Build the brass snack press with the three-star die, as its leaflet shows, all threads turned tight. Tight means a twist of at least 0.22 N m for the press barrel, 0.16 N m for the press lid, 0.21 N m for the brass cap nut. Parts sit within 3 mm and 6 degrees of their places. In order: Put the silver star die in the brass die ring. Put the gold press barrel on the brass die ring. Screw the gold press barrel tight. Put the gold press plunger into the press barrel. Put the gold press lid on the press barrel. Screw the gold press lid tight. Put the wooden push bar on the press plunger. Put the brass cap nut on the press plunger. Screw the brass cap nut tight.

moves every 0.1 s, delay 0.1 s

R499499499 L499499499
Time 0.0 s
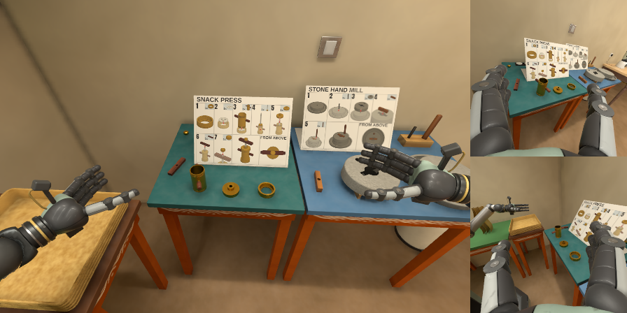C540 R577590338408507538538503592127t500425645i523574647m500574647r477574647e632600236 L423606341555508583583484446126t500576645i523426647m500426647r477426647e405633220 E507541

B502501499
L500500499 B509503497
B518506493
B528509490
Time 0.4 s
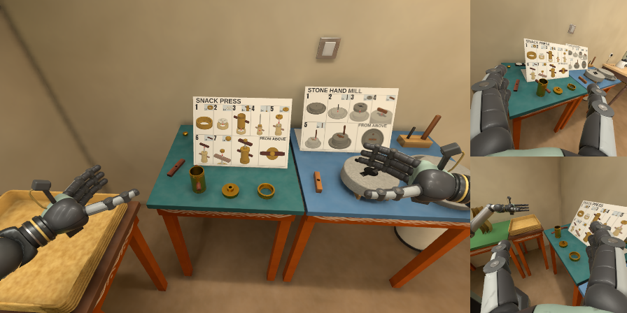C540 R577590339408507538538503592127t500425645i523574647m500574647r477574647e632600237 L423605342555508583583485446126t500576645i523426647m500426647r477426647e404633220 E507541

B536511487
B543513485
B548515483
B554517480
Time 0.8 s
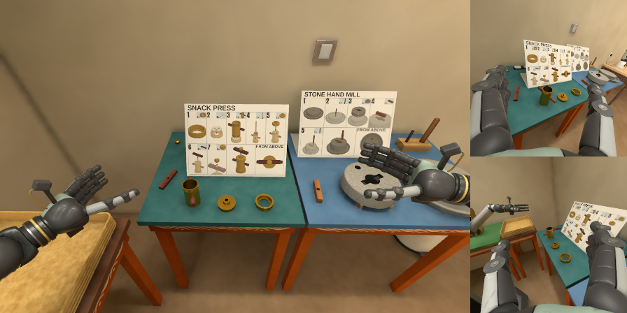C540 R577591339408507538538504592127t500425645i523574647m500574647r477574647e632600235 L423606342555508583583484446126t500576645i523426647m500426647r477426647e405633217 E507541

B559518478
B562519477
B563519477
B565520476
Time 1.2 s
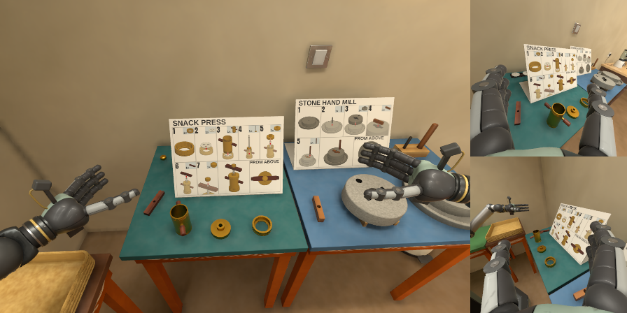C540 R577591339408507538538504592127t500425645i523574647m500574647r477574647e632600234 L423606341555508583583484446126t500576645i523426647m500426647r477426647e405633215 E507541

B564519477
B560518478
B557518479
B553517481
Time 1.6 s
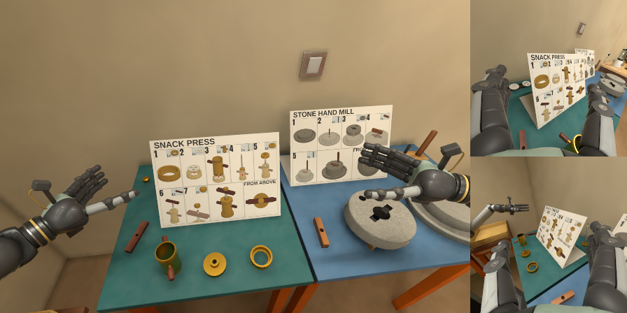C541 R577590338408507538538504592127t500425645i523574647m500574647r477574647e632600234 L423606341556508583583484446126t500576645i523426647m500426647r477426647e405633215 E507541

B547514483
B540512485
B532510488
B524508491
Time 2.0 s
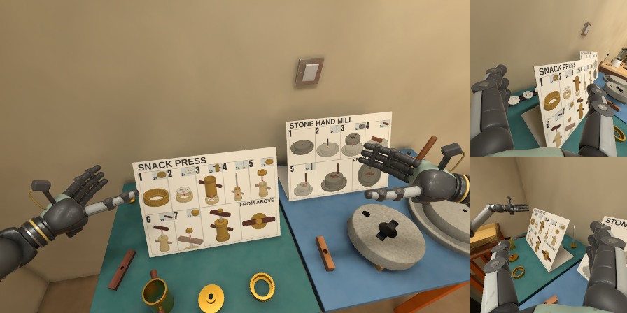C541 R577591338408507538538504592127t500425645i523574647m500574647r477574647e632600234 L423606341556508583583484446126t500576645i523426647m500426647r477426647e405633216 E507541

B516505494
hold
hold
hold
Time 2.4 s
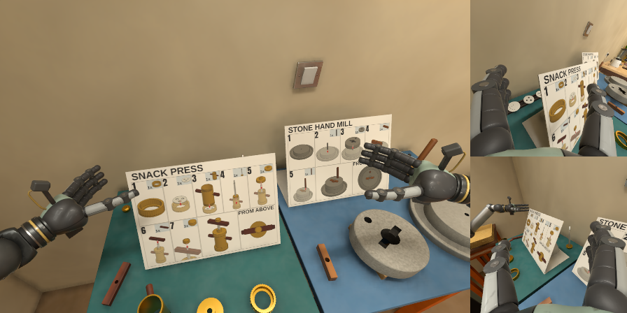C541 R577590338408507538538504592127t500425645i523574647m500574647r477574647e632600235 L423606341556508583583484446126t500576645i523426647m500426647r477426647e405633218 E507541

hold
hold
hold
hold
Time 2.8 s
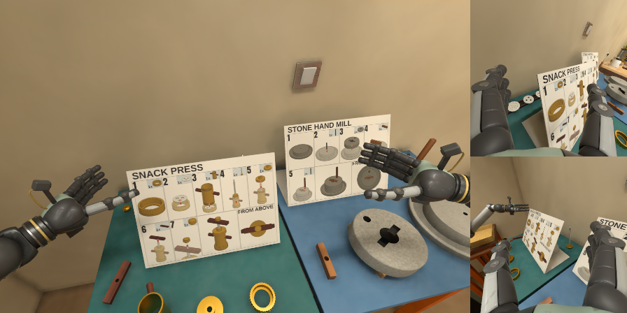C540 R577591339408507538538504592127t500425645i523574647m500574647r477574647e632600236 L423606341555508583583484446126t500576645i523426647m500426647r477426647e405633220 E507541

hold
hold
hold
E500501
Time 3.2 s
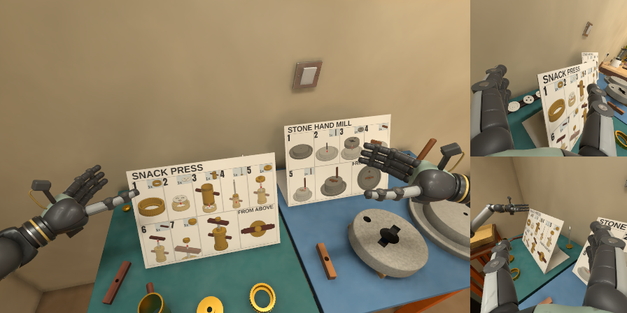C540 R577590338408507538538504592127t500425645i523574647m500574647r477574647e632600237 L423606341555508583583484446126t500576645i523426647m500426647r477426647e405633220 E507541

E503516
E508544
E513572
E515586
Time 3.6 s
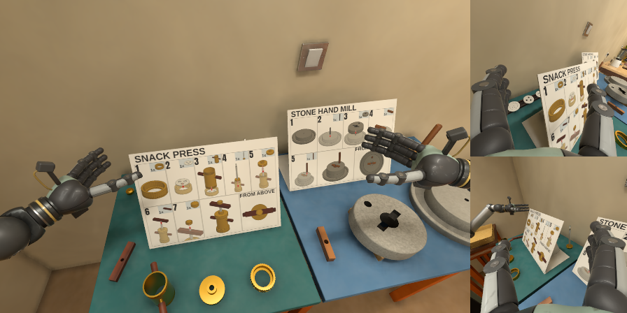C549 R580587338409507540541504591127t500425645i523574647m500574647r477574647e632597234 L427603345558508581581484444126t500576645i523426647m500426647r477426647e404630224 E508549

E513577
E508549
hold
hold
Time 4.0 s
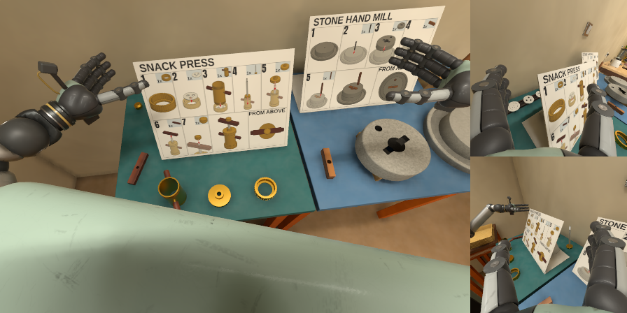C564 R585582338411507544545504589127t500425645i523574647m500574647r477574647e632592232 L432598352561508579579484440126t500576645i523426647m500426647r477426647e404625232 E511564

hold
hold
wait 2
L501492501503500505500t500498500i500502500m500502500r500502500
L504484506507501512500t500494500i500506500m500506500r500506500
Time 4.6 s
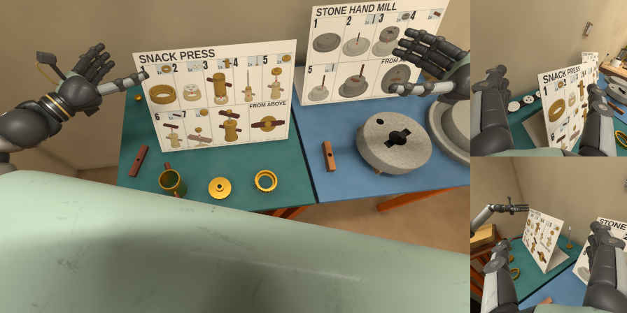C565 R585582338411507545545504589127t500425645i523574647m500574647r477574647e632592232 L432597352561508578579485440126t500576645i523426647m500426647r477426647e403624233 E511565

L512478517511504523500t500491500i500509500m500509500r500509500
L521475529513506533500t500490500i500510500m500510500r500510500
L528476537513509539500t500490500i500510500m500510500r500510500
L530478538511511540500t500492500i500510500m500510500r500510500
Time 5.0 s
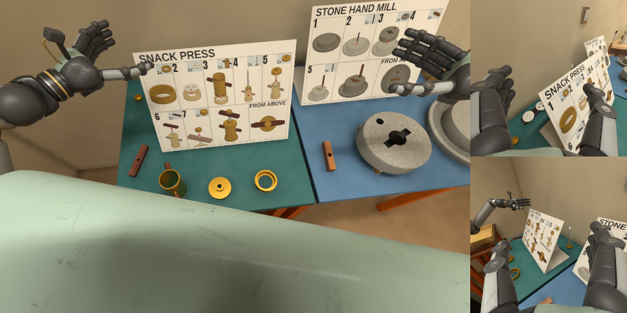C564 R585582338411507545545504589127t500425645i523574647m500574647r477574647e632592232 L438589360562516577574519436114t500567645i523435647m500435647r477435647e393620245 E511565

L526481532509511536500t500493500i500511500m500511500r500511500
L523482527507511533500t500494500i500511500m500511500r500511500
L519485521505510528500t500494500i500510500m500510500r500510500e471432552
L514486516504510524500t500493499i500504500m500504500r500504500e479435541
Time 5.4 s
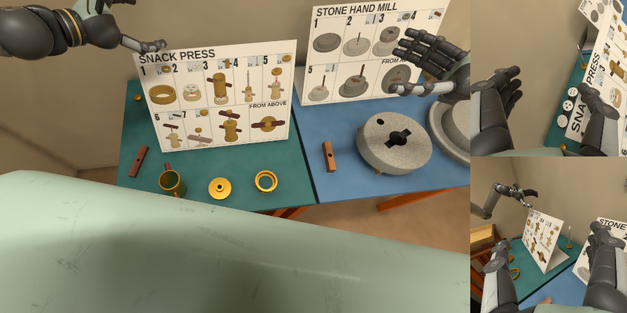C565 R585582338411507545545504589127t500425645i523574647m500574647r477574647e632592231 L450582374560539570540561432092t500558646i523448647m500448647r477448647e375598275 E511565

L510489512503509520500t500492499i500503500m500503500r500503500e493453535
L509490511503509517500t500497500i500501500m500501500r500501500
L510489512503509517500t500493501i500507500m500507500r500507500
L511488511502510518500t500500499i500501500m500501500r500501500
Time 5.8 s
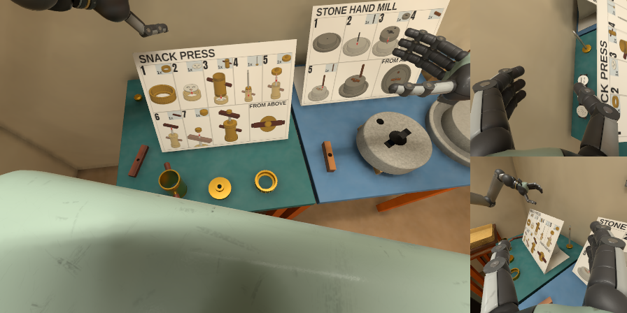C565 R585582337411507545545504589127t500425645i523574647m500574647r477574647e632592231 L456577381554554564508573432080t500551645i523453647m500453647r477453647e371576292 E511565

L510488509502511518500t500497500
L510487508502512518500t500498500e516468531
L510487507502513518500t500498500e509456523
L507487507502514519500e509451519
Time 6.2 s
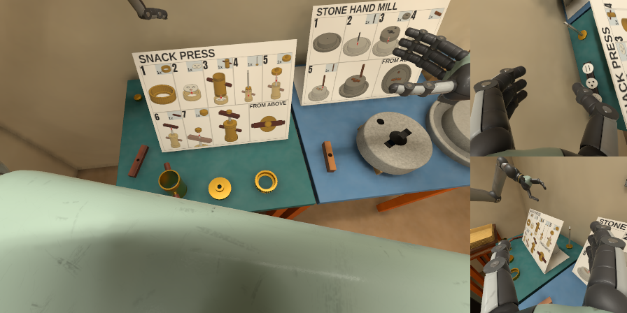C565 R585582337411507545545504589127t500425645i523574647m500574647r477574647e632592231 L460573385549566558477573436076t500549645i523455647m500455647r477455647e379566307 E511565

L507488506501515519500e510450516
L507488506501515519500e512449513
L506488506501517520500e517448512
L505487506501521522500e521445510
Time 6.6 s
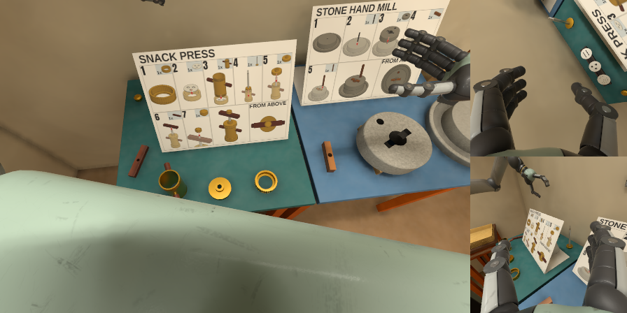C565 R585582337411507545545504589127t500425645i523574647m500574647r477574647e632592231 L464568389540577550444564447075t500548645i523455647m500455647r477455647e383544314 E511565

L504487505500525523500e526444508
L502490504500529525500e532445506
L499494503500534527500e538447505
L496502502499538527500e539451501
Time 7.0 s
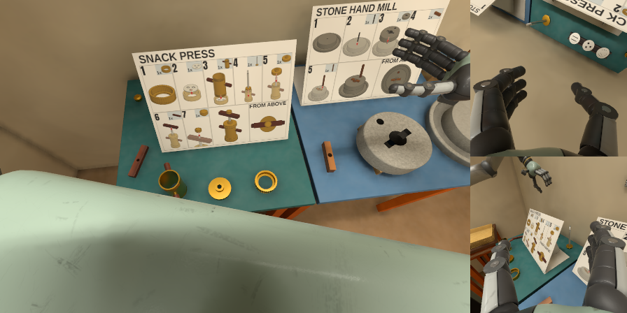C565 R585582337411507545545504589127t500425645i523574647m500574647r477574647e632592231 L466564391528588537411539476075t500548645i523455647m500455647r477455647e394521317 E511565

L493511501498540525500e538456498
L488524501497541522500e533467498
L484537501497543520500e526486504
L482549501497541516500e516505511
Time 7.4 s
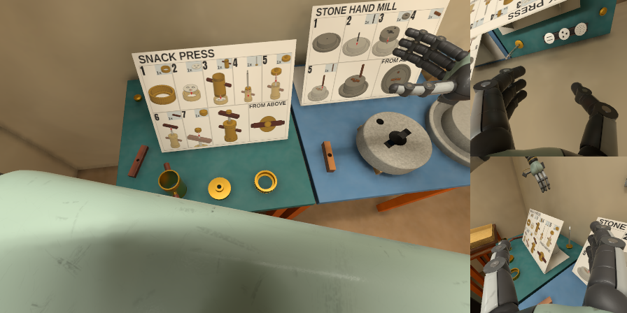C565 R585582337411507545545504589127t500425645i523574647m500574647r477574647e631592231 L463569392512597523406504533075t500548645i523455647m500455647r477455647e409502316 E511565

L483557502497537513500e507519515
L486559502498531509500
L488558502498526506500
L490559502499523504500e498534516
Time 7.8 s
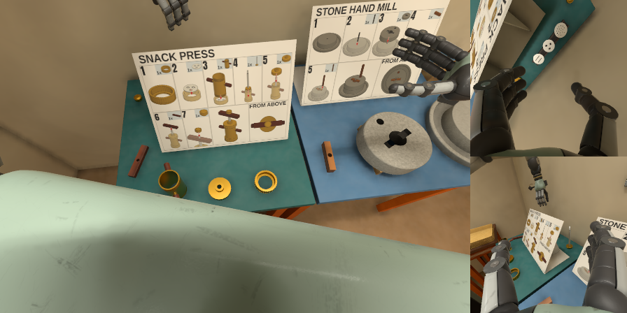C565 R585582337411507545545504589127t500425645i523574647m500574647r477574647e632592231 L457592393503599515439490578075t500548645i523455647m500455647r477455647e412508321 E511565

L492559502500521503500e495541516
L493559502500518503500e496543514
L493559502500516502500e500539512
L495559501500515502500e504538511
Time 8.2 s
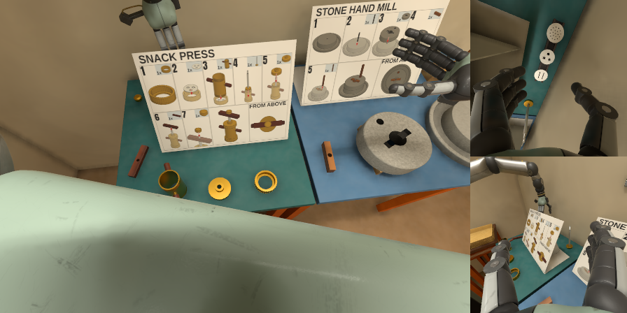C565 R585582337411507545545504589127t500425645i523574647m500574647r477574647e632592231 L453618394501599512467489594075t500548645i523455647m500455647r477455647e411524327 E511565

L497556501501513502500e504539509
L498546500501510501500
L498532499500506500500
L499515499501503500500
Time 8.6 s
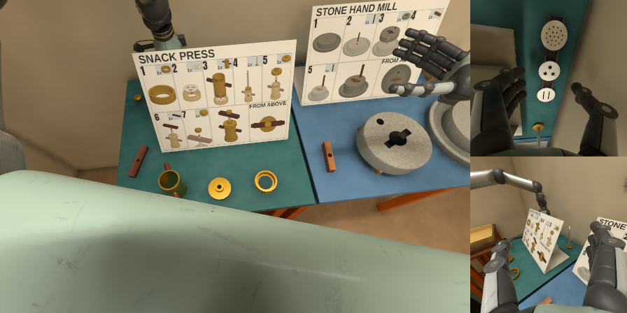C565 R585582337411507545545504589127t500425645i523574647m500574647r477574647e632592231 L452643395501599511487489598075t500548645i523455647m500455647r477455647e412539330 E511565

hold
L499499499
hold
hold
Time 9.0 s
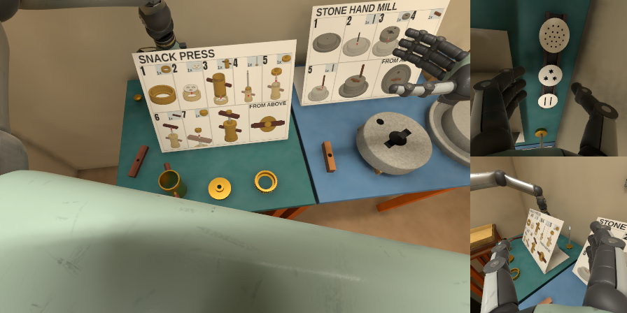C565 R585582337411507545545504589127t500425645i523574647m500574647r477574647e632592231 L452647395501599512490488599075t500548645i523455647m500455647r477455647e412541331 E511565

hold
hold
L499498498
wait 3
L500504500498500500500
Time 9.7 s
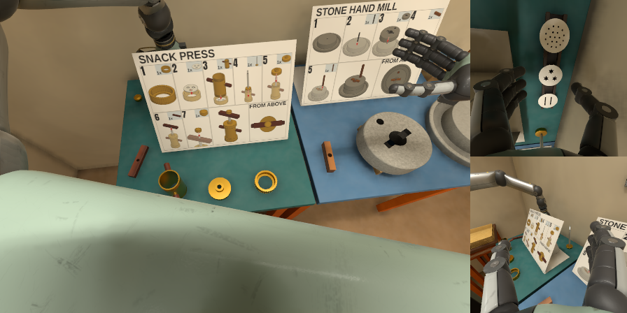C565 R585582337411507545545504589127t500425645i523574647m500574647r477574647e632592231 L452647395501599512489488599075t500548645i523455647m500455647r477455647e412541331 E511565

L501510501495500500500
L503518503491500501500
L504523503490501501500
L504520502493501500500
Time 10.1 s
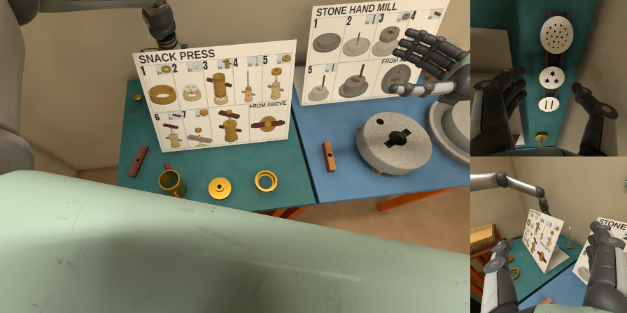C565 R585582337411507545545504589127t500425645i523574647m500574647r477574647e632592231 L452652396501600504489496599075t500548645i523455647m500455647r477455647e419545333 E511565

L502515501496500500500e524522505
L500510499
L499508498
hold
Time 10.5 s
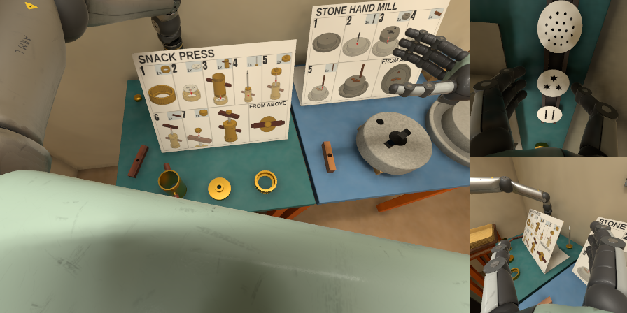C565 R585582337411507545545504589127t500425645i523574647m500574647r477574647e631592231 L454659396501600496490504599075t500548645i523455647m500455647r477455647e429553335 E511565

hold
hold
Lt500497500i500503500m500503500r500503500
L499499498t500495500i500505500m500505500r500505500
hold
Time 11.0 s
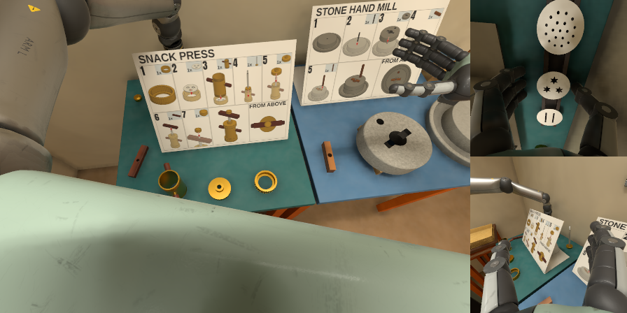C565 R585582337411507545545504589127t500425645i523574647m500574647r477574647e631592231 L454660396501600497490503599073t500547645i523456647m500456647r477456647e429553335 E511565

Lt500496500i500505500m500505500r500505500
Lt500496500i500505500m500505500r500505500
Lt500496500i500505500m500505500r500505500
Lt500495500i500505500m500505500r500505500
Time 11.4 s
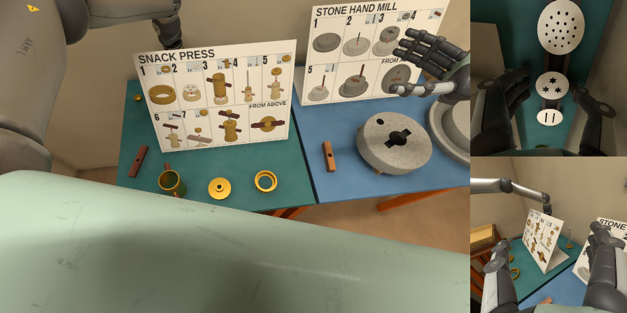C565 R585582337411507545545504589127t500425645i523574647m500574647r477574647e632592231 L454660396501600497490503599062t500542645i523462647m500462647r477462647e429553335 E511565

Lt500495500i500505500m500505500r500505500
Lt500495500i500505500m500505500r500505500
Lt500495500i500505500m500505500r500505500
Lt500495500i500505500m500505500r500505500
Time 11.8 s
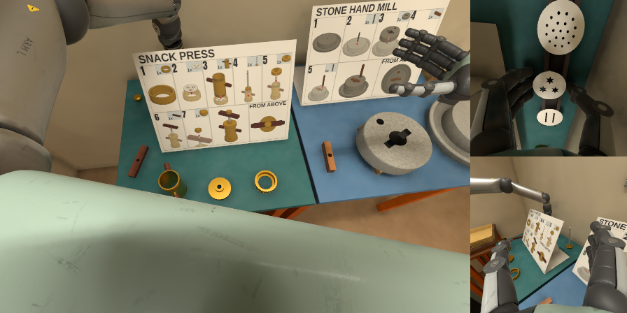C565 R585582337411507545545504589127t500425645i523574647m500574647r477574647e632592231 L454660396501600497490503599053t500537645i523467647m500467647r477467647e429553335 E511565

Lt500500499i500506500m500501500r500506500
Li500506500r500506500
Li500506500r500506500
Li500506500r500506500
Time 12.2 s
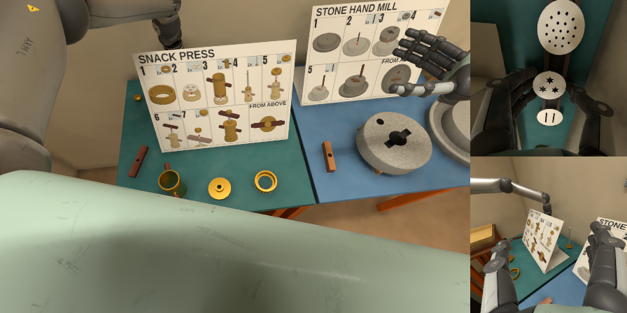C565 R585582337411507545545504589127t500425645i523574647m500574647r477574647e632592231 L454660396501600497490503599053t500537645i523474647m500467647r477474647e429553335 E511565

Li500506500r500506500
Li500506500r500506500
Lt500497500i500501499m500502499r500501499
Lt500495500m500503499
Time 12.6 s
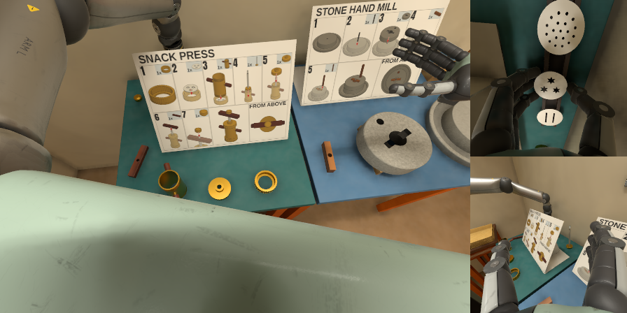C565 R585582337411507545545504589127t500425645i523574647m500574647r477574647e632592231 L454660396501600497490503599053t500539644i523479647m500468647r477478647e429553335 E511565

Li500500499r500500499
Lt500495500r500502500
L499496498i500502500
L499490498
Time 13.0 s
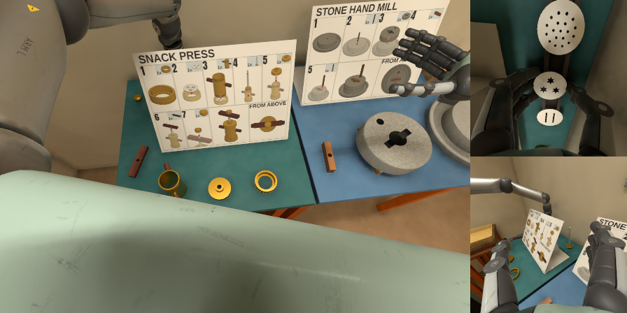C565 R585582337411507545545504589127t500425645i523574647m500574647r477574647e632592231 L454660396501600497490503599051t500537645i523477647m500469646r477477647e429553335 E511565

L500479499
L501469499
L503458497
L506449495
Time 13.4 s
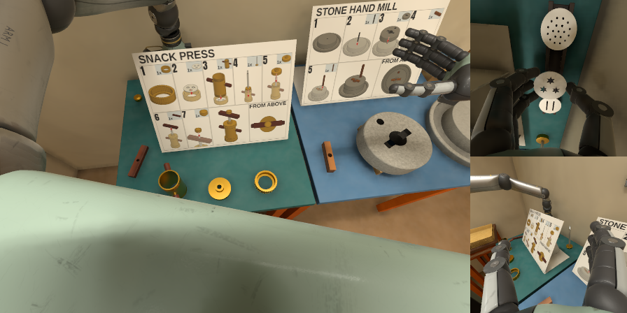C565 R585582337411507545545504589127t500425645i523574647m500574647r477574647e632592231 L454647395501600497490503599051t500537645i523477647m500469646r477477647e425545334 E511565

L509446493
L511448492
L513449492
L516448492499500500500e512467496
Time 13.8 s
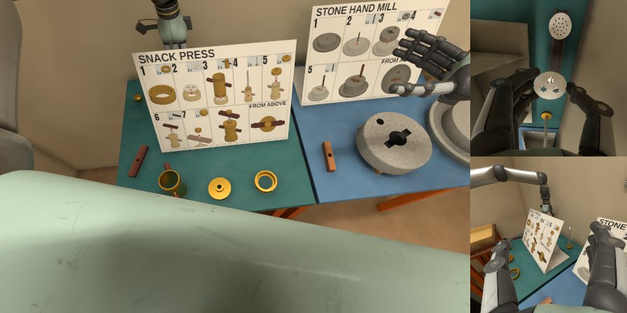C565 R585582337411507545545504589127t500425645i523574647m500574647r477574647e632592231 L458627393500600497490503599051t500537645i523477647m500469646r477477647e422535333 E511565

L518450490e516462494
L520449489e517462492
L521452487e518465490
L523454485e519468490
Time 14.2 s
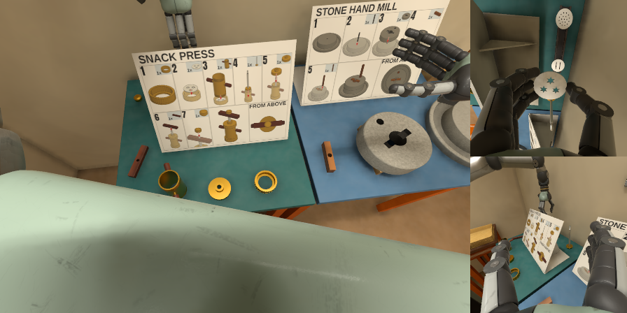C565 R585582337411507545545504589127t500425645i523574647m500574647r477574647e631592231 L467605389500600497490503599051t500537645i523477647m500469646r477477647e426519330 E511565

L526457482e519470489
L529462478e519469487
L531473471e514474487
L534484464500501499500e508484491
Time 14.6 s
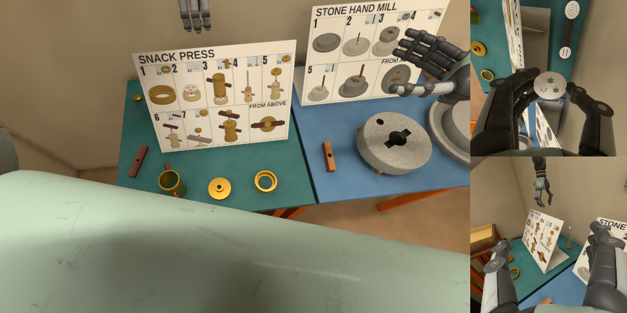C565 R585582337411507545545504589127t500425645i523574647m500574647r477574647e631592231 L481586379500600497490503599051t500537645i523477647m500469646r477477647e433501322 E511565

L532499460
L529511458
L525519458499500500500
L523523457
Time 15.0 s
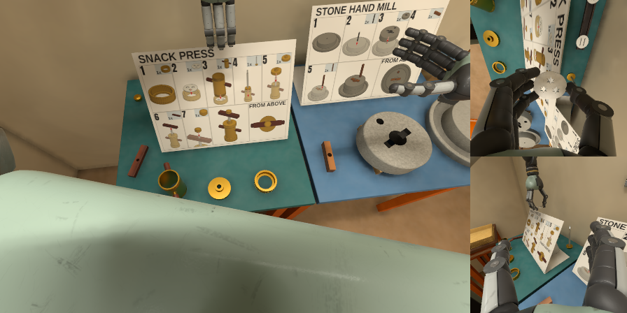C565 R585582337411507545545504589127t500425645i523574647m500574647r477574647e631592231 L493588364500600497491503600051t500537645i523477647m500469646r477477647e432500322 E511565

L523527457
L521528458
L519528459e509512508
L518530459e512512508
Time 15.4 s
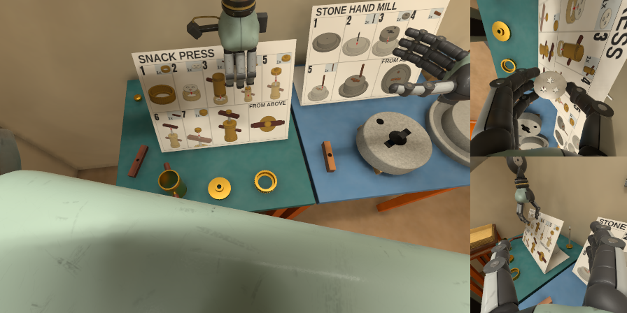C565 R585582337411507545545504589127t500425645i523574647m500574647r477574647e631592231 L503600345500600497491503600051t500537645i523477647m500469646r477477647e433505325 E511565

L517532458499501499500e515515509
L517533459
L517533461
L516534461
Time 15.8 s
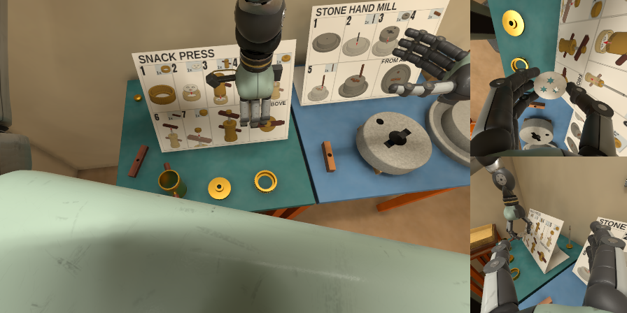C565 R585582337411507545545504589127t500425645i523574647m500574647r477574647e631592231 L511614328500600497492503600051t500537645i523477647m500469646r477477647e440511328 E511565

L515534463e526528509
L515537463
L513539466
L512540469
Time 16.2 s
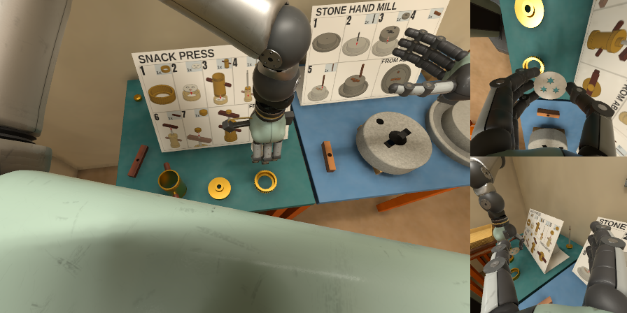C565 R585582337411507545545504589127t500425645i523574647m500574647r477574647e631592231 L517630312500600496492504600051t500537645i523477647m500469646r477477647e452522332 E511565

L509541476
L506538483
L502529490
L500517496e508510499
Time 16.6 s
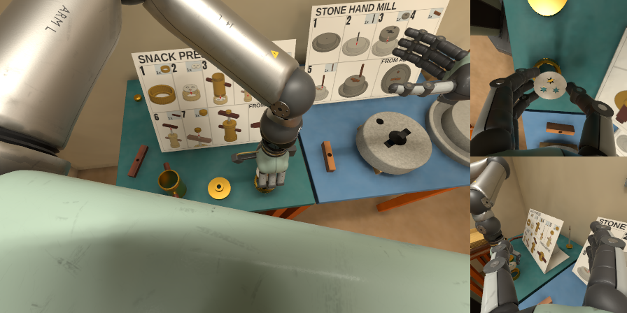C565 R585582337411507545545504589127t500425645i523574647m500574647r477574647e631592231 L521647302500600496492504600051t500537645i523477647m500469646r477477647e463536333 E511565

L499508498
hold
hold
hold
L501500497
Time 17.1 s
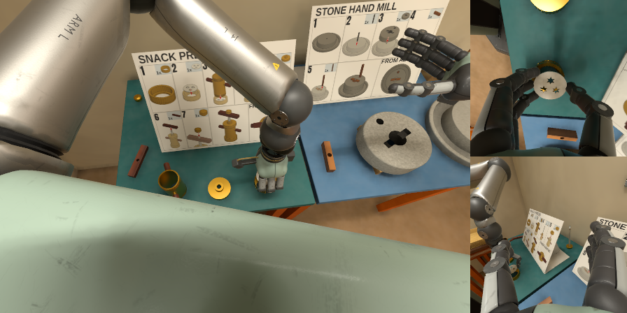C565 R585582337411507545545504589127t500425645i523574647m500574647r477574647e631592231 L521651302501600496492504600051t500537645i523477647m500469646r477477647e465539333 E511565

L502502495
L501506496
L500509498
L499508499
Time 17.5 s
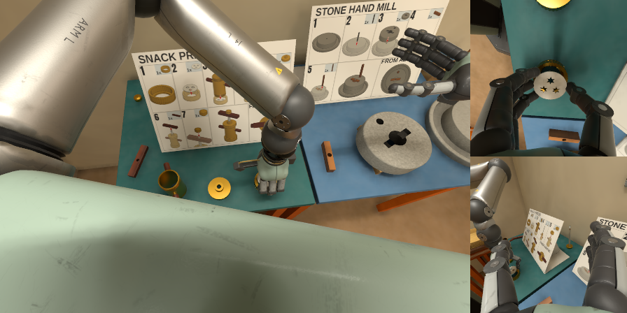C565 R585582337411507545545504589127t500425645i523574647m500574647r477574647e631592231 L522653300500600496492504600051t500537645i523477647m500469646r477477647e466540332 E511565

L499505500
hold
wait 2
Lt500498500i500501500m500501500r500501500
Lt500501500i500501500m500501500r500501500
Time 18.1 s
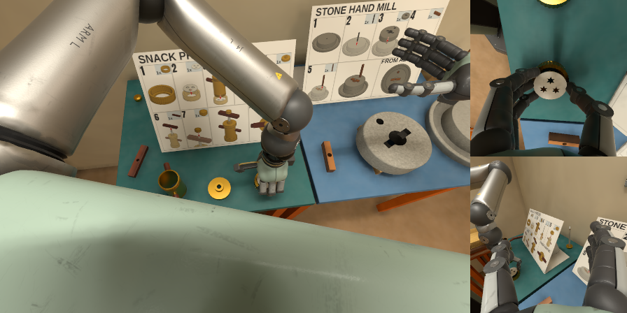C565 R585582337411507545545504589127t500425645i523574647m500574647r477574647e631592231 L522655300501600496492504600051t500538645i523477647m500468646r477477647e467542332 E511565

L499499499i500499500m500499500r500499500
Lt500501500m500499500
Lt500501500i500498500m500498500r500498500
Li500498500m500498500r500498500
Lt500505500i500495500m500495500r500495500
Lt500508500i500489500m500492500r500489500
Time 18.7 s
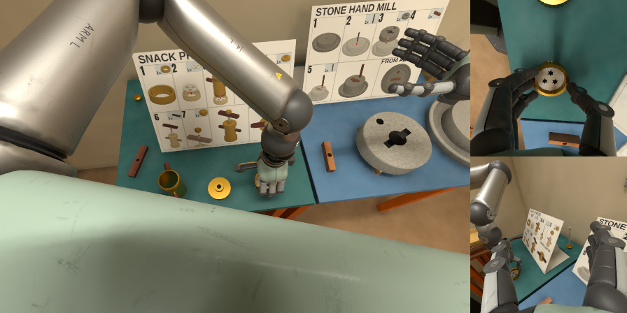C565 R585582337411507545545504589127t500425645i523574647m500574647r477574647e631592231 L522655300501600496492504600056t500540645i523474647m500466646r477474647e467542332 E511565

Lt500508500i500485499m500492500r500485499
Lt500505500i500487499m500495500r500487499
Lt500501500
L499499499t500499500
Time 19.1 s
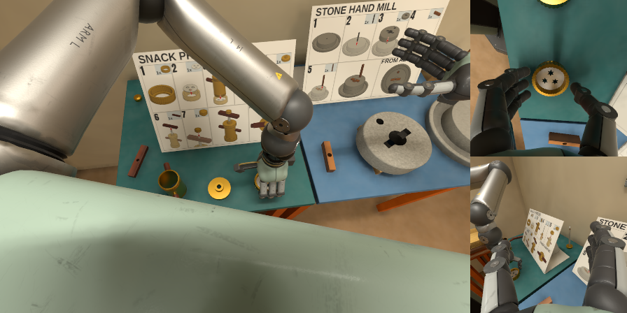C565 R585582337411507545545504589127t500425645i523574647m500574647r477574647e631592231 L522655300501600496492504600070t500546645i523461647m500459647r477461647e467542332 E511565

R498495499e500495502 L499495499t500498500e501496500
R498489499e500489502 L499489499t500497500e501490500
R499483499e501483501 L499484499e501485500
R499478498e501480502 L499479499e500481500
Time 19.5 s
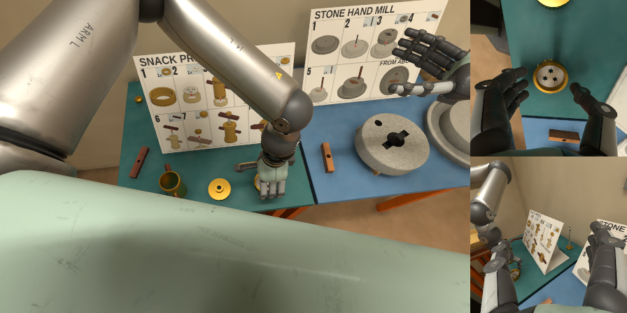C565 R585582337411507545545504589127t500425645i523574647m500574647r477574647e631593231 L522655300501600496492504600068t500545645i523459646m500459647r477459647e467543332 E511565

R498473498e501478503 L499474499e499477500
R498474499e500478503 L499474500e500477500
R498478499e500478502 L499478500e501479500
R499478499e500478502 L499479500e501479500
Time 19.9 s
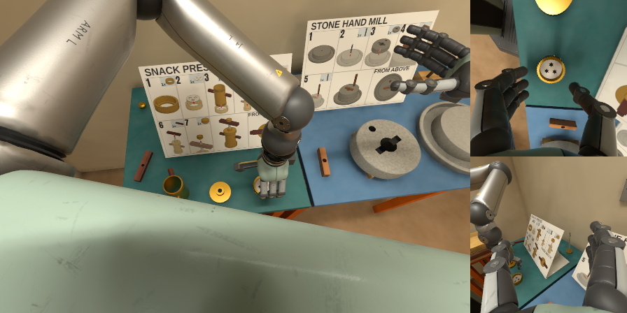C565 R585581337411507545545504589127t500425645i523574647m500574647r477574647e631593232 L522653300501600496492504600067t500544645i523459646m500459647r477459647e467542332 E511565

R499477499e501477502 L499478499e501479500
R498478499e501478501 L499478499e500480500
R498477499e501478502 L499478499e500480500
R498480498e500479502 L498480500e501481500
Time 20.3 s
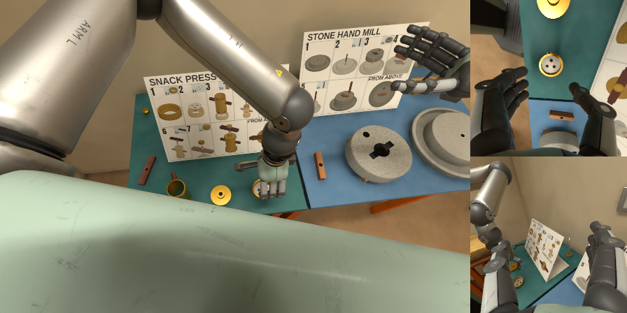C565 R585580337411507545545504589127t500425645i523574647m500574647r477574647e631591232 L522653300501600496492504600067t500544645i523459646m500459647r477459647e467541332 E511565

R499479498e500479502 L498479500e501480500
R499477499e500478502 L499477499e501479500
R498477499e501477502 L499478499e501479500
R498478499e501478502 L499479499e501479500
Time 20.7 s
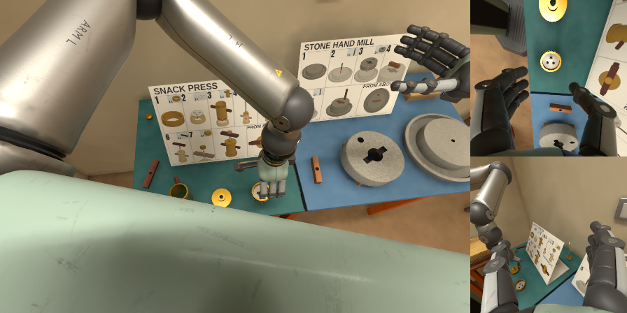C565 R585580337411507545545504589127t500425645i523574647m500574647r477574647e631593231 L522653300501600496492504600067t500544645i523459646m500459647r477459647e466542332 E511565

R498479499e500479502 L499479499e501480500
R499480499e500479502 L499480499e501481500
R499483498e500479501 L499483499e502483500
R498489498e500484500 L499489499e502488500
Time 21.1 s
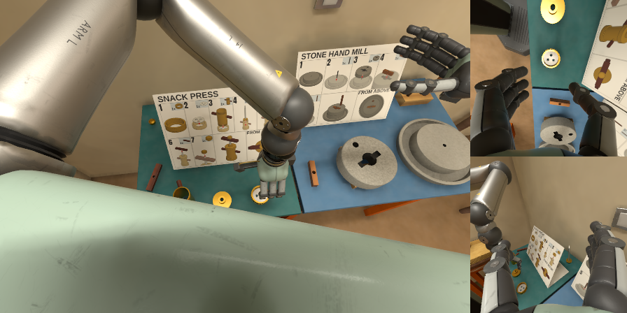C565 R585581337411507545545504589127t500425645i523574647m500574647r477574647e631592231 L522654300501600496492504600067t500544645i523459646m500459647r477459647e467542332 E511565

R498494499 L499494499
hold
hold
hold
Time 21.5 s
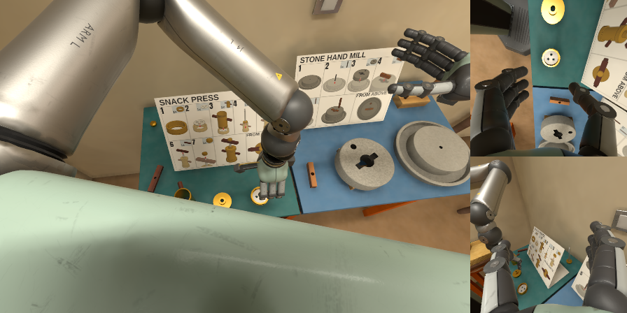C565 R585582337411507545545504589127t500425645i523574647m500574647r477574647e631592231 L522655300501600496492504600067t500544645i523459646m500459647r477459647e467542332 E511565

hold
L495492499501500499500t500499500
L489486500502499497500
L473487505506499490500
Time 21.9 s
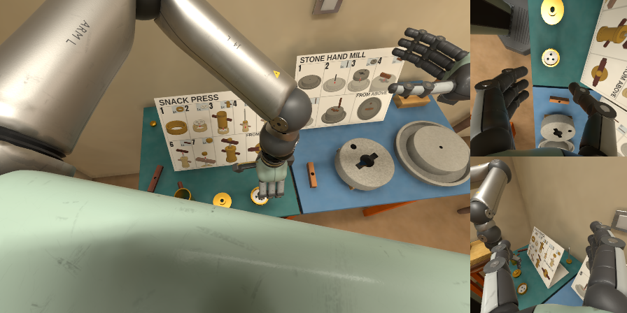C565 R585582337411507545545504589127t500425645i523574647m500574647r477574647e631592231 L520652301503600498491503600067t500543645i523459646m500459647r477459647e464540333 E511565

L457493509510499483500
L450501511511498481500
L453509512510498483500r500501500e420514499
L457514512509498485500i500501500e416520490
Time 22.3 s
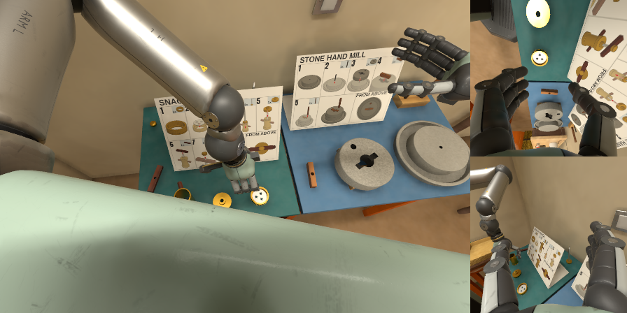C565 R585582337411507545545504589127t500425645i523574647m500574647r477574647e631592231 L505652305525596511489492599067t500543645i523458646m500459647r477458647e441541336 E511565

L461517511509498487500e410529478
L462518510508498489500
L456520508507498492500e407538447
L451523504506498497500e417539436
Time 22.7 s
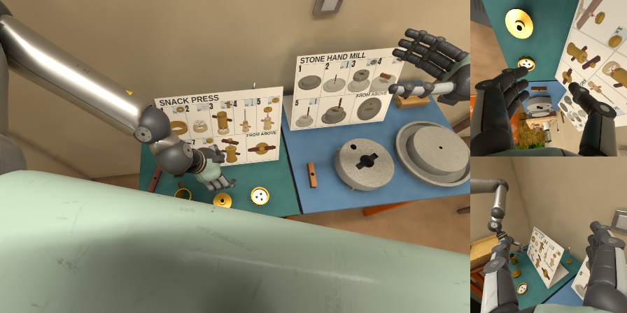C565 R585582337411507545545504589127t500425645i523574647m500574647r477574647e631592231 L486661311541588524483482597067t500543645i523459646m500459647r477459647e393556321 E511565

L449521494504497504500e439530440
L449517481500496512500e460520454
L456511472497496517500e483514477
L465505468496497519500e505510505
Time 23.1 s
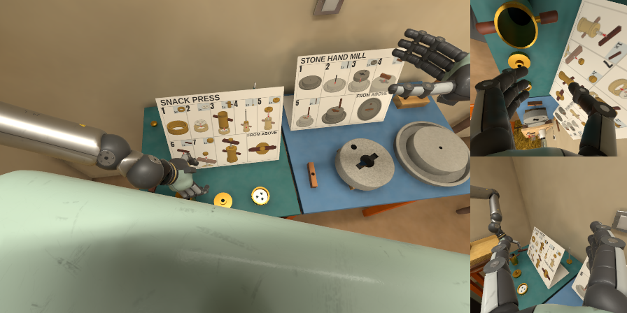C565 R585582338411507545545503589127t500425645i523574647m500574647r477574647e632592232 L464668306527593527481478596067t500543645i523459646m500459647r477459647e375566302 E511565

L473501470496497517500e525507527
L480500478497497513500
L487501487498498509500
L493501493
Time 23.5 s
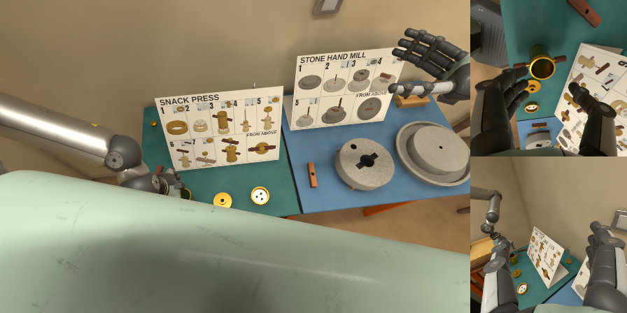C565 R585582338411507545545504589127t500425645i523574647m500574647r477574647e632592231 L455668296509597523482478596067t500543645i523459646m500459647r477459647e381568309 E511565

hold
L498500499500500501500
L499500500
hold
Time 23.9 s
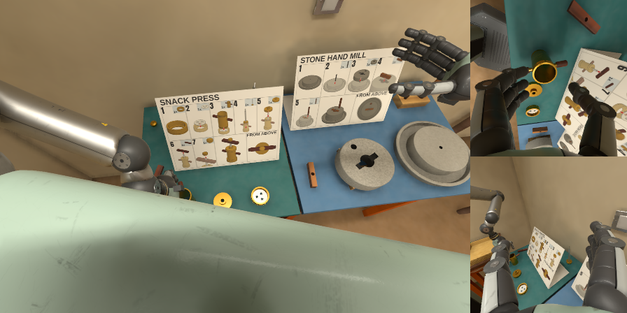C565 R585582337411507545545503589127t500425645i523574647m500574647r477574647e632592231 L454669295506597523482478596067t500543645i523459646m500459647r477459647e386570313 E511565

hold
hold
L500504500496500501500
L501510501491500502500
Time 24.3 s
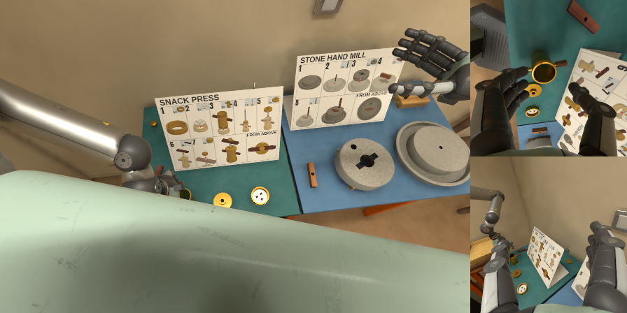C565 R585582338411507545545504589127t500425645i523574647m500574647r477574647e632592231 L454670295505598521482480596067t500543645i523459646m500459647r477459647e387570314 E511565

L503519502486500503500
L503525503484500504500
L503524502488500503500
L501518500495500501500
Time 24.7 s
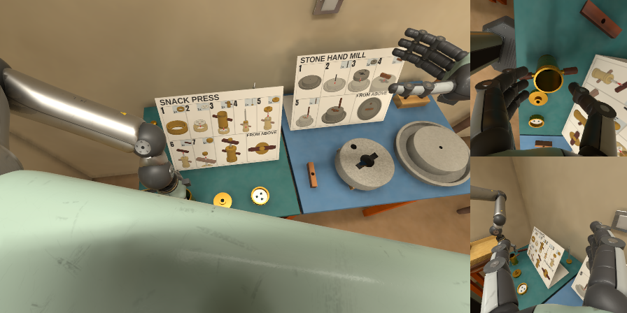C565 R585582337411507545545504589127t500425645i523574647m500574647r477574647e632592231 L455679296500600501482499598067t500543645i523459646m500459647r477459647e393571317 E511565

L499512499
L499507498
L499503499
R499499499 L499501500
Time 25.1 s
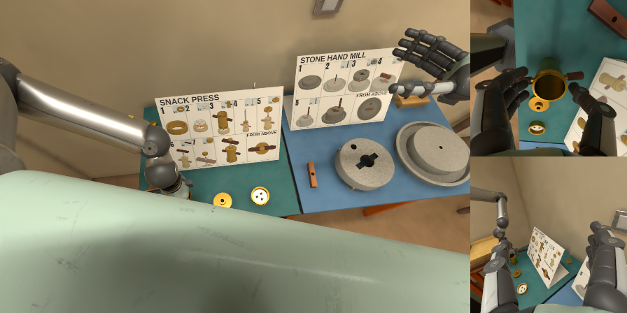C565 R585582337411507545545503589127t500425645i523574647m500574647r477574647e632592231 L456683296500600500482500598067t500543645i523459646m500459647r477459647e393573317 E511565

hold
hold
Lt500498500i500502500m500502500r500502500
Lt500495500i500505500m500505500r500505500
hold
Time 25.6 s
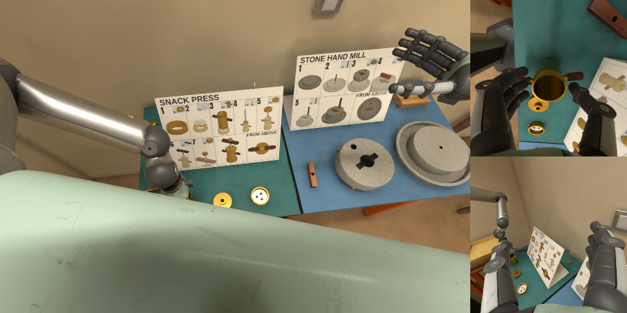C565 R585582337411507545545504589127t500425645i523574647m500574647r477574647e632592231 L455683296500600500482500598066t500543645i523459646m500459647r477459647e393573317 E511565

Lt500495500i500505500m500505500r500505500
Lt500495500i500505500m500505500r500505500
Lt500495500i500505500m500505500r500505500
Lt500495500i500505500m500505500r500505500
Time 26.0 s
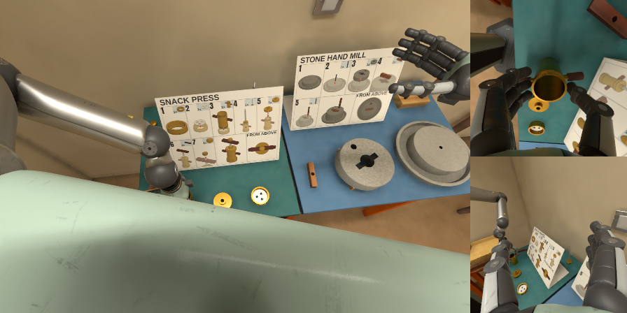C565 R585582337411507545545504589127t500425645i523574647m500574647r477574647e632592231 L455683296500600500482500598054t500537645i523466646m500465647r477466647e393573317 E511565

Lt500500499i500505500m500501500r500505500
Lt500501500i500505500r500505500
Li500505500r500505500
Li500505500r500505500
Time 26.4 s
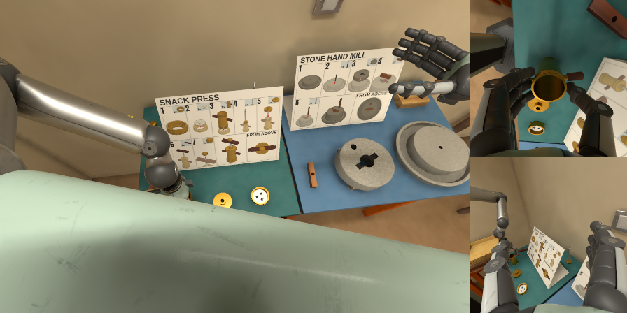C565 R585582337411507545545504589127t500425645i523574647m500574647r477574647e632592231 L455683296500600500482500598054t500537645i523471646m500466647r477471647e393573317 E511565

Li500505500r500505500
Li500505500r500505500
Li500505500r500501500
Lt500495499i500501499m500502499r500502499
Lt500485497i500505498m500507499r500507498
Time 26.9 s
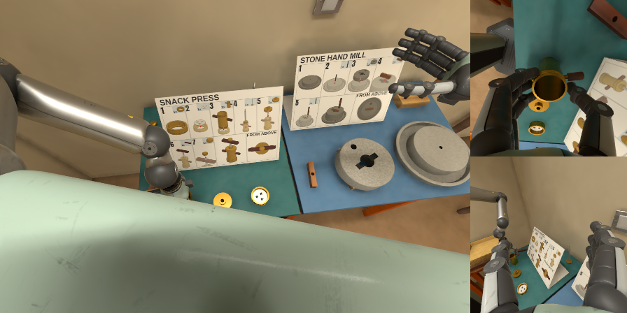C565 R585582337411507545545504589127t500425645i523574647m500574647r477574647e632592231 L455683296500600500482500598051t500535645i523476646m500467646r477476647e393573317 E511565

Lt500477494i500509497m500512498r500511497
Lt500476493i500512497m500513498r500513496
Lt500476493i500513496m500514497r500514496
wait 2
L499493499
L501486499500498500500
L508476500500485500500e508490509
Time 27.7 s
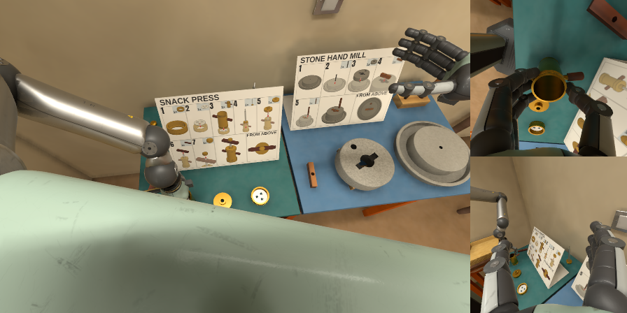C565 R585582337411507545545504589127t500425645i523574647m500574647r477574647e632592231 L455682296500600500482500598049t500535645i523477646m500468646r477477646e393572317 E511565

L517469500500472500500
L529473502500464500500
L539481502500459500500
L547486503500458500500e556500526
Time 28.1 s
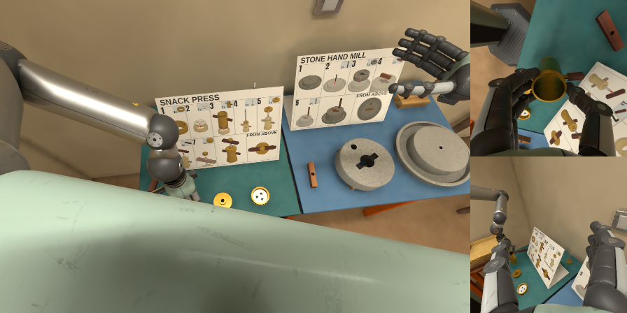C565 R585582337411507545545504589127t500425645i523574647m500574647r477574647e632592231 L465671297500600500442500581049t500535645i523477646m500468646r477477646e405571325 E511565

L550489503500459500500e564491526
L552492504500460500500e567485522
L550494503500461500500e560488514
L550496503500461500500e557490508
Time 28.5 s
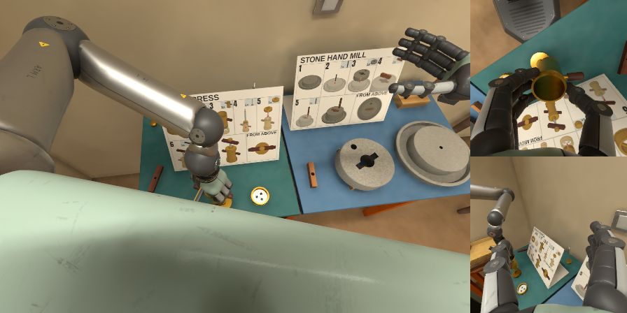C565 R585582337411507545545504589127t500425645i523574647m500574647r477574647e631592231 L487667298500600500406500533049t500535645i523477646m500468646r477477646e433567334 E511565

L551497504500460500500e555493503
L550500504500459500500e549499498
L550502504501456499500e547499495
L542506503501457499500e538504493
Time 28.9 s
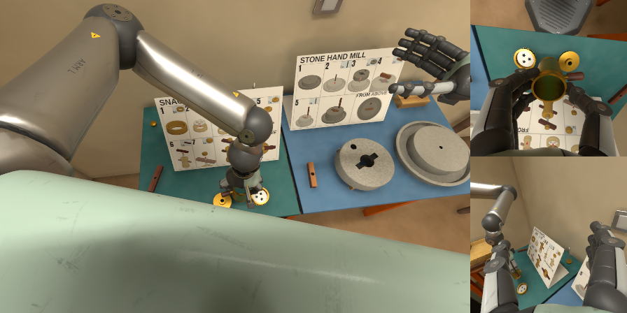C565 R585582337411507545545504589127t500425645i523574647m500574647r477574647e631592231 L507667299499600499402498480049t500535645i523477646m500468646r477477646e451566334 E511565

L533511502501460499500e526513492
L518511501501472499500e514515493
L507508500501482499500e507511495
L500504499500492499500
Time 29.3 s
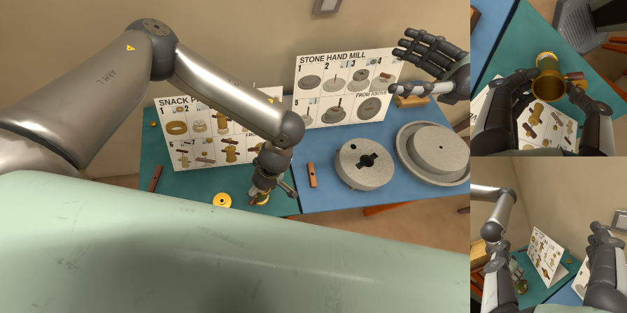C565 R585582337411507545545504589127t500425645i523574647m500574647r477574647e631592231 L522672300499600500428499431049t500535645i523477646m500468646r477477646e462570331 E511565

hold
hold
hold
L500499499501500501500
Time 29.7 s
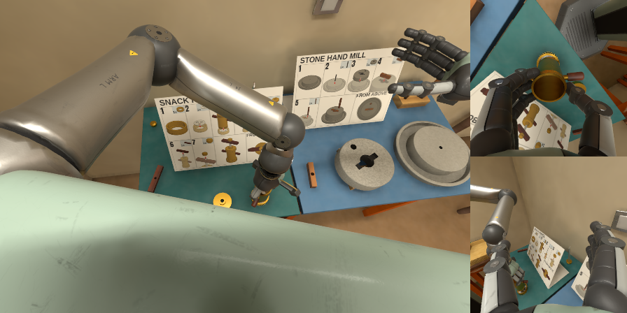C565 R585582337411507545545504589127t500425645i523574647m500574647r477574647e631592231 L522673300499600500433499426049t500535645i523477646m500468646r477477646e463571330 E511565

L501501498502500502500
L501502497503500503500
L502503497504500503500
L502503497504500503500
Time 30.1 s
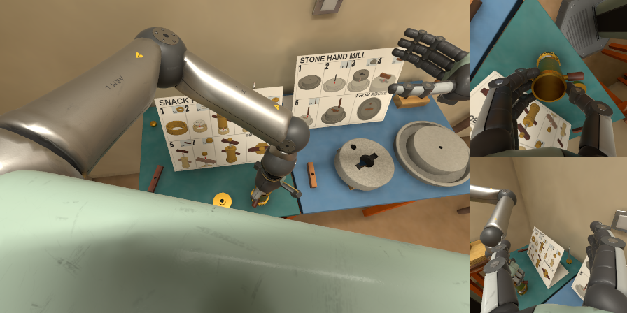C565 R585582337411507545545504589127t500425645i523574647m500574647r477574647e631592231 L523674300496600502433499426049t500535645i523477646m500468646r477477646e466572329 E511565

L502502497504500504500
L502502497504500504500
L501503497503500503500
L500503498502500502500
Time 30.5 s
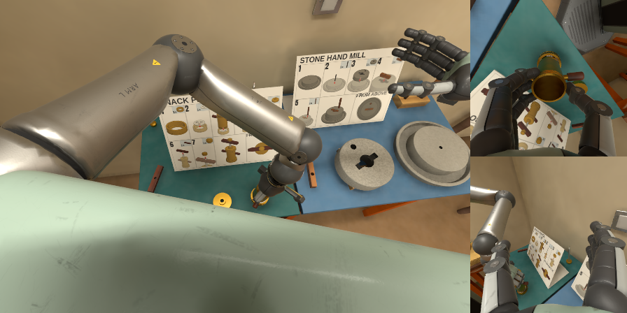C565 R585582337411507545545504589127t500425645i523574647m500574647r477574647e631592231 L524676299491599508433500426049t500535645i523477646m500468646r477477646e474573326 E511565

L500503498
L501502497501500500500
L501501497500500499500
L498500500498500497500
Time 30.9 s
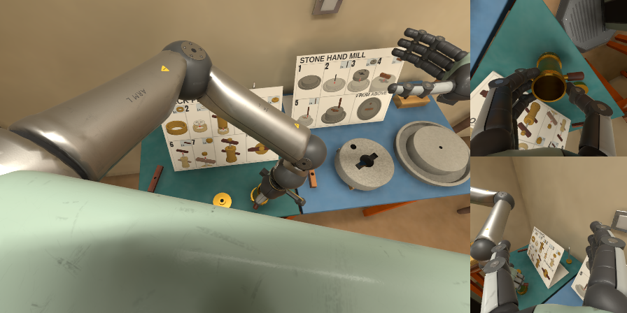C565 R585582337411507545545504589127t500425645i523574647m500574647r477574647e631592231 L525679298489599510433500426049t500535645i523477646m500468646r477477646e476574324 E511565

L496500502496500496500
L495500503496500495500
L494499503496500495500
L494499503496500495500
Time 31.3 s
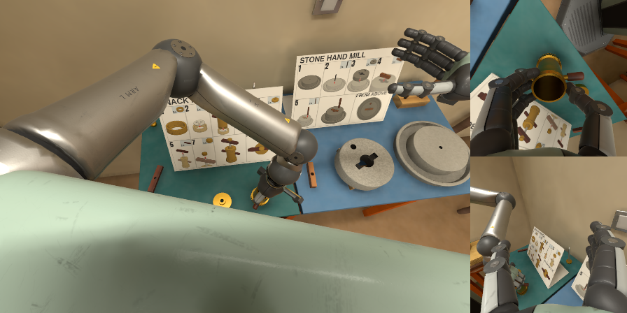C565 R585582337411507545545504589127t500425645i523574647m500574647r477574647e631592231 L524679299494600505433500426049t500535645i523477646m500468646r477477646e470575326 E511565

L496500503497500496500
L497501500
L498501499
L499501499
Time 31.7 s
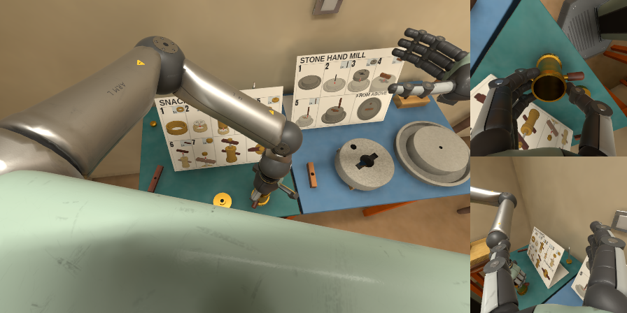C565 R585582337411507545545504589127t500425645i523574647m500574647r477574647e631592231 L523680300499600501433500426049t500535644i523477646m500468646r477477646e464575328 E511565

hold
hold
L499500499500512500500
L499500499500526500500e507491501
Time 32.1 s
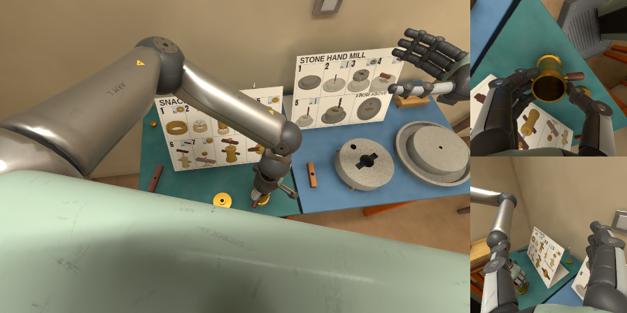C565 R585582337411507545545504589127t500425645i523574647m500574647r477574647e631592231 L523680301499600501433500426049t500534644i523477646m500468646r477477646e464576329 E511565

L499502499500541500500
L499502499500550500500e511485501
L498502499500555500500
L498502499500556500500e513482500
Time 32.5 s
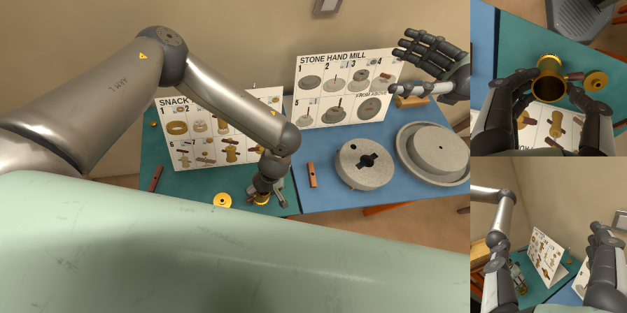C565 R585582337411507545545504589127t500425645i523574647m500574647r477574647e631592231 L523680301500600501404500472049t500535644i523478646m500468646r477477646e467570329 E511565

L498502499501556500500
L498502500501555500500e513482499
L498502500500555500500e508490499
L498502500500556501500e505495499
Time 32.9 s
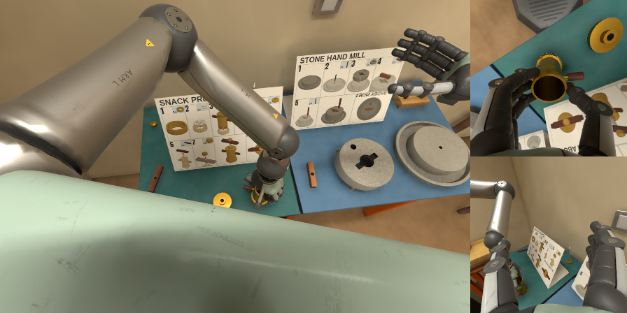C565 R585582337411507545545504589127t500425645i523574647m500574647r477574647e631592231 L523681300501600501416501554049t500535644i523478646m500468646r477477646e472561330 E511565

L498502501500556501500e502500499
L498502501500556500500e499502500
L498502501500555500500e498505500
L498502501501556500500e498505500
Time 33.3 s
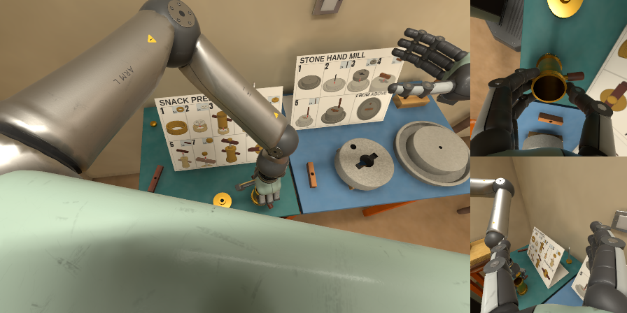C565 R585582338411507545545504589127t500425645i523574647m500574647r477574647e631592231 L523681301501600499484501599049t500535644i523478646m500468646r477477646e472560330 E511565

L499502501501557500500e500505499
L499502501501557500500e499507499
L499502501500556500500e496509500
L499502501500556500500e500506499
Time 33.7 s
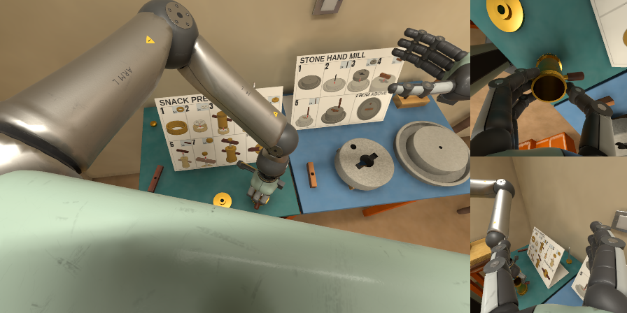C565 R585582338411507545545504589127t500425645i523574647m500574647r477574647e631592231 L523681301501600499563501577049t500535644i523478646m500468646r477477646e471561330 E511565

L500502501501556500500e504503498
L500502501501556500500e502506498
L500502501500555500500e500505499
L500502500500557500500e504503498
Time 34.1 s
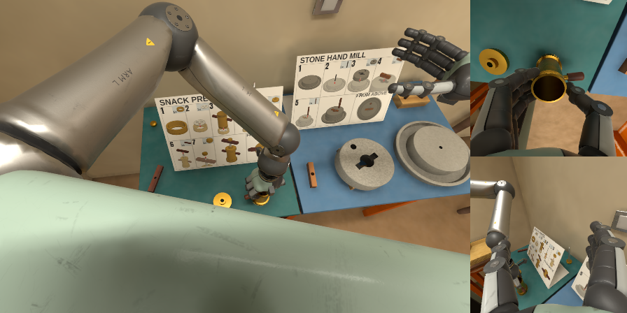C565 R585582338411507545545504589127t500425645i523574647m500574647r477574647e631592231 L523681301499600498600501505049t500534644i523477646m500468646r477477646e471563330 E511565

L500502500501556500500e504503498
L500502500500556500500e502506498
L500502500500557500500e504502498
L500502499500556500500e506499498
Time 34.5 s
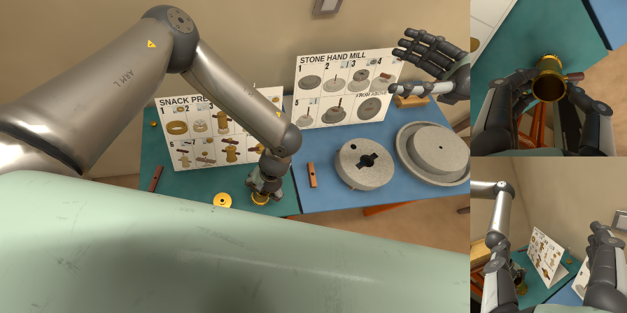C565 R585582337411507545545504589127t500425645i523574647m500574647r477574647e631592231 L523681301498600499561500421049t500534644i523478646m500468646r477477646e472563329 E511565

L500502499500556500500t500477494i500511498m500514497r500514496e507497498
L500502499500553500500
L499502499500542500500
L499502499500528500500
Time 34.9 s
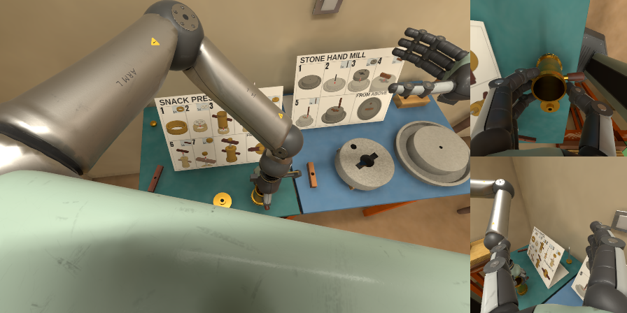C565 R585582337411507545545504589127t500425645i523574647m500574647r477574647e631592231 L523681301498600500493500400049t500535644i523478646m500468646r477477646e475560329 E511565

L499502499500514500500
hold
hold
L499501499t500482496i500509498m500511498r500510497
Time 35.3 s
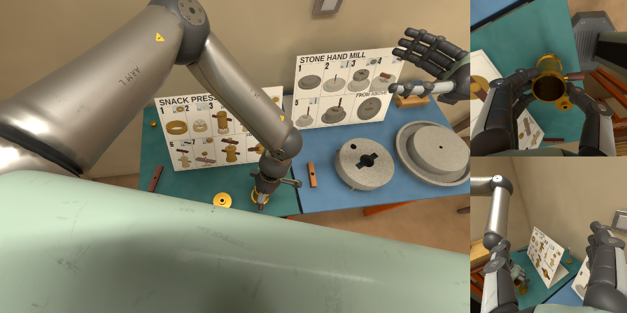C565 R585582337411507545545504589127t500425645i523574647m500574647r477574647e631592231 L523681301499600500468500405049t500535644i523477646m500468646r477477646e477557328 E511565

L499499499500498500500t500494499i500503499m500504499r500504499
L499498499t500501500i500499500m500499500r500499500
L499499499
L499499499500499500500i500499500m500499500r500499500
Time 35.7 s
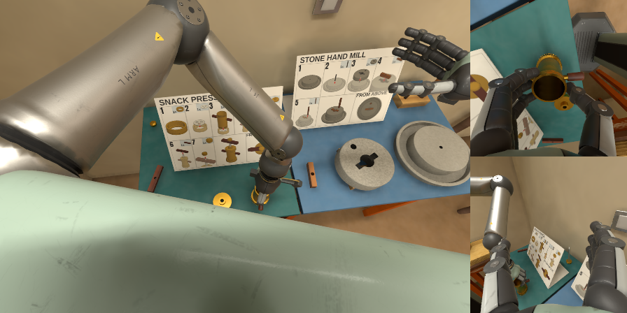C565 R585582337411507545545504589127t500425645i523574647m500574647r477574647e631592231 L523680300499600500469500405053t500537645i523476646m500466646r477475647e476557328 E511565

Lt500501500i500499500m500499500
L499499499501499500500t500502500i500497500m500497500r500497500
L499499500501497500500t500507500i500490500m500493500r500491500
L499500500500489499500t500510500i500482499m500491500r500483499
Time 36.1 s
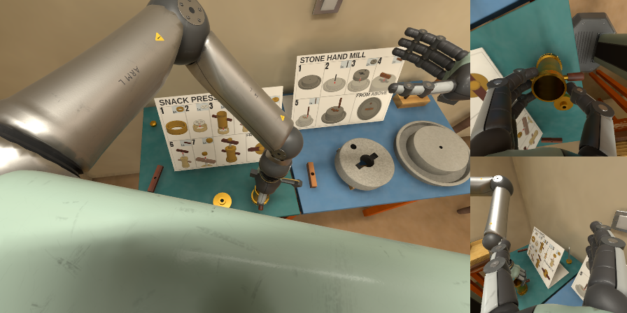C565 R585582337411507545545504589127t500425645i523574647m500574647r477574647e631592231 L523680301499600501470500404056t500538645i523474646m500464646r477473647e476557328 E511565

L499500500500478499500t500507500i500485500m500494500r500486500
L498500499500462499500t500503500i500492500m500498500r500492500
L498499499500450499500t500499500m500501500
L498500499500445499500t500498500
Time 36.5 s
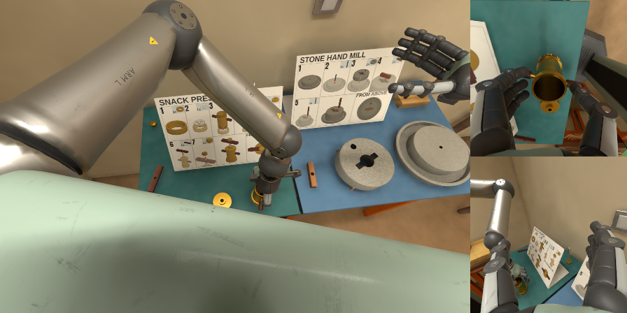C565 R585582337411507545545504589127t500425645i523574647m500574647r477574647e631592231 L523680301499600500524500403069t500545645i523459646m500458646r477459647e471563329 E511565

L498500499500444499500
L498500499500443499500
L499500499500444499500
L499500498500443500500
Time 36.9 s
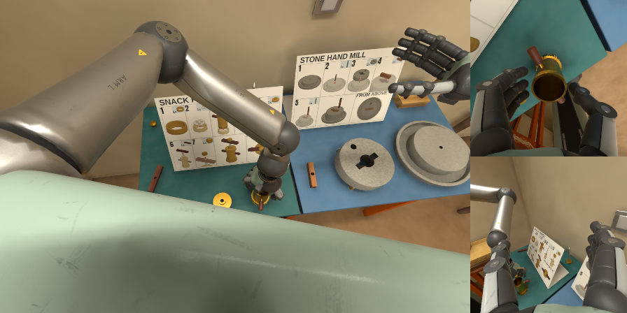C565 R585582337411507545545504589127t500425645i523574647m500574647r477574647e631592231 L523680301500600500583500445067t500543645i523459646m500459646r477459647e466569330 E511565

L499499498500444500500
L499499499501444500500
L498500499500445500500
L499500498500444499500e498508497
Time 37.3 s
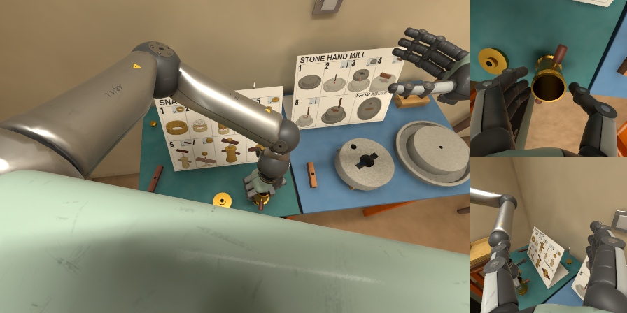C565 R585582337411507545545504589127t500425645i523574647m500574647r477574647e631592231 L523680301500600500596500527067t500543645i523459646m500459646r477459647e462578328 E511565

L499500499500444500500e501501499
L500499499500445500500e503498500
L500499498500444500500e501502499
L499499499500444499500e502499500
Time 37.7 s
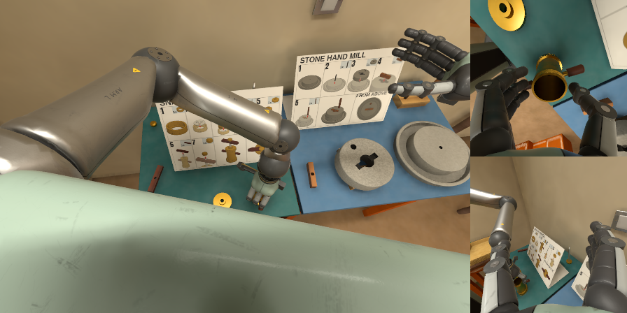C565 R585582337411507545545504589127t500425645i523574647m500574647r477574647e631592231 L523681300500600500544500590067t500543645i523459646m500459646r477459647e461580328 E511565

L499500499500443499500e501499500
L499499500500443500500e502499500
L499499499500445500500e501501499
L499499500500444500500e501500500
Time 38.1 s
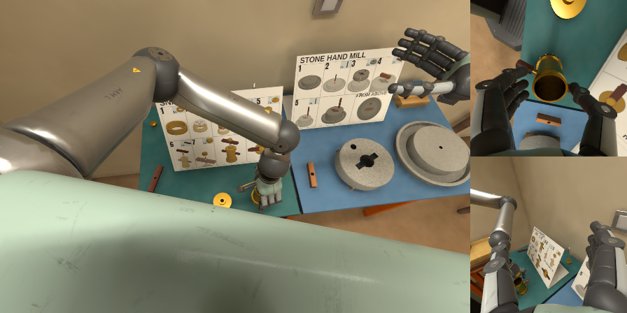C565 R585582337411507545545504589127t500425645i523574647m500574647r477574647e631592231 L523681300500600500461500592067t500543645i523459646m500459646r477459647e461580328 E511565

L499499500500443499500e502498500
L499499500500443499500e501500500
L499499499500446499500e501501499
L499500499500458500500e502499500
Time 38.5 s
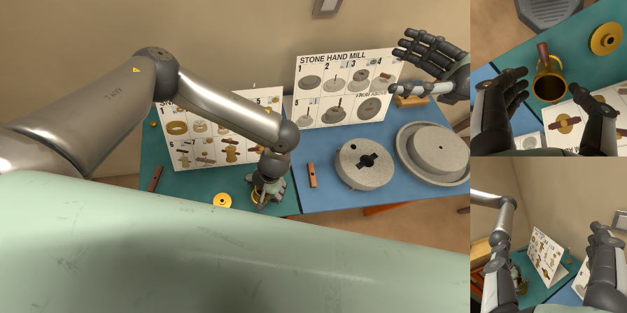C565 R585582337411507545545504589127t500425645i523574647m500574647r477574647e631592231 L523681300500600500402500522067t500543645i523459646m500459646r477459647e461580328 E511565

L499499500500472500500
L499499499500486500500
L499500499
hold
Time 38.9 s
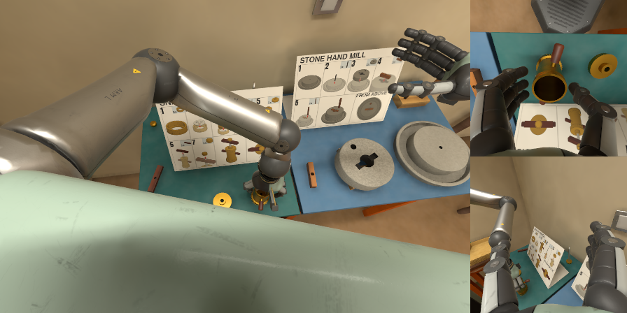C565 R585582337411507545545504589127t500425645i523574647m500574647r477574647e631592231 L523681300500600500400500495067t500543645i523459646m500459646r477459647e461581327 E511565

hold
Lt500498500i500502500m500502500r500502500
Lt500495500i500505500m500505500r500505500
hold
Lt500495500i500505500m500505500r500505500
Lt500495500i500505500m500505500r500505500
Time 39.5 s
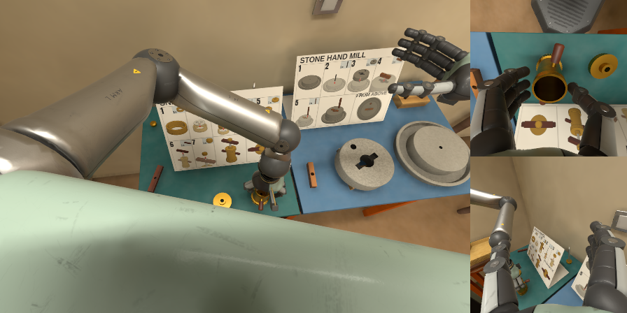C565 R585582337411507545545504589127t500425645i523574647m500574647r477574647e631592231 L523681301500600500400500496059t500540645i523463646m500463646r477463647e461581327 E511565

Lt500495500i500505500m500505500r500505500
Lt500500501i500505500m500505500r500505500
Lt500501500i500505500m500505500r500505500
Li500505500m500499500r500505500
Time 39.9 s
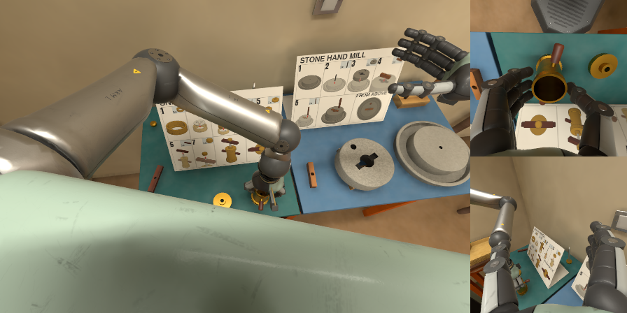C565 R585582337411507545545504589127t500425645i523574647m500574647r477574647e631592231 L523681301500600500400500496053t500537645i523468647m500467646r477468647e461581327 E511565

Li500505500m500499500r500505500
Li500505500r500506500
Li500505500r500506500
Li500505500r500506500
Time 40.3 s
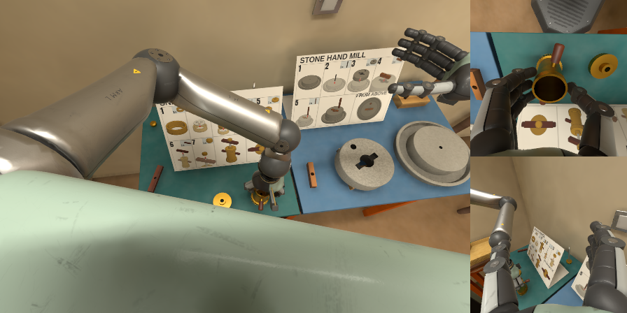C565 R585582337411507545545504589127t500425645i523574647m500574647r477574647e631592231 L523681301500600500400500496054t500539645i523474647m500466647r477474647e461581327 E511565

Li500505500r500501500
Li500505500
Lt500496500i500501500m500502500r500504499
Lt500488498i500504498m500506499r500508498
Lt500480496i500508497m500510498r500511497
L498499499500502500500t500480495i500510496m500510498r500512496
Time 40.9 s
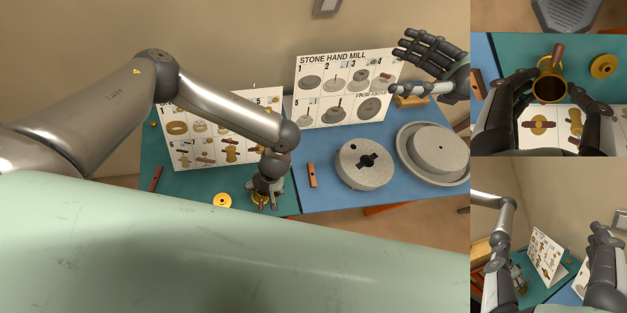C565 R585582337411507545545504589127t500425645i523574647m500574647r477574647e631592231 L523681301500600500400500496051t500537645i523478646m500468646r477477647e461581327 E511565

L499500499500512500500t500480495i500511497m500511498r500513496
L499500499500525500500e505492502
L498501499500539500500
L498502500500550500500e509483504
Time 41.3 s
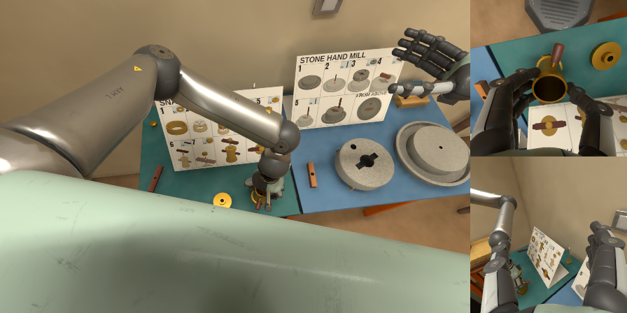C565 R585582337411507545545504589127t500425645i523574647m500574647r477574647e631592231 L523681300500600500405500531050t500536645i523478646m500468646r477477647e462578328 E511565

L498502500500555500500
L498503500500556500500
L498503501501556501500
L499502501501556501500e516481500
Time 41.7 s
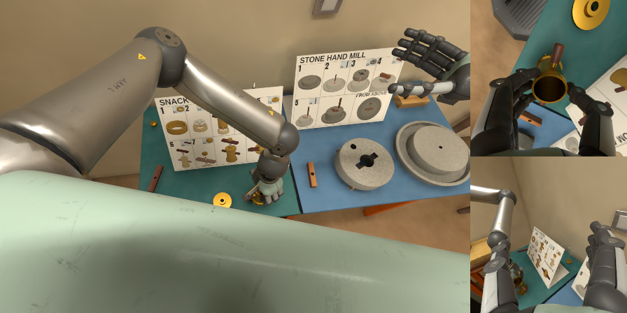C565 R585582338411507545545504589127t500425645i523574647m500574647r477574647e631592232 L523681300500600500459500591049t500536644i523478646m500468646r477477646e467570330 E511565

L499502501500556500500
L499502502500555500500
L499502502501557500500e508491499
L499502502501556500500e505496499
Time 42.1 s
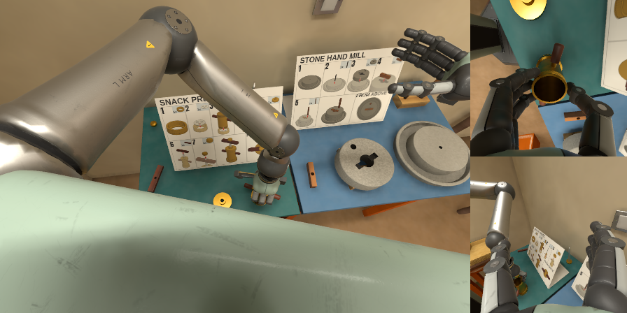C565 R585582338411507545545504589127t500425645i523574647m500574647r477574647e631592232 L523681301500600500531500595049t500535644i523478646m500468646r477477646e471564330 E511565

L500502501500556500500e504498499
L500502501501556500500e502502499
L500502501501557500500e500505499
L501502500500557500500e502501499
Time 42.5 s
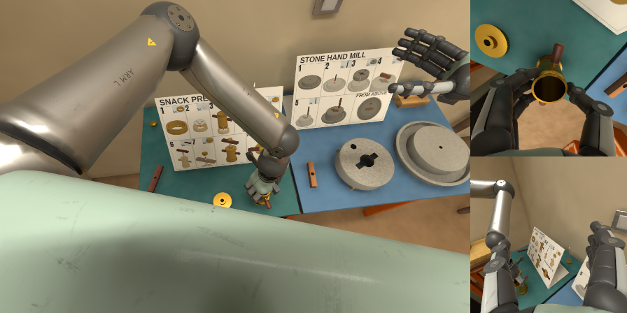C565 R585582338411507545545504589127t500425645i523574647m500574647r477574647e631592232 L523681301500600500596500529049t500535644i523478646m500468646r477477646e472562330 E511565

L501502500500555500500e501503499
L501502500501556500500e498505500
L501502499501556499500e502501499
L501502499500555500500e503500499
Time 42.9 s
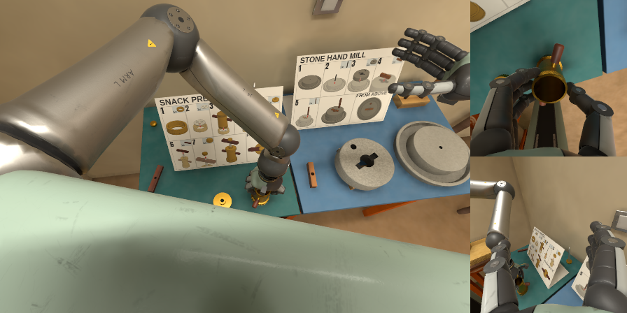C565 R585582338411507545545504589127t500425645i523574647m500574647r477574647e631592231 L523681301500600500586500448049t500535644i523478646m500468646r477477646e472562329 E511565

L501502499500556500500e502502499
L501502498500556500500e502501499
L501502498500556500500
L501502498500555500500
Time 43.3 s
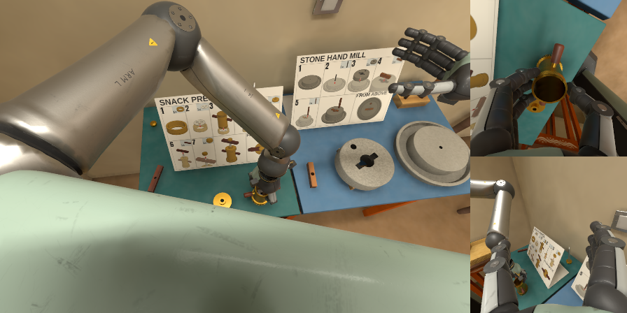C565 R585582337411507545545504589127t500425645i523574647m500574647r477574647e631592231 L523682301500600500529500404049t500535644i523478646m500468646r477477646e473562329 E511565

L500502498500543500500
L500502498500527500500
L500502498500514500500
hold
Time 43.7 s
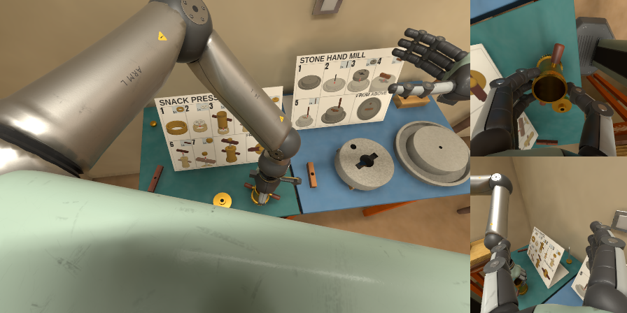C565 R585582337411507545545504589127t500425645i523574647m500574647r477574647e631592231 L523682301500600500474500404049t500536644i523478646m500468646r477477646e478556328 E511565

hold
hold
L499500498500498499500t500485497i500508498m500508499r500509498
L499498498t500495499i500503499m500503499r500503499
L500498498500498500500t500501500i500499500m500499500r500500499
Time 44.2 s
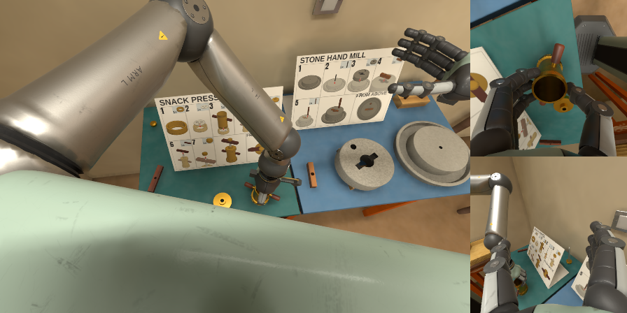C565 R585582337411507545545504589127t500425645i523574647m500574647r477574647e631592231 L523682301500600500473500404050t500536644i523478646m500468646r477477647e478555328 E511565

Lr500499500
Lt500501500i500499500
L499499499500499500500m500499500r500499500
Lt500503500i500497500m500497500r500498500
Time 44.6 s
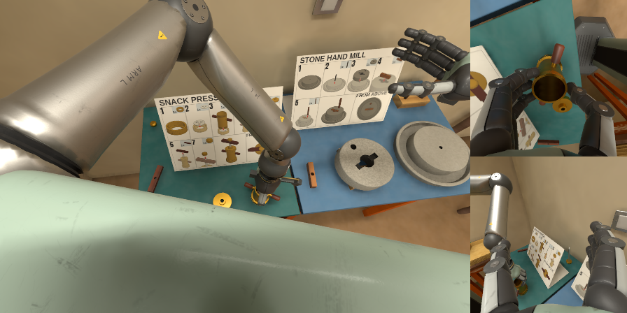C565 R585582337411507545545504589127t500425645i523574647m500574647r477574647e631592231 L523681301500600500474500403053t500538644i523477647m500467646r477475647e478555328 E511565

L499499499500497500500t500507500i500491500m500493500r500492500
L499499499500489499500t500509500i500483499m500491500r500484499
L498500500500478499500t500506500i500485500m500494500r500484499
L498500500500463500500t500503500m500498500r500491499
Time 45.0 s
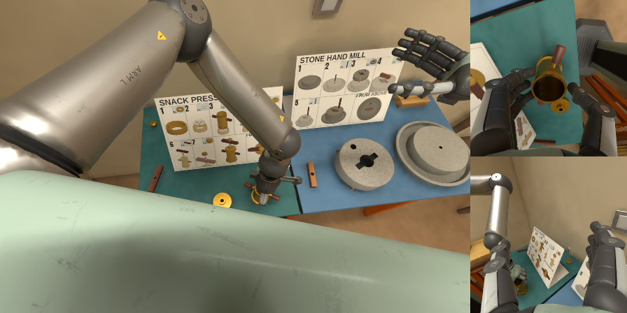C565 R585582337411507545545504589127t500425645i523574647m500574647r477574647e631592231 L523681301500600500482500402064t500543645i523468647m500461646r477468647e477556328 E511565

L498499500500451500500t500500501i500496500r500497500
L498499499500445499500t500498500i500499500
L498499499500443499500
L498500498500443500500t500498500
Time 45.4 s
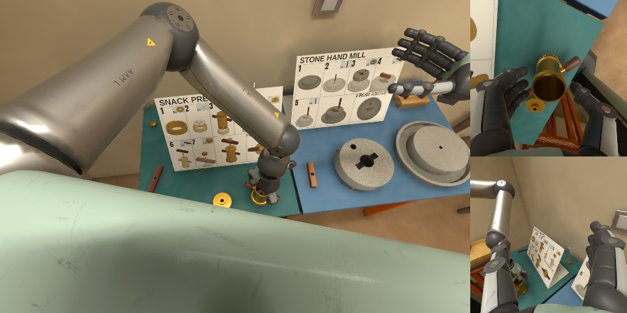C565 R585582337411507545545504589127t500425645i523574647m500574647r477574647e631592231 L523681301500600500548500412069t500545645i523459647m500459646r477458646e471563330 E511565

L499500498500444500500
L499499498500444500500
L499499499500443500500
L499500499500443500500
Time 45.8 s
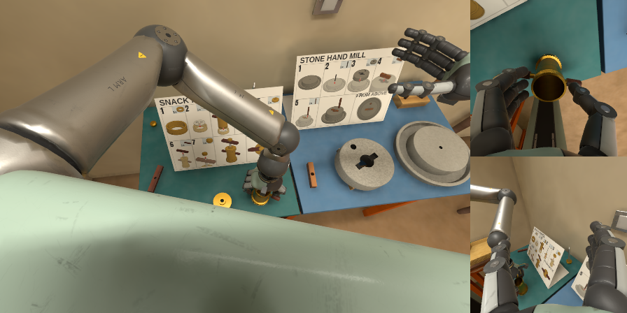C565 R585582337411507545545504589127t500425645i523574647m500574647r477574647e631592231 L523681301500600500598500478067t500543645i523459647m500459646r477459646e465572329 E511565

L499500499500443499500
L499500498500444499500
L499499498500444500500e499508497
L499499499500444500500e503501499
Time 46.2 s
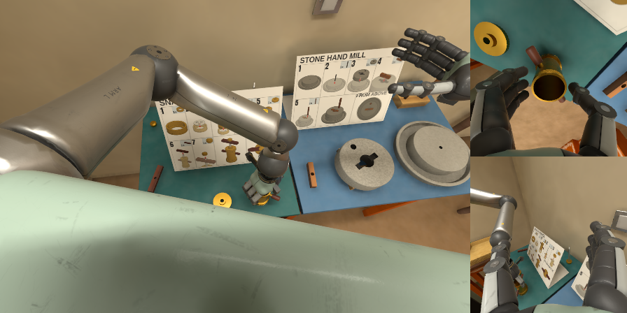C565 R585582337411507545545504589127t500425645i523574647m500574647r477574647e631592231 L523681301501600499580500560067t500543645i523459647m500459646r477459646e460580328 E511565

L500499499500443500500e504497500
L500500499500443500500e501502499
L499499500500444500500e502500500
L499499499500443500500e501501500
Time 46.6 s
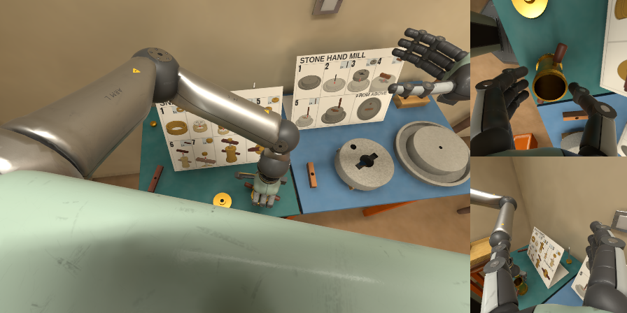C565 R585582337411507545545504589127t500425645i523574647m500574647r477574647e631592231 L523681300500600500509500600067t500543645i523459647m500459646r477459646e460581327 E511565

L499499499500443499500e502498500
L499500499500444499500e500501499
L499499500500443500500e501500500
L499499500500443500500e502499500
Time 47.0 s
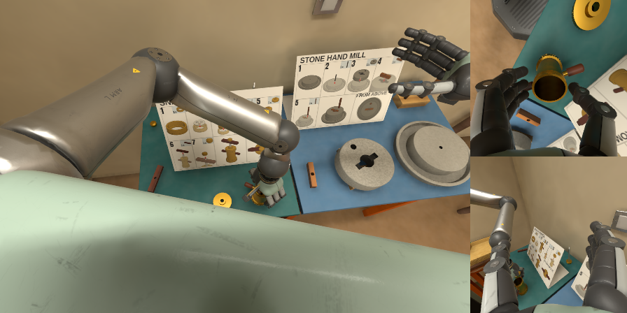C565 R585582337411507545545504589127t500425645i523574647m500574647r477574647e631592231 L523681300500600500431500572067t500543645i523459647m500459646r477459646e460581327 E511565

L499499500500446499500e501499500
L499500500500458499500
L499500499500473500500
L499499499500487500500
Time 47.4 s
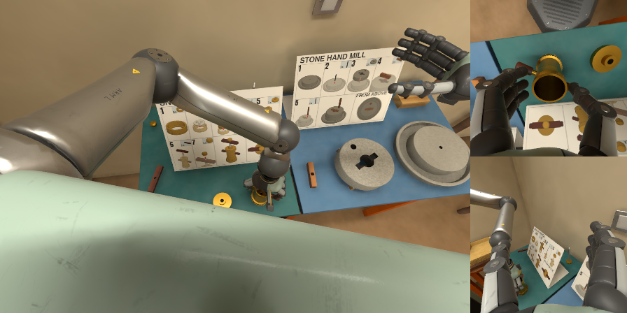C565 R585582337411507545545504589127t500425645i523574647m500574647r477574647e631592231 L523681301500600500400500503067t500543645i523459647m500459646r477459646e460581327 E511565

L499499499500496500500
hold
hold
Lt500498500i500502500m500502500r500502500
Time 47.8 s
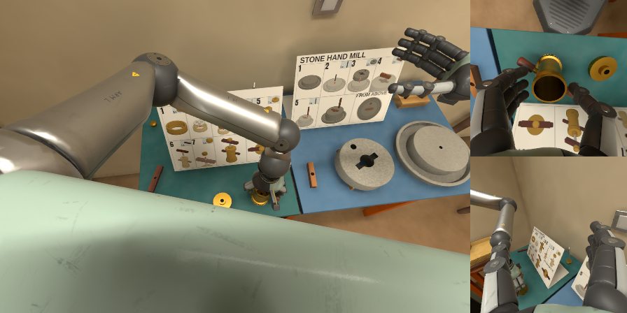C565 R585582337411507545545504589127t500425645i523574647m500574647r477574647e631592231 L523681301500600500400500491067t500543645i523459647m500459646r477459646e460582327 E511565

Lt500495500i500505500m500505500r500505500
hold
Lt500495500i500505500m500505500r500505500
Lt500495500i500505500m500505500r500505500
Lt500495500i500505500m500505500r500505500
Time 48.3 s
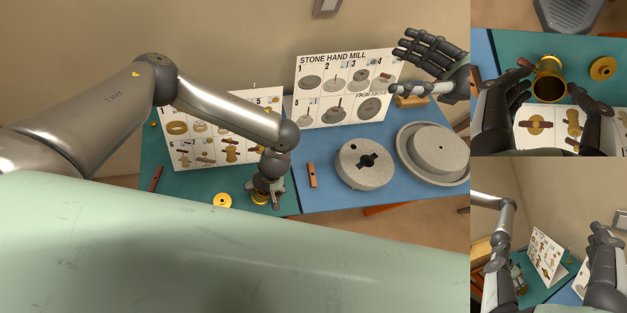C565 R585582337411507545545504589127t500425645i523574647m500574647r477574647e631592231 L523681301500600500400500491056t500538645i523465647m500464646r477464646e460582327 E511565

Lt500499500i500505500m500505500r500505500
Lt500501500i500505500m500505500r500505500
Li500505500m500499500r500505500
Li500505500m500499500r500505500
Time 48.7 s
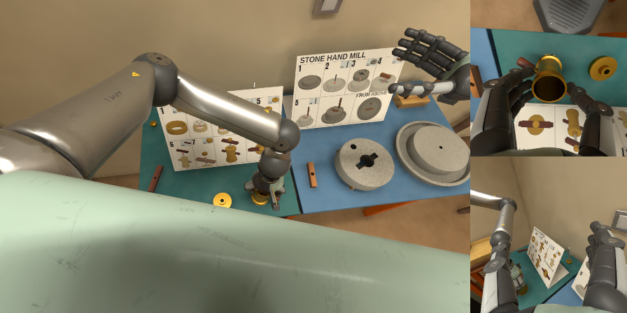C565 R585582337411507545545504589127t500425645i523574647m500574647r477574647e631592231 L523681301500600500400500491053t500538645i523471647m500467647r477470647e460582327 E511565

Li500505500r500505500
Li500505500r500505500
Li500505500r500505500
Li500505500r500501500
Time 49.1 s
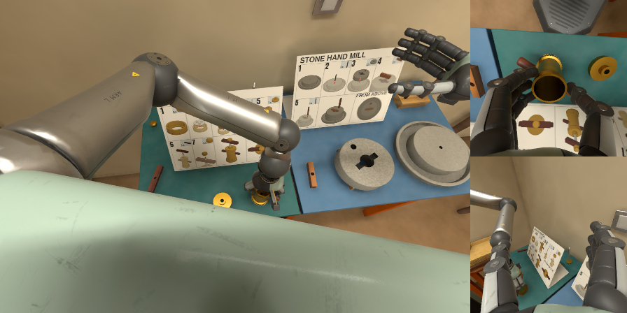C565 R585582337411507545545504589127t500425645i523574647m500574647r477574647e631592231 L523681301500600500400500491054t500538645i523476647m500466647r477474647e460582327 E511565

Li500505500
Lt500493499i500503499m500504499r500504499
Lt500485497i500506498m500508499r500508498
Lt500479495i500509497m500511498r500511497
L499499499500502500500
L499500499500512500500t500480495i500511497m500511498r500512497
L499501499500525500500e505491503
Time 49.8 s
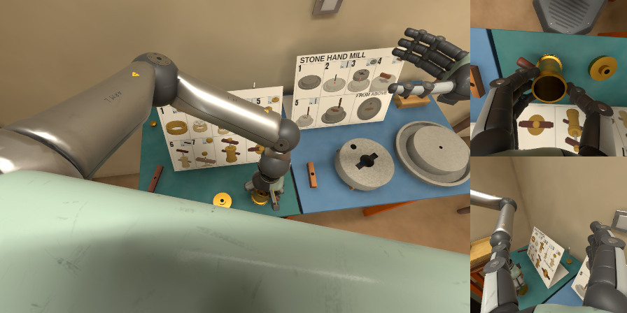C565 R585582337411507545545504589127t500425645i523574647m500574647r477574647e631592231 L523681301500600500400500495050t500535644i523478647m500468646r477476646e460582327 E511565

L499501499500540500500
L498502500500550500500
L498503500500556500500
L498503500501556500500e513482502
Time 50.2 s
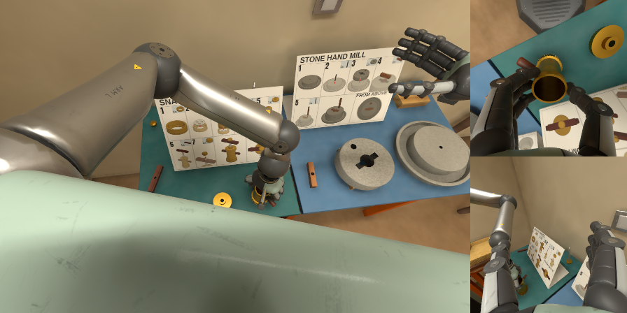C565 R585582337411507545545504589127t500425645i523574647m500574647r477574647e631592231 L523681301500600500411500546050t500535644i523478646m500468646r477477646e462577329 E511565

L499503500501557501500
L499503501500557501500
L499503501500556500500
L499503501501557500500e515481500
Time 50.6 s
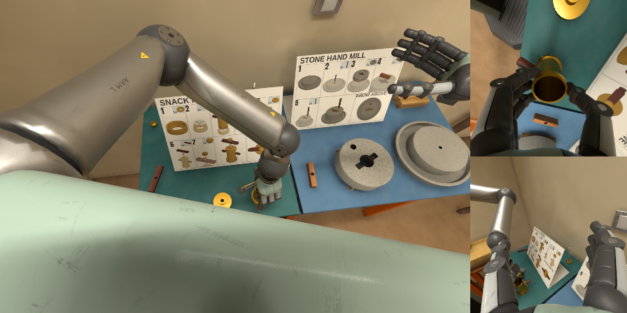C565 R585582338411507545545504589127t500425645i523574647m500574647r477574647e631592232 L523682301500600500487500599049t500535644i523478646m500468646r477477646e468568330 E511565

L499503501501556500500
L499503501501556500500e511490498
L500503501500557500500e504497499
L500503501500557500500e502501499
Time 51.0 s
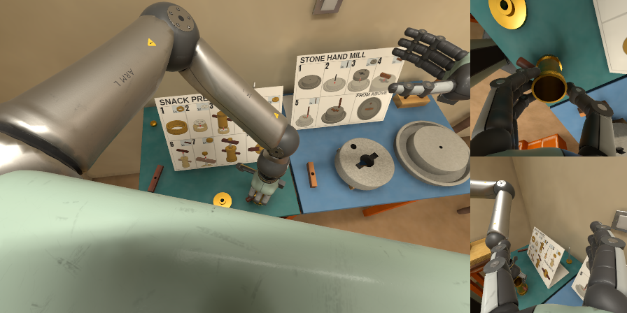C565 R585582338411507545545504589127t500425645i523574647m500574647r477574647e631592232 L523681301500600500557500582049t500535644i523478646m500468646r477477646e472562330 E511565

L500503501501556500500e501504499
L500503501501557500500e500505499
L501503500501557500500e502501499
L501503500501556500500e501503499
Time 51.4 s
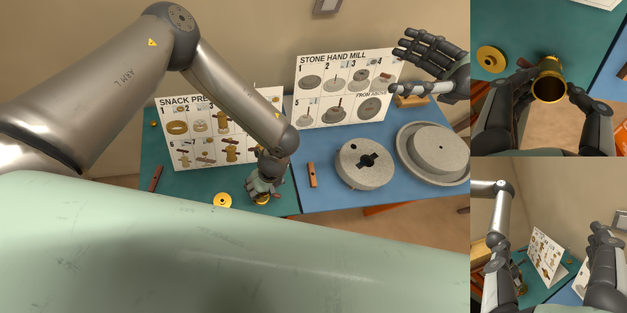C565 R585582338411507545545504589127t500425645i523574647m500574647r477574647e631592232 L523682301500600500600500500049t500535644i523478646m500468646r477477646e473562329 E511565

L501503500500556500500e498505500
L501503500500556500500e499503500
L500503500500556500500e502501499
L500503499500556500500e502501499
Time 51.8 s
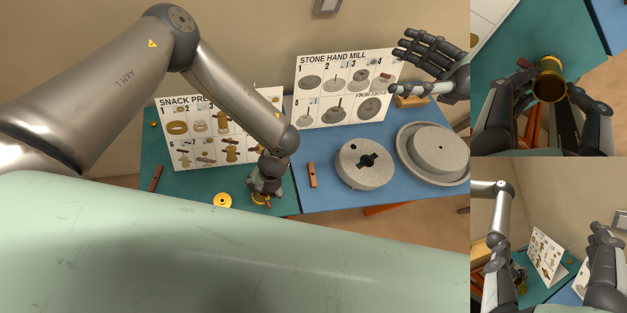C565 R585582338411507545545504589127t500425645i523574647m500574647r477574647e631592232 L523682301500600500566500425049t500535644i523478646m500468646r477477646e473562329 E511565

L500503499500557500500e504498499
L500502499500554499500
L500502499500543500500
L500503499500528500500
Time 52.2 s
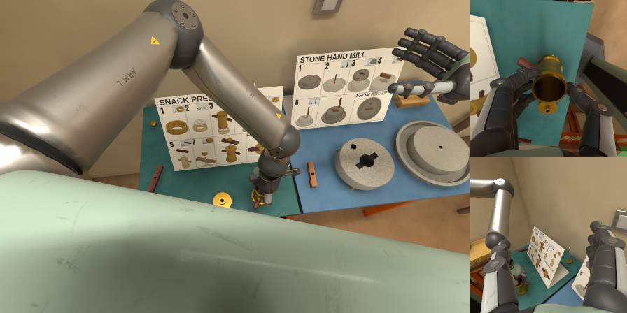C565 R585582338411507545545504589127t500425645i523574647m500574647r477574647e631592231 L523682301500600500499500400049t500535644i523478646m500468646r477477646e474559329 E511565

L499502499500514500500
L499502499
hold
hold
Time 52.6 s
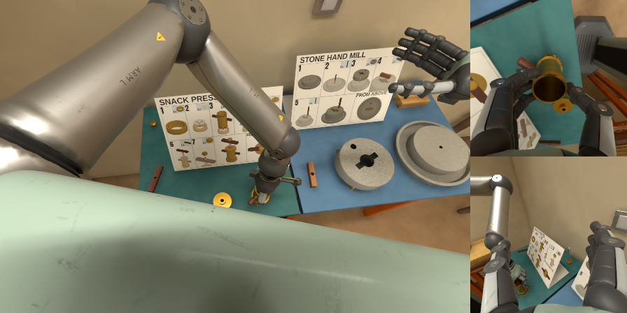C565 R585582338411507545545504589127t500425645i523574647m500574647r477574647e631592232 L523682301500600500473500404049t500535644i523478646m500468646r477477646e477557328 E511565

L499500499500499499500t500490499i500505499m500505500r500505499
L499498499500498499500t500500499i500501500m500501500r500501500
L499498499500498500500t500501500i500499500m500499500r500499500
hold
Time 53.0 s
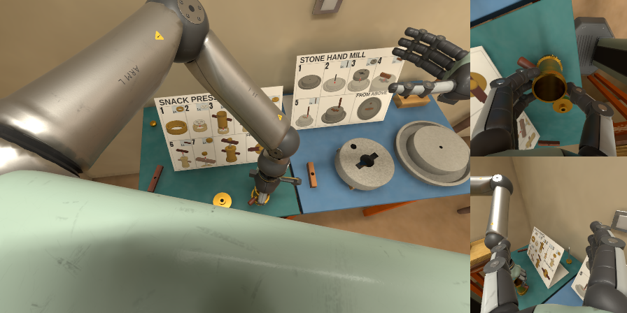C565 R585582337411507545545504589127t500425645i523574647m500574647r477574647e631592231 L523681301500600500474500403052t500537644i523478647m500467646r477476647e476556328 E511565

L500499499500499500500t500499500i500499500m500499500r500499500
Lt500501500i500499500m500499500r500499500
L499499499t500504500i500495500m500495500r500495500
L499499499500497500500t500509500i500486499m500492500r500486499
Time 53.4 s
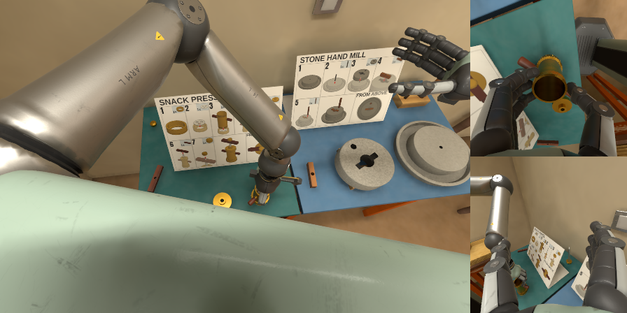C565 R585582337411507545545504589127t500425645i523574647m500574647r477574647e631592231 L523681301500600500475500403054t500538644i523476647m500466646r477474647e476557328 E511565

L499499499500489500500t500509500i500483499m500492500r500482499
L498500499500478499500t500505500i500487500m500495500r500488500
L498500499500463499500t500501500m500499500r500495500
L498499499500450500500t500498500
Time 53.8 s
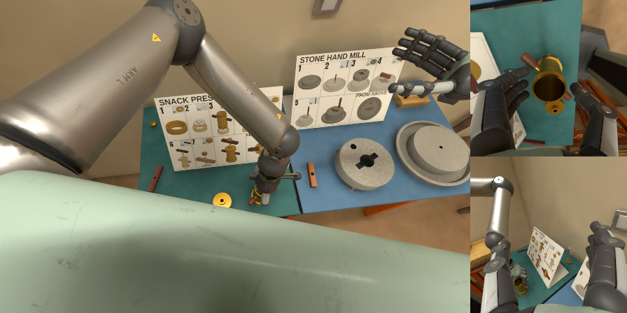C565 R585582337411507545545504589127t500425645i523574647m500574647r477574647e631592231 L523681301501600500499500400070t500546645i523460646m500458646r477459646e474558329 E511565

L498499499500445500500
L498500499500444500500t500497500
L498500499500444500500
L499500498500443500500
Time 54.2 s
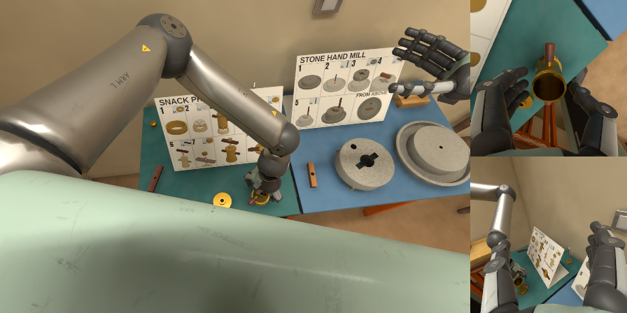C565 R585582337411507545545504589127t500425645i523574647m500574647r477574647e631592231 L523681301500600499580500440067t500543645i523459647m500459646r477459646e467569330 E511565

L499500498500443499500
L499500499501445499500
L499499498500445500500
L499499498500445500500
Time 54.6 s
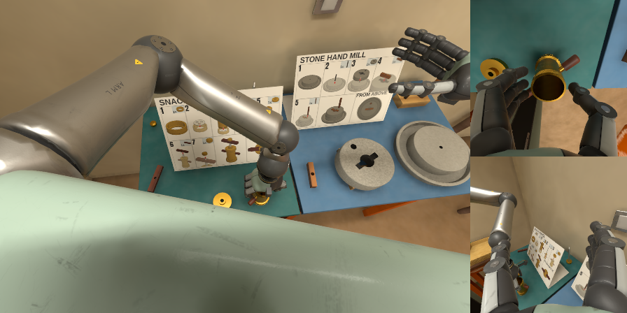C565 R585582337411507545545504589127t500425645i523574647m500574647r477574647e631592231 L523681301501600500600499510066t500543645i523459647m500459646r477459646e463575329 E511565

L499500499500444500500
L499500499500443499500e498506498
L499500499500443499500e501500499
L500499499500444500500e503498500
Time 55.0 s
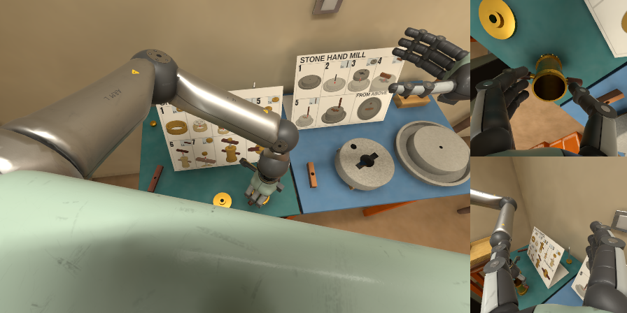C565 R585582337411507545545504589127t500425645i523574647m500574647r477574647e631592231 L523681301501600500558500581066t500543645i523459647m500459646r477459646e460581327 E511565

L500499499500444500500e503498500
L499499499500444499500e501499500
L499499499500443499500e500500500
L499500500499444500500e500503499
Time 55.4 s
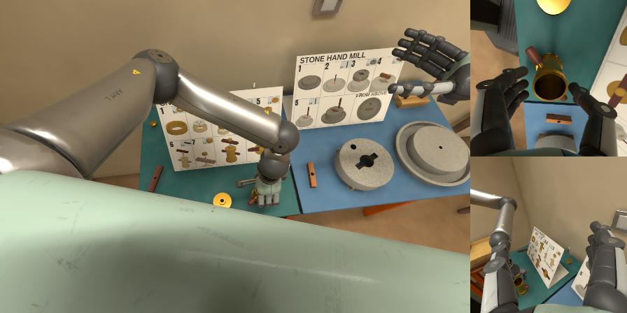C565 R585582337411507545545504589127t500425645i523574647m500574647r477574647e631592231 L523681300501600500477500597066t500543645i523459647m500459646r477459646e460581327 E511565

L499499500499445500500e502499500
L499499499500444499500e501500500
L500499499500443499500e501499500
L499500500500446500500e500502499
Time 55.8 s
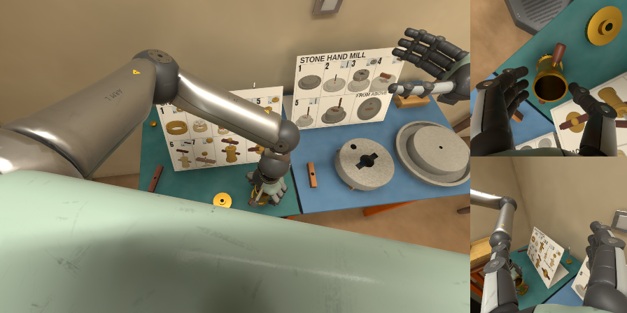C565 R585582337411507545545504589127t500425645i523574647m500574647r477574647e631592231 L523681300500600500412500548066t500543645i523459647m500459646r477459646e460581327 E511565

L499500500500457500500e501501499
L499500499500472499500e503494502
L499499499500486499500
hold
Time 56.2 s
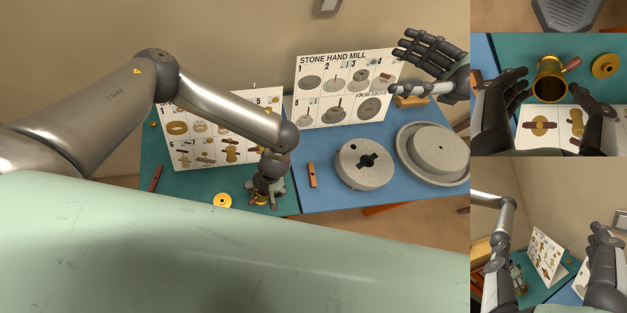C565 R585582337411507545545504589127t500425645i523574647m500574647r477574647e631592231 L523682301500600500400500495066t500543645i523459647m500459646r477459646e461580327 E511565

hold
hold
Lt500496500i500503500m500504500r500504500
Lt500495500i500505500m500505500r500505500
Lt500495500m500505500r500505500
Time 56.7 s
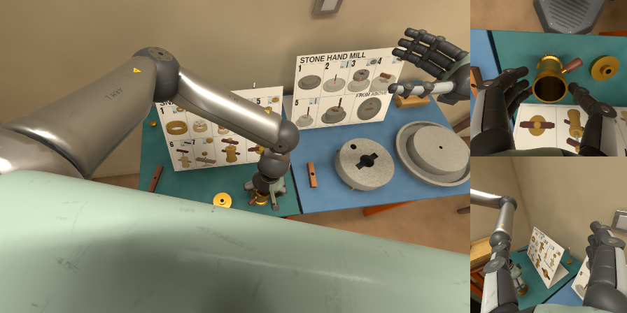C565 R585582337411507545545504589127t500425645i523574647m500574647r477574647e631592231 L523681301501600500400501493063t500541645i523460647m500460647r477460646e461580328 E511565

Lt500495500i500505500m500505500r500505500
Lt500495500i500505500m500505500r500505500
Lt500500501i500505500m500505500r500505500
Lt500501500i500505500m500505500r500505500
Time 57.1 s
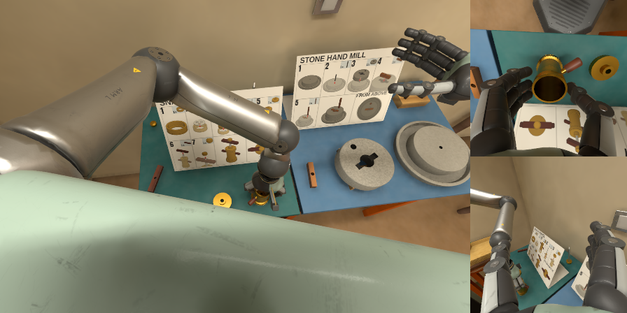C565 R585582337411507545545504589127t500425645i523574647m500574647r477574647e631592231 L523681301501600500400501493054t500537645i523466647m500466647r477466646e461580328 E511565

Li500505500m500501500r500505500
Li500505500r500505500
Li500506500m500499500r500505500
Li500506500r500505500
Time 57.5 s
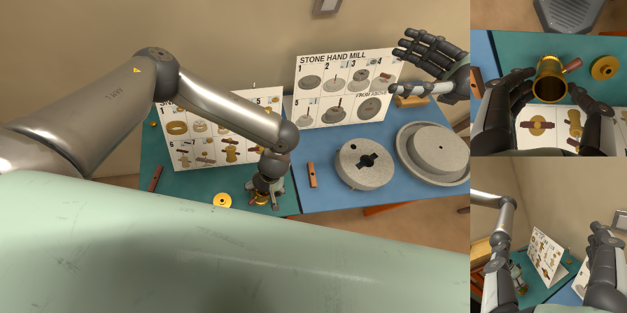C565 R585582337411507545545504589127t500425645i523574647m500574647r477574647e631592231 L523681301501600500400501493054t500539645i523472647m500467647r477472647e461580328 E511565

Li500506500r500505500
Li500506500r500505500
Li500506500r500501500
Lt500499500i500501500m500501500
Lt500488498i500505498m500506499r500506498
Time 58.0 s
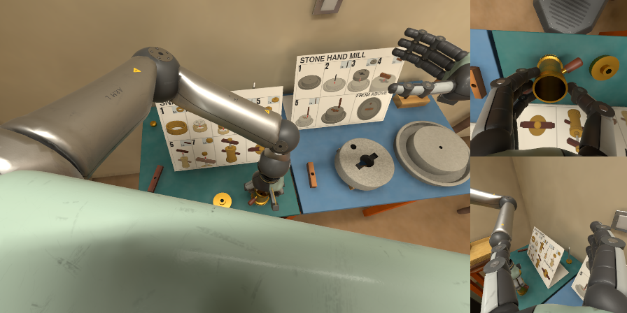C565 R585582337411507545545504589127t500425645i523574647m500574647r477574647e631592231 L523681301501600500400501493055t500539645i523478647m500467647r477475647e461580328 E511565

Lt500477495i500510496m500512498r500512497
Lt500470491i500515494m500515496r500516495
L499499499500507500500
L499500499500518500500t500471491i500516495m500516496r500517495
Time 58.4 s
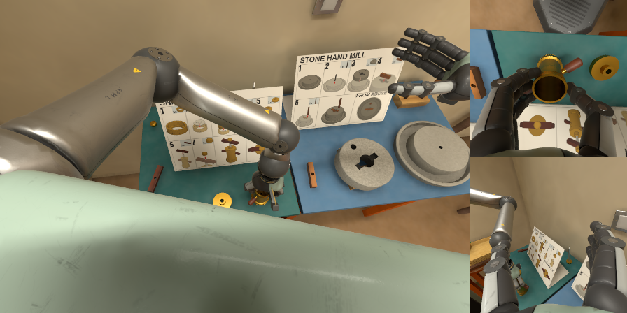C565 R585582337411507545545504589127t500425645i523574647m500574647r477574647e631592231 L523682301501600500400501494049t500536644i523479646m500469646r477477646e461580328 E511565

L498500499500532500500
L498501499500546501500r500516495e510485503
L498502500501553501500
L498503500501555500500
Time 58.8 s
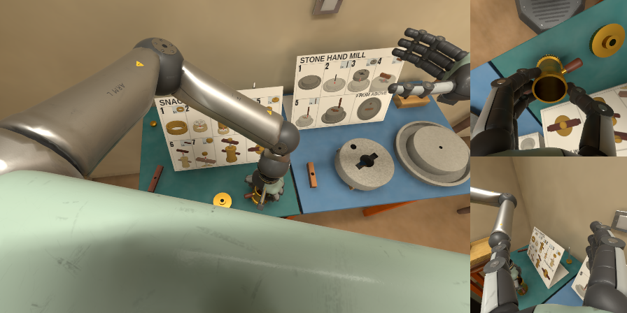C565 R585582337411507545545504589127t500425645i523574647m500574647r477574647e631592231 L523682300500600500412500547049t500536644i523480646m500469646r477477646e463576329 E511565

L498505501500556500500e513484501
L498505501500555501500e516482500
L498506501501555501500e517482499
L499507502501556501500e516485498
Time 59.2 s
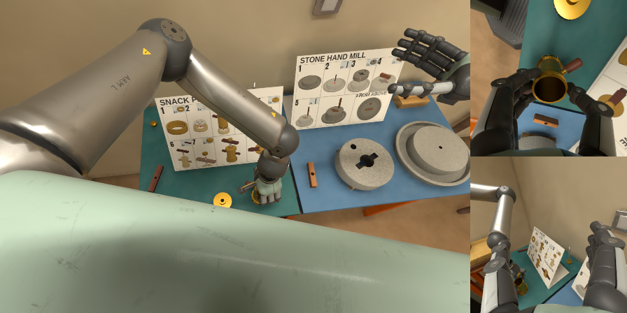C565 R585582338411507545545504589127t500425645i523574647m500574647r477574647e631592232 L523682301500600500477501597049t500536644i523480646m500469646r477477646e468568330 E511565

L499508502500555501500e508497498
L499508502500556500500e502506498
L499509502501556500500e500509498
L500510502501556500500e501508498
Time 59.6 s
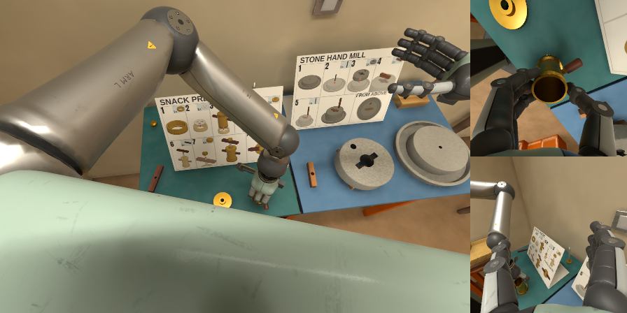C564 R585582338411507545545503589127t500425645i523574647m500574647r477574647e631592232 L523682301500600499557501582049t500535644i523479646m500469646r477477646e472564330 E511565

L500510501501551500500e500509498
L500509501500543500500e503505498
L500509501500537500500e502506498
L500509501500535499500e501508498
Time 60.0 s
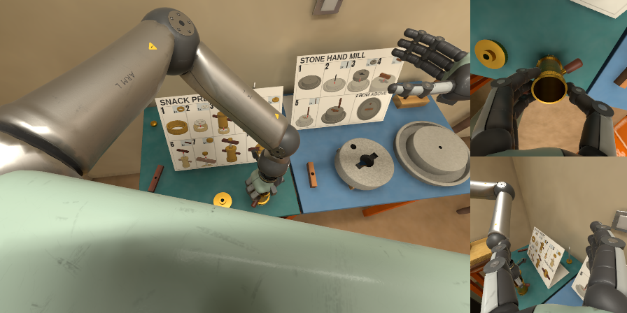C564 R585582338411507545545504589127t500425645i523574647m500574647r477574647e632592232 L523683302499600500597501524049t500535644i523479646m500468646r477477646e472564330 E511565

L500509500500535499500e500509498
L500509500501535500500e501508498
L500509500500535500500e503505498
L500509500500535500500e499507499
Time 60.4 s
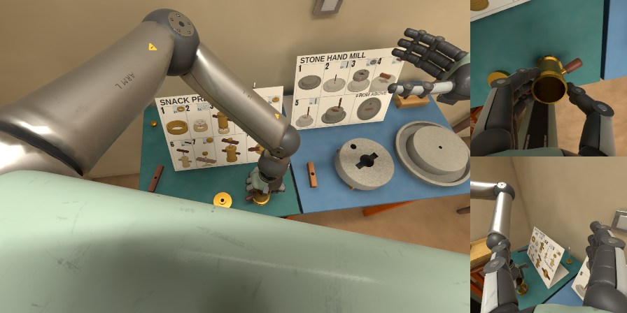C564 R585582338411507545545503589127t500425645i523574647m500574647r477574647e632592232 L523682302500600500594500465049t500535644i523479646m500468646r477477646e472564330 E511565

L499509499500530500500e501507498
L498509499500522500500
L497509498500515500500e502506498
L499499499500497500500e500501500
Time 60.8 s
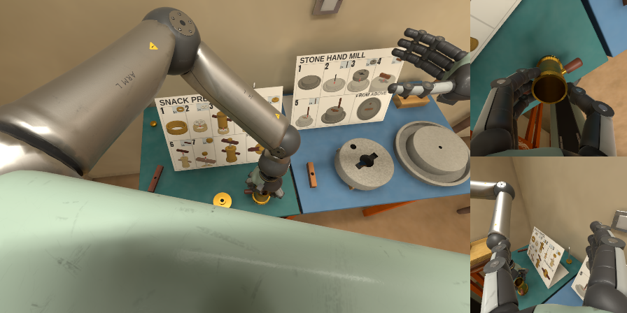C565 R585582338411507545545503589127t500425645i523574647m500574647r477574647e631592232 L524683302500600501577500436049t500535644i523479646m500469646r477477646e472564330 E511565

hold
hold
hold
L499501499
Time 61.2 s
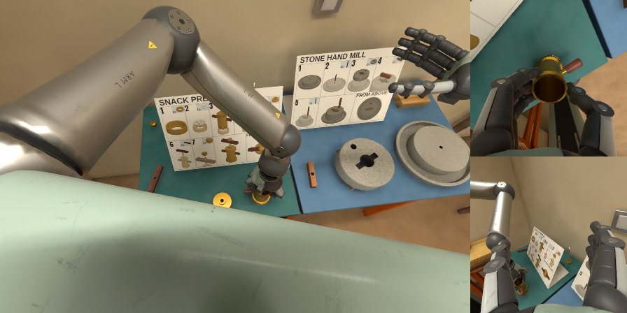C565 R585582337411507545545504589127t500425645i523574647m500574647r477574647e631592231 L523682302500600501581501441049t500535644i523479647m500468646r477477646e472563329 E511565

Lt500478495i500512496m500512498r500512497
Lt500492499i500504499m500504500r500504499
Lt500501500i500499500m500499500r500499500
hold
Li500499500m500499500r500499500
Lt500501500m500499500r500499500
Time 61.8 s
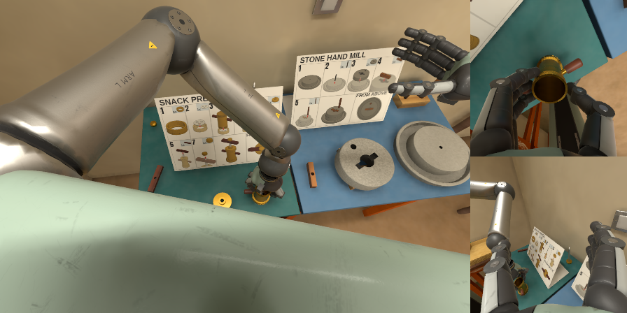C565 R585582337411507545545504589127t500425645i523574647m500574647r477574647e631592231 L523682302500600501581501441053t500537644i523478647m500467646r477475646e472563329 E511565

Lt500502500i500497500m500497500r500497500
Lt500507500i500491500m500493500r500491500
Lt500510500i500483499m500491500r500482499
Lt500507501i500484500m500494501r500487500
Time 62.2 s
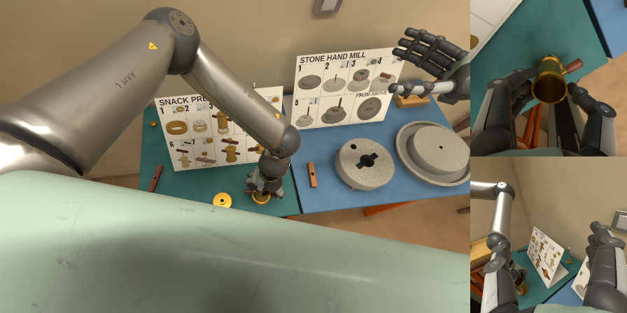C565 R585582337411507545545504589127t500425645i523574647m500574647r477574647e631592231 L523682302500600500581500441061t500541644i523472647m500463646r477469646e472564329 E511565

L499499499t500503501i500490500m500498500
Lt500499500
L499498499t500498500m500501500
L499492499t500497500
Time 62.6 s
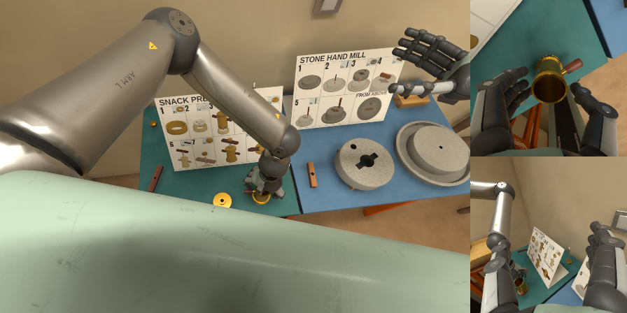C565 R585582337411507545545504589127t500425645i523574647m500574647r477574647e631592231 L523682302500600500581500441069t500545645i523460647m500459646r477459646e472564329 E511565

L499485499
L499481499
L498482499
L499489500
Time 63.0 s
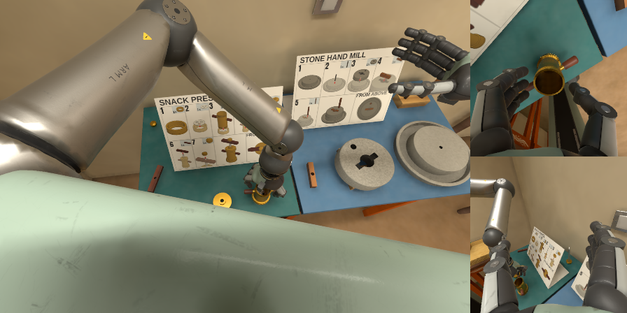C565 R585582337411507545545504589127t500425645i523574647m500574647r477574647e631592231 L523675302500600501581500441067t500543645i523459647m500459647r477459646e471559330 E511565

hold
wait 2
Lt500501501i500496500m500498501r500497501
L498499499t500509503i500485500m500490502r500484501
Lt500520503i500460496m500479502r500460496
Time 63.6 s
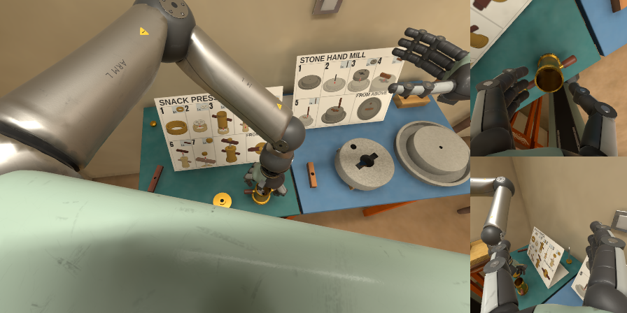C565 R585582337411507545545504589127t500425645i523574647m500574647r477574647e631592231 L523674302500600501581500441067t500543645i523459647m500459647r477458647e471558330 E511565

Lt500528500i500450488m500473500r500450487
Lt500522499i500461486m500477498r500457482
Lt500513498r500477487
Lt500509497i500490493r500489492
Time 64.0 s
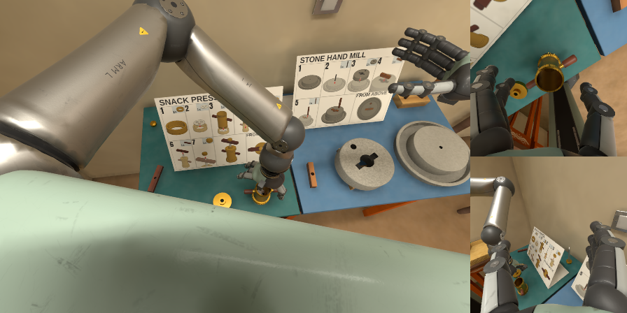C565 R585582337411507545545504589127t500425645i523574647m500574647r477574647e631592231 L523674302500600501581500441118t500568647i523411639m500432648r477410638e471558330 E511565

Lt500505498i500494495r500495496
Li500495497
L499495499t500497500i500495497m500503500
L499488500500499500500t500493500m500506500r500499499
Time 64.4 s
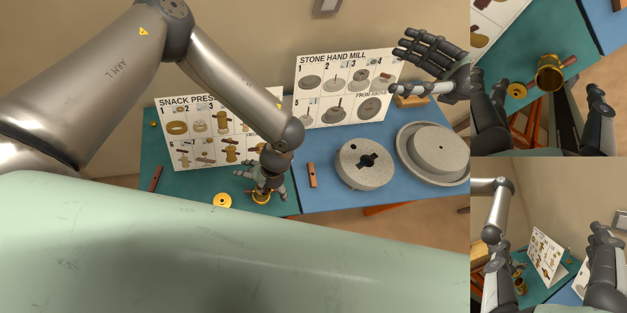C565 R585582337411507545545504589127t500425645i523574647m500574647r477574647e631592231 L523674302500600501581500441126t500575645i523400631m500427647r477399630e471558330 E511565

L501475504501497499500t500490500m500509500
L503459510502496497500t500489499m500510499
L504450518503495496500t500491499m500510499
L504450526504494495500t500493500m500510500
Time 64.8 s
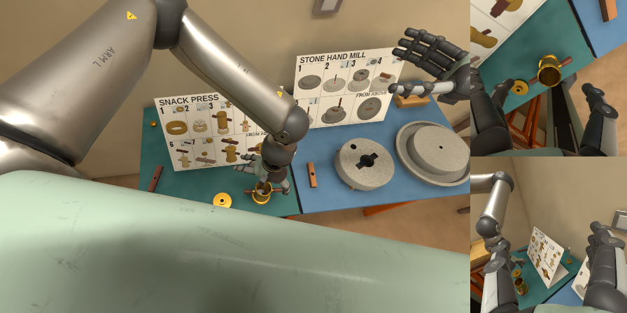C565 R585582337411507545545504589127t500425645i523574647m500574647r477574647e631592231 L524663304502600502583500444111t500565645i523398629m500436647r477398629e468551332 E511565

L503454534504493494500t500494500m500510500
L502458541505493494500t500494500m500511500
L501463546505493494500t500493500m500512500
L499467549506493494500t500493500m500512500
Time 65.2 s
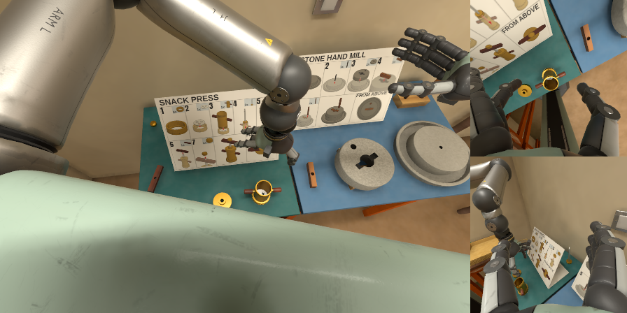C565 R585582337411507545545504589127t500425645i523574647m500574647r477574647e631592231 L527643319510599509588496453091t500557645i523397629m500449647r477398629e458537334 E511565

L497473553506493494500t500492500m500512500
L495479555506493494500t500492500m500511500e478489500
L492485557506493495500t500491500m500511500
L491490558506493496500t500491500m500512500
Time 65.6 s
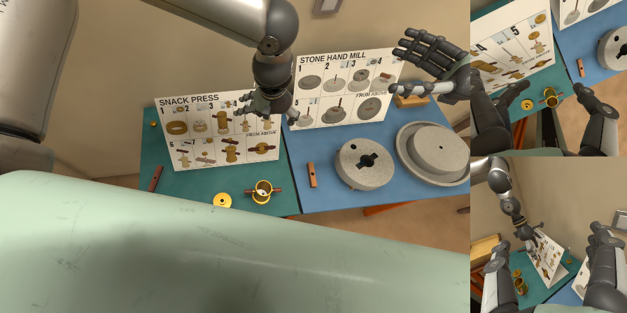C565 R585582337411507545545504589127t500425645i523574647m500574647r477574647e631592231 L526631346518596520592491463066t500549645i523397629m500464647r477398629e445530334 E511565

L490495558506493497500t500491500m500512500
L490500557505493498500t500491500m500511500
L489506557505493500500t500490500m500505500
L489512555506493501500t500489500m500504500
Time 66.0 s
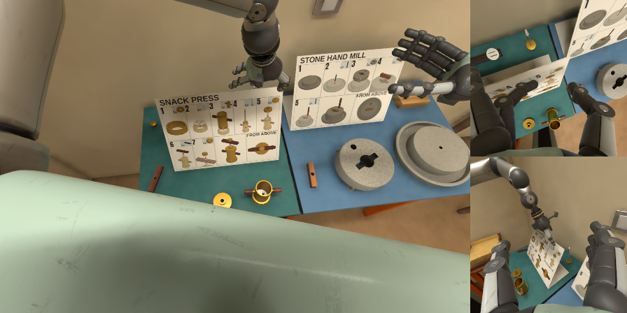C565 R585582337411507545545504589127t500425645i523574647m500574647r477574647e631592231 L523630369519594528595490471046t500540645i523397629m500476647r477398629e443531335 E511565

L489519554506492502500t500488500
L490525552505491503500t500488500
L492532546505491504500t500496499i500501501m500506498r500501501
L495538536504491505500t500489496i500505504m500517493r500503503
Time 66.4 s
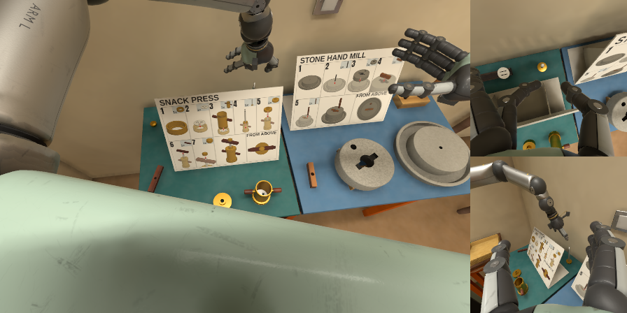C565 R585582337411507545545504589127t500425645i523574647m500574647r477574647e631592231 L519640396510592537599495484028t500526645i523397629m500480647r477398629e454543335 E511565

L497537523503493504500t500497499i500499500m500499500r500499500
L498528510502496501500t500496499i500499500m500501500r500499500
L498517502502497500500t500500501i500497498m500490503r500499499
L498508498t500500501m500494502
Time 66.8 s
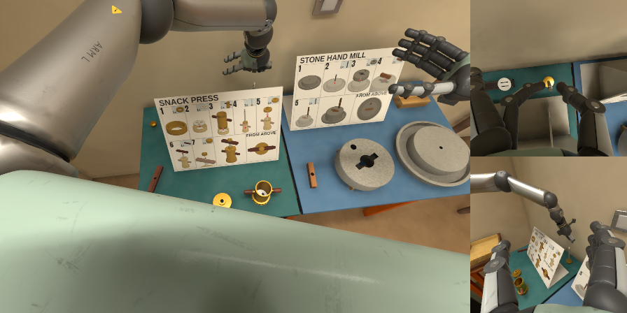C565 R585582337411507545545504589127t500425645i523574647m500574647r477574647e631592230 L517654405503592540600500493018t500521644i523397629m500486645r477398629e463554332 E511565

hold
hold
hold
hold
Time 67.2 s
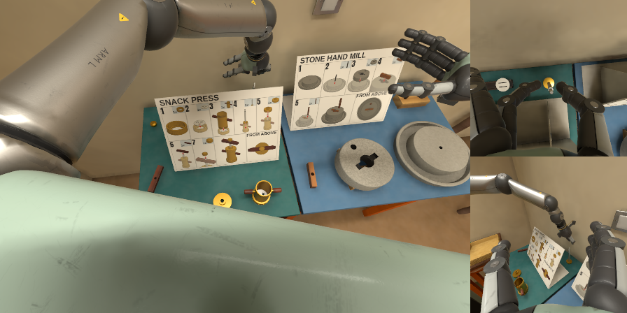C565 R585582337411507545545504589127t500425645i523574647m500574647r477574647e631592231 L518655405503591541600500494024t500522645i523397629m500480647r477398629e464554333 E511565

L499497499499494497500
L498494498499486492500
L497493498498474485500
L496494498496464479500
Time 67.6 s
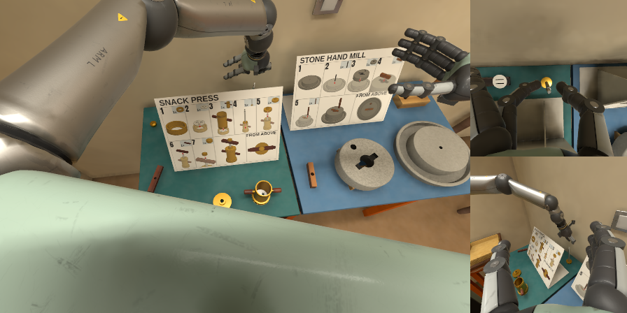C565 R585582337411507545545504589127t500425645i523574647m500574647r477574647e631592231 L518654405503591540600495504024t500522645i523397629m500480647r477397629e463554333 E511565

L495496497493459475500
L494498497491457474500
L495499497489457474500
L495500496487458474500
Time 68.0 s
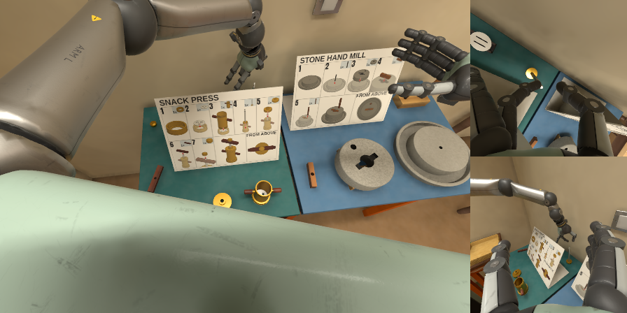C565 R585582337411507545545504589127t500425645i523574647m500574647r477574647e631592231 L517653404514593535566465567024t500522645i523397629m500480647r477397629e451561334 E511565

L495501496486457475500
L495502497484457476500
L495504497483456478500
L495506497482458480500
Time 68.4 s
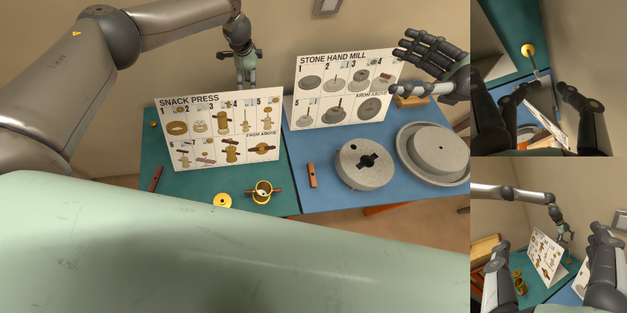C565 R585582337411507545545504589127t500425645i523574647m500574647r477574647e631592231 L515654403527592527497473596024t500522645i523397629m500480647r477397629e443569333 E511565

L496508497484463483500
L497508498488470488500
L499505498494483494500
L500501498498495498500
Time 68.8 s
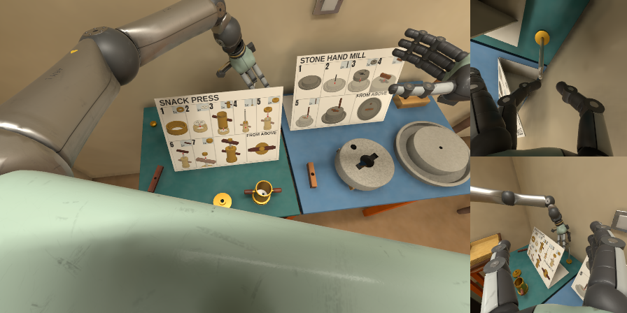C565 R585582337411507545545504589127t500425645i523574647m500574647r477574647e631592230 L514657403534591523449498586024t500522645i523397629m500480647r477397629e442574332 E511565

hold
hold
L498499499
hold
L499500498
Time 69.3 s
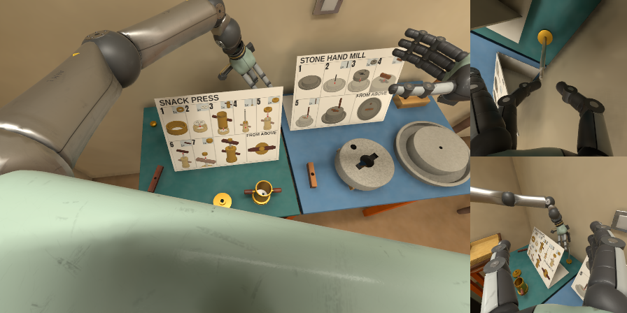C565 R585582337411507545545504589127t500425645i523574647m500574647r477574647e631592231 L515657403534591522445500584024t500522645i523397629m500480647r477397629e442575332 E511565

L502504497
L505510495
L508515494
L509519494
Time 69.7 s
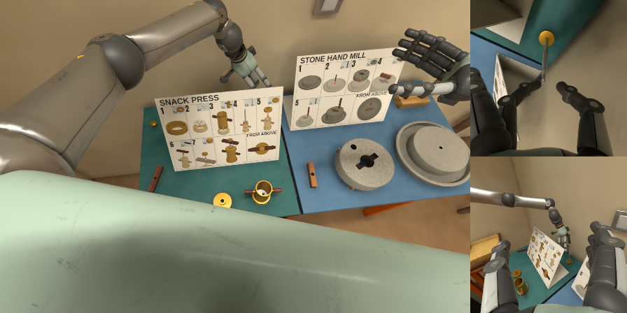C565 R585582337411507545545504589127t500425645i523574647m500574647r477574647e631592231 L516661402534591522445500583024t500522645i523397629m500480647r477397629e443576331 E511565

L506521494
L502520496
L500515498
L499510499
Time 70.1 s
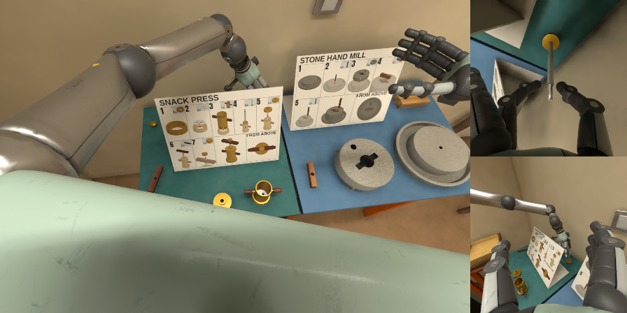C565 R585582337411507545545504589127t500425645i523574647m500574647r477574647e631592231 L519670400534591522445500583024t500522645i523397629m500480647r477397629e448580330 E511565

L499506498
L498503498
hold
L498499499
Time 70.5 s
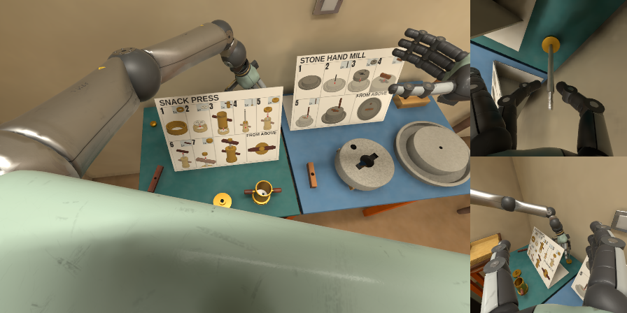C565 R585582337411507545545504589127t500425645i523574647m500574647r477574647e631592231 L519673400534591522445500584024t500522645i523397629m500480647r477397629e450581329 E511565

hold
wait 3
L498498498
hold
hold
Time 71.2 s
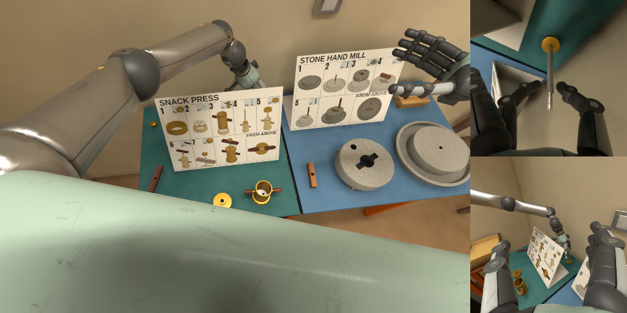C565 R585582337411507545545504589127t500425645i523574647m500574647r477574647e631592231 L519672400534591522445500584024t500522645i523397629m500480647r477397629e450581329 E511565

hold
L499499498t500497500m500504500
L499500498t500496500m500505500
Lt500496500m500505500
L499499498t500496500m500505500
Lt500496500m500505500
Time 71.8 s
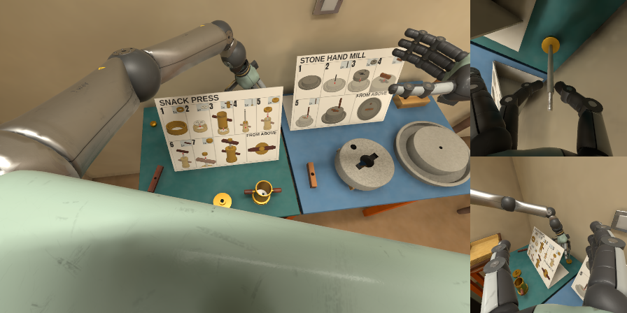C565 R585582337411507545545504589127t500425645i523574647m500574647r477574647e631592231 L519673400534591522445500584016t500518645i523397629m500485647r477397629e450582329 E511565

Lt500501500m500505500
Lm500506500
Lt500502500m500506500
Lm500506500
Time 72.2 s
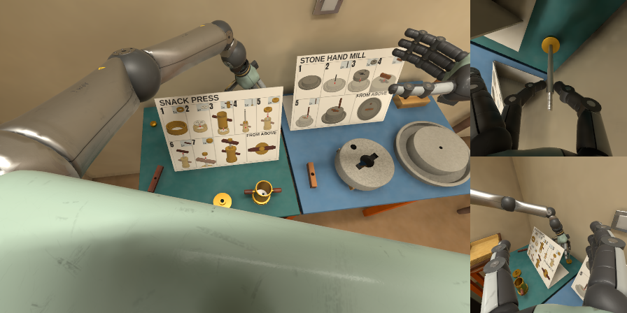C565 R585582337411507545545504589127t500425645i523574647m500574647r477574647e631592231 L519673400534591522445500584011t500518645i523397629m500490647r477397629e450582329 E511565

Lt500495498m500508496r500501501
Lt500485494i500503503m500521488r500505504
Lt500476489i500506505m500532478r500506505
Lt500474487i500506505m500534476r500506505
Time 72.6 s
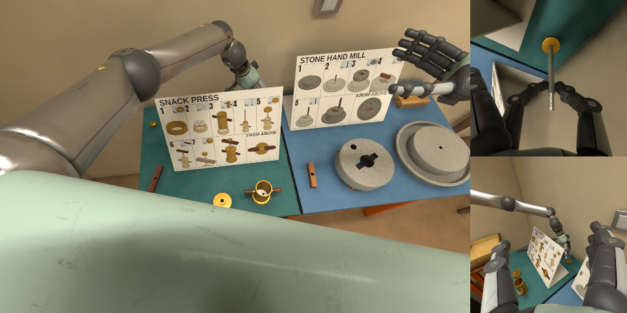C565 R585582337411507545545504589127t500425645i523574647m500574647r477574647e631592231 L519673400534591522445500584006t500518644i523399630m500494646r477400631e450582329 E511565

Lt500475488i500506505r500506505
L499497499i500506505r500506505
L499492499i500506505r500507505
L501485499500499500500i500506504r500507504
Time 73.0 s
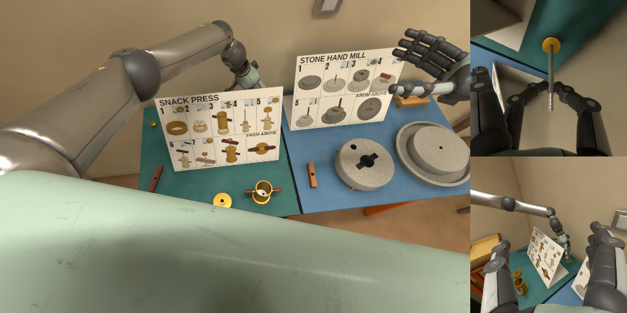C565 R585582337411507545545504589127t500425645i523574647m500574647r477574647e631592230 L519673400534591522445500584005t500516644i523406636m500493646r477407637e450581329 E511565

L507474501500496500500
L515464503500494500500i500503502r500505503
L524459506501491500500i500504503r500507504
L526458508501489500500
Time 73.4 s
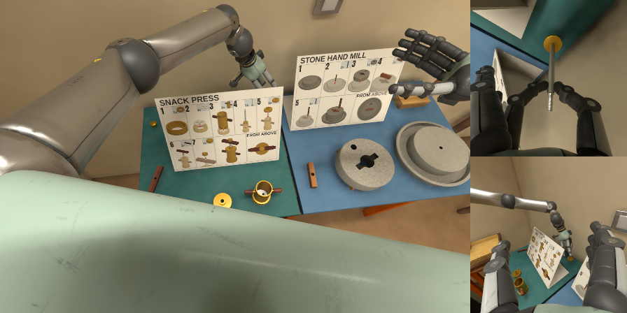C565 R585582337411507545545504589127t500425645i523574647m500574647r477574647e631592230 L526659402532591525438500578005t500516644i523412640m500493646r477415642e453576330 E511565

L523455507500491499500i500501501r500504502
L515453504500494500500i500498499r500502501
L506450500500497500500
L497449496
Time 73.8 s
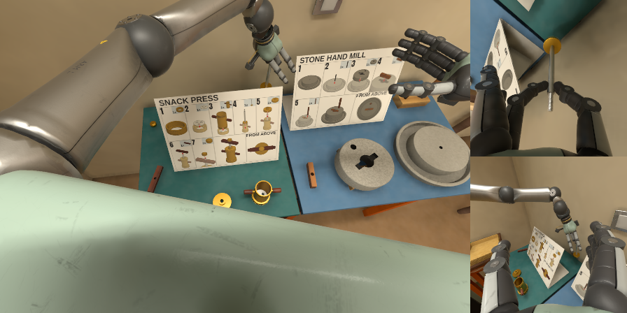C565 R585582337411507545545504589127t500425645i523574647m500574647r477574647e631592230 L533640405529591528430500572005t500516644i523412641m500493646r477419644e459566332 E511565

L493449492
L491452487500501500500
L490453482500502500500
L489453478500502500500e480474505
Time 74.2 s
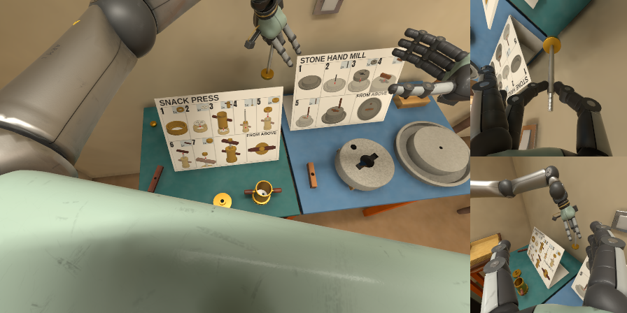C565 R585582337411507545545504589127t500425645i523574647m500574647r477574647e631592230 L530618400530591529431500573005t500516644i523411640m500493646r477420644e451558335 E511565

L488457473500502500500e478467505
Re499501504 L488460468499502500500e475465502
L488466463499502500500e476467500
L490472459499503500500e477468498
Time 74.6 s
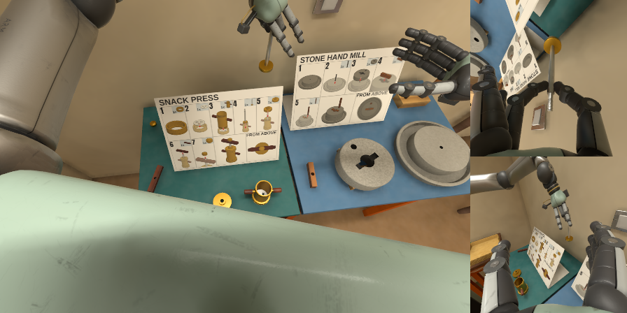C565 R585582337411507545545504589127t500425645i523574647m500574647r477574647e631592231 L526603390530591528433499574005t500516644i523411640m500493646r477420644e441548336 E511565

L492481453e479469496
L495489450499502500500e481470494
L497498449498503500500e483471493
L498505449e489476494
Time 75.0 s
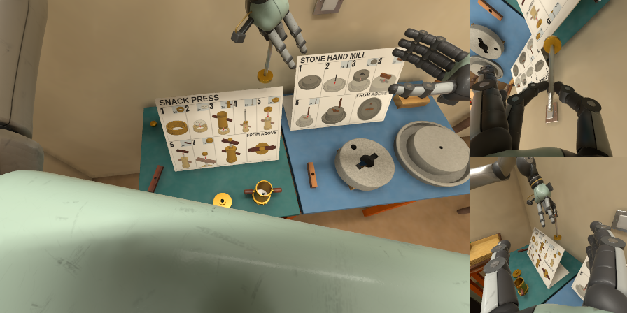C565 R585582337411507545545504589127t500425645i523574647m500574647r477574647e631592231 L524596371531591528435499576005t500516644i523411640m500493646r477420644e431534334 E511565

L499511449499502500500e494489497
L500515451499502500500e498501500
L500519453499502500500e501507502
L500521454499502500500e505509503
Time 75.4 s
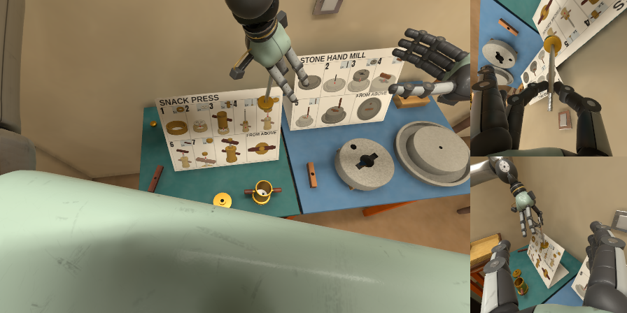C565 R585582337411507545545504589127t500425645i523574647m500574647r477574647e631592231 L523602350532591526437500578005t500516644i523411640m500493646r477420644e428529333 E511565

L501523455499502500500e508510504
L500524456499502500500e512501502
L499526457e514499502
L499527458500502500500e519507503
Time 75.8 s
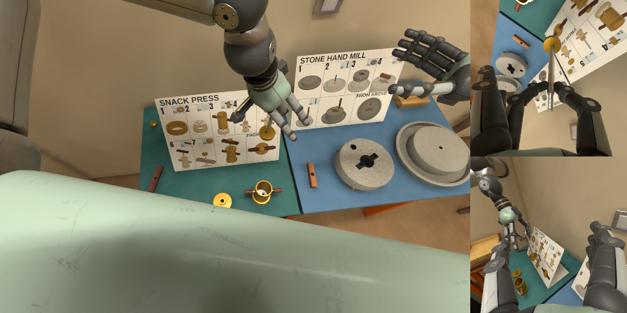C565 R585582337411507545545504589127t500425645i523574647m500574647r477574647e631592231 L524613330532591524439500579005t500516644i523411640m500493646r477420644e431531334 E511565

L499528459e522514504
L498530461500501500500e523517504
L497532462500501500500e526521503
L497531464500502500500e527524502
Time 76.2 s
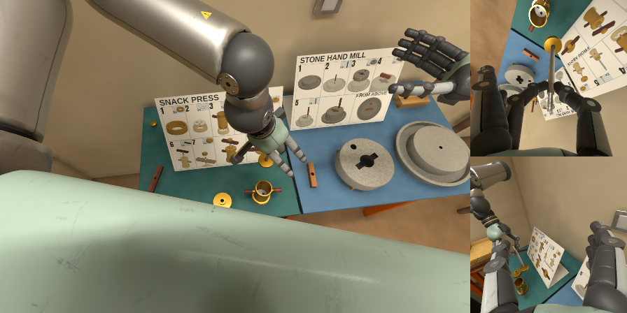C565 R585582337411507545545504589127t500425645i523574647m500574647r477574647e631592231 L524626313533591524441500581005t500516644i523411640m500493646r477420644e441536335 E511565

L496532467e524524500
L496529475
L497521485500501500500
L498512493
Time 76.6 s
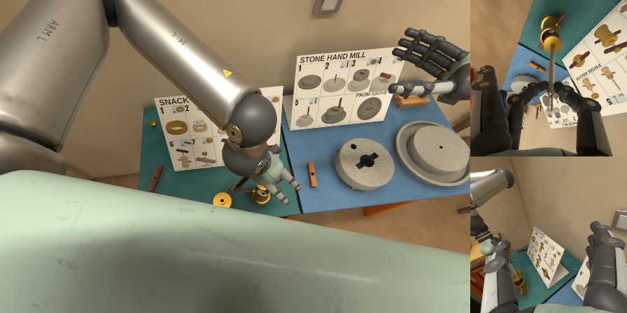C565 R585582337411507545545504589127t500425645i523574647m500574647r477574647e631592231 L523640301533591523442500582005t500516644i523411640m500493646r477420644e452546336 E511565

L498505497
hold
hold
hold
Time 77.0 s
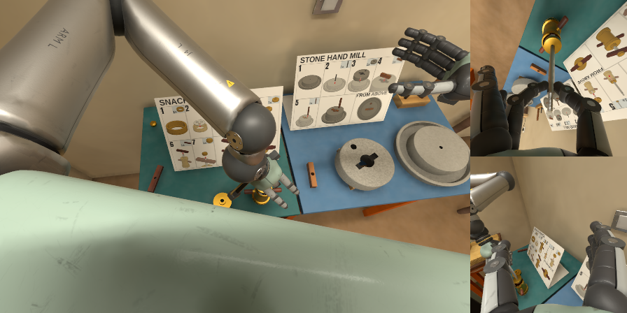C565 R585582337411507545545504589127t500425645i523574647m500574647r477574647e631592231 L523642300533591523443500582005t500516644i523411640m500493646r477420644e453549335 E511565

hold
hold
L499498500
hold
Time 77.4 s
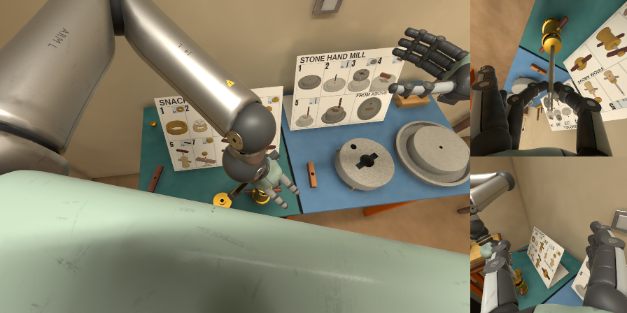C565 R585582337411507545545504589127t500425645i523574647m500574647r477574647e631592231 L523642300533591523443500582005t500516644i523411640m500493646r477420644e453549335 E511565

L499499500
hold
hold
hold
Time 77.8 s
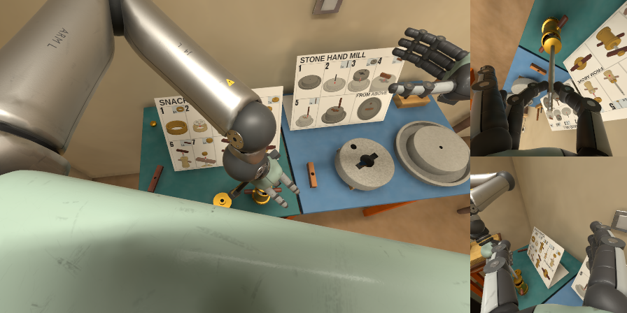C565 R585582337411507545545504589127t500425645i523574647m500574647r477574647e631592231 L523642301533591523443500582005t500516644i523411640m500493646r477420644e453550335 E511565

L499499498
L500500497
L500501497
L500501498
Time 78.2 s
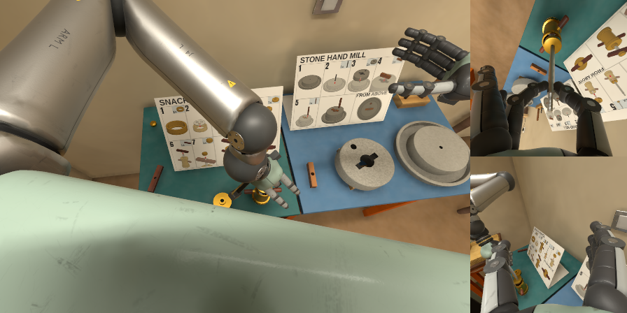C565 R585582337411507545545504589127t500425645i523574647m500574647r477574647e631592231 L523643300533591523443500582005t500516644i523411640m500493646r477420644e453550335 E511565

L500502498
L499503498
L498504499
L498504499
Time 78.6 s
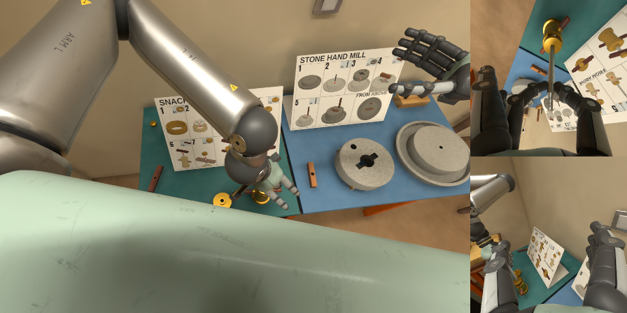C565 R585582337411507545545504589127t500425645i523574647m500574647r477574647e631592231 L523645300533591523443500582005t500516644i523411640m500493646r477420644e454552335 E511565

L498504499
L499503499
L498498499
hold
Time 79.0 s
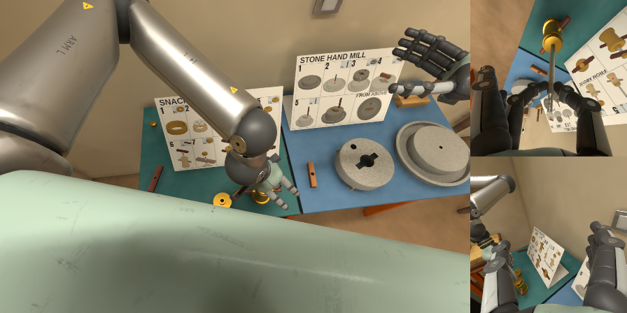C565 R585582337411507545545504589127t500425645i523574647m500574647r477574647e631592232 L524646300534591523443500582005t500516644i523411640m500493646r477420644e454553335 E511565

hold
hold
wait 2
L499497499
L499495499
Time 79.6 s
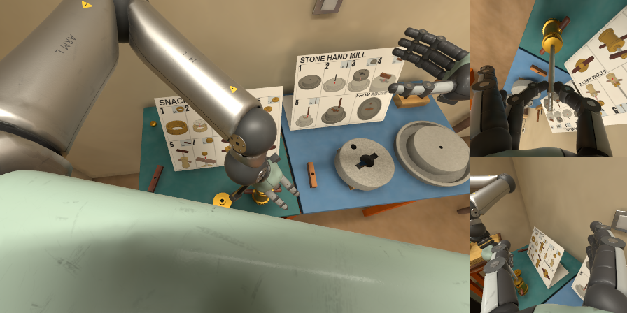C565 R585582337411507545545504589127t500425645i523574647m500574647r477574647e631592231 L523645300533591523443501582005t500516644i523411640m500493646r477420644e453553335 E511565

L499494499
Lt500476488m500534478r500501500
L499497498
hold
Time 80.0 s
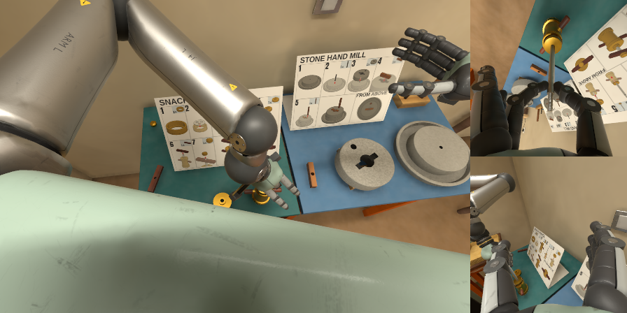C565 R585582337411507545545504589127t500425645i523574647m500574647r477574647e631592231 L523644300533591523443500582005t500516644i523411640m500493646r477420644e454552335 E511565

Lm500534477r500502501
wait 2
L500498499
L501499498
L500500498
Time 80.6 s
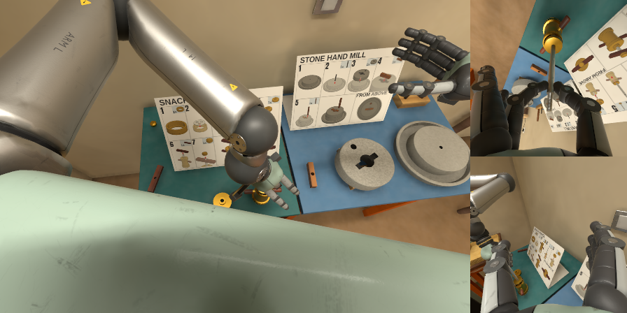C565 R585582337411507545545504589127t500425645i523574647m500574647r477574647e631592231 L524644300533591523443501582005t500516644i523411640m500493646r477423645e454551335 E511565

L499502498
L499503499
L499503499
L498503499
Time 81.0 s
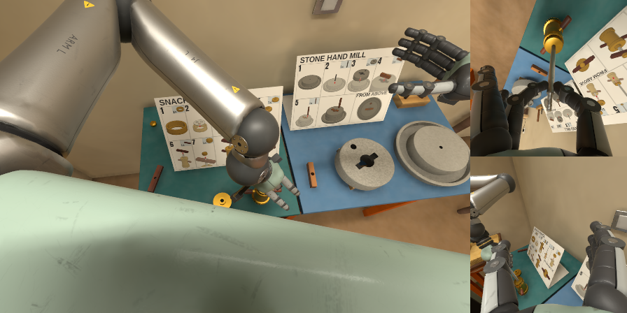C565 R585582337411507545545504589127t500425645i523574647m500574647r477574647e631592231 L524645300533591523443500582005t500516644i523411640m500493646r477423646e454553335 E511565

L498503499
hold
hold
hold
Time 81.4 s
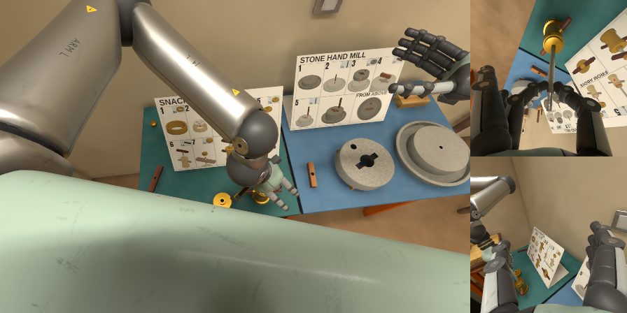C565 R585582337411507545545504589127t500425645i523574647m500574647r477574647e631592231 L524647300533591523443501582005t500516644i523411640m500493646r477423646e454554335 E511565

L498505499
L498514499
L499524499
L499530500
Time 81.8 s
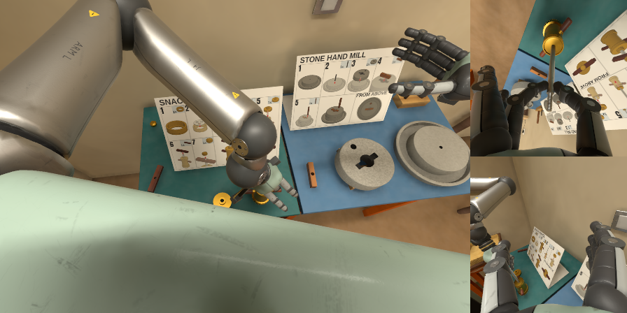C565 R585582337411507545545504589127t500425645i523574647m500574647r477574647e631592231 L524650300533592523443500582005t500516644i523411640m500493646r477423646e453557335 E511565

L498533499e493524497
L498531499e495520496
L498524499
L499517499
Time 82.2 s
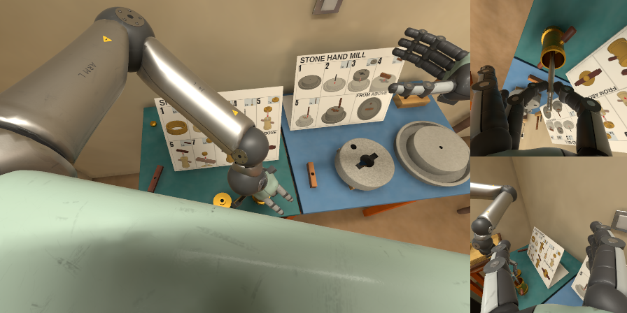C565 R585582337411507545545504589127t500425645i523574647m500574647r477574647e631592231 L524665300533592523443500582005t500516644i523411640m500493646r477423646e451567333 E511565

L499510499
L498505499
hold
hold
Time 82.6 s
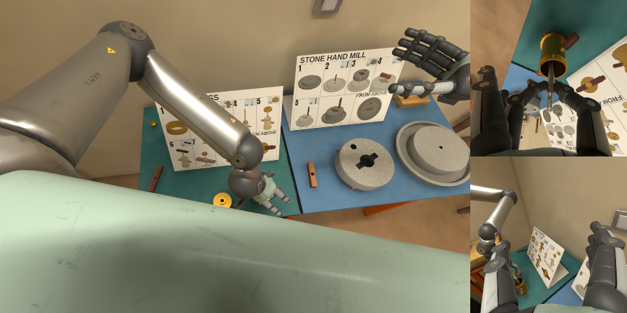C565 R585582337411507545545504589127t500425645i523574647m500574647r477574647e631592231 L524670300533591523443501582005t500516644i523411640m500493646r477423646e450571333 E511565

hold
L499500499t500480491m500530481
Lt500488497i500502501m500521491
L499500499t500511506i500507503m500492503r500501500
Lt500541507i500507504m500464507r500503501
Lt500554501i500511505m500440502
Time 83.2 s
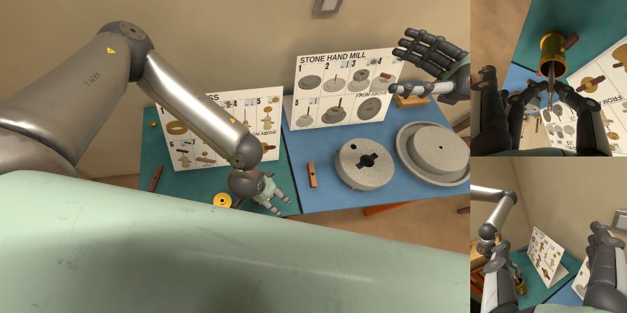C565 R585582337411507545545504589127t500425645i523574647m500574647r477574647e631592232 L524670300534591523443501582008t500518646i523414642m500493647r477423646e450571333 E511565

Lt500544498i500509504
Lt500530493i500507502
Lt500513495m500482494
Lt500509496
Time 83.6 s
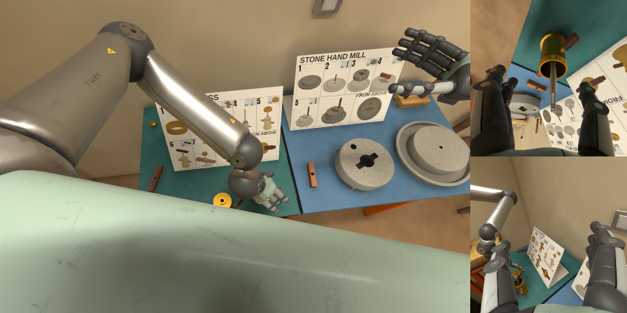C565 R585582337411507545545504589127t500425645i523574647m500574647r477574647e631592231 L524671300533591523443501582113t500567649i523425647m500436650r477425646e450571333 E511565

L498498499t500503498i500502500m500495497r500503500
L496494499500499500500t500499499i500505500m500502499r500506500
L490490498499499501500t500494499i500508500m500507500r500508500
L475493497497498504500t500491500i500510500m500510500r500509500
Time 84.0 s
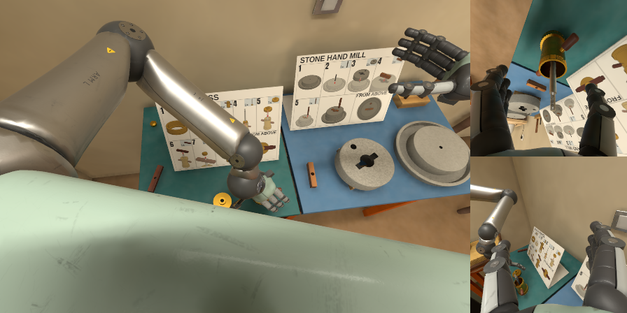C565 R585582337411507545545504589127t500425645i523574647m500574647r477574647e631592231 L524670300533591523442501582126t500573645i523429647m500429647r477429647e450571333 E511565

L461499495496497506500t500490500i500510500m500511500r500510500e481493503
L452506493496496506500t500491500i500510500m500511500r500511500e475496502
L448513493497496506500t500493500i500511500m500510500r500511500
L450519494497496506500t500494500i500511500m500511500r500511500
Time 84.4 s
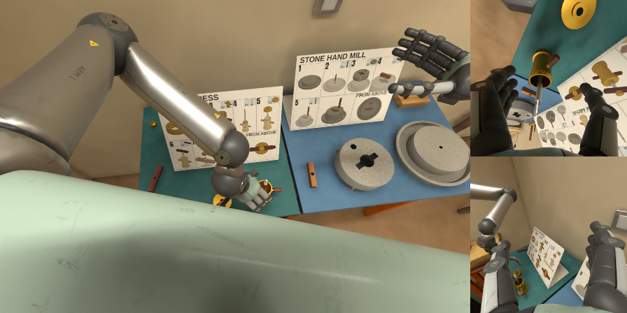C565 R585582337411507545545504589127t500425645i523574647m500574647r477574647e631592232 L508669298526595519439500579103t500562646i523441647m500442647r477441647e441568334 E511565

L453525494498496505500t500494500i500504500m500504500r500505500e458517490
L463532495499497504500t500493499i500504500m500504500r500505500e456527485
L473536496499498503500t500492499i500503500m500503500e459533479
L486529498t500501500e474524483
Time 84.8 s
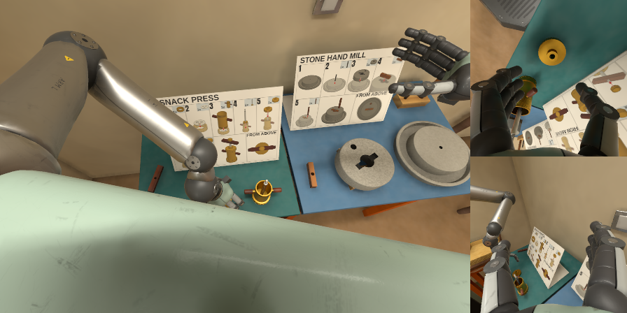C565 R585582337411507545545504589127t500425645i523574647m500574647r477574647e631592231 L489681296517597517435498576088t500555646i523450647m500450647r477450647e424576330 E511565

L493519499500499500500t500491501i500508500m500508500r500508500
L498509499t500500499i500501500m500501500r500501500
Lt500496500
Lt500499499
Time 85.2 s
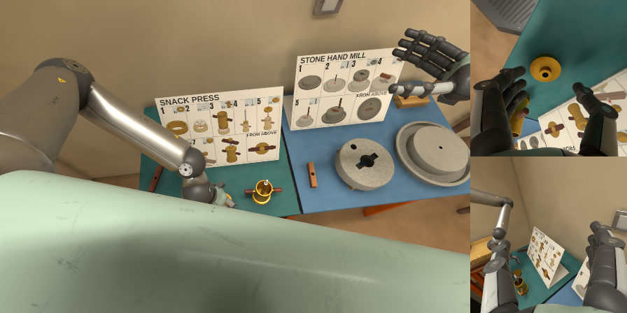C565 R585582337411507545545504589127t500425645i523574647m500574647r477574647e631592232 L485690296516597517434498575077t500550645i523455647m500455647r477455647e417584325 E511565

hold
L499500500500500500500
L501504500497500502500
L504510500494500505500
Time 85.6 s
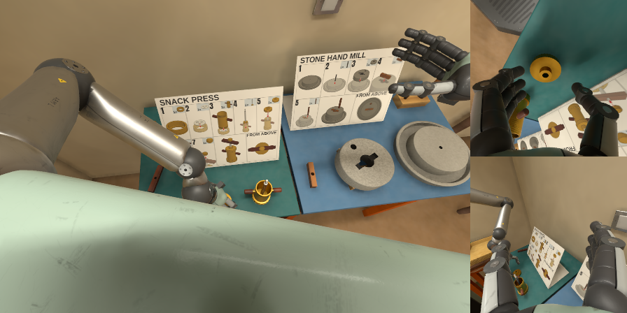C565 R585582337411507545545504589127t500425645i523574647m500574647r477574647e631592232 L486690296515597517434498575077t500548645i523453647m500453647r477453647e417583325 E511565

L506518501490500509500
L507523501488500511500
L504521500492500509500
L501517500496500504500
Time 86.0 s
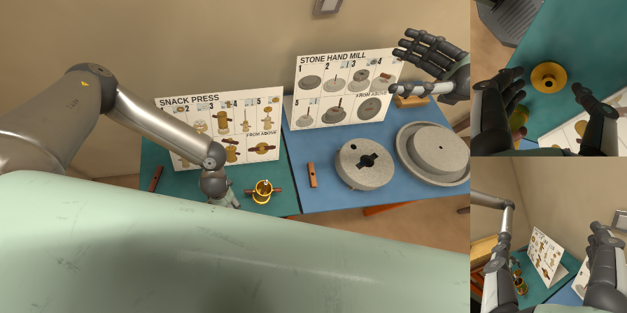C565 R585582337411507545545504589127t500425645i523574647m500574647r477574647e631592231 L488700296501600502434500575077t500548645i523453647m500453647r477453647e430588325 E511565

L499511500
L498507499500500500500
L499503499
hold
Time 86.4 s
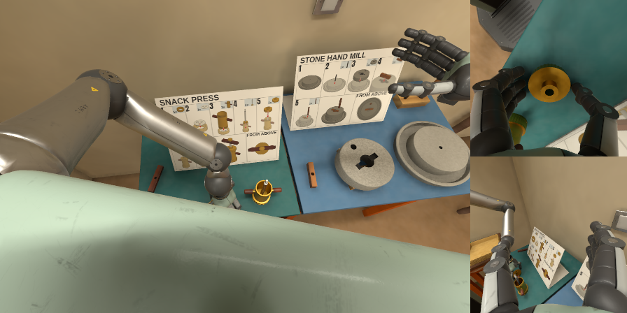C565 R585582337411507545545504589127t500425645i523574647m500574647r477574647e631592231 L488703296500600500434500575077t500548645i523453647m500453647r477453647e431590325 E511565

hold
hold
Lt500498500i500502500m500501500r500502500
Lt500495500i500505500m500505500r500505500
hold
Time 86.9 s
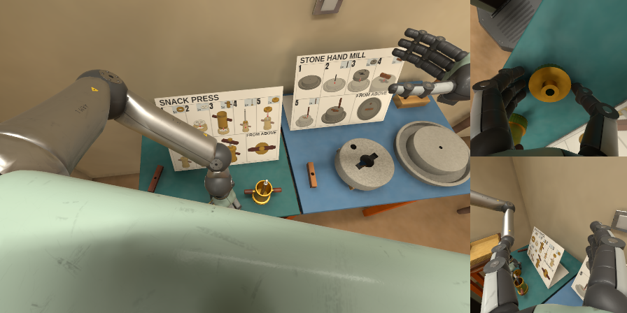C565 R585582337411507545545504589127t500425645i523574647m500574647r477574647e631592231 L488703296500600500434500575077t500548645i523453647m500453647r477454647e431590325 E511565

Li500505500r500505500
Lt500496500i500505500m500505500r500505500
Lt500495500i500505500m500505500r500505500
Lt500500501i500505500m500505500r500505500
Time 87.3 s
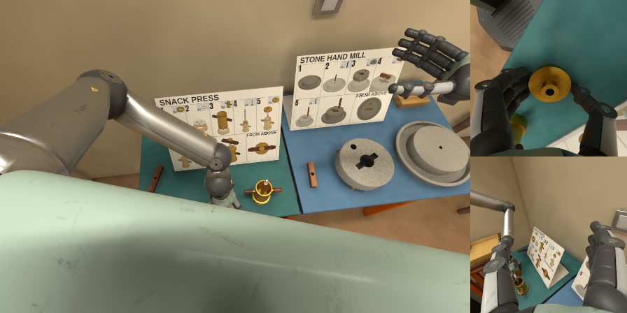C565 R585582337411507545545504589127t500425645i523574647m500574647r477574647e631592232 L488703296500600500434500575069t500544645i523458647m500458647r477459647e431590325 E511565

Lt500501500i500505500m500505500r500505500
Li500505500m500501500r500505500
Li500505500r500505500
Li500505500r500505500
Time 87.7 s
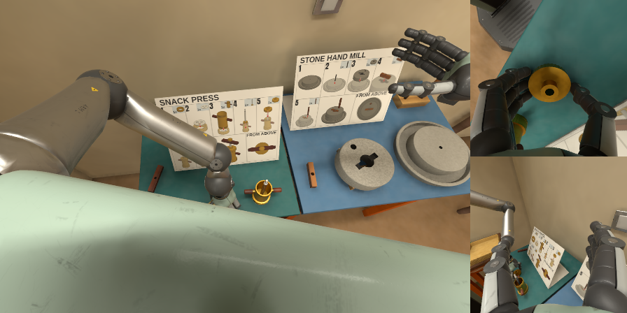C565 R585582337411507545545504589127t500425645i523574647m500574647r477574647e631592232 L488703296500600500434500575066t500544645i523464647m500461647r477466647e431590325 E511565

Li500505500r500505500
Li500505500r500505500
Li500505500r500501500
Lt500492499i500503499m500504499r500503499
Lt500484498i500506499m500508499r500507498
Lt500478497i500509498m500511499r500510498
Li500510498r500510498
Lt500479497i500512498m500512499r500512498
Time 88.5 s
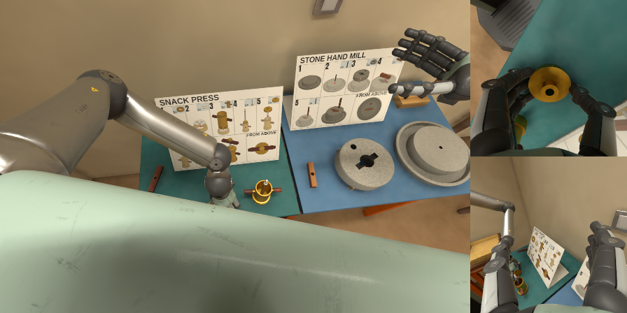C565 R585582337411507545545504589127t500425645i523574647m500574647r477574647e631592231 L488703296500600500434500575061t500541645i523468646m500462647r477471647e431590325 E511565

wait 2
L499494499
L499486500500499500500e501492505
L501473500500496500500e500486508
L501461499500492500500e499482509
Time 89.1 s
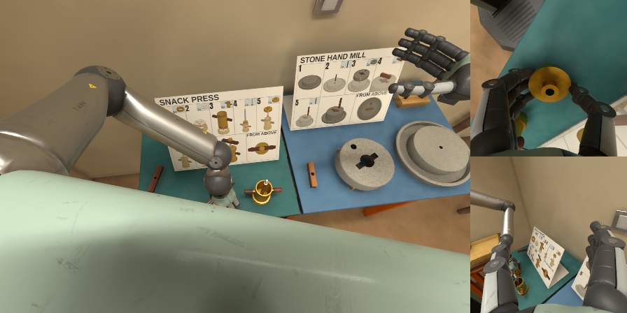C565 R585582337411507545545504589127t500425645i523574647m500574647r477574647e631592231 L488699296500600500433500574061t500542645i523468646m500463647r477471647e431588326 E511565

L505453499500487500500e501479510
L508450500500483500500e506478510
L513450501500478500500e517470513
L519450503500474500500e529458516
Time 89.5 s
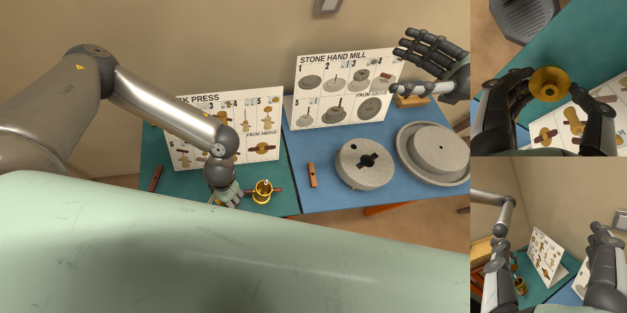C565 R585582337411507545545504589127t500425645i523574647m500574647r477574647e631592231 L492676297501600501416500554061t500542645i523468646m500463647r477471647e433576331 E511565

L524454504500471501500e540449515
L528457504500468501500e540448511
L533460505500465500500e538452505
L536464506500461500500e537457500
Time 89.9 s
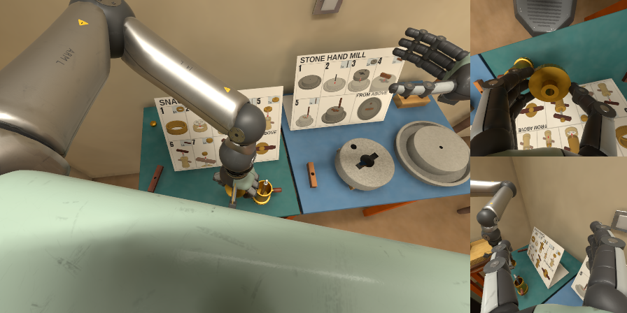C565 R585582337411507545545504589127t500425645i523574647m500574647r477574647e631592231 L504657299500600501400500509061t500542645i523468646m500463647r477471647e450555335 E511565

L539472506500456500500e535469497
Re500500503 L540482507500454499500e531488494
L532499506500457499500e523507495
L520513504501465500500
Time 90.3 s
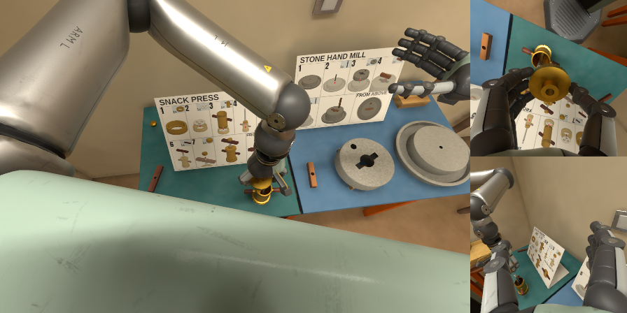C565 R585582337411507545545504589127t500425645i523574647m500574647r477574647e631592232 L519650301499600501412500453061t500542645i523468646m500463647r477471647e461547334 E511565

L509515501501478500500
L502510499500490499500
L499504499
hold
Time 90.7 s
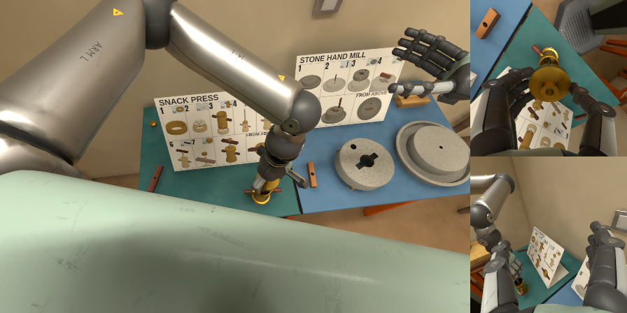C565 R585582337411507545545504589127t500425645i523574647m500574647r477574647e630592231 L523656302498600500429499430061t500542645i523468646m500463647r477471647e465553332 E511565

hold
hold
L499499499
L499501499
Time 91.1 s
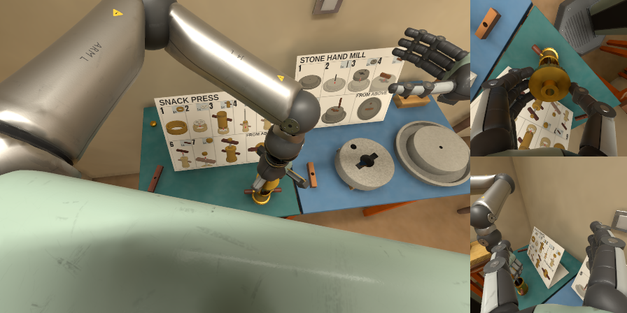C565 R585582337411507545545504589127t500425645i523574647m500574647r477574647e631592232 L523656302499600500429499430061t500542645i523468646m500463647r477471647e465554333 E511565

L498502499
L498502499
L499502499
L499503499
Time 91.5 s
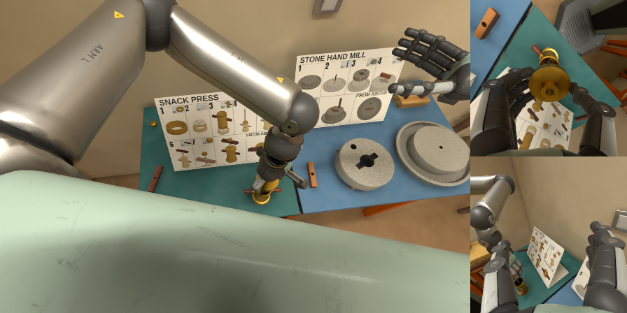C565 R585582337411507545545504589127t500425645i523574647m500574647r477574647e631592231 L523657302499600500428499430061t500542645i523468646m500463647r477471647e465555333 E511565

L499503499
L499503499
L498503499
L498503499
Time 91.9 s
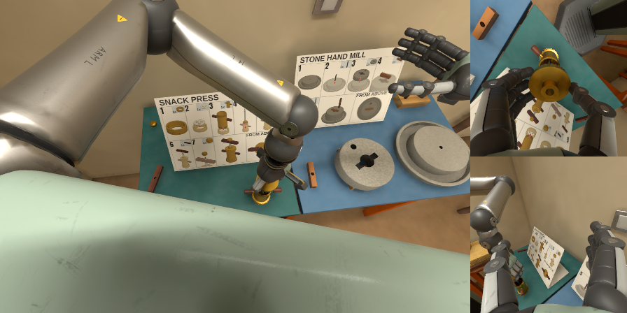C565 R585582337411507545545504589127t500425645i523574647m500574647r477574647e631592231 L523659302499600500428499430061t500542645i523468646m500463647r477471647e465556332 E511565

L499503500
L499503500
L499503499
L499504499
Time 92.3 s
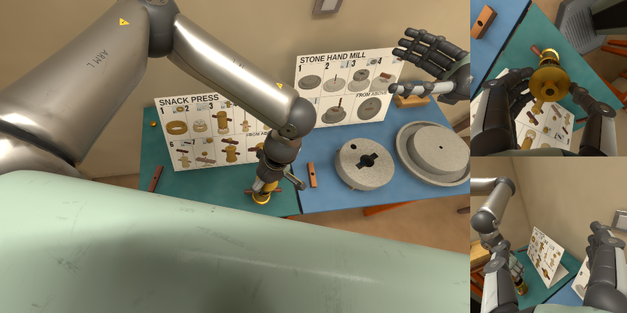C565 R585582337411507545545504589127t500425645i523574647m500574647r477574647e631592231 L523661302499600500428499430061t500542645i523468646m500463647r477471647e465557332 E511565

L499504499
L499503499
L499503499
L498504499
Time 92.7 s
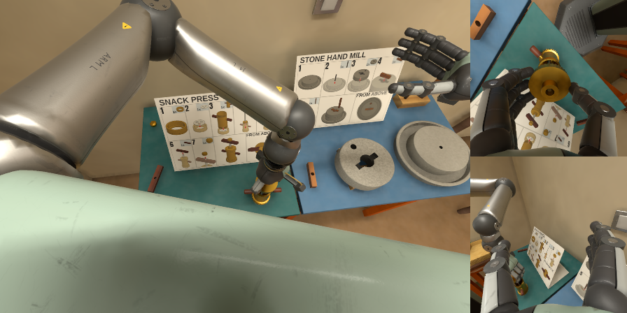C565 R585582337411507545545504589127t500425645i523574647m500574647r477574647e631592231 L524663302499600500428499430061t500542645i523468646m500463647r477471647e466559332 E511565

L498504499
L499503499
L499502499
L499501499
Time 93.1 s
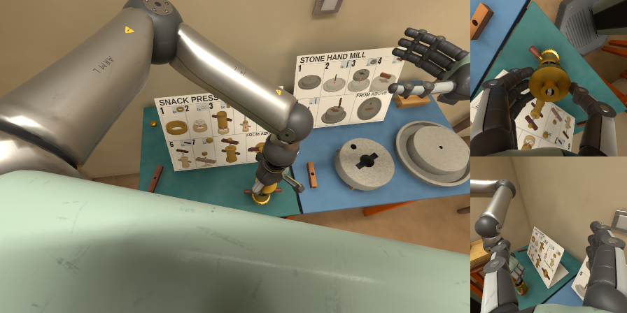C565 R585582337411507545545504589127t500425645i523574647m500574647r477574647e631592231 L523665302499600500428499430061t500542645i523468646m500463647r477471647e466560332 E511565

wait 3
L499499499
L499500499
L499500500
L499500500
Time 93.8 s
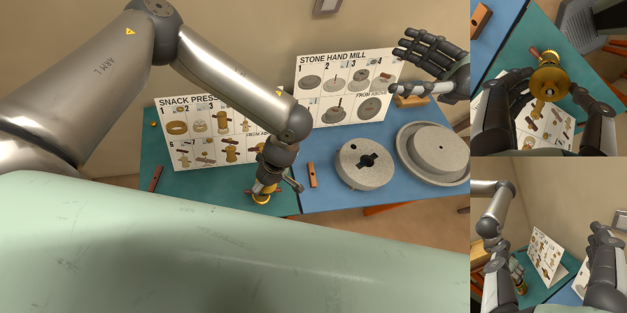C565 R585582337411507545545504589127t500425645i523574647m500574647r477574647e631592232 L524666302499600500428499430061t500542645i523468646m500463647r477471647e466561332 E511565

L498501500
L498501500
L498500500
L498500500
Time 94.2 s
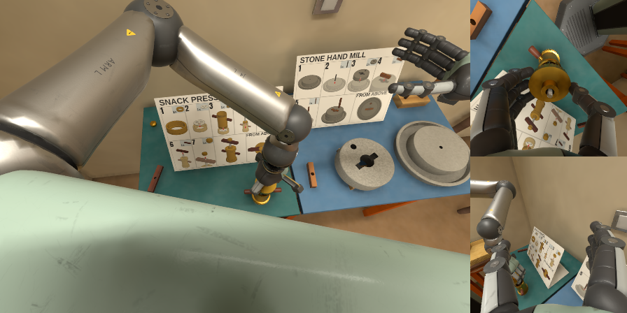C565 R585582337411507545545504589127t500425645i523574647m500574647r477574647e631592231 L523667302499600500428499430061t500542645i523468646m500463647r477471647e466561332 E511565

L498501500
L499503499501500500500
L500503498
hold
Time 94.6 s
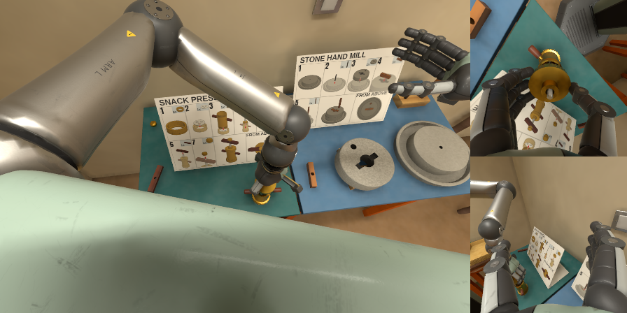C565 R585582337411507545545504589127t500425645i523574647m500574647r477574647e631592232 L523668302499600501428500430061t500542645i523468646m500463647r477471647e466562331 E511565

hold
hold
L498502499
L498507499500500499500e501503499
L499512499e502506498
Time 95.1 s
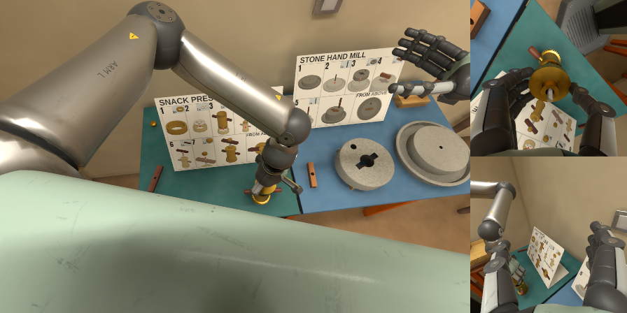C565 R585582337411507545545504589127t500425645i523574647m500574647r477574647e631592232 L523669302499600501428500430061t500542645i523468646m500463647r477471647e466563331 E511565

L499514499e503509497
L499513499e501509498
L499509499e502507498
L499505499e503504498
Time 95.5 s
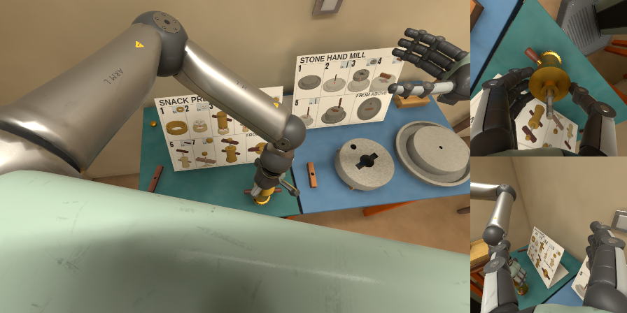C565 R585582337411507545545504589127t500425645i523574647m500574647r477574647e631593231 L523676302499600501428500430061t500542645i523468646m500463647r477471647e467566330 E511565

L499504499
L499504499
L498505499
hold
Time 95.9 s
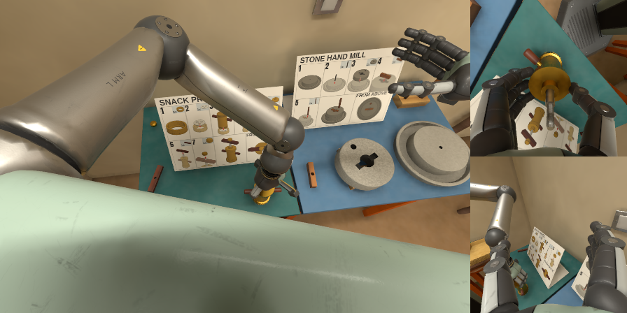C565 R585582337411507545545504589127t500425645i523574647m500574647r477574647e631593232 L524678302499600501428500430061t500542645i523468646m500463647r477472647e467568330 E511565

hold
L499501499500512500500
L499501499500526500500
L499502499501540500500e511488499
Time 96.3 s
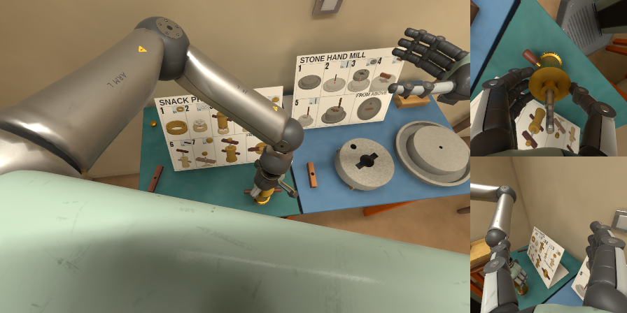C565 R585582337411507545545504589127t500425645i523574647m500574647r477574647e631593232 L524678302499600501424500435061t500542645i523468646m500463647r477472647e467567330 E511565

L499503499501550500500
L499503499500554500500
L499503499500556501500e507492499
L499503499500557501500e507496498
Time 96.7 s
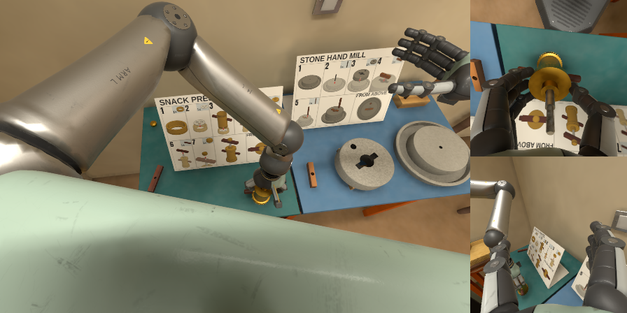C565 R585582337411507545545504589127t500425645i523574647m500574647r477574647e631593232 L524678302500600501400500498061t500542645i523468646m500463647r477472647e471561330 E511565

L498503499500557500500e503499499
L498503499500557500500e499502500
L498503499501555501500e501504499
L498503500501555501500e501504499
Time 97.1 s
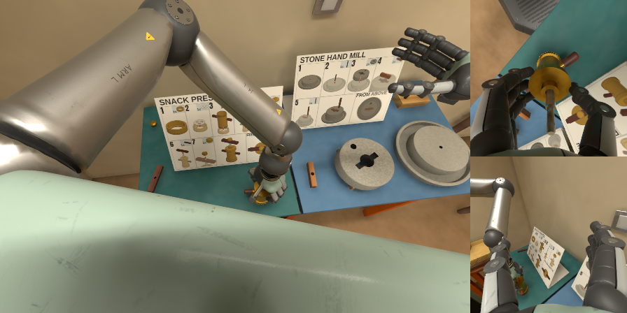C565 R585582338411507545545504589127t500425645i523574647m500574647r477574647e631592232 L524678302501600500433500574061t500542645i523468646m500463647r477472647e472560330 E511565

L497503500500556500500e498504500
L497503500500556500500e500500500
L497503500501555501500e502502499
L498503501501556501500e500506499
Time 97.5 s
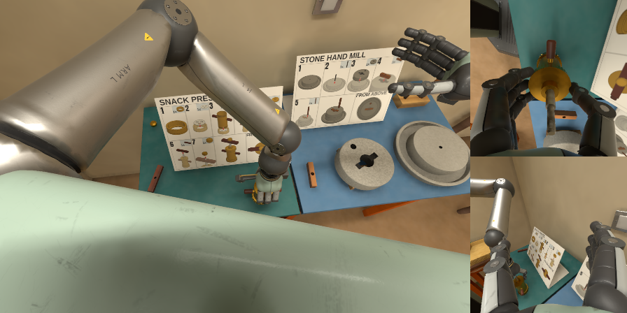C565 R585582338411507545545504589127t500425645i523574647m500574647r477574647e631593232 L524679301502600499509500600061t500542645i523468646m500463647r477472647e472559330 E511565

L498503501501556500500e498505500
L497503501501556500500e499503500
L498503501501555500500e501503499
L498503502501555500500e501503499
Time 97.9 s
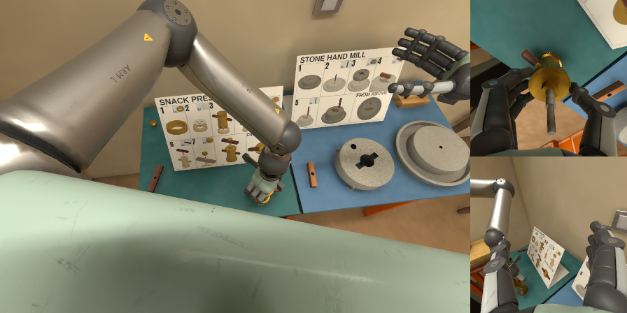C565 R585582338411507545545504589127t500425645i523574647m500574647r477574647e631593232 L524678301501600499580500560061t500541645i523468646m500463647r477472647e472560330 E511565

L498503502500556500500e501503499
L498503502500557500500e501503499
L499503502501555500500e502502499
L499503502501556500500e502503499
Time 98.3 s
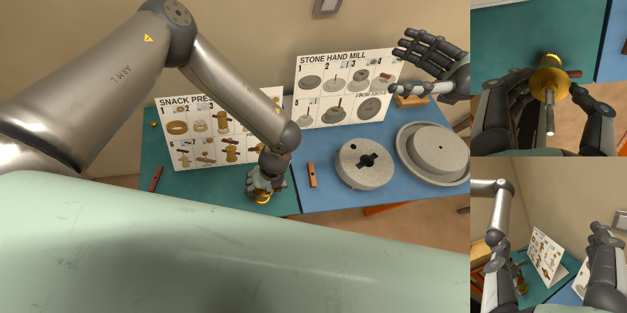C565 R585582338411507545545503589127t500425645i523574647m500574647r477574647e631593232 L523679301500600498598500481061t500541645i523468646m500463647r477472647e472560330 E511565

L499503502501556500500e501504499
L500503501500556500500e505500498
L500503501500556501500
L500502501501555500500
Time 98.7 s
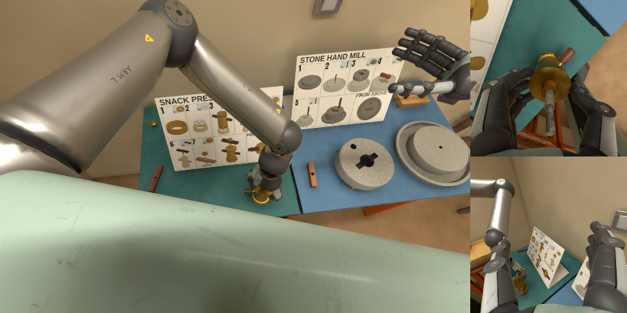C565 R585582338411507545545504589127t500425645i523574647m500574647r477574647e631592232 L523679302499600499551500414061t500542645i523468646m500463647r477472647e472560330 E511565

L500502501501553500500
L500502501500543500500
L500502501500528500500
L499502500501514500500
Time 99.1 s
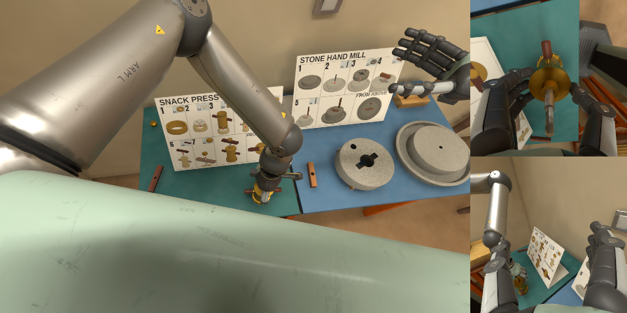C565 R585582338411507545545504589127t500425645i523574647m500574647r477574647e631592232 L523679302499600500479500402061t500542645i523468646m500463647r477472647e478553328 E511565

L499502500501505500500
hold
hold
L499500500500499500500t500489499i500505499m500506499r500505499
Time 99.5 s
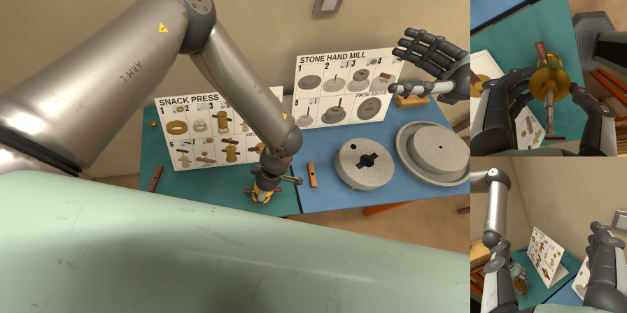C565 R585582338411507545545504589127t500425645i523574647m500574647r477574647e631592232 L523679302499600500467500406061t500542645i523468646m500463647r477472647e479551327 E511565

L499498500t500499500i500501500m500501500r500501500
L499498500501499500500t500501500i500499500m500499500r500499500
L499499500501498500500
L499499499t500499500i500499500m500499500r500499500
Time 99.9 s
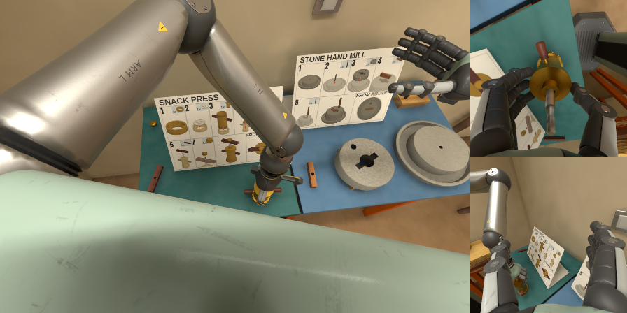C565 R585582337411507545545504589127t500425645i523574647m500574647r477574647e630592232 L523678302499600500468500405064t500544645i523467647m500462647r477471647e479551327 E511565

Lt500501500i500498500m500498500r500499500
Lt500504500i500495500m500495500r500494500
L499499499500498499500t500508500i500488500m500492500r500487499
L499500499500489499500t500508500i500488500r500485499
L498501499500479500500t500504500m500496500
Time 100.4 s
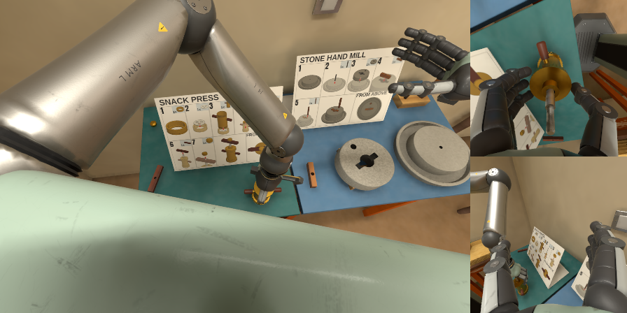C565 R585582337411507545545504589127t500425645i523574647m500574647r477574647e630593232 L523678302499600501471500404072t500547645i523462647m500457647r477465647e479551327 E511565

L498501499500465500500t500501500r500494500
L499500498500453499500t500498500
L499501498500448499500t500497500
L499501499500446499500
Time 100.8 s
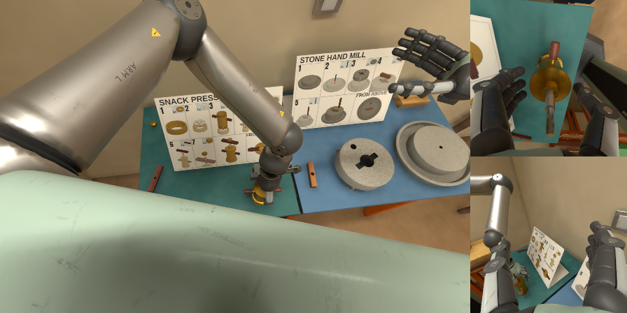C565 R585582337411507545545504589127t500425645i523574647m500574647r477574647e630593232 L523679302499600500520500402080t500551645i523454647m500454647r477454646e475557329 E511565

L499501499500446499500
L499500498501446499500
L499500498501447499500
L499500498500447500500
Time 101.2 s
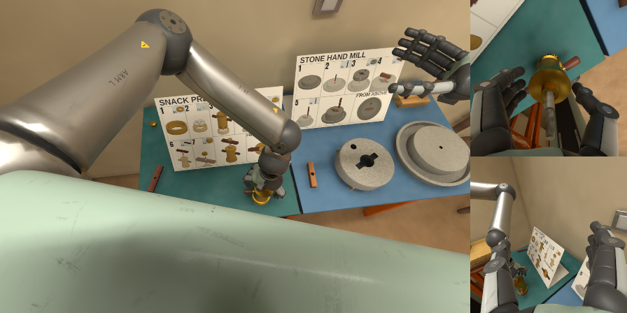C565 R585582337411507545545504589127t500425645i523574647m500574647r477574647e631593232 L523679302500600500586500448077t500549645i523454647m500454647r477454647e468566330 E511565

L499500498500446500500
L499500499500447499500
L499500499500446499500
L499499499500446500500
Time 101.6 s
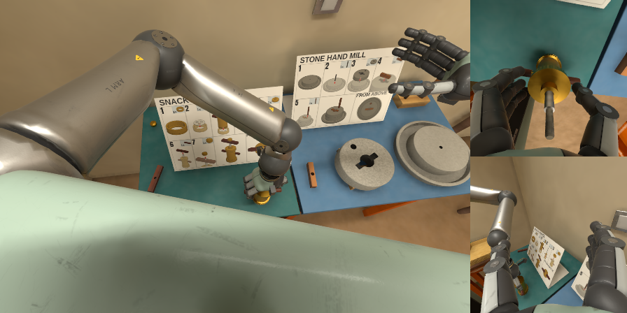C565 R585582337411507545545504589127t500425645i523574647m500574647r477574647e631592232 L523679301500600500597500526077t500549645i523454647m500454647r477454647e463574329 E511565

L499499499500446500500e499507498
L499500498500447500500e501502499
L500499499500447499500e501499500
L500499499500447499500e501501499
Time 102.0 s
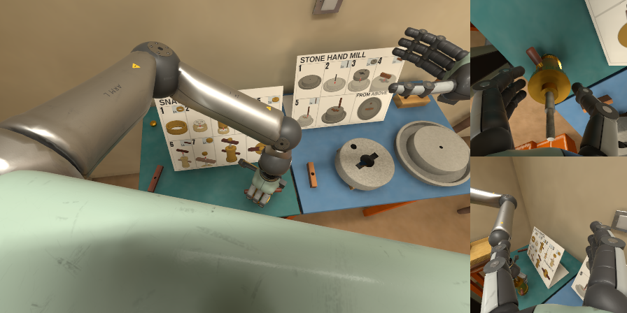C565 R585582337411507545545504589127t500425645i523574647m500574647r477574647e631592232 L523679301500600500539500592077t500549645i523454647m500454647r477454647e461578328 E511565

L499499499500446500500e502499500
L499500499500446500500e502501499
L499500499500447499500e501500500
L499499499500446499500e500501500
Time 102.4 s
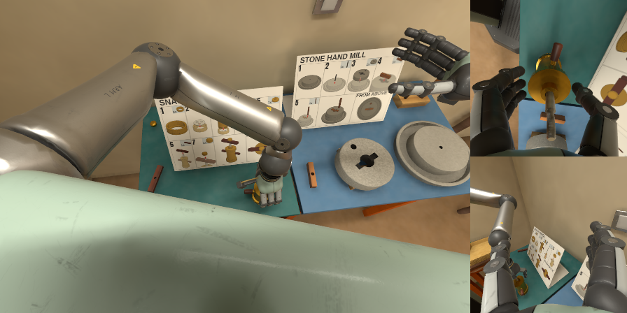C565 R585582337411507545545504589127t500425645i523574647m500574647r477574647e631593232 L524679301500600500460500592077t500549645i523454647m500454647r477454647e461578328 E511565

L499499500500446500500e501500500
L499499500500448500500e501501499
L499499500500460499500
L499500499500474499500e500500500
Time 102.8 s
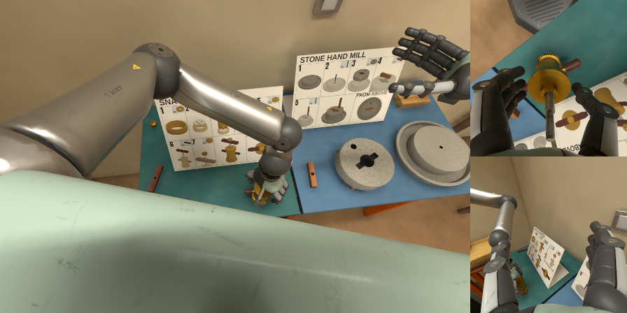C565 R585582337411507545545504589127t500425645i523574647m500574647r477574647e631592232 L524679301500600500410500544077t500549645i523454647m500454647r477454647e462579328 E511565

L499500499500487500500
L499499499500496500500
L499499499
hold
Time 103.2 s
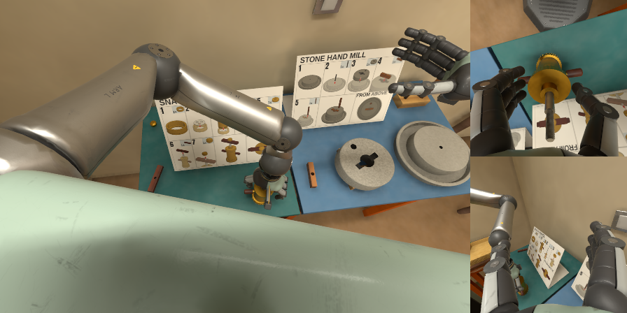C565 R585582337411507545545504589127t500425645i523574647m500574647r477574647e631592232 L524679301500600500402500520077t500549645i523454647m500454647r477454647e461579328 E511565

Lt500498500i500502500m500501500r500502500
Lt500495500i500505500m500505500r500505500
hold
Lt500496500i500505500m500505500r500505500
Lt500496500i500505500m500505500r500505500
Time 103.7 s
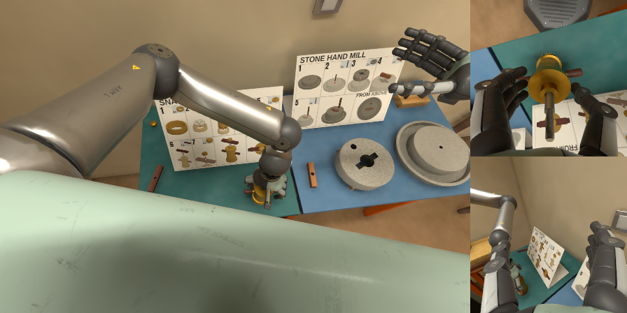C565 R585582337411507545545504589127t500425645i523574647m500574647r477574647e631592232 L524679301500600500402500520070t500545645i523458647m500458647r477458647e461579328 E511565

Lt500495500i500505500m500505500r500505500
Li500505500m500505500r500505500
Lt500501500i500505500m500500499r500505500
Lt500501500i500505500r500505500
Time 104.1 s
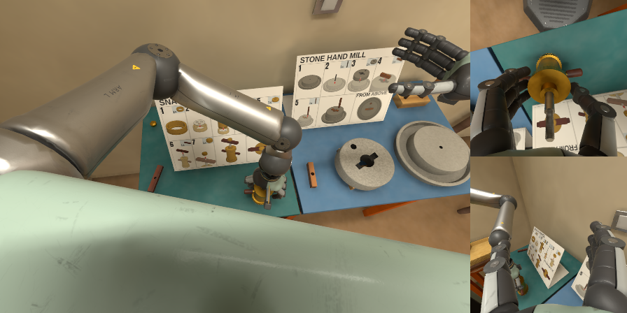C565 R585582337411507545545504589127t500425645i523574647m500574647r477574647e631592232 L524679301500600500402500520065t500543645i523464647m500460647r477464647e461579328 E511565

Li500505500r500505500
Li500505500r500505500
Li500505500m500500501r500505500
Lt500499500i500501500m500501501r500501500
Lt500491499i500503499m500505500r500503499
Lt500483498i500507498m500509499r500507498
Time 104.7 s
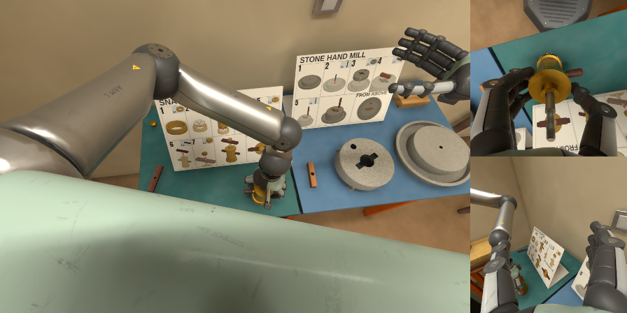C565 R585582337411507545545504589127t500425645i523574647m500574647r477574647e631592232 L524679301500600500402500520065t500543645i523468647m500461647r477468647e461579328 E511565

Lt500478497i500510498m500510499r500510498
L499499499500502500500t500480497m500510499
L499500499500511500500t500479496i500512498m500512498r500512498
L499501499500523500500
L499501499500537500500e508486503
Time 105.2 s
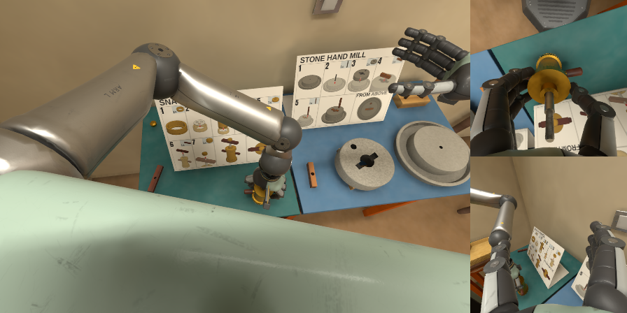C565 R585582337411507545545504589127t500425645i523574647m500574647r477574647e631592232 L524679301500600500404500527062t500541645i523469646m500461646r477469646e462578328 E511565

L498502500500548500500m500512499r500511498
L498502500501553500500
L498503501501554501500
L498503501500553501500
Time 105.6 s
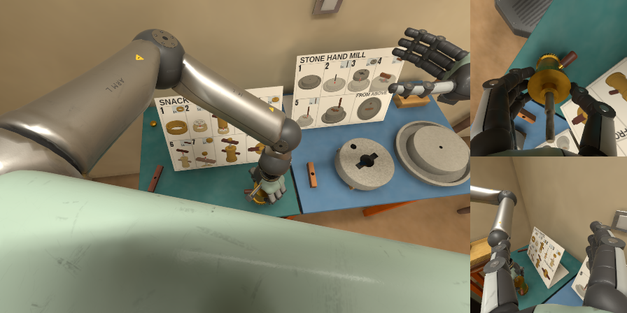C565 R585582337411507545545504589127t500425645i523574647m500574647r477574647e631593232 L524680301501600500449500586062t500541645i523469646m500462646r477470646e466570330 E511565

L498503502500554501500e514482500
L498503502501553500500
L498502502501553500500
L499502502501552500500e509493498
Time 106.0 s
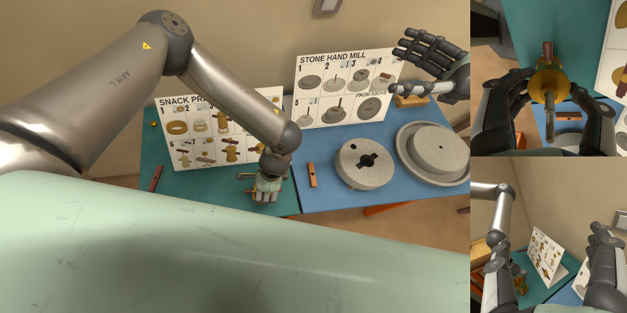C565 R585582338411507545545504589127t500425645i523574647m500574647r477574647e631593232 L523680302500600500527500596062t500541645i523469646m500461646r477469646e471562330 E511565

L499503502501554500500e504497499
L499502502501553500500e503500499
L500502502501553500500e502502499
L500503502501554500500e501503499
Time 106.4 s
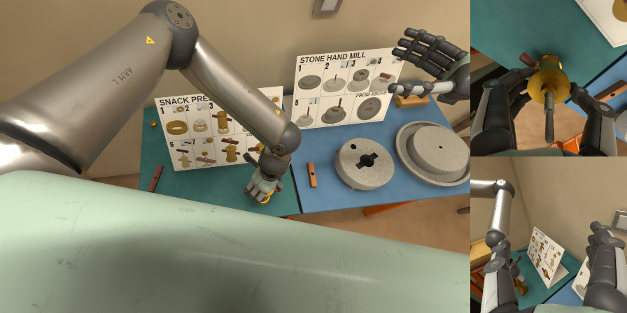C565 R585582338411507545545504589127t500425645i523574647m500574647r477574647e631593232 L524680302500600499583500556062t500541645i523469646m500461646r477469646e472561330 E511565

L500503502501553500500e500505499
L501502502501552500500e501504499
L501502502501552499500e502501499
L501503502500553499500e502501499
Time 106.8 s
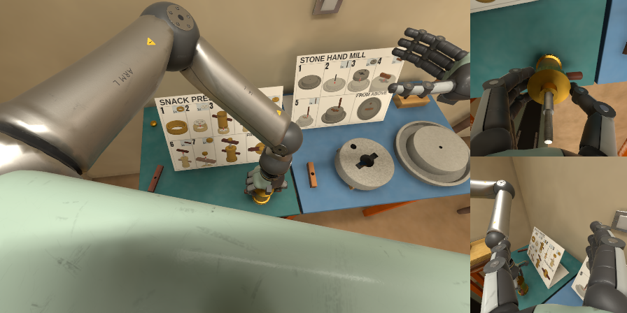C565 R585582338411507545545504589127t500425645i523574647m500574647r477574647e631593232 L524680302499600500598501480062t500541645i523469647m500461647r477469646e472562330 E511565

L501502501500554500500e502501499
L501502501501554500500e502502499
L501503501501552499500
L501502501500553499500
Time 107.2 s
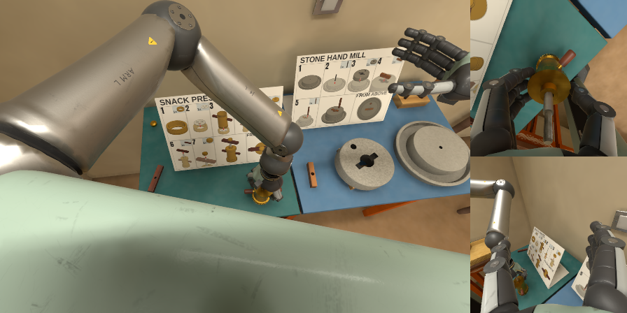C565 R585582338411507545545504589127t500425645i523574647m500574647r477574647e631592232 L524680302499600500553500415062t500541645i523469646m500461647r477469646e473561330 E511565

L501502500500551500500
L501502500500540500500
L501502500500526500500
L501502500500513500500
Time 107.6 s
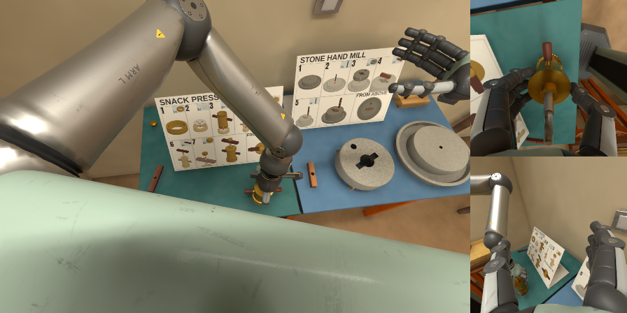C565 R585582338411507545545504589127t500425645i523574647m500574647r477574647e631592232 L524680302500600500484500401062t500541645i523469646m500462647r477470646e478555328 E511565

L500502500500505499500
hold
hold
L501500500500498500500t500484498i500508499m500508499r500508499
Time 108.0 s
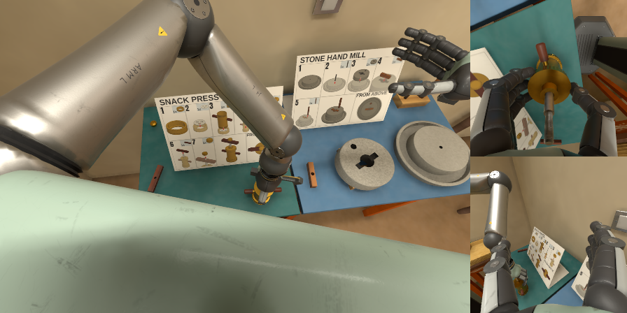C565 R585582338411507545545504589127t500425645i523574647m500574647r477574647e631592232 L524680302500600500472500404062t500541645i523469646m500462647r477470646e479553328 E511565

L501498500t500495500i500503500m500503500r500503500
L501498500500498500500t500501500i500499500m500499500r500499500
hold
Li500499500m500499500r500499500
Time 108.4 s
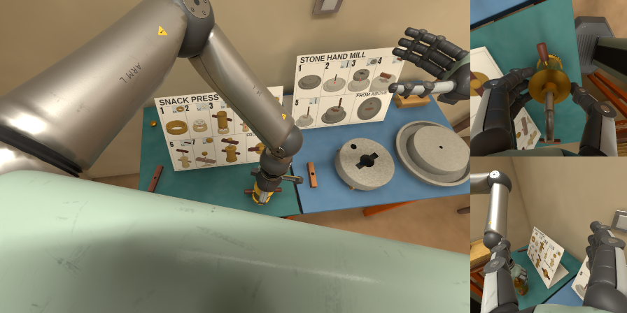C565 R585582337411507545545504589127t500425645i523574647m500574647r477574647e631592232 L524680302499600500474500403064t500543645i523469647m500461647r477469647e479553328 E511565

L500499499500499499500t500500499i500499500m500499500r500499500
Lt500502500i500497500m500497500r500497500
L499499499500497500500t500506500i500491500m500493500r500490500
L499500500501489500500t500509500i500486500m500492500r500483499
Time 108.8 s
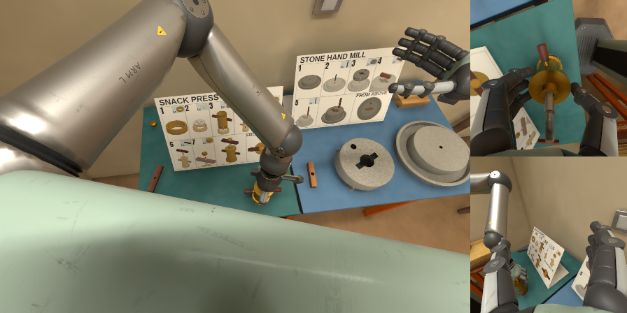C565 R585582337411507545545504589127t500425645i523574647m500574647r477574647e631593232 L524680302500600500476500403070t500546645i523465647m500458647r477465647e478553328 E511565

L498500500501479500500t500506501m500495500r500487500
L498499500500465499500t500502500r500494500
L497499499500452499500t500498500
L497500499500448499500t500497500
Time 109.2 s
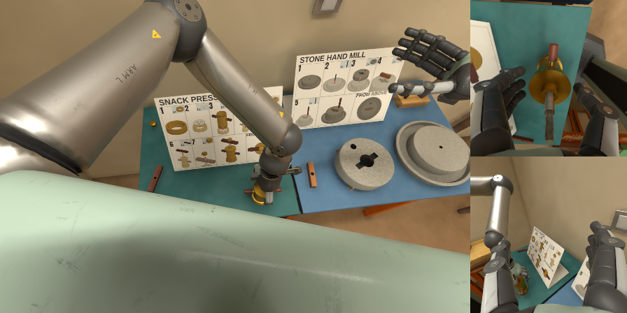C565 R585582337411507545545504589127t500425645i523574647m500574647r477574647e630593232 L524679302500600500526500403080t500551645i523454647m500453647r477453647e474558329 E511565

L498500498500446499500
L498500498500447500500
L498500498500446500500t500499500
L499499498500447499500
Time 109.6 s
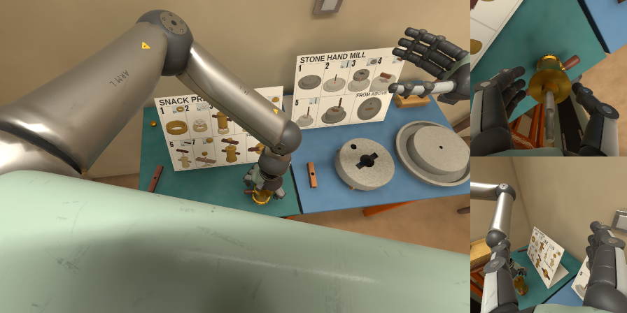C565 R585582337411507545545504589127t500425645i523574647m500574647r477574647e631593232 L523680302500600500583500444078t500549645i523454647m500453647r477453647e469565330 E511565

L499499499500447499500
L499500499500446500500
L499500499500446500500
L499499498500446499500
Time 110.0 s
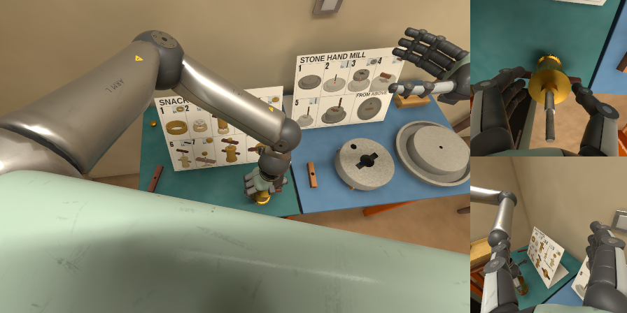C565 R585582337411507545545504589127t500425645i523574647m500574647r477574647e631592232 L523680301500600500598500521078t500549645i523454647m500453647r477453647e464573329 E511565

L499499498500446499500e494514496
L500500498500446500500e501504498
L500500499500447500500e502502499
L500499499500447499500e502499500
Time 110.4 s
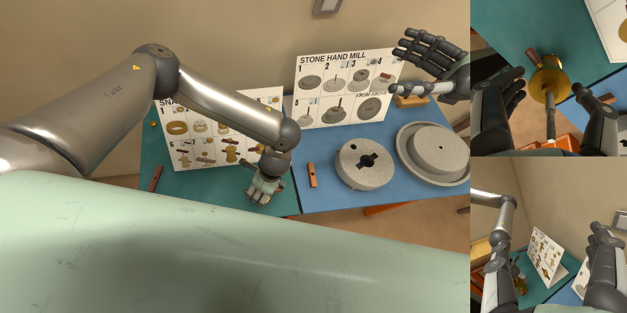C565 R585582337411507545545504589127t500425645i523574647m500574647r477574647e631593232 L524680301500600500542500591078t500549645i523454647m500453647r477453647e461579328 E511565

L499499499500446499500
L499499499500447500500e502499500
L498500499500447500500e503499500
L500499500500446500500e503497500
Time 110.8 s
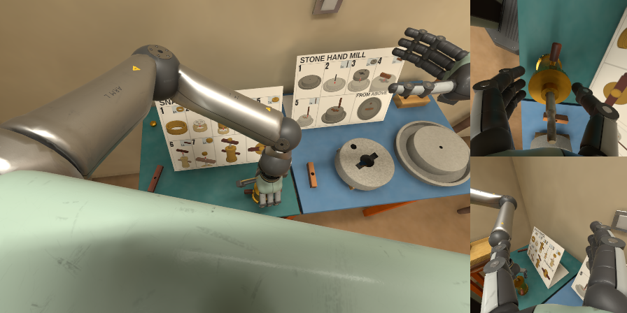C565 R585582337411507545545504589127t500425645i523574647m500574647r477574647e631592232 L524680301500600500473500596078t500549645i523454647m500453647r477453647e461579328 E511565

L500499499500446499500e500502499
L499499500500447499500e501499500
L498500500500448499500
L499499500500460500500e500502499
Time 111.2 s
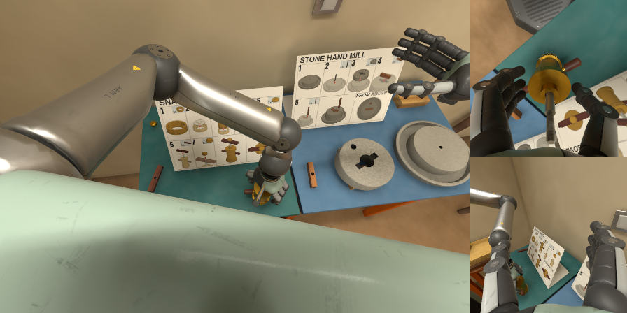C565 R585582337411507545545504589127t500425645i523574647m500574647r477574647e631593232 L524680301500600500412500547078t500549645i523454647m500453647r477453647e461579328 E511565

L499500499500474500500e505494501
L500499500500487500500
L499499499
hold
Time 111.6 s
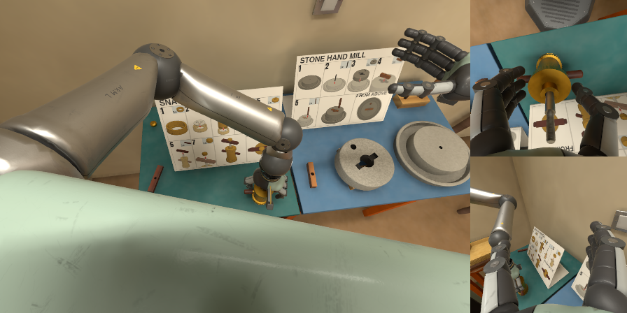C565 R585582337411507545545504589127t500425645i523574647m500574647r477574647e631593232 L524680302500600500401500514078t500549645i523454647m500453647r477453647e462578328 E511565

hold
Lt500498500i500502500m500501500r500502500
Lt500495500i500505500m500505500r500505500
hold
Li500505500m500505500r500505500
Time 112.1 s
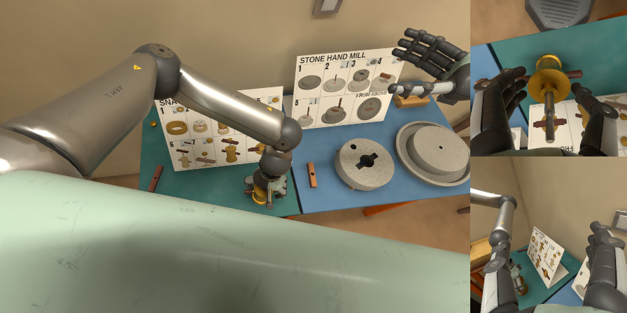C565 R585582337411507545545504589127t500425645i523574647m500574647r477574647e631593232 L524680301500600500401500514073t500546645i523457647m500456647r477456647e462579328 E511565

Lt500496500i500505500m500505500r500505500
Lt500495500i500505500m500505500r500505500
Li500505500m500505500r500505500
Lt500501500i500505500m500500499r500505500
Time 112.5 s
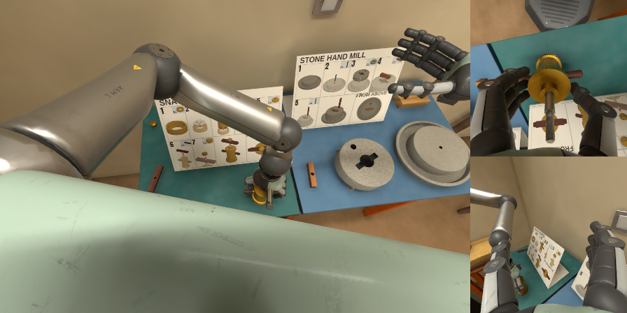C565 R585582337411507545545504589127t500425645i523574647m500574647r477574647e631593232 L524680301500600500401500514065t500543645i523462647m500460647r477461647e462579328 E511565

Lt500501500i500505500r500505500
Li500505500r500505500
Li500505500r500505500
Li500505500m500500501r500505500
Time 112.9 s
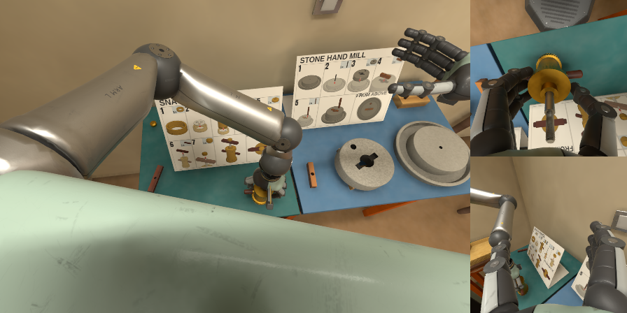C565 R585582337411507545545504589127t500425645i523574647m500574647r477574647e631593232 L524680301500600500401500514067t500544645i523467647m500460646r477467647e462579328 E511565

Li500501500r500505500
Lt500495500i500502500m500502501r500502500
Lt500487499i500506499m500507500r500505499
Lt500480497i500510498m500510499r500509498
L499500499500502500500t500479496i500511497m500510498r500510497
L499500499500512500500t500479496i500513497m500512498r500512497
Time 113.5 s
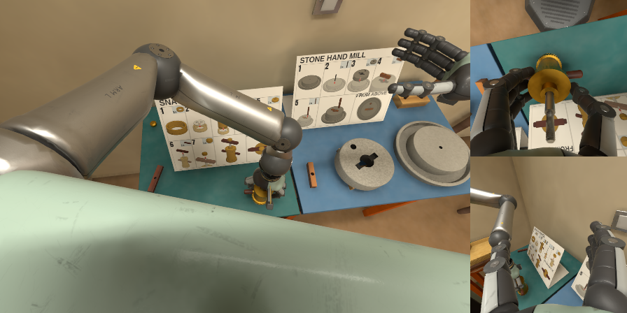C565 R585582337411507545545504589127t500425645i523574647m500574647r477574647e631593232 L524680301500600500401500515063t500541645i523469647m500461647r477469647e462579328 E511565

L499500499500524500500e505492502
L498501500501537500500
L498502500501548500500e509484503
L498502500500553500500
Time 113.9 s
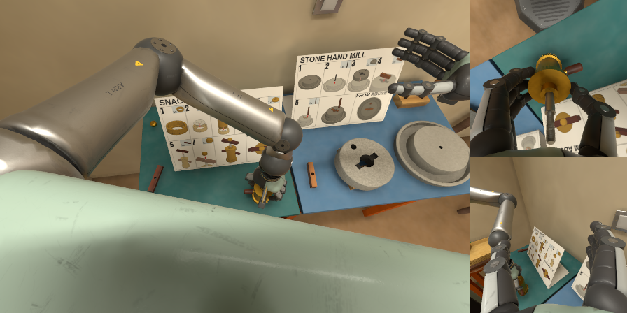C565 R585582337411507545545504589127t500425645i523574647m500574647r477574647e631592232 L524680301500600500417500556062t500541645i523470647m500462646r477469646e465573329 E511565

L498503501500553501500
L498503501500553501500e512483501
L498502501500554500500
L499502502501555500500
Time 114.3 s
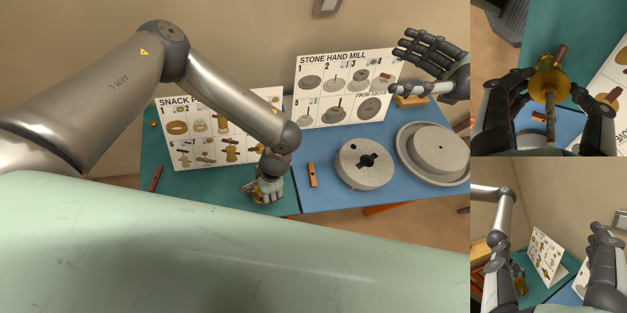C565 R585582338411507545545503589127t500425645i523574647m500574647r477574647e631593232 L524680302500600500472500596062t500541645i523470646m500462646r477469646e468568330 E511565

L499502502501553500500
L499502502501553500500e509492498
L499503502501554501500e502502499
L500502502501553500500e501503499
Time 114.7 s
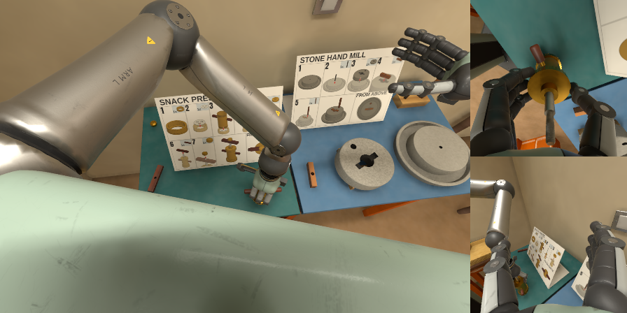C565 R585582338411507545545504589127t500425645i523574647m500574647r477574647e631593232 L524680302500600500551500586062t500541645i523469646m500461646r477469646e472561330 E511565

L500502502501553500500e502501499
L500502502501554500500e501503499
L500502502501554500500e499503500
L500502502501553500500e500501500
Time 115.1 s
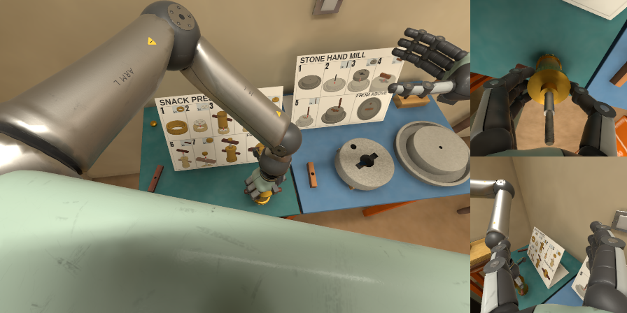C565 R585582338411507545545504589127t500425645i523574647m500574647r477574647e631593232 L524680302500600500598500522062t500541645i523469646m500461646r477469646e472562330 E511565

L501502501501553500500e502502499
L501502501500554500500e503499499
L501502501500554500500e501503499
L501502501501554500500e498505500
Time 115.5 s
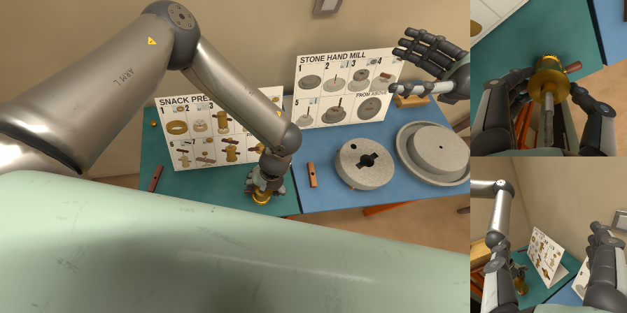C565 R585582338411507545545504589127t500425645i523574647m500574647r477574647e631592232 L524680302500600500583500445062t500541645i523470646m500461646r477469646e473561330 E511565

L501502500501553500500e500501500
L501502500500553500500
L501502500500551500500
L500502500500540500500
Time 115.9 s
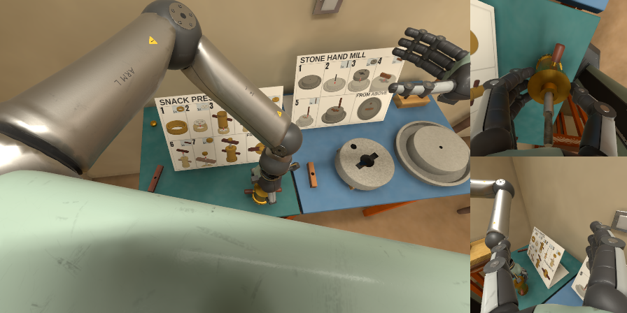C565 R585582338411507545545504589127t500425645i523574647m500574647r477574647e631592232 L524680302500600500508500400062t500541644i523470646m500462646r477469646e475558329 E511565

L500502500501527500500
L500502500500514499500
hold
hold
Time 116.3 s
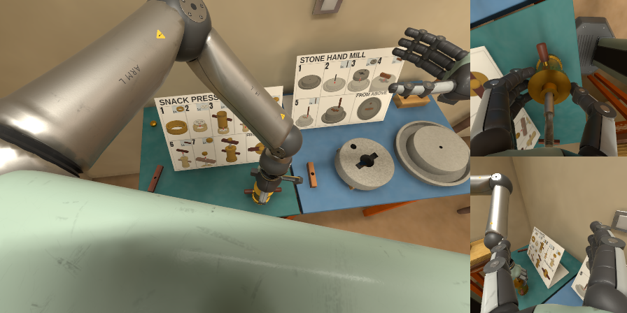C565 R585582338411507545545504589127t500425645i523574647m500574647r477574647e631593232 L524680302500600500473500404062t500541644i523470646m500462646r477470646e477555328 E511565

hold
L500500499501498500500t500484498i500508499m500508500r500508499
L500498499t500494500i500503500m500503500r500503500
L500498499500498500500t500501500i500499500m500499500r500499500
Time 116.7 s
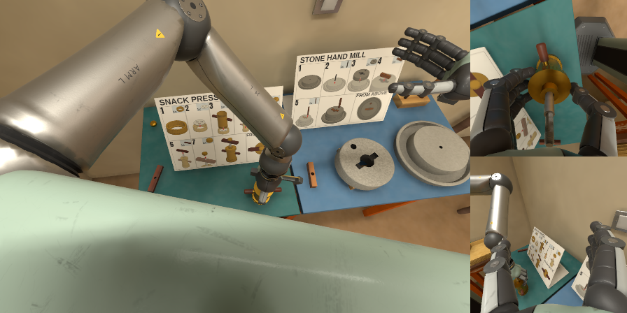C565 R585582338411507545545504589127t500425645i523574647m500574647r477574647e631592232 L524680302500600500474500404062t500542644i523470647m500462647r477469646e477555328 E511565

hold
L500499499m500499500
L500499499501499499500t500501500i500499500m500499500r500499500
Lt500502500i500497500m500497500r500497500
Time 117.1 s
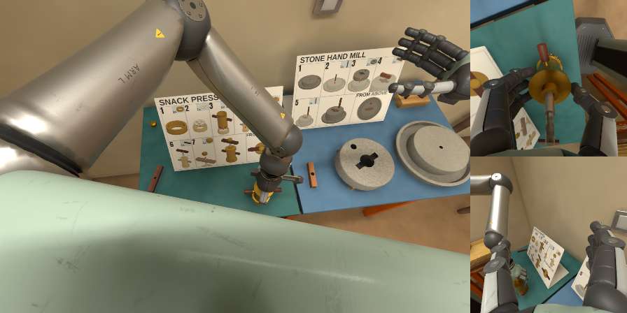C565 R585582337411507545545504589127t500425645i523574647m500574647r477574647e631593232 L524680302500600500475500403066t500544645i523469647m500460647r477468647e477555328 E511565

L499500499500497500500t500506500i500491500m500494500r500491500
L498500500500489500500t500509500i500486500m500493500r500485500
L497499500500479500500t500506500i500488500m500495500r500488500
L497499499500465500500t500502500m500498500r500493500
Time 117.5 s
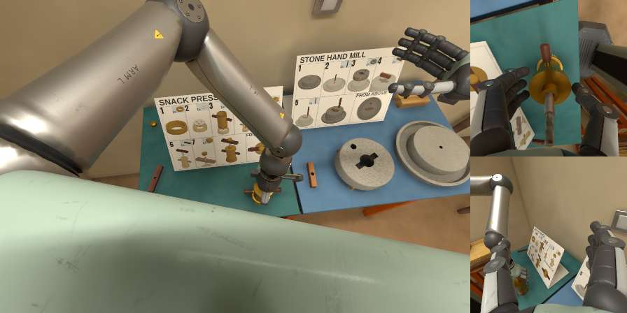C565 R585582337411507545545504589127t500425645i523574647m500574647r477574647e630593232 L524680302500600500492500400079t500551645i523457647m500454647r477455647e475557329 E511565

L498500499500454499500t500498500r500498500
L498500499500449499500t500497500
L498499499500446499500
L498499498500447500500
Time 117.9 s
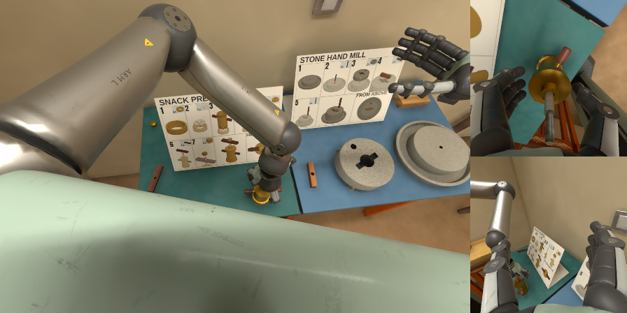C565 R585582337411507545545504589127t500425645i523574647m500574647r477574647e631593232 L523680302500600500554500416078t500549645i523454647m500454647r477453647e471563330 E511565

L498500498500447500500
L499500499500448499500
L499500499500447499500
L499500499500447500500
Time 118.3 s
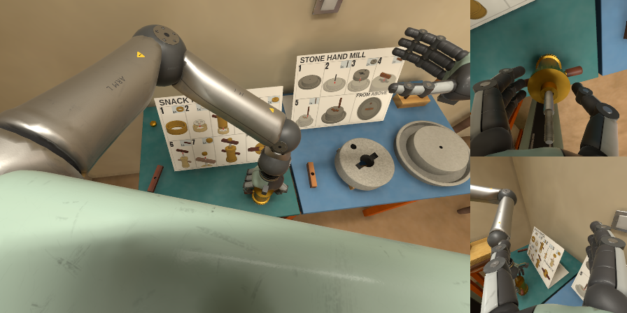C565 R585582337411507545545504589127t500425645i523574647m500574647r477574647e631593232 L523680302501600500598500480077t500549645i523454647m500454647r477453647e465571330 E511565

L499499498500447500500
L499499498500447500500
L499500499500447499500e496510497
L499500499500446499500e501502499
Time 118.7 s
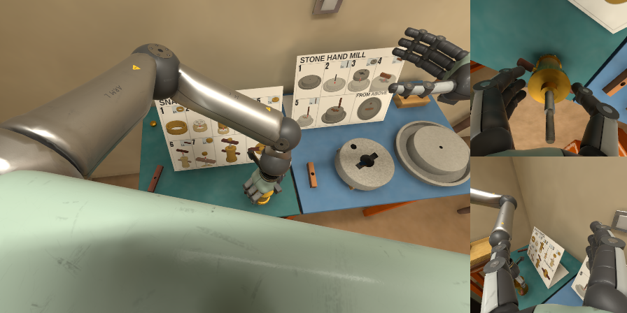C565 R585582337411507545545504589127t500425645i523574647m500574647r477574647e631592232 L523680301500600500576500565077t500549645i523454647m500454647r477453647e461579328 E511565

L499499499500447500500e504497500
L500499499500448500500e503498500
L500499499500446499500e502499500
L499500499500446499500e500502499
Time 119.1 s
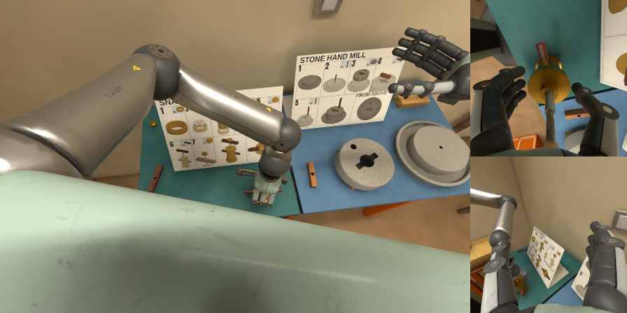C565 R585582337411507545545504589127t500425645i523574647m500574647r477574647e631592232 L524680301500600500516500599077t500549645i523454647m500454647r477453647e461579328 E511565

L499499500500447500500e500500500
L499499499500447500500e501502499
L499499499500447499500e502499500
L499500499500447499500e500500500
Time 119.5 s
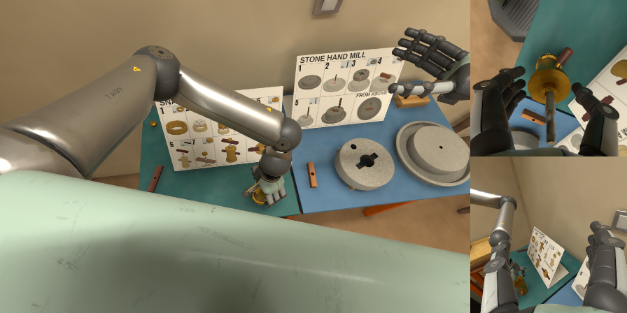C565 R585582337411507545545504589127t500425645i523574647m500574647r477574647e631593232 L524680301500600500439500579077t500549645i523454647m500454647r477453647e461579328 E511565

L499499500500449499500e500500500
L499499500500461500500e502498500
L499499500500473500500
L499500499500487500500
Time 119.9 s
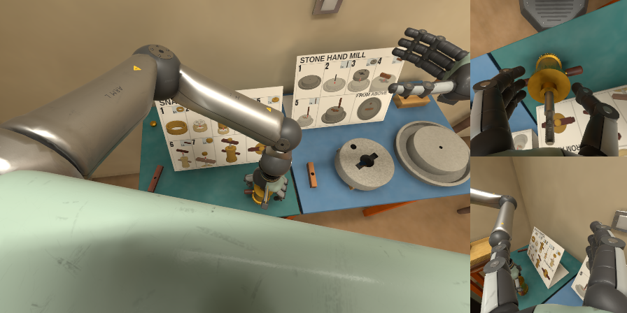C565 R585582337411507545545504589127t500425645i523574647m500574647r477574647e631593232 L524680302500600500403500525077t500549645i523454647m500454647r477453647e462579328 E511565

L499500499500496500500
hold
L499499499
Lt500498500i500502500m500502500r500501500
Lt500495500i500505500m500505500r500505500
hold
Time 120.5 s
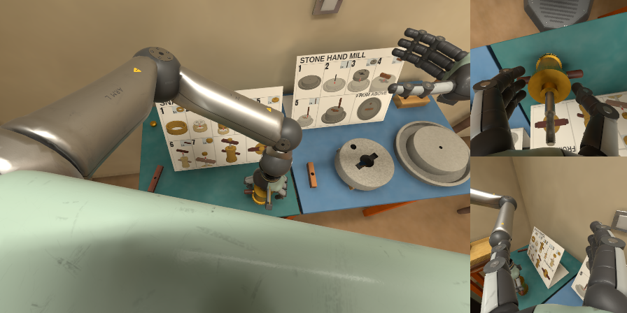C565 R585582337411507545545504589127t500425645i523574647m500574647r477574647e631593232 L524680301500600500402500517077t500548645i523454647m500454647r477454647e461580327 E511565

Lt500496500i500505500m500505500r500505500
Lt500495500i500505500m500505500r500505500
Lt500495500i500505500m500505500r500505500
Lt500495500i500505500m500505500r500505500
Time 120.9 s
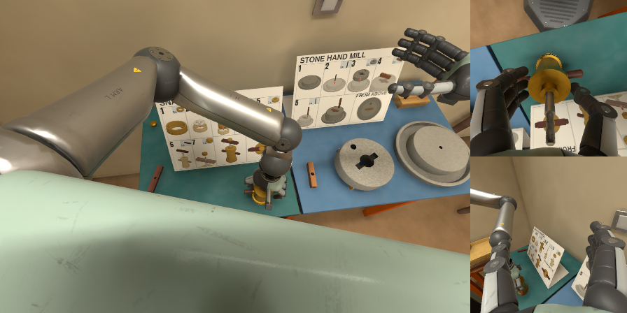C565 R585582337411507545545504589127t500425645i523574647m500574647r477574647e631593232 L524680301500600500402500517066t500544645i523460647m500460647r477459647e461580328 E511565

Lt500501500i500505500m500500499r500505500
Lt500501500i500505500r500505500
Li500505500r500505500
Li500505500r500505500
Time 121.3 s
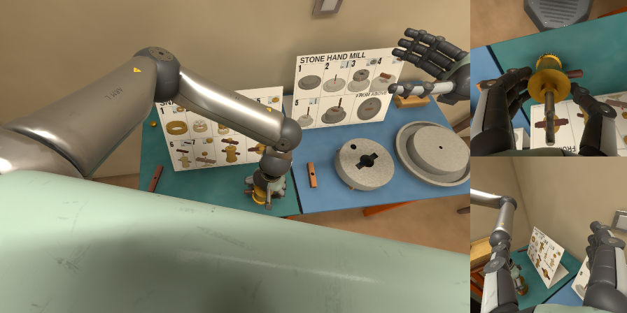C565 R585582337411507545545504589127t500425645i523574647m500574647r477574647e631593232 L524680301500600500402500517066t500543645i523466647m500460646r477466647e461580328 E511565

Li500505500m500500501r500505500
Li500501500r500501500
Lt500488499i500505499m500506500r500505499
Lt500476496i500511497m500512498r500510497
Lt500468493i500516496m500516498r500515496
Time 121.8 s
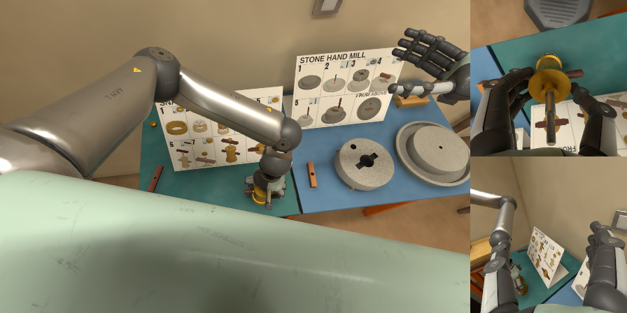C565 R585582337411507545545504589127t500425645i523574647m500574647r477574647e630593232 L524680301500600500402500517063t500542645i523469647m500461647r477468647e461580328 E511565

L499499499500502499500t500470493m500515498r500515496
L499500499500512500500t500469492i500517496m500517497r500517496
L499500499500525500500e506490503
L499501500500540500500
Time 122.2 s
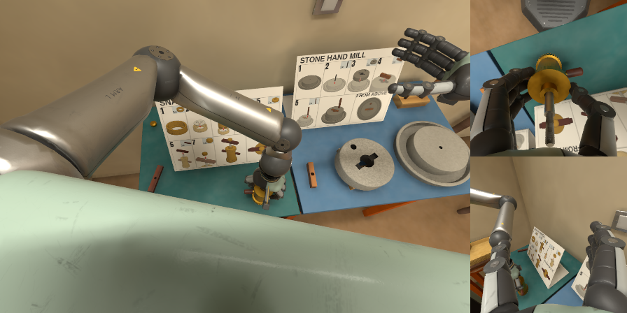C565 R585582337411507545545504589127t500425645i523574647m500574647r477574647e631593232 L524680301500600500405500530061t500540645i523469647m500462646r477469646e462579328 E511565

L499502500500551500500
L498503500501555500500
L498504501501557500500e514482501
L499504501500556501500
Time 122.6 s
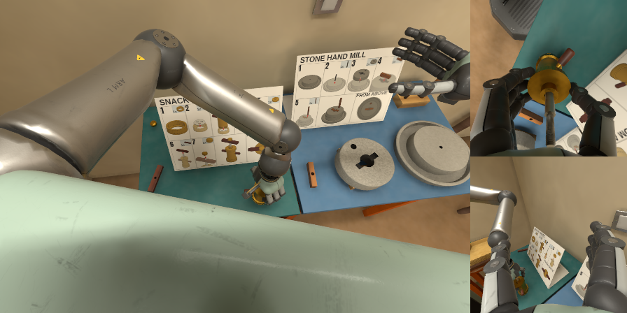C565 R585582337411507545545504589127t500425645i523574647m500574647r477574647e631593232 L524680302501600500452500588061t500540645i523469646m500462646r477469646e465573330 E511565

L499505501500556501500
L499505502501556501500
L499506502501556500500
L499506502501556500500e510492498
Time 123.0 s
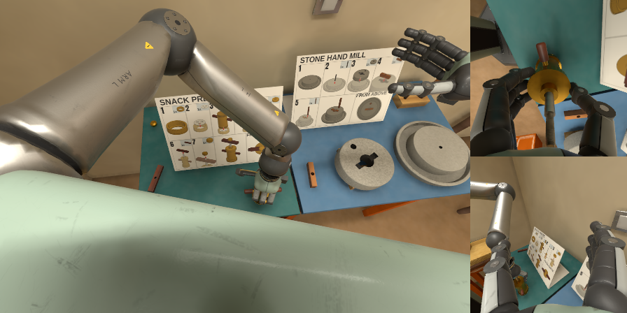C565 R585582338411507545545503589127t500425645i523574647m500574647r477574647e631593232 L524681302500600500544500590061t500540644i523469646m500462646r477469646e472563330 E511565

L499506502501556500500e505500498
L500506502501553500500e501504499
L500506502501549500500e499508499
L500506502501544500500e503505498
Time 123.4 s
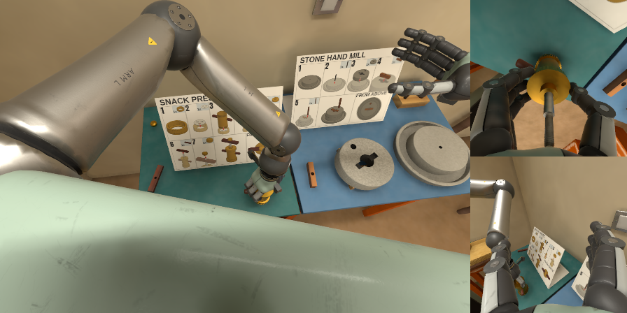C564 R585582338411507545545504589127t500425645i523574647m500574647r477574647e631592232 L524681302500600500592500540061t500540644i523469646m500461646r477468646e473561330 E511565

L500506502501539500500e500506499
L500506501501537500500e500505499
L500506501501536500500e499507499
L500506501501535500500e501504499
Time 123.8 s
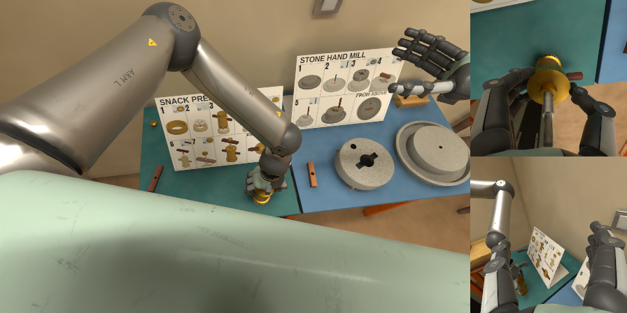C564 R585582338411507545545503589127t500425645i523574647m500574647r477574647e631593232 L524681302500600500597500475061t500539644i523469646m500461646r477468646e473562330 E511565

L500506501500536500500e501504499
L500506500500537500500e501504499
L499506499500536500500e500506499
L498506498500536500500e500506499
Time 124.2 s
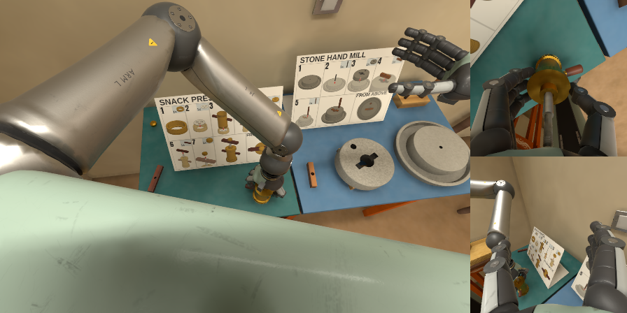C565 R585582338411507545545504589127t500425645i523574647m500574647r477574647e631592232 L524681302500600500574500433061t500540644i523469646m500461646r477469646e473562329 E511565

L497506498500535500500e502501499
L497506499500527500500e503503498
L498506499501518500500e500506499
L498506499500514500500e498509499
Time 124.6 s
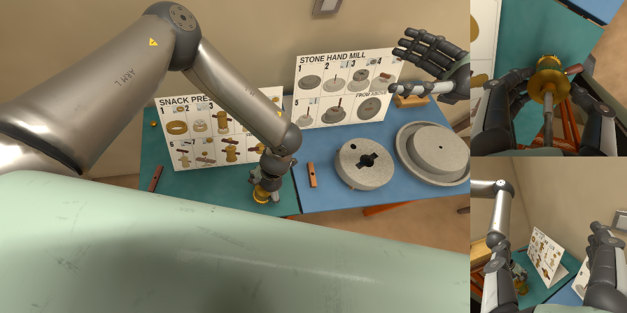C565 R585582338411507545545503589127t500425645i523574647m500574647r477574647e631593232 L524681302500600500539500408061t500540644i523469646m500462646r477469646e473562330 E511565

L498506499500513500500
L498506499500512500500
L498506499500513500500
L499500499500496500500
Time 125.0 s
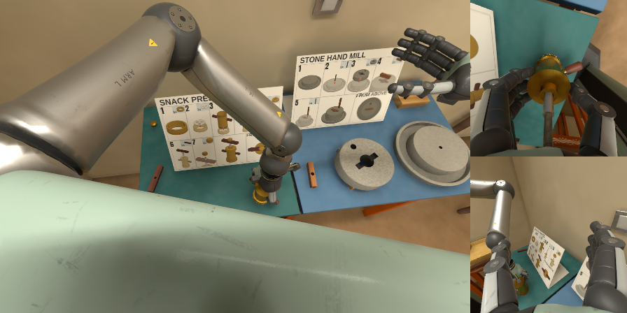C565 R585582338411507545545504589127t500425645i523574647m500574647r477574647e631593232 L525681302500600500522500402061t500540644i523469646m500462646r477469646e473562329 E511565

hold
hold
L499500500
hold
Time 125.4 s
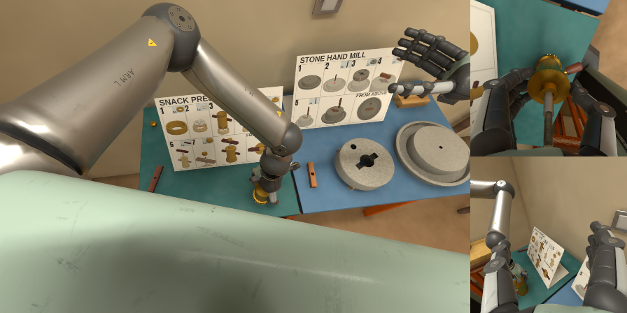C565 R585582337411507545545504589127t500425645i523574647m500574647r477574647e631593232 L524681302500600500527500404061t500540644i523469646m500462646r477468646e472562329 E511565

L499499499500500500500
hold
hold
hold
Lt500481497i500510498m500510499r500511498
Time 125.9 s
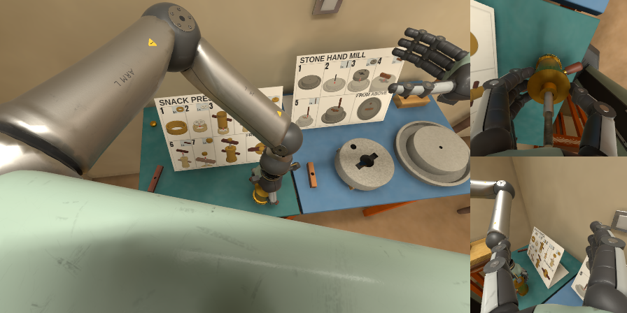C565 R585582337411507545545504589127t500425645i523574647m500574647r477574647e631593232 L524681302500600500527500404061t500540644i523469647m500462646r477468646e472562329 E511565

Lt500497500i500502500m500502500r500502500
Lt500501500i500499500m500499500r500499500
hold
Lt500500499i500499500m500499500r500499500
Lt500501500i500499500m500499500
Lt500503500i500496500m500496500r500496500
Lt500508500i500488499m500493500r500488500
Lt500508500i500485499m500493500r500486499
Lt500505500i500490500m500496500r500491500
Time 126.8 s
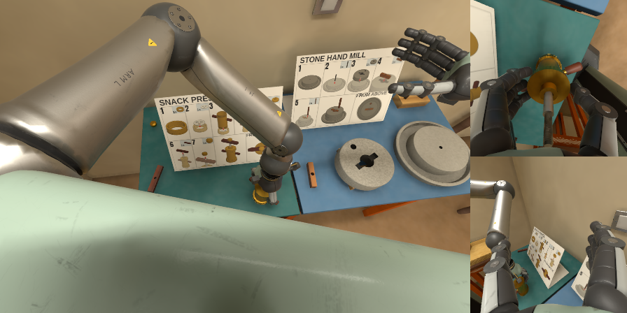C565 R585582337411507545545504589127t500425645i523574647m500574647r477574647e631593232 L524681302500600500527500404071t500545644i523463647m500456646r477462647e472562329 E511565

Lt500501500m500499500
Lm500501500
L499497499
L499490499500499500500
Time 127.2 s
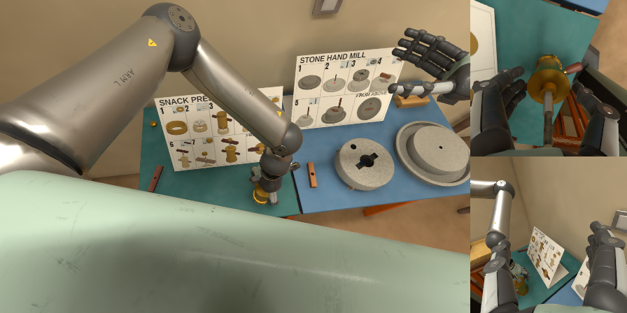C565 R585582337411507545545504589127t500425645i523574647m500574647r477574647e631593232 L524681302500600500527500404078t500549644i523453647m500453646r477453647e472562329 E511565

L499484500
L499482500
L499484499
hold
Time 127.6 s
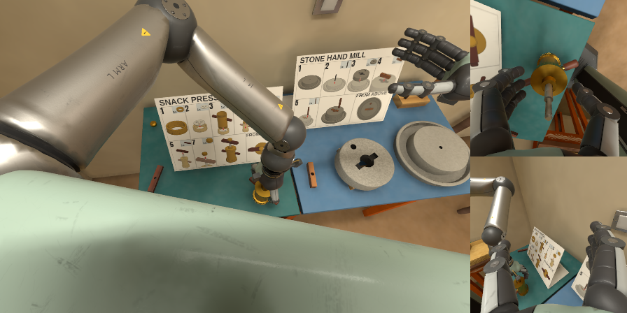C565 R585582337411507545545504589127t500425645i523574647m500574647r477574647e631593232 L524674302500600500528500404078t500549644i523453647m500453646r477453647e471558330 E511565

hold
hold
L499499499
L498498499501498499500t500497500i500503500m500503500r500503500
L496496498501491499500t500493500i500506500m500507500r500506500
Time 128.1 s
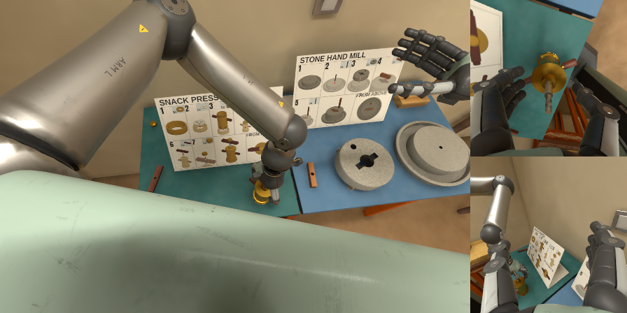C565 R585582337411507545545504589127t500425645i523574647m500574647r477574647e630593232 L524673302500600500528500404078t500549644i523453647m500453646r477453647e471557330 E511565

L490494495501482498500t500490500i500509500m500510500r500509500
L478494489502470495500t500489500i500511500m500511500r500511500
L465495484503461492500t500488500i500512500m500512500r500512500
L457498483503456490500t500489500i500512500m500512500r500512500
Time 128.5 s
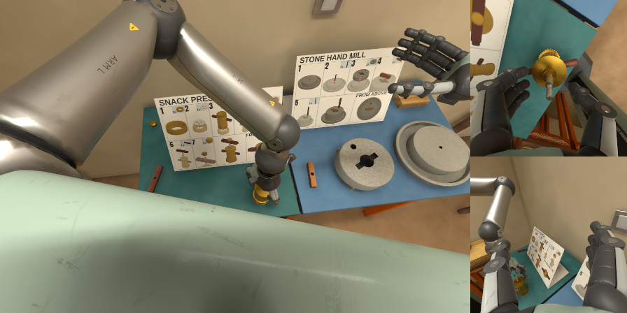C565 R585582337411507545545504589127t500425645i523574647m500574647r477574647e630593232 L518671299505600503559500419058t500539644i523463647m500464646r477463647e460560333 E511565

L453500484503453489500t500489500i500511500m500510500r500510500
L453501488502452489500t500495500i500503500m500502500r500503500
L455502492500452489500t500500501i500501500m500500501r500501500
L457502497499453490500t500499500i500502500m500502500r500502500e454514494
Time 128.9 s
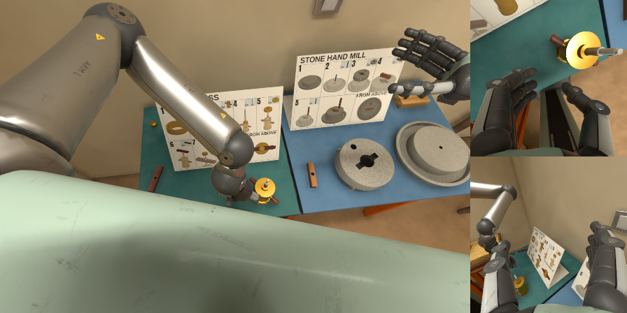C565 R585582337411507545545504589127t500425645i523574647m500574647r477574647e631593232 L501671295514598513594490468038t500530645i523473647m500474646r477473647e445566334 E511565

L457501501499452490500i500501500m500501500r500501500e453510493
L459500506498451491500t500487497i500507499m500506499r500506499
L461499510497452492500t500498500i500501500m500501500r500502500
L462499514497452492500t500497500i500503500m500503500r500502500
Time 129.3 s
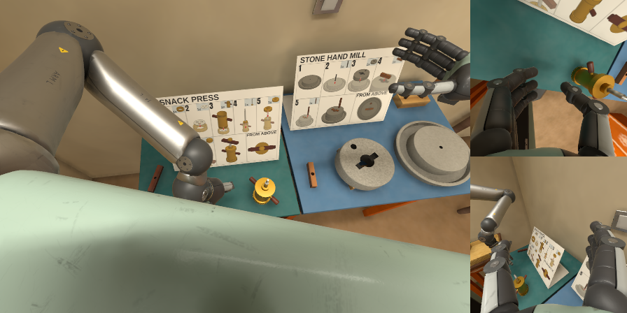C565 R585582337411507545545504589127t500425645i523574647m500574647r477574647e631592232 L483671296516596522589477539035t500528644i523475647m500475647r477475646e424571331 E511565

L461499516497451492500t500502501i500499500m500499500r500499500
L461499518497452493500i500499500r500499500e454491482
L460499520498453493500e458488479
L458501521498452493500e457488475
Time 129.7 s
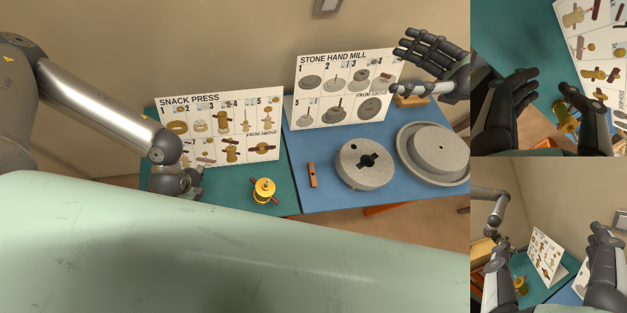C565 R585582337411507545545504589127t500425645i523574647m500574647r477574647e631592232 L467671303509596526537472589032t500525644i523476646m500476646r477476646e402570324 E511565

L456503520498452493500
L454506519499452493500
L452510517500452492500
L450515515500452491500
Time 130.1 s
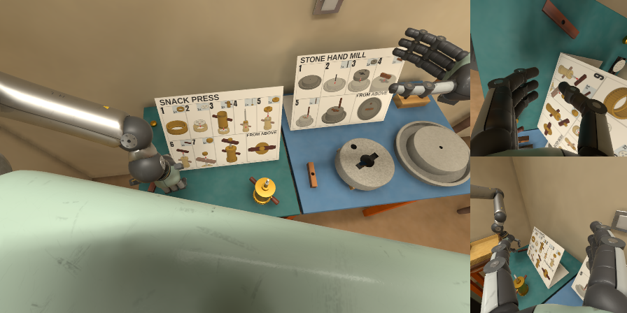C565 R585582337411507545545504589127t500425645i523574647m500574647r477574647e631592232 L447672313499596526465475590033t500526645i523476647m500475646r477476646e383565311 E511565

L451522512501453491500e471496465
L458529507501457491500e482500475
L467532504501463491500e491504484
L481527502502475494500
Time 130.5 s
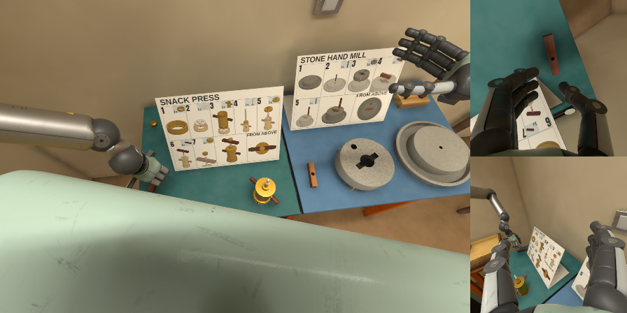C565 R585582338411507545545503589127t500425645i523574647m500574647r477574647e632592232 L427682319494597524412483544033t500526645i523476647m500475646r477476646e370564297 E511565

L493518500502486497500
L499508499
L500501499500499499500
hold
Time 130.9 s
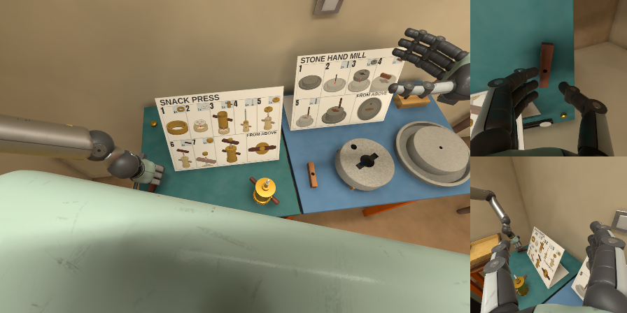C565 R585582338411507545545504589127t500425645i523574647m500574647r477574647e631592232 L422691319493597524403488520033t500526645i523476647m500475646r477476646e370567295 E511565

hold
hold
hold
L501500499
hold
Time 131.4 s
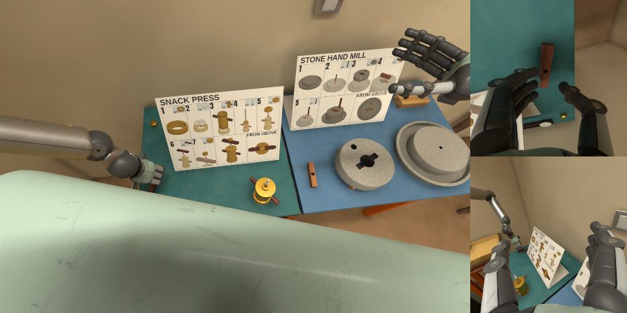C565 R585582338411507545545504589127t500425645i523574647m500574647r477574647e631592232 L422691319494597523403489520033t500526645i523476647m500475646r477476646e370567295 E511565

hold
hold
L500504500497501499500
L500510501492501498500
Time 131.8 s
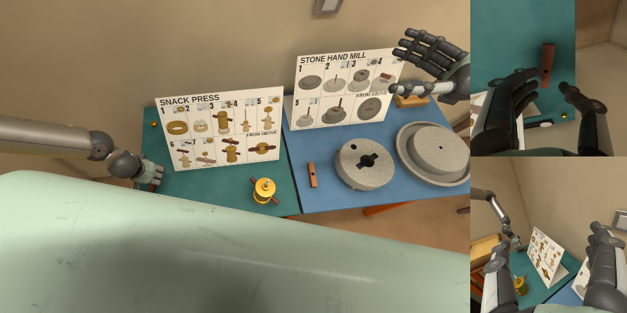C565 R585582338411507545545504589127t500425645i523574647m500574647r477574647e631592232 L422691319494597523403489520033t500526645i523476647m500475646r477476646e370567295 E511565

L500517503487502496500
L501521504484502496500
L501519503488501497500
L500515501494501498500
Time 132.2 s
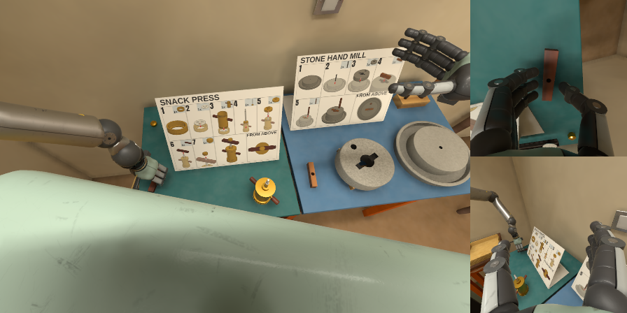C565 R585582338411507545545504589127t500425645i523574647m500574647r477574647e631592232 L423699320499600504403498524033t500526645i523476647m500475646r477476646e375569301 E511565

L499511499
L500506499
L499503499500500500500
hold
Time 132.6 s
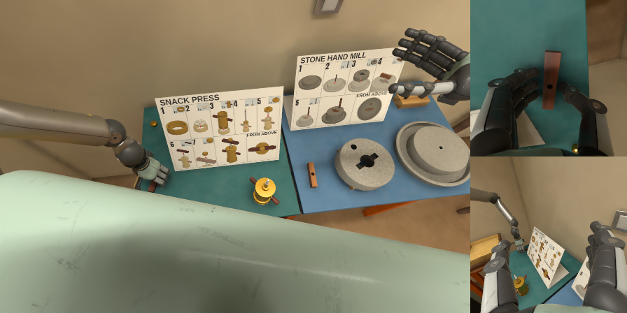C565 R585582337411507545545504589127t500425645i523574647m500574647r477574647e631592232 L423704320500600500403500524033t500526645i523476646m500475646r477476646e378572303 E511565

hold
hold
L499500499t500499500i500501500m500501500r500501500
Lt500496500i500504500m500504500r500505500
hold
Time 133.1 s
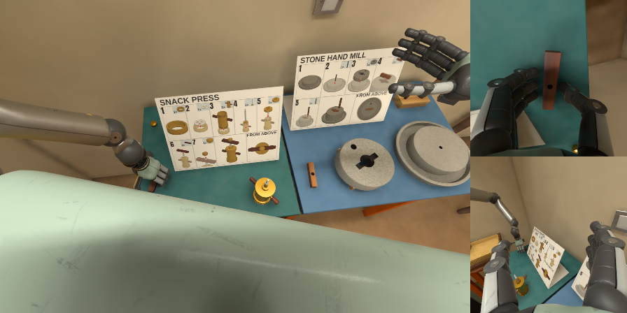C565 R585582337411507545545504589127t500425645i523574647m500574647r477574647e631592232 L423704320500600500403500524032t500525645i523476646m500476646r477476646e378572303 E511565

Lt500496500i500504500m500504500
Lt500496500i500504500m500504500r500505500
Lt500496500i500504500m500504500
Lt500496500i500504500m500504500r500504500
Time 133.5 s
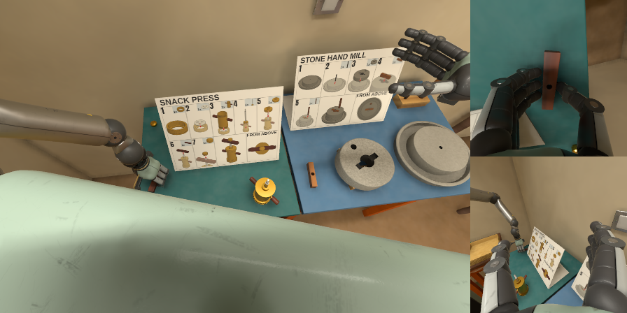C565 R585582337411507545545504589127t500425645i523574647m500574647r477574647e631592232 L423704320500600500403500524023t500521645i523480646m500480646r477482646e378572303 E511565

Lt500496500i500504500m500504500r500505500
Lt500501500i500504500m500504500r500500501
Lt500498500i500501500m500501500r500501500
Lt500493497i500502499m500502499r500503498
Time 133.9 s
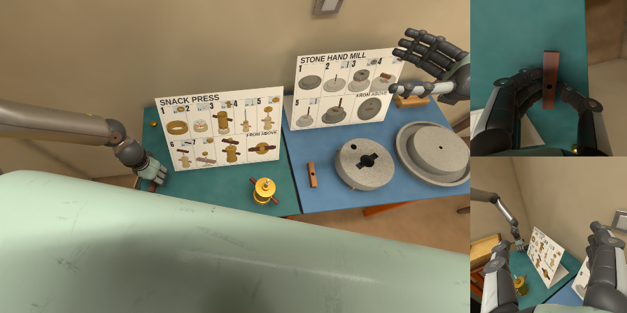C565 R585582337411507545545504589127t500425645i523574647m500574647r477574647e631592232 L423703320500600500403500524020t500521645i523483647m500484647r477484647e378572303 E511565

Lt500487495i500504498m500504498r500505497
Lt500486495i500505498m500505498r500506498
Lm500506498
L500499499i500506498
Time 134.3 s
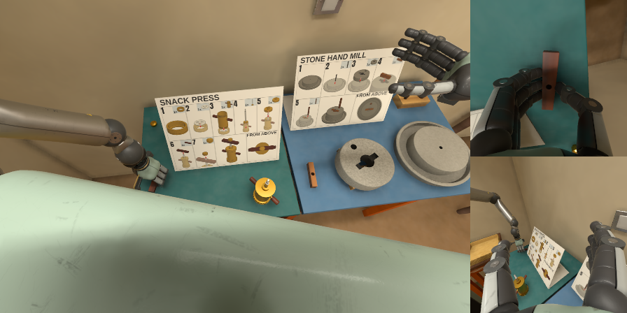C565 R585582337411507545545504589127t500425645i523574647m500574647r477574647e631592232 L423704320500600500403500524017t500518644i523483646m500483646r477484646e378572303 E511565

L500493499t500489496r500507498
L500485499
L502472499500504500500e492484497
L506460498500510500500e491478497
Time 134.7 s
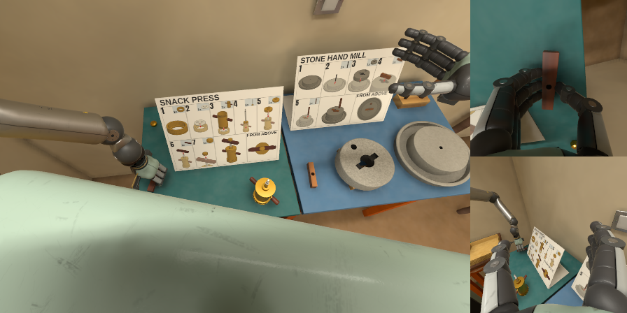C565 R585582337411507545545504589127t500425645i523574647m500574647r477574647e631592232 L423699320500600500403500525017t500518644i523483646m500483646r477484647e376570302 E511565

L514454497500515500500
L523455495500518500500
L532457494500520500500
L538462493499521501500
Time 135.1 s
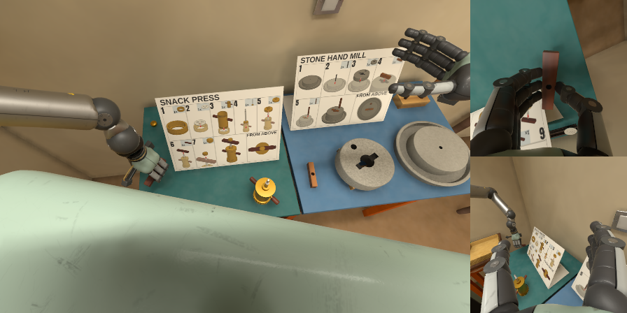C565 R585582337411507545545504589127t500425645i523574647m500574647r477574647e632592232 L431680319501600501412500547017t500518644i523483646m500483646r477484647e373562301 E511565

L543469492499522501500
L547472491499522500500e532495535
L548476491499521500500e540494538
L549479491500521500500e546495538
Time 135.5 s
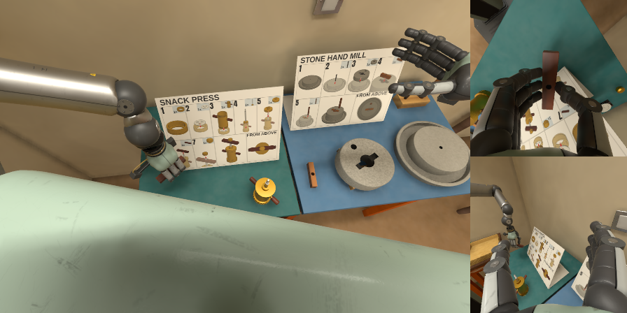C565 R585582337411507545545504589127t500425645i523574647m500574647r477574647e631592232 L450666315500600500432501573017t500518644i523483646m500483646r477484647e382559312 E511565

L550481490500521500500
L550483490500520500500
L551484491499520500500
L552486491499521500500e562486526
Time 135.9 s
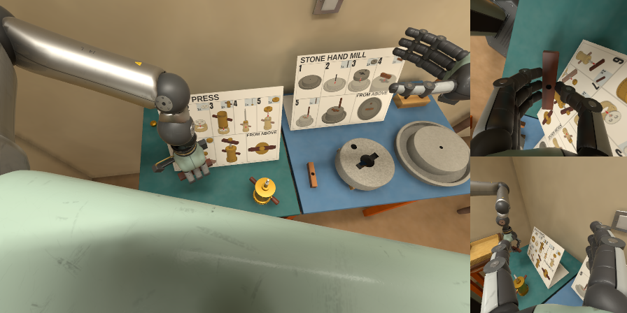C565 R585582337411507545545504589127t500425645i523574647m500574647r477574647e631592232 L472658311500600500458500591017t500518644i523483646m500483646r477484647e403557327 E511565

L551487491500521500500e564480521
L551488491500521499500e560486513
L551489490499522499500e556493507
L552490490500523499500e557494503
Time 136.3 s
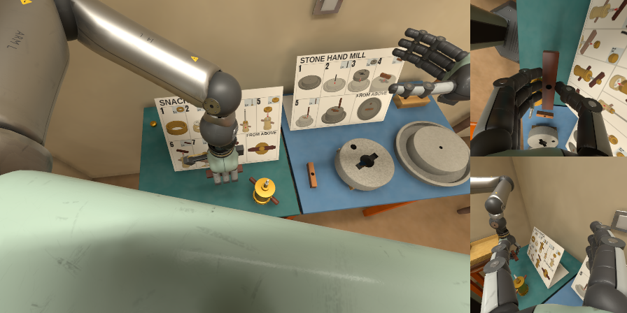C565 R585582337411507545545504589127t500425645i523574647m500574647r477574647e631592231 L498652306500600498494502600017t500518644i523483646m500483646r477484647e437551336 E511565

L551493491500524499500
L549497491500526499500
L544503492500527499500
L533509494500525499500
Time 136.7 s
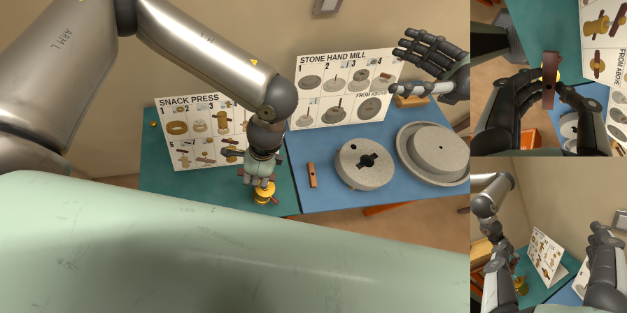C565 R585582337411507545545504589127t500425645i523574647m500574647r477574647e631593232 L517651303500600498527502596017t500518644i523483646m500483646r477484647e454550335 E511565

L519511496500519499500
L506509498500510499500
L500505499501504499500
L498501500
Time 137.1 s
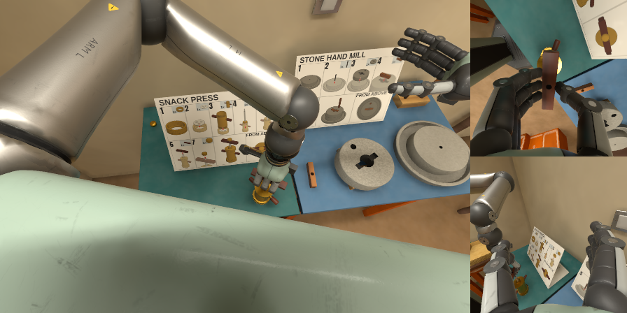C565 R585582337411507545545504589127t500425645i523574647m500574647r477574647e630593232 L525655302501600498550501587017t500518644i523483646m500483646r477484647e465552333 E511565

hold
hold
hold
L499501500499500499500
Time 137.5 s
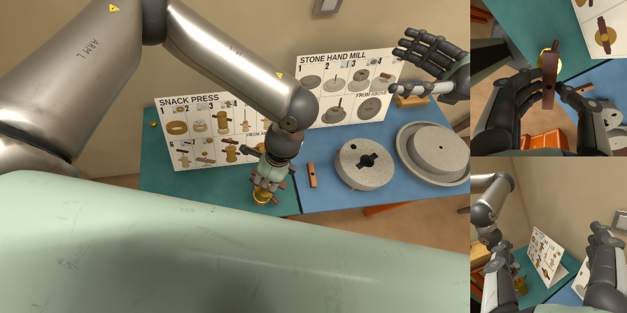C565 R585582337411507545545504589127t500425645i523574647m500574647r477574647e631593232 L525655302501600498550501587017t500518644i523483646m500483646r477484647e465552333 E511565

L498503500498500499500
L498504500
L498503499
L499503498
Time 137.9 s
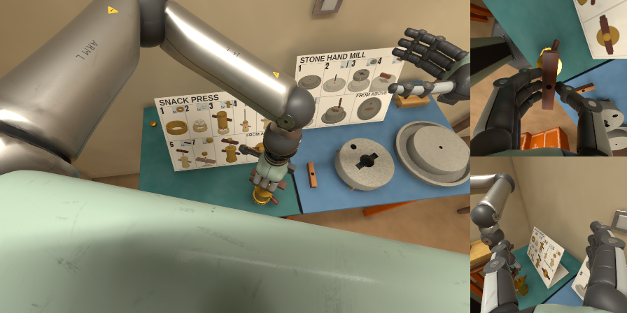C565 R585582337411507545545504589127t500425645i523574647m500574647r477574647e631593232 L524657302502600497550502587017t500518644i523483646m500483646r477484647e463553333 E511565

L499503499
L499504499
L499504499
L499503500
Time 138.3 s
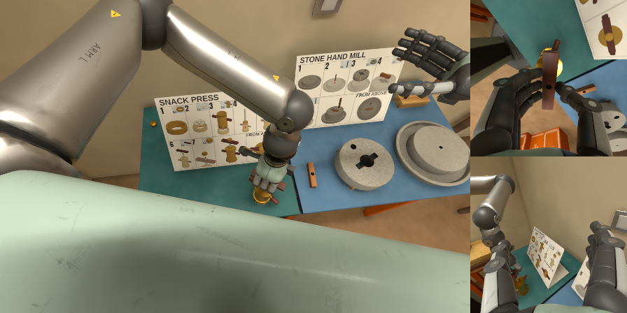C565 R585582337411507545545504589127t500425645i523574647m500574647r477574647e631593232 L524659302501600497550502587017t500518644i523483646m500483646r477484647e463554333 E511565

L499503500
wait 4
L498499499
hold
L498499499
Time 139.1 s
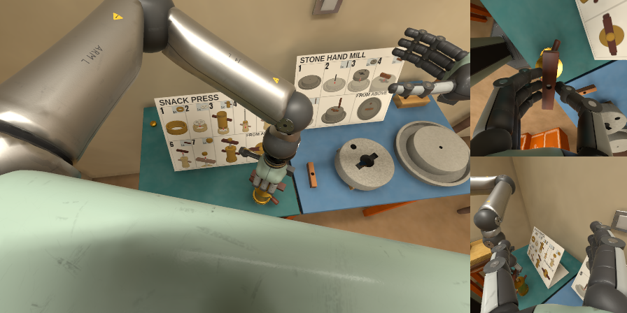C565 R585582337411507545545504589127t500425645i523574647m500574647r477574647e631593232 L524660302502600497550502587017t500518644i523483646m500483646r477484647e464555333 E511565

hold
hold
L498502499
L498506499
L499509499
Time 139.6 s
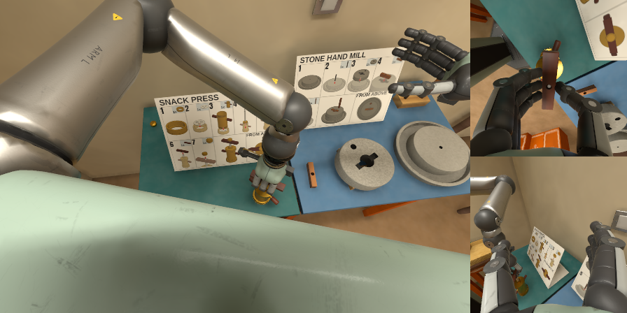C565 R585582337411507545545504589127t500425645i523574647m500574647r477574647e631593232 L524661302502600497550502587017t500518644i523483646m500483646r477484647e463556333 E511565

L499510499
L499507499
L499503499
L499501499
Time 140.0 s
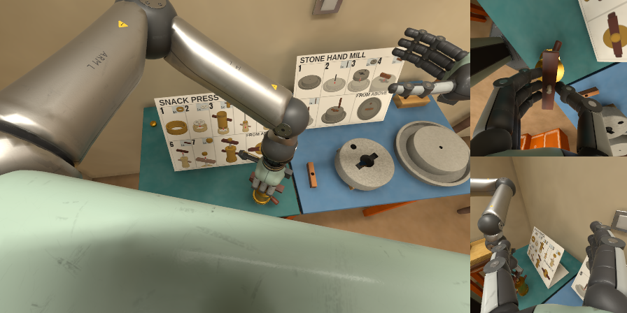C565 R585582337411507545545504589127t500425645i523574647m500574647r477574647e631593232 L524664302502600497550502587017t500518644i523483646m500483646r477484647e464558332 E511565

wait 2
Lt500493498i500501500m500503499r500503499
Lt500506504i500480505m500489504r500486504
Lt500532507i500451503m500471505r500444501
Lt500546504i500428489m500452501r500422487
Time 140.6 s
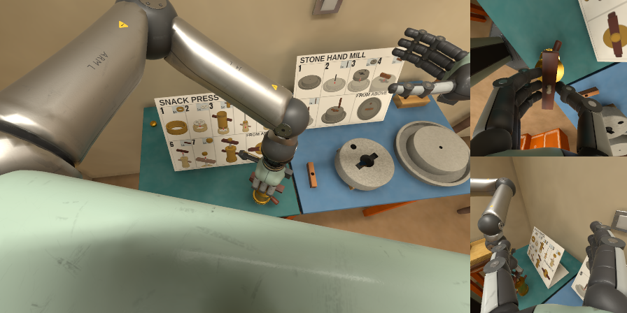C565 R585582337411507545545504589127t500425645i523574647m500574647r477574647e631593232 L524664302502600497550502587020t500519645i523479648m500481647r477482647e464558333 E511565

Lt500546499i500443485m500455497
Lt500533495m500469495r500463480
Lt500519495i500486492r500484489
Lt500511496i500488491r500491493
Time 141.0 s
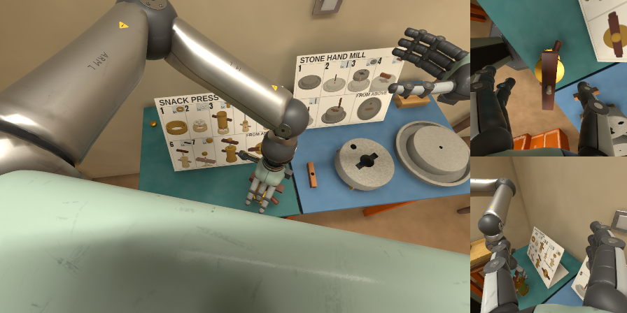C565 R585582337411507545545504589127t500425645i523574647m500574647r477574647e631593232 L524665302502600497550502587115t500565649i523410639m500432648r477407636e464559332 E511565

Lt500507497i500491492
L498495500t500500498m500503500
L497487501t500495499m500507500
L491477508502499499500t500491500m500509500
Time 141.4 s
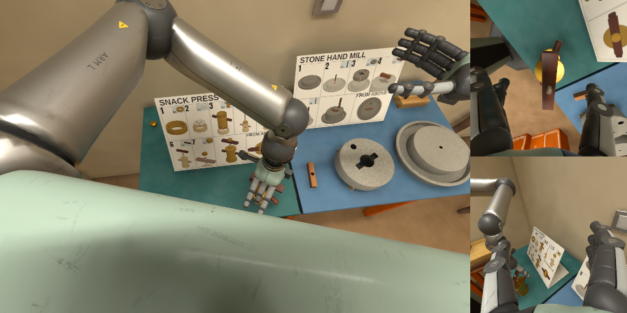C565 R585582337411507545545504589127t500425645i523574647m500574647r477574647e631593232 L524664302502600497550502587126t500574646i523402633m500427647r477398630e464558333 E511565

L482466519505499497500t500490499m500510499r500499499e473471508
L471464528506499496500t500490499m500510499e461468508
L463466533507499495500t500492500m500511500e450470505
L458471534508499495500t500493500m500511500
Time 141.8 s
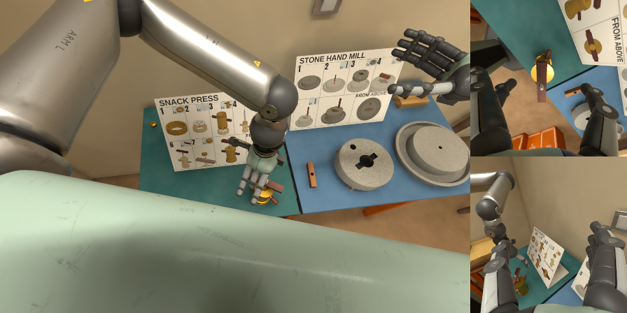C565 R585583337411507545545504589127t500425645i523574647m500574647r477574647e630593232 L517652310505600503548495587105t500563645i523402633m500440647r477398630e452548336 E511565

L455474534508499496500t500494500m500511500
L454477534507500496500t500493500m500511500
L451482532507500497500t500493500m500511500
L449484531507499497500t500492500m500512500e436491480
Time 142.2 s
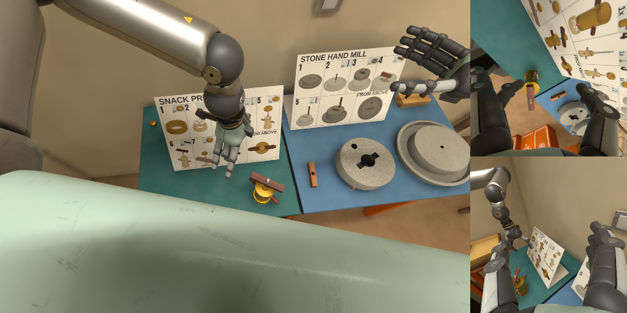C565 R585581337411507545545504589127t500425645i523574647m500574647r477574647e631592232 L496638328513598516547480586082t500555645i523402633m500455647r477399630e418536332 E511565

L448486530507499497500t500491500m500512500e436494474
L447489530506499498500t500491500m500512500e438500469
L445493529506499499500t500491499m500505500e443504465
L444495529505498500500t500491500m500505500e449506463
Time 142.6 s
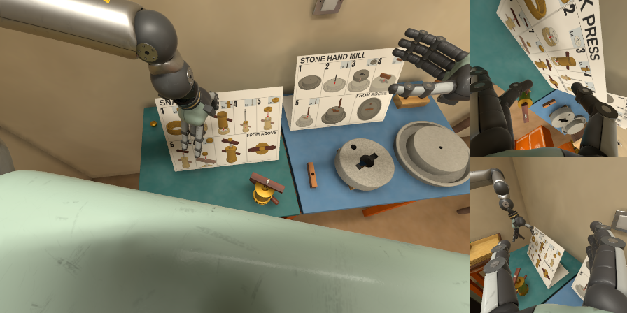C565 R585582337411507545545504589127t500425645i523574647m500574647r477574647e631593231 L474634342516595525545470584060t500546645i523402633m500469647r477399630e391536319 E511565

L445498527505498500500t500491500m500504500e457507463
L444503528504499501500t500490500
L444507527504499502500t500489500
L446513526503498503500t500497499i500496496m500506499r500499499
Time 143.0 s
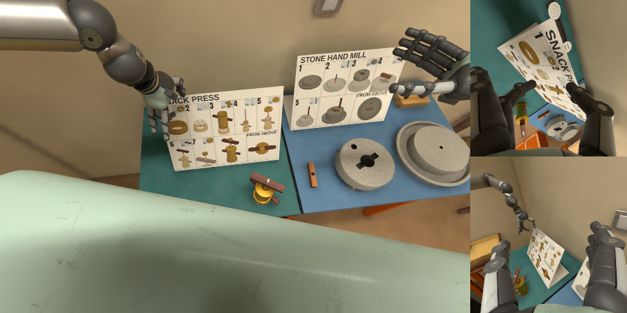C565 R585582337411507545545504589127t500425645i523574647m500574647r477574647e631592232 L453633354516594531543466583047t500537645i523402633m500472647r477399630e377539307 E511565

L449518526502498504500t500499500m500501500
L451524526501498505500t500498500m500499500
L454531525501498506500t500497500m500502500
L460538524500498507500t500492499i500498498m500509498r500501500
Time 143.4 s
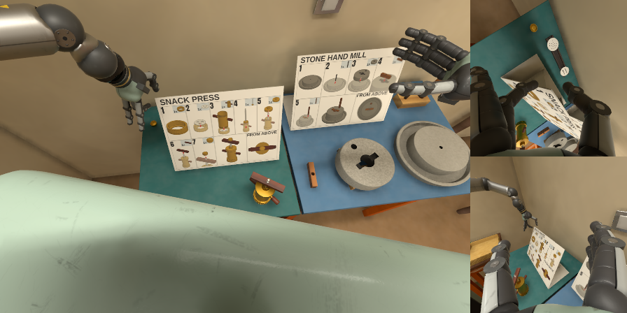C565 R585582337411507545545504589127t500425645i523574647m500574647r477574647e632592232 L431641366510594533543466584040t500533645i523402633m500475646r477399631e370544299 E511565

L467543522500498507500t500498500i500495496m500499500r500498498
L473550520499498507500t500499500r500496497
L479554517499498506500m500494501r500497498
L486555514499499505500r500497497
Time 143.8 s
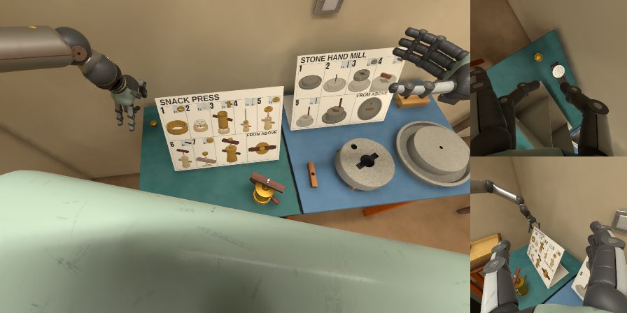C565 R585582337411507545545504589127t500425645i523574647m500574647r477574647e632592232 L415661377499595532544471585034t500528645i523401632m500476646r477400632e375550305 E511565

L491557510499499504500i500498498
L497549506500499503500r500498498e523534515
L500535502r500496497
L501520500i500498498
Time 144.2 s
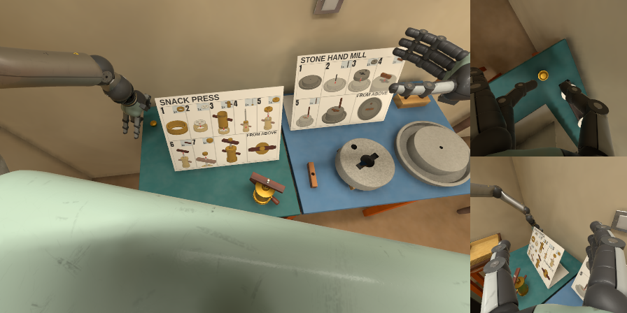C565 R585582337411507545545504589127t500425645i523574647m500574647r477574647e631592231 L410685381493595530544476586037t500528645i523399631m500474646r477400632e385562314 E511565

L501508499r500498498
hold
Li500497497
hold
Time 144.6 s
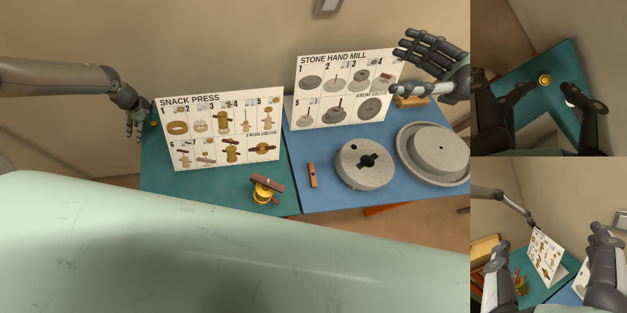C565 R585582337411507545545504589127t500425645i523574647m500574647r477574647e631592231 L410691382493595531544475586037t500528645i523399631m500474646r477397629e387566315 E511565

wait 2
L501499499
hold
L501499499
hold
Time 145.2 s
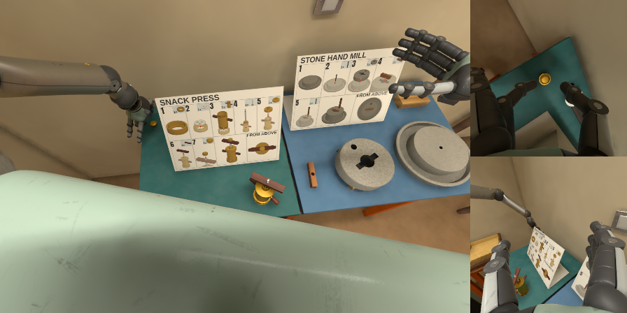C565 R585582337411507545545504589127t500425645i523574647m500574647r477574647e631592231 L411690382493595531544475586037t500528645i523399631m500474646r477397629e388566315 E511565

hold
L500503500495500499500
L500508501490500498500
L500514503485500496500
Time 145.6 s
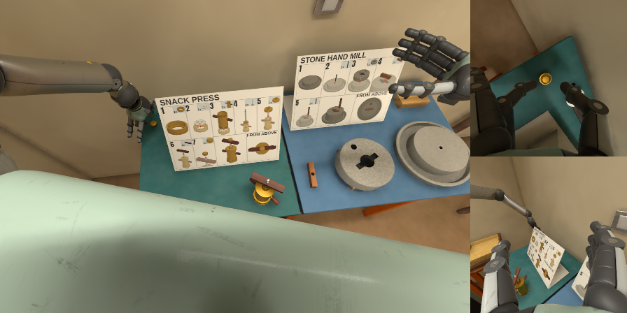C565 R585582337411507545545503589127t500425645i523574647m500574647r477574647e631592232 L411692382494597524544481588037t500529645i523399631m500474646r477397629e391568318 E511565

L500518503482500496500
L502518503484500496500
L502517501490500497500
L500514500495500499500
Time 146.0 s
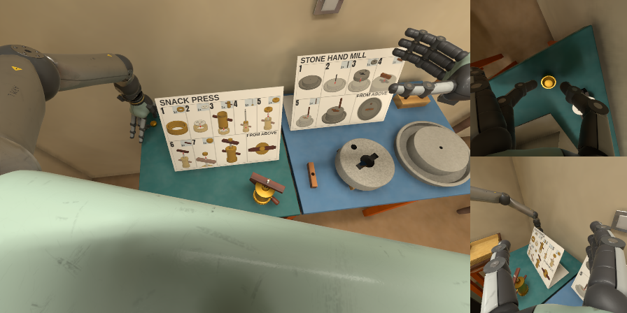C565 R585582337411507545545504589127t500425645i523574647m500574647r477574647e631592231 L411700382500600502543498590037t500529645i523399631m500474646r477397629e405575323 E511565

L499510499
L500505498
hold
hold
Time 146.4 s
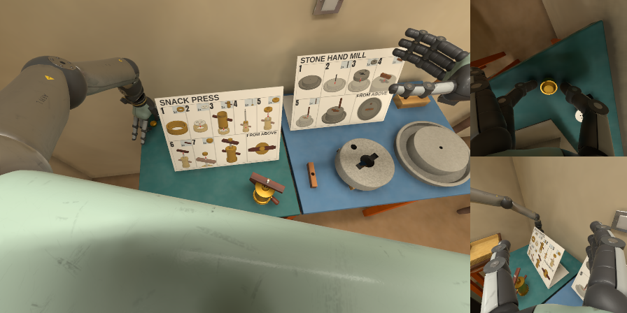C565 R585582337411507545545504589127t500425645i523574647m500574647r477574647e631593231 L412704383500600500543500590037t500529645i523399631m500474646r477397629e414582324 E511565

hold
Lm500499500
Lt500499500i500498498m500501500
L500500498t500495500m500504500
L500500497
Lt500495500m500504500
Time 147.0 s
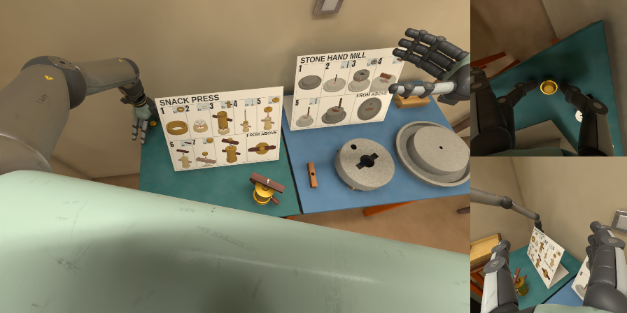C565 R585582337411507545545504589127t500425645i523574647m500574647r477574647e631592231 L412704382500600500543500590034t500527645i523400632m500475646r477397629e414582324 E511565

Lt500495500m500504500
Lt500495500m500504500
L500500498500501500500t500495500m500504500
Lt500495500m500504500
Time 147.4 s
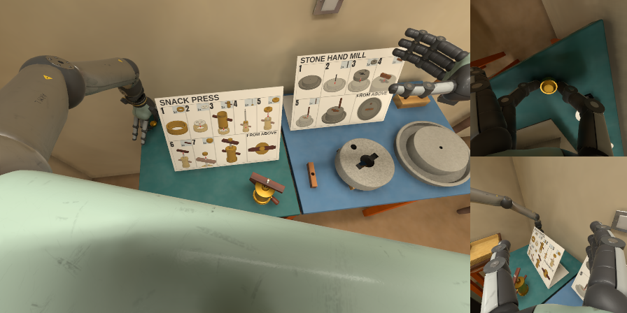C565 R585582337411507545545504589127t500425645i523574647m500574647r477574647e631592231 L412704382500600500543500590025t500522645i523400632m500479646r477397629e413581324 E511565

Lt500499500m500501500
Lt500494498i500499499m500510497r500502502
Lt500488495i500502501m500519493r500506505
Lt500483493i500505504m500525489
Li500506504r500506505
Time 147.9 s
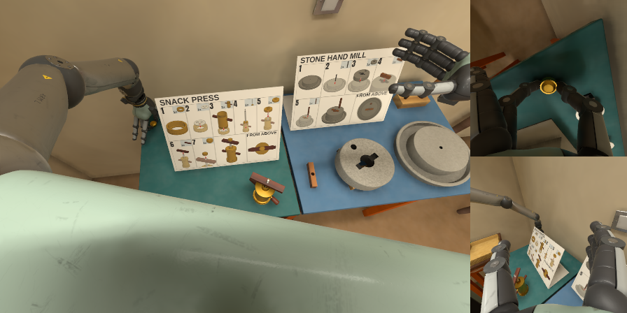C565 R585582337411507545545504589127t500425645i523574647m500574647r477574647e631592231 L412704382500600500544500590021t500520645i523403634m500482646r477401632e413581324 E511565

Lt500483494i500504503r500506505
Li500503502m500524490r500506505
L499499498r500507505
L499493498
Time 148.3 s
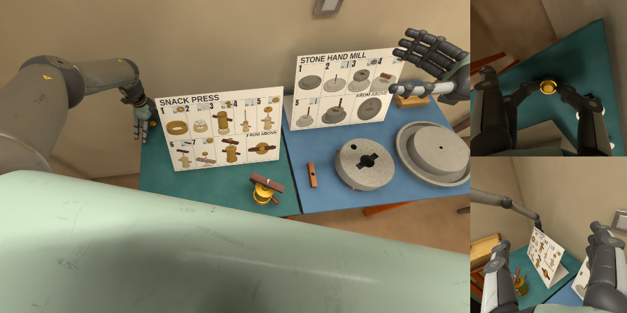C565 R585582337411507545545504589127t500425645i523574647m500574647r477574647e631592231 L412704382500600500544500590020t500519644i523411640m500482646r477406637e413581324 E511565

L500484499500499500500
L500469499500496500500i500498499m500525489r500503502e481472501
L500456497500492500500e474465500
L499447494500488499500e469461495
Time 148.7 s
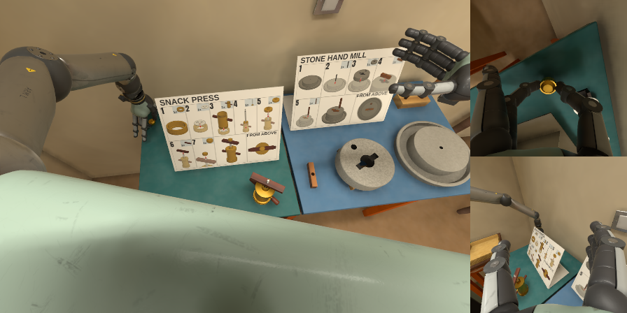C565 R585582337411507545545504589127t500425645i523574647m500574647r477574647e631592231 L412697382500600500542500591020t500519644i523413642m500481646r477411640e407575324 E511565

L501445491500485499500
L503445487500483500500
L505447484499483500500
L509448481499481499500
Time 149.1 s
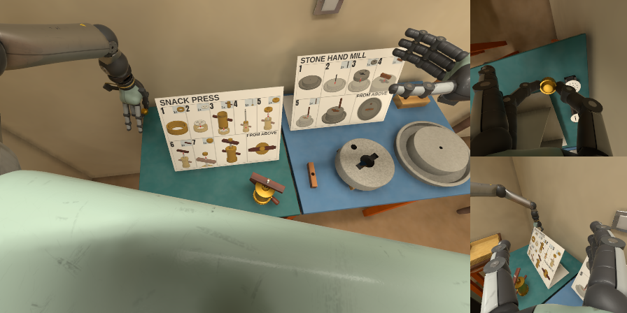C565 R585582337411507545545504589127t500425645i523574647m500574647r477574647e631592231 L412674379500600501521499598020t500519645i523411640m500481646r477413641e392558320 E511565

L513451477499479499500
L518455472499477499500
L523459469499477499500
L528466466499477499500
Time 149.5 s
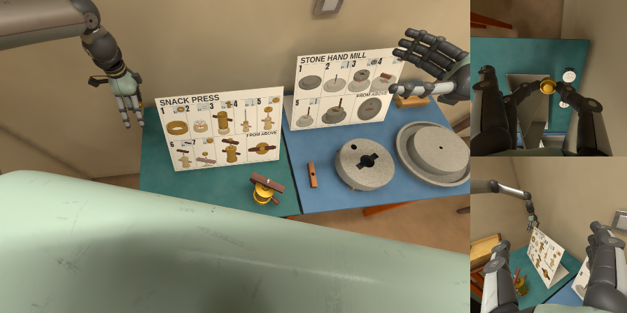C565 R585582337411507545545504589127t500425645i523574647m500574647r477574647e631592231 L419651368500600501486499599020t500519645i523411640m500481646r477413642e380548310 E511565

Re500500502 L532471464499476499500e495490495
Re500500503 L536476463499476500500e501487500
L538482464499478500500e507482507
L542486463499478499500e512483511
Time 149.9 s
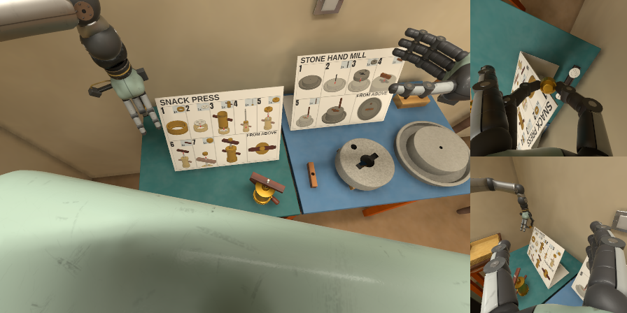C565 R585582337411507545545504589127t500425645i523574647m500574647r477574647e631593232 L430640355500600501457499590020t500519645i523411640m500481646r477413642e378545308 E511565

L542489463499478499500e516488514
L543492463499479499500e521488518
L544494465499479499500e527488522
L545497466499479499500e532493525
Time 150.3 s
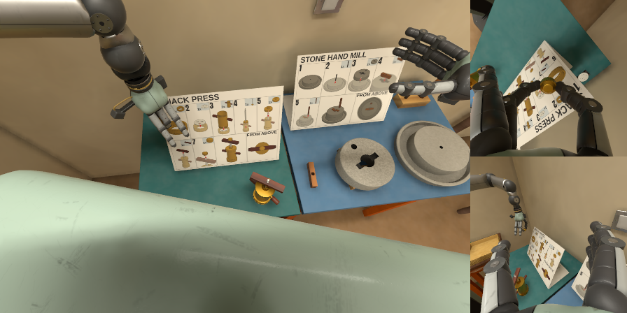C565 R585582337411507545545504589127t500425645i523574647m500574647r477574647e631593232 L449635339500600501430499572020t500519645i523411640m500481646r477413642e384538314 E511565

L545500467499479499500e536499526
L546502469499480499500e544495527
L547503470499480499500e552491527
L546504472499479499500e555496523
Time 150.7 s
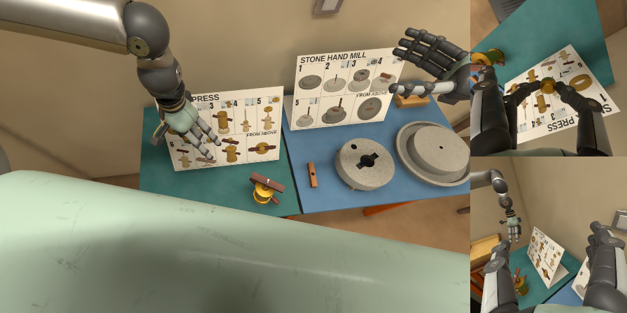C565 R585582337411507545545504589127t500425645i523574647m500574647r477574647e631593232 L469635325501600501412500547020t500519645i523411640m500481646r477413642e400535325 E511565

L547505472499479499500e558504520
L548507474500478499500e560509517
L548508477500478499500e560511512
L549511478499476499500e559515508
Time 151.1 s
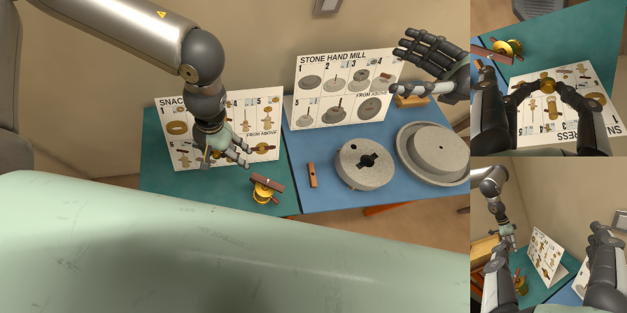C565 R585582337411507545545504589127t500425645i523574647m500574647r477574647e631593232 L489637313501600501401500517020t500519645i523411640m500481646r477413642e425536334 E511565

L548512480500475499500e558513503
L547515483500474499500e557507498
L546520486500472499500e553511495
L538524492500471499500e541519494
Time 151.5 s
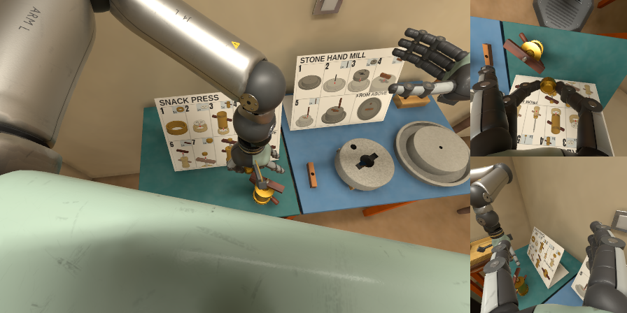C565 R585582337411507545545504589127t500425645i523574647m500574647r477574647e631593232 L511643304501600501402501480020t500519645i523411640m500481646r477413642e452540335 E511565

L526526496500474499500
L513522499500481499500
L503513499500490499500
L499506499
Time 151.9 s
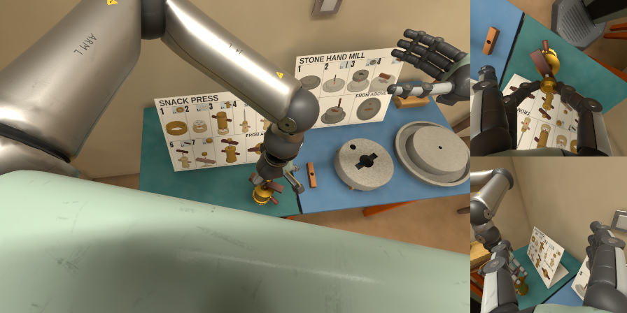C565 R585583337411507545545504589127t500425645i523574647m500574647r477574647e630593232 L523654301500600500416500445020t500519645i523411640m500481646r477413642e465550333 E511565

L499501499
hold
hold
hold
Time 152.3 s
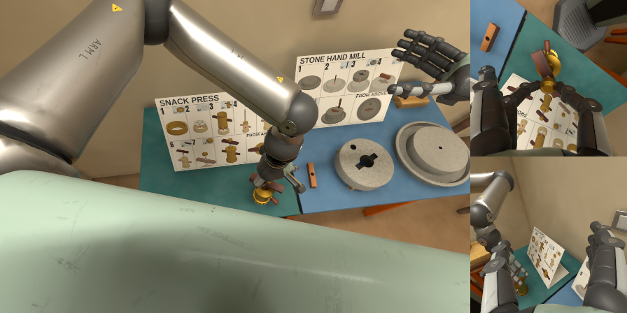C565 R585583337411507545545504589127t500425645i523574647m500574647r477574647e631593232 L524656301501600500418501443020t500519645i523411640m500481646r477413642e466552333 E511565

hold
L497499499
L497499499
hold
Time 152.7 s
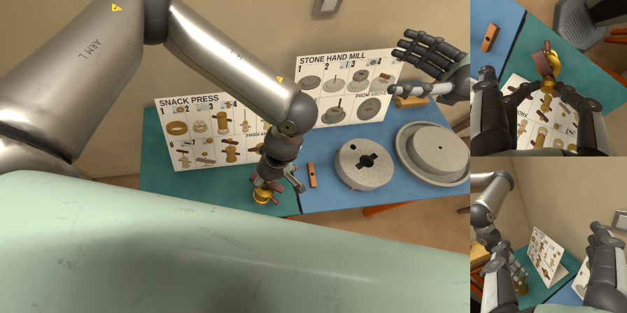C565 R585583337411507545545504589127t500425645i523574647m500574647r477574647e630593232 L524656301501600500418501443020t500519645i523411640m500481646r477413642e465552333 E511565

hold
hold
L499500500500500499500
L498501500
L498503500
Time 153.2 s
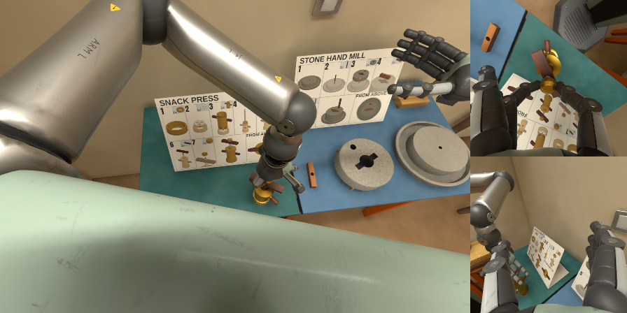C565 R585583337411507545545504589127t500425645i523574647m500574647r477574647e630593232 L524656302502600500418502443020t500519645i523411640m500481646r477413642e465552333 E511565

L498504500
L499504499
L499504499
L499504499
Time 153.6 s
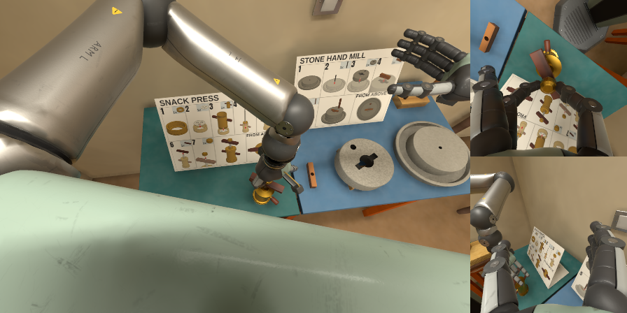C565 R585583337411507545545504589127t500425645i523574647m500574647r477574647e630593232 L524659302502600500418502443020t500519645i523411640m500481646r477413642e465553333 E511565

L499504499
L499504499
L498504499
L498502499
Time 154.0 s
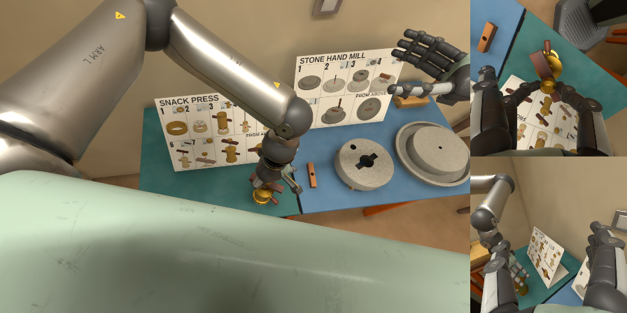C565 R585583337411507545545504589127t500425645i523574647m500574647r477574647e630593232 L524660302502600500418502443020t500519644i523411640m500481646r477413642e465555333 E511565

L499499499
hold
hold
hold
hold
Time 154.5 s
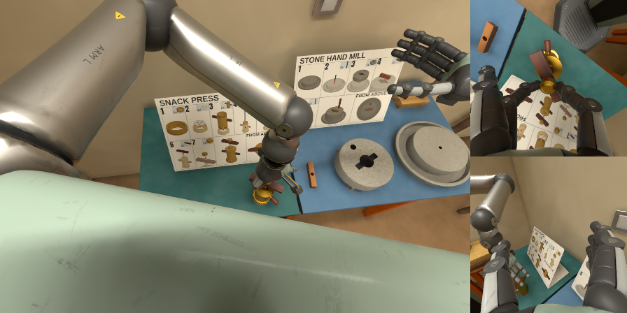C565 R585583337411507545545504589127t500425645i523574647m500574647r477574647e630593232 L524660302502600500418502443020t500519644i523411640m500481646r477413642e465555333 E511565

hold
L498500499500512500500
L498501499500525500500
L498502500500539500500
L498502500501549500500e508487498
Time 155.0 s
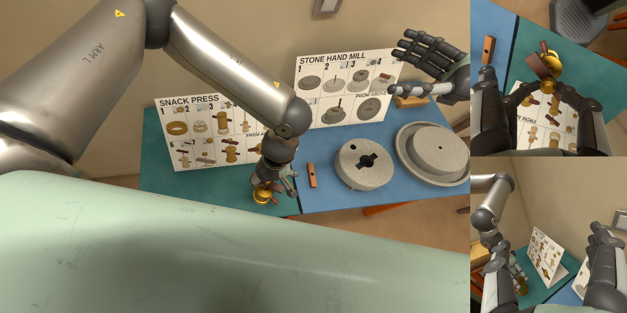C565 R585583337411507545545504589127t500425645i523574647m500574647r477574647e630593232 L524660302502600500403502474020t500519644i523411640m500481646r477413642e465553333 E511565

L498501500501554500500
L498501500500554501500
L499501500500554501500e512483496
L499501500500554500500
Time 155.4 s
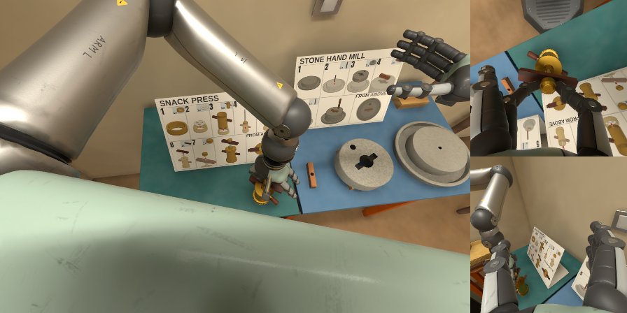C565 R585583337411507545545504589127t500425645i523574647m500574647r477574647e630593232 L524661302501600499410502543020t500519644i523411640m500481646r477413642e468548332 E511565

L498501501500555500500
L498501501500554501500e513486494
L499501501501555501500e510494496
L499501500501554500500e505499498
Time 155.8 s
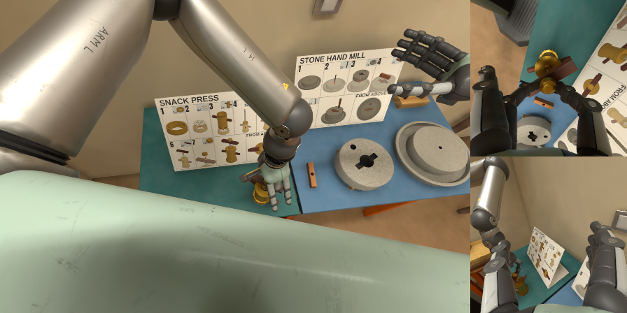C565 R585583337411507545545504589127t500425645i523574647m500574647r477574647e630593232 L524661302500600498471502596020t500519644i523411640m500481646r477413642e473540330 E511565

L499501500500554500500e503501499
L499501500501555501500e502504500
L499502500501555500500e503505499
L499501500501555500500e501504500
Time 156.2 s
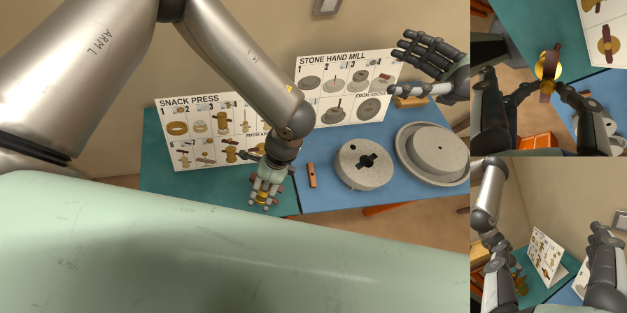C565 R585583337411507545545504589127t500425645i523574647m500574647r477574647e630593232 L524661302499600499550501587020t500519644i523411640m500481646r477413642e474540329 E511565

L499501499501555501500e503504499
L499502499500554501500e503505499
L499501499500555500500e504500498
L498501500501554500500e501501500
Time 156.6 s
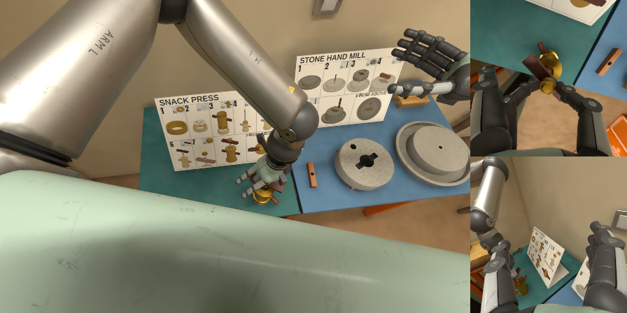C565 R585583337411507545545504589127t500425645i523574647m500574647r477574647e630593232 L525661302498600500599502513020t500519644i523411640m500481646r477413642e475540329 E511565

L498501499501555500500e499504501
L498501499500555500500e500502500
L498501499500554500500e501502499
L498501499501555500500e500500500
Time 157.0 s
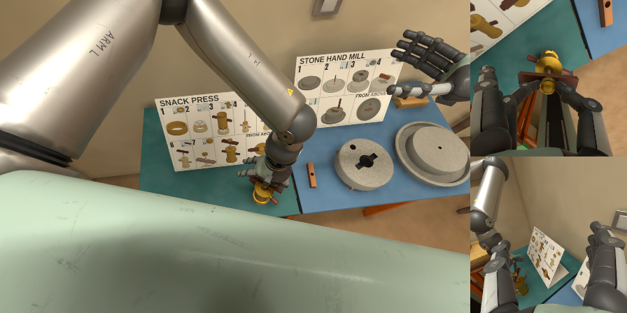C565 R585583337411507545545504589127t500425645i523574647m500574647r477574647e630593232 L524661302499600501582501443020t500519644i523411640m500481646r477413642e475541329 E511565

L498501499501554500500e498504501
L498502499500555501500e499502501
L498501499500554501500
L498501500500552500500
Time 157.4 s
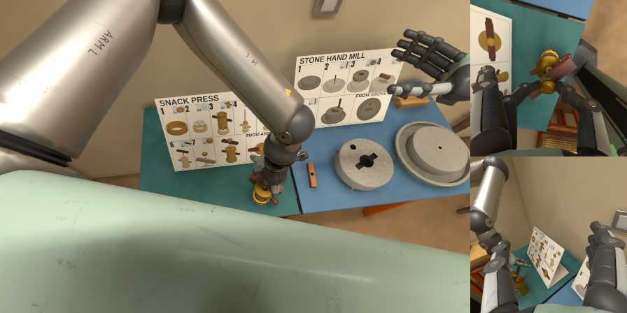C565 R585583337411507545545504589127t500425645i523574647m500574647r477574647e630593232 L524661302500600502515502401020t500519644i523411640m500481646r477413642e474541329 E511565

L498501500500541500500
L498501499500527500500
L498501499501514500500
L499501499500504500500
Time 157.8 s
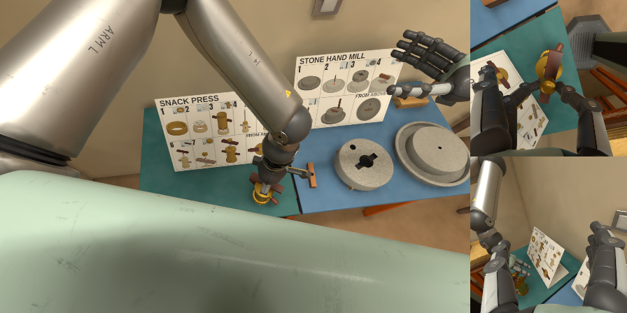C565 R585583337411507545545504589127t500425645i523574647m500574647r477574647e630593232 L524661302501600501462502407020t500519644i523411640m500481646r477413642e477536328 E511565

hold
L498501500500500500500
L498501499t500489496m500520492
L499500499500499500500t500496499m500507498
L499499499500498500500t500501500m500500501
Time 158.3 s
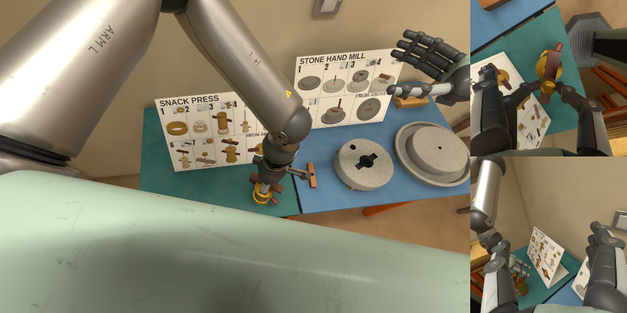C565 R585583337411507545545504589127t500425645i523574647m500574647r477574647e630593232 L524661302501600501460502408020t500519644i523411640m500481646r477413642e477536328 E511565

Lm500499500
L499499499500498500500t500501500
Lm500500499
L499500499500498499500t500503500m500498500
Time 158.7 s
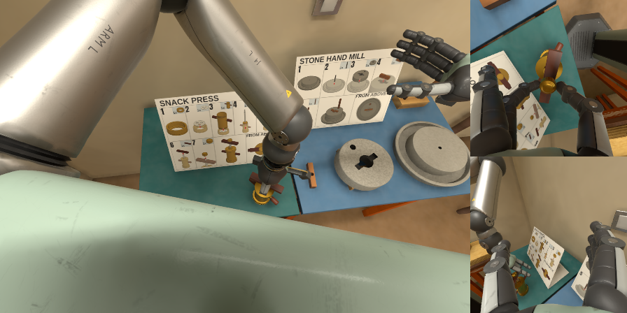C565 R585583337411507545545504589127t500425645i523574647m500574647r477574647e630593232 L524661302501600501463502407024t500521645i523411640m500479647r477413642e477536328 E511565

L499499499500489500500t500506500i500495497m500495500r500495496
L499499500500477500500t500506500i500493495r500492494
L499499500500462500500t500504500i500495496m500498500r500491494
L499499500499450500500i500491492r500489492
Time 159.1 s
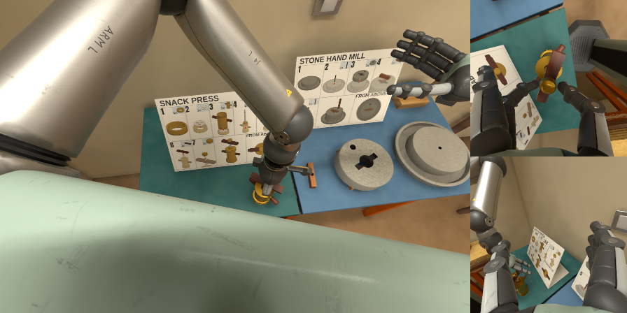C565 R585583337411507545545504589127t500425645i523574647m500574647r477574647e630593232 L524661302501600501479501402032t500525645i523409638m500475647r477410639e476537328 E511565

L499499500499445499500i500491493r500491493
L498500500500444499500
L498500499500443500500r500497497
L498499499499443500500
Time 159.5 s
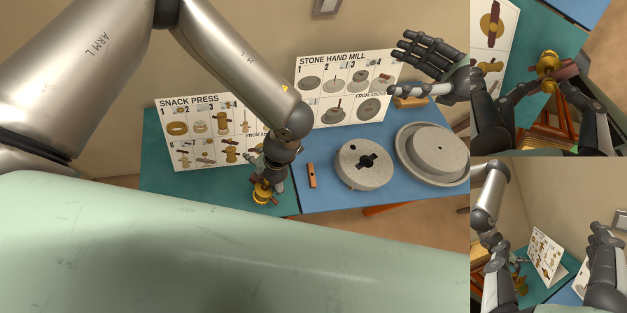C565 R585583337411507545545504589127t500425645i523574647m500574647r477574647e630593232 L524661302500600501555500417034t500527645i523399631m500475647r477399631e471545331 E511565

L499499499500445499500i500499499r500499499e491515503
L499500499500445499500r500497497
L499500498500443499500
L499499498500444500500
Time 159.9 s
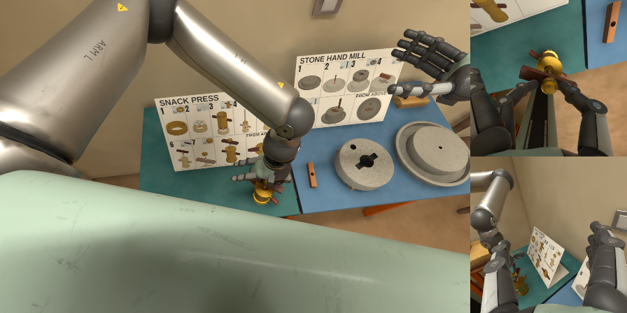C565 R585583337411507545545504589127t500425645i523574647m500574647r477574647e630593232 L524660302500600500599500487034t500527645i523398629m500475647r477400632e467551332 E511565

L499499498500445500500e496513500
L499500499500444500500
L499500499500444500500e500502500
L499500499500445499500e503499499
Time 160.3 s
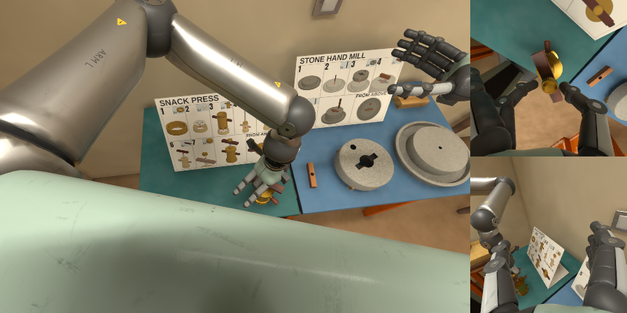C565 R585583337411507545545504589127t500425645i523574647m500574647r477574647e630593232 L524660302500600500575500567034t500527645i523397629m500475647r477400631e464558332 E511565

L499499499500444499500e501497500
L499499499500443499500e500500500
L500499499500445500500e503501499
L500499499500444500500e501500500
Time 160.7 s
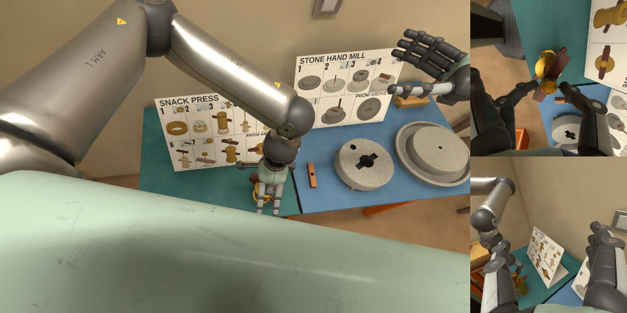C565 R585583337411507545545504589127t500425645i523574647m500574647r477574647e630593232 L524660302501600500500500600034t500527645i523397629m500475647r477400631e464557332 E511565

L499500499500444499500e499503500
L499500499500443499500e501498500
L499499500499444500500
L499499500500444500500e501499500
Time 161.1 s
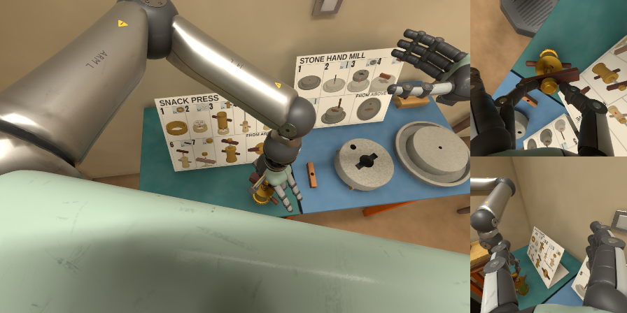C565 R585583337411507545545504589127t500425645i523574647m500574647r477574647e630593232 L524660302500600500424500565034t500527645i523397629m500475647r477400631e465558332 E511565

L498500499500444499500e501498500
L499499499500447499500e501498500
L499499500500458499500e502495500
L499499500500473500500
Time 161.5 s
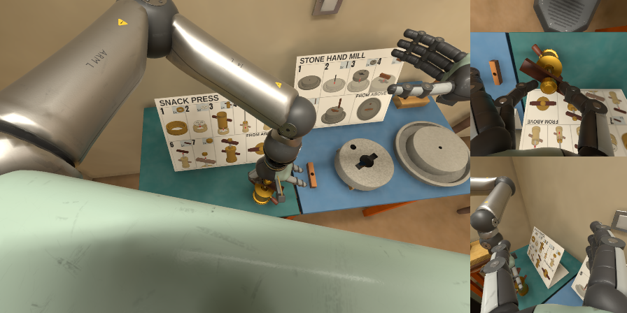C565 R585583337411507545545504589127t500425645i523574647m500574647r477574647e630593232 L524660302500600500401500488034t500527645i523397629m500475647r477400631e465557332 E511565

L499499499500486500500
hold
hold
Lt500498500m500502500r500498498
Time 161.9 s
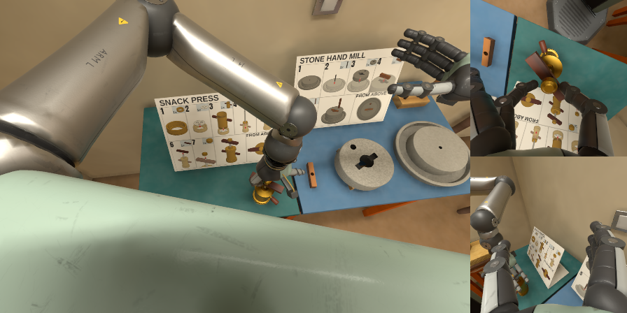C565 R585583337411507545545504589127t500425645i523574647m500574647r477574647e630593232 L524660302500600500407500462034t500527645i523397629m500475647r477400631e465557332 E511565

Lt500495500m500505500
hold
Lt500495500m500505500r500497497
Lt500495500m500505500
Lt500495500m500505500
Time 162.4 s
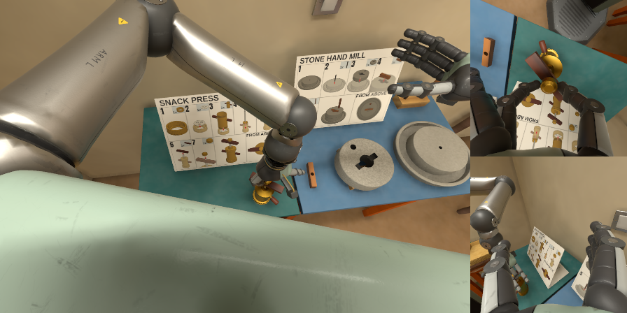C565 R585583337411507545545504589127t500425645i523574647m500574647r477574647e630593232 L524660302500600500407500463024t500522645i523397629m500480647r477401632e465557332 E511565

Lt500497499m500505498r500497497
Lt500491496i500505504m500515494r500499499
Lt500485493i500506505m500523489r500502502
Lt500483493i500506505m500525489r500505504
L499499499500502500500i500506505m500525489r500506504
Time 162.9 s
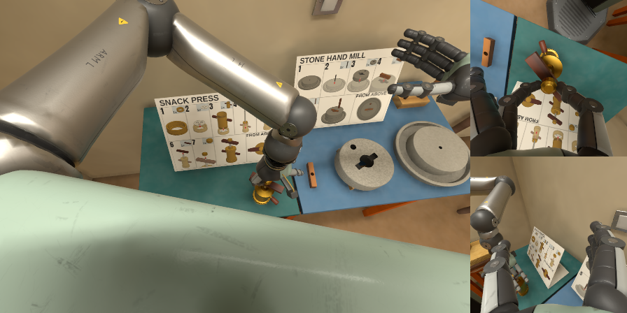C565 R585583337411507545545504589127t500425645i523574647m500574647r477574647e630593232 L524660302500600500407500463020t500520644i523402633m500482646r477403634e465557332 E511565

L499500499500512500500i500506505r500506504
L498501499500525500500i500507505r500506504
L498501499500540500500i500507504r500507504e504488500
L498501499500551500500i500506504r500507504
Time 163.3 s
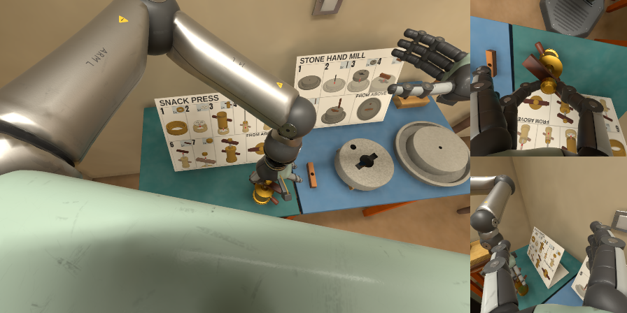C565 R585583337411507545545504589127t500425645i523574647m500574647r477574647e630593232 L524661302500600500401500488020t500520644i523409638m500482646r477410639e466556332 E511565

L498501500500556501500i500507504
Re501499502 L498501499500556501500i500507504r500505503e509484498
L498501499500555500500i500504502r500505502
L498500500500555500500i500503501
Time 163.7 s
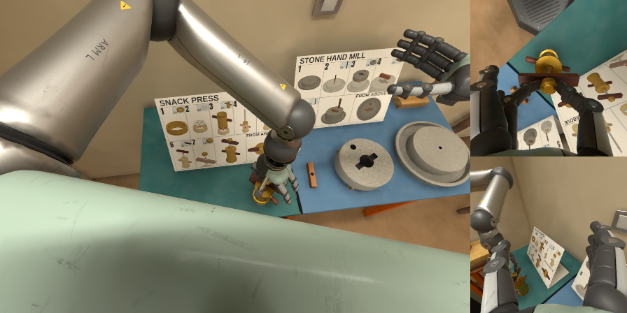C565 R585583337411507545545504589127t500425645i523574647m500574647r477574647e630593232 L524661302500600500424500566020t500520644i523417643m500482646r477417643e469549332 E511565

L498500500500557500500i500503501e510482496
L498501500501556500500i500503501r500502501
L498500500501555501500i500503501
L498500500501556501500e505494498
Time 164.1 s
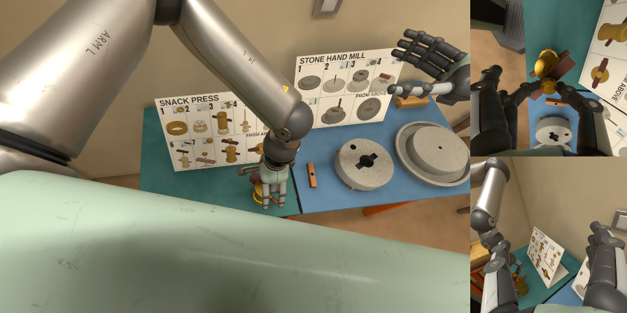C565 R585583337411507545545504589127t500425645i523574647m500574647r477574647e630593232 L524661302500600500510500600020t500520644i523421644m500482646r477421645e474540330 E511565

L498501500500556500500
L498501500500556500500e500501500
L499500500501558500500e500504500
L499500500501556500500e500502500
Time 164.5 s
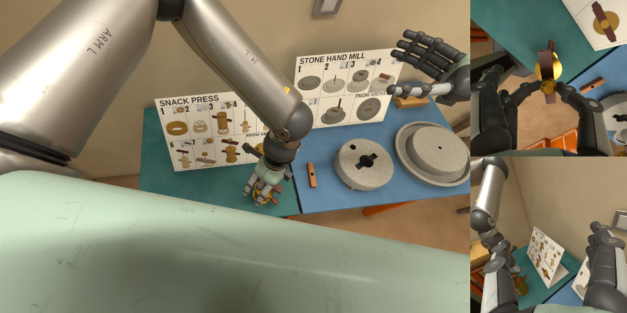C565 R585583337411507545545504589127t500425645i523574647m500574647r477574647e630593232 L524661302500600500575500567020t500520644i523422645m500482646r477422645e474539329 E511565

L499500500500556500500e500504500
L499500500500555500500e502500499
L499500500501557500500e501500500
L499500500501557500500e504500498
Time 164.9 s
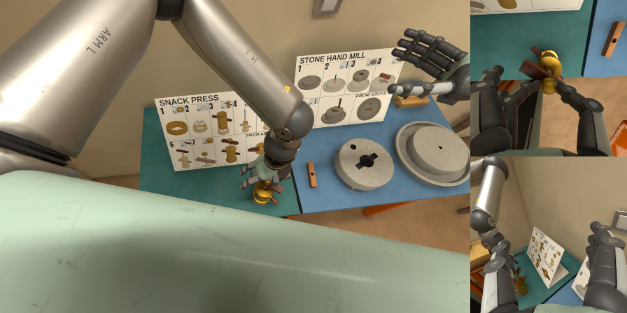C565 R585583337411507545545504589127t500425645i523574647m500574647r477574647e630593232 L524661302500600500599500487020t500520644i523422645m500482646r477422645e474540329 E511565

L499501500500555500500e500503500
L499500500500556500500e500503500
L499500500500557500500e499503501
L499501500501557500500
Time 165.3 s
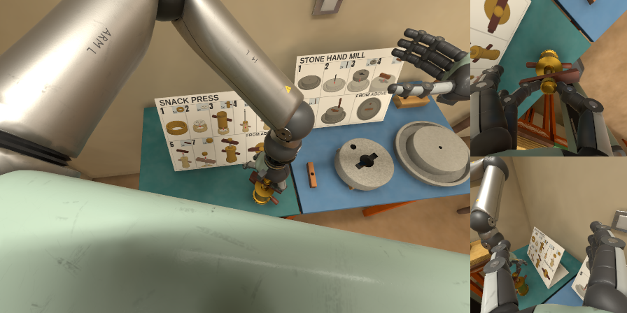C565 R585583337411507545545504589127t500425645i523574647m500574647r477574647e630593232 L524661302500600500556500417020t500520644i523422645m500482646r477422645e474540329 E511565

L499500500501555500500
L499500499500553500500
L499500500500542500500
L499500500500529500500
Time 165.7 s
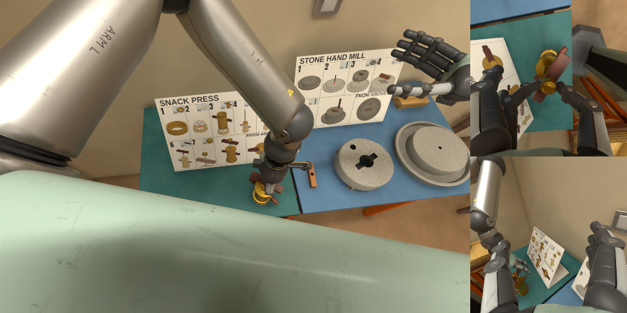C565 R585583337411507545545504589127t500425645i523574647m500574647r477574647e630593232 L524661302500600500473500404020t500520644i523422645m500482646r477422645e478535327 E511565

L499500500500514500500
hold
hold
L499500499500498500500t500488496m500519493
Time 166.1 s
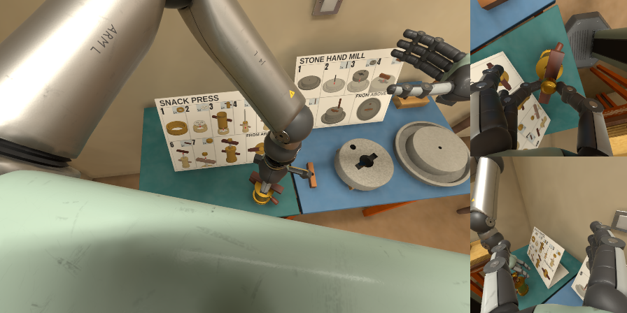C565 R585583338411507545545504589127t500425645i523574647m500574647r477574647e630593232 L524661302500600500461500408020t500520644i523422645m500482646r477422645e479533326 E511565

L499499499t500496499m500507498
L499499500500499500500t500501500m500500501
L499500500500499500500m500499500
hold
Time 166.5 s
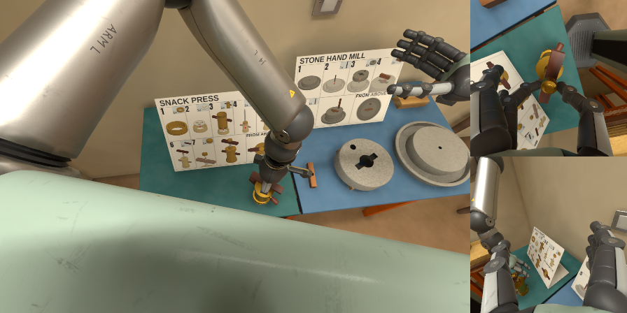C565 R585583337411507545545504589127t500425645i523574647m500574647r477574647e630593232 L524661302500600500463500407023t500522645i523422645m500481647r477422645e479533326 E511565

L499499499500497500500t500500499m500499499
L499499499500488500500t500502500m500497500
L498499499500478499500t500504500m500496500
L498499499500463499500t500504500
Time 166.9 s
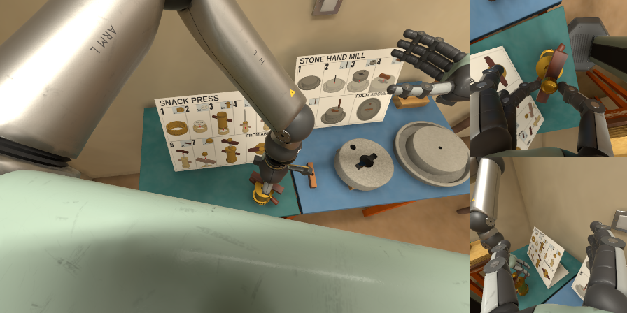C565 R585583337411507545545504589127t500425645i523574647m500574647r477574647e630593232 L524661302500600500481500402028t500524645i523422645m500479646r477422645e477535327 E511565

L498499499500451500500t500502500m500498500
L499499499500446500500i500489494m500498500r500488494
L499499499500445499500i500486492r500484491
L498499498500444499500i500482490r500485491
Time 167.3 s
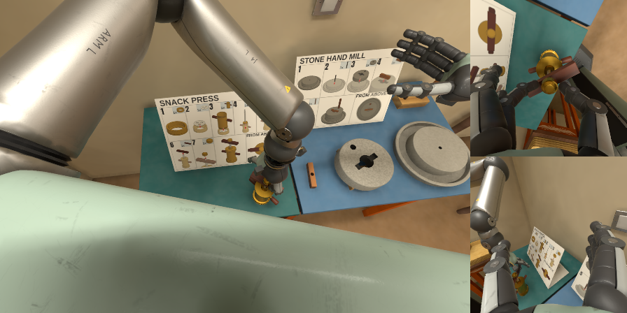C565 R585583337411507545545504589127t500425645i523574647m500574647r477574647e630593231 L524661302500600500546500411032t500526645i523417642m500476646r477416643e474540329 E511565

L498500498500443500500t500501500i500486491m500499500r500488492
L498500499500444500500i500490493r500490492e493515503
L499499499500444500500i500495496r500493494
L499499498500445500500r500495496
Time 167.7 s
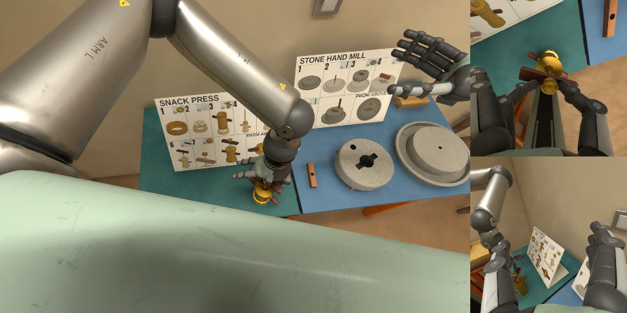C565 R585583337411507545545504589127t500425645i523574647m500574647r477574647e630593232 L524660302500600500599500488034t500527645i523401632m500475646r477400631e468549332 E511565

L499500498500444500500i500497497
L499500499500444499500
L499499499500445499500e495514500
L499499499500445500500
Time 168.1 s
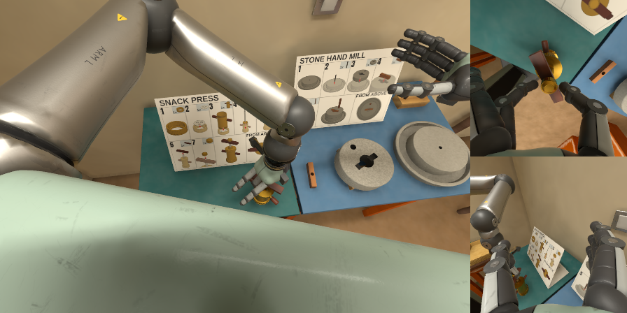C565 R585583337411507545545504589127t500425645i523574647m500574647r477574647e630593232 L524660302501600500581500558034t500527645i523398630m500475646r477397629e465555332 E511565

L499500499500444500500e502503499
L499500499500444500500e503500499
L500499499500443500500e501499500
L500499499500443499500e500500500
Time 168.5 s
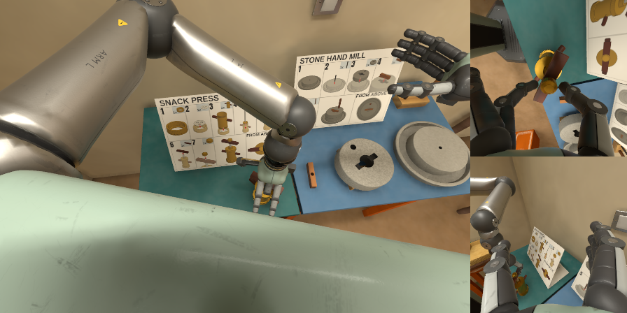C565 R585583337411507545545504589127t500425645i523574647m500574647r477574647e630593232 L524661302500600500499500600034t500527645i523398629m500475646r477397629e465558332 E511565

L499499499500445499500e502501499
L499500499500444500500e501500500
L499500499500444500500e500502500
L499499499500445499500e501498500
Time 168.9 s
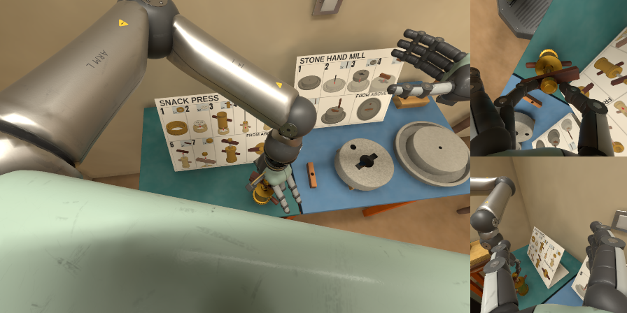C565 R585583337411507545545504589127t500425645i523574647m500574647r477574647e631593232 L524661302500600500432500573034t500527645i523398629m500475646r477397629e465558332 E511565

L499499499500444499500e500500500
L499499500500443500500e501499500
L499499500500446500500e501499500
L499499499500459499500
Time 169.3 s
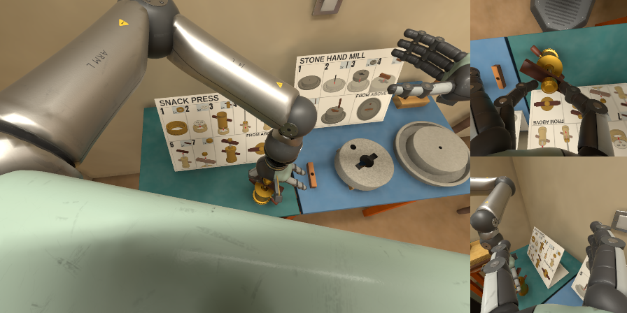C565 R585583337411507545545504589127t500425645i523574647m500574647r477574647e630593232 L524660302500600500400500497034t500527645i523398629m500475646r477397629e465558332 E511565

L499499499500472499500
L498500499500486500500
hold
hold
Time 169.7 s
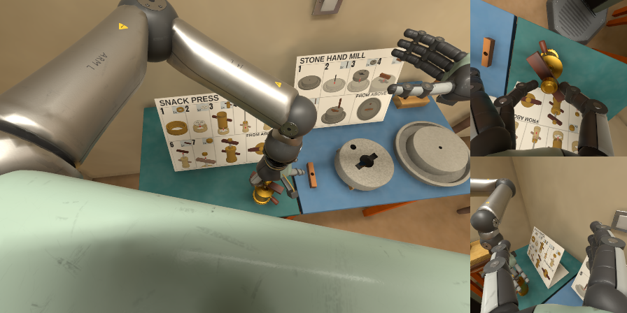C565 R585583337411507545545504589127t500425645i523574647m500574647r477574647e631593232 L524661302500600500407500462034t500527645i523398629m500475646r477397629e464560332 E511565

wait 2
Lt500497500m500503500
Lt500496500m500505500
Lt500496500
Lt500496500m500505500
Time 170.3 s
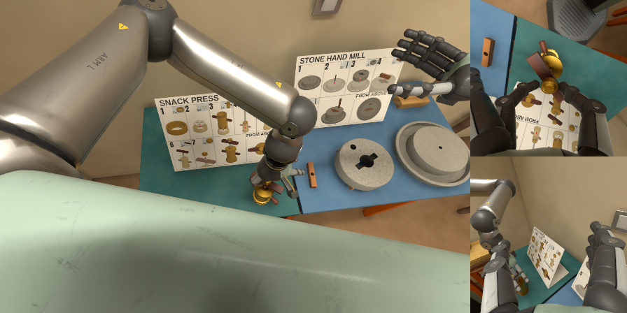C565 R585583337411507545545504589127t500425645i523574647m500574647r477574647e630593232 L524660302500600500407500462029t500524645i523398629m500478646r477397629e464560332 E511565

Lt500496500m500505500
Lt500496500m500505500
Lt500498500m500504499
Lt500492497i500504504m500514495r500503502
Lt500486494i500506505m500522490r500506505
Lt500483493i500506505m500524488r500506505
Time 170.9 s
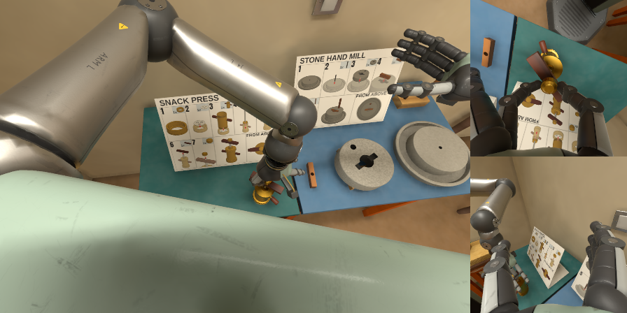C565 R585583337411507545545504589127t500425645i523574647m500574647r477574647e630593232 L524660302500600500407500463022t500522645i523398630m500482647r477398630e464559332 E511565

L499500499500506500500t500483494i500506505m500525489r500506505
L499501499500518500500i500506505r500506505
L498501499500533500500i500507505r500507505e504491500
L498501499500546500500r500507505
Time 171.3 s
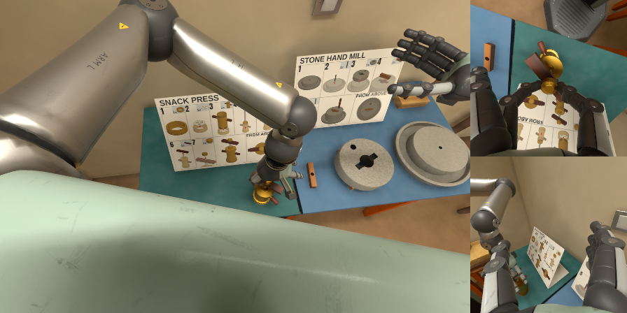C565 R585583337411507545545504589127t500425645i523574647m500574647r477574647e630593232 L525661302500600500403500474020t500521644i523405636m500483646r477405636e465559332 E511565

L498502499500553500500e508484499
L498502499500555500500i500504503r500504503
L498501500500556500500i500505503
L498501500500556501500i500504502r500501500
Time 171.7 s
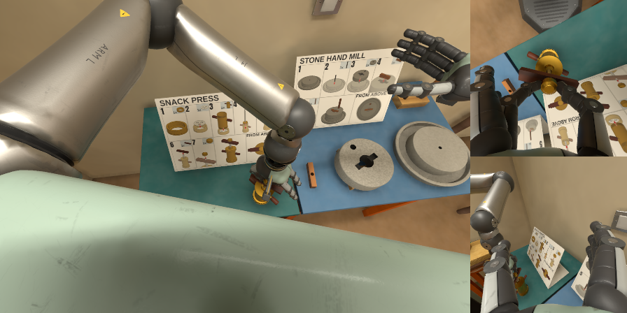C565 R585583337411507545545503589127t500425645i523574647m500574647r477574647e630593232 L524661302501600500412500548020t500521644i523411640m500483646r477412640e467552332 E511565

L498501500501557501500i500501500r500499499e511484497
L497501500501557500500i500502501
L497501500500557500500i500504502e511483495
L498501501500556501500
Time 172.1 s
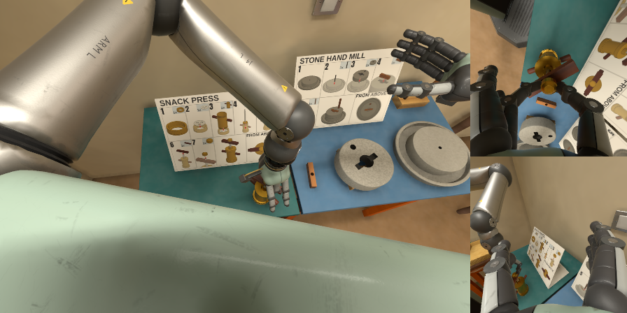C565 R585583337411507545545504589127t500425645i523574647m500574647r477574647e630593232 L524661302500600500478500597020t500520644i523415642m500483646r477416643e471546331 E511565

L498501501500556501500e507490497
L498501501501556500500e504496498
L498501501501557500500i500502501e502500499
L498501501500556500500e502500499
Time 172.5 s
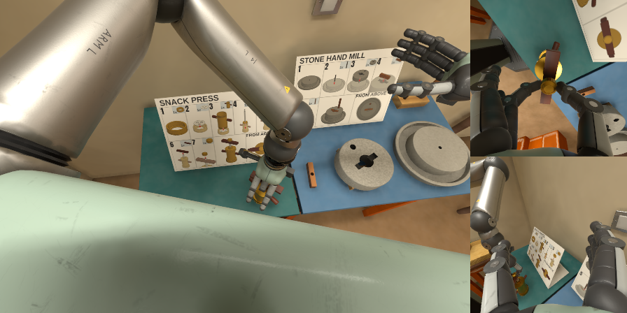C565 R585583338411507545545504589127t500425645i523574647m500574647r477574647e630593232 L524661302500600500558500581020t500520644i523419644m500483646r477416643e474540330 E511565

L499501501500556500500e499503501
L499501501501556500500e501502500
L499501501501557500500e501502500
L499501501501556500500e500503500
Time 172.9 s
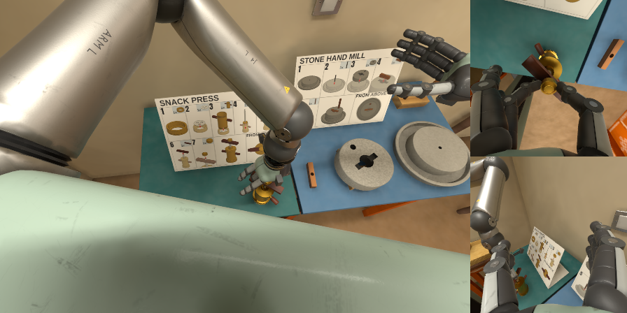C565 R585583337411507545545504589127t500425645i523574647m500574647r477574647e631593232 L524661302500600500600500500020t500520644i523420645m500483646r477416643e474540330 E511565

L499501500500557500500e500503500
L499501500500557500500e502500499
L499501501500556500500e502500499
L499501500501557500500e501502500
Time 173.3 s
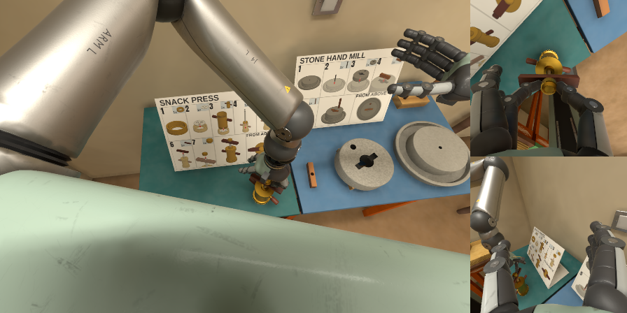C565 R585583338411507545545504589127t500425645i523574647m500574647r477574647e631593232 L524661302500600500574500432020t500520644i523420645m500483646r477416643e474540329 E511565

L499501500501557500500e501501500
L499501500500556500500
L499501500500548500500
L499501500501536500500
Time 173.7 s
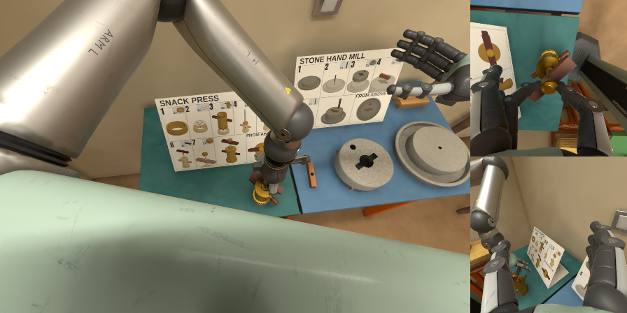C565 R585583337411507545545504589127t500425645i523574647m500574647r477574647e631593232 L525662302500600500489500401020t500520644i523420645m500483646r477416643e476537328 E511565

L499501500501521500500
L499501500500509500500
hold
hold
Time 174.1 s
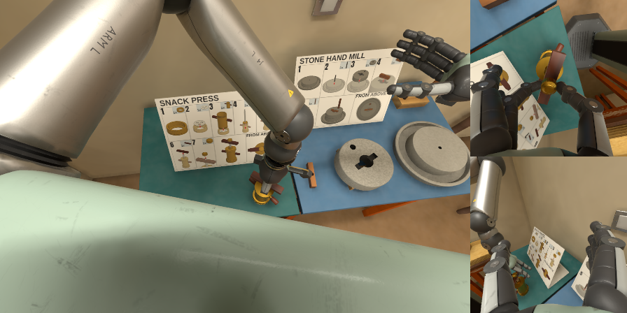C565 R585583338411507545545504589127t500425645i523574647m500574647r477574647e630593232 L525662302500600500462500407020t500520644i523420645m500483646r477416643e478536328 E511565

hold
L498500500500498500500t500492497m500513495r500498499
L498499500t500501500m500501500r500499500
L498499500500498500500m500499500
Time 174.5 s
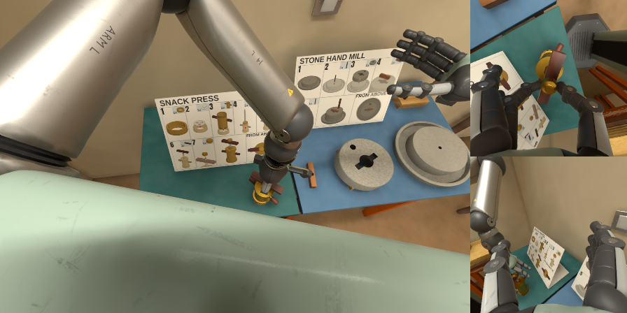C565 R585583338411507545545504589127t500425645i523574647m500574647r477574647e630593232 L524661302500600500463500407021t500521645i523420645m500483646r477416643e477536328 E511565

hold
Lt500500499m500499500r500501500
L499499499501497500500t500501500i500499499m500499500r500499500
L499499499501488500500t500505500i500495497m500494500r500497498
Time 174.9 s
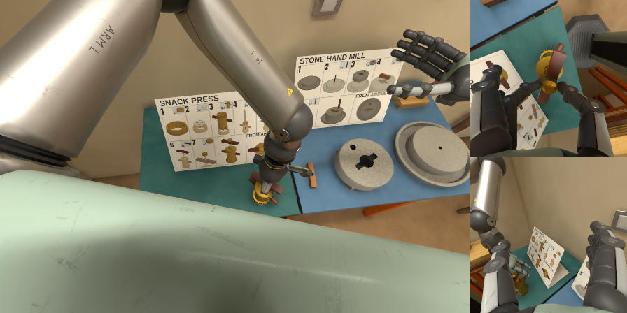C565 R585583337411507545545504589127t500425645i523574647m500574647r477574647e630593232 L524661302500600500465500406025t500523645i523420645m500481647r477416643e477536328 E511565

L499499499500478500500t500505500i500486492r500489493
L499500499500463500500i500484490r500489492
L498500500500451499500t500501500i500487491r500490493
L498499499500446499500i500490492
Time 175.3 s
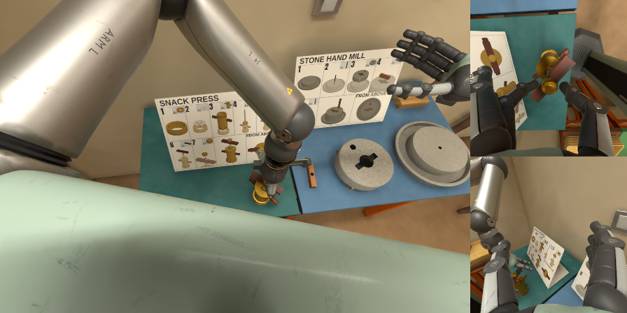C565 R585583337411507545545504589127t500425645i523574647m500574647r477574647e630593232 L524661302500600500508500400034t500528645i523407637m500476647r477407637e475539329 E511565

L498499498500443500500i500493494r500495496
L499499498500444500500i500495496r500496496
L499499498500444499500r500496496
L499500499500445499500e491515503
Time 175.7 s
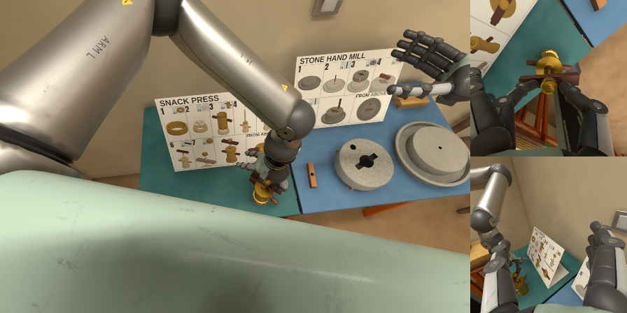C565 R585583337411507545545504589127t500425645i523574647m500574647r477574647e630593231 L524661302500600500581500441034t500527645i523398630m500475647r477403634e470547331 E511565

L499500499500445500500r500492493
L499499499500444500500
L499499498500444500500r500494494
L499500498500444500500r500498498
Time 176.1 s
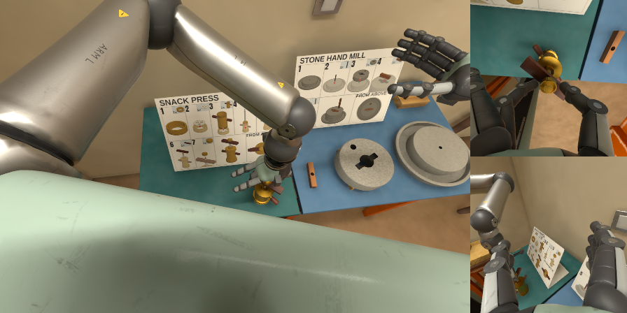C565 R585583337411507545545504589127t500425645i523574647m500574647r477574647e630593232 L524660302500600500598500521034t500527645i523397629m500475647r477398630e467553332 E511565

L499500499500444499500e495512500
L499500499500443499500r500497497e499502500
L499499499500444500500r500497497e503500499
L499499499500444500500e504498499
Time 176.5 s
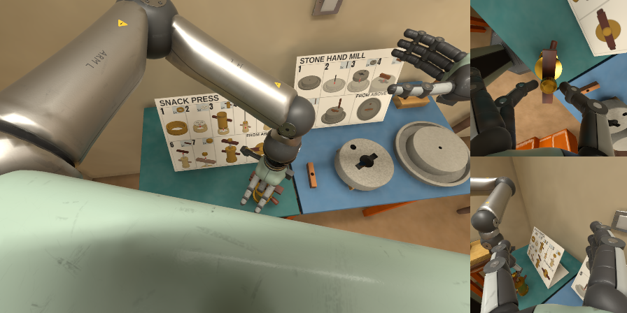C565 R585583337411507545545504589127t500425645i523574647m500574647r477574647e631593231 L524661302500600500548500587034t500527645i523397629m500475647r477399631e465558332 E511565

L499499498500445500500e501499500
L499499499500445500500e500501500
L499499499500443499500e502501499
L499500499500443499500e499503500
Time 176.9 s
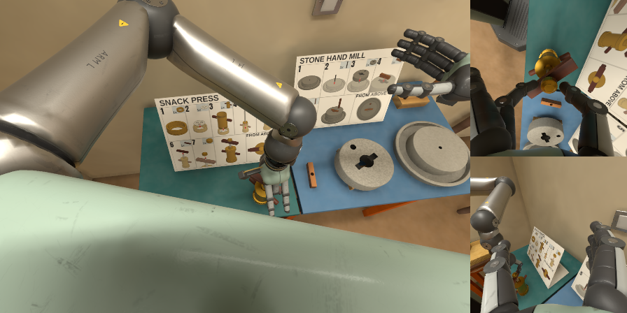C565 R585583337411507545545504589127t500425645i523574647m500574647r477574647e630593232 L524661302500600500457500590034t500527645i523397629m500475647r477399631e465558332 E511565

L499500500500444500500e501499500
L499499500500444500500
L500499499500444499500e501498500
L499500499500443499500e501498500
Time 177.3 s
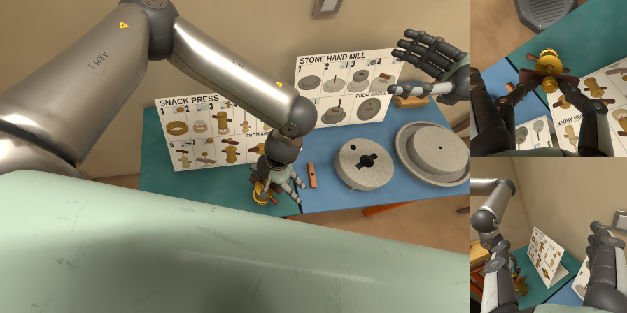C565 R585583337411507545545504589127t500425645i523574647m500574647r477574647e630593232 L525661302500600500407500537034t500527645i523397629m500475647r477399631e465559332 E511565

L499499500500447500500e501499500
L499499499500459500500e502497500
L498499499500472500500
L499499499500486499500
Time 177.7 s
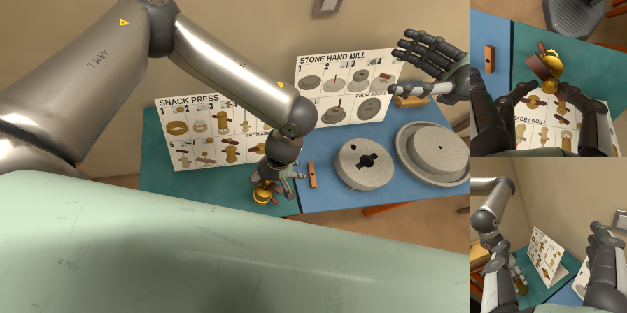C565 R585583337411507545545504589127t500425645i523574647m500574647r477574647e630593232 L525661302500600500405500469034t500527645i523397629m500475647r477399631e466557332 E511565

L499500500500495499500
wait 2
Lt500499500m500502500r500498498
Lt500496500m500505500
hold
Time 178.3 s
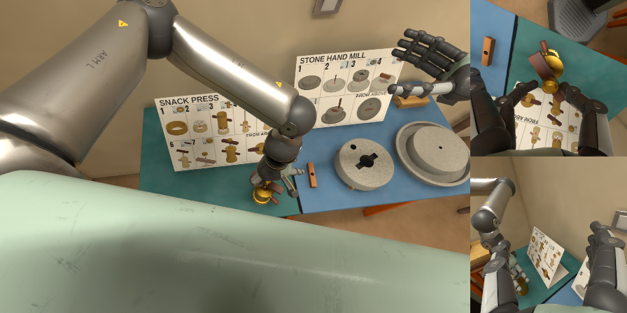C565 R585583337411507545545504589127t500425645i523574647m500574647r477574647e630593232 L525661302500600500408500461034t500527645i523397629m500475647r477399631e465558332 E511565

Lt500496500m500505500
Lt500496500m500505500
Lt500496500m500505500
L499499499t500501500m500505500
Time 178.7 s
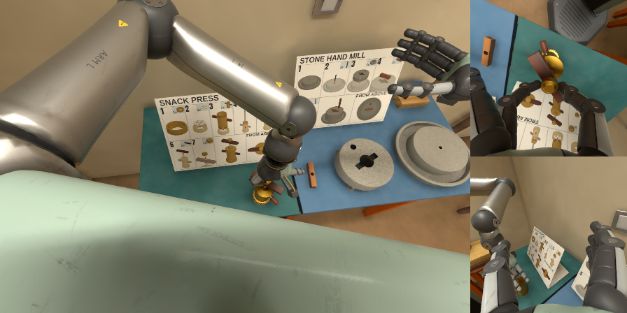C565 R585583337411507545545504589127t500425645i523574647m500574647r477574647e630593232 L525661302500600500408500461025t500523645i523397629m500481647r477400632e465558332 E511565

Lt500495499i500501501m500509497r500498498
Lt500488496i500504504m500518492r500501501
Lt500482493i500506505m500524488r500505504
L498499499500502500500i500507505m500523489r500507505
L498500498500512500500t500482493i500506505m500524489r500507505
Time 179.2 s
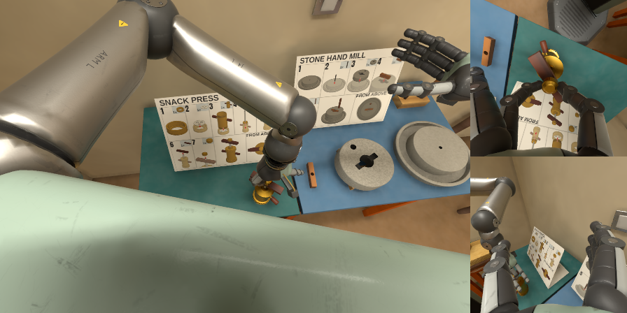C565 R585583337411507545545504589127t500425645i523574647m500574647r477574647e630593232 L525661302500600500408500461020t500522645i523402633m500484646r477403634e465558332 E511565

L499501498500525500500i500507505r500507505e506492499
L499501499500540500500i500507504r500507504
L498501499500551501500i500507504r500507504
L498501499500555501500i500507504r500505503e510483498
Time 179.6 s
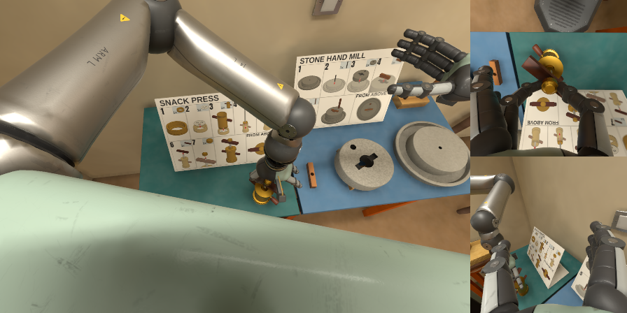C565 R585583337411507545545504589127t500425645i523574647m500574647r477574647e631593232 L525661302500600500400500507020t500522644i523411639m500484646r477413640e466555332 E511565

L497501499500556500500i500507504r500506503
L497501499500556500500i500507504
L497501500500556500500i500506503
L497501500500556500500r500503501e510484496
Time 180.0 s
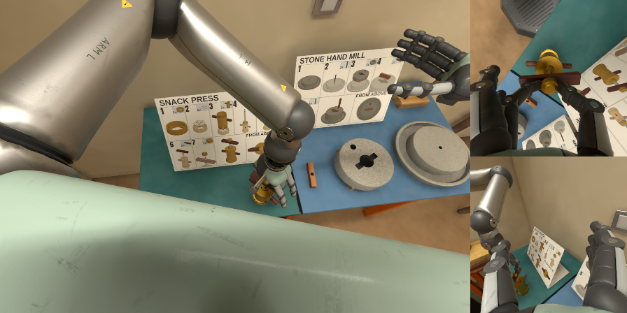C565 R585583337411507545545504589127t500425645i523574647m500574647r477574647e630593232 L524661302500600500439500579020t500521644i523418643m500484646r477419644e470548332 E511565

L497501501501557500500
L497501501501556501500
L497501501501555501500e506495497
L497501502500556500500t500483494i500502501r500501501e500499500
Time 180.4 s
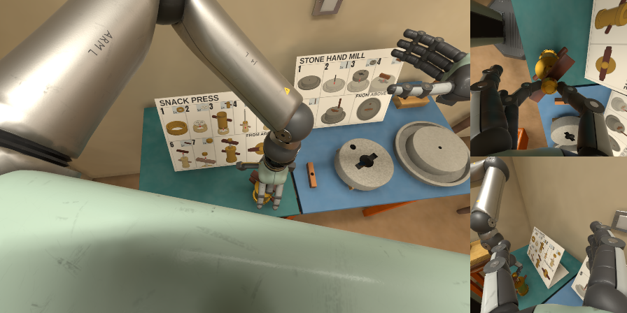C565 R585583338411507545545504589127t500425645i523574647m500574647r477574647e630593232 L524661302500600500529500596020t500521644i523421645m500484646r477421645e474540330 E511565

L497500502500556500500e500500500
L498501502501556500500e501501500
L498501501501557500500e502501499
L499501502501556500500e500503500
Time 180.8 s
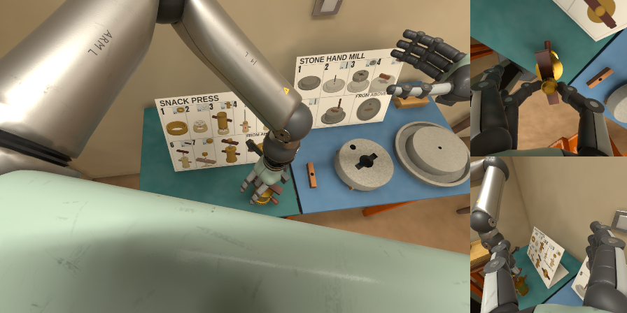C565 R585583338411507545545504589127t500425645i523574647m500574647r477574647e630593232 L524662302500600500586500550020t500521644i523422645m500484646r477422645e474541330 E511565

L499501502501556500500e502501499
L499501502500556500500e500504500
L499501502500557500500
L499501501501555500500e501500500
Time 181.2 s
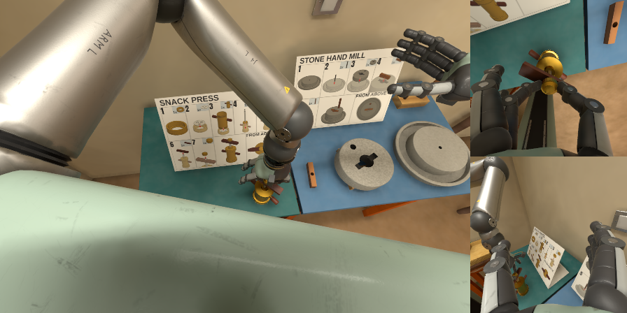C565 R585583338411507545545504589127t500425645i523574647m500574647r477574647e630593232 L524661303500600499595500468020t500521644i523422645m500484646r477422645e474540330 E511565

L500501501501556500500e501503500
L500501501500556500500e500505500
L500501501500557500500e502500499
L500501500500556500500e504500498
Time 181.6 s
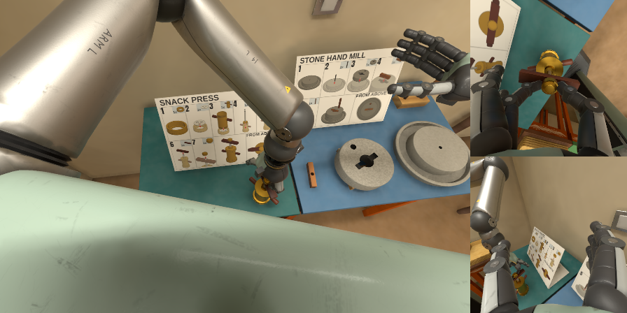C565 R585583338411507545545504589127t500425645i523574647m500574647r477574647e631593232 L524661303500600500538500408020t500521644i523423645m500484646r477422645e474540330 E511565

L500501500501553500500
L500501500501542500500
L499501500500528500500
L499501500500514500500
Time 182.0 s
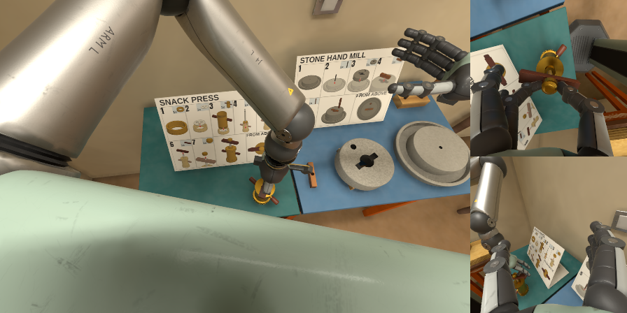C565 R585582337411507545545504589127t500425645i523574647m500574647r477574647e631593232 L525661303500600500470500405020t500521644i523423645m500484646r477422645e477537328 E511565

hold
hold
L499500500t500487496m500519493
L499499500500498500500t500496499m500507498
Lt500501500m500499500
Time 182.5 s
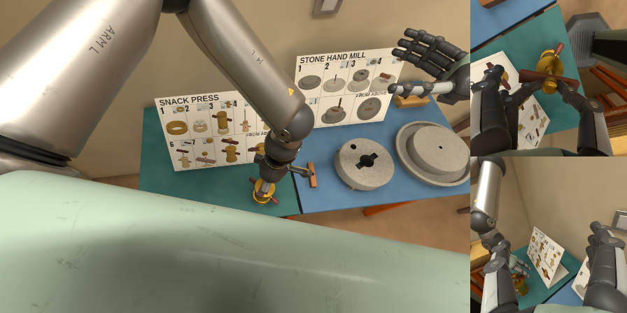C565 R585582338411507545545504589127t500425645i523574647m500574647r477574647e631593232 L524661303500600500462500407020t500522644i523423645m500484646r477422645e477536328 E511565

L499499499500498500500
L499499499m500499500
L499499499500497499500t500500499
L499499499500489499500t500502500m500497500
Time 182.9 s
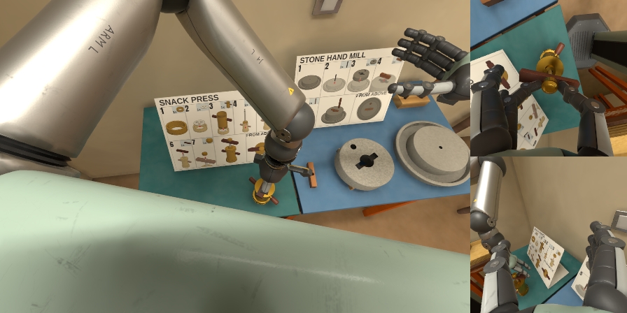C565 R585582337411507545545504589127t500425645i523574647m500574647r477574647e630593232 L524661303500600500464500407024t500524645i523423645m500482647r477422645e477536328 E511565

L499499499500477500500t500505500i500492496m500493500r500492496
L498500499500462500500t500505500i500486492r500486492
L498500499500450500500t500503500i500481488r500486492
L498499499500446500500t500501500i500485490r500487491
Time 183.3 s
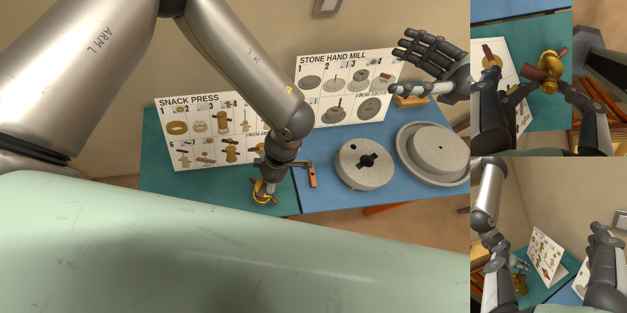C565 R585582337411507545545504589127t500425645i523574647m500574647r477574647e630593232 L524661302500600500499500400033t500527645i523416642m500477647r477416642e475539329 E511565

L498499499500445500500t500499500i500489492r500488491
L498499498501444499500i500493495r500491492
L498500498501445499500i500496496r500494495
L499500498500445500500t500499500
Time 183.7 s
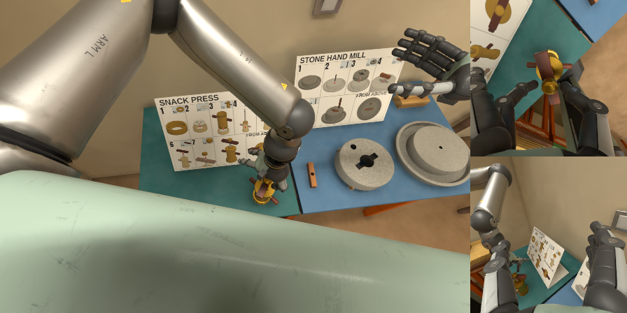C565 R585582337411507545545504589127t500425645i523574647m500574647r477574647e630593232 L524661302500600500574500433035t500528645i523400631m500475647r477401632e470547331 E511565

L499500498500444500500i500499499
L499499499500444499500
L499499499500443499500
L499500499500444500500
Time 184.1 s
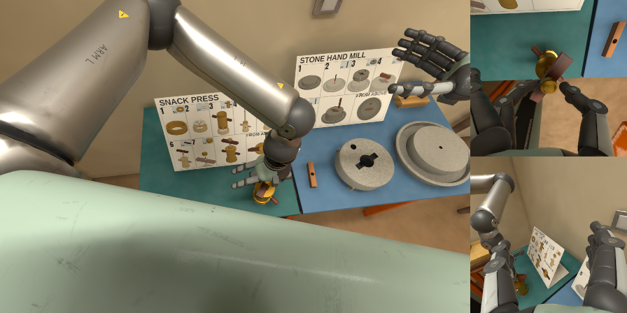C565 R585582337411507545545504589127t500425645i523574647m500574647r477574647e630593232 L524661302500600500599500510034t500527645i523398629m500475647r477398629e466555332 E511565

L499500498500443500500e501505499
L500499499500445500500e504497499
L500499499500445500500r500499500e500501500
L499500498500443499500e500500500
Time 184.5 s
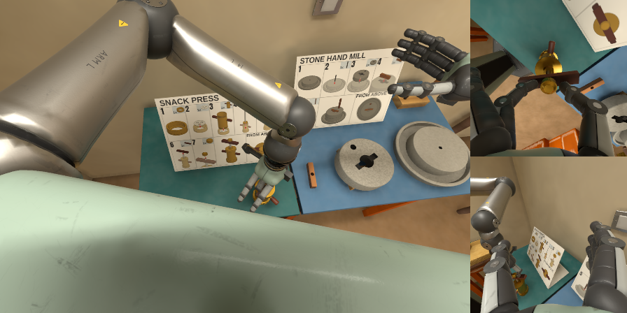C565 R585583337411507545545504589127t500425645i523574647m500574647r477574647e630593232 L524661302500600500550500587034t500527645i523398629m500475647r477398629e465559332 E511565

L499500499500443499500
L499499499500444500500e502497500
L499499499500444500500r500499499
L500499500500444500500e501499500
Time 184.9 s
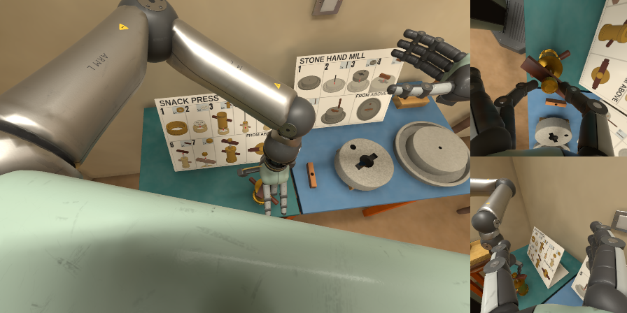C565 R585583337411507545545504589127t500425645i523574647m500574647r477574647e630593232 L524661302500600500477500597034t500527645i523398629m500475647r477399630e465559332 E511565

L499500499500443499500e501498500
L499499500500445499500e500499500
L499499499500444500500e501499500
L499499499500444500500e500502500
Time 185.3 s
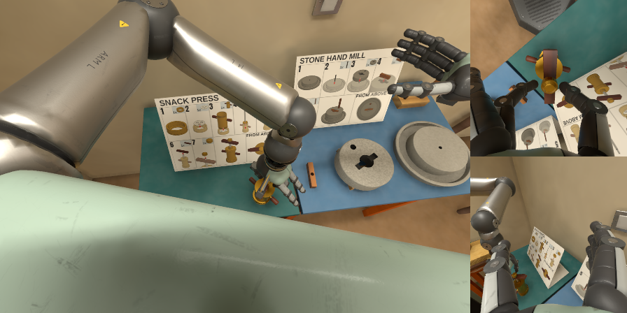C565 R585583337411507545545504589127t500425645i523574647m500574647r477574647e630593232 L524661302500600500411500547034t500527645i523398629m500475647r477399630e465558332 E511565

L499499499500446499500e500500500
L498500500500458499500e500499500
L498499500500472500500
L499499499500486500500
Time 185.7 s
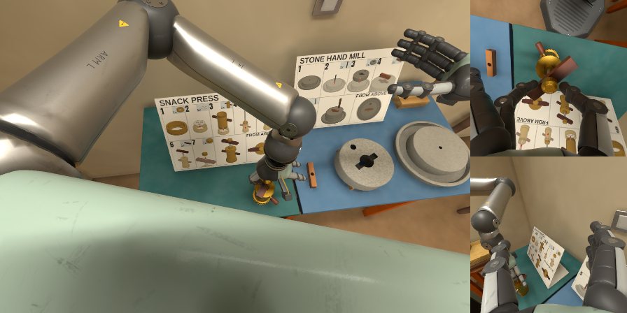C565 R585583337411507545545504589127t500425645i523574647m500574647r477574647e630593232 L524661302500600500404500473034t500527645i523398629m500475647r477399630e465558332 E511565

hold
L499500499500499500500
hold
hold
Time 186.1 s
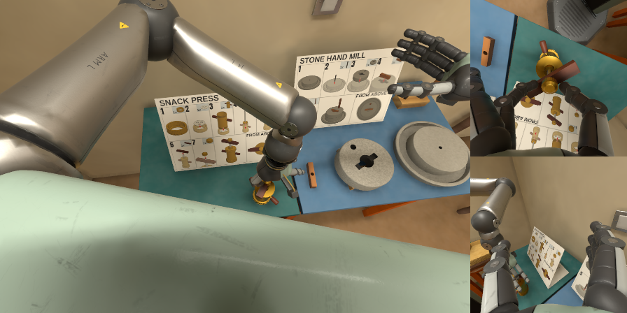C565 R585583337411507545545504589127t500425645i523574647m500574647r477574647e630593232 L525661302500600500408500461034t500527645i523398629m500475647r477399630e465559332 E511565

Lt500499500m500502500
Lt500496500m500505500
hold
Lt500496500m500505500
Lt500496500m500505500
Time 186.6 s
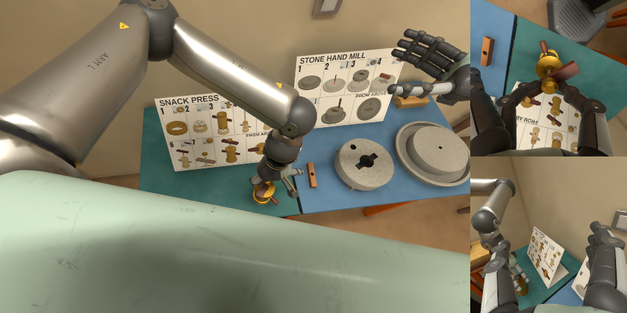C565 R585583337411507545545504589127t500425645i523574647m500574647r477574647e630593232 L525661302500600500408500461027t500524645i523398629m500479647r477399630e465559332 E511565

Lt500496500m500505500
Lt500501500m500501500
Lt500494498i500502502m500510496r500500499
Lt500488496i500506505m500519492r500503502
Lt500483493i500506505m500525488r500506505
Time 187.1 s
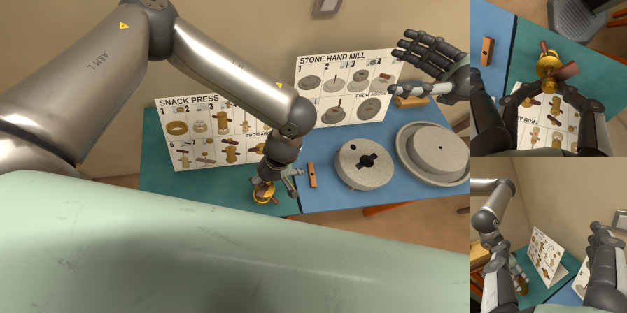C565 R585583337411507545545504589127t500425645i523574647m500574647r477574647e630593232 L525661302500600500408500461022t500522645i523399630m500483646r477400632e465559332 E511565

L498499499500502500500i500506505m500523489r500506505
L498500499500511500500t500483494i500506505m500524489r500505503
L499501499500523500500i500507505r500504502
L499501499500536500500i500507505r500503502
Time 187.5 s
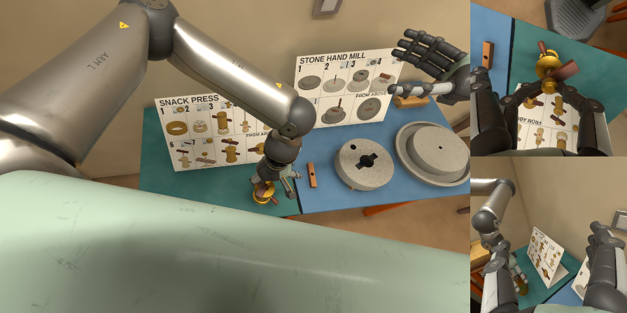C565 R585583337411507545545504589127t500425645i523574647m500574647r477574647e630593232 L524661302500600500404500472020t500521644i523406636m500483646r477409639e465559332 E511565

L498501499500546500500r500507504e508486499
L498501499500550500500i500505503
L498501499500551500500
L498501500500551500500r500504502
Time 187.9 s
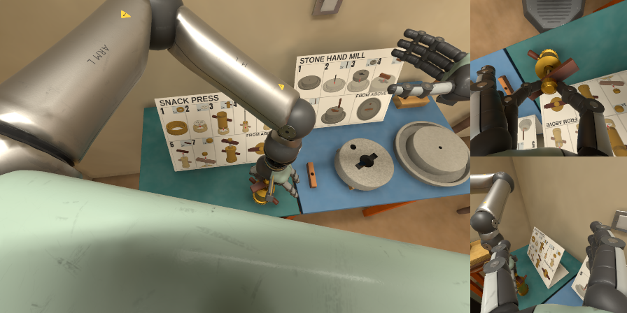C565 R585583337411507545545504589127t500425645i523574647m500574647r477574647e630593232 L524661302500600500408500539020t500521644i523413641m500483646r477416642e467553332 E511565

L498501500500550500500i500503501r500504502e510484498
L498501500501551500500
L498501500501549500500i500503502r500503501
L498501500500538501500i500505502
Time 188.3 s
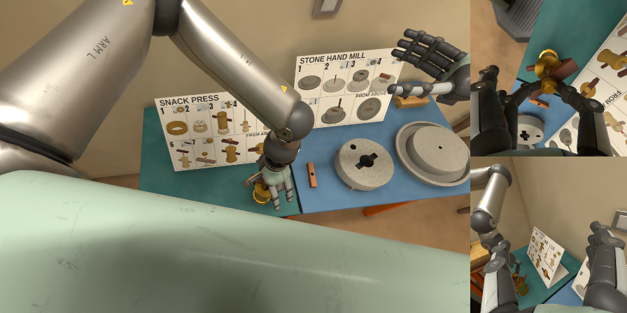C565 R585583337411507545545504589127t500425645i523574647m500574647r477574647e630593232 L524661302501600500460500592020t500521644i523417643m500483646r477419644e471547331 E511565

L498501501500526501500i500504502r500502501
L498501501500513500500
L498501500i500502501
hold
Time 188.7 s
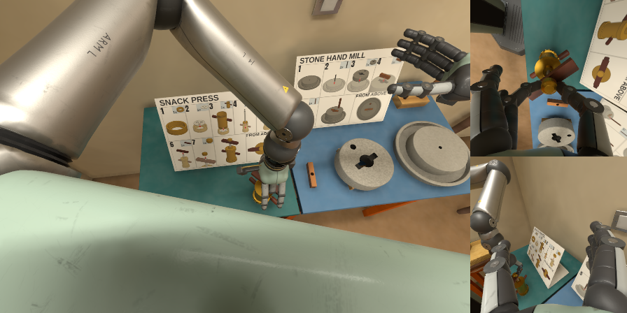C565 R585583338411507545545504589127t500425645i523574647m500574647r477574647e630593232 L524661302500600500492500600020t500520644i523421645m500483646r477422645e472544331 E511565

hold
Ri500502499r500502499
Ri500510496r500510496
Ri500517491r500517491
Ri500515492r500515492
Ri500516490r500516490
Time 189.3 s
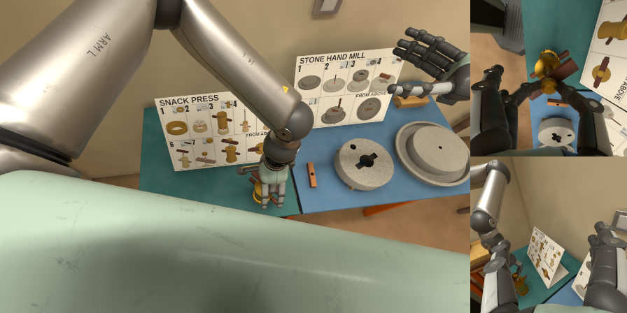C565 R585583338411507545545504589127t500425645i523582643m500574647r477582643e630593232 L524661302500600500492500600020t500520644i523422645m500483646r477422645e472544331 E511565

Ri500515489r500515489
hold
hold
Ri500504497r500504497
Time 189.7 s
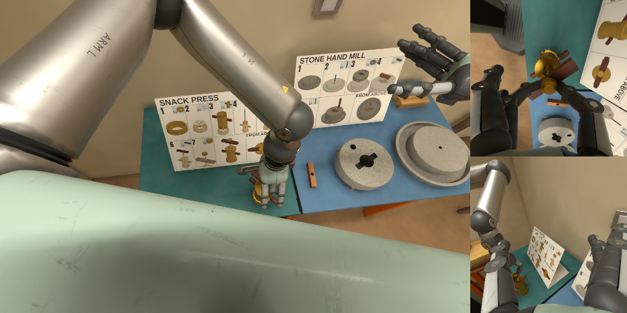C565 R585583338411507545545504589127t500424645i523600632m500574647r477600632e630593232 L524661302500600500492500600020t500520644i523422645m500483646r477422645e472544331 E511565

R497500495t500504500i500503497m500497500r500503497
R495502489499501500500t500507500m500493500
R492512479499502499500t500510500i500501499m500491500r500501499
R489528469499503499500t500510500m500490500
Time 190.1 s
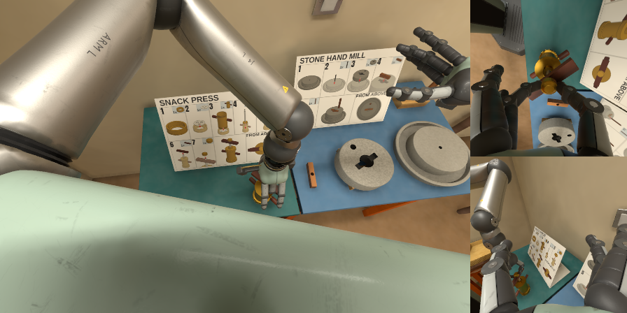C565 R584584334411507546546504589122t500429645i523602629m500568647r477602629e630594229 L524661302500600500492500600020t500520644i523422645m500483646r477422645e472544330 E511565

R487539462499504499500t500509500m500490500
R487545460500504498500t500508500m500489500
R486546461501504498500t500506499m500489499
R486548461500504498500t500506499m500489499
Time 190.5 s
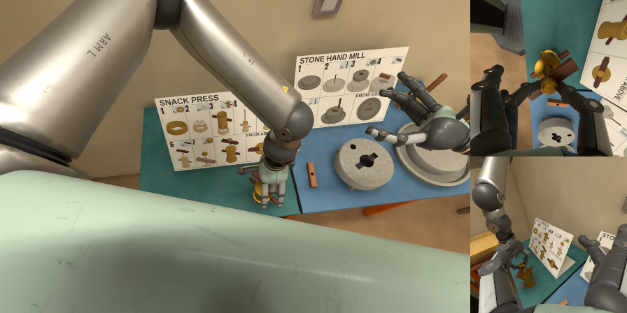C565 R579602319414510551551503586098t500440646i523603629m500556647r477603629e623602211 L524661302500600500492500600020t500520644i523422645m500483646r477422645e472544331 E511565

R486548460500503498500t500506500m500489500
R486548461500503498500t500507500m500489500
R485548462500504498500t500508500m500489500
R484549462500504498500t500509500m500489500
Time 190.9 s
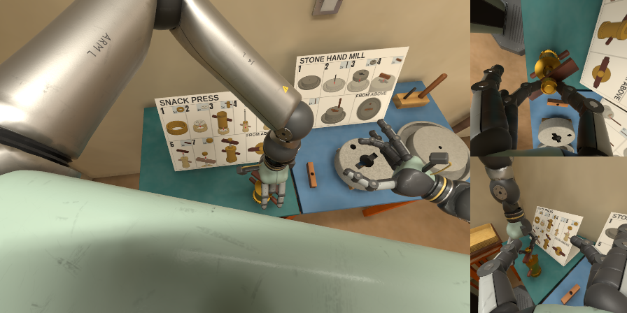C565 R573623302418512556557502582079t500446645i523603629m500542646r477603629e612605191 L524661302500600500492500600020t500520644i523422645m500483646r477422645e472544331 E511565

R484549462501503498500t500509499m500488500
R485548464501503498500t500509499m500489500
R483550464500504498500t500509500m500495500
R481549465500504499500t500509500m500496500
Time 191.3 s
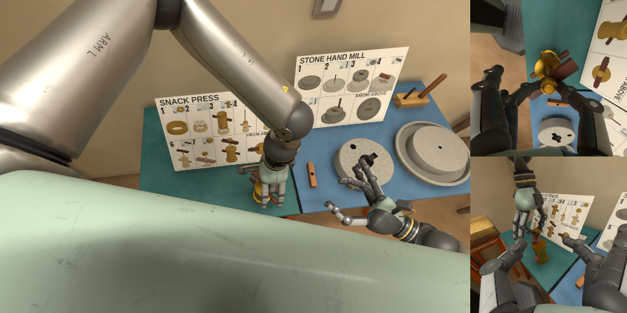C564 R567645287422513561561500579056t500456645i523603629m500529647r477603629e602604178 L524661302500600500492500600020t500520644i523422645m500483646r477422645e472544331 E511565

R479547469500504499500t500510500
R477541477499504499500t500511500
R478530488t500503500i500499501m500494499r500499501
R482516498499501500500t500511498i500495504m500481495r500495504
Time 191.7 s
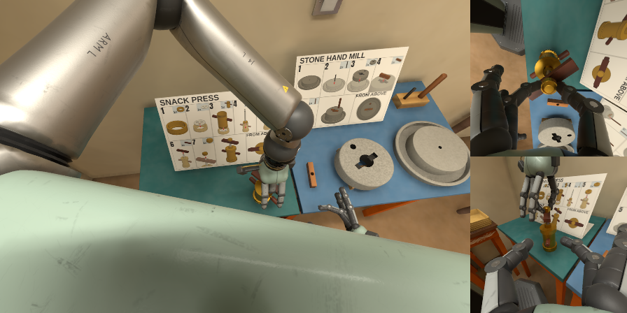C564 R558665275426513565566499575043t500467645i523603629m500527646r477603629e594605172 L524661303500600500492500600020t500520644i523422645m500483646r477422645e472544331 E511565

R489506503t500502500i500500499m500501500r500500499
Ri500501499m500503501r500501499
R498499500t500500501m500510503
Rm500505501
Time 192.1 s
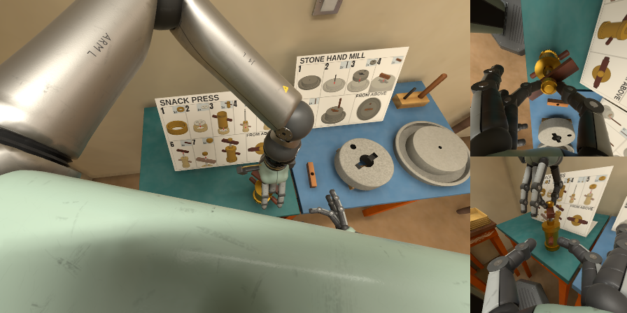C564 R554668276426514566566500575036t500470645i523602629m500523646r477602629e591607173 L524661302500600500492500600020t500520644i523422645m500483646r477422645e472544331 E511565

hold
Rt500501500
Rm500501500
R498499499
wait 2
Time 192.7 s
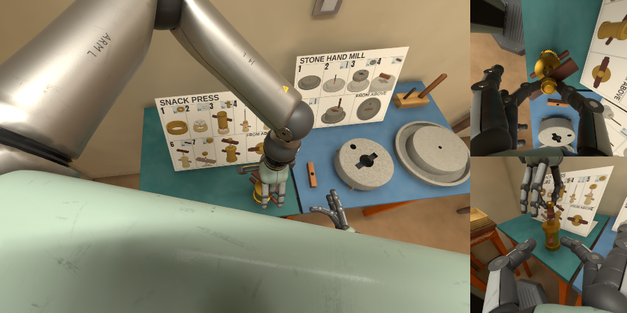C564 R554668276426514566566500575039t500471645i523603629m500527647r477603629e591607172 L524661302500600500492500600020t500520644i523422645m500483646r477422645e472544331 E511565

hold
L498500500t500492498m500513496
L498499500500498500500t500501500m500501500
Lm500499500
hold
L499499500501499500500t500501500
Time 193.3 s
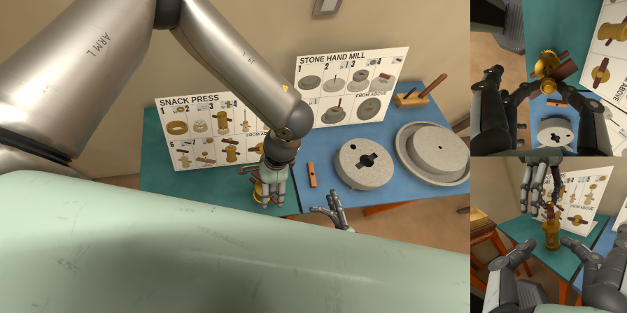C565 R554668276426514566566500575039t500471645i523603629m500527647r477603629e591607172 L524661303500600500490500600024t500522645i523422645m500480647r477422645e472544331 E511565

L499499499501500500500m500500499
L499499499500509500500t500504500m500497500
L499500499500519500500e505491498
L499499499500527500500m500497500
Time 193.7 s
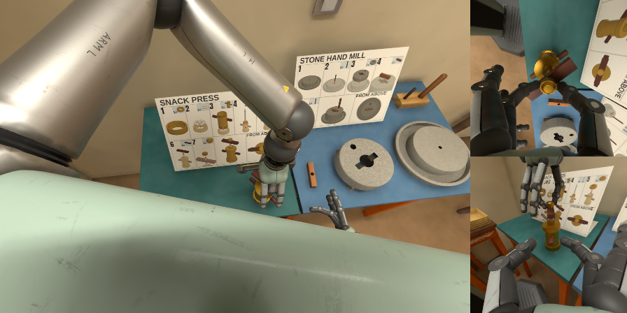C565 R554668276426514566566500575039t500471645i523603629m500527647r477603629e591607172 L524661303500600500499500600028t500524645i523422645m500478646r477422645e473543331 E511565

L499499499500532500500t500501500i500494497m500498500r500494497
L500499498500535500500t500501500i500486492m500498500r500486492e500501500
L499499498500535500500i500481489r500483490
L498499498500527500500i500487491r500485490
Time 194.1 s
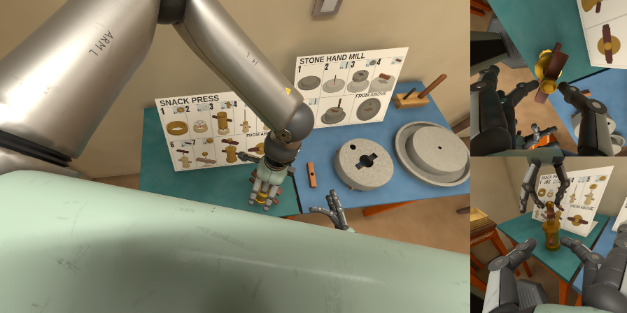C565 R554668276426514566566500575039t500471645i523603629m500527647r477603629e591607172 L524661302500600500546500589032t500526645i523413641m500476646r477413641e474541330 E511565

L499499499500517500500i500489492r500489491
L499499499500508500500t500501500i500493494r500493494
L499499499i500494495r500495496
hold
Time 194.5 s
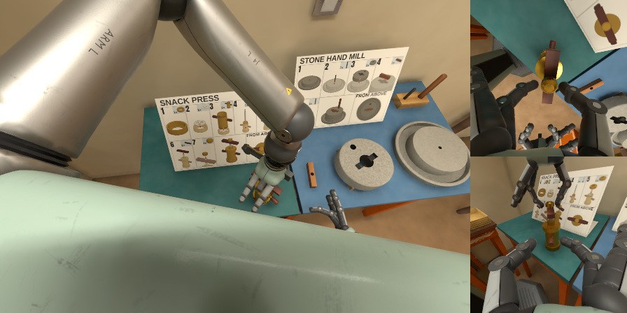C565 R554668276426514566566500575039t500471645i523603629m500527647r477603629e591607172 L524661302500600500565500576033t500526645i523400632m500475646r477398630e475539329 E511565

L499500499500500500500r500499499
Li500496496
R498499500
R495499503 Lr500499499
R492499507 Li500497498
R486498513
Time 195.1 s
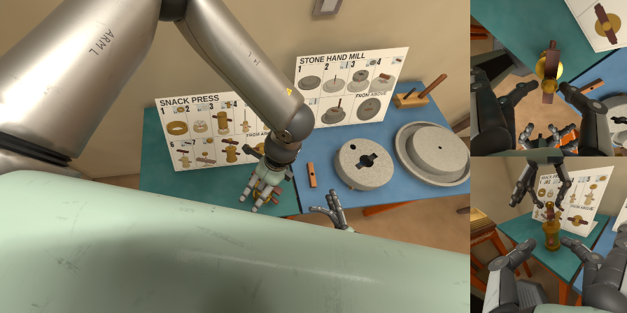C565 R553668277426514566566500575039t500471645i523603629m500527647r477603629e591608172 L524661302500600500565500576034t500527645i523400631m500475646r477398629e476539329 E511565

R481498519
R479498522
R478499522500499500500
R478499520
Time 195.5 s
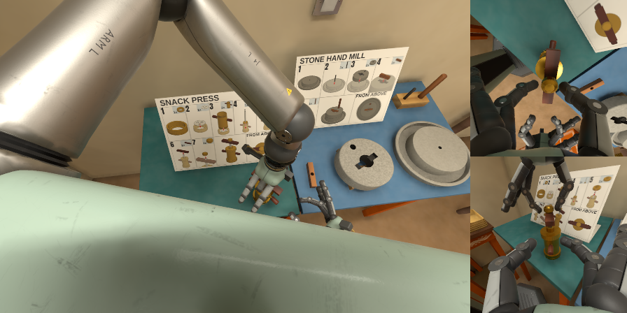C565 R546667284426514566566500575039t500471645i523603629m500527647r477603629e587612176 L524661302500600500565500576034t500527645i523398629m500475646r477398629e476539329 E511565

R479499519
R482499515
R485499511
R488499508
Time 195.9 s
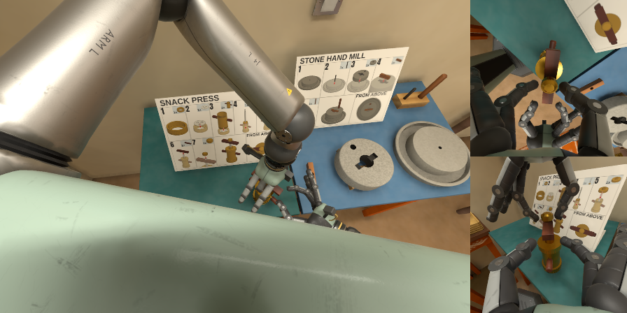C565 R538667293425513565565500576039t500471645i523603629m500527647r477603629e584618181 L524661302500600500565500576034t500527645i523397629m500475646r477398629e476539329 E511565

R492499506
hold
R498499500
hold
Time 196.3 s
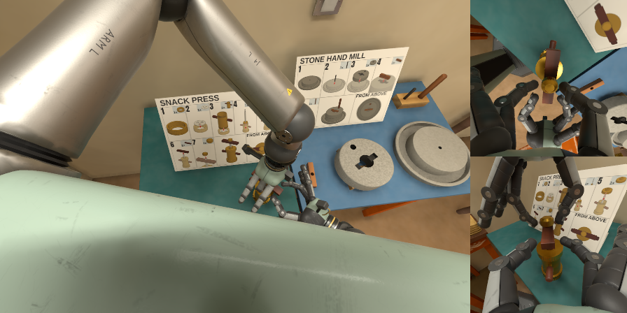C565 R535667296425514565566500576039t500471645i523603629m500527647r477603629e582619183 L525661302500600500565500576034t500527645i523397629m500475646r477398629e476539329 E511565

hold
R499500499t500502500m500498500 L498499499t500499500m500502500
Rt500505500m500495500 Lt500496500m500505500
R499500500t500505500
Rt500505500m500495500 Lt500496500m500505500
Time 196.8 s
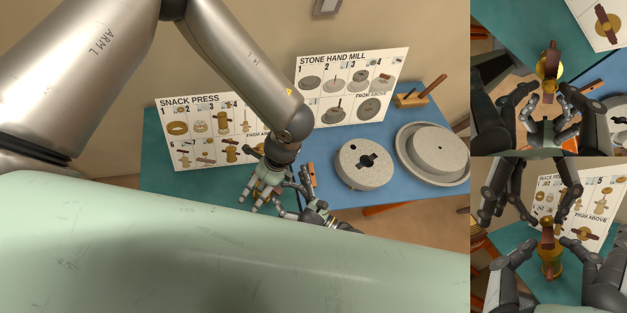C565 R535667296425514565566500575032t500474645i523603629m500523647r477603629e582620183 L524661302500600500565500576028t500524645i523397629m500479647r477398629e476539329 E511565

Rt500505500m500495500 Lt500496500m500505500
Rt500505500m500495500 Lt500499500m500505500
Rt500505500m500495500 Lm500501500
R499499499t500505500m500495500 Lt500490497i500503502m500516494r500503502
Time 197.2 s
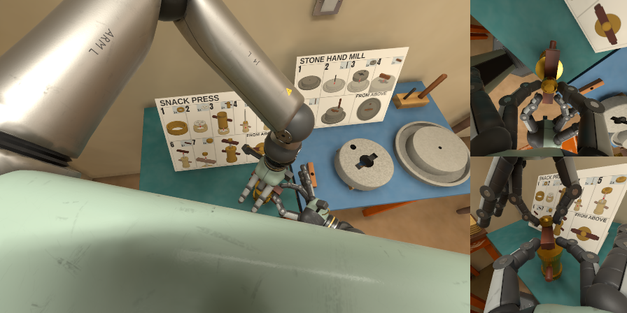C565 R535668296425514565566500576021t500479645i523603629m500518647r477603629e582620183 L524661302500600500565500576024t500523645i523397629m500482647r477398629e476539329 E511565

Rt500505500m500495500 Lt500479492i500506505m500530485r500506505
Rt500509497i500498502m500485494r500498502 Lt500472487i500506505m500538477r500506505
Rt500519491i500494505m500470484r500494505 Li500506505r500506505
Rt500527485i500494505m500460474r500494505 L499499499500502500500t500472487i500506505m500538477r500506505
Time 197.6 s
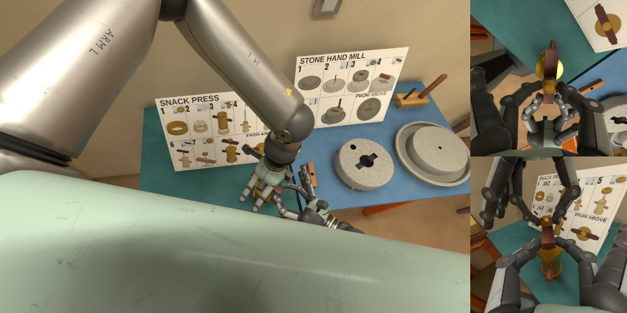C565 R535667296425514565566500575017t500481645i523602630m500516647r477602630e582620183 L524661302500600500565500576019t500521644i523403634m500484646r477403634e476539329 E511565

Rt500526486i500494505m500462476r500494505 L498500499501508500500t500473487i500507505r500507505e497503502
Rt500526486i500494505m500460475r500494505 L498501500501515500500i500507504r500507504e495510503
Rt500526487i500493505r500493505 L498501500500519500500i500507504r500507504
Ri500493505r500493505 L498501500500519500500i500507504r500507504
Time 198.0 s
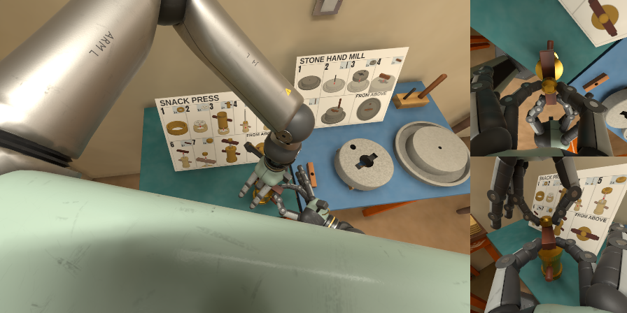C565 R535667296425514565566500576015t500483644i523593637m500516646r477593637e582620183 L524661302500600500578500563019t500520644i523412640m500484646r477412640e475541330 E511565

Ri500493504r500493504 L499501499500519500500i500507504m500539477r500507504
Ri500493504r500493504 L499501499500518500500i500507504r500507504e500501500
L498501499500512500500i500506503r500506503
Ri500494503r500494503 L498501499
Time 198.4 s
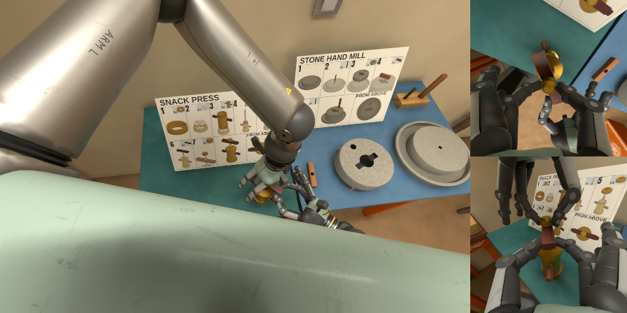C565 R535667296425514565566500575015t500483644i523586641m500516646r477586641e582619183 L524661302500600500590500543019t500520644i523419644m500484646r477419644e475540330 E511565

hold
Ri500495502r500496502
Ri500496502r500496502 L498501499500501500500
L498501500500507500500
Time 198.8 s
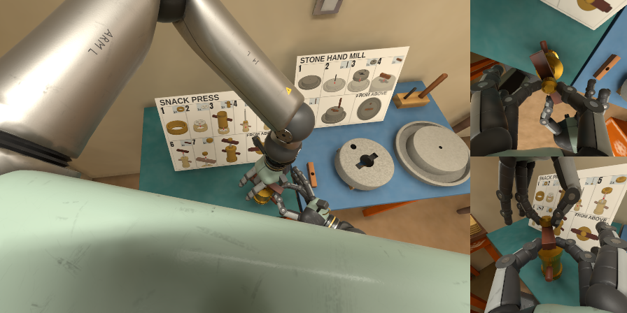C565 R535667296425514565566500576015t500483644i523580644m500516646r477580644e582619183 L524661302500600500591500541019t500520644i523421645m500484646r477422645e475540330 E511565

L498501500500513499500
L499501499501516499500e497504502
L499501499501516500500e497509502
L499501500500516500500
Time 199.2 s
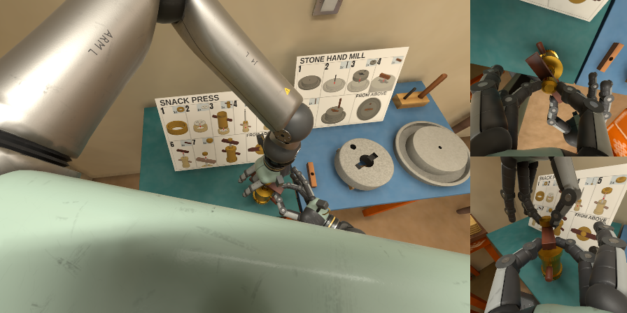C565 R535667296425514565566500576015t500483644i523578645m500516646r477578645e582620183 L524662302500600500597500523019t500520644i523422645m500484646r477422645e475541330 E511565

L499501500500517500500
L499501499500517500500
L499501499500515500500
L498501499500510500500
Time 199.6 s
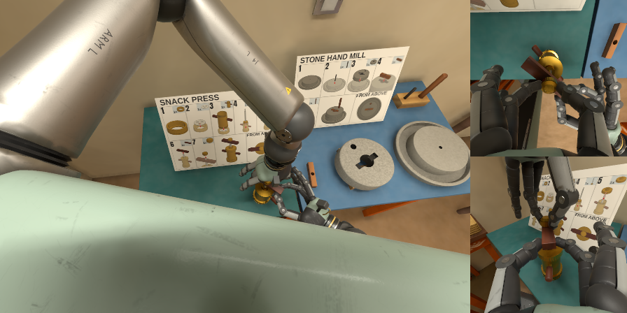C565 R535667296425514565566500575015t500483644i523578645m500516646r477578645e582619183 L524661302500600500600500498019t500520644i523422645m500484646r477422645e475540330 E511565

hold
hold
L499501499500507500500e497508502
L499501499500514500500e495511503
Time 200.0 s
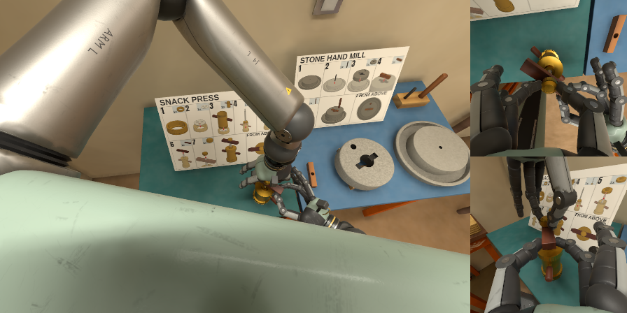C565 R535667296425514565566500576015t500483644i523578645m500516646r477578645e582619183 L524661302500600500599500488019t500520644i523422645m500484646r477422645e475540330 E511565

L498501500500517499500
L499501499500517499500
L499501499500517500500
L499501499500517500500
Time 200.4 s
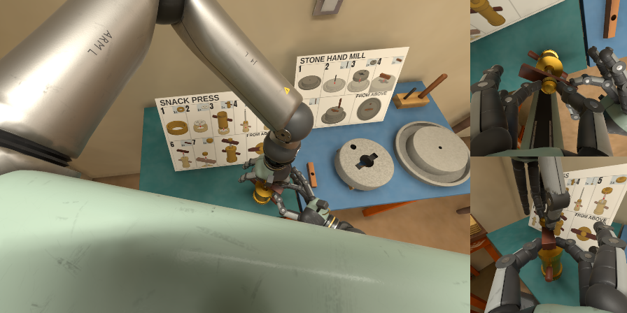C565 R535667296425514565566500576015t500483644i523578645m500516646r477578645e582620183 L524661302500600500593500464019t500520644i523422645m500484646r477422645e475540330 E511565

L499501499500517500500
L499501499500516500500e501501500
L499501499500510500500
hold
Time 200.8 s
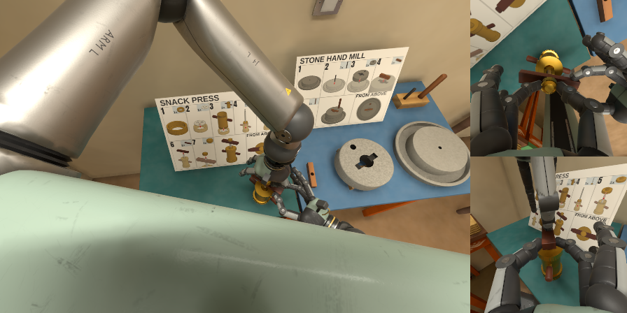C565 R535668296425514565566500576015t500483644i523578645m500516646r477578645e582620183 L524662302500600500584500446019t500520644i523422645m500484646r477422645e475540329 E511565

hold
L499501499500507500500
L499501499500514500500
L499501499500517499500e496504502
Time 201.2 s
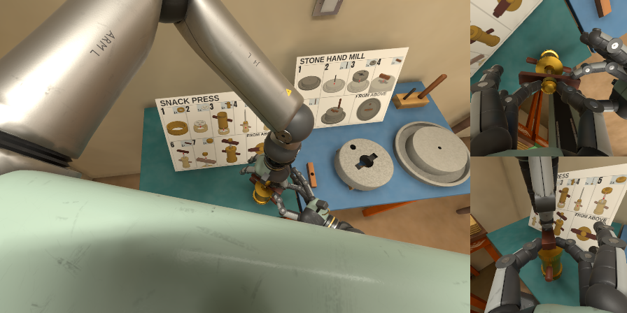C565 R535668296425514565566500575015t500483644i523578645m500516646r477578645e582620183 L524662302500600500579500439019t500520644i523422645m500484646r477422645e476540329 E511565

L499501499500517499500e492510504
L498501499500517500500
L499501499500517500500
L499501499500517500500
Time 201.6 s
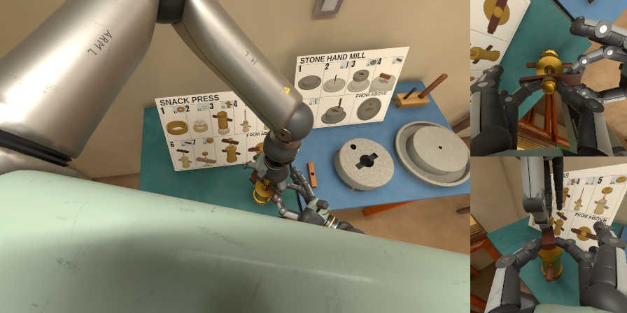C565 R535667296425514565566500575015t500483644i523578645m500516646r477578645e582620183 L524661302500600500561500421019t500520644i523422645m500484646r477422645e475541330 E511565

L499501498500516500500
L499501498500510500500
hold
hold
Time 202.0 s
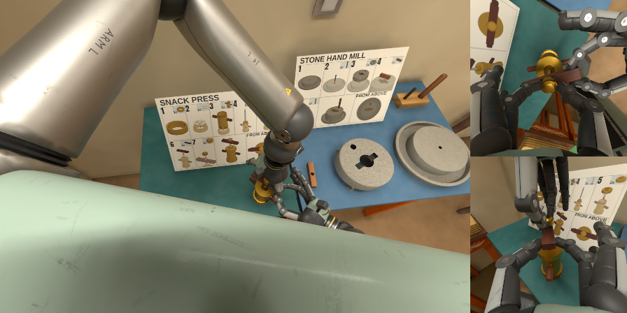C565 R535667296425514565566500575015t500483644i523578645m500516646r477578645e582620183 L524661302500600501546500411019t500520644i523422645m500484646r477422645e476539329 E511565

L499501499500507500500e497506502
L499501499500514500500e495510503
L499501498499517500500
L499501498499518500500
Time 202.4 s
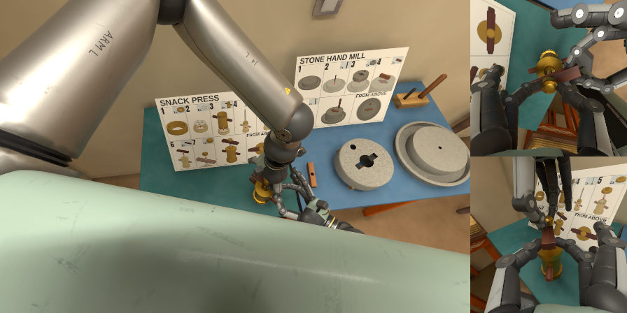C565 R535668296425514565566500575015t500483644i523578645m500516646r477578645e582620183 L524662303500600500534500406019t500520644i523422645m500484646r477422645e475541330 E511565

L499501498500518500500
L499501498500516500500
L499501498500510500500
hold
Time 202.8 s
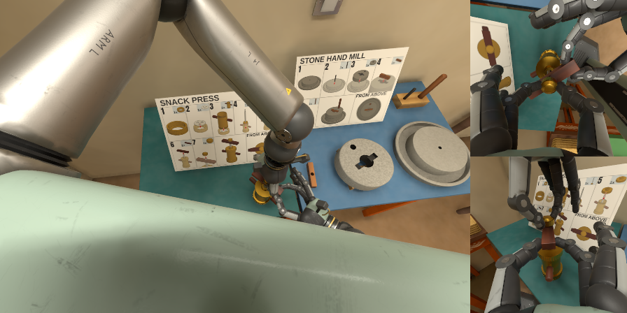C565 R535668296425514565566500575015t500483644i523578645m500515646r477578645e582620183 L525662303500600500511500401019t500520644i523422645m500483646r477422645e476539329 E511565

L498501498
hold
L499499499500500500500
hold
L499500499
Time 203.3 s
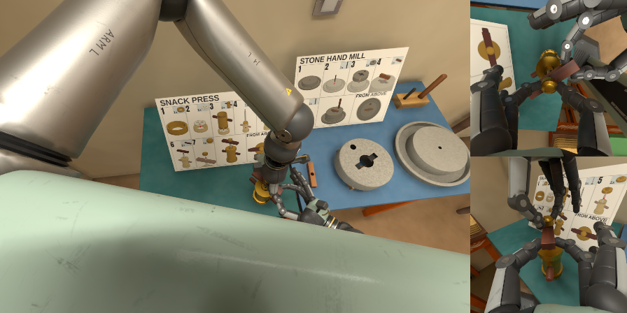C565 R535668296425514565566500575015t500482644i523578645m500515646r477578645e582620183 L525662303500600500512500401019t500520644i523422645m500483646r477422645e476539329 E511565

hold
Rt500523489m500465480 Lt500477490i500501500m500535481
Rt500510497m500484494 Lt500490497m500516494
R500499500t500499500m500499500 L498501498500502500500t500501500i500499500m500501500
Rm500501500 Li500499500m500499500
Rt500500499 Lt500501500
Rm500501500 Lt500501500
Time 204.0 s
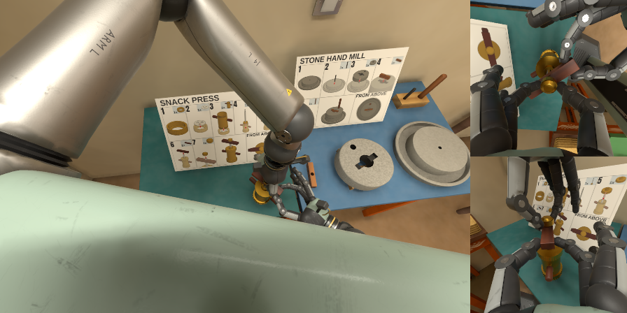C565 R535667296425514565566500575020t500480645i523578645m500517646r477578645e582620183 L524662302500600501511501401023t500522644i523421645m500481647r477422645e476539329 E511565

Rt500499500m500502500 Lt500502500m500499500
Rt500495500i500506497m500507500r500506497 Lt500506500i500495497m500493500r500494497
Rt500490500i500514492m500510500r500514492 Lt500512500i500486492m500487500r500486492
Rt500488500i500514492m500510500r500515491 L499500499t500509500i500484491m500486500r500486492
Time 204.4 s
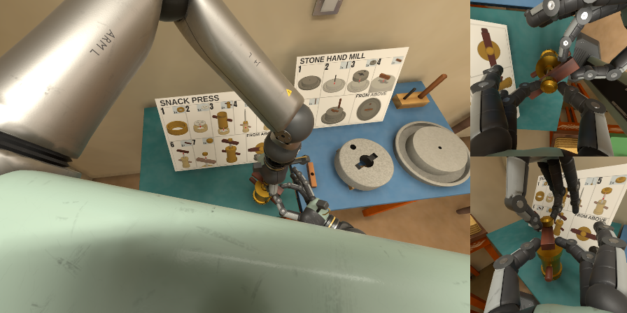C565 R535667296425514565566500575024t500478645i523579645m500519646r477579645e582620183 L524662302500600501510501401026t500524644i523421645m500480646r477421645e476539329 E511565

Rt500493500i500513491m500507500r500513491 Lt500505500i500485490m500487500r500487491
Ri500512491r500512491 Lt500500501i500489492m500497500r500489492
Ri500510492r500509493 Lt500499500i500496496m500502500r500491493
Rr500506495 Li500496497r500494495
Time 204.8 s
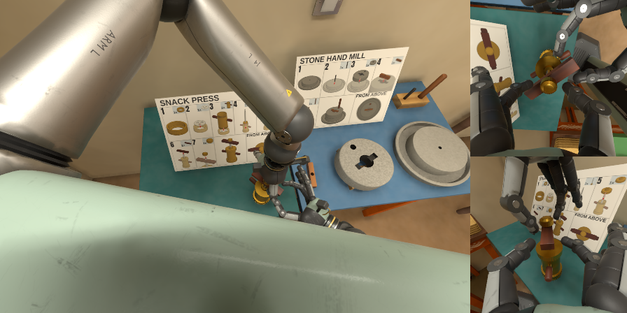C565 R535667296425514565566500575043t500469645i523595635m500529647r477596634e582620183 L524662302500600500510500401048t500532645i523404635m500466646r477404634e476539329 E511565

Li500496496r500496497
Ri500502499r500502499 Li500496497m500502500
Li500496496
hold
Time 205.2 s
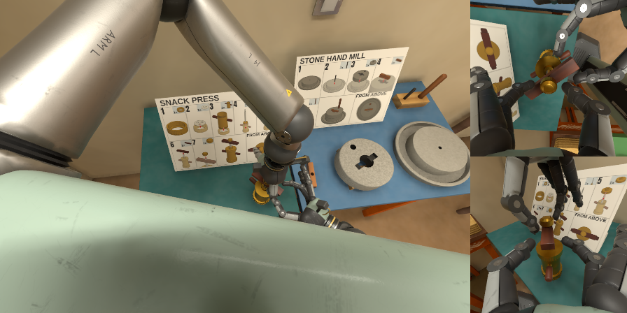C565 R535667296425514565566500575043t500469645i523602629m500529647r477602629e582620183 L524662302500600500510500401044t500531645i523402633m500470646r477397629e476539329 E511565

R500499498 L499498499i500497497
hold
L499498499
R502499497 L499494499
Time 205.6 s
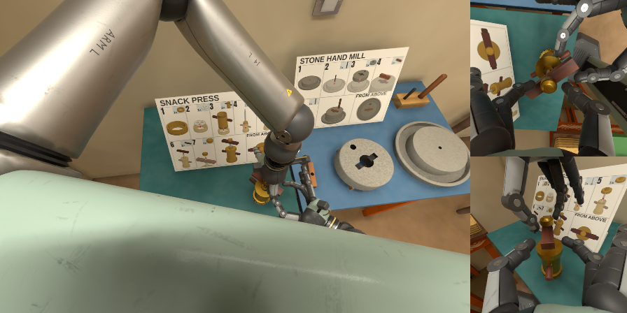C565 R535667296425514565566500575043t500469645i523603629m500529647r477603629e582619183 L524662302500600500510500401043t500531645i523398630m500470646r477397629e476539329 E511565

R506498494 L498488499
R512497488 L495479497501500497500
R518496483 L492471494503500494500
R521495480 L487469490505500491500
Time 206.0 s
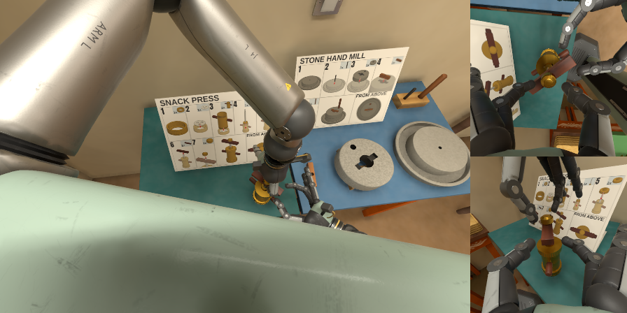C565 R538667293425514565566500575043t500469645i523603629m500529647r477603629e584617181 L524657302502600501510501401043t500531645i523398629m500470646r477397629e473535329 E511565

R522494479500500500500 L482470488507500489500
R522495479 L484477489507500489500
R521496480 L488486492505500492500
R517497485 L494494496
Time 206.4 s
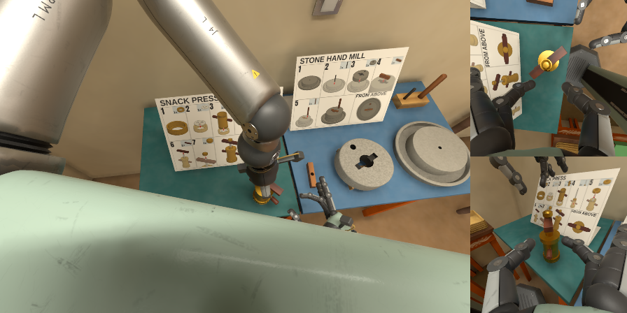C565 R548665284425514565566500575043t500469645i523603629m500529647r477603629e589611175 L518644298517598510511509401043t500531645i523398629m500471646r477397629e464526331 E511565

R511497491 L498498499501500499500
R505498495
hold
hold
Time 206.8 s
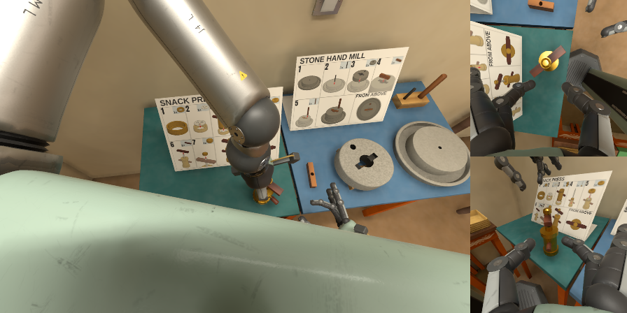C565 R554664280425514565566500575043t500469645i523603629m500529647r477603629e591608173 L517643298520597513511510401043t500531645i523398629m500471646r477397629e462525331 E511565

hold
R499499499
hold
hold
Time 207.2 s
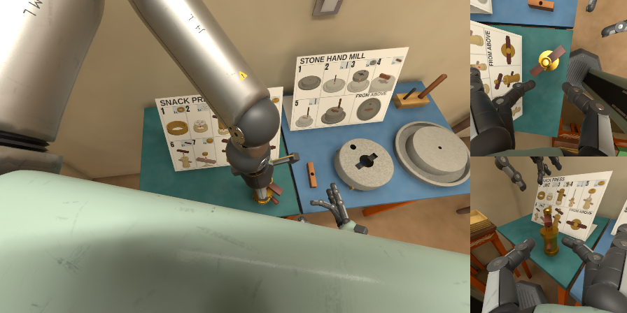C565 R554664280425514565566500576043t500469645i523603629m500529647r477603629e592608173 L517643298520597512511510401043t500531645i523398629m500471646r477397629e463525331 E511565

hold
hold
hold
hold
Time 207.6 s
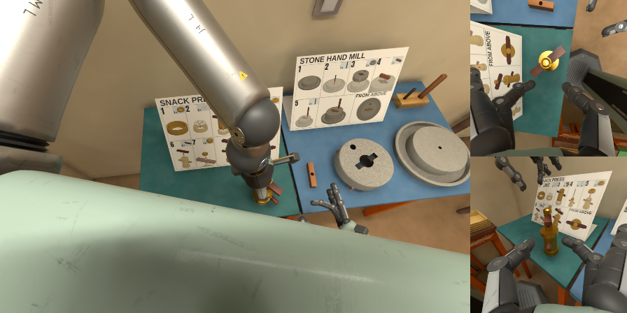C565 R554664279425514565566500576043t500469645i523603629m500529647r477603629e592608173 L517643298520597512511510401043t500531645i523398629m500471646r477397629e463525331 E511565

hold
hold
hold
hold
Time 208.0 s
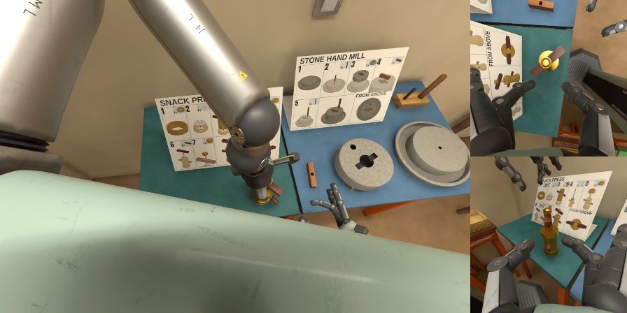C565 R554664279425514565566500576043t500469645i523603629m500529647r477603629e592608173 L517643298520597512511510401043t500531645i523398629m500471646r477397629e463525331 E511565

done
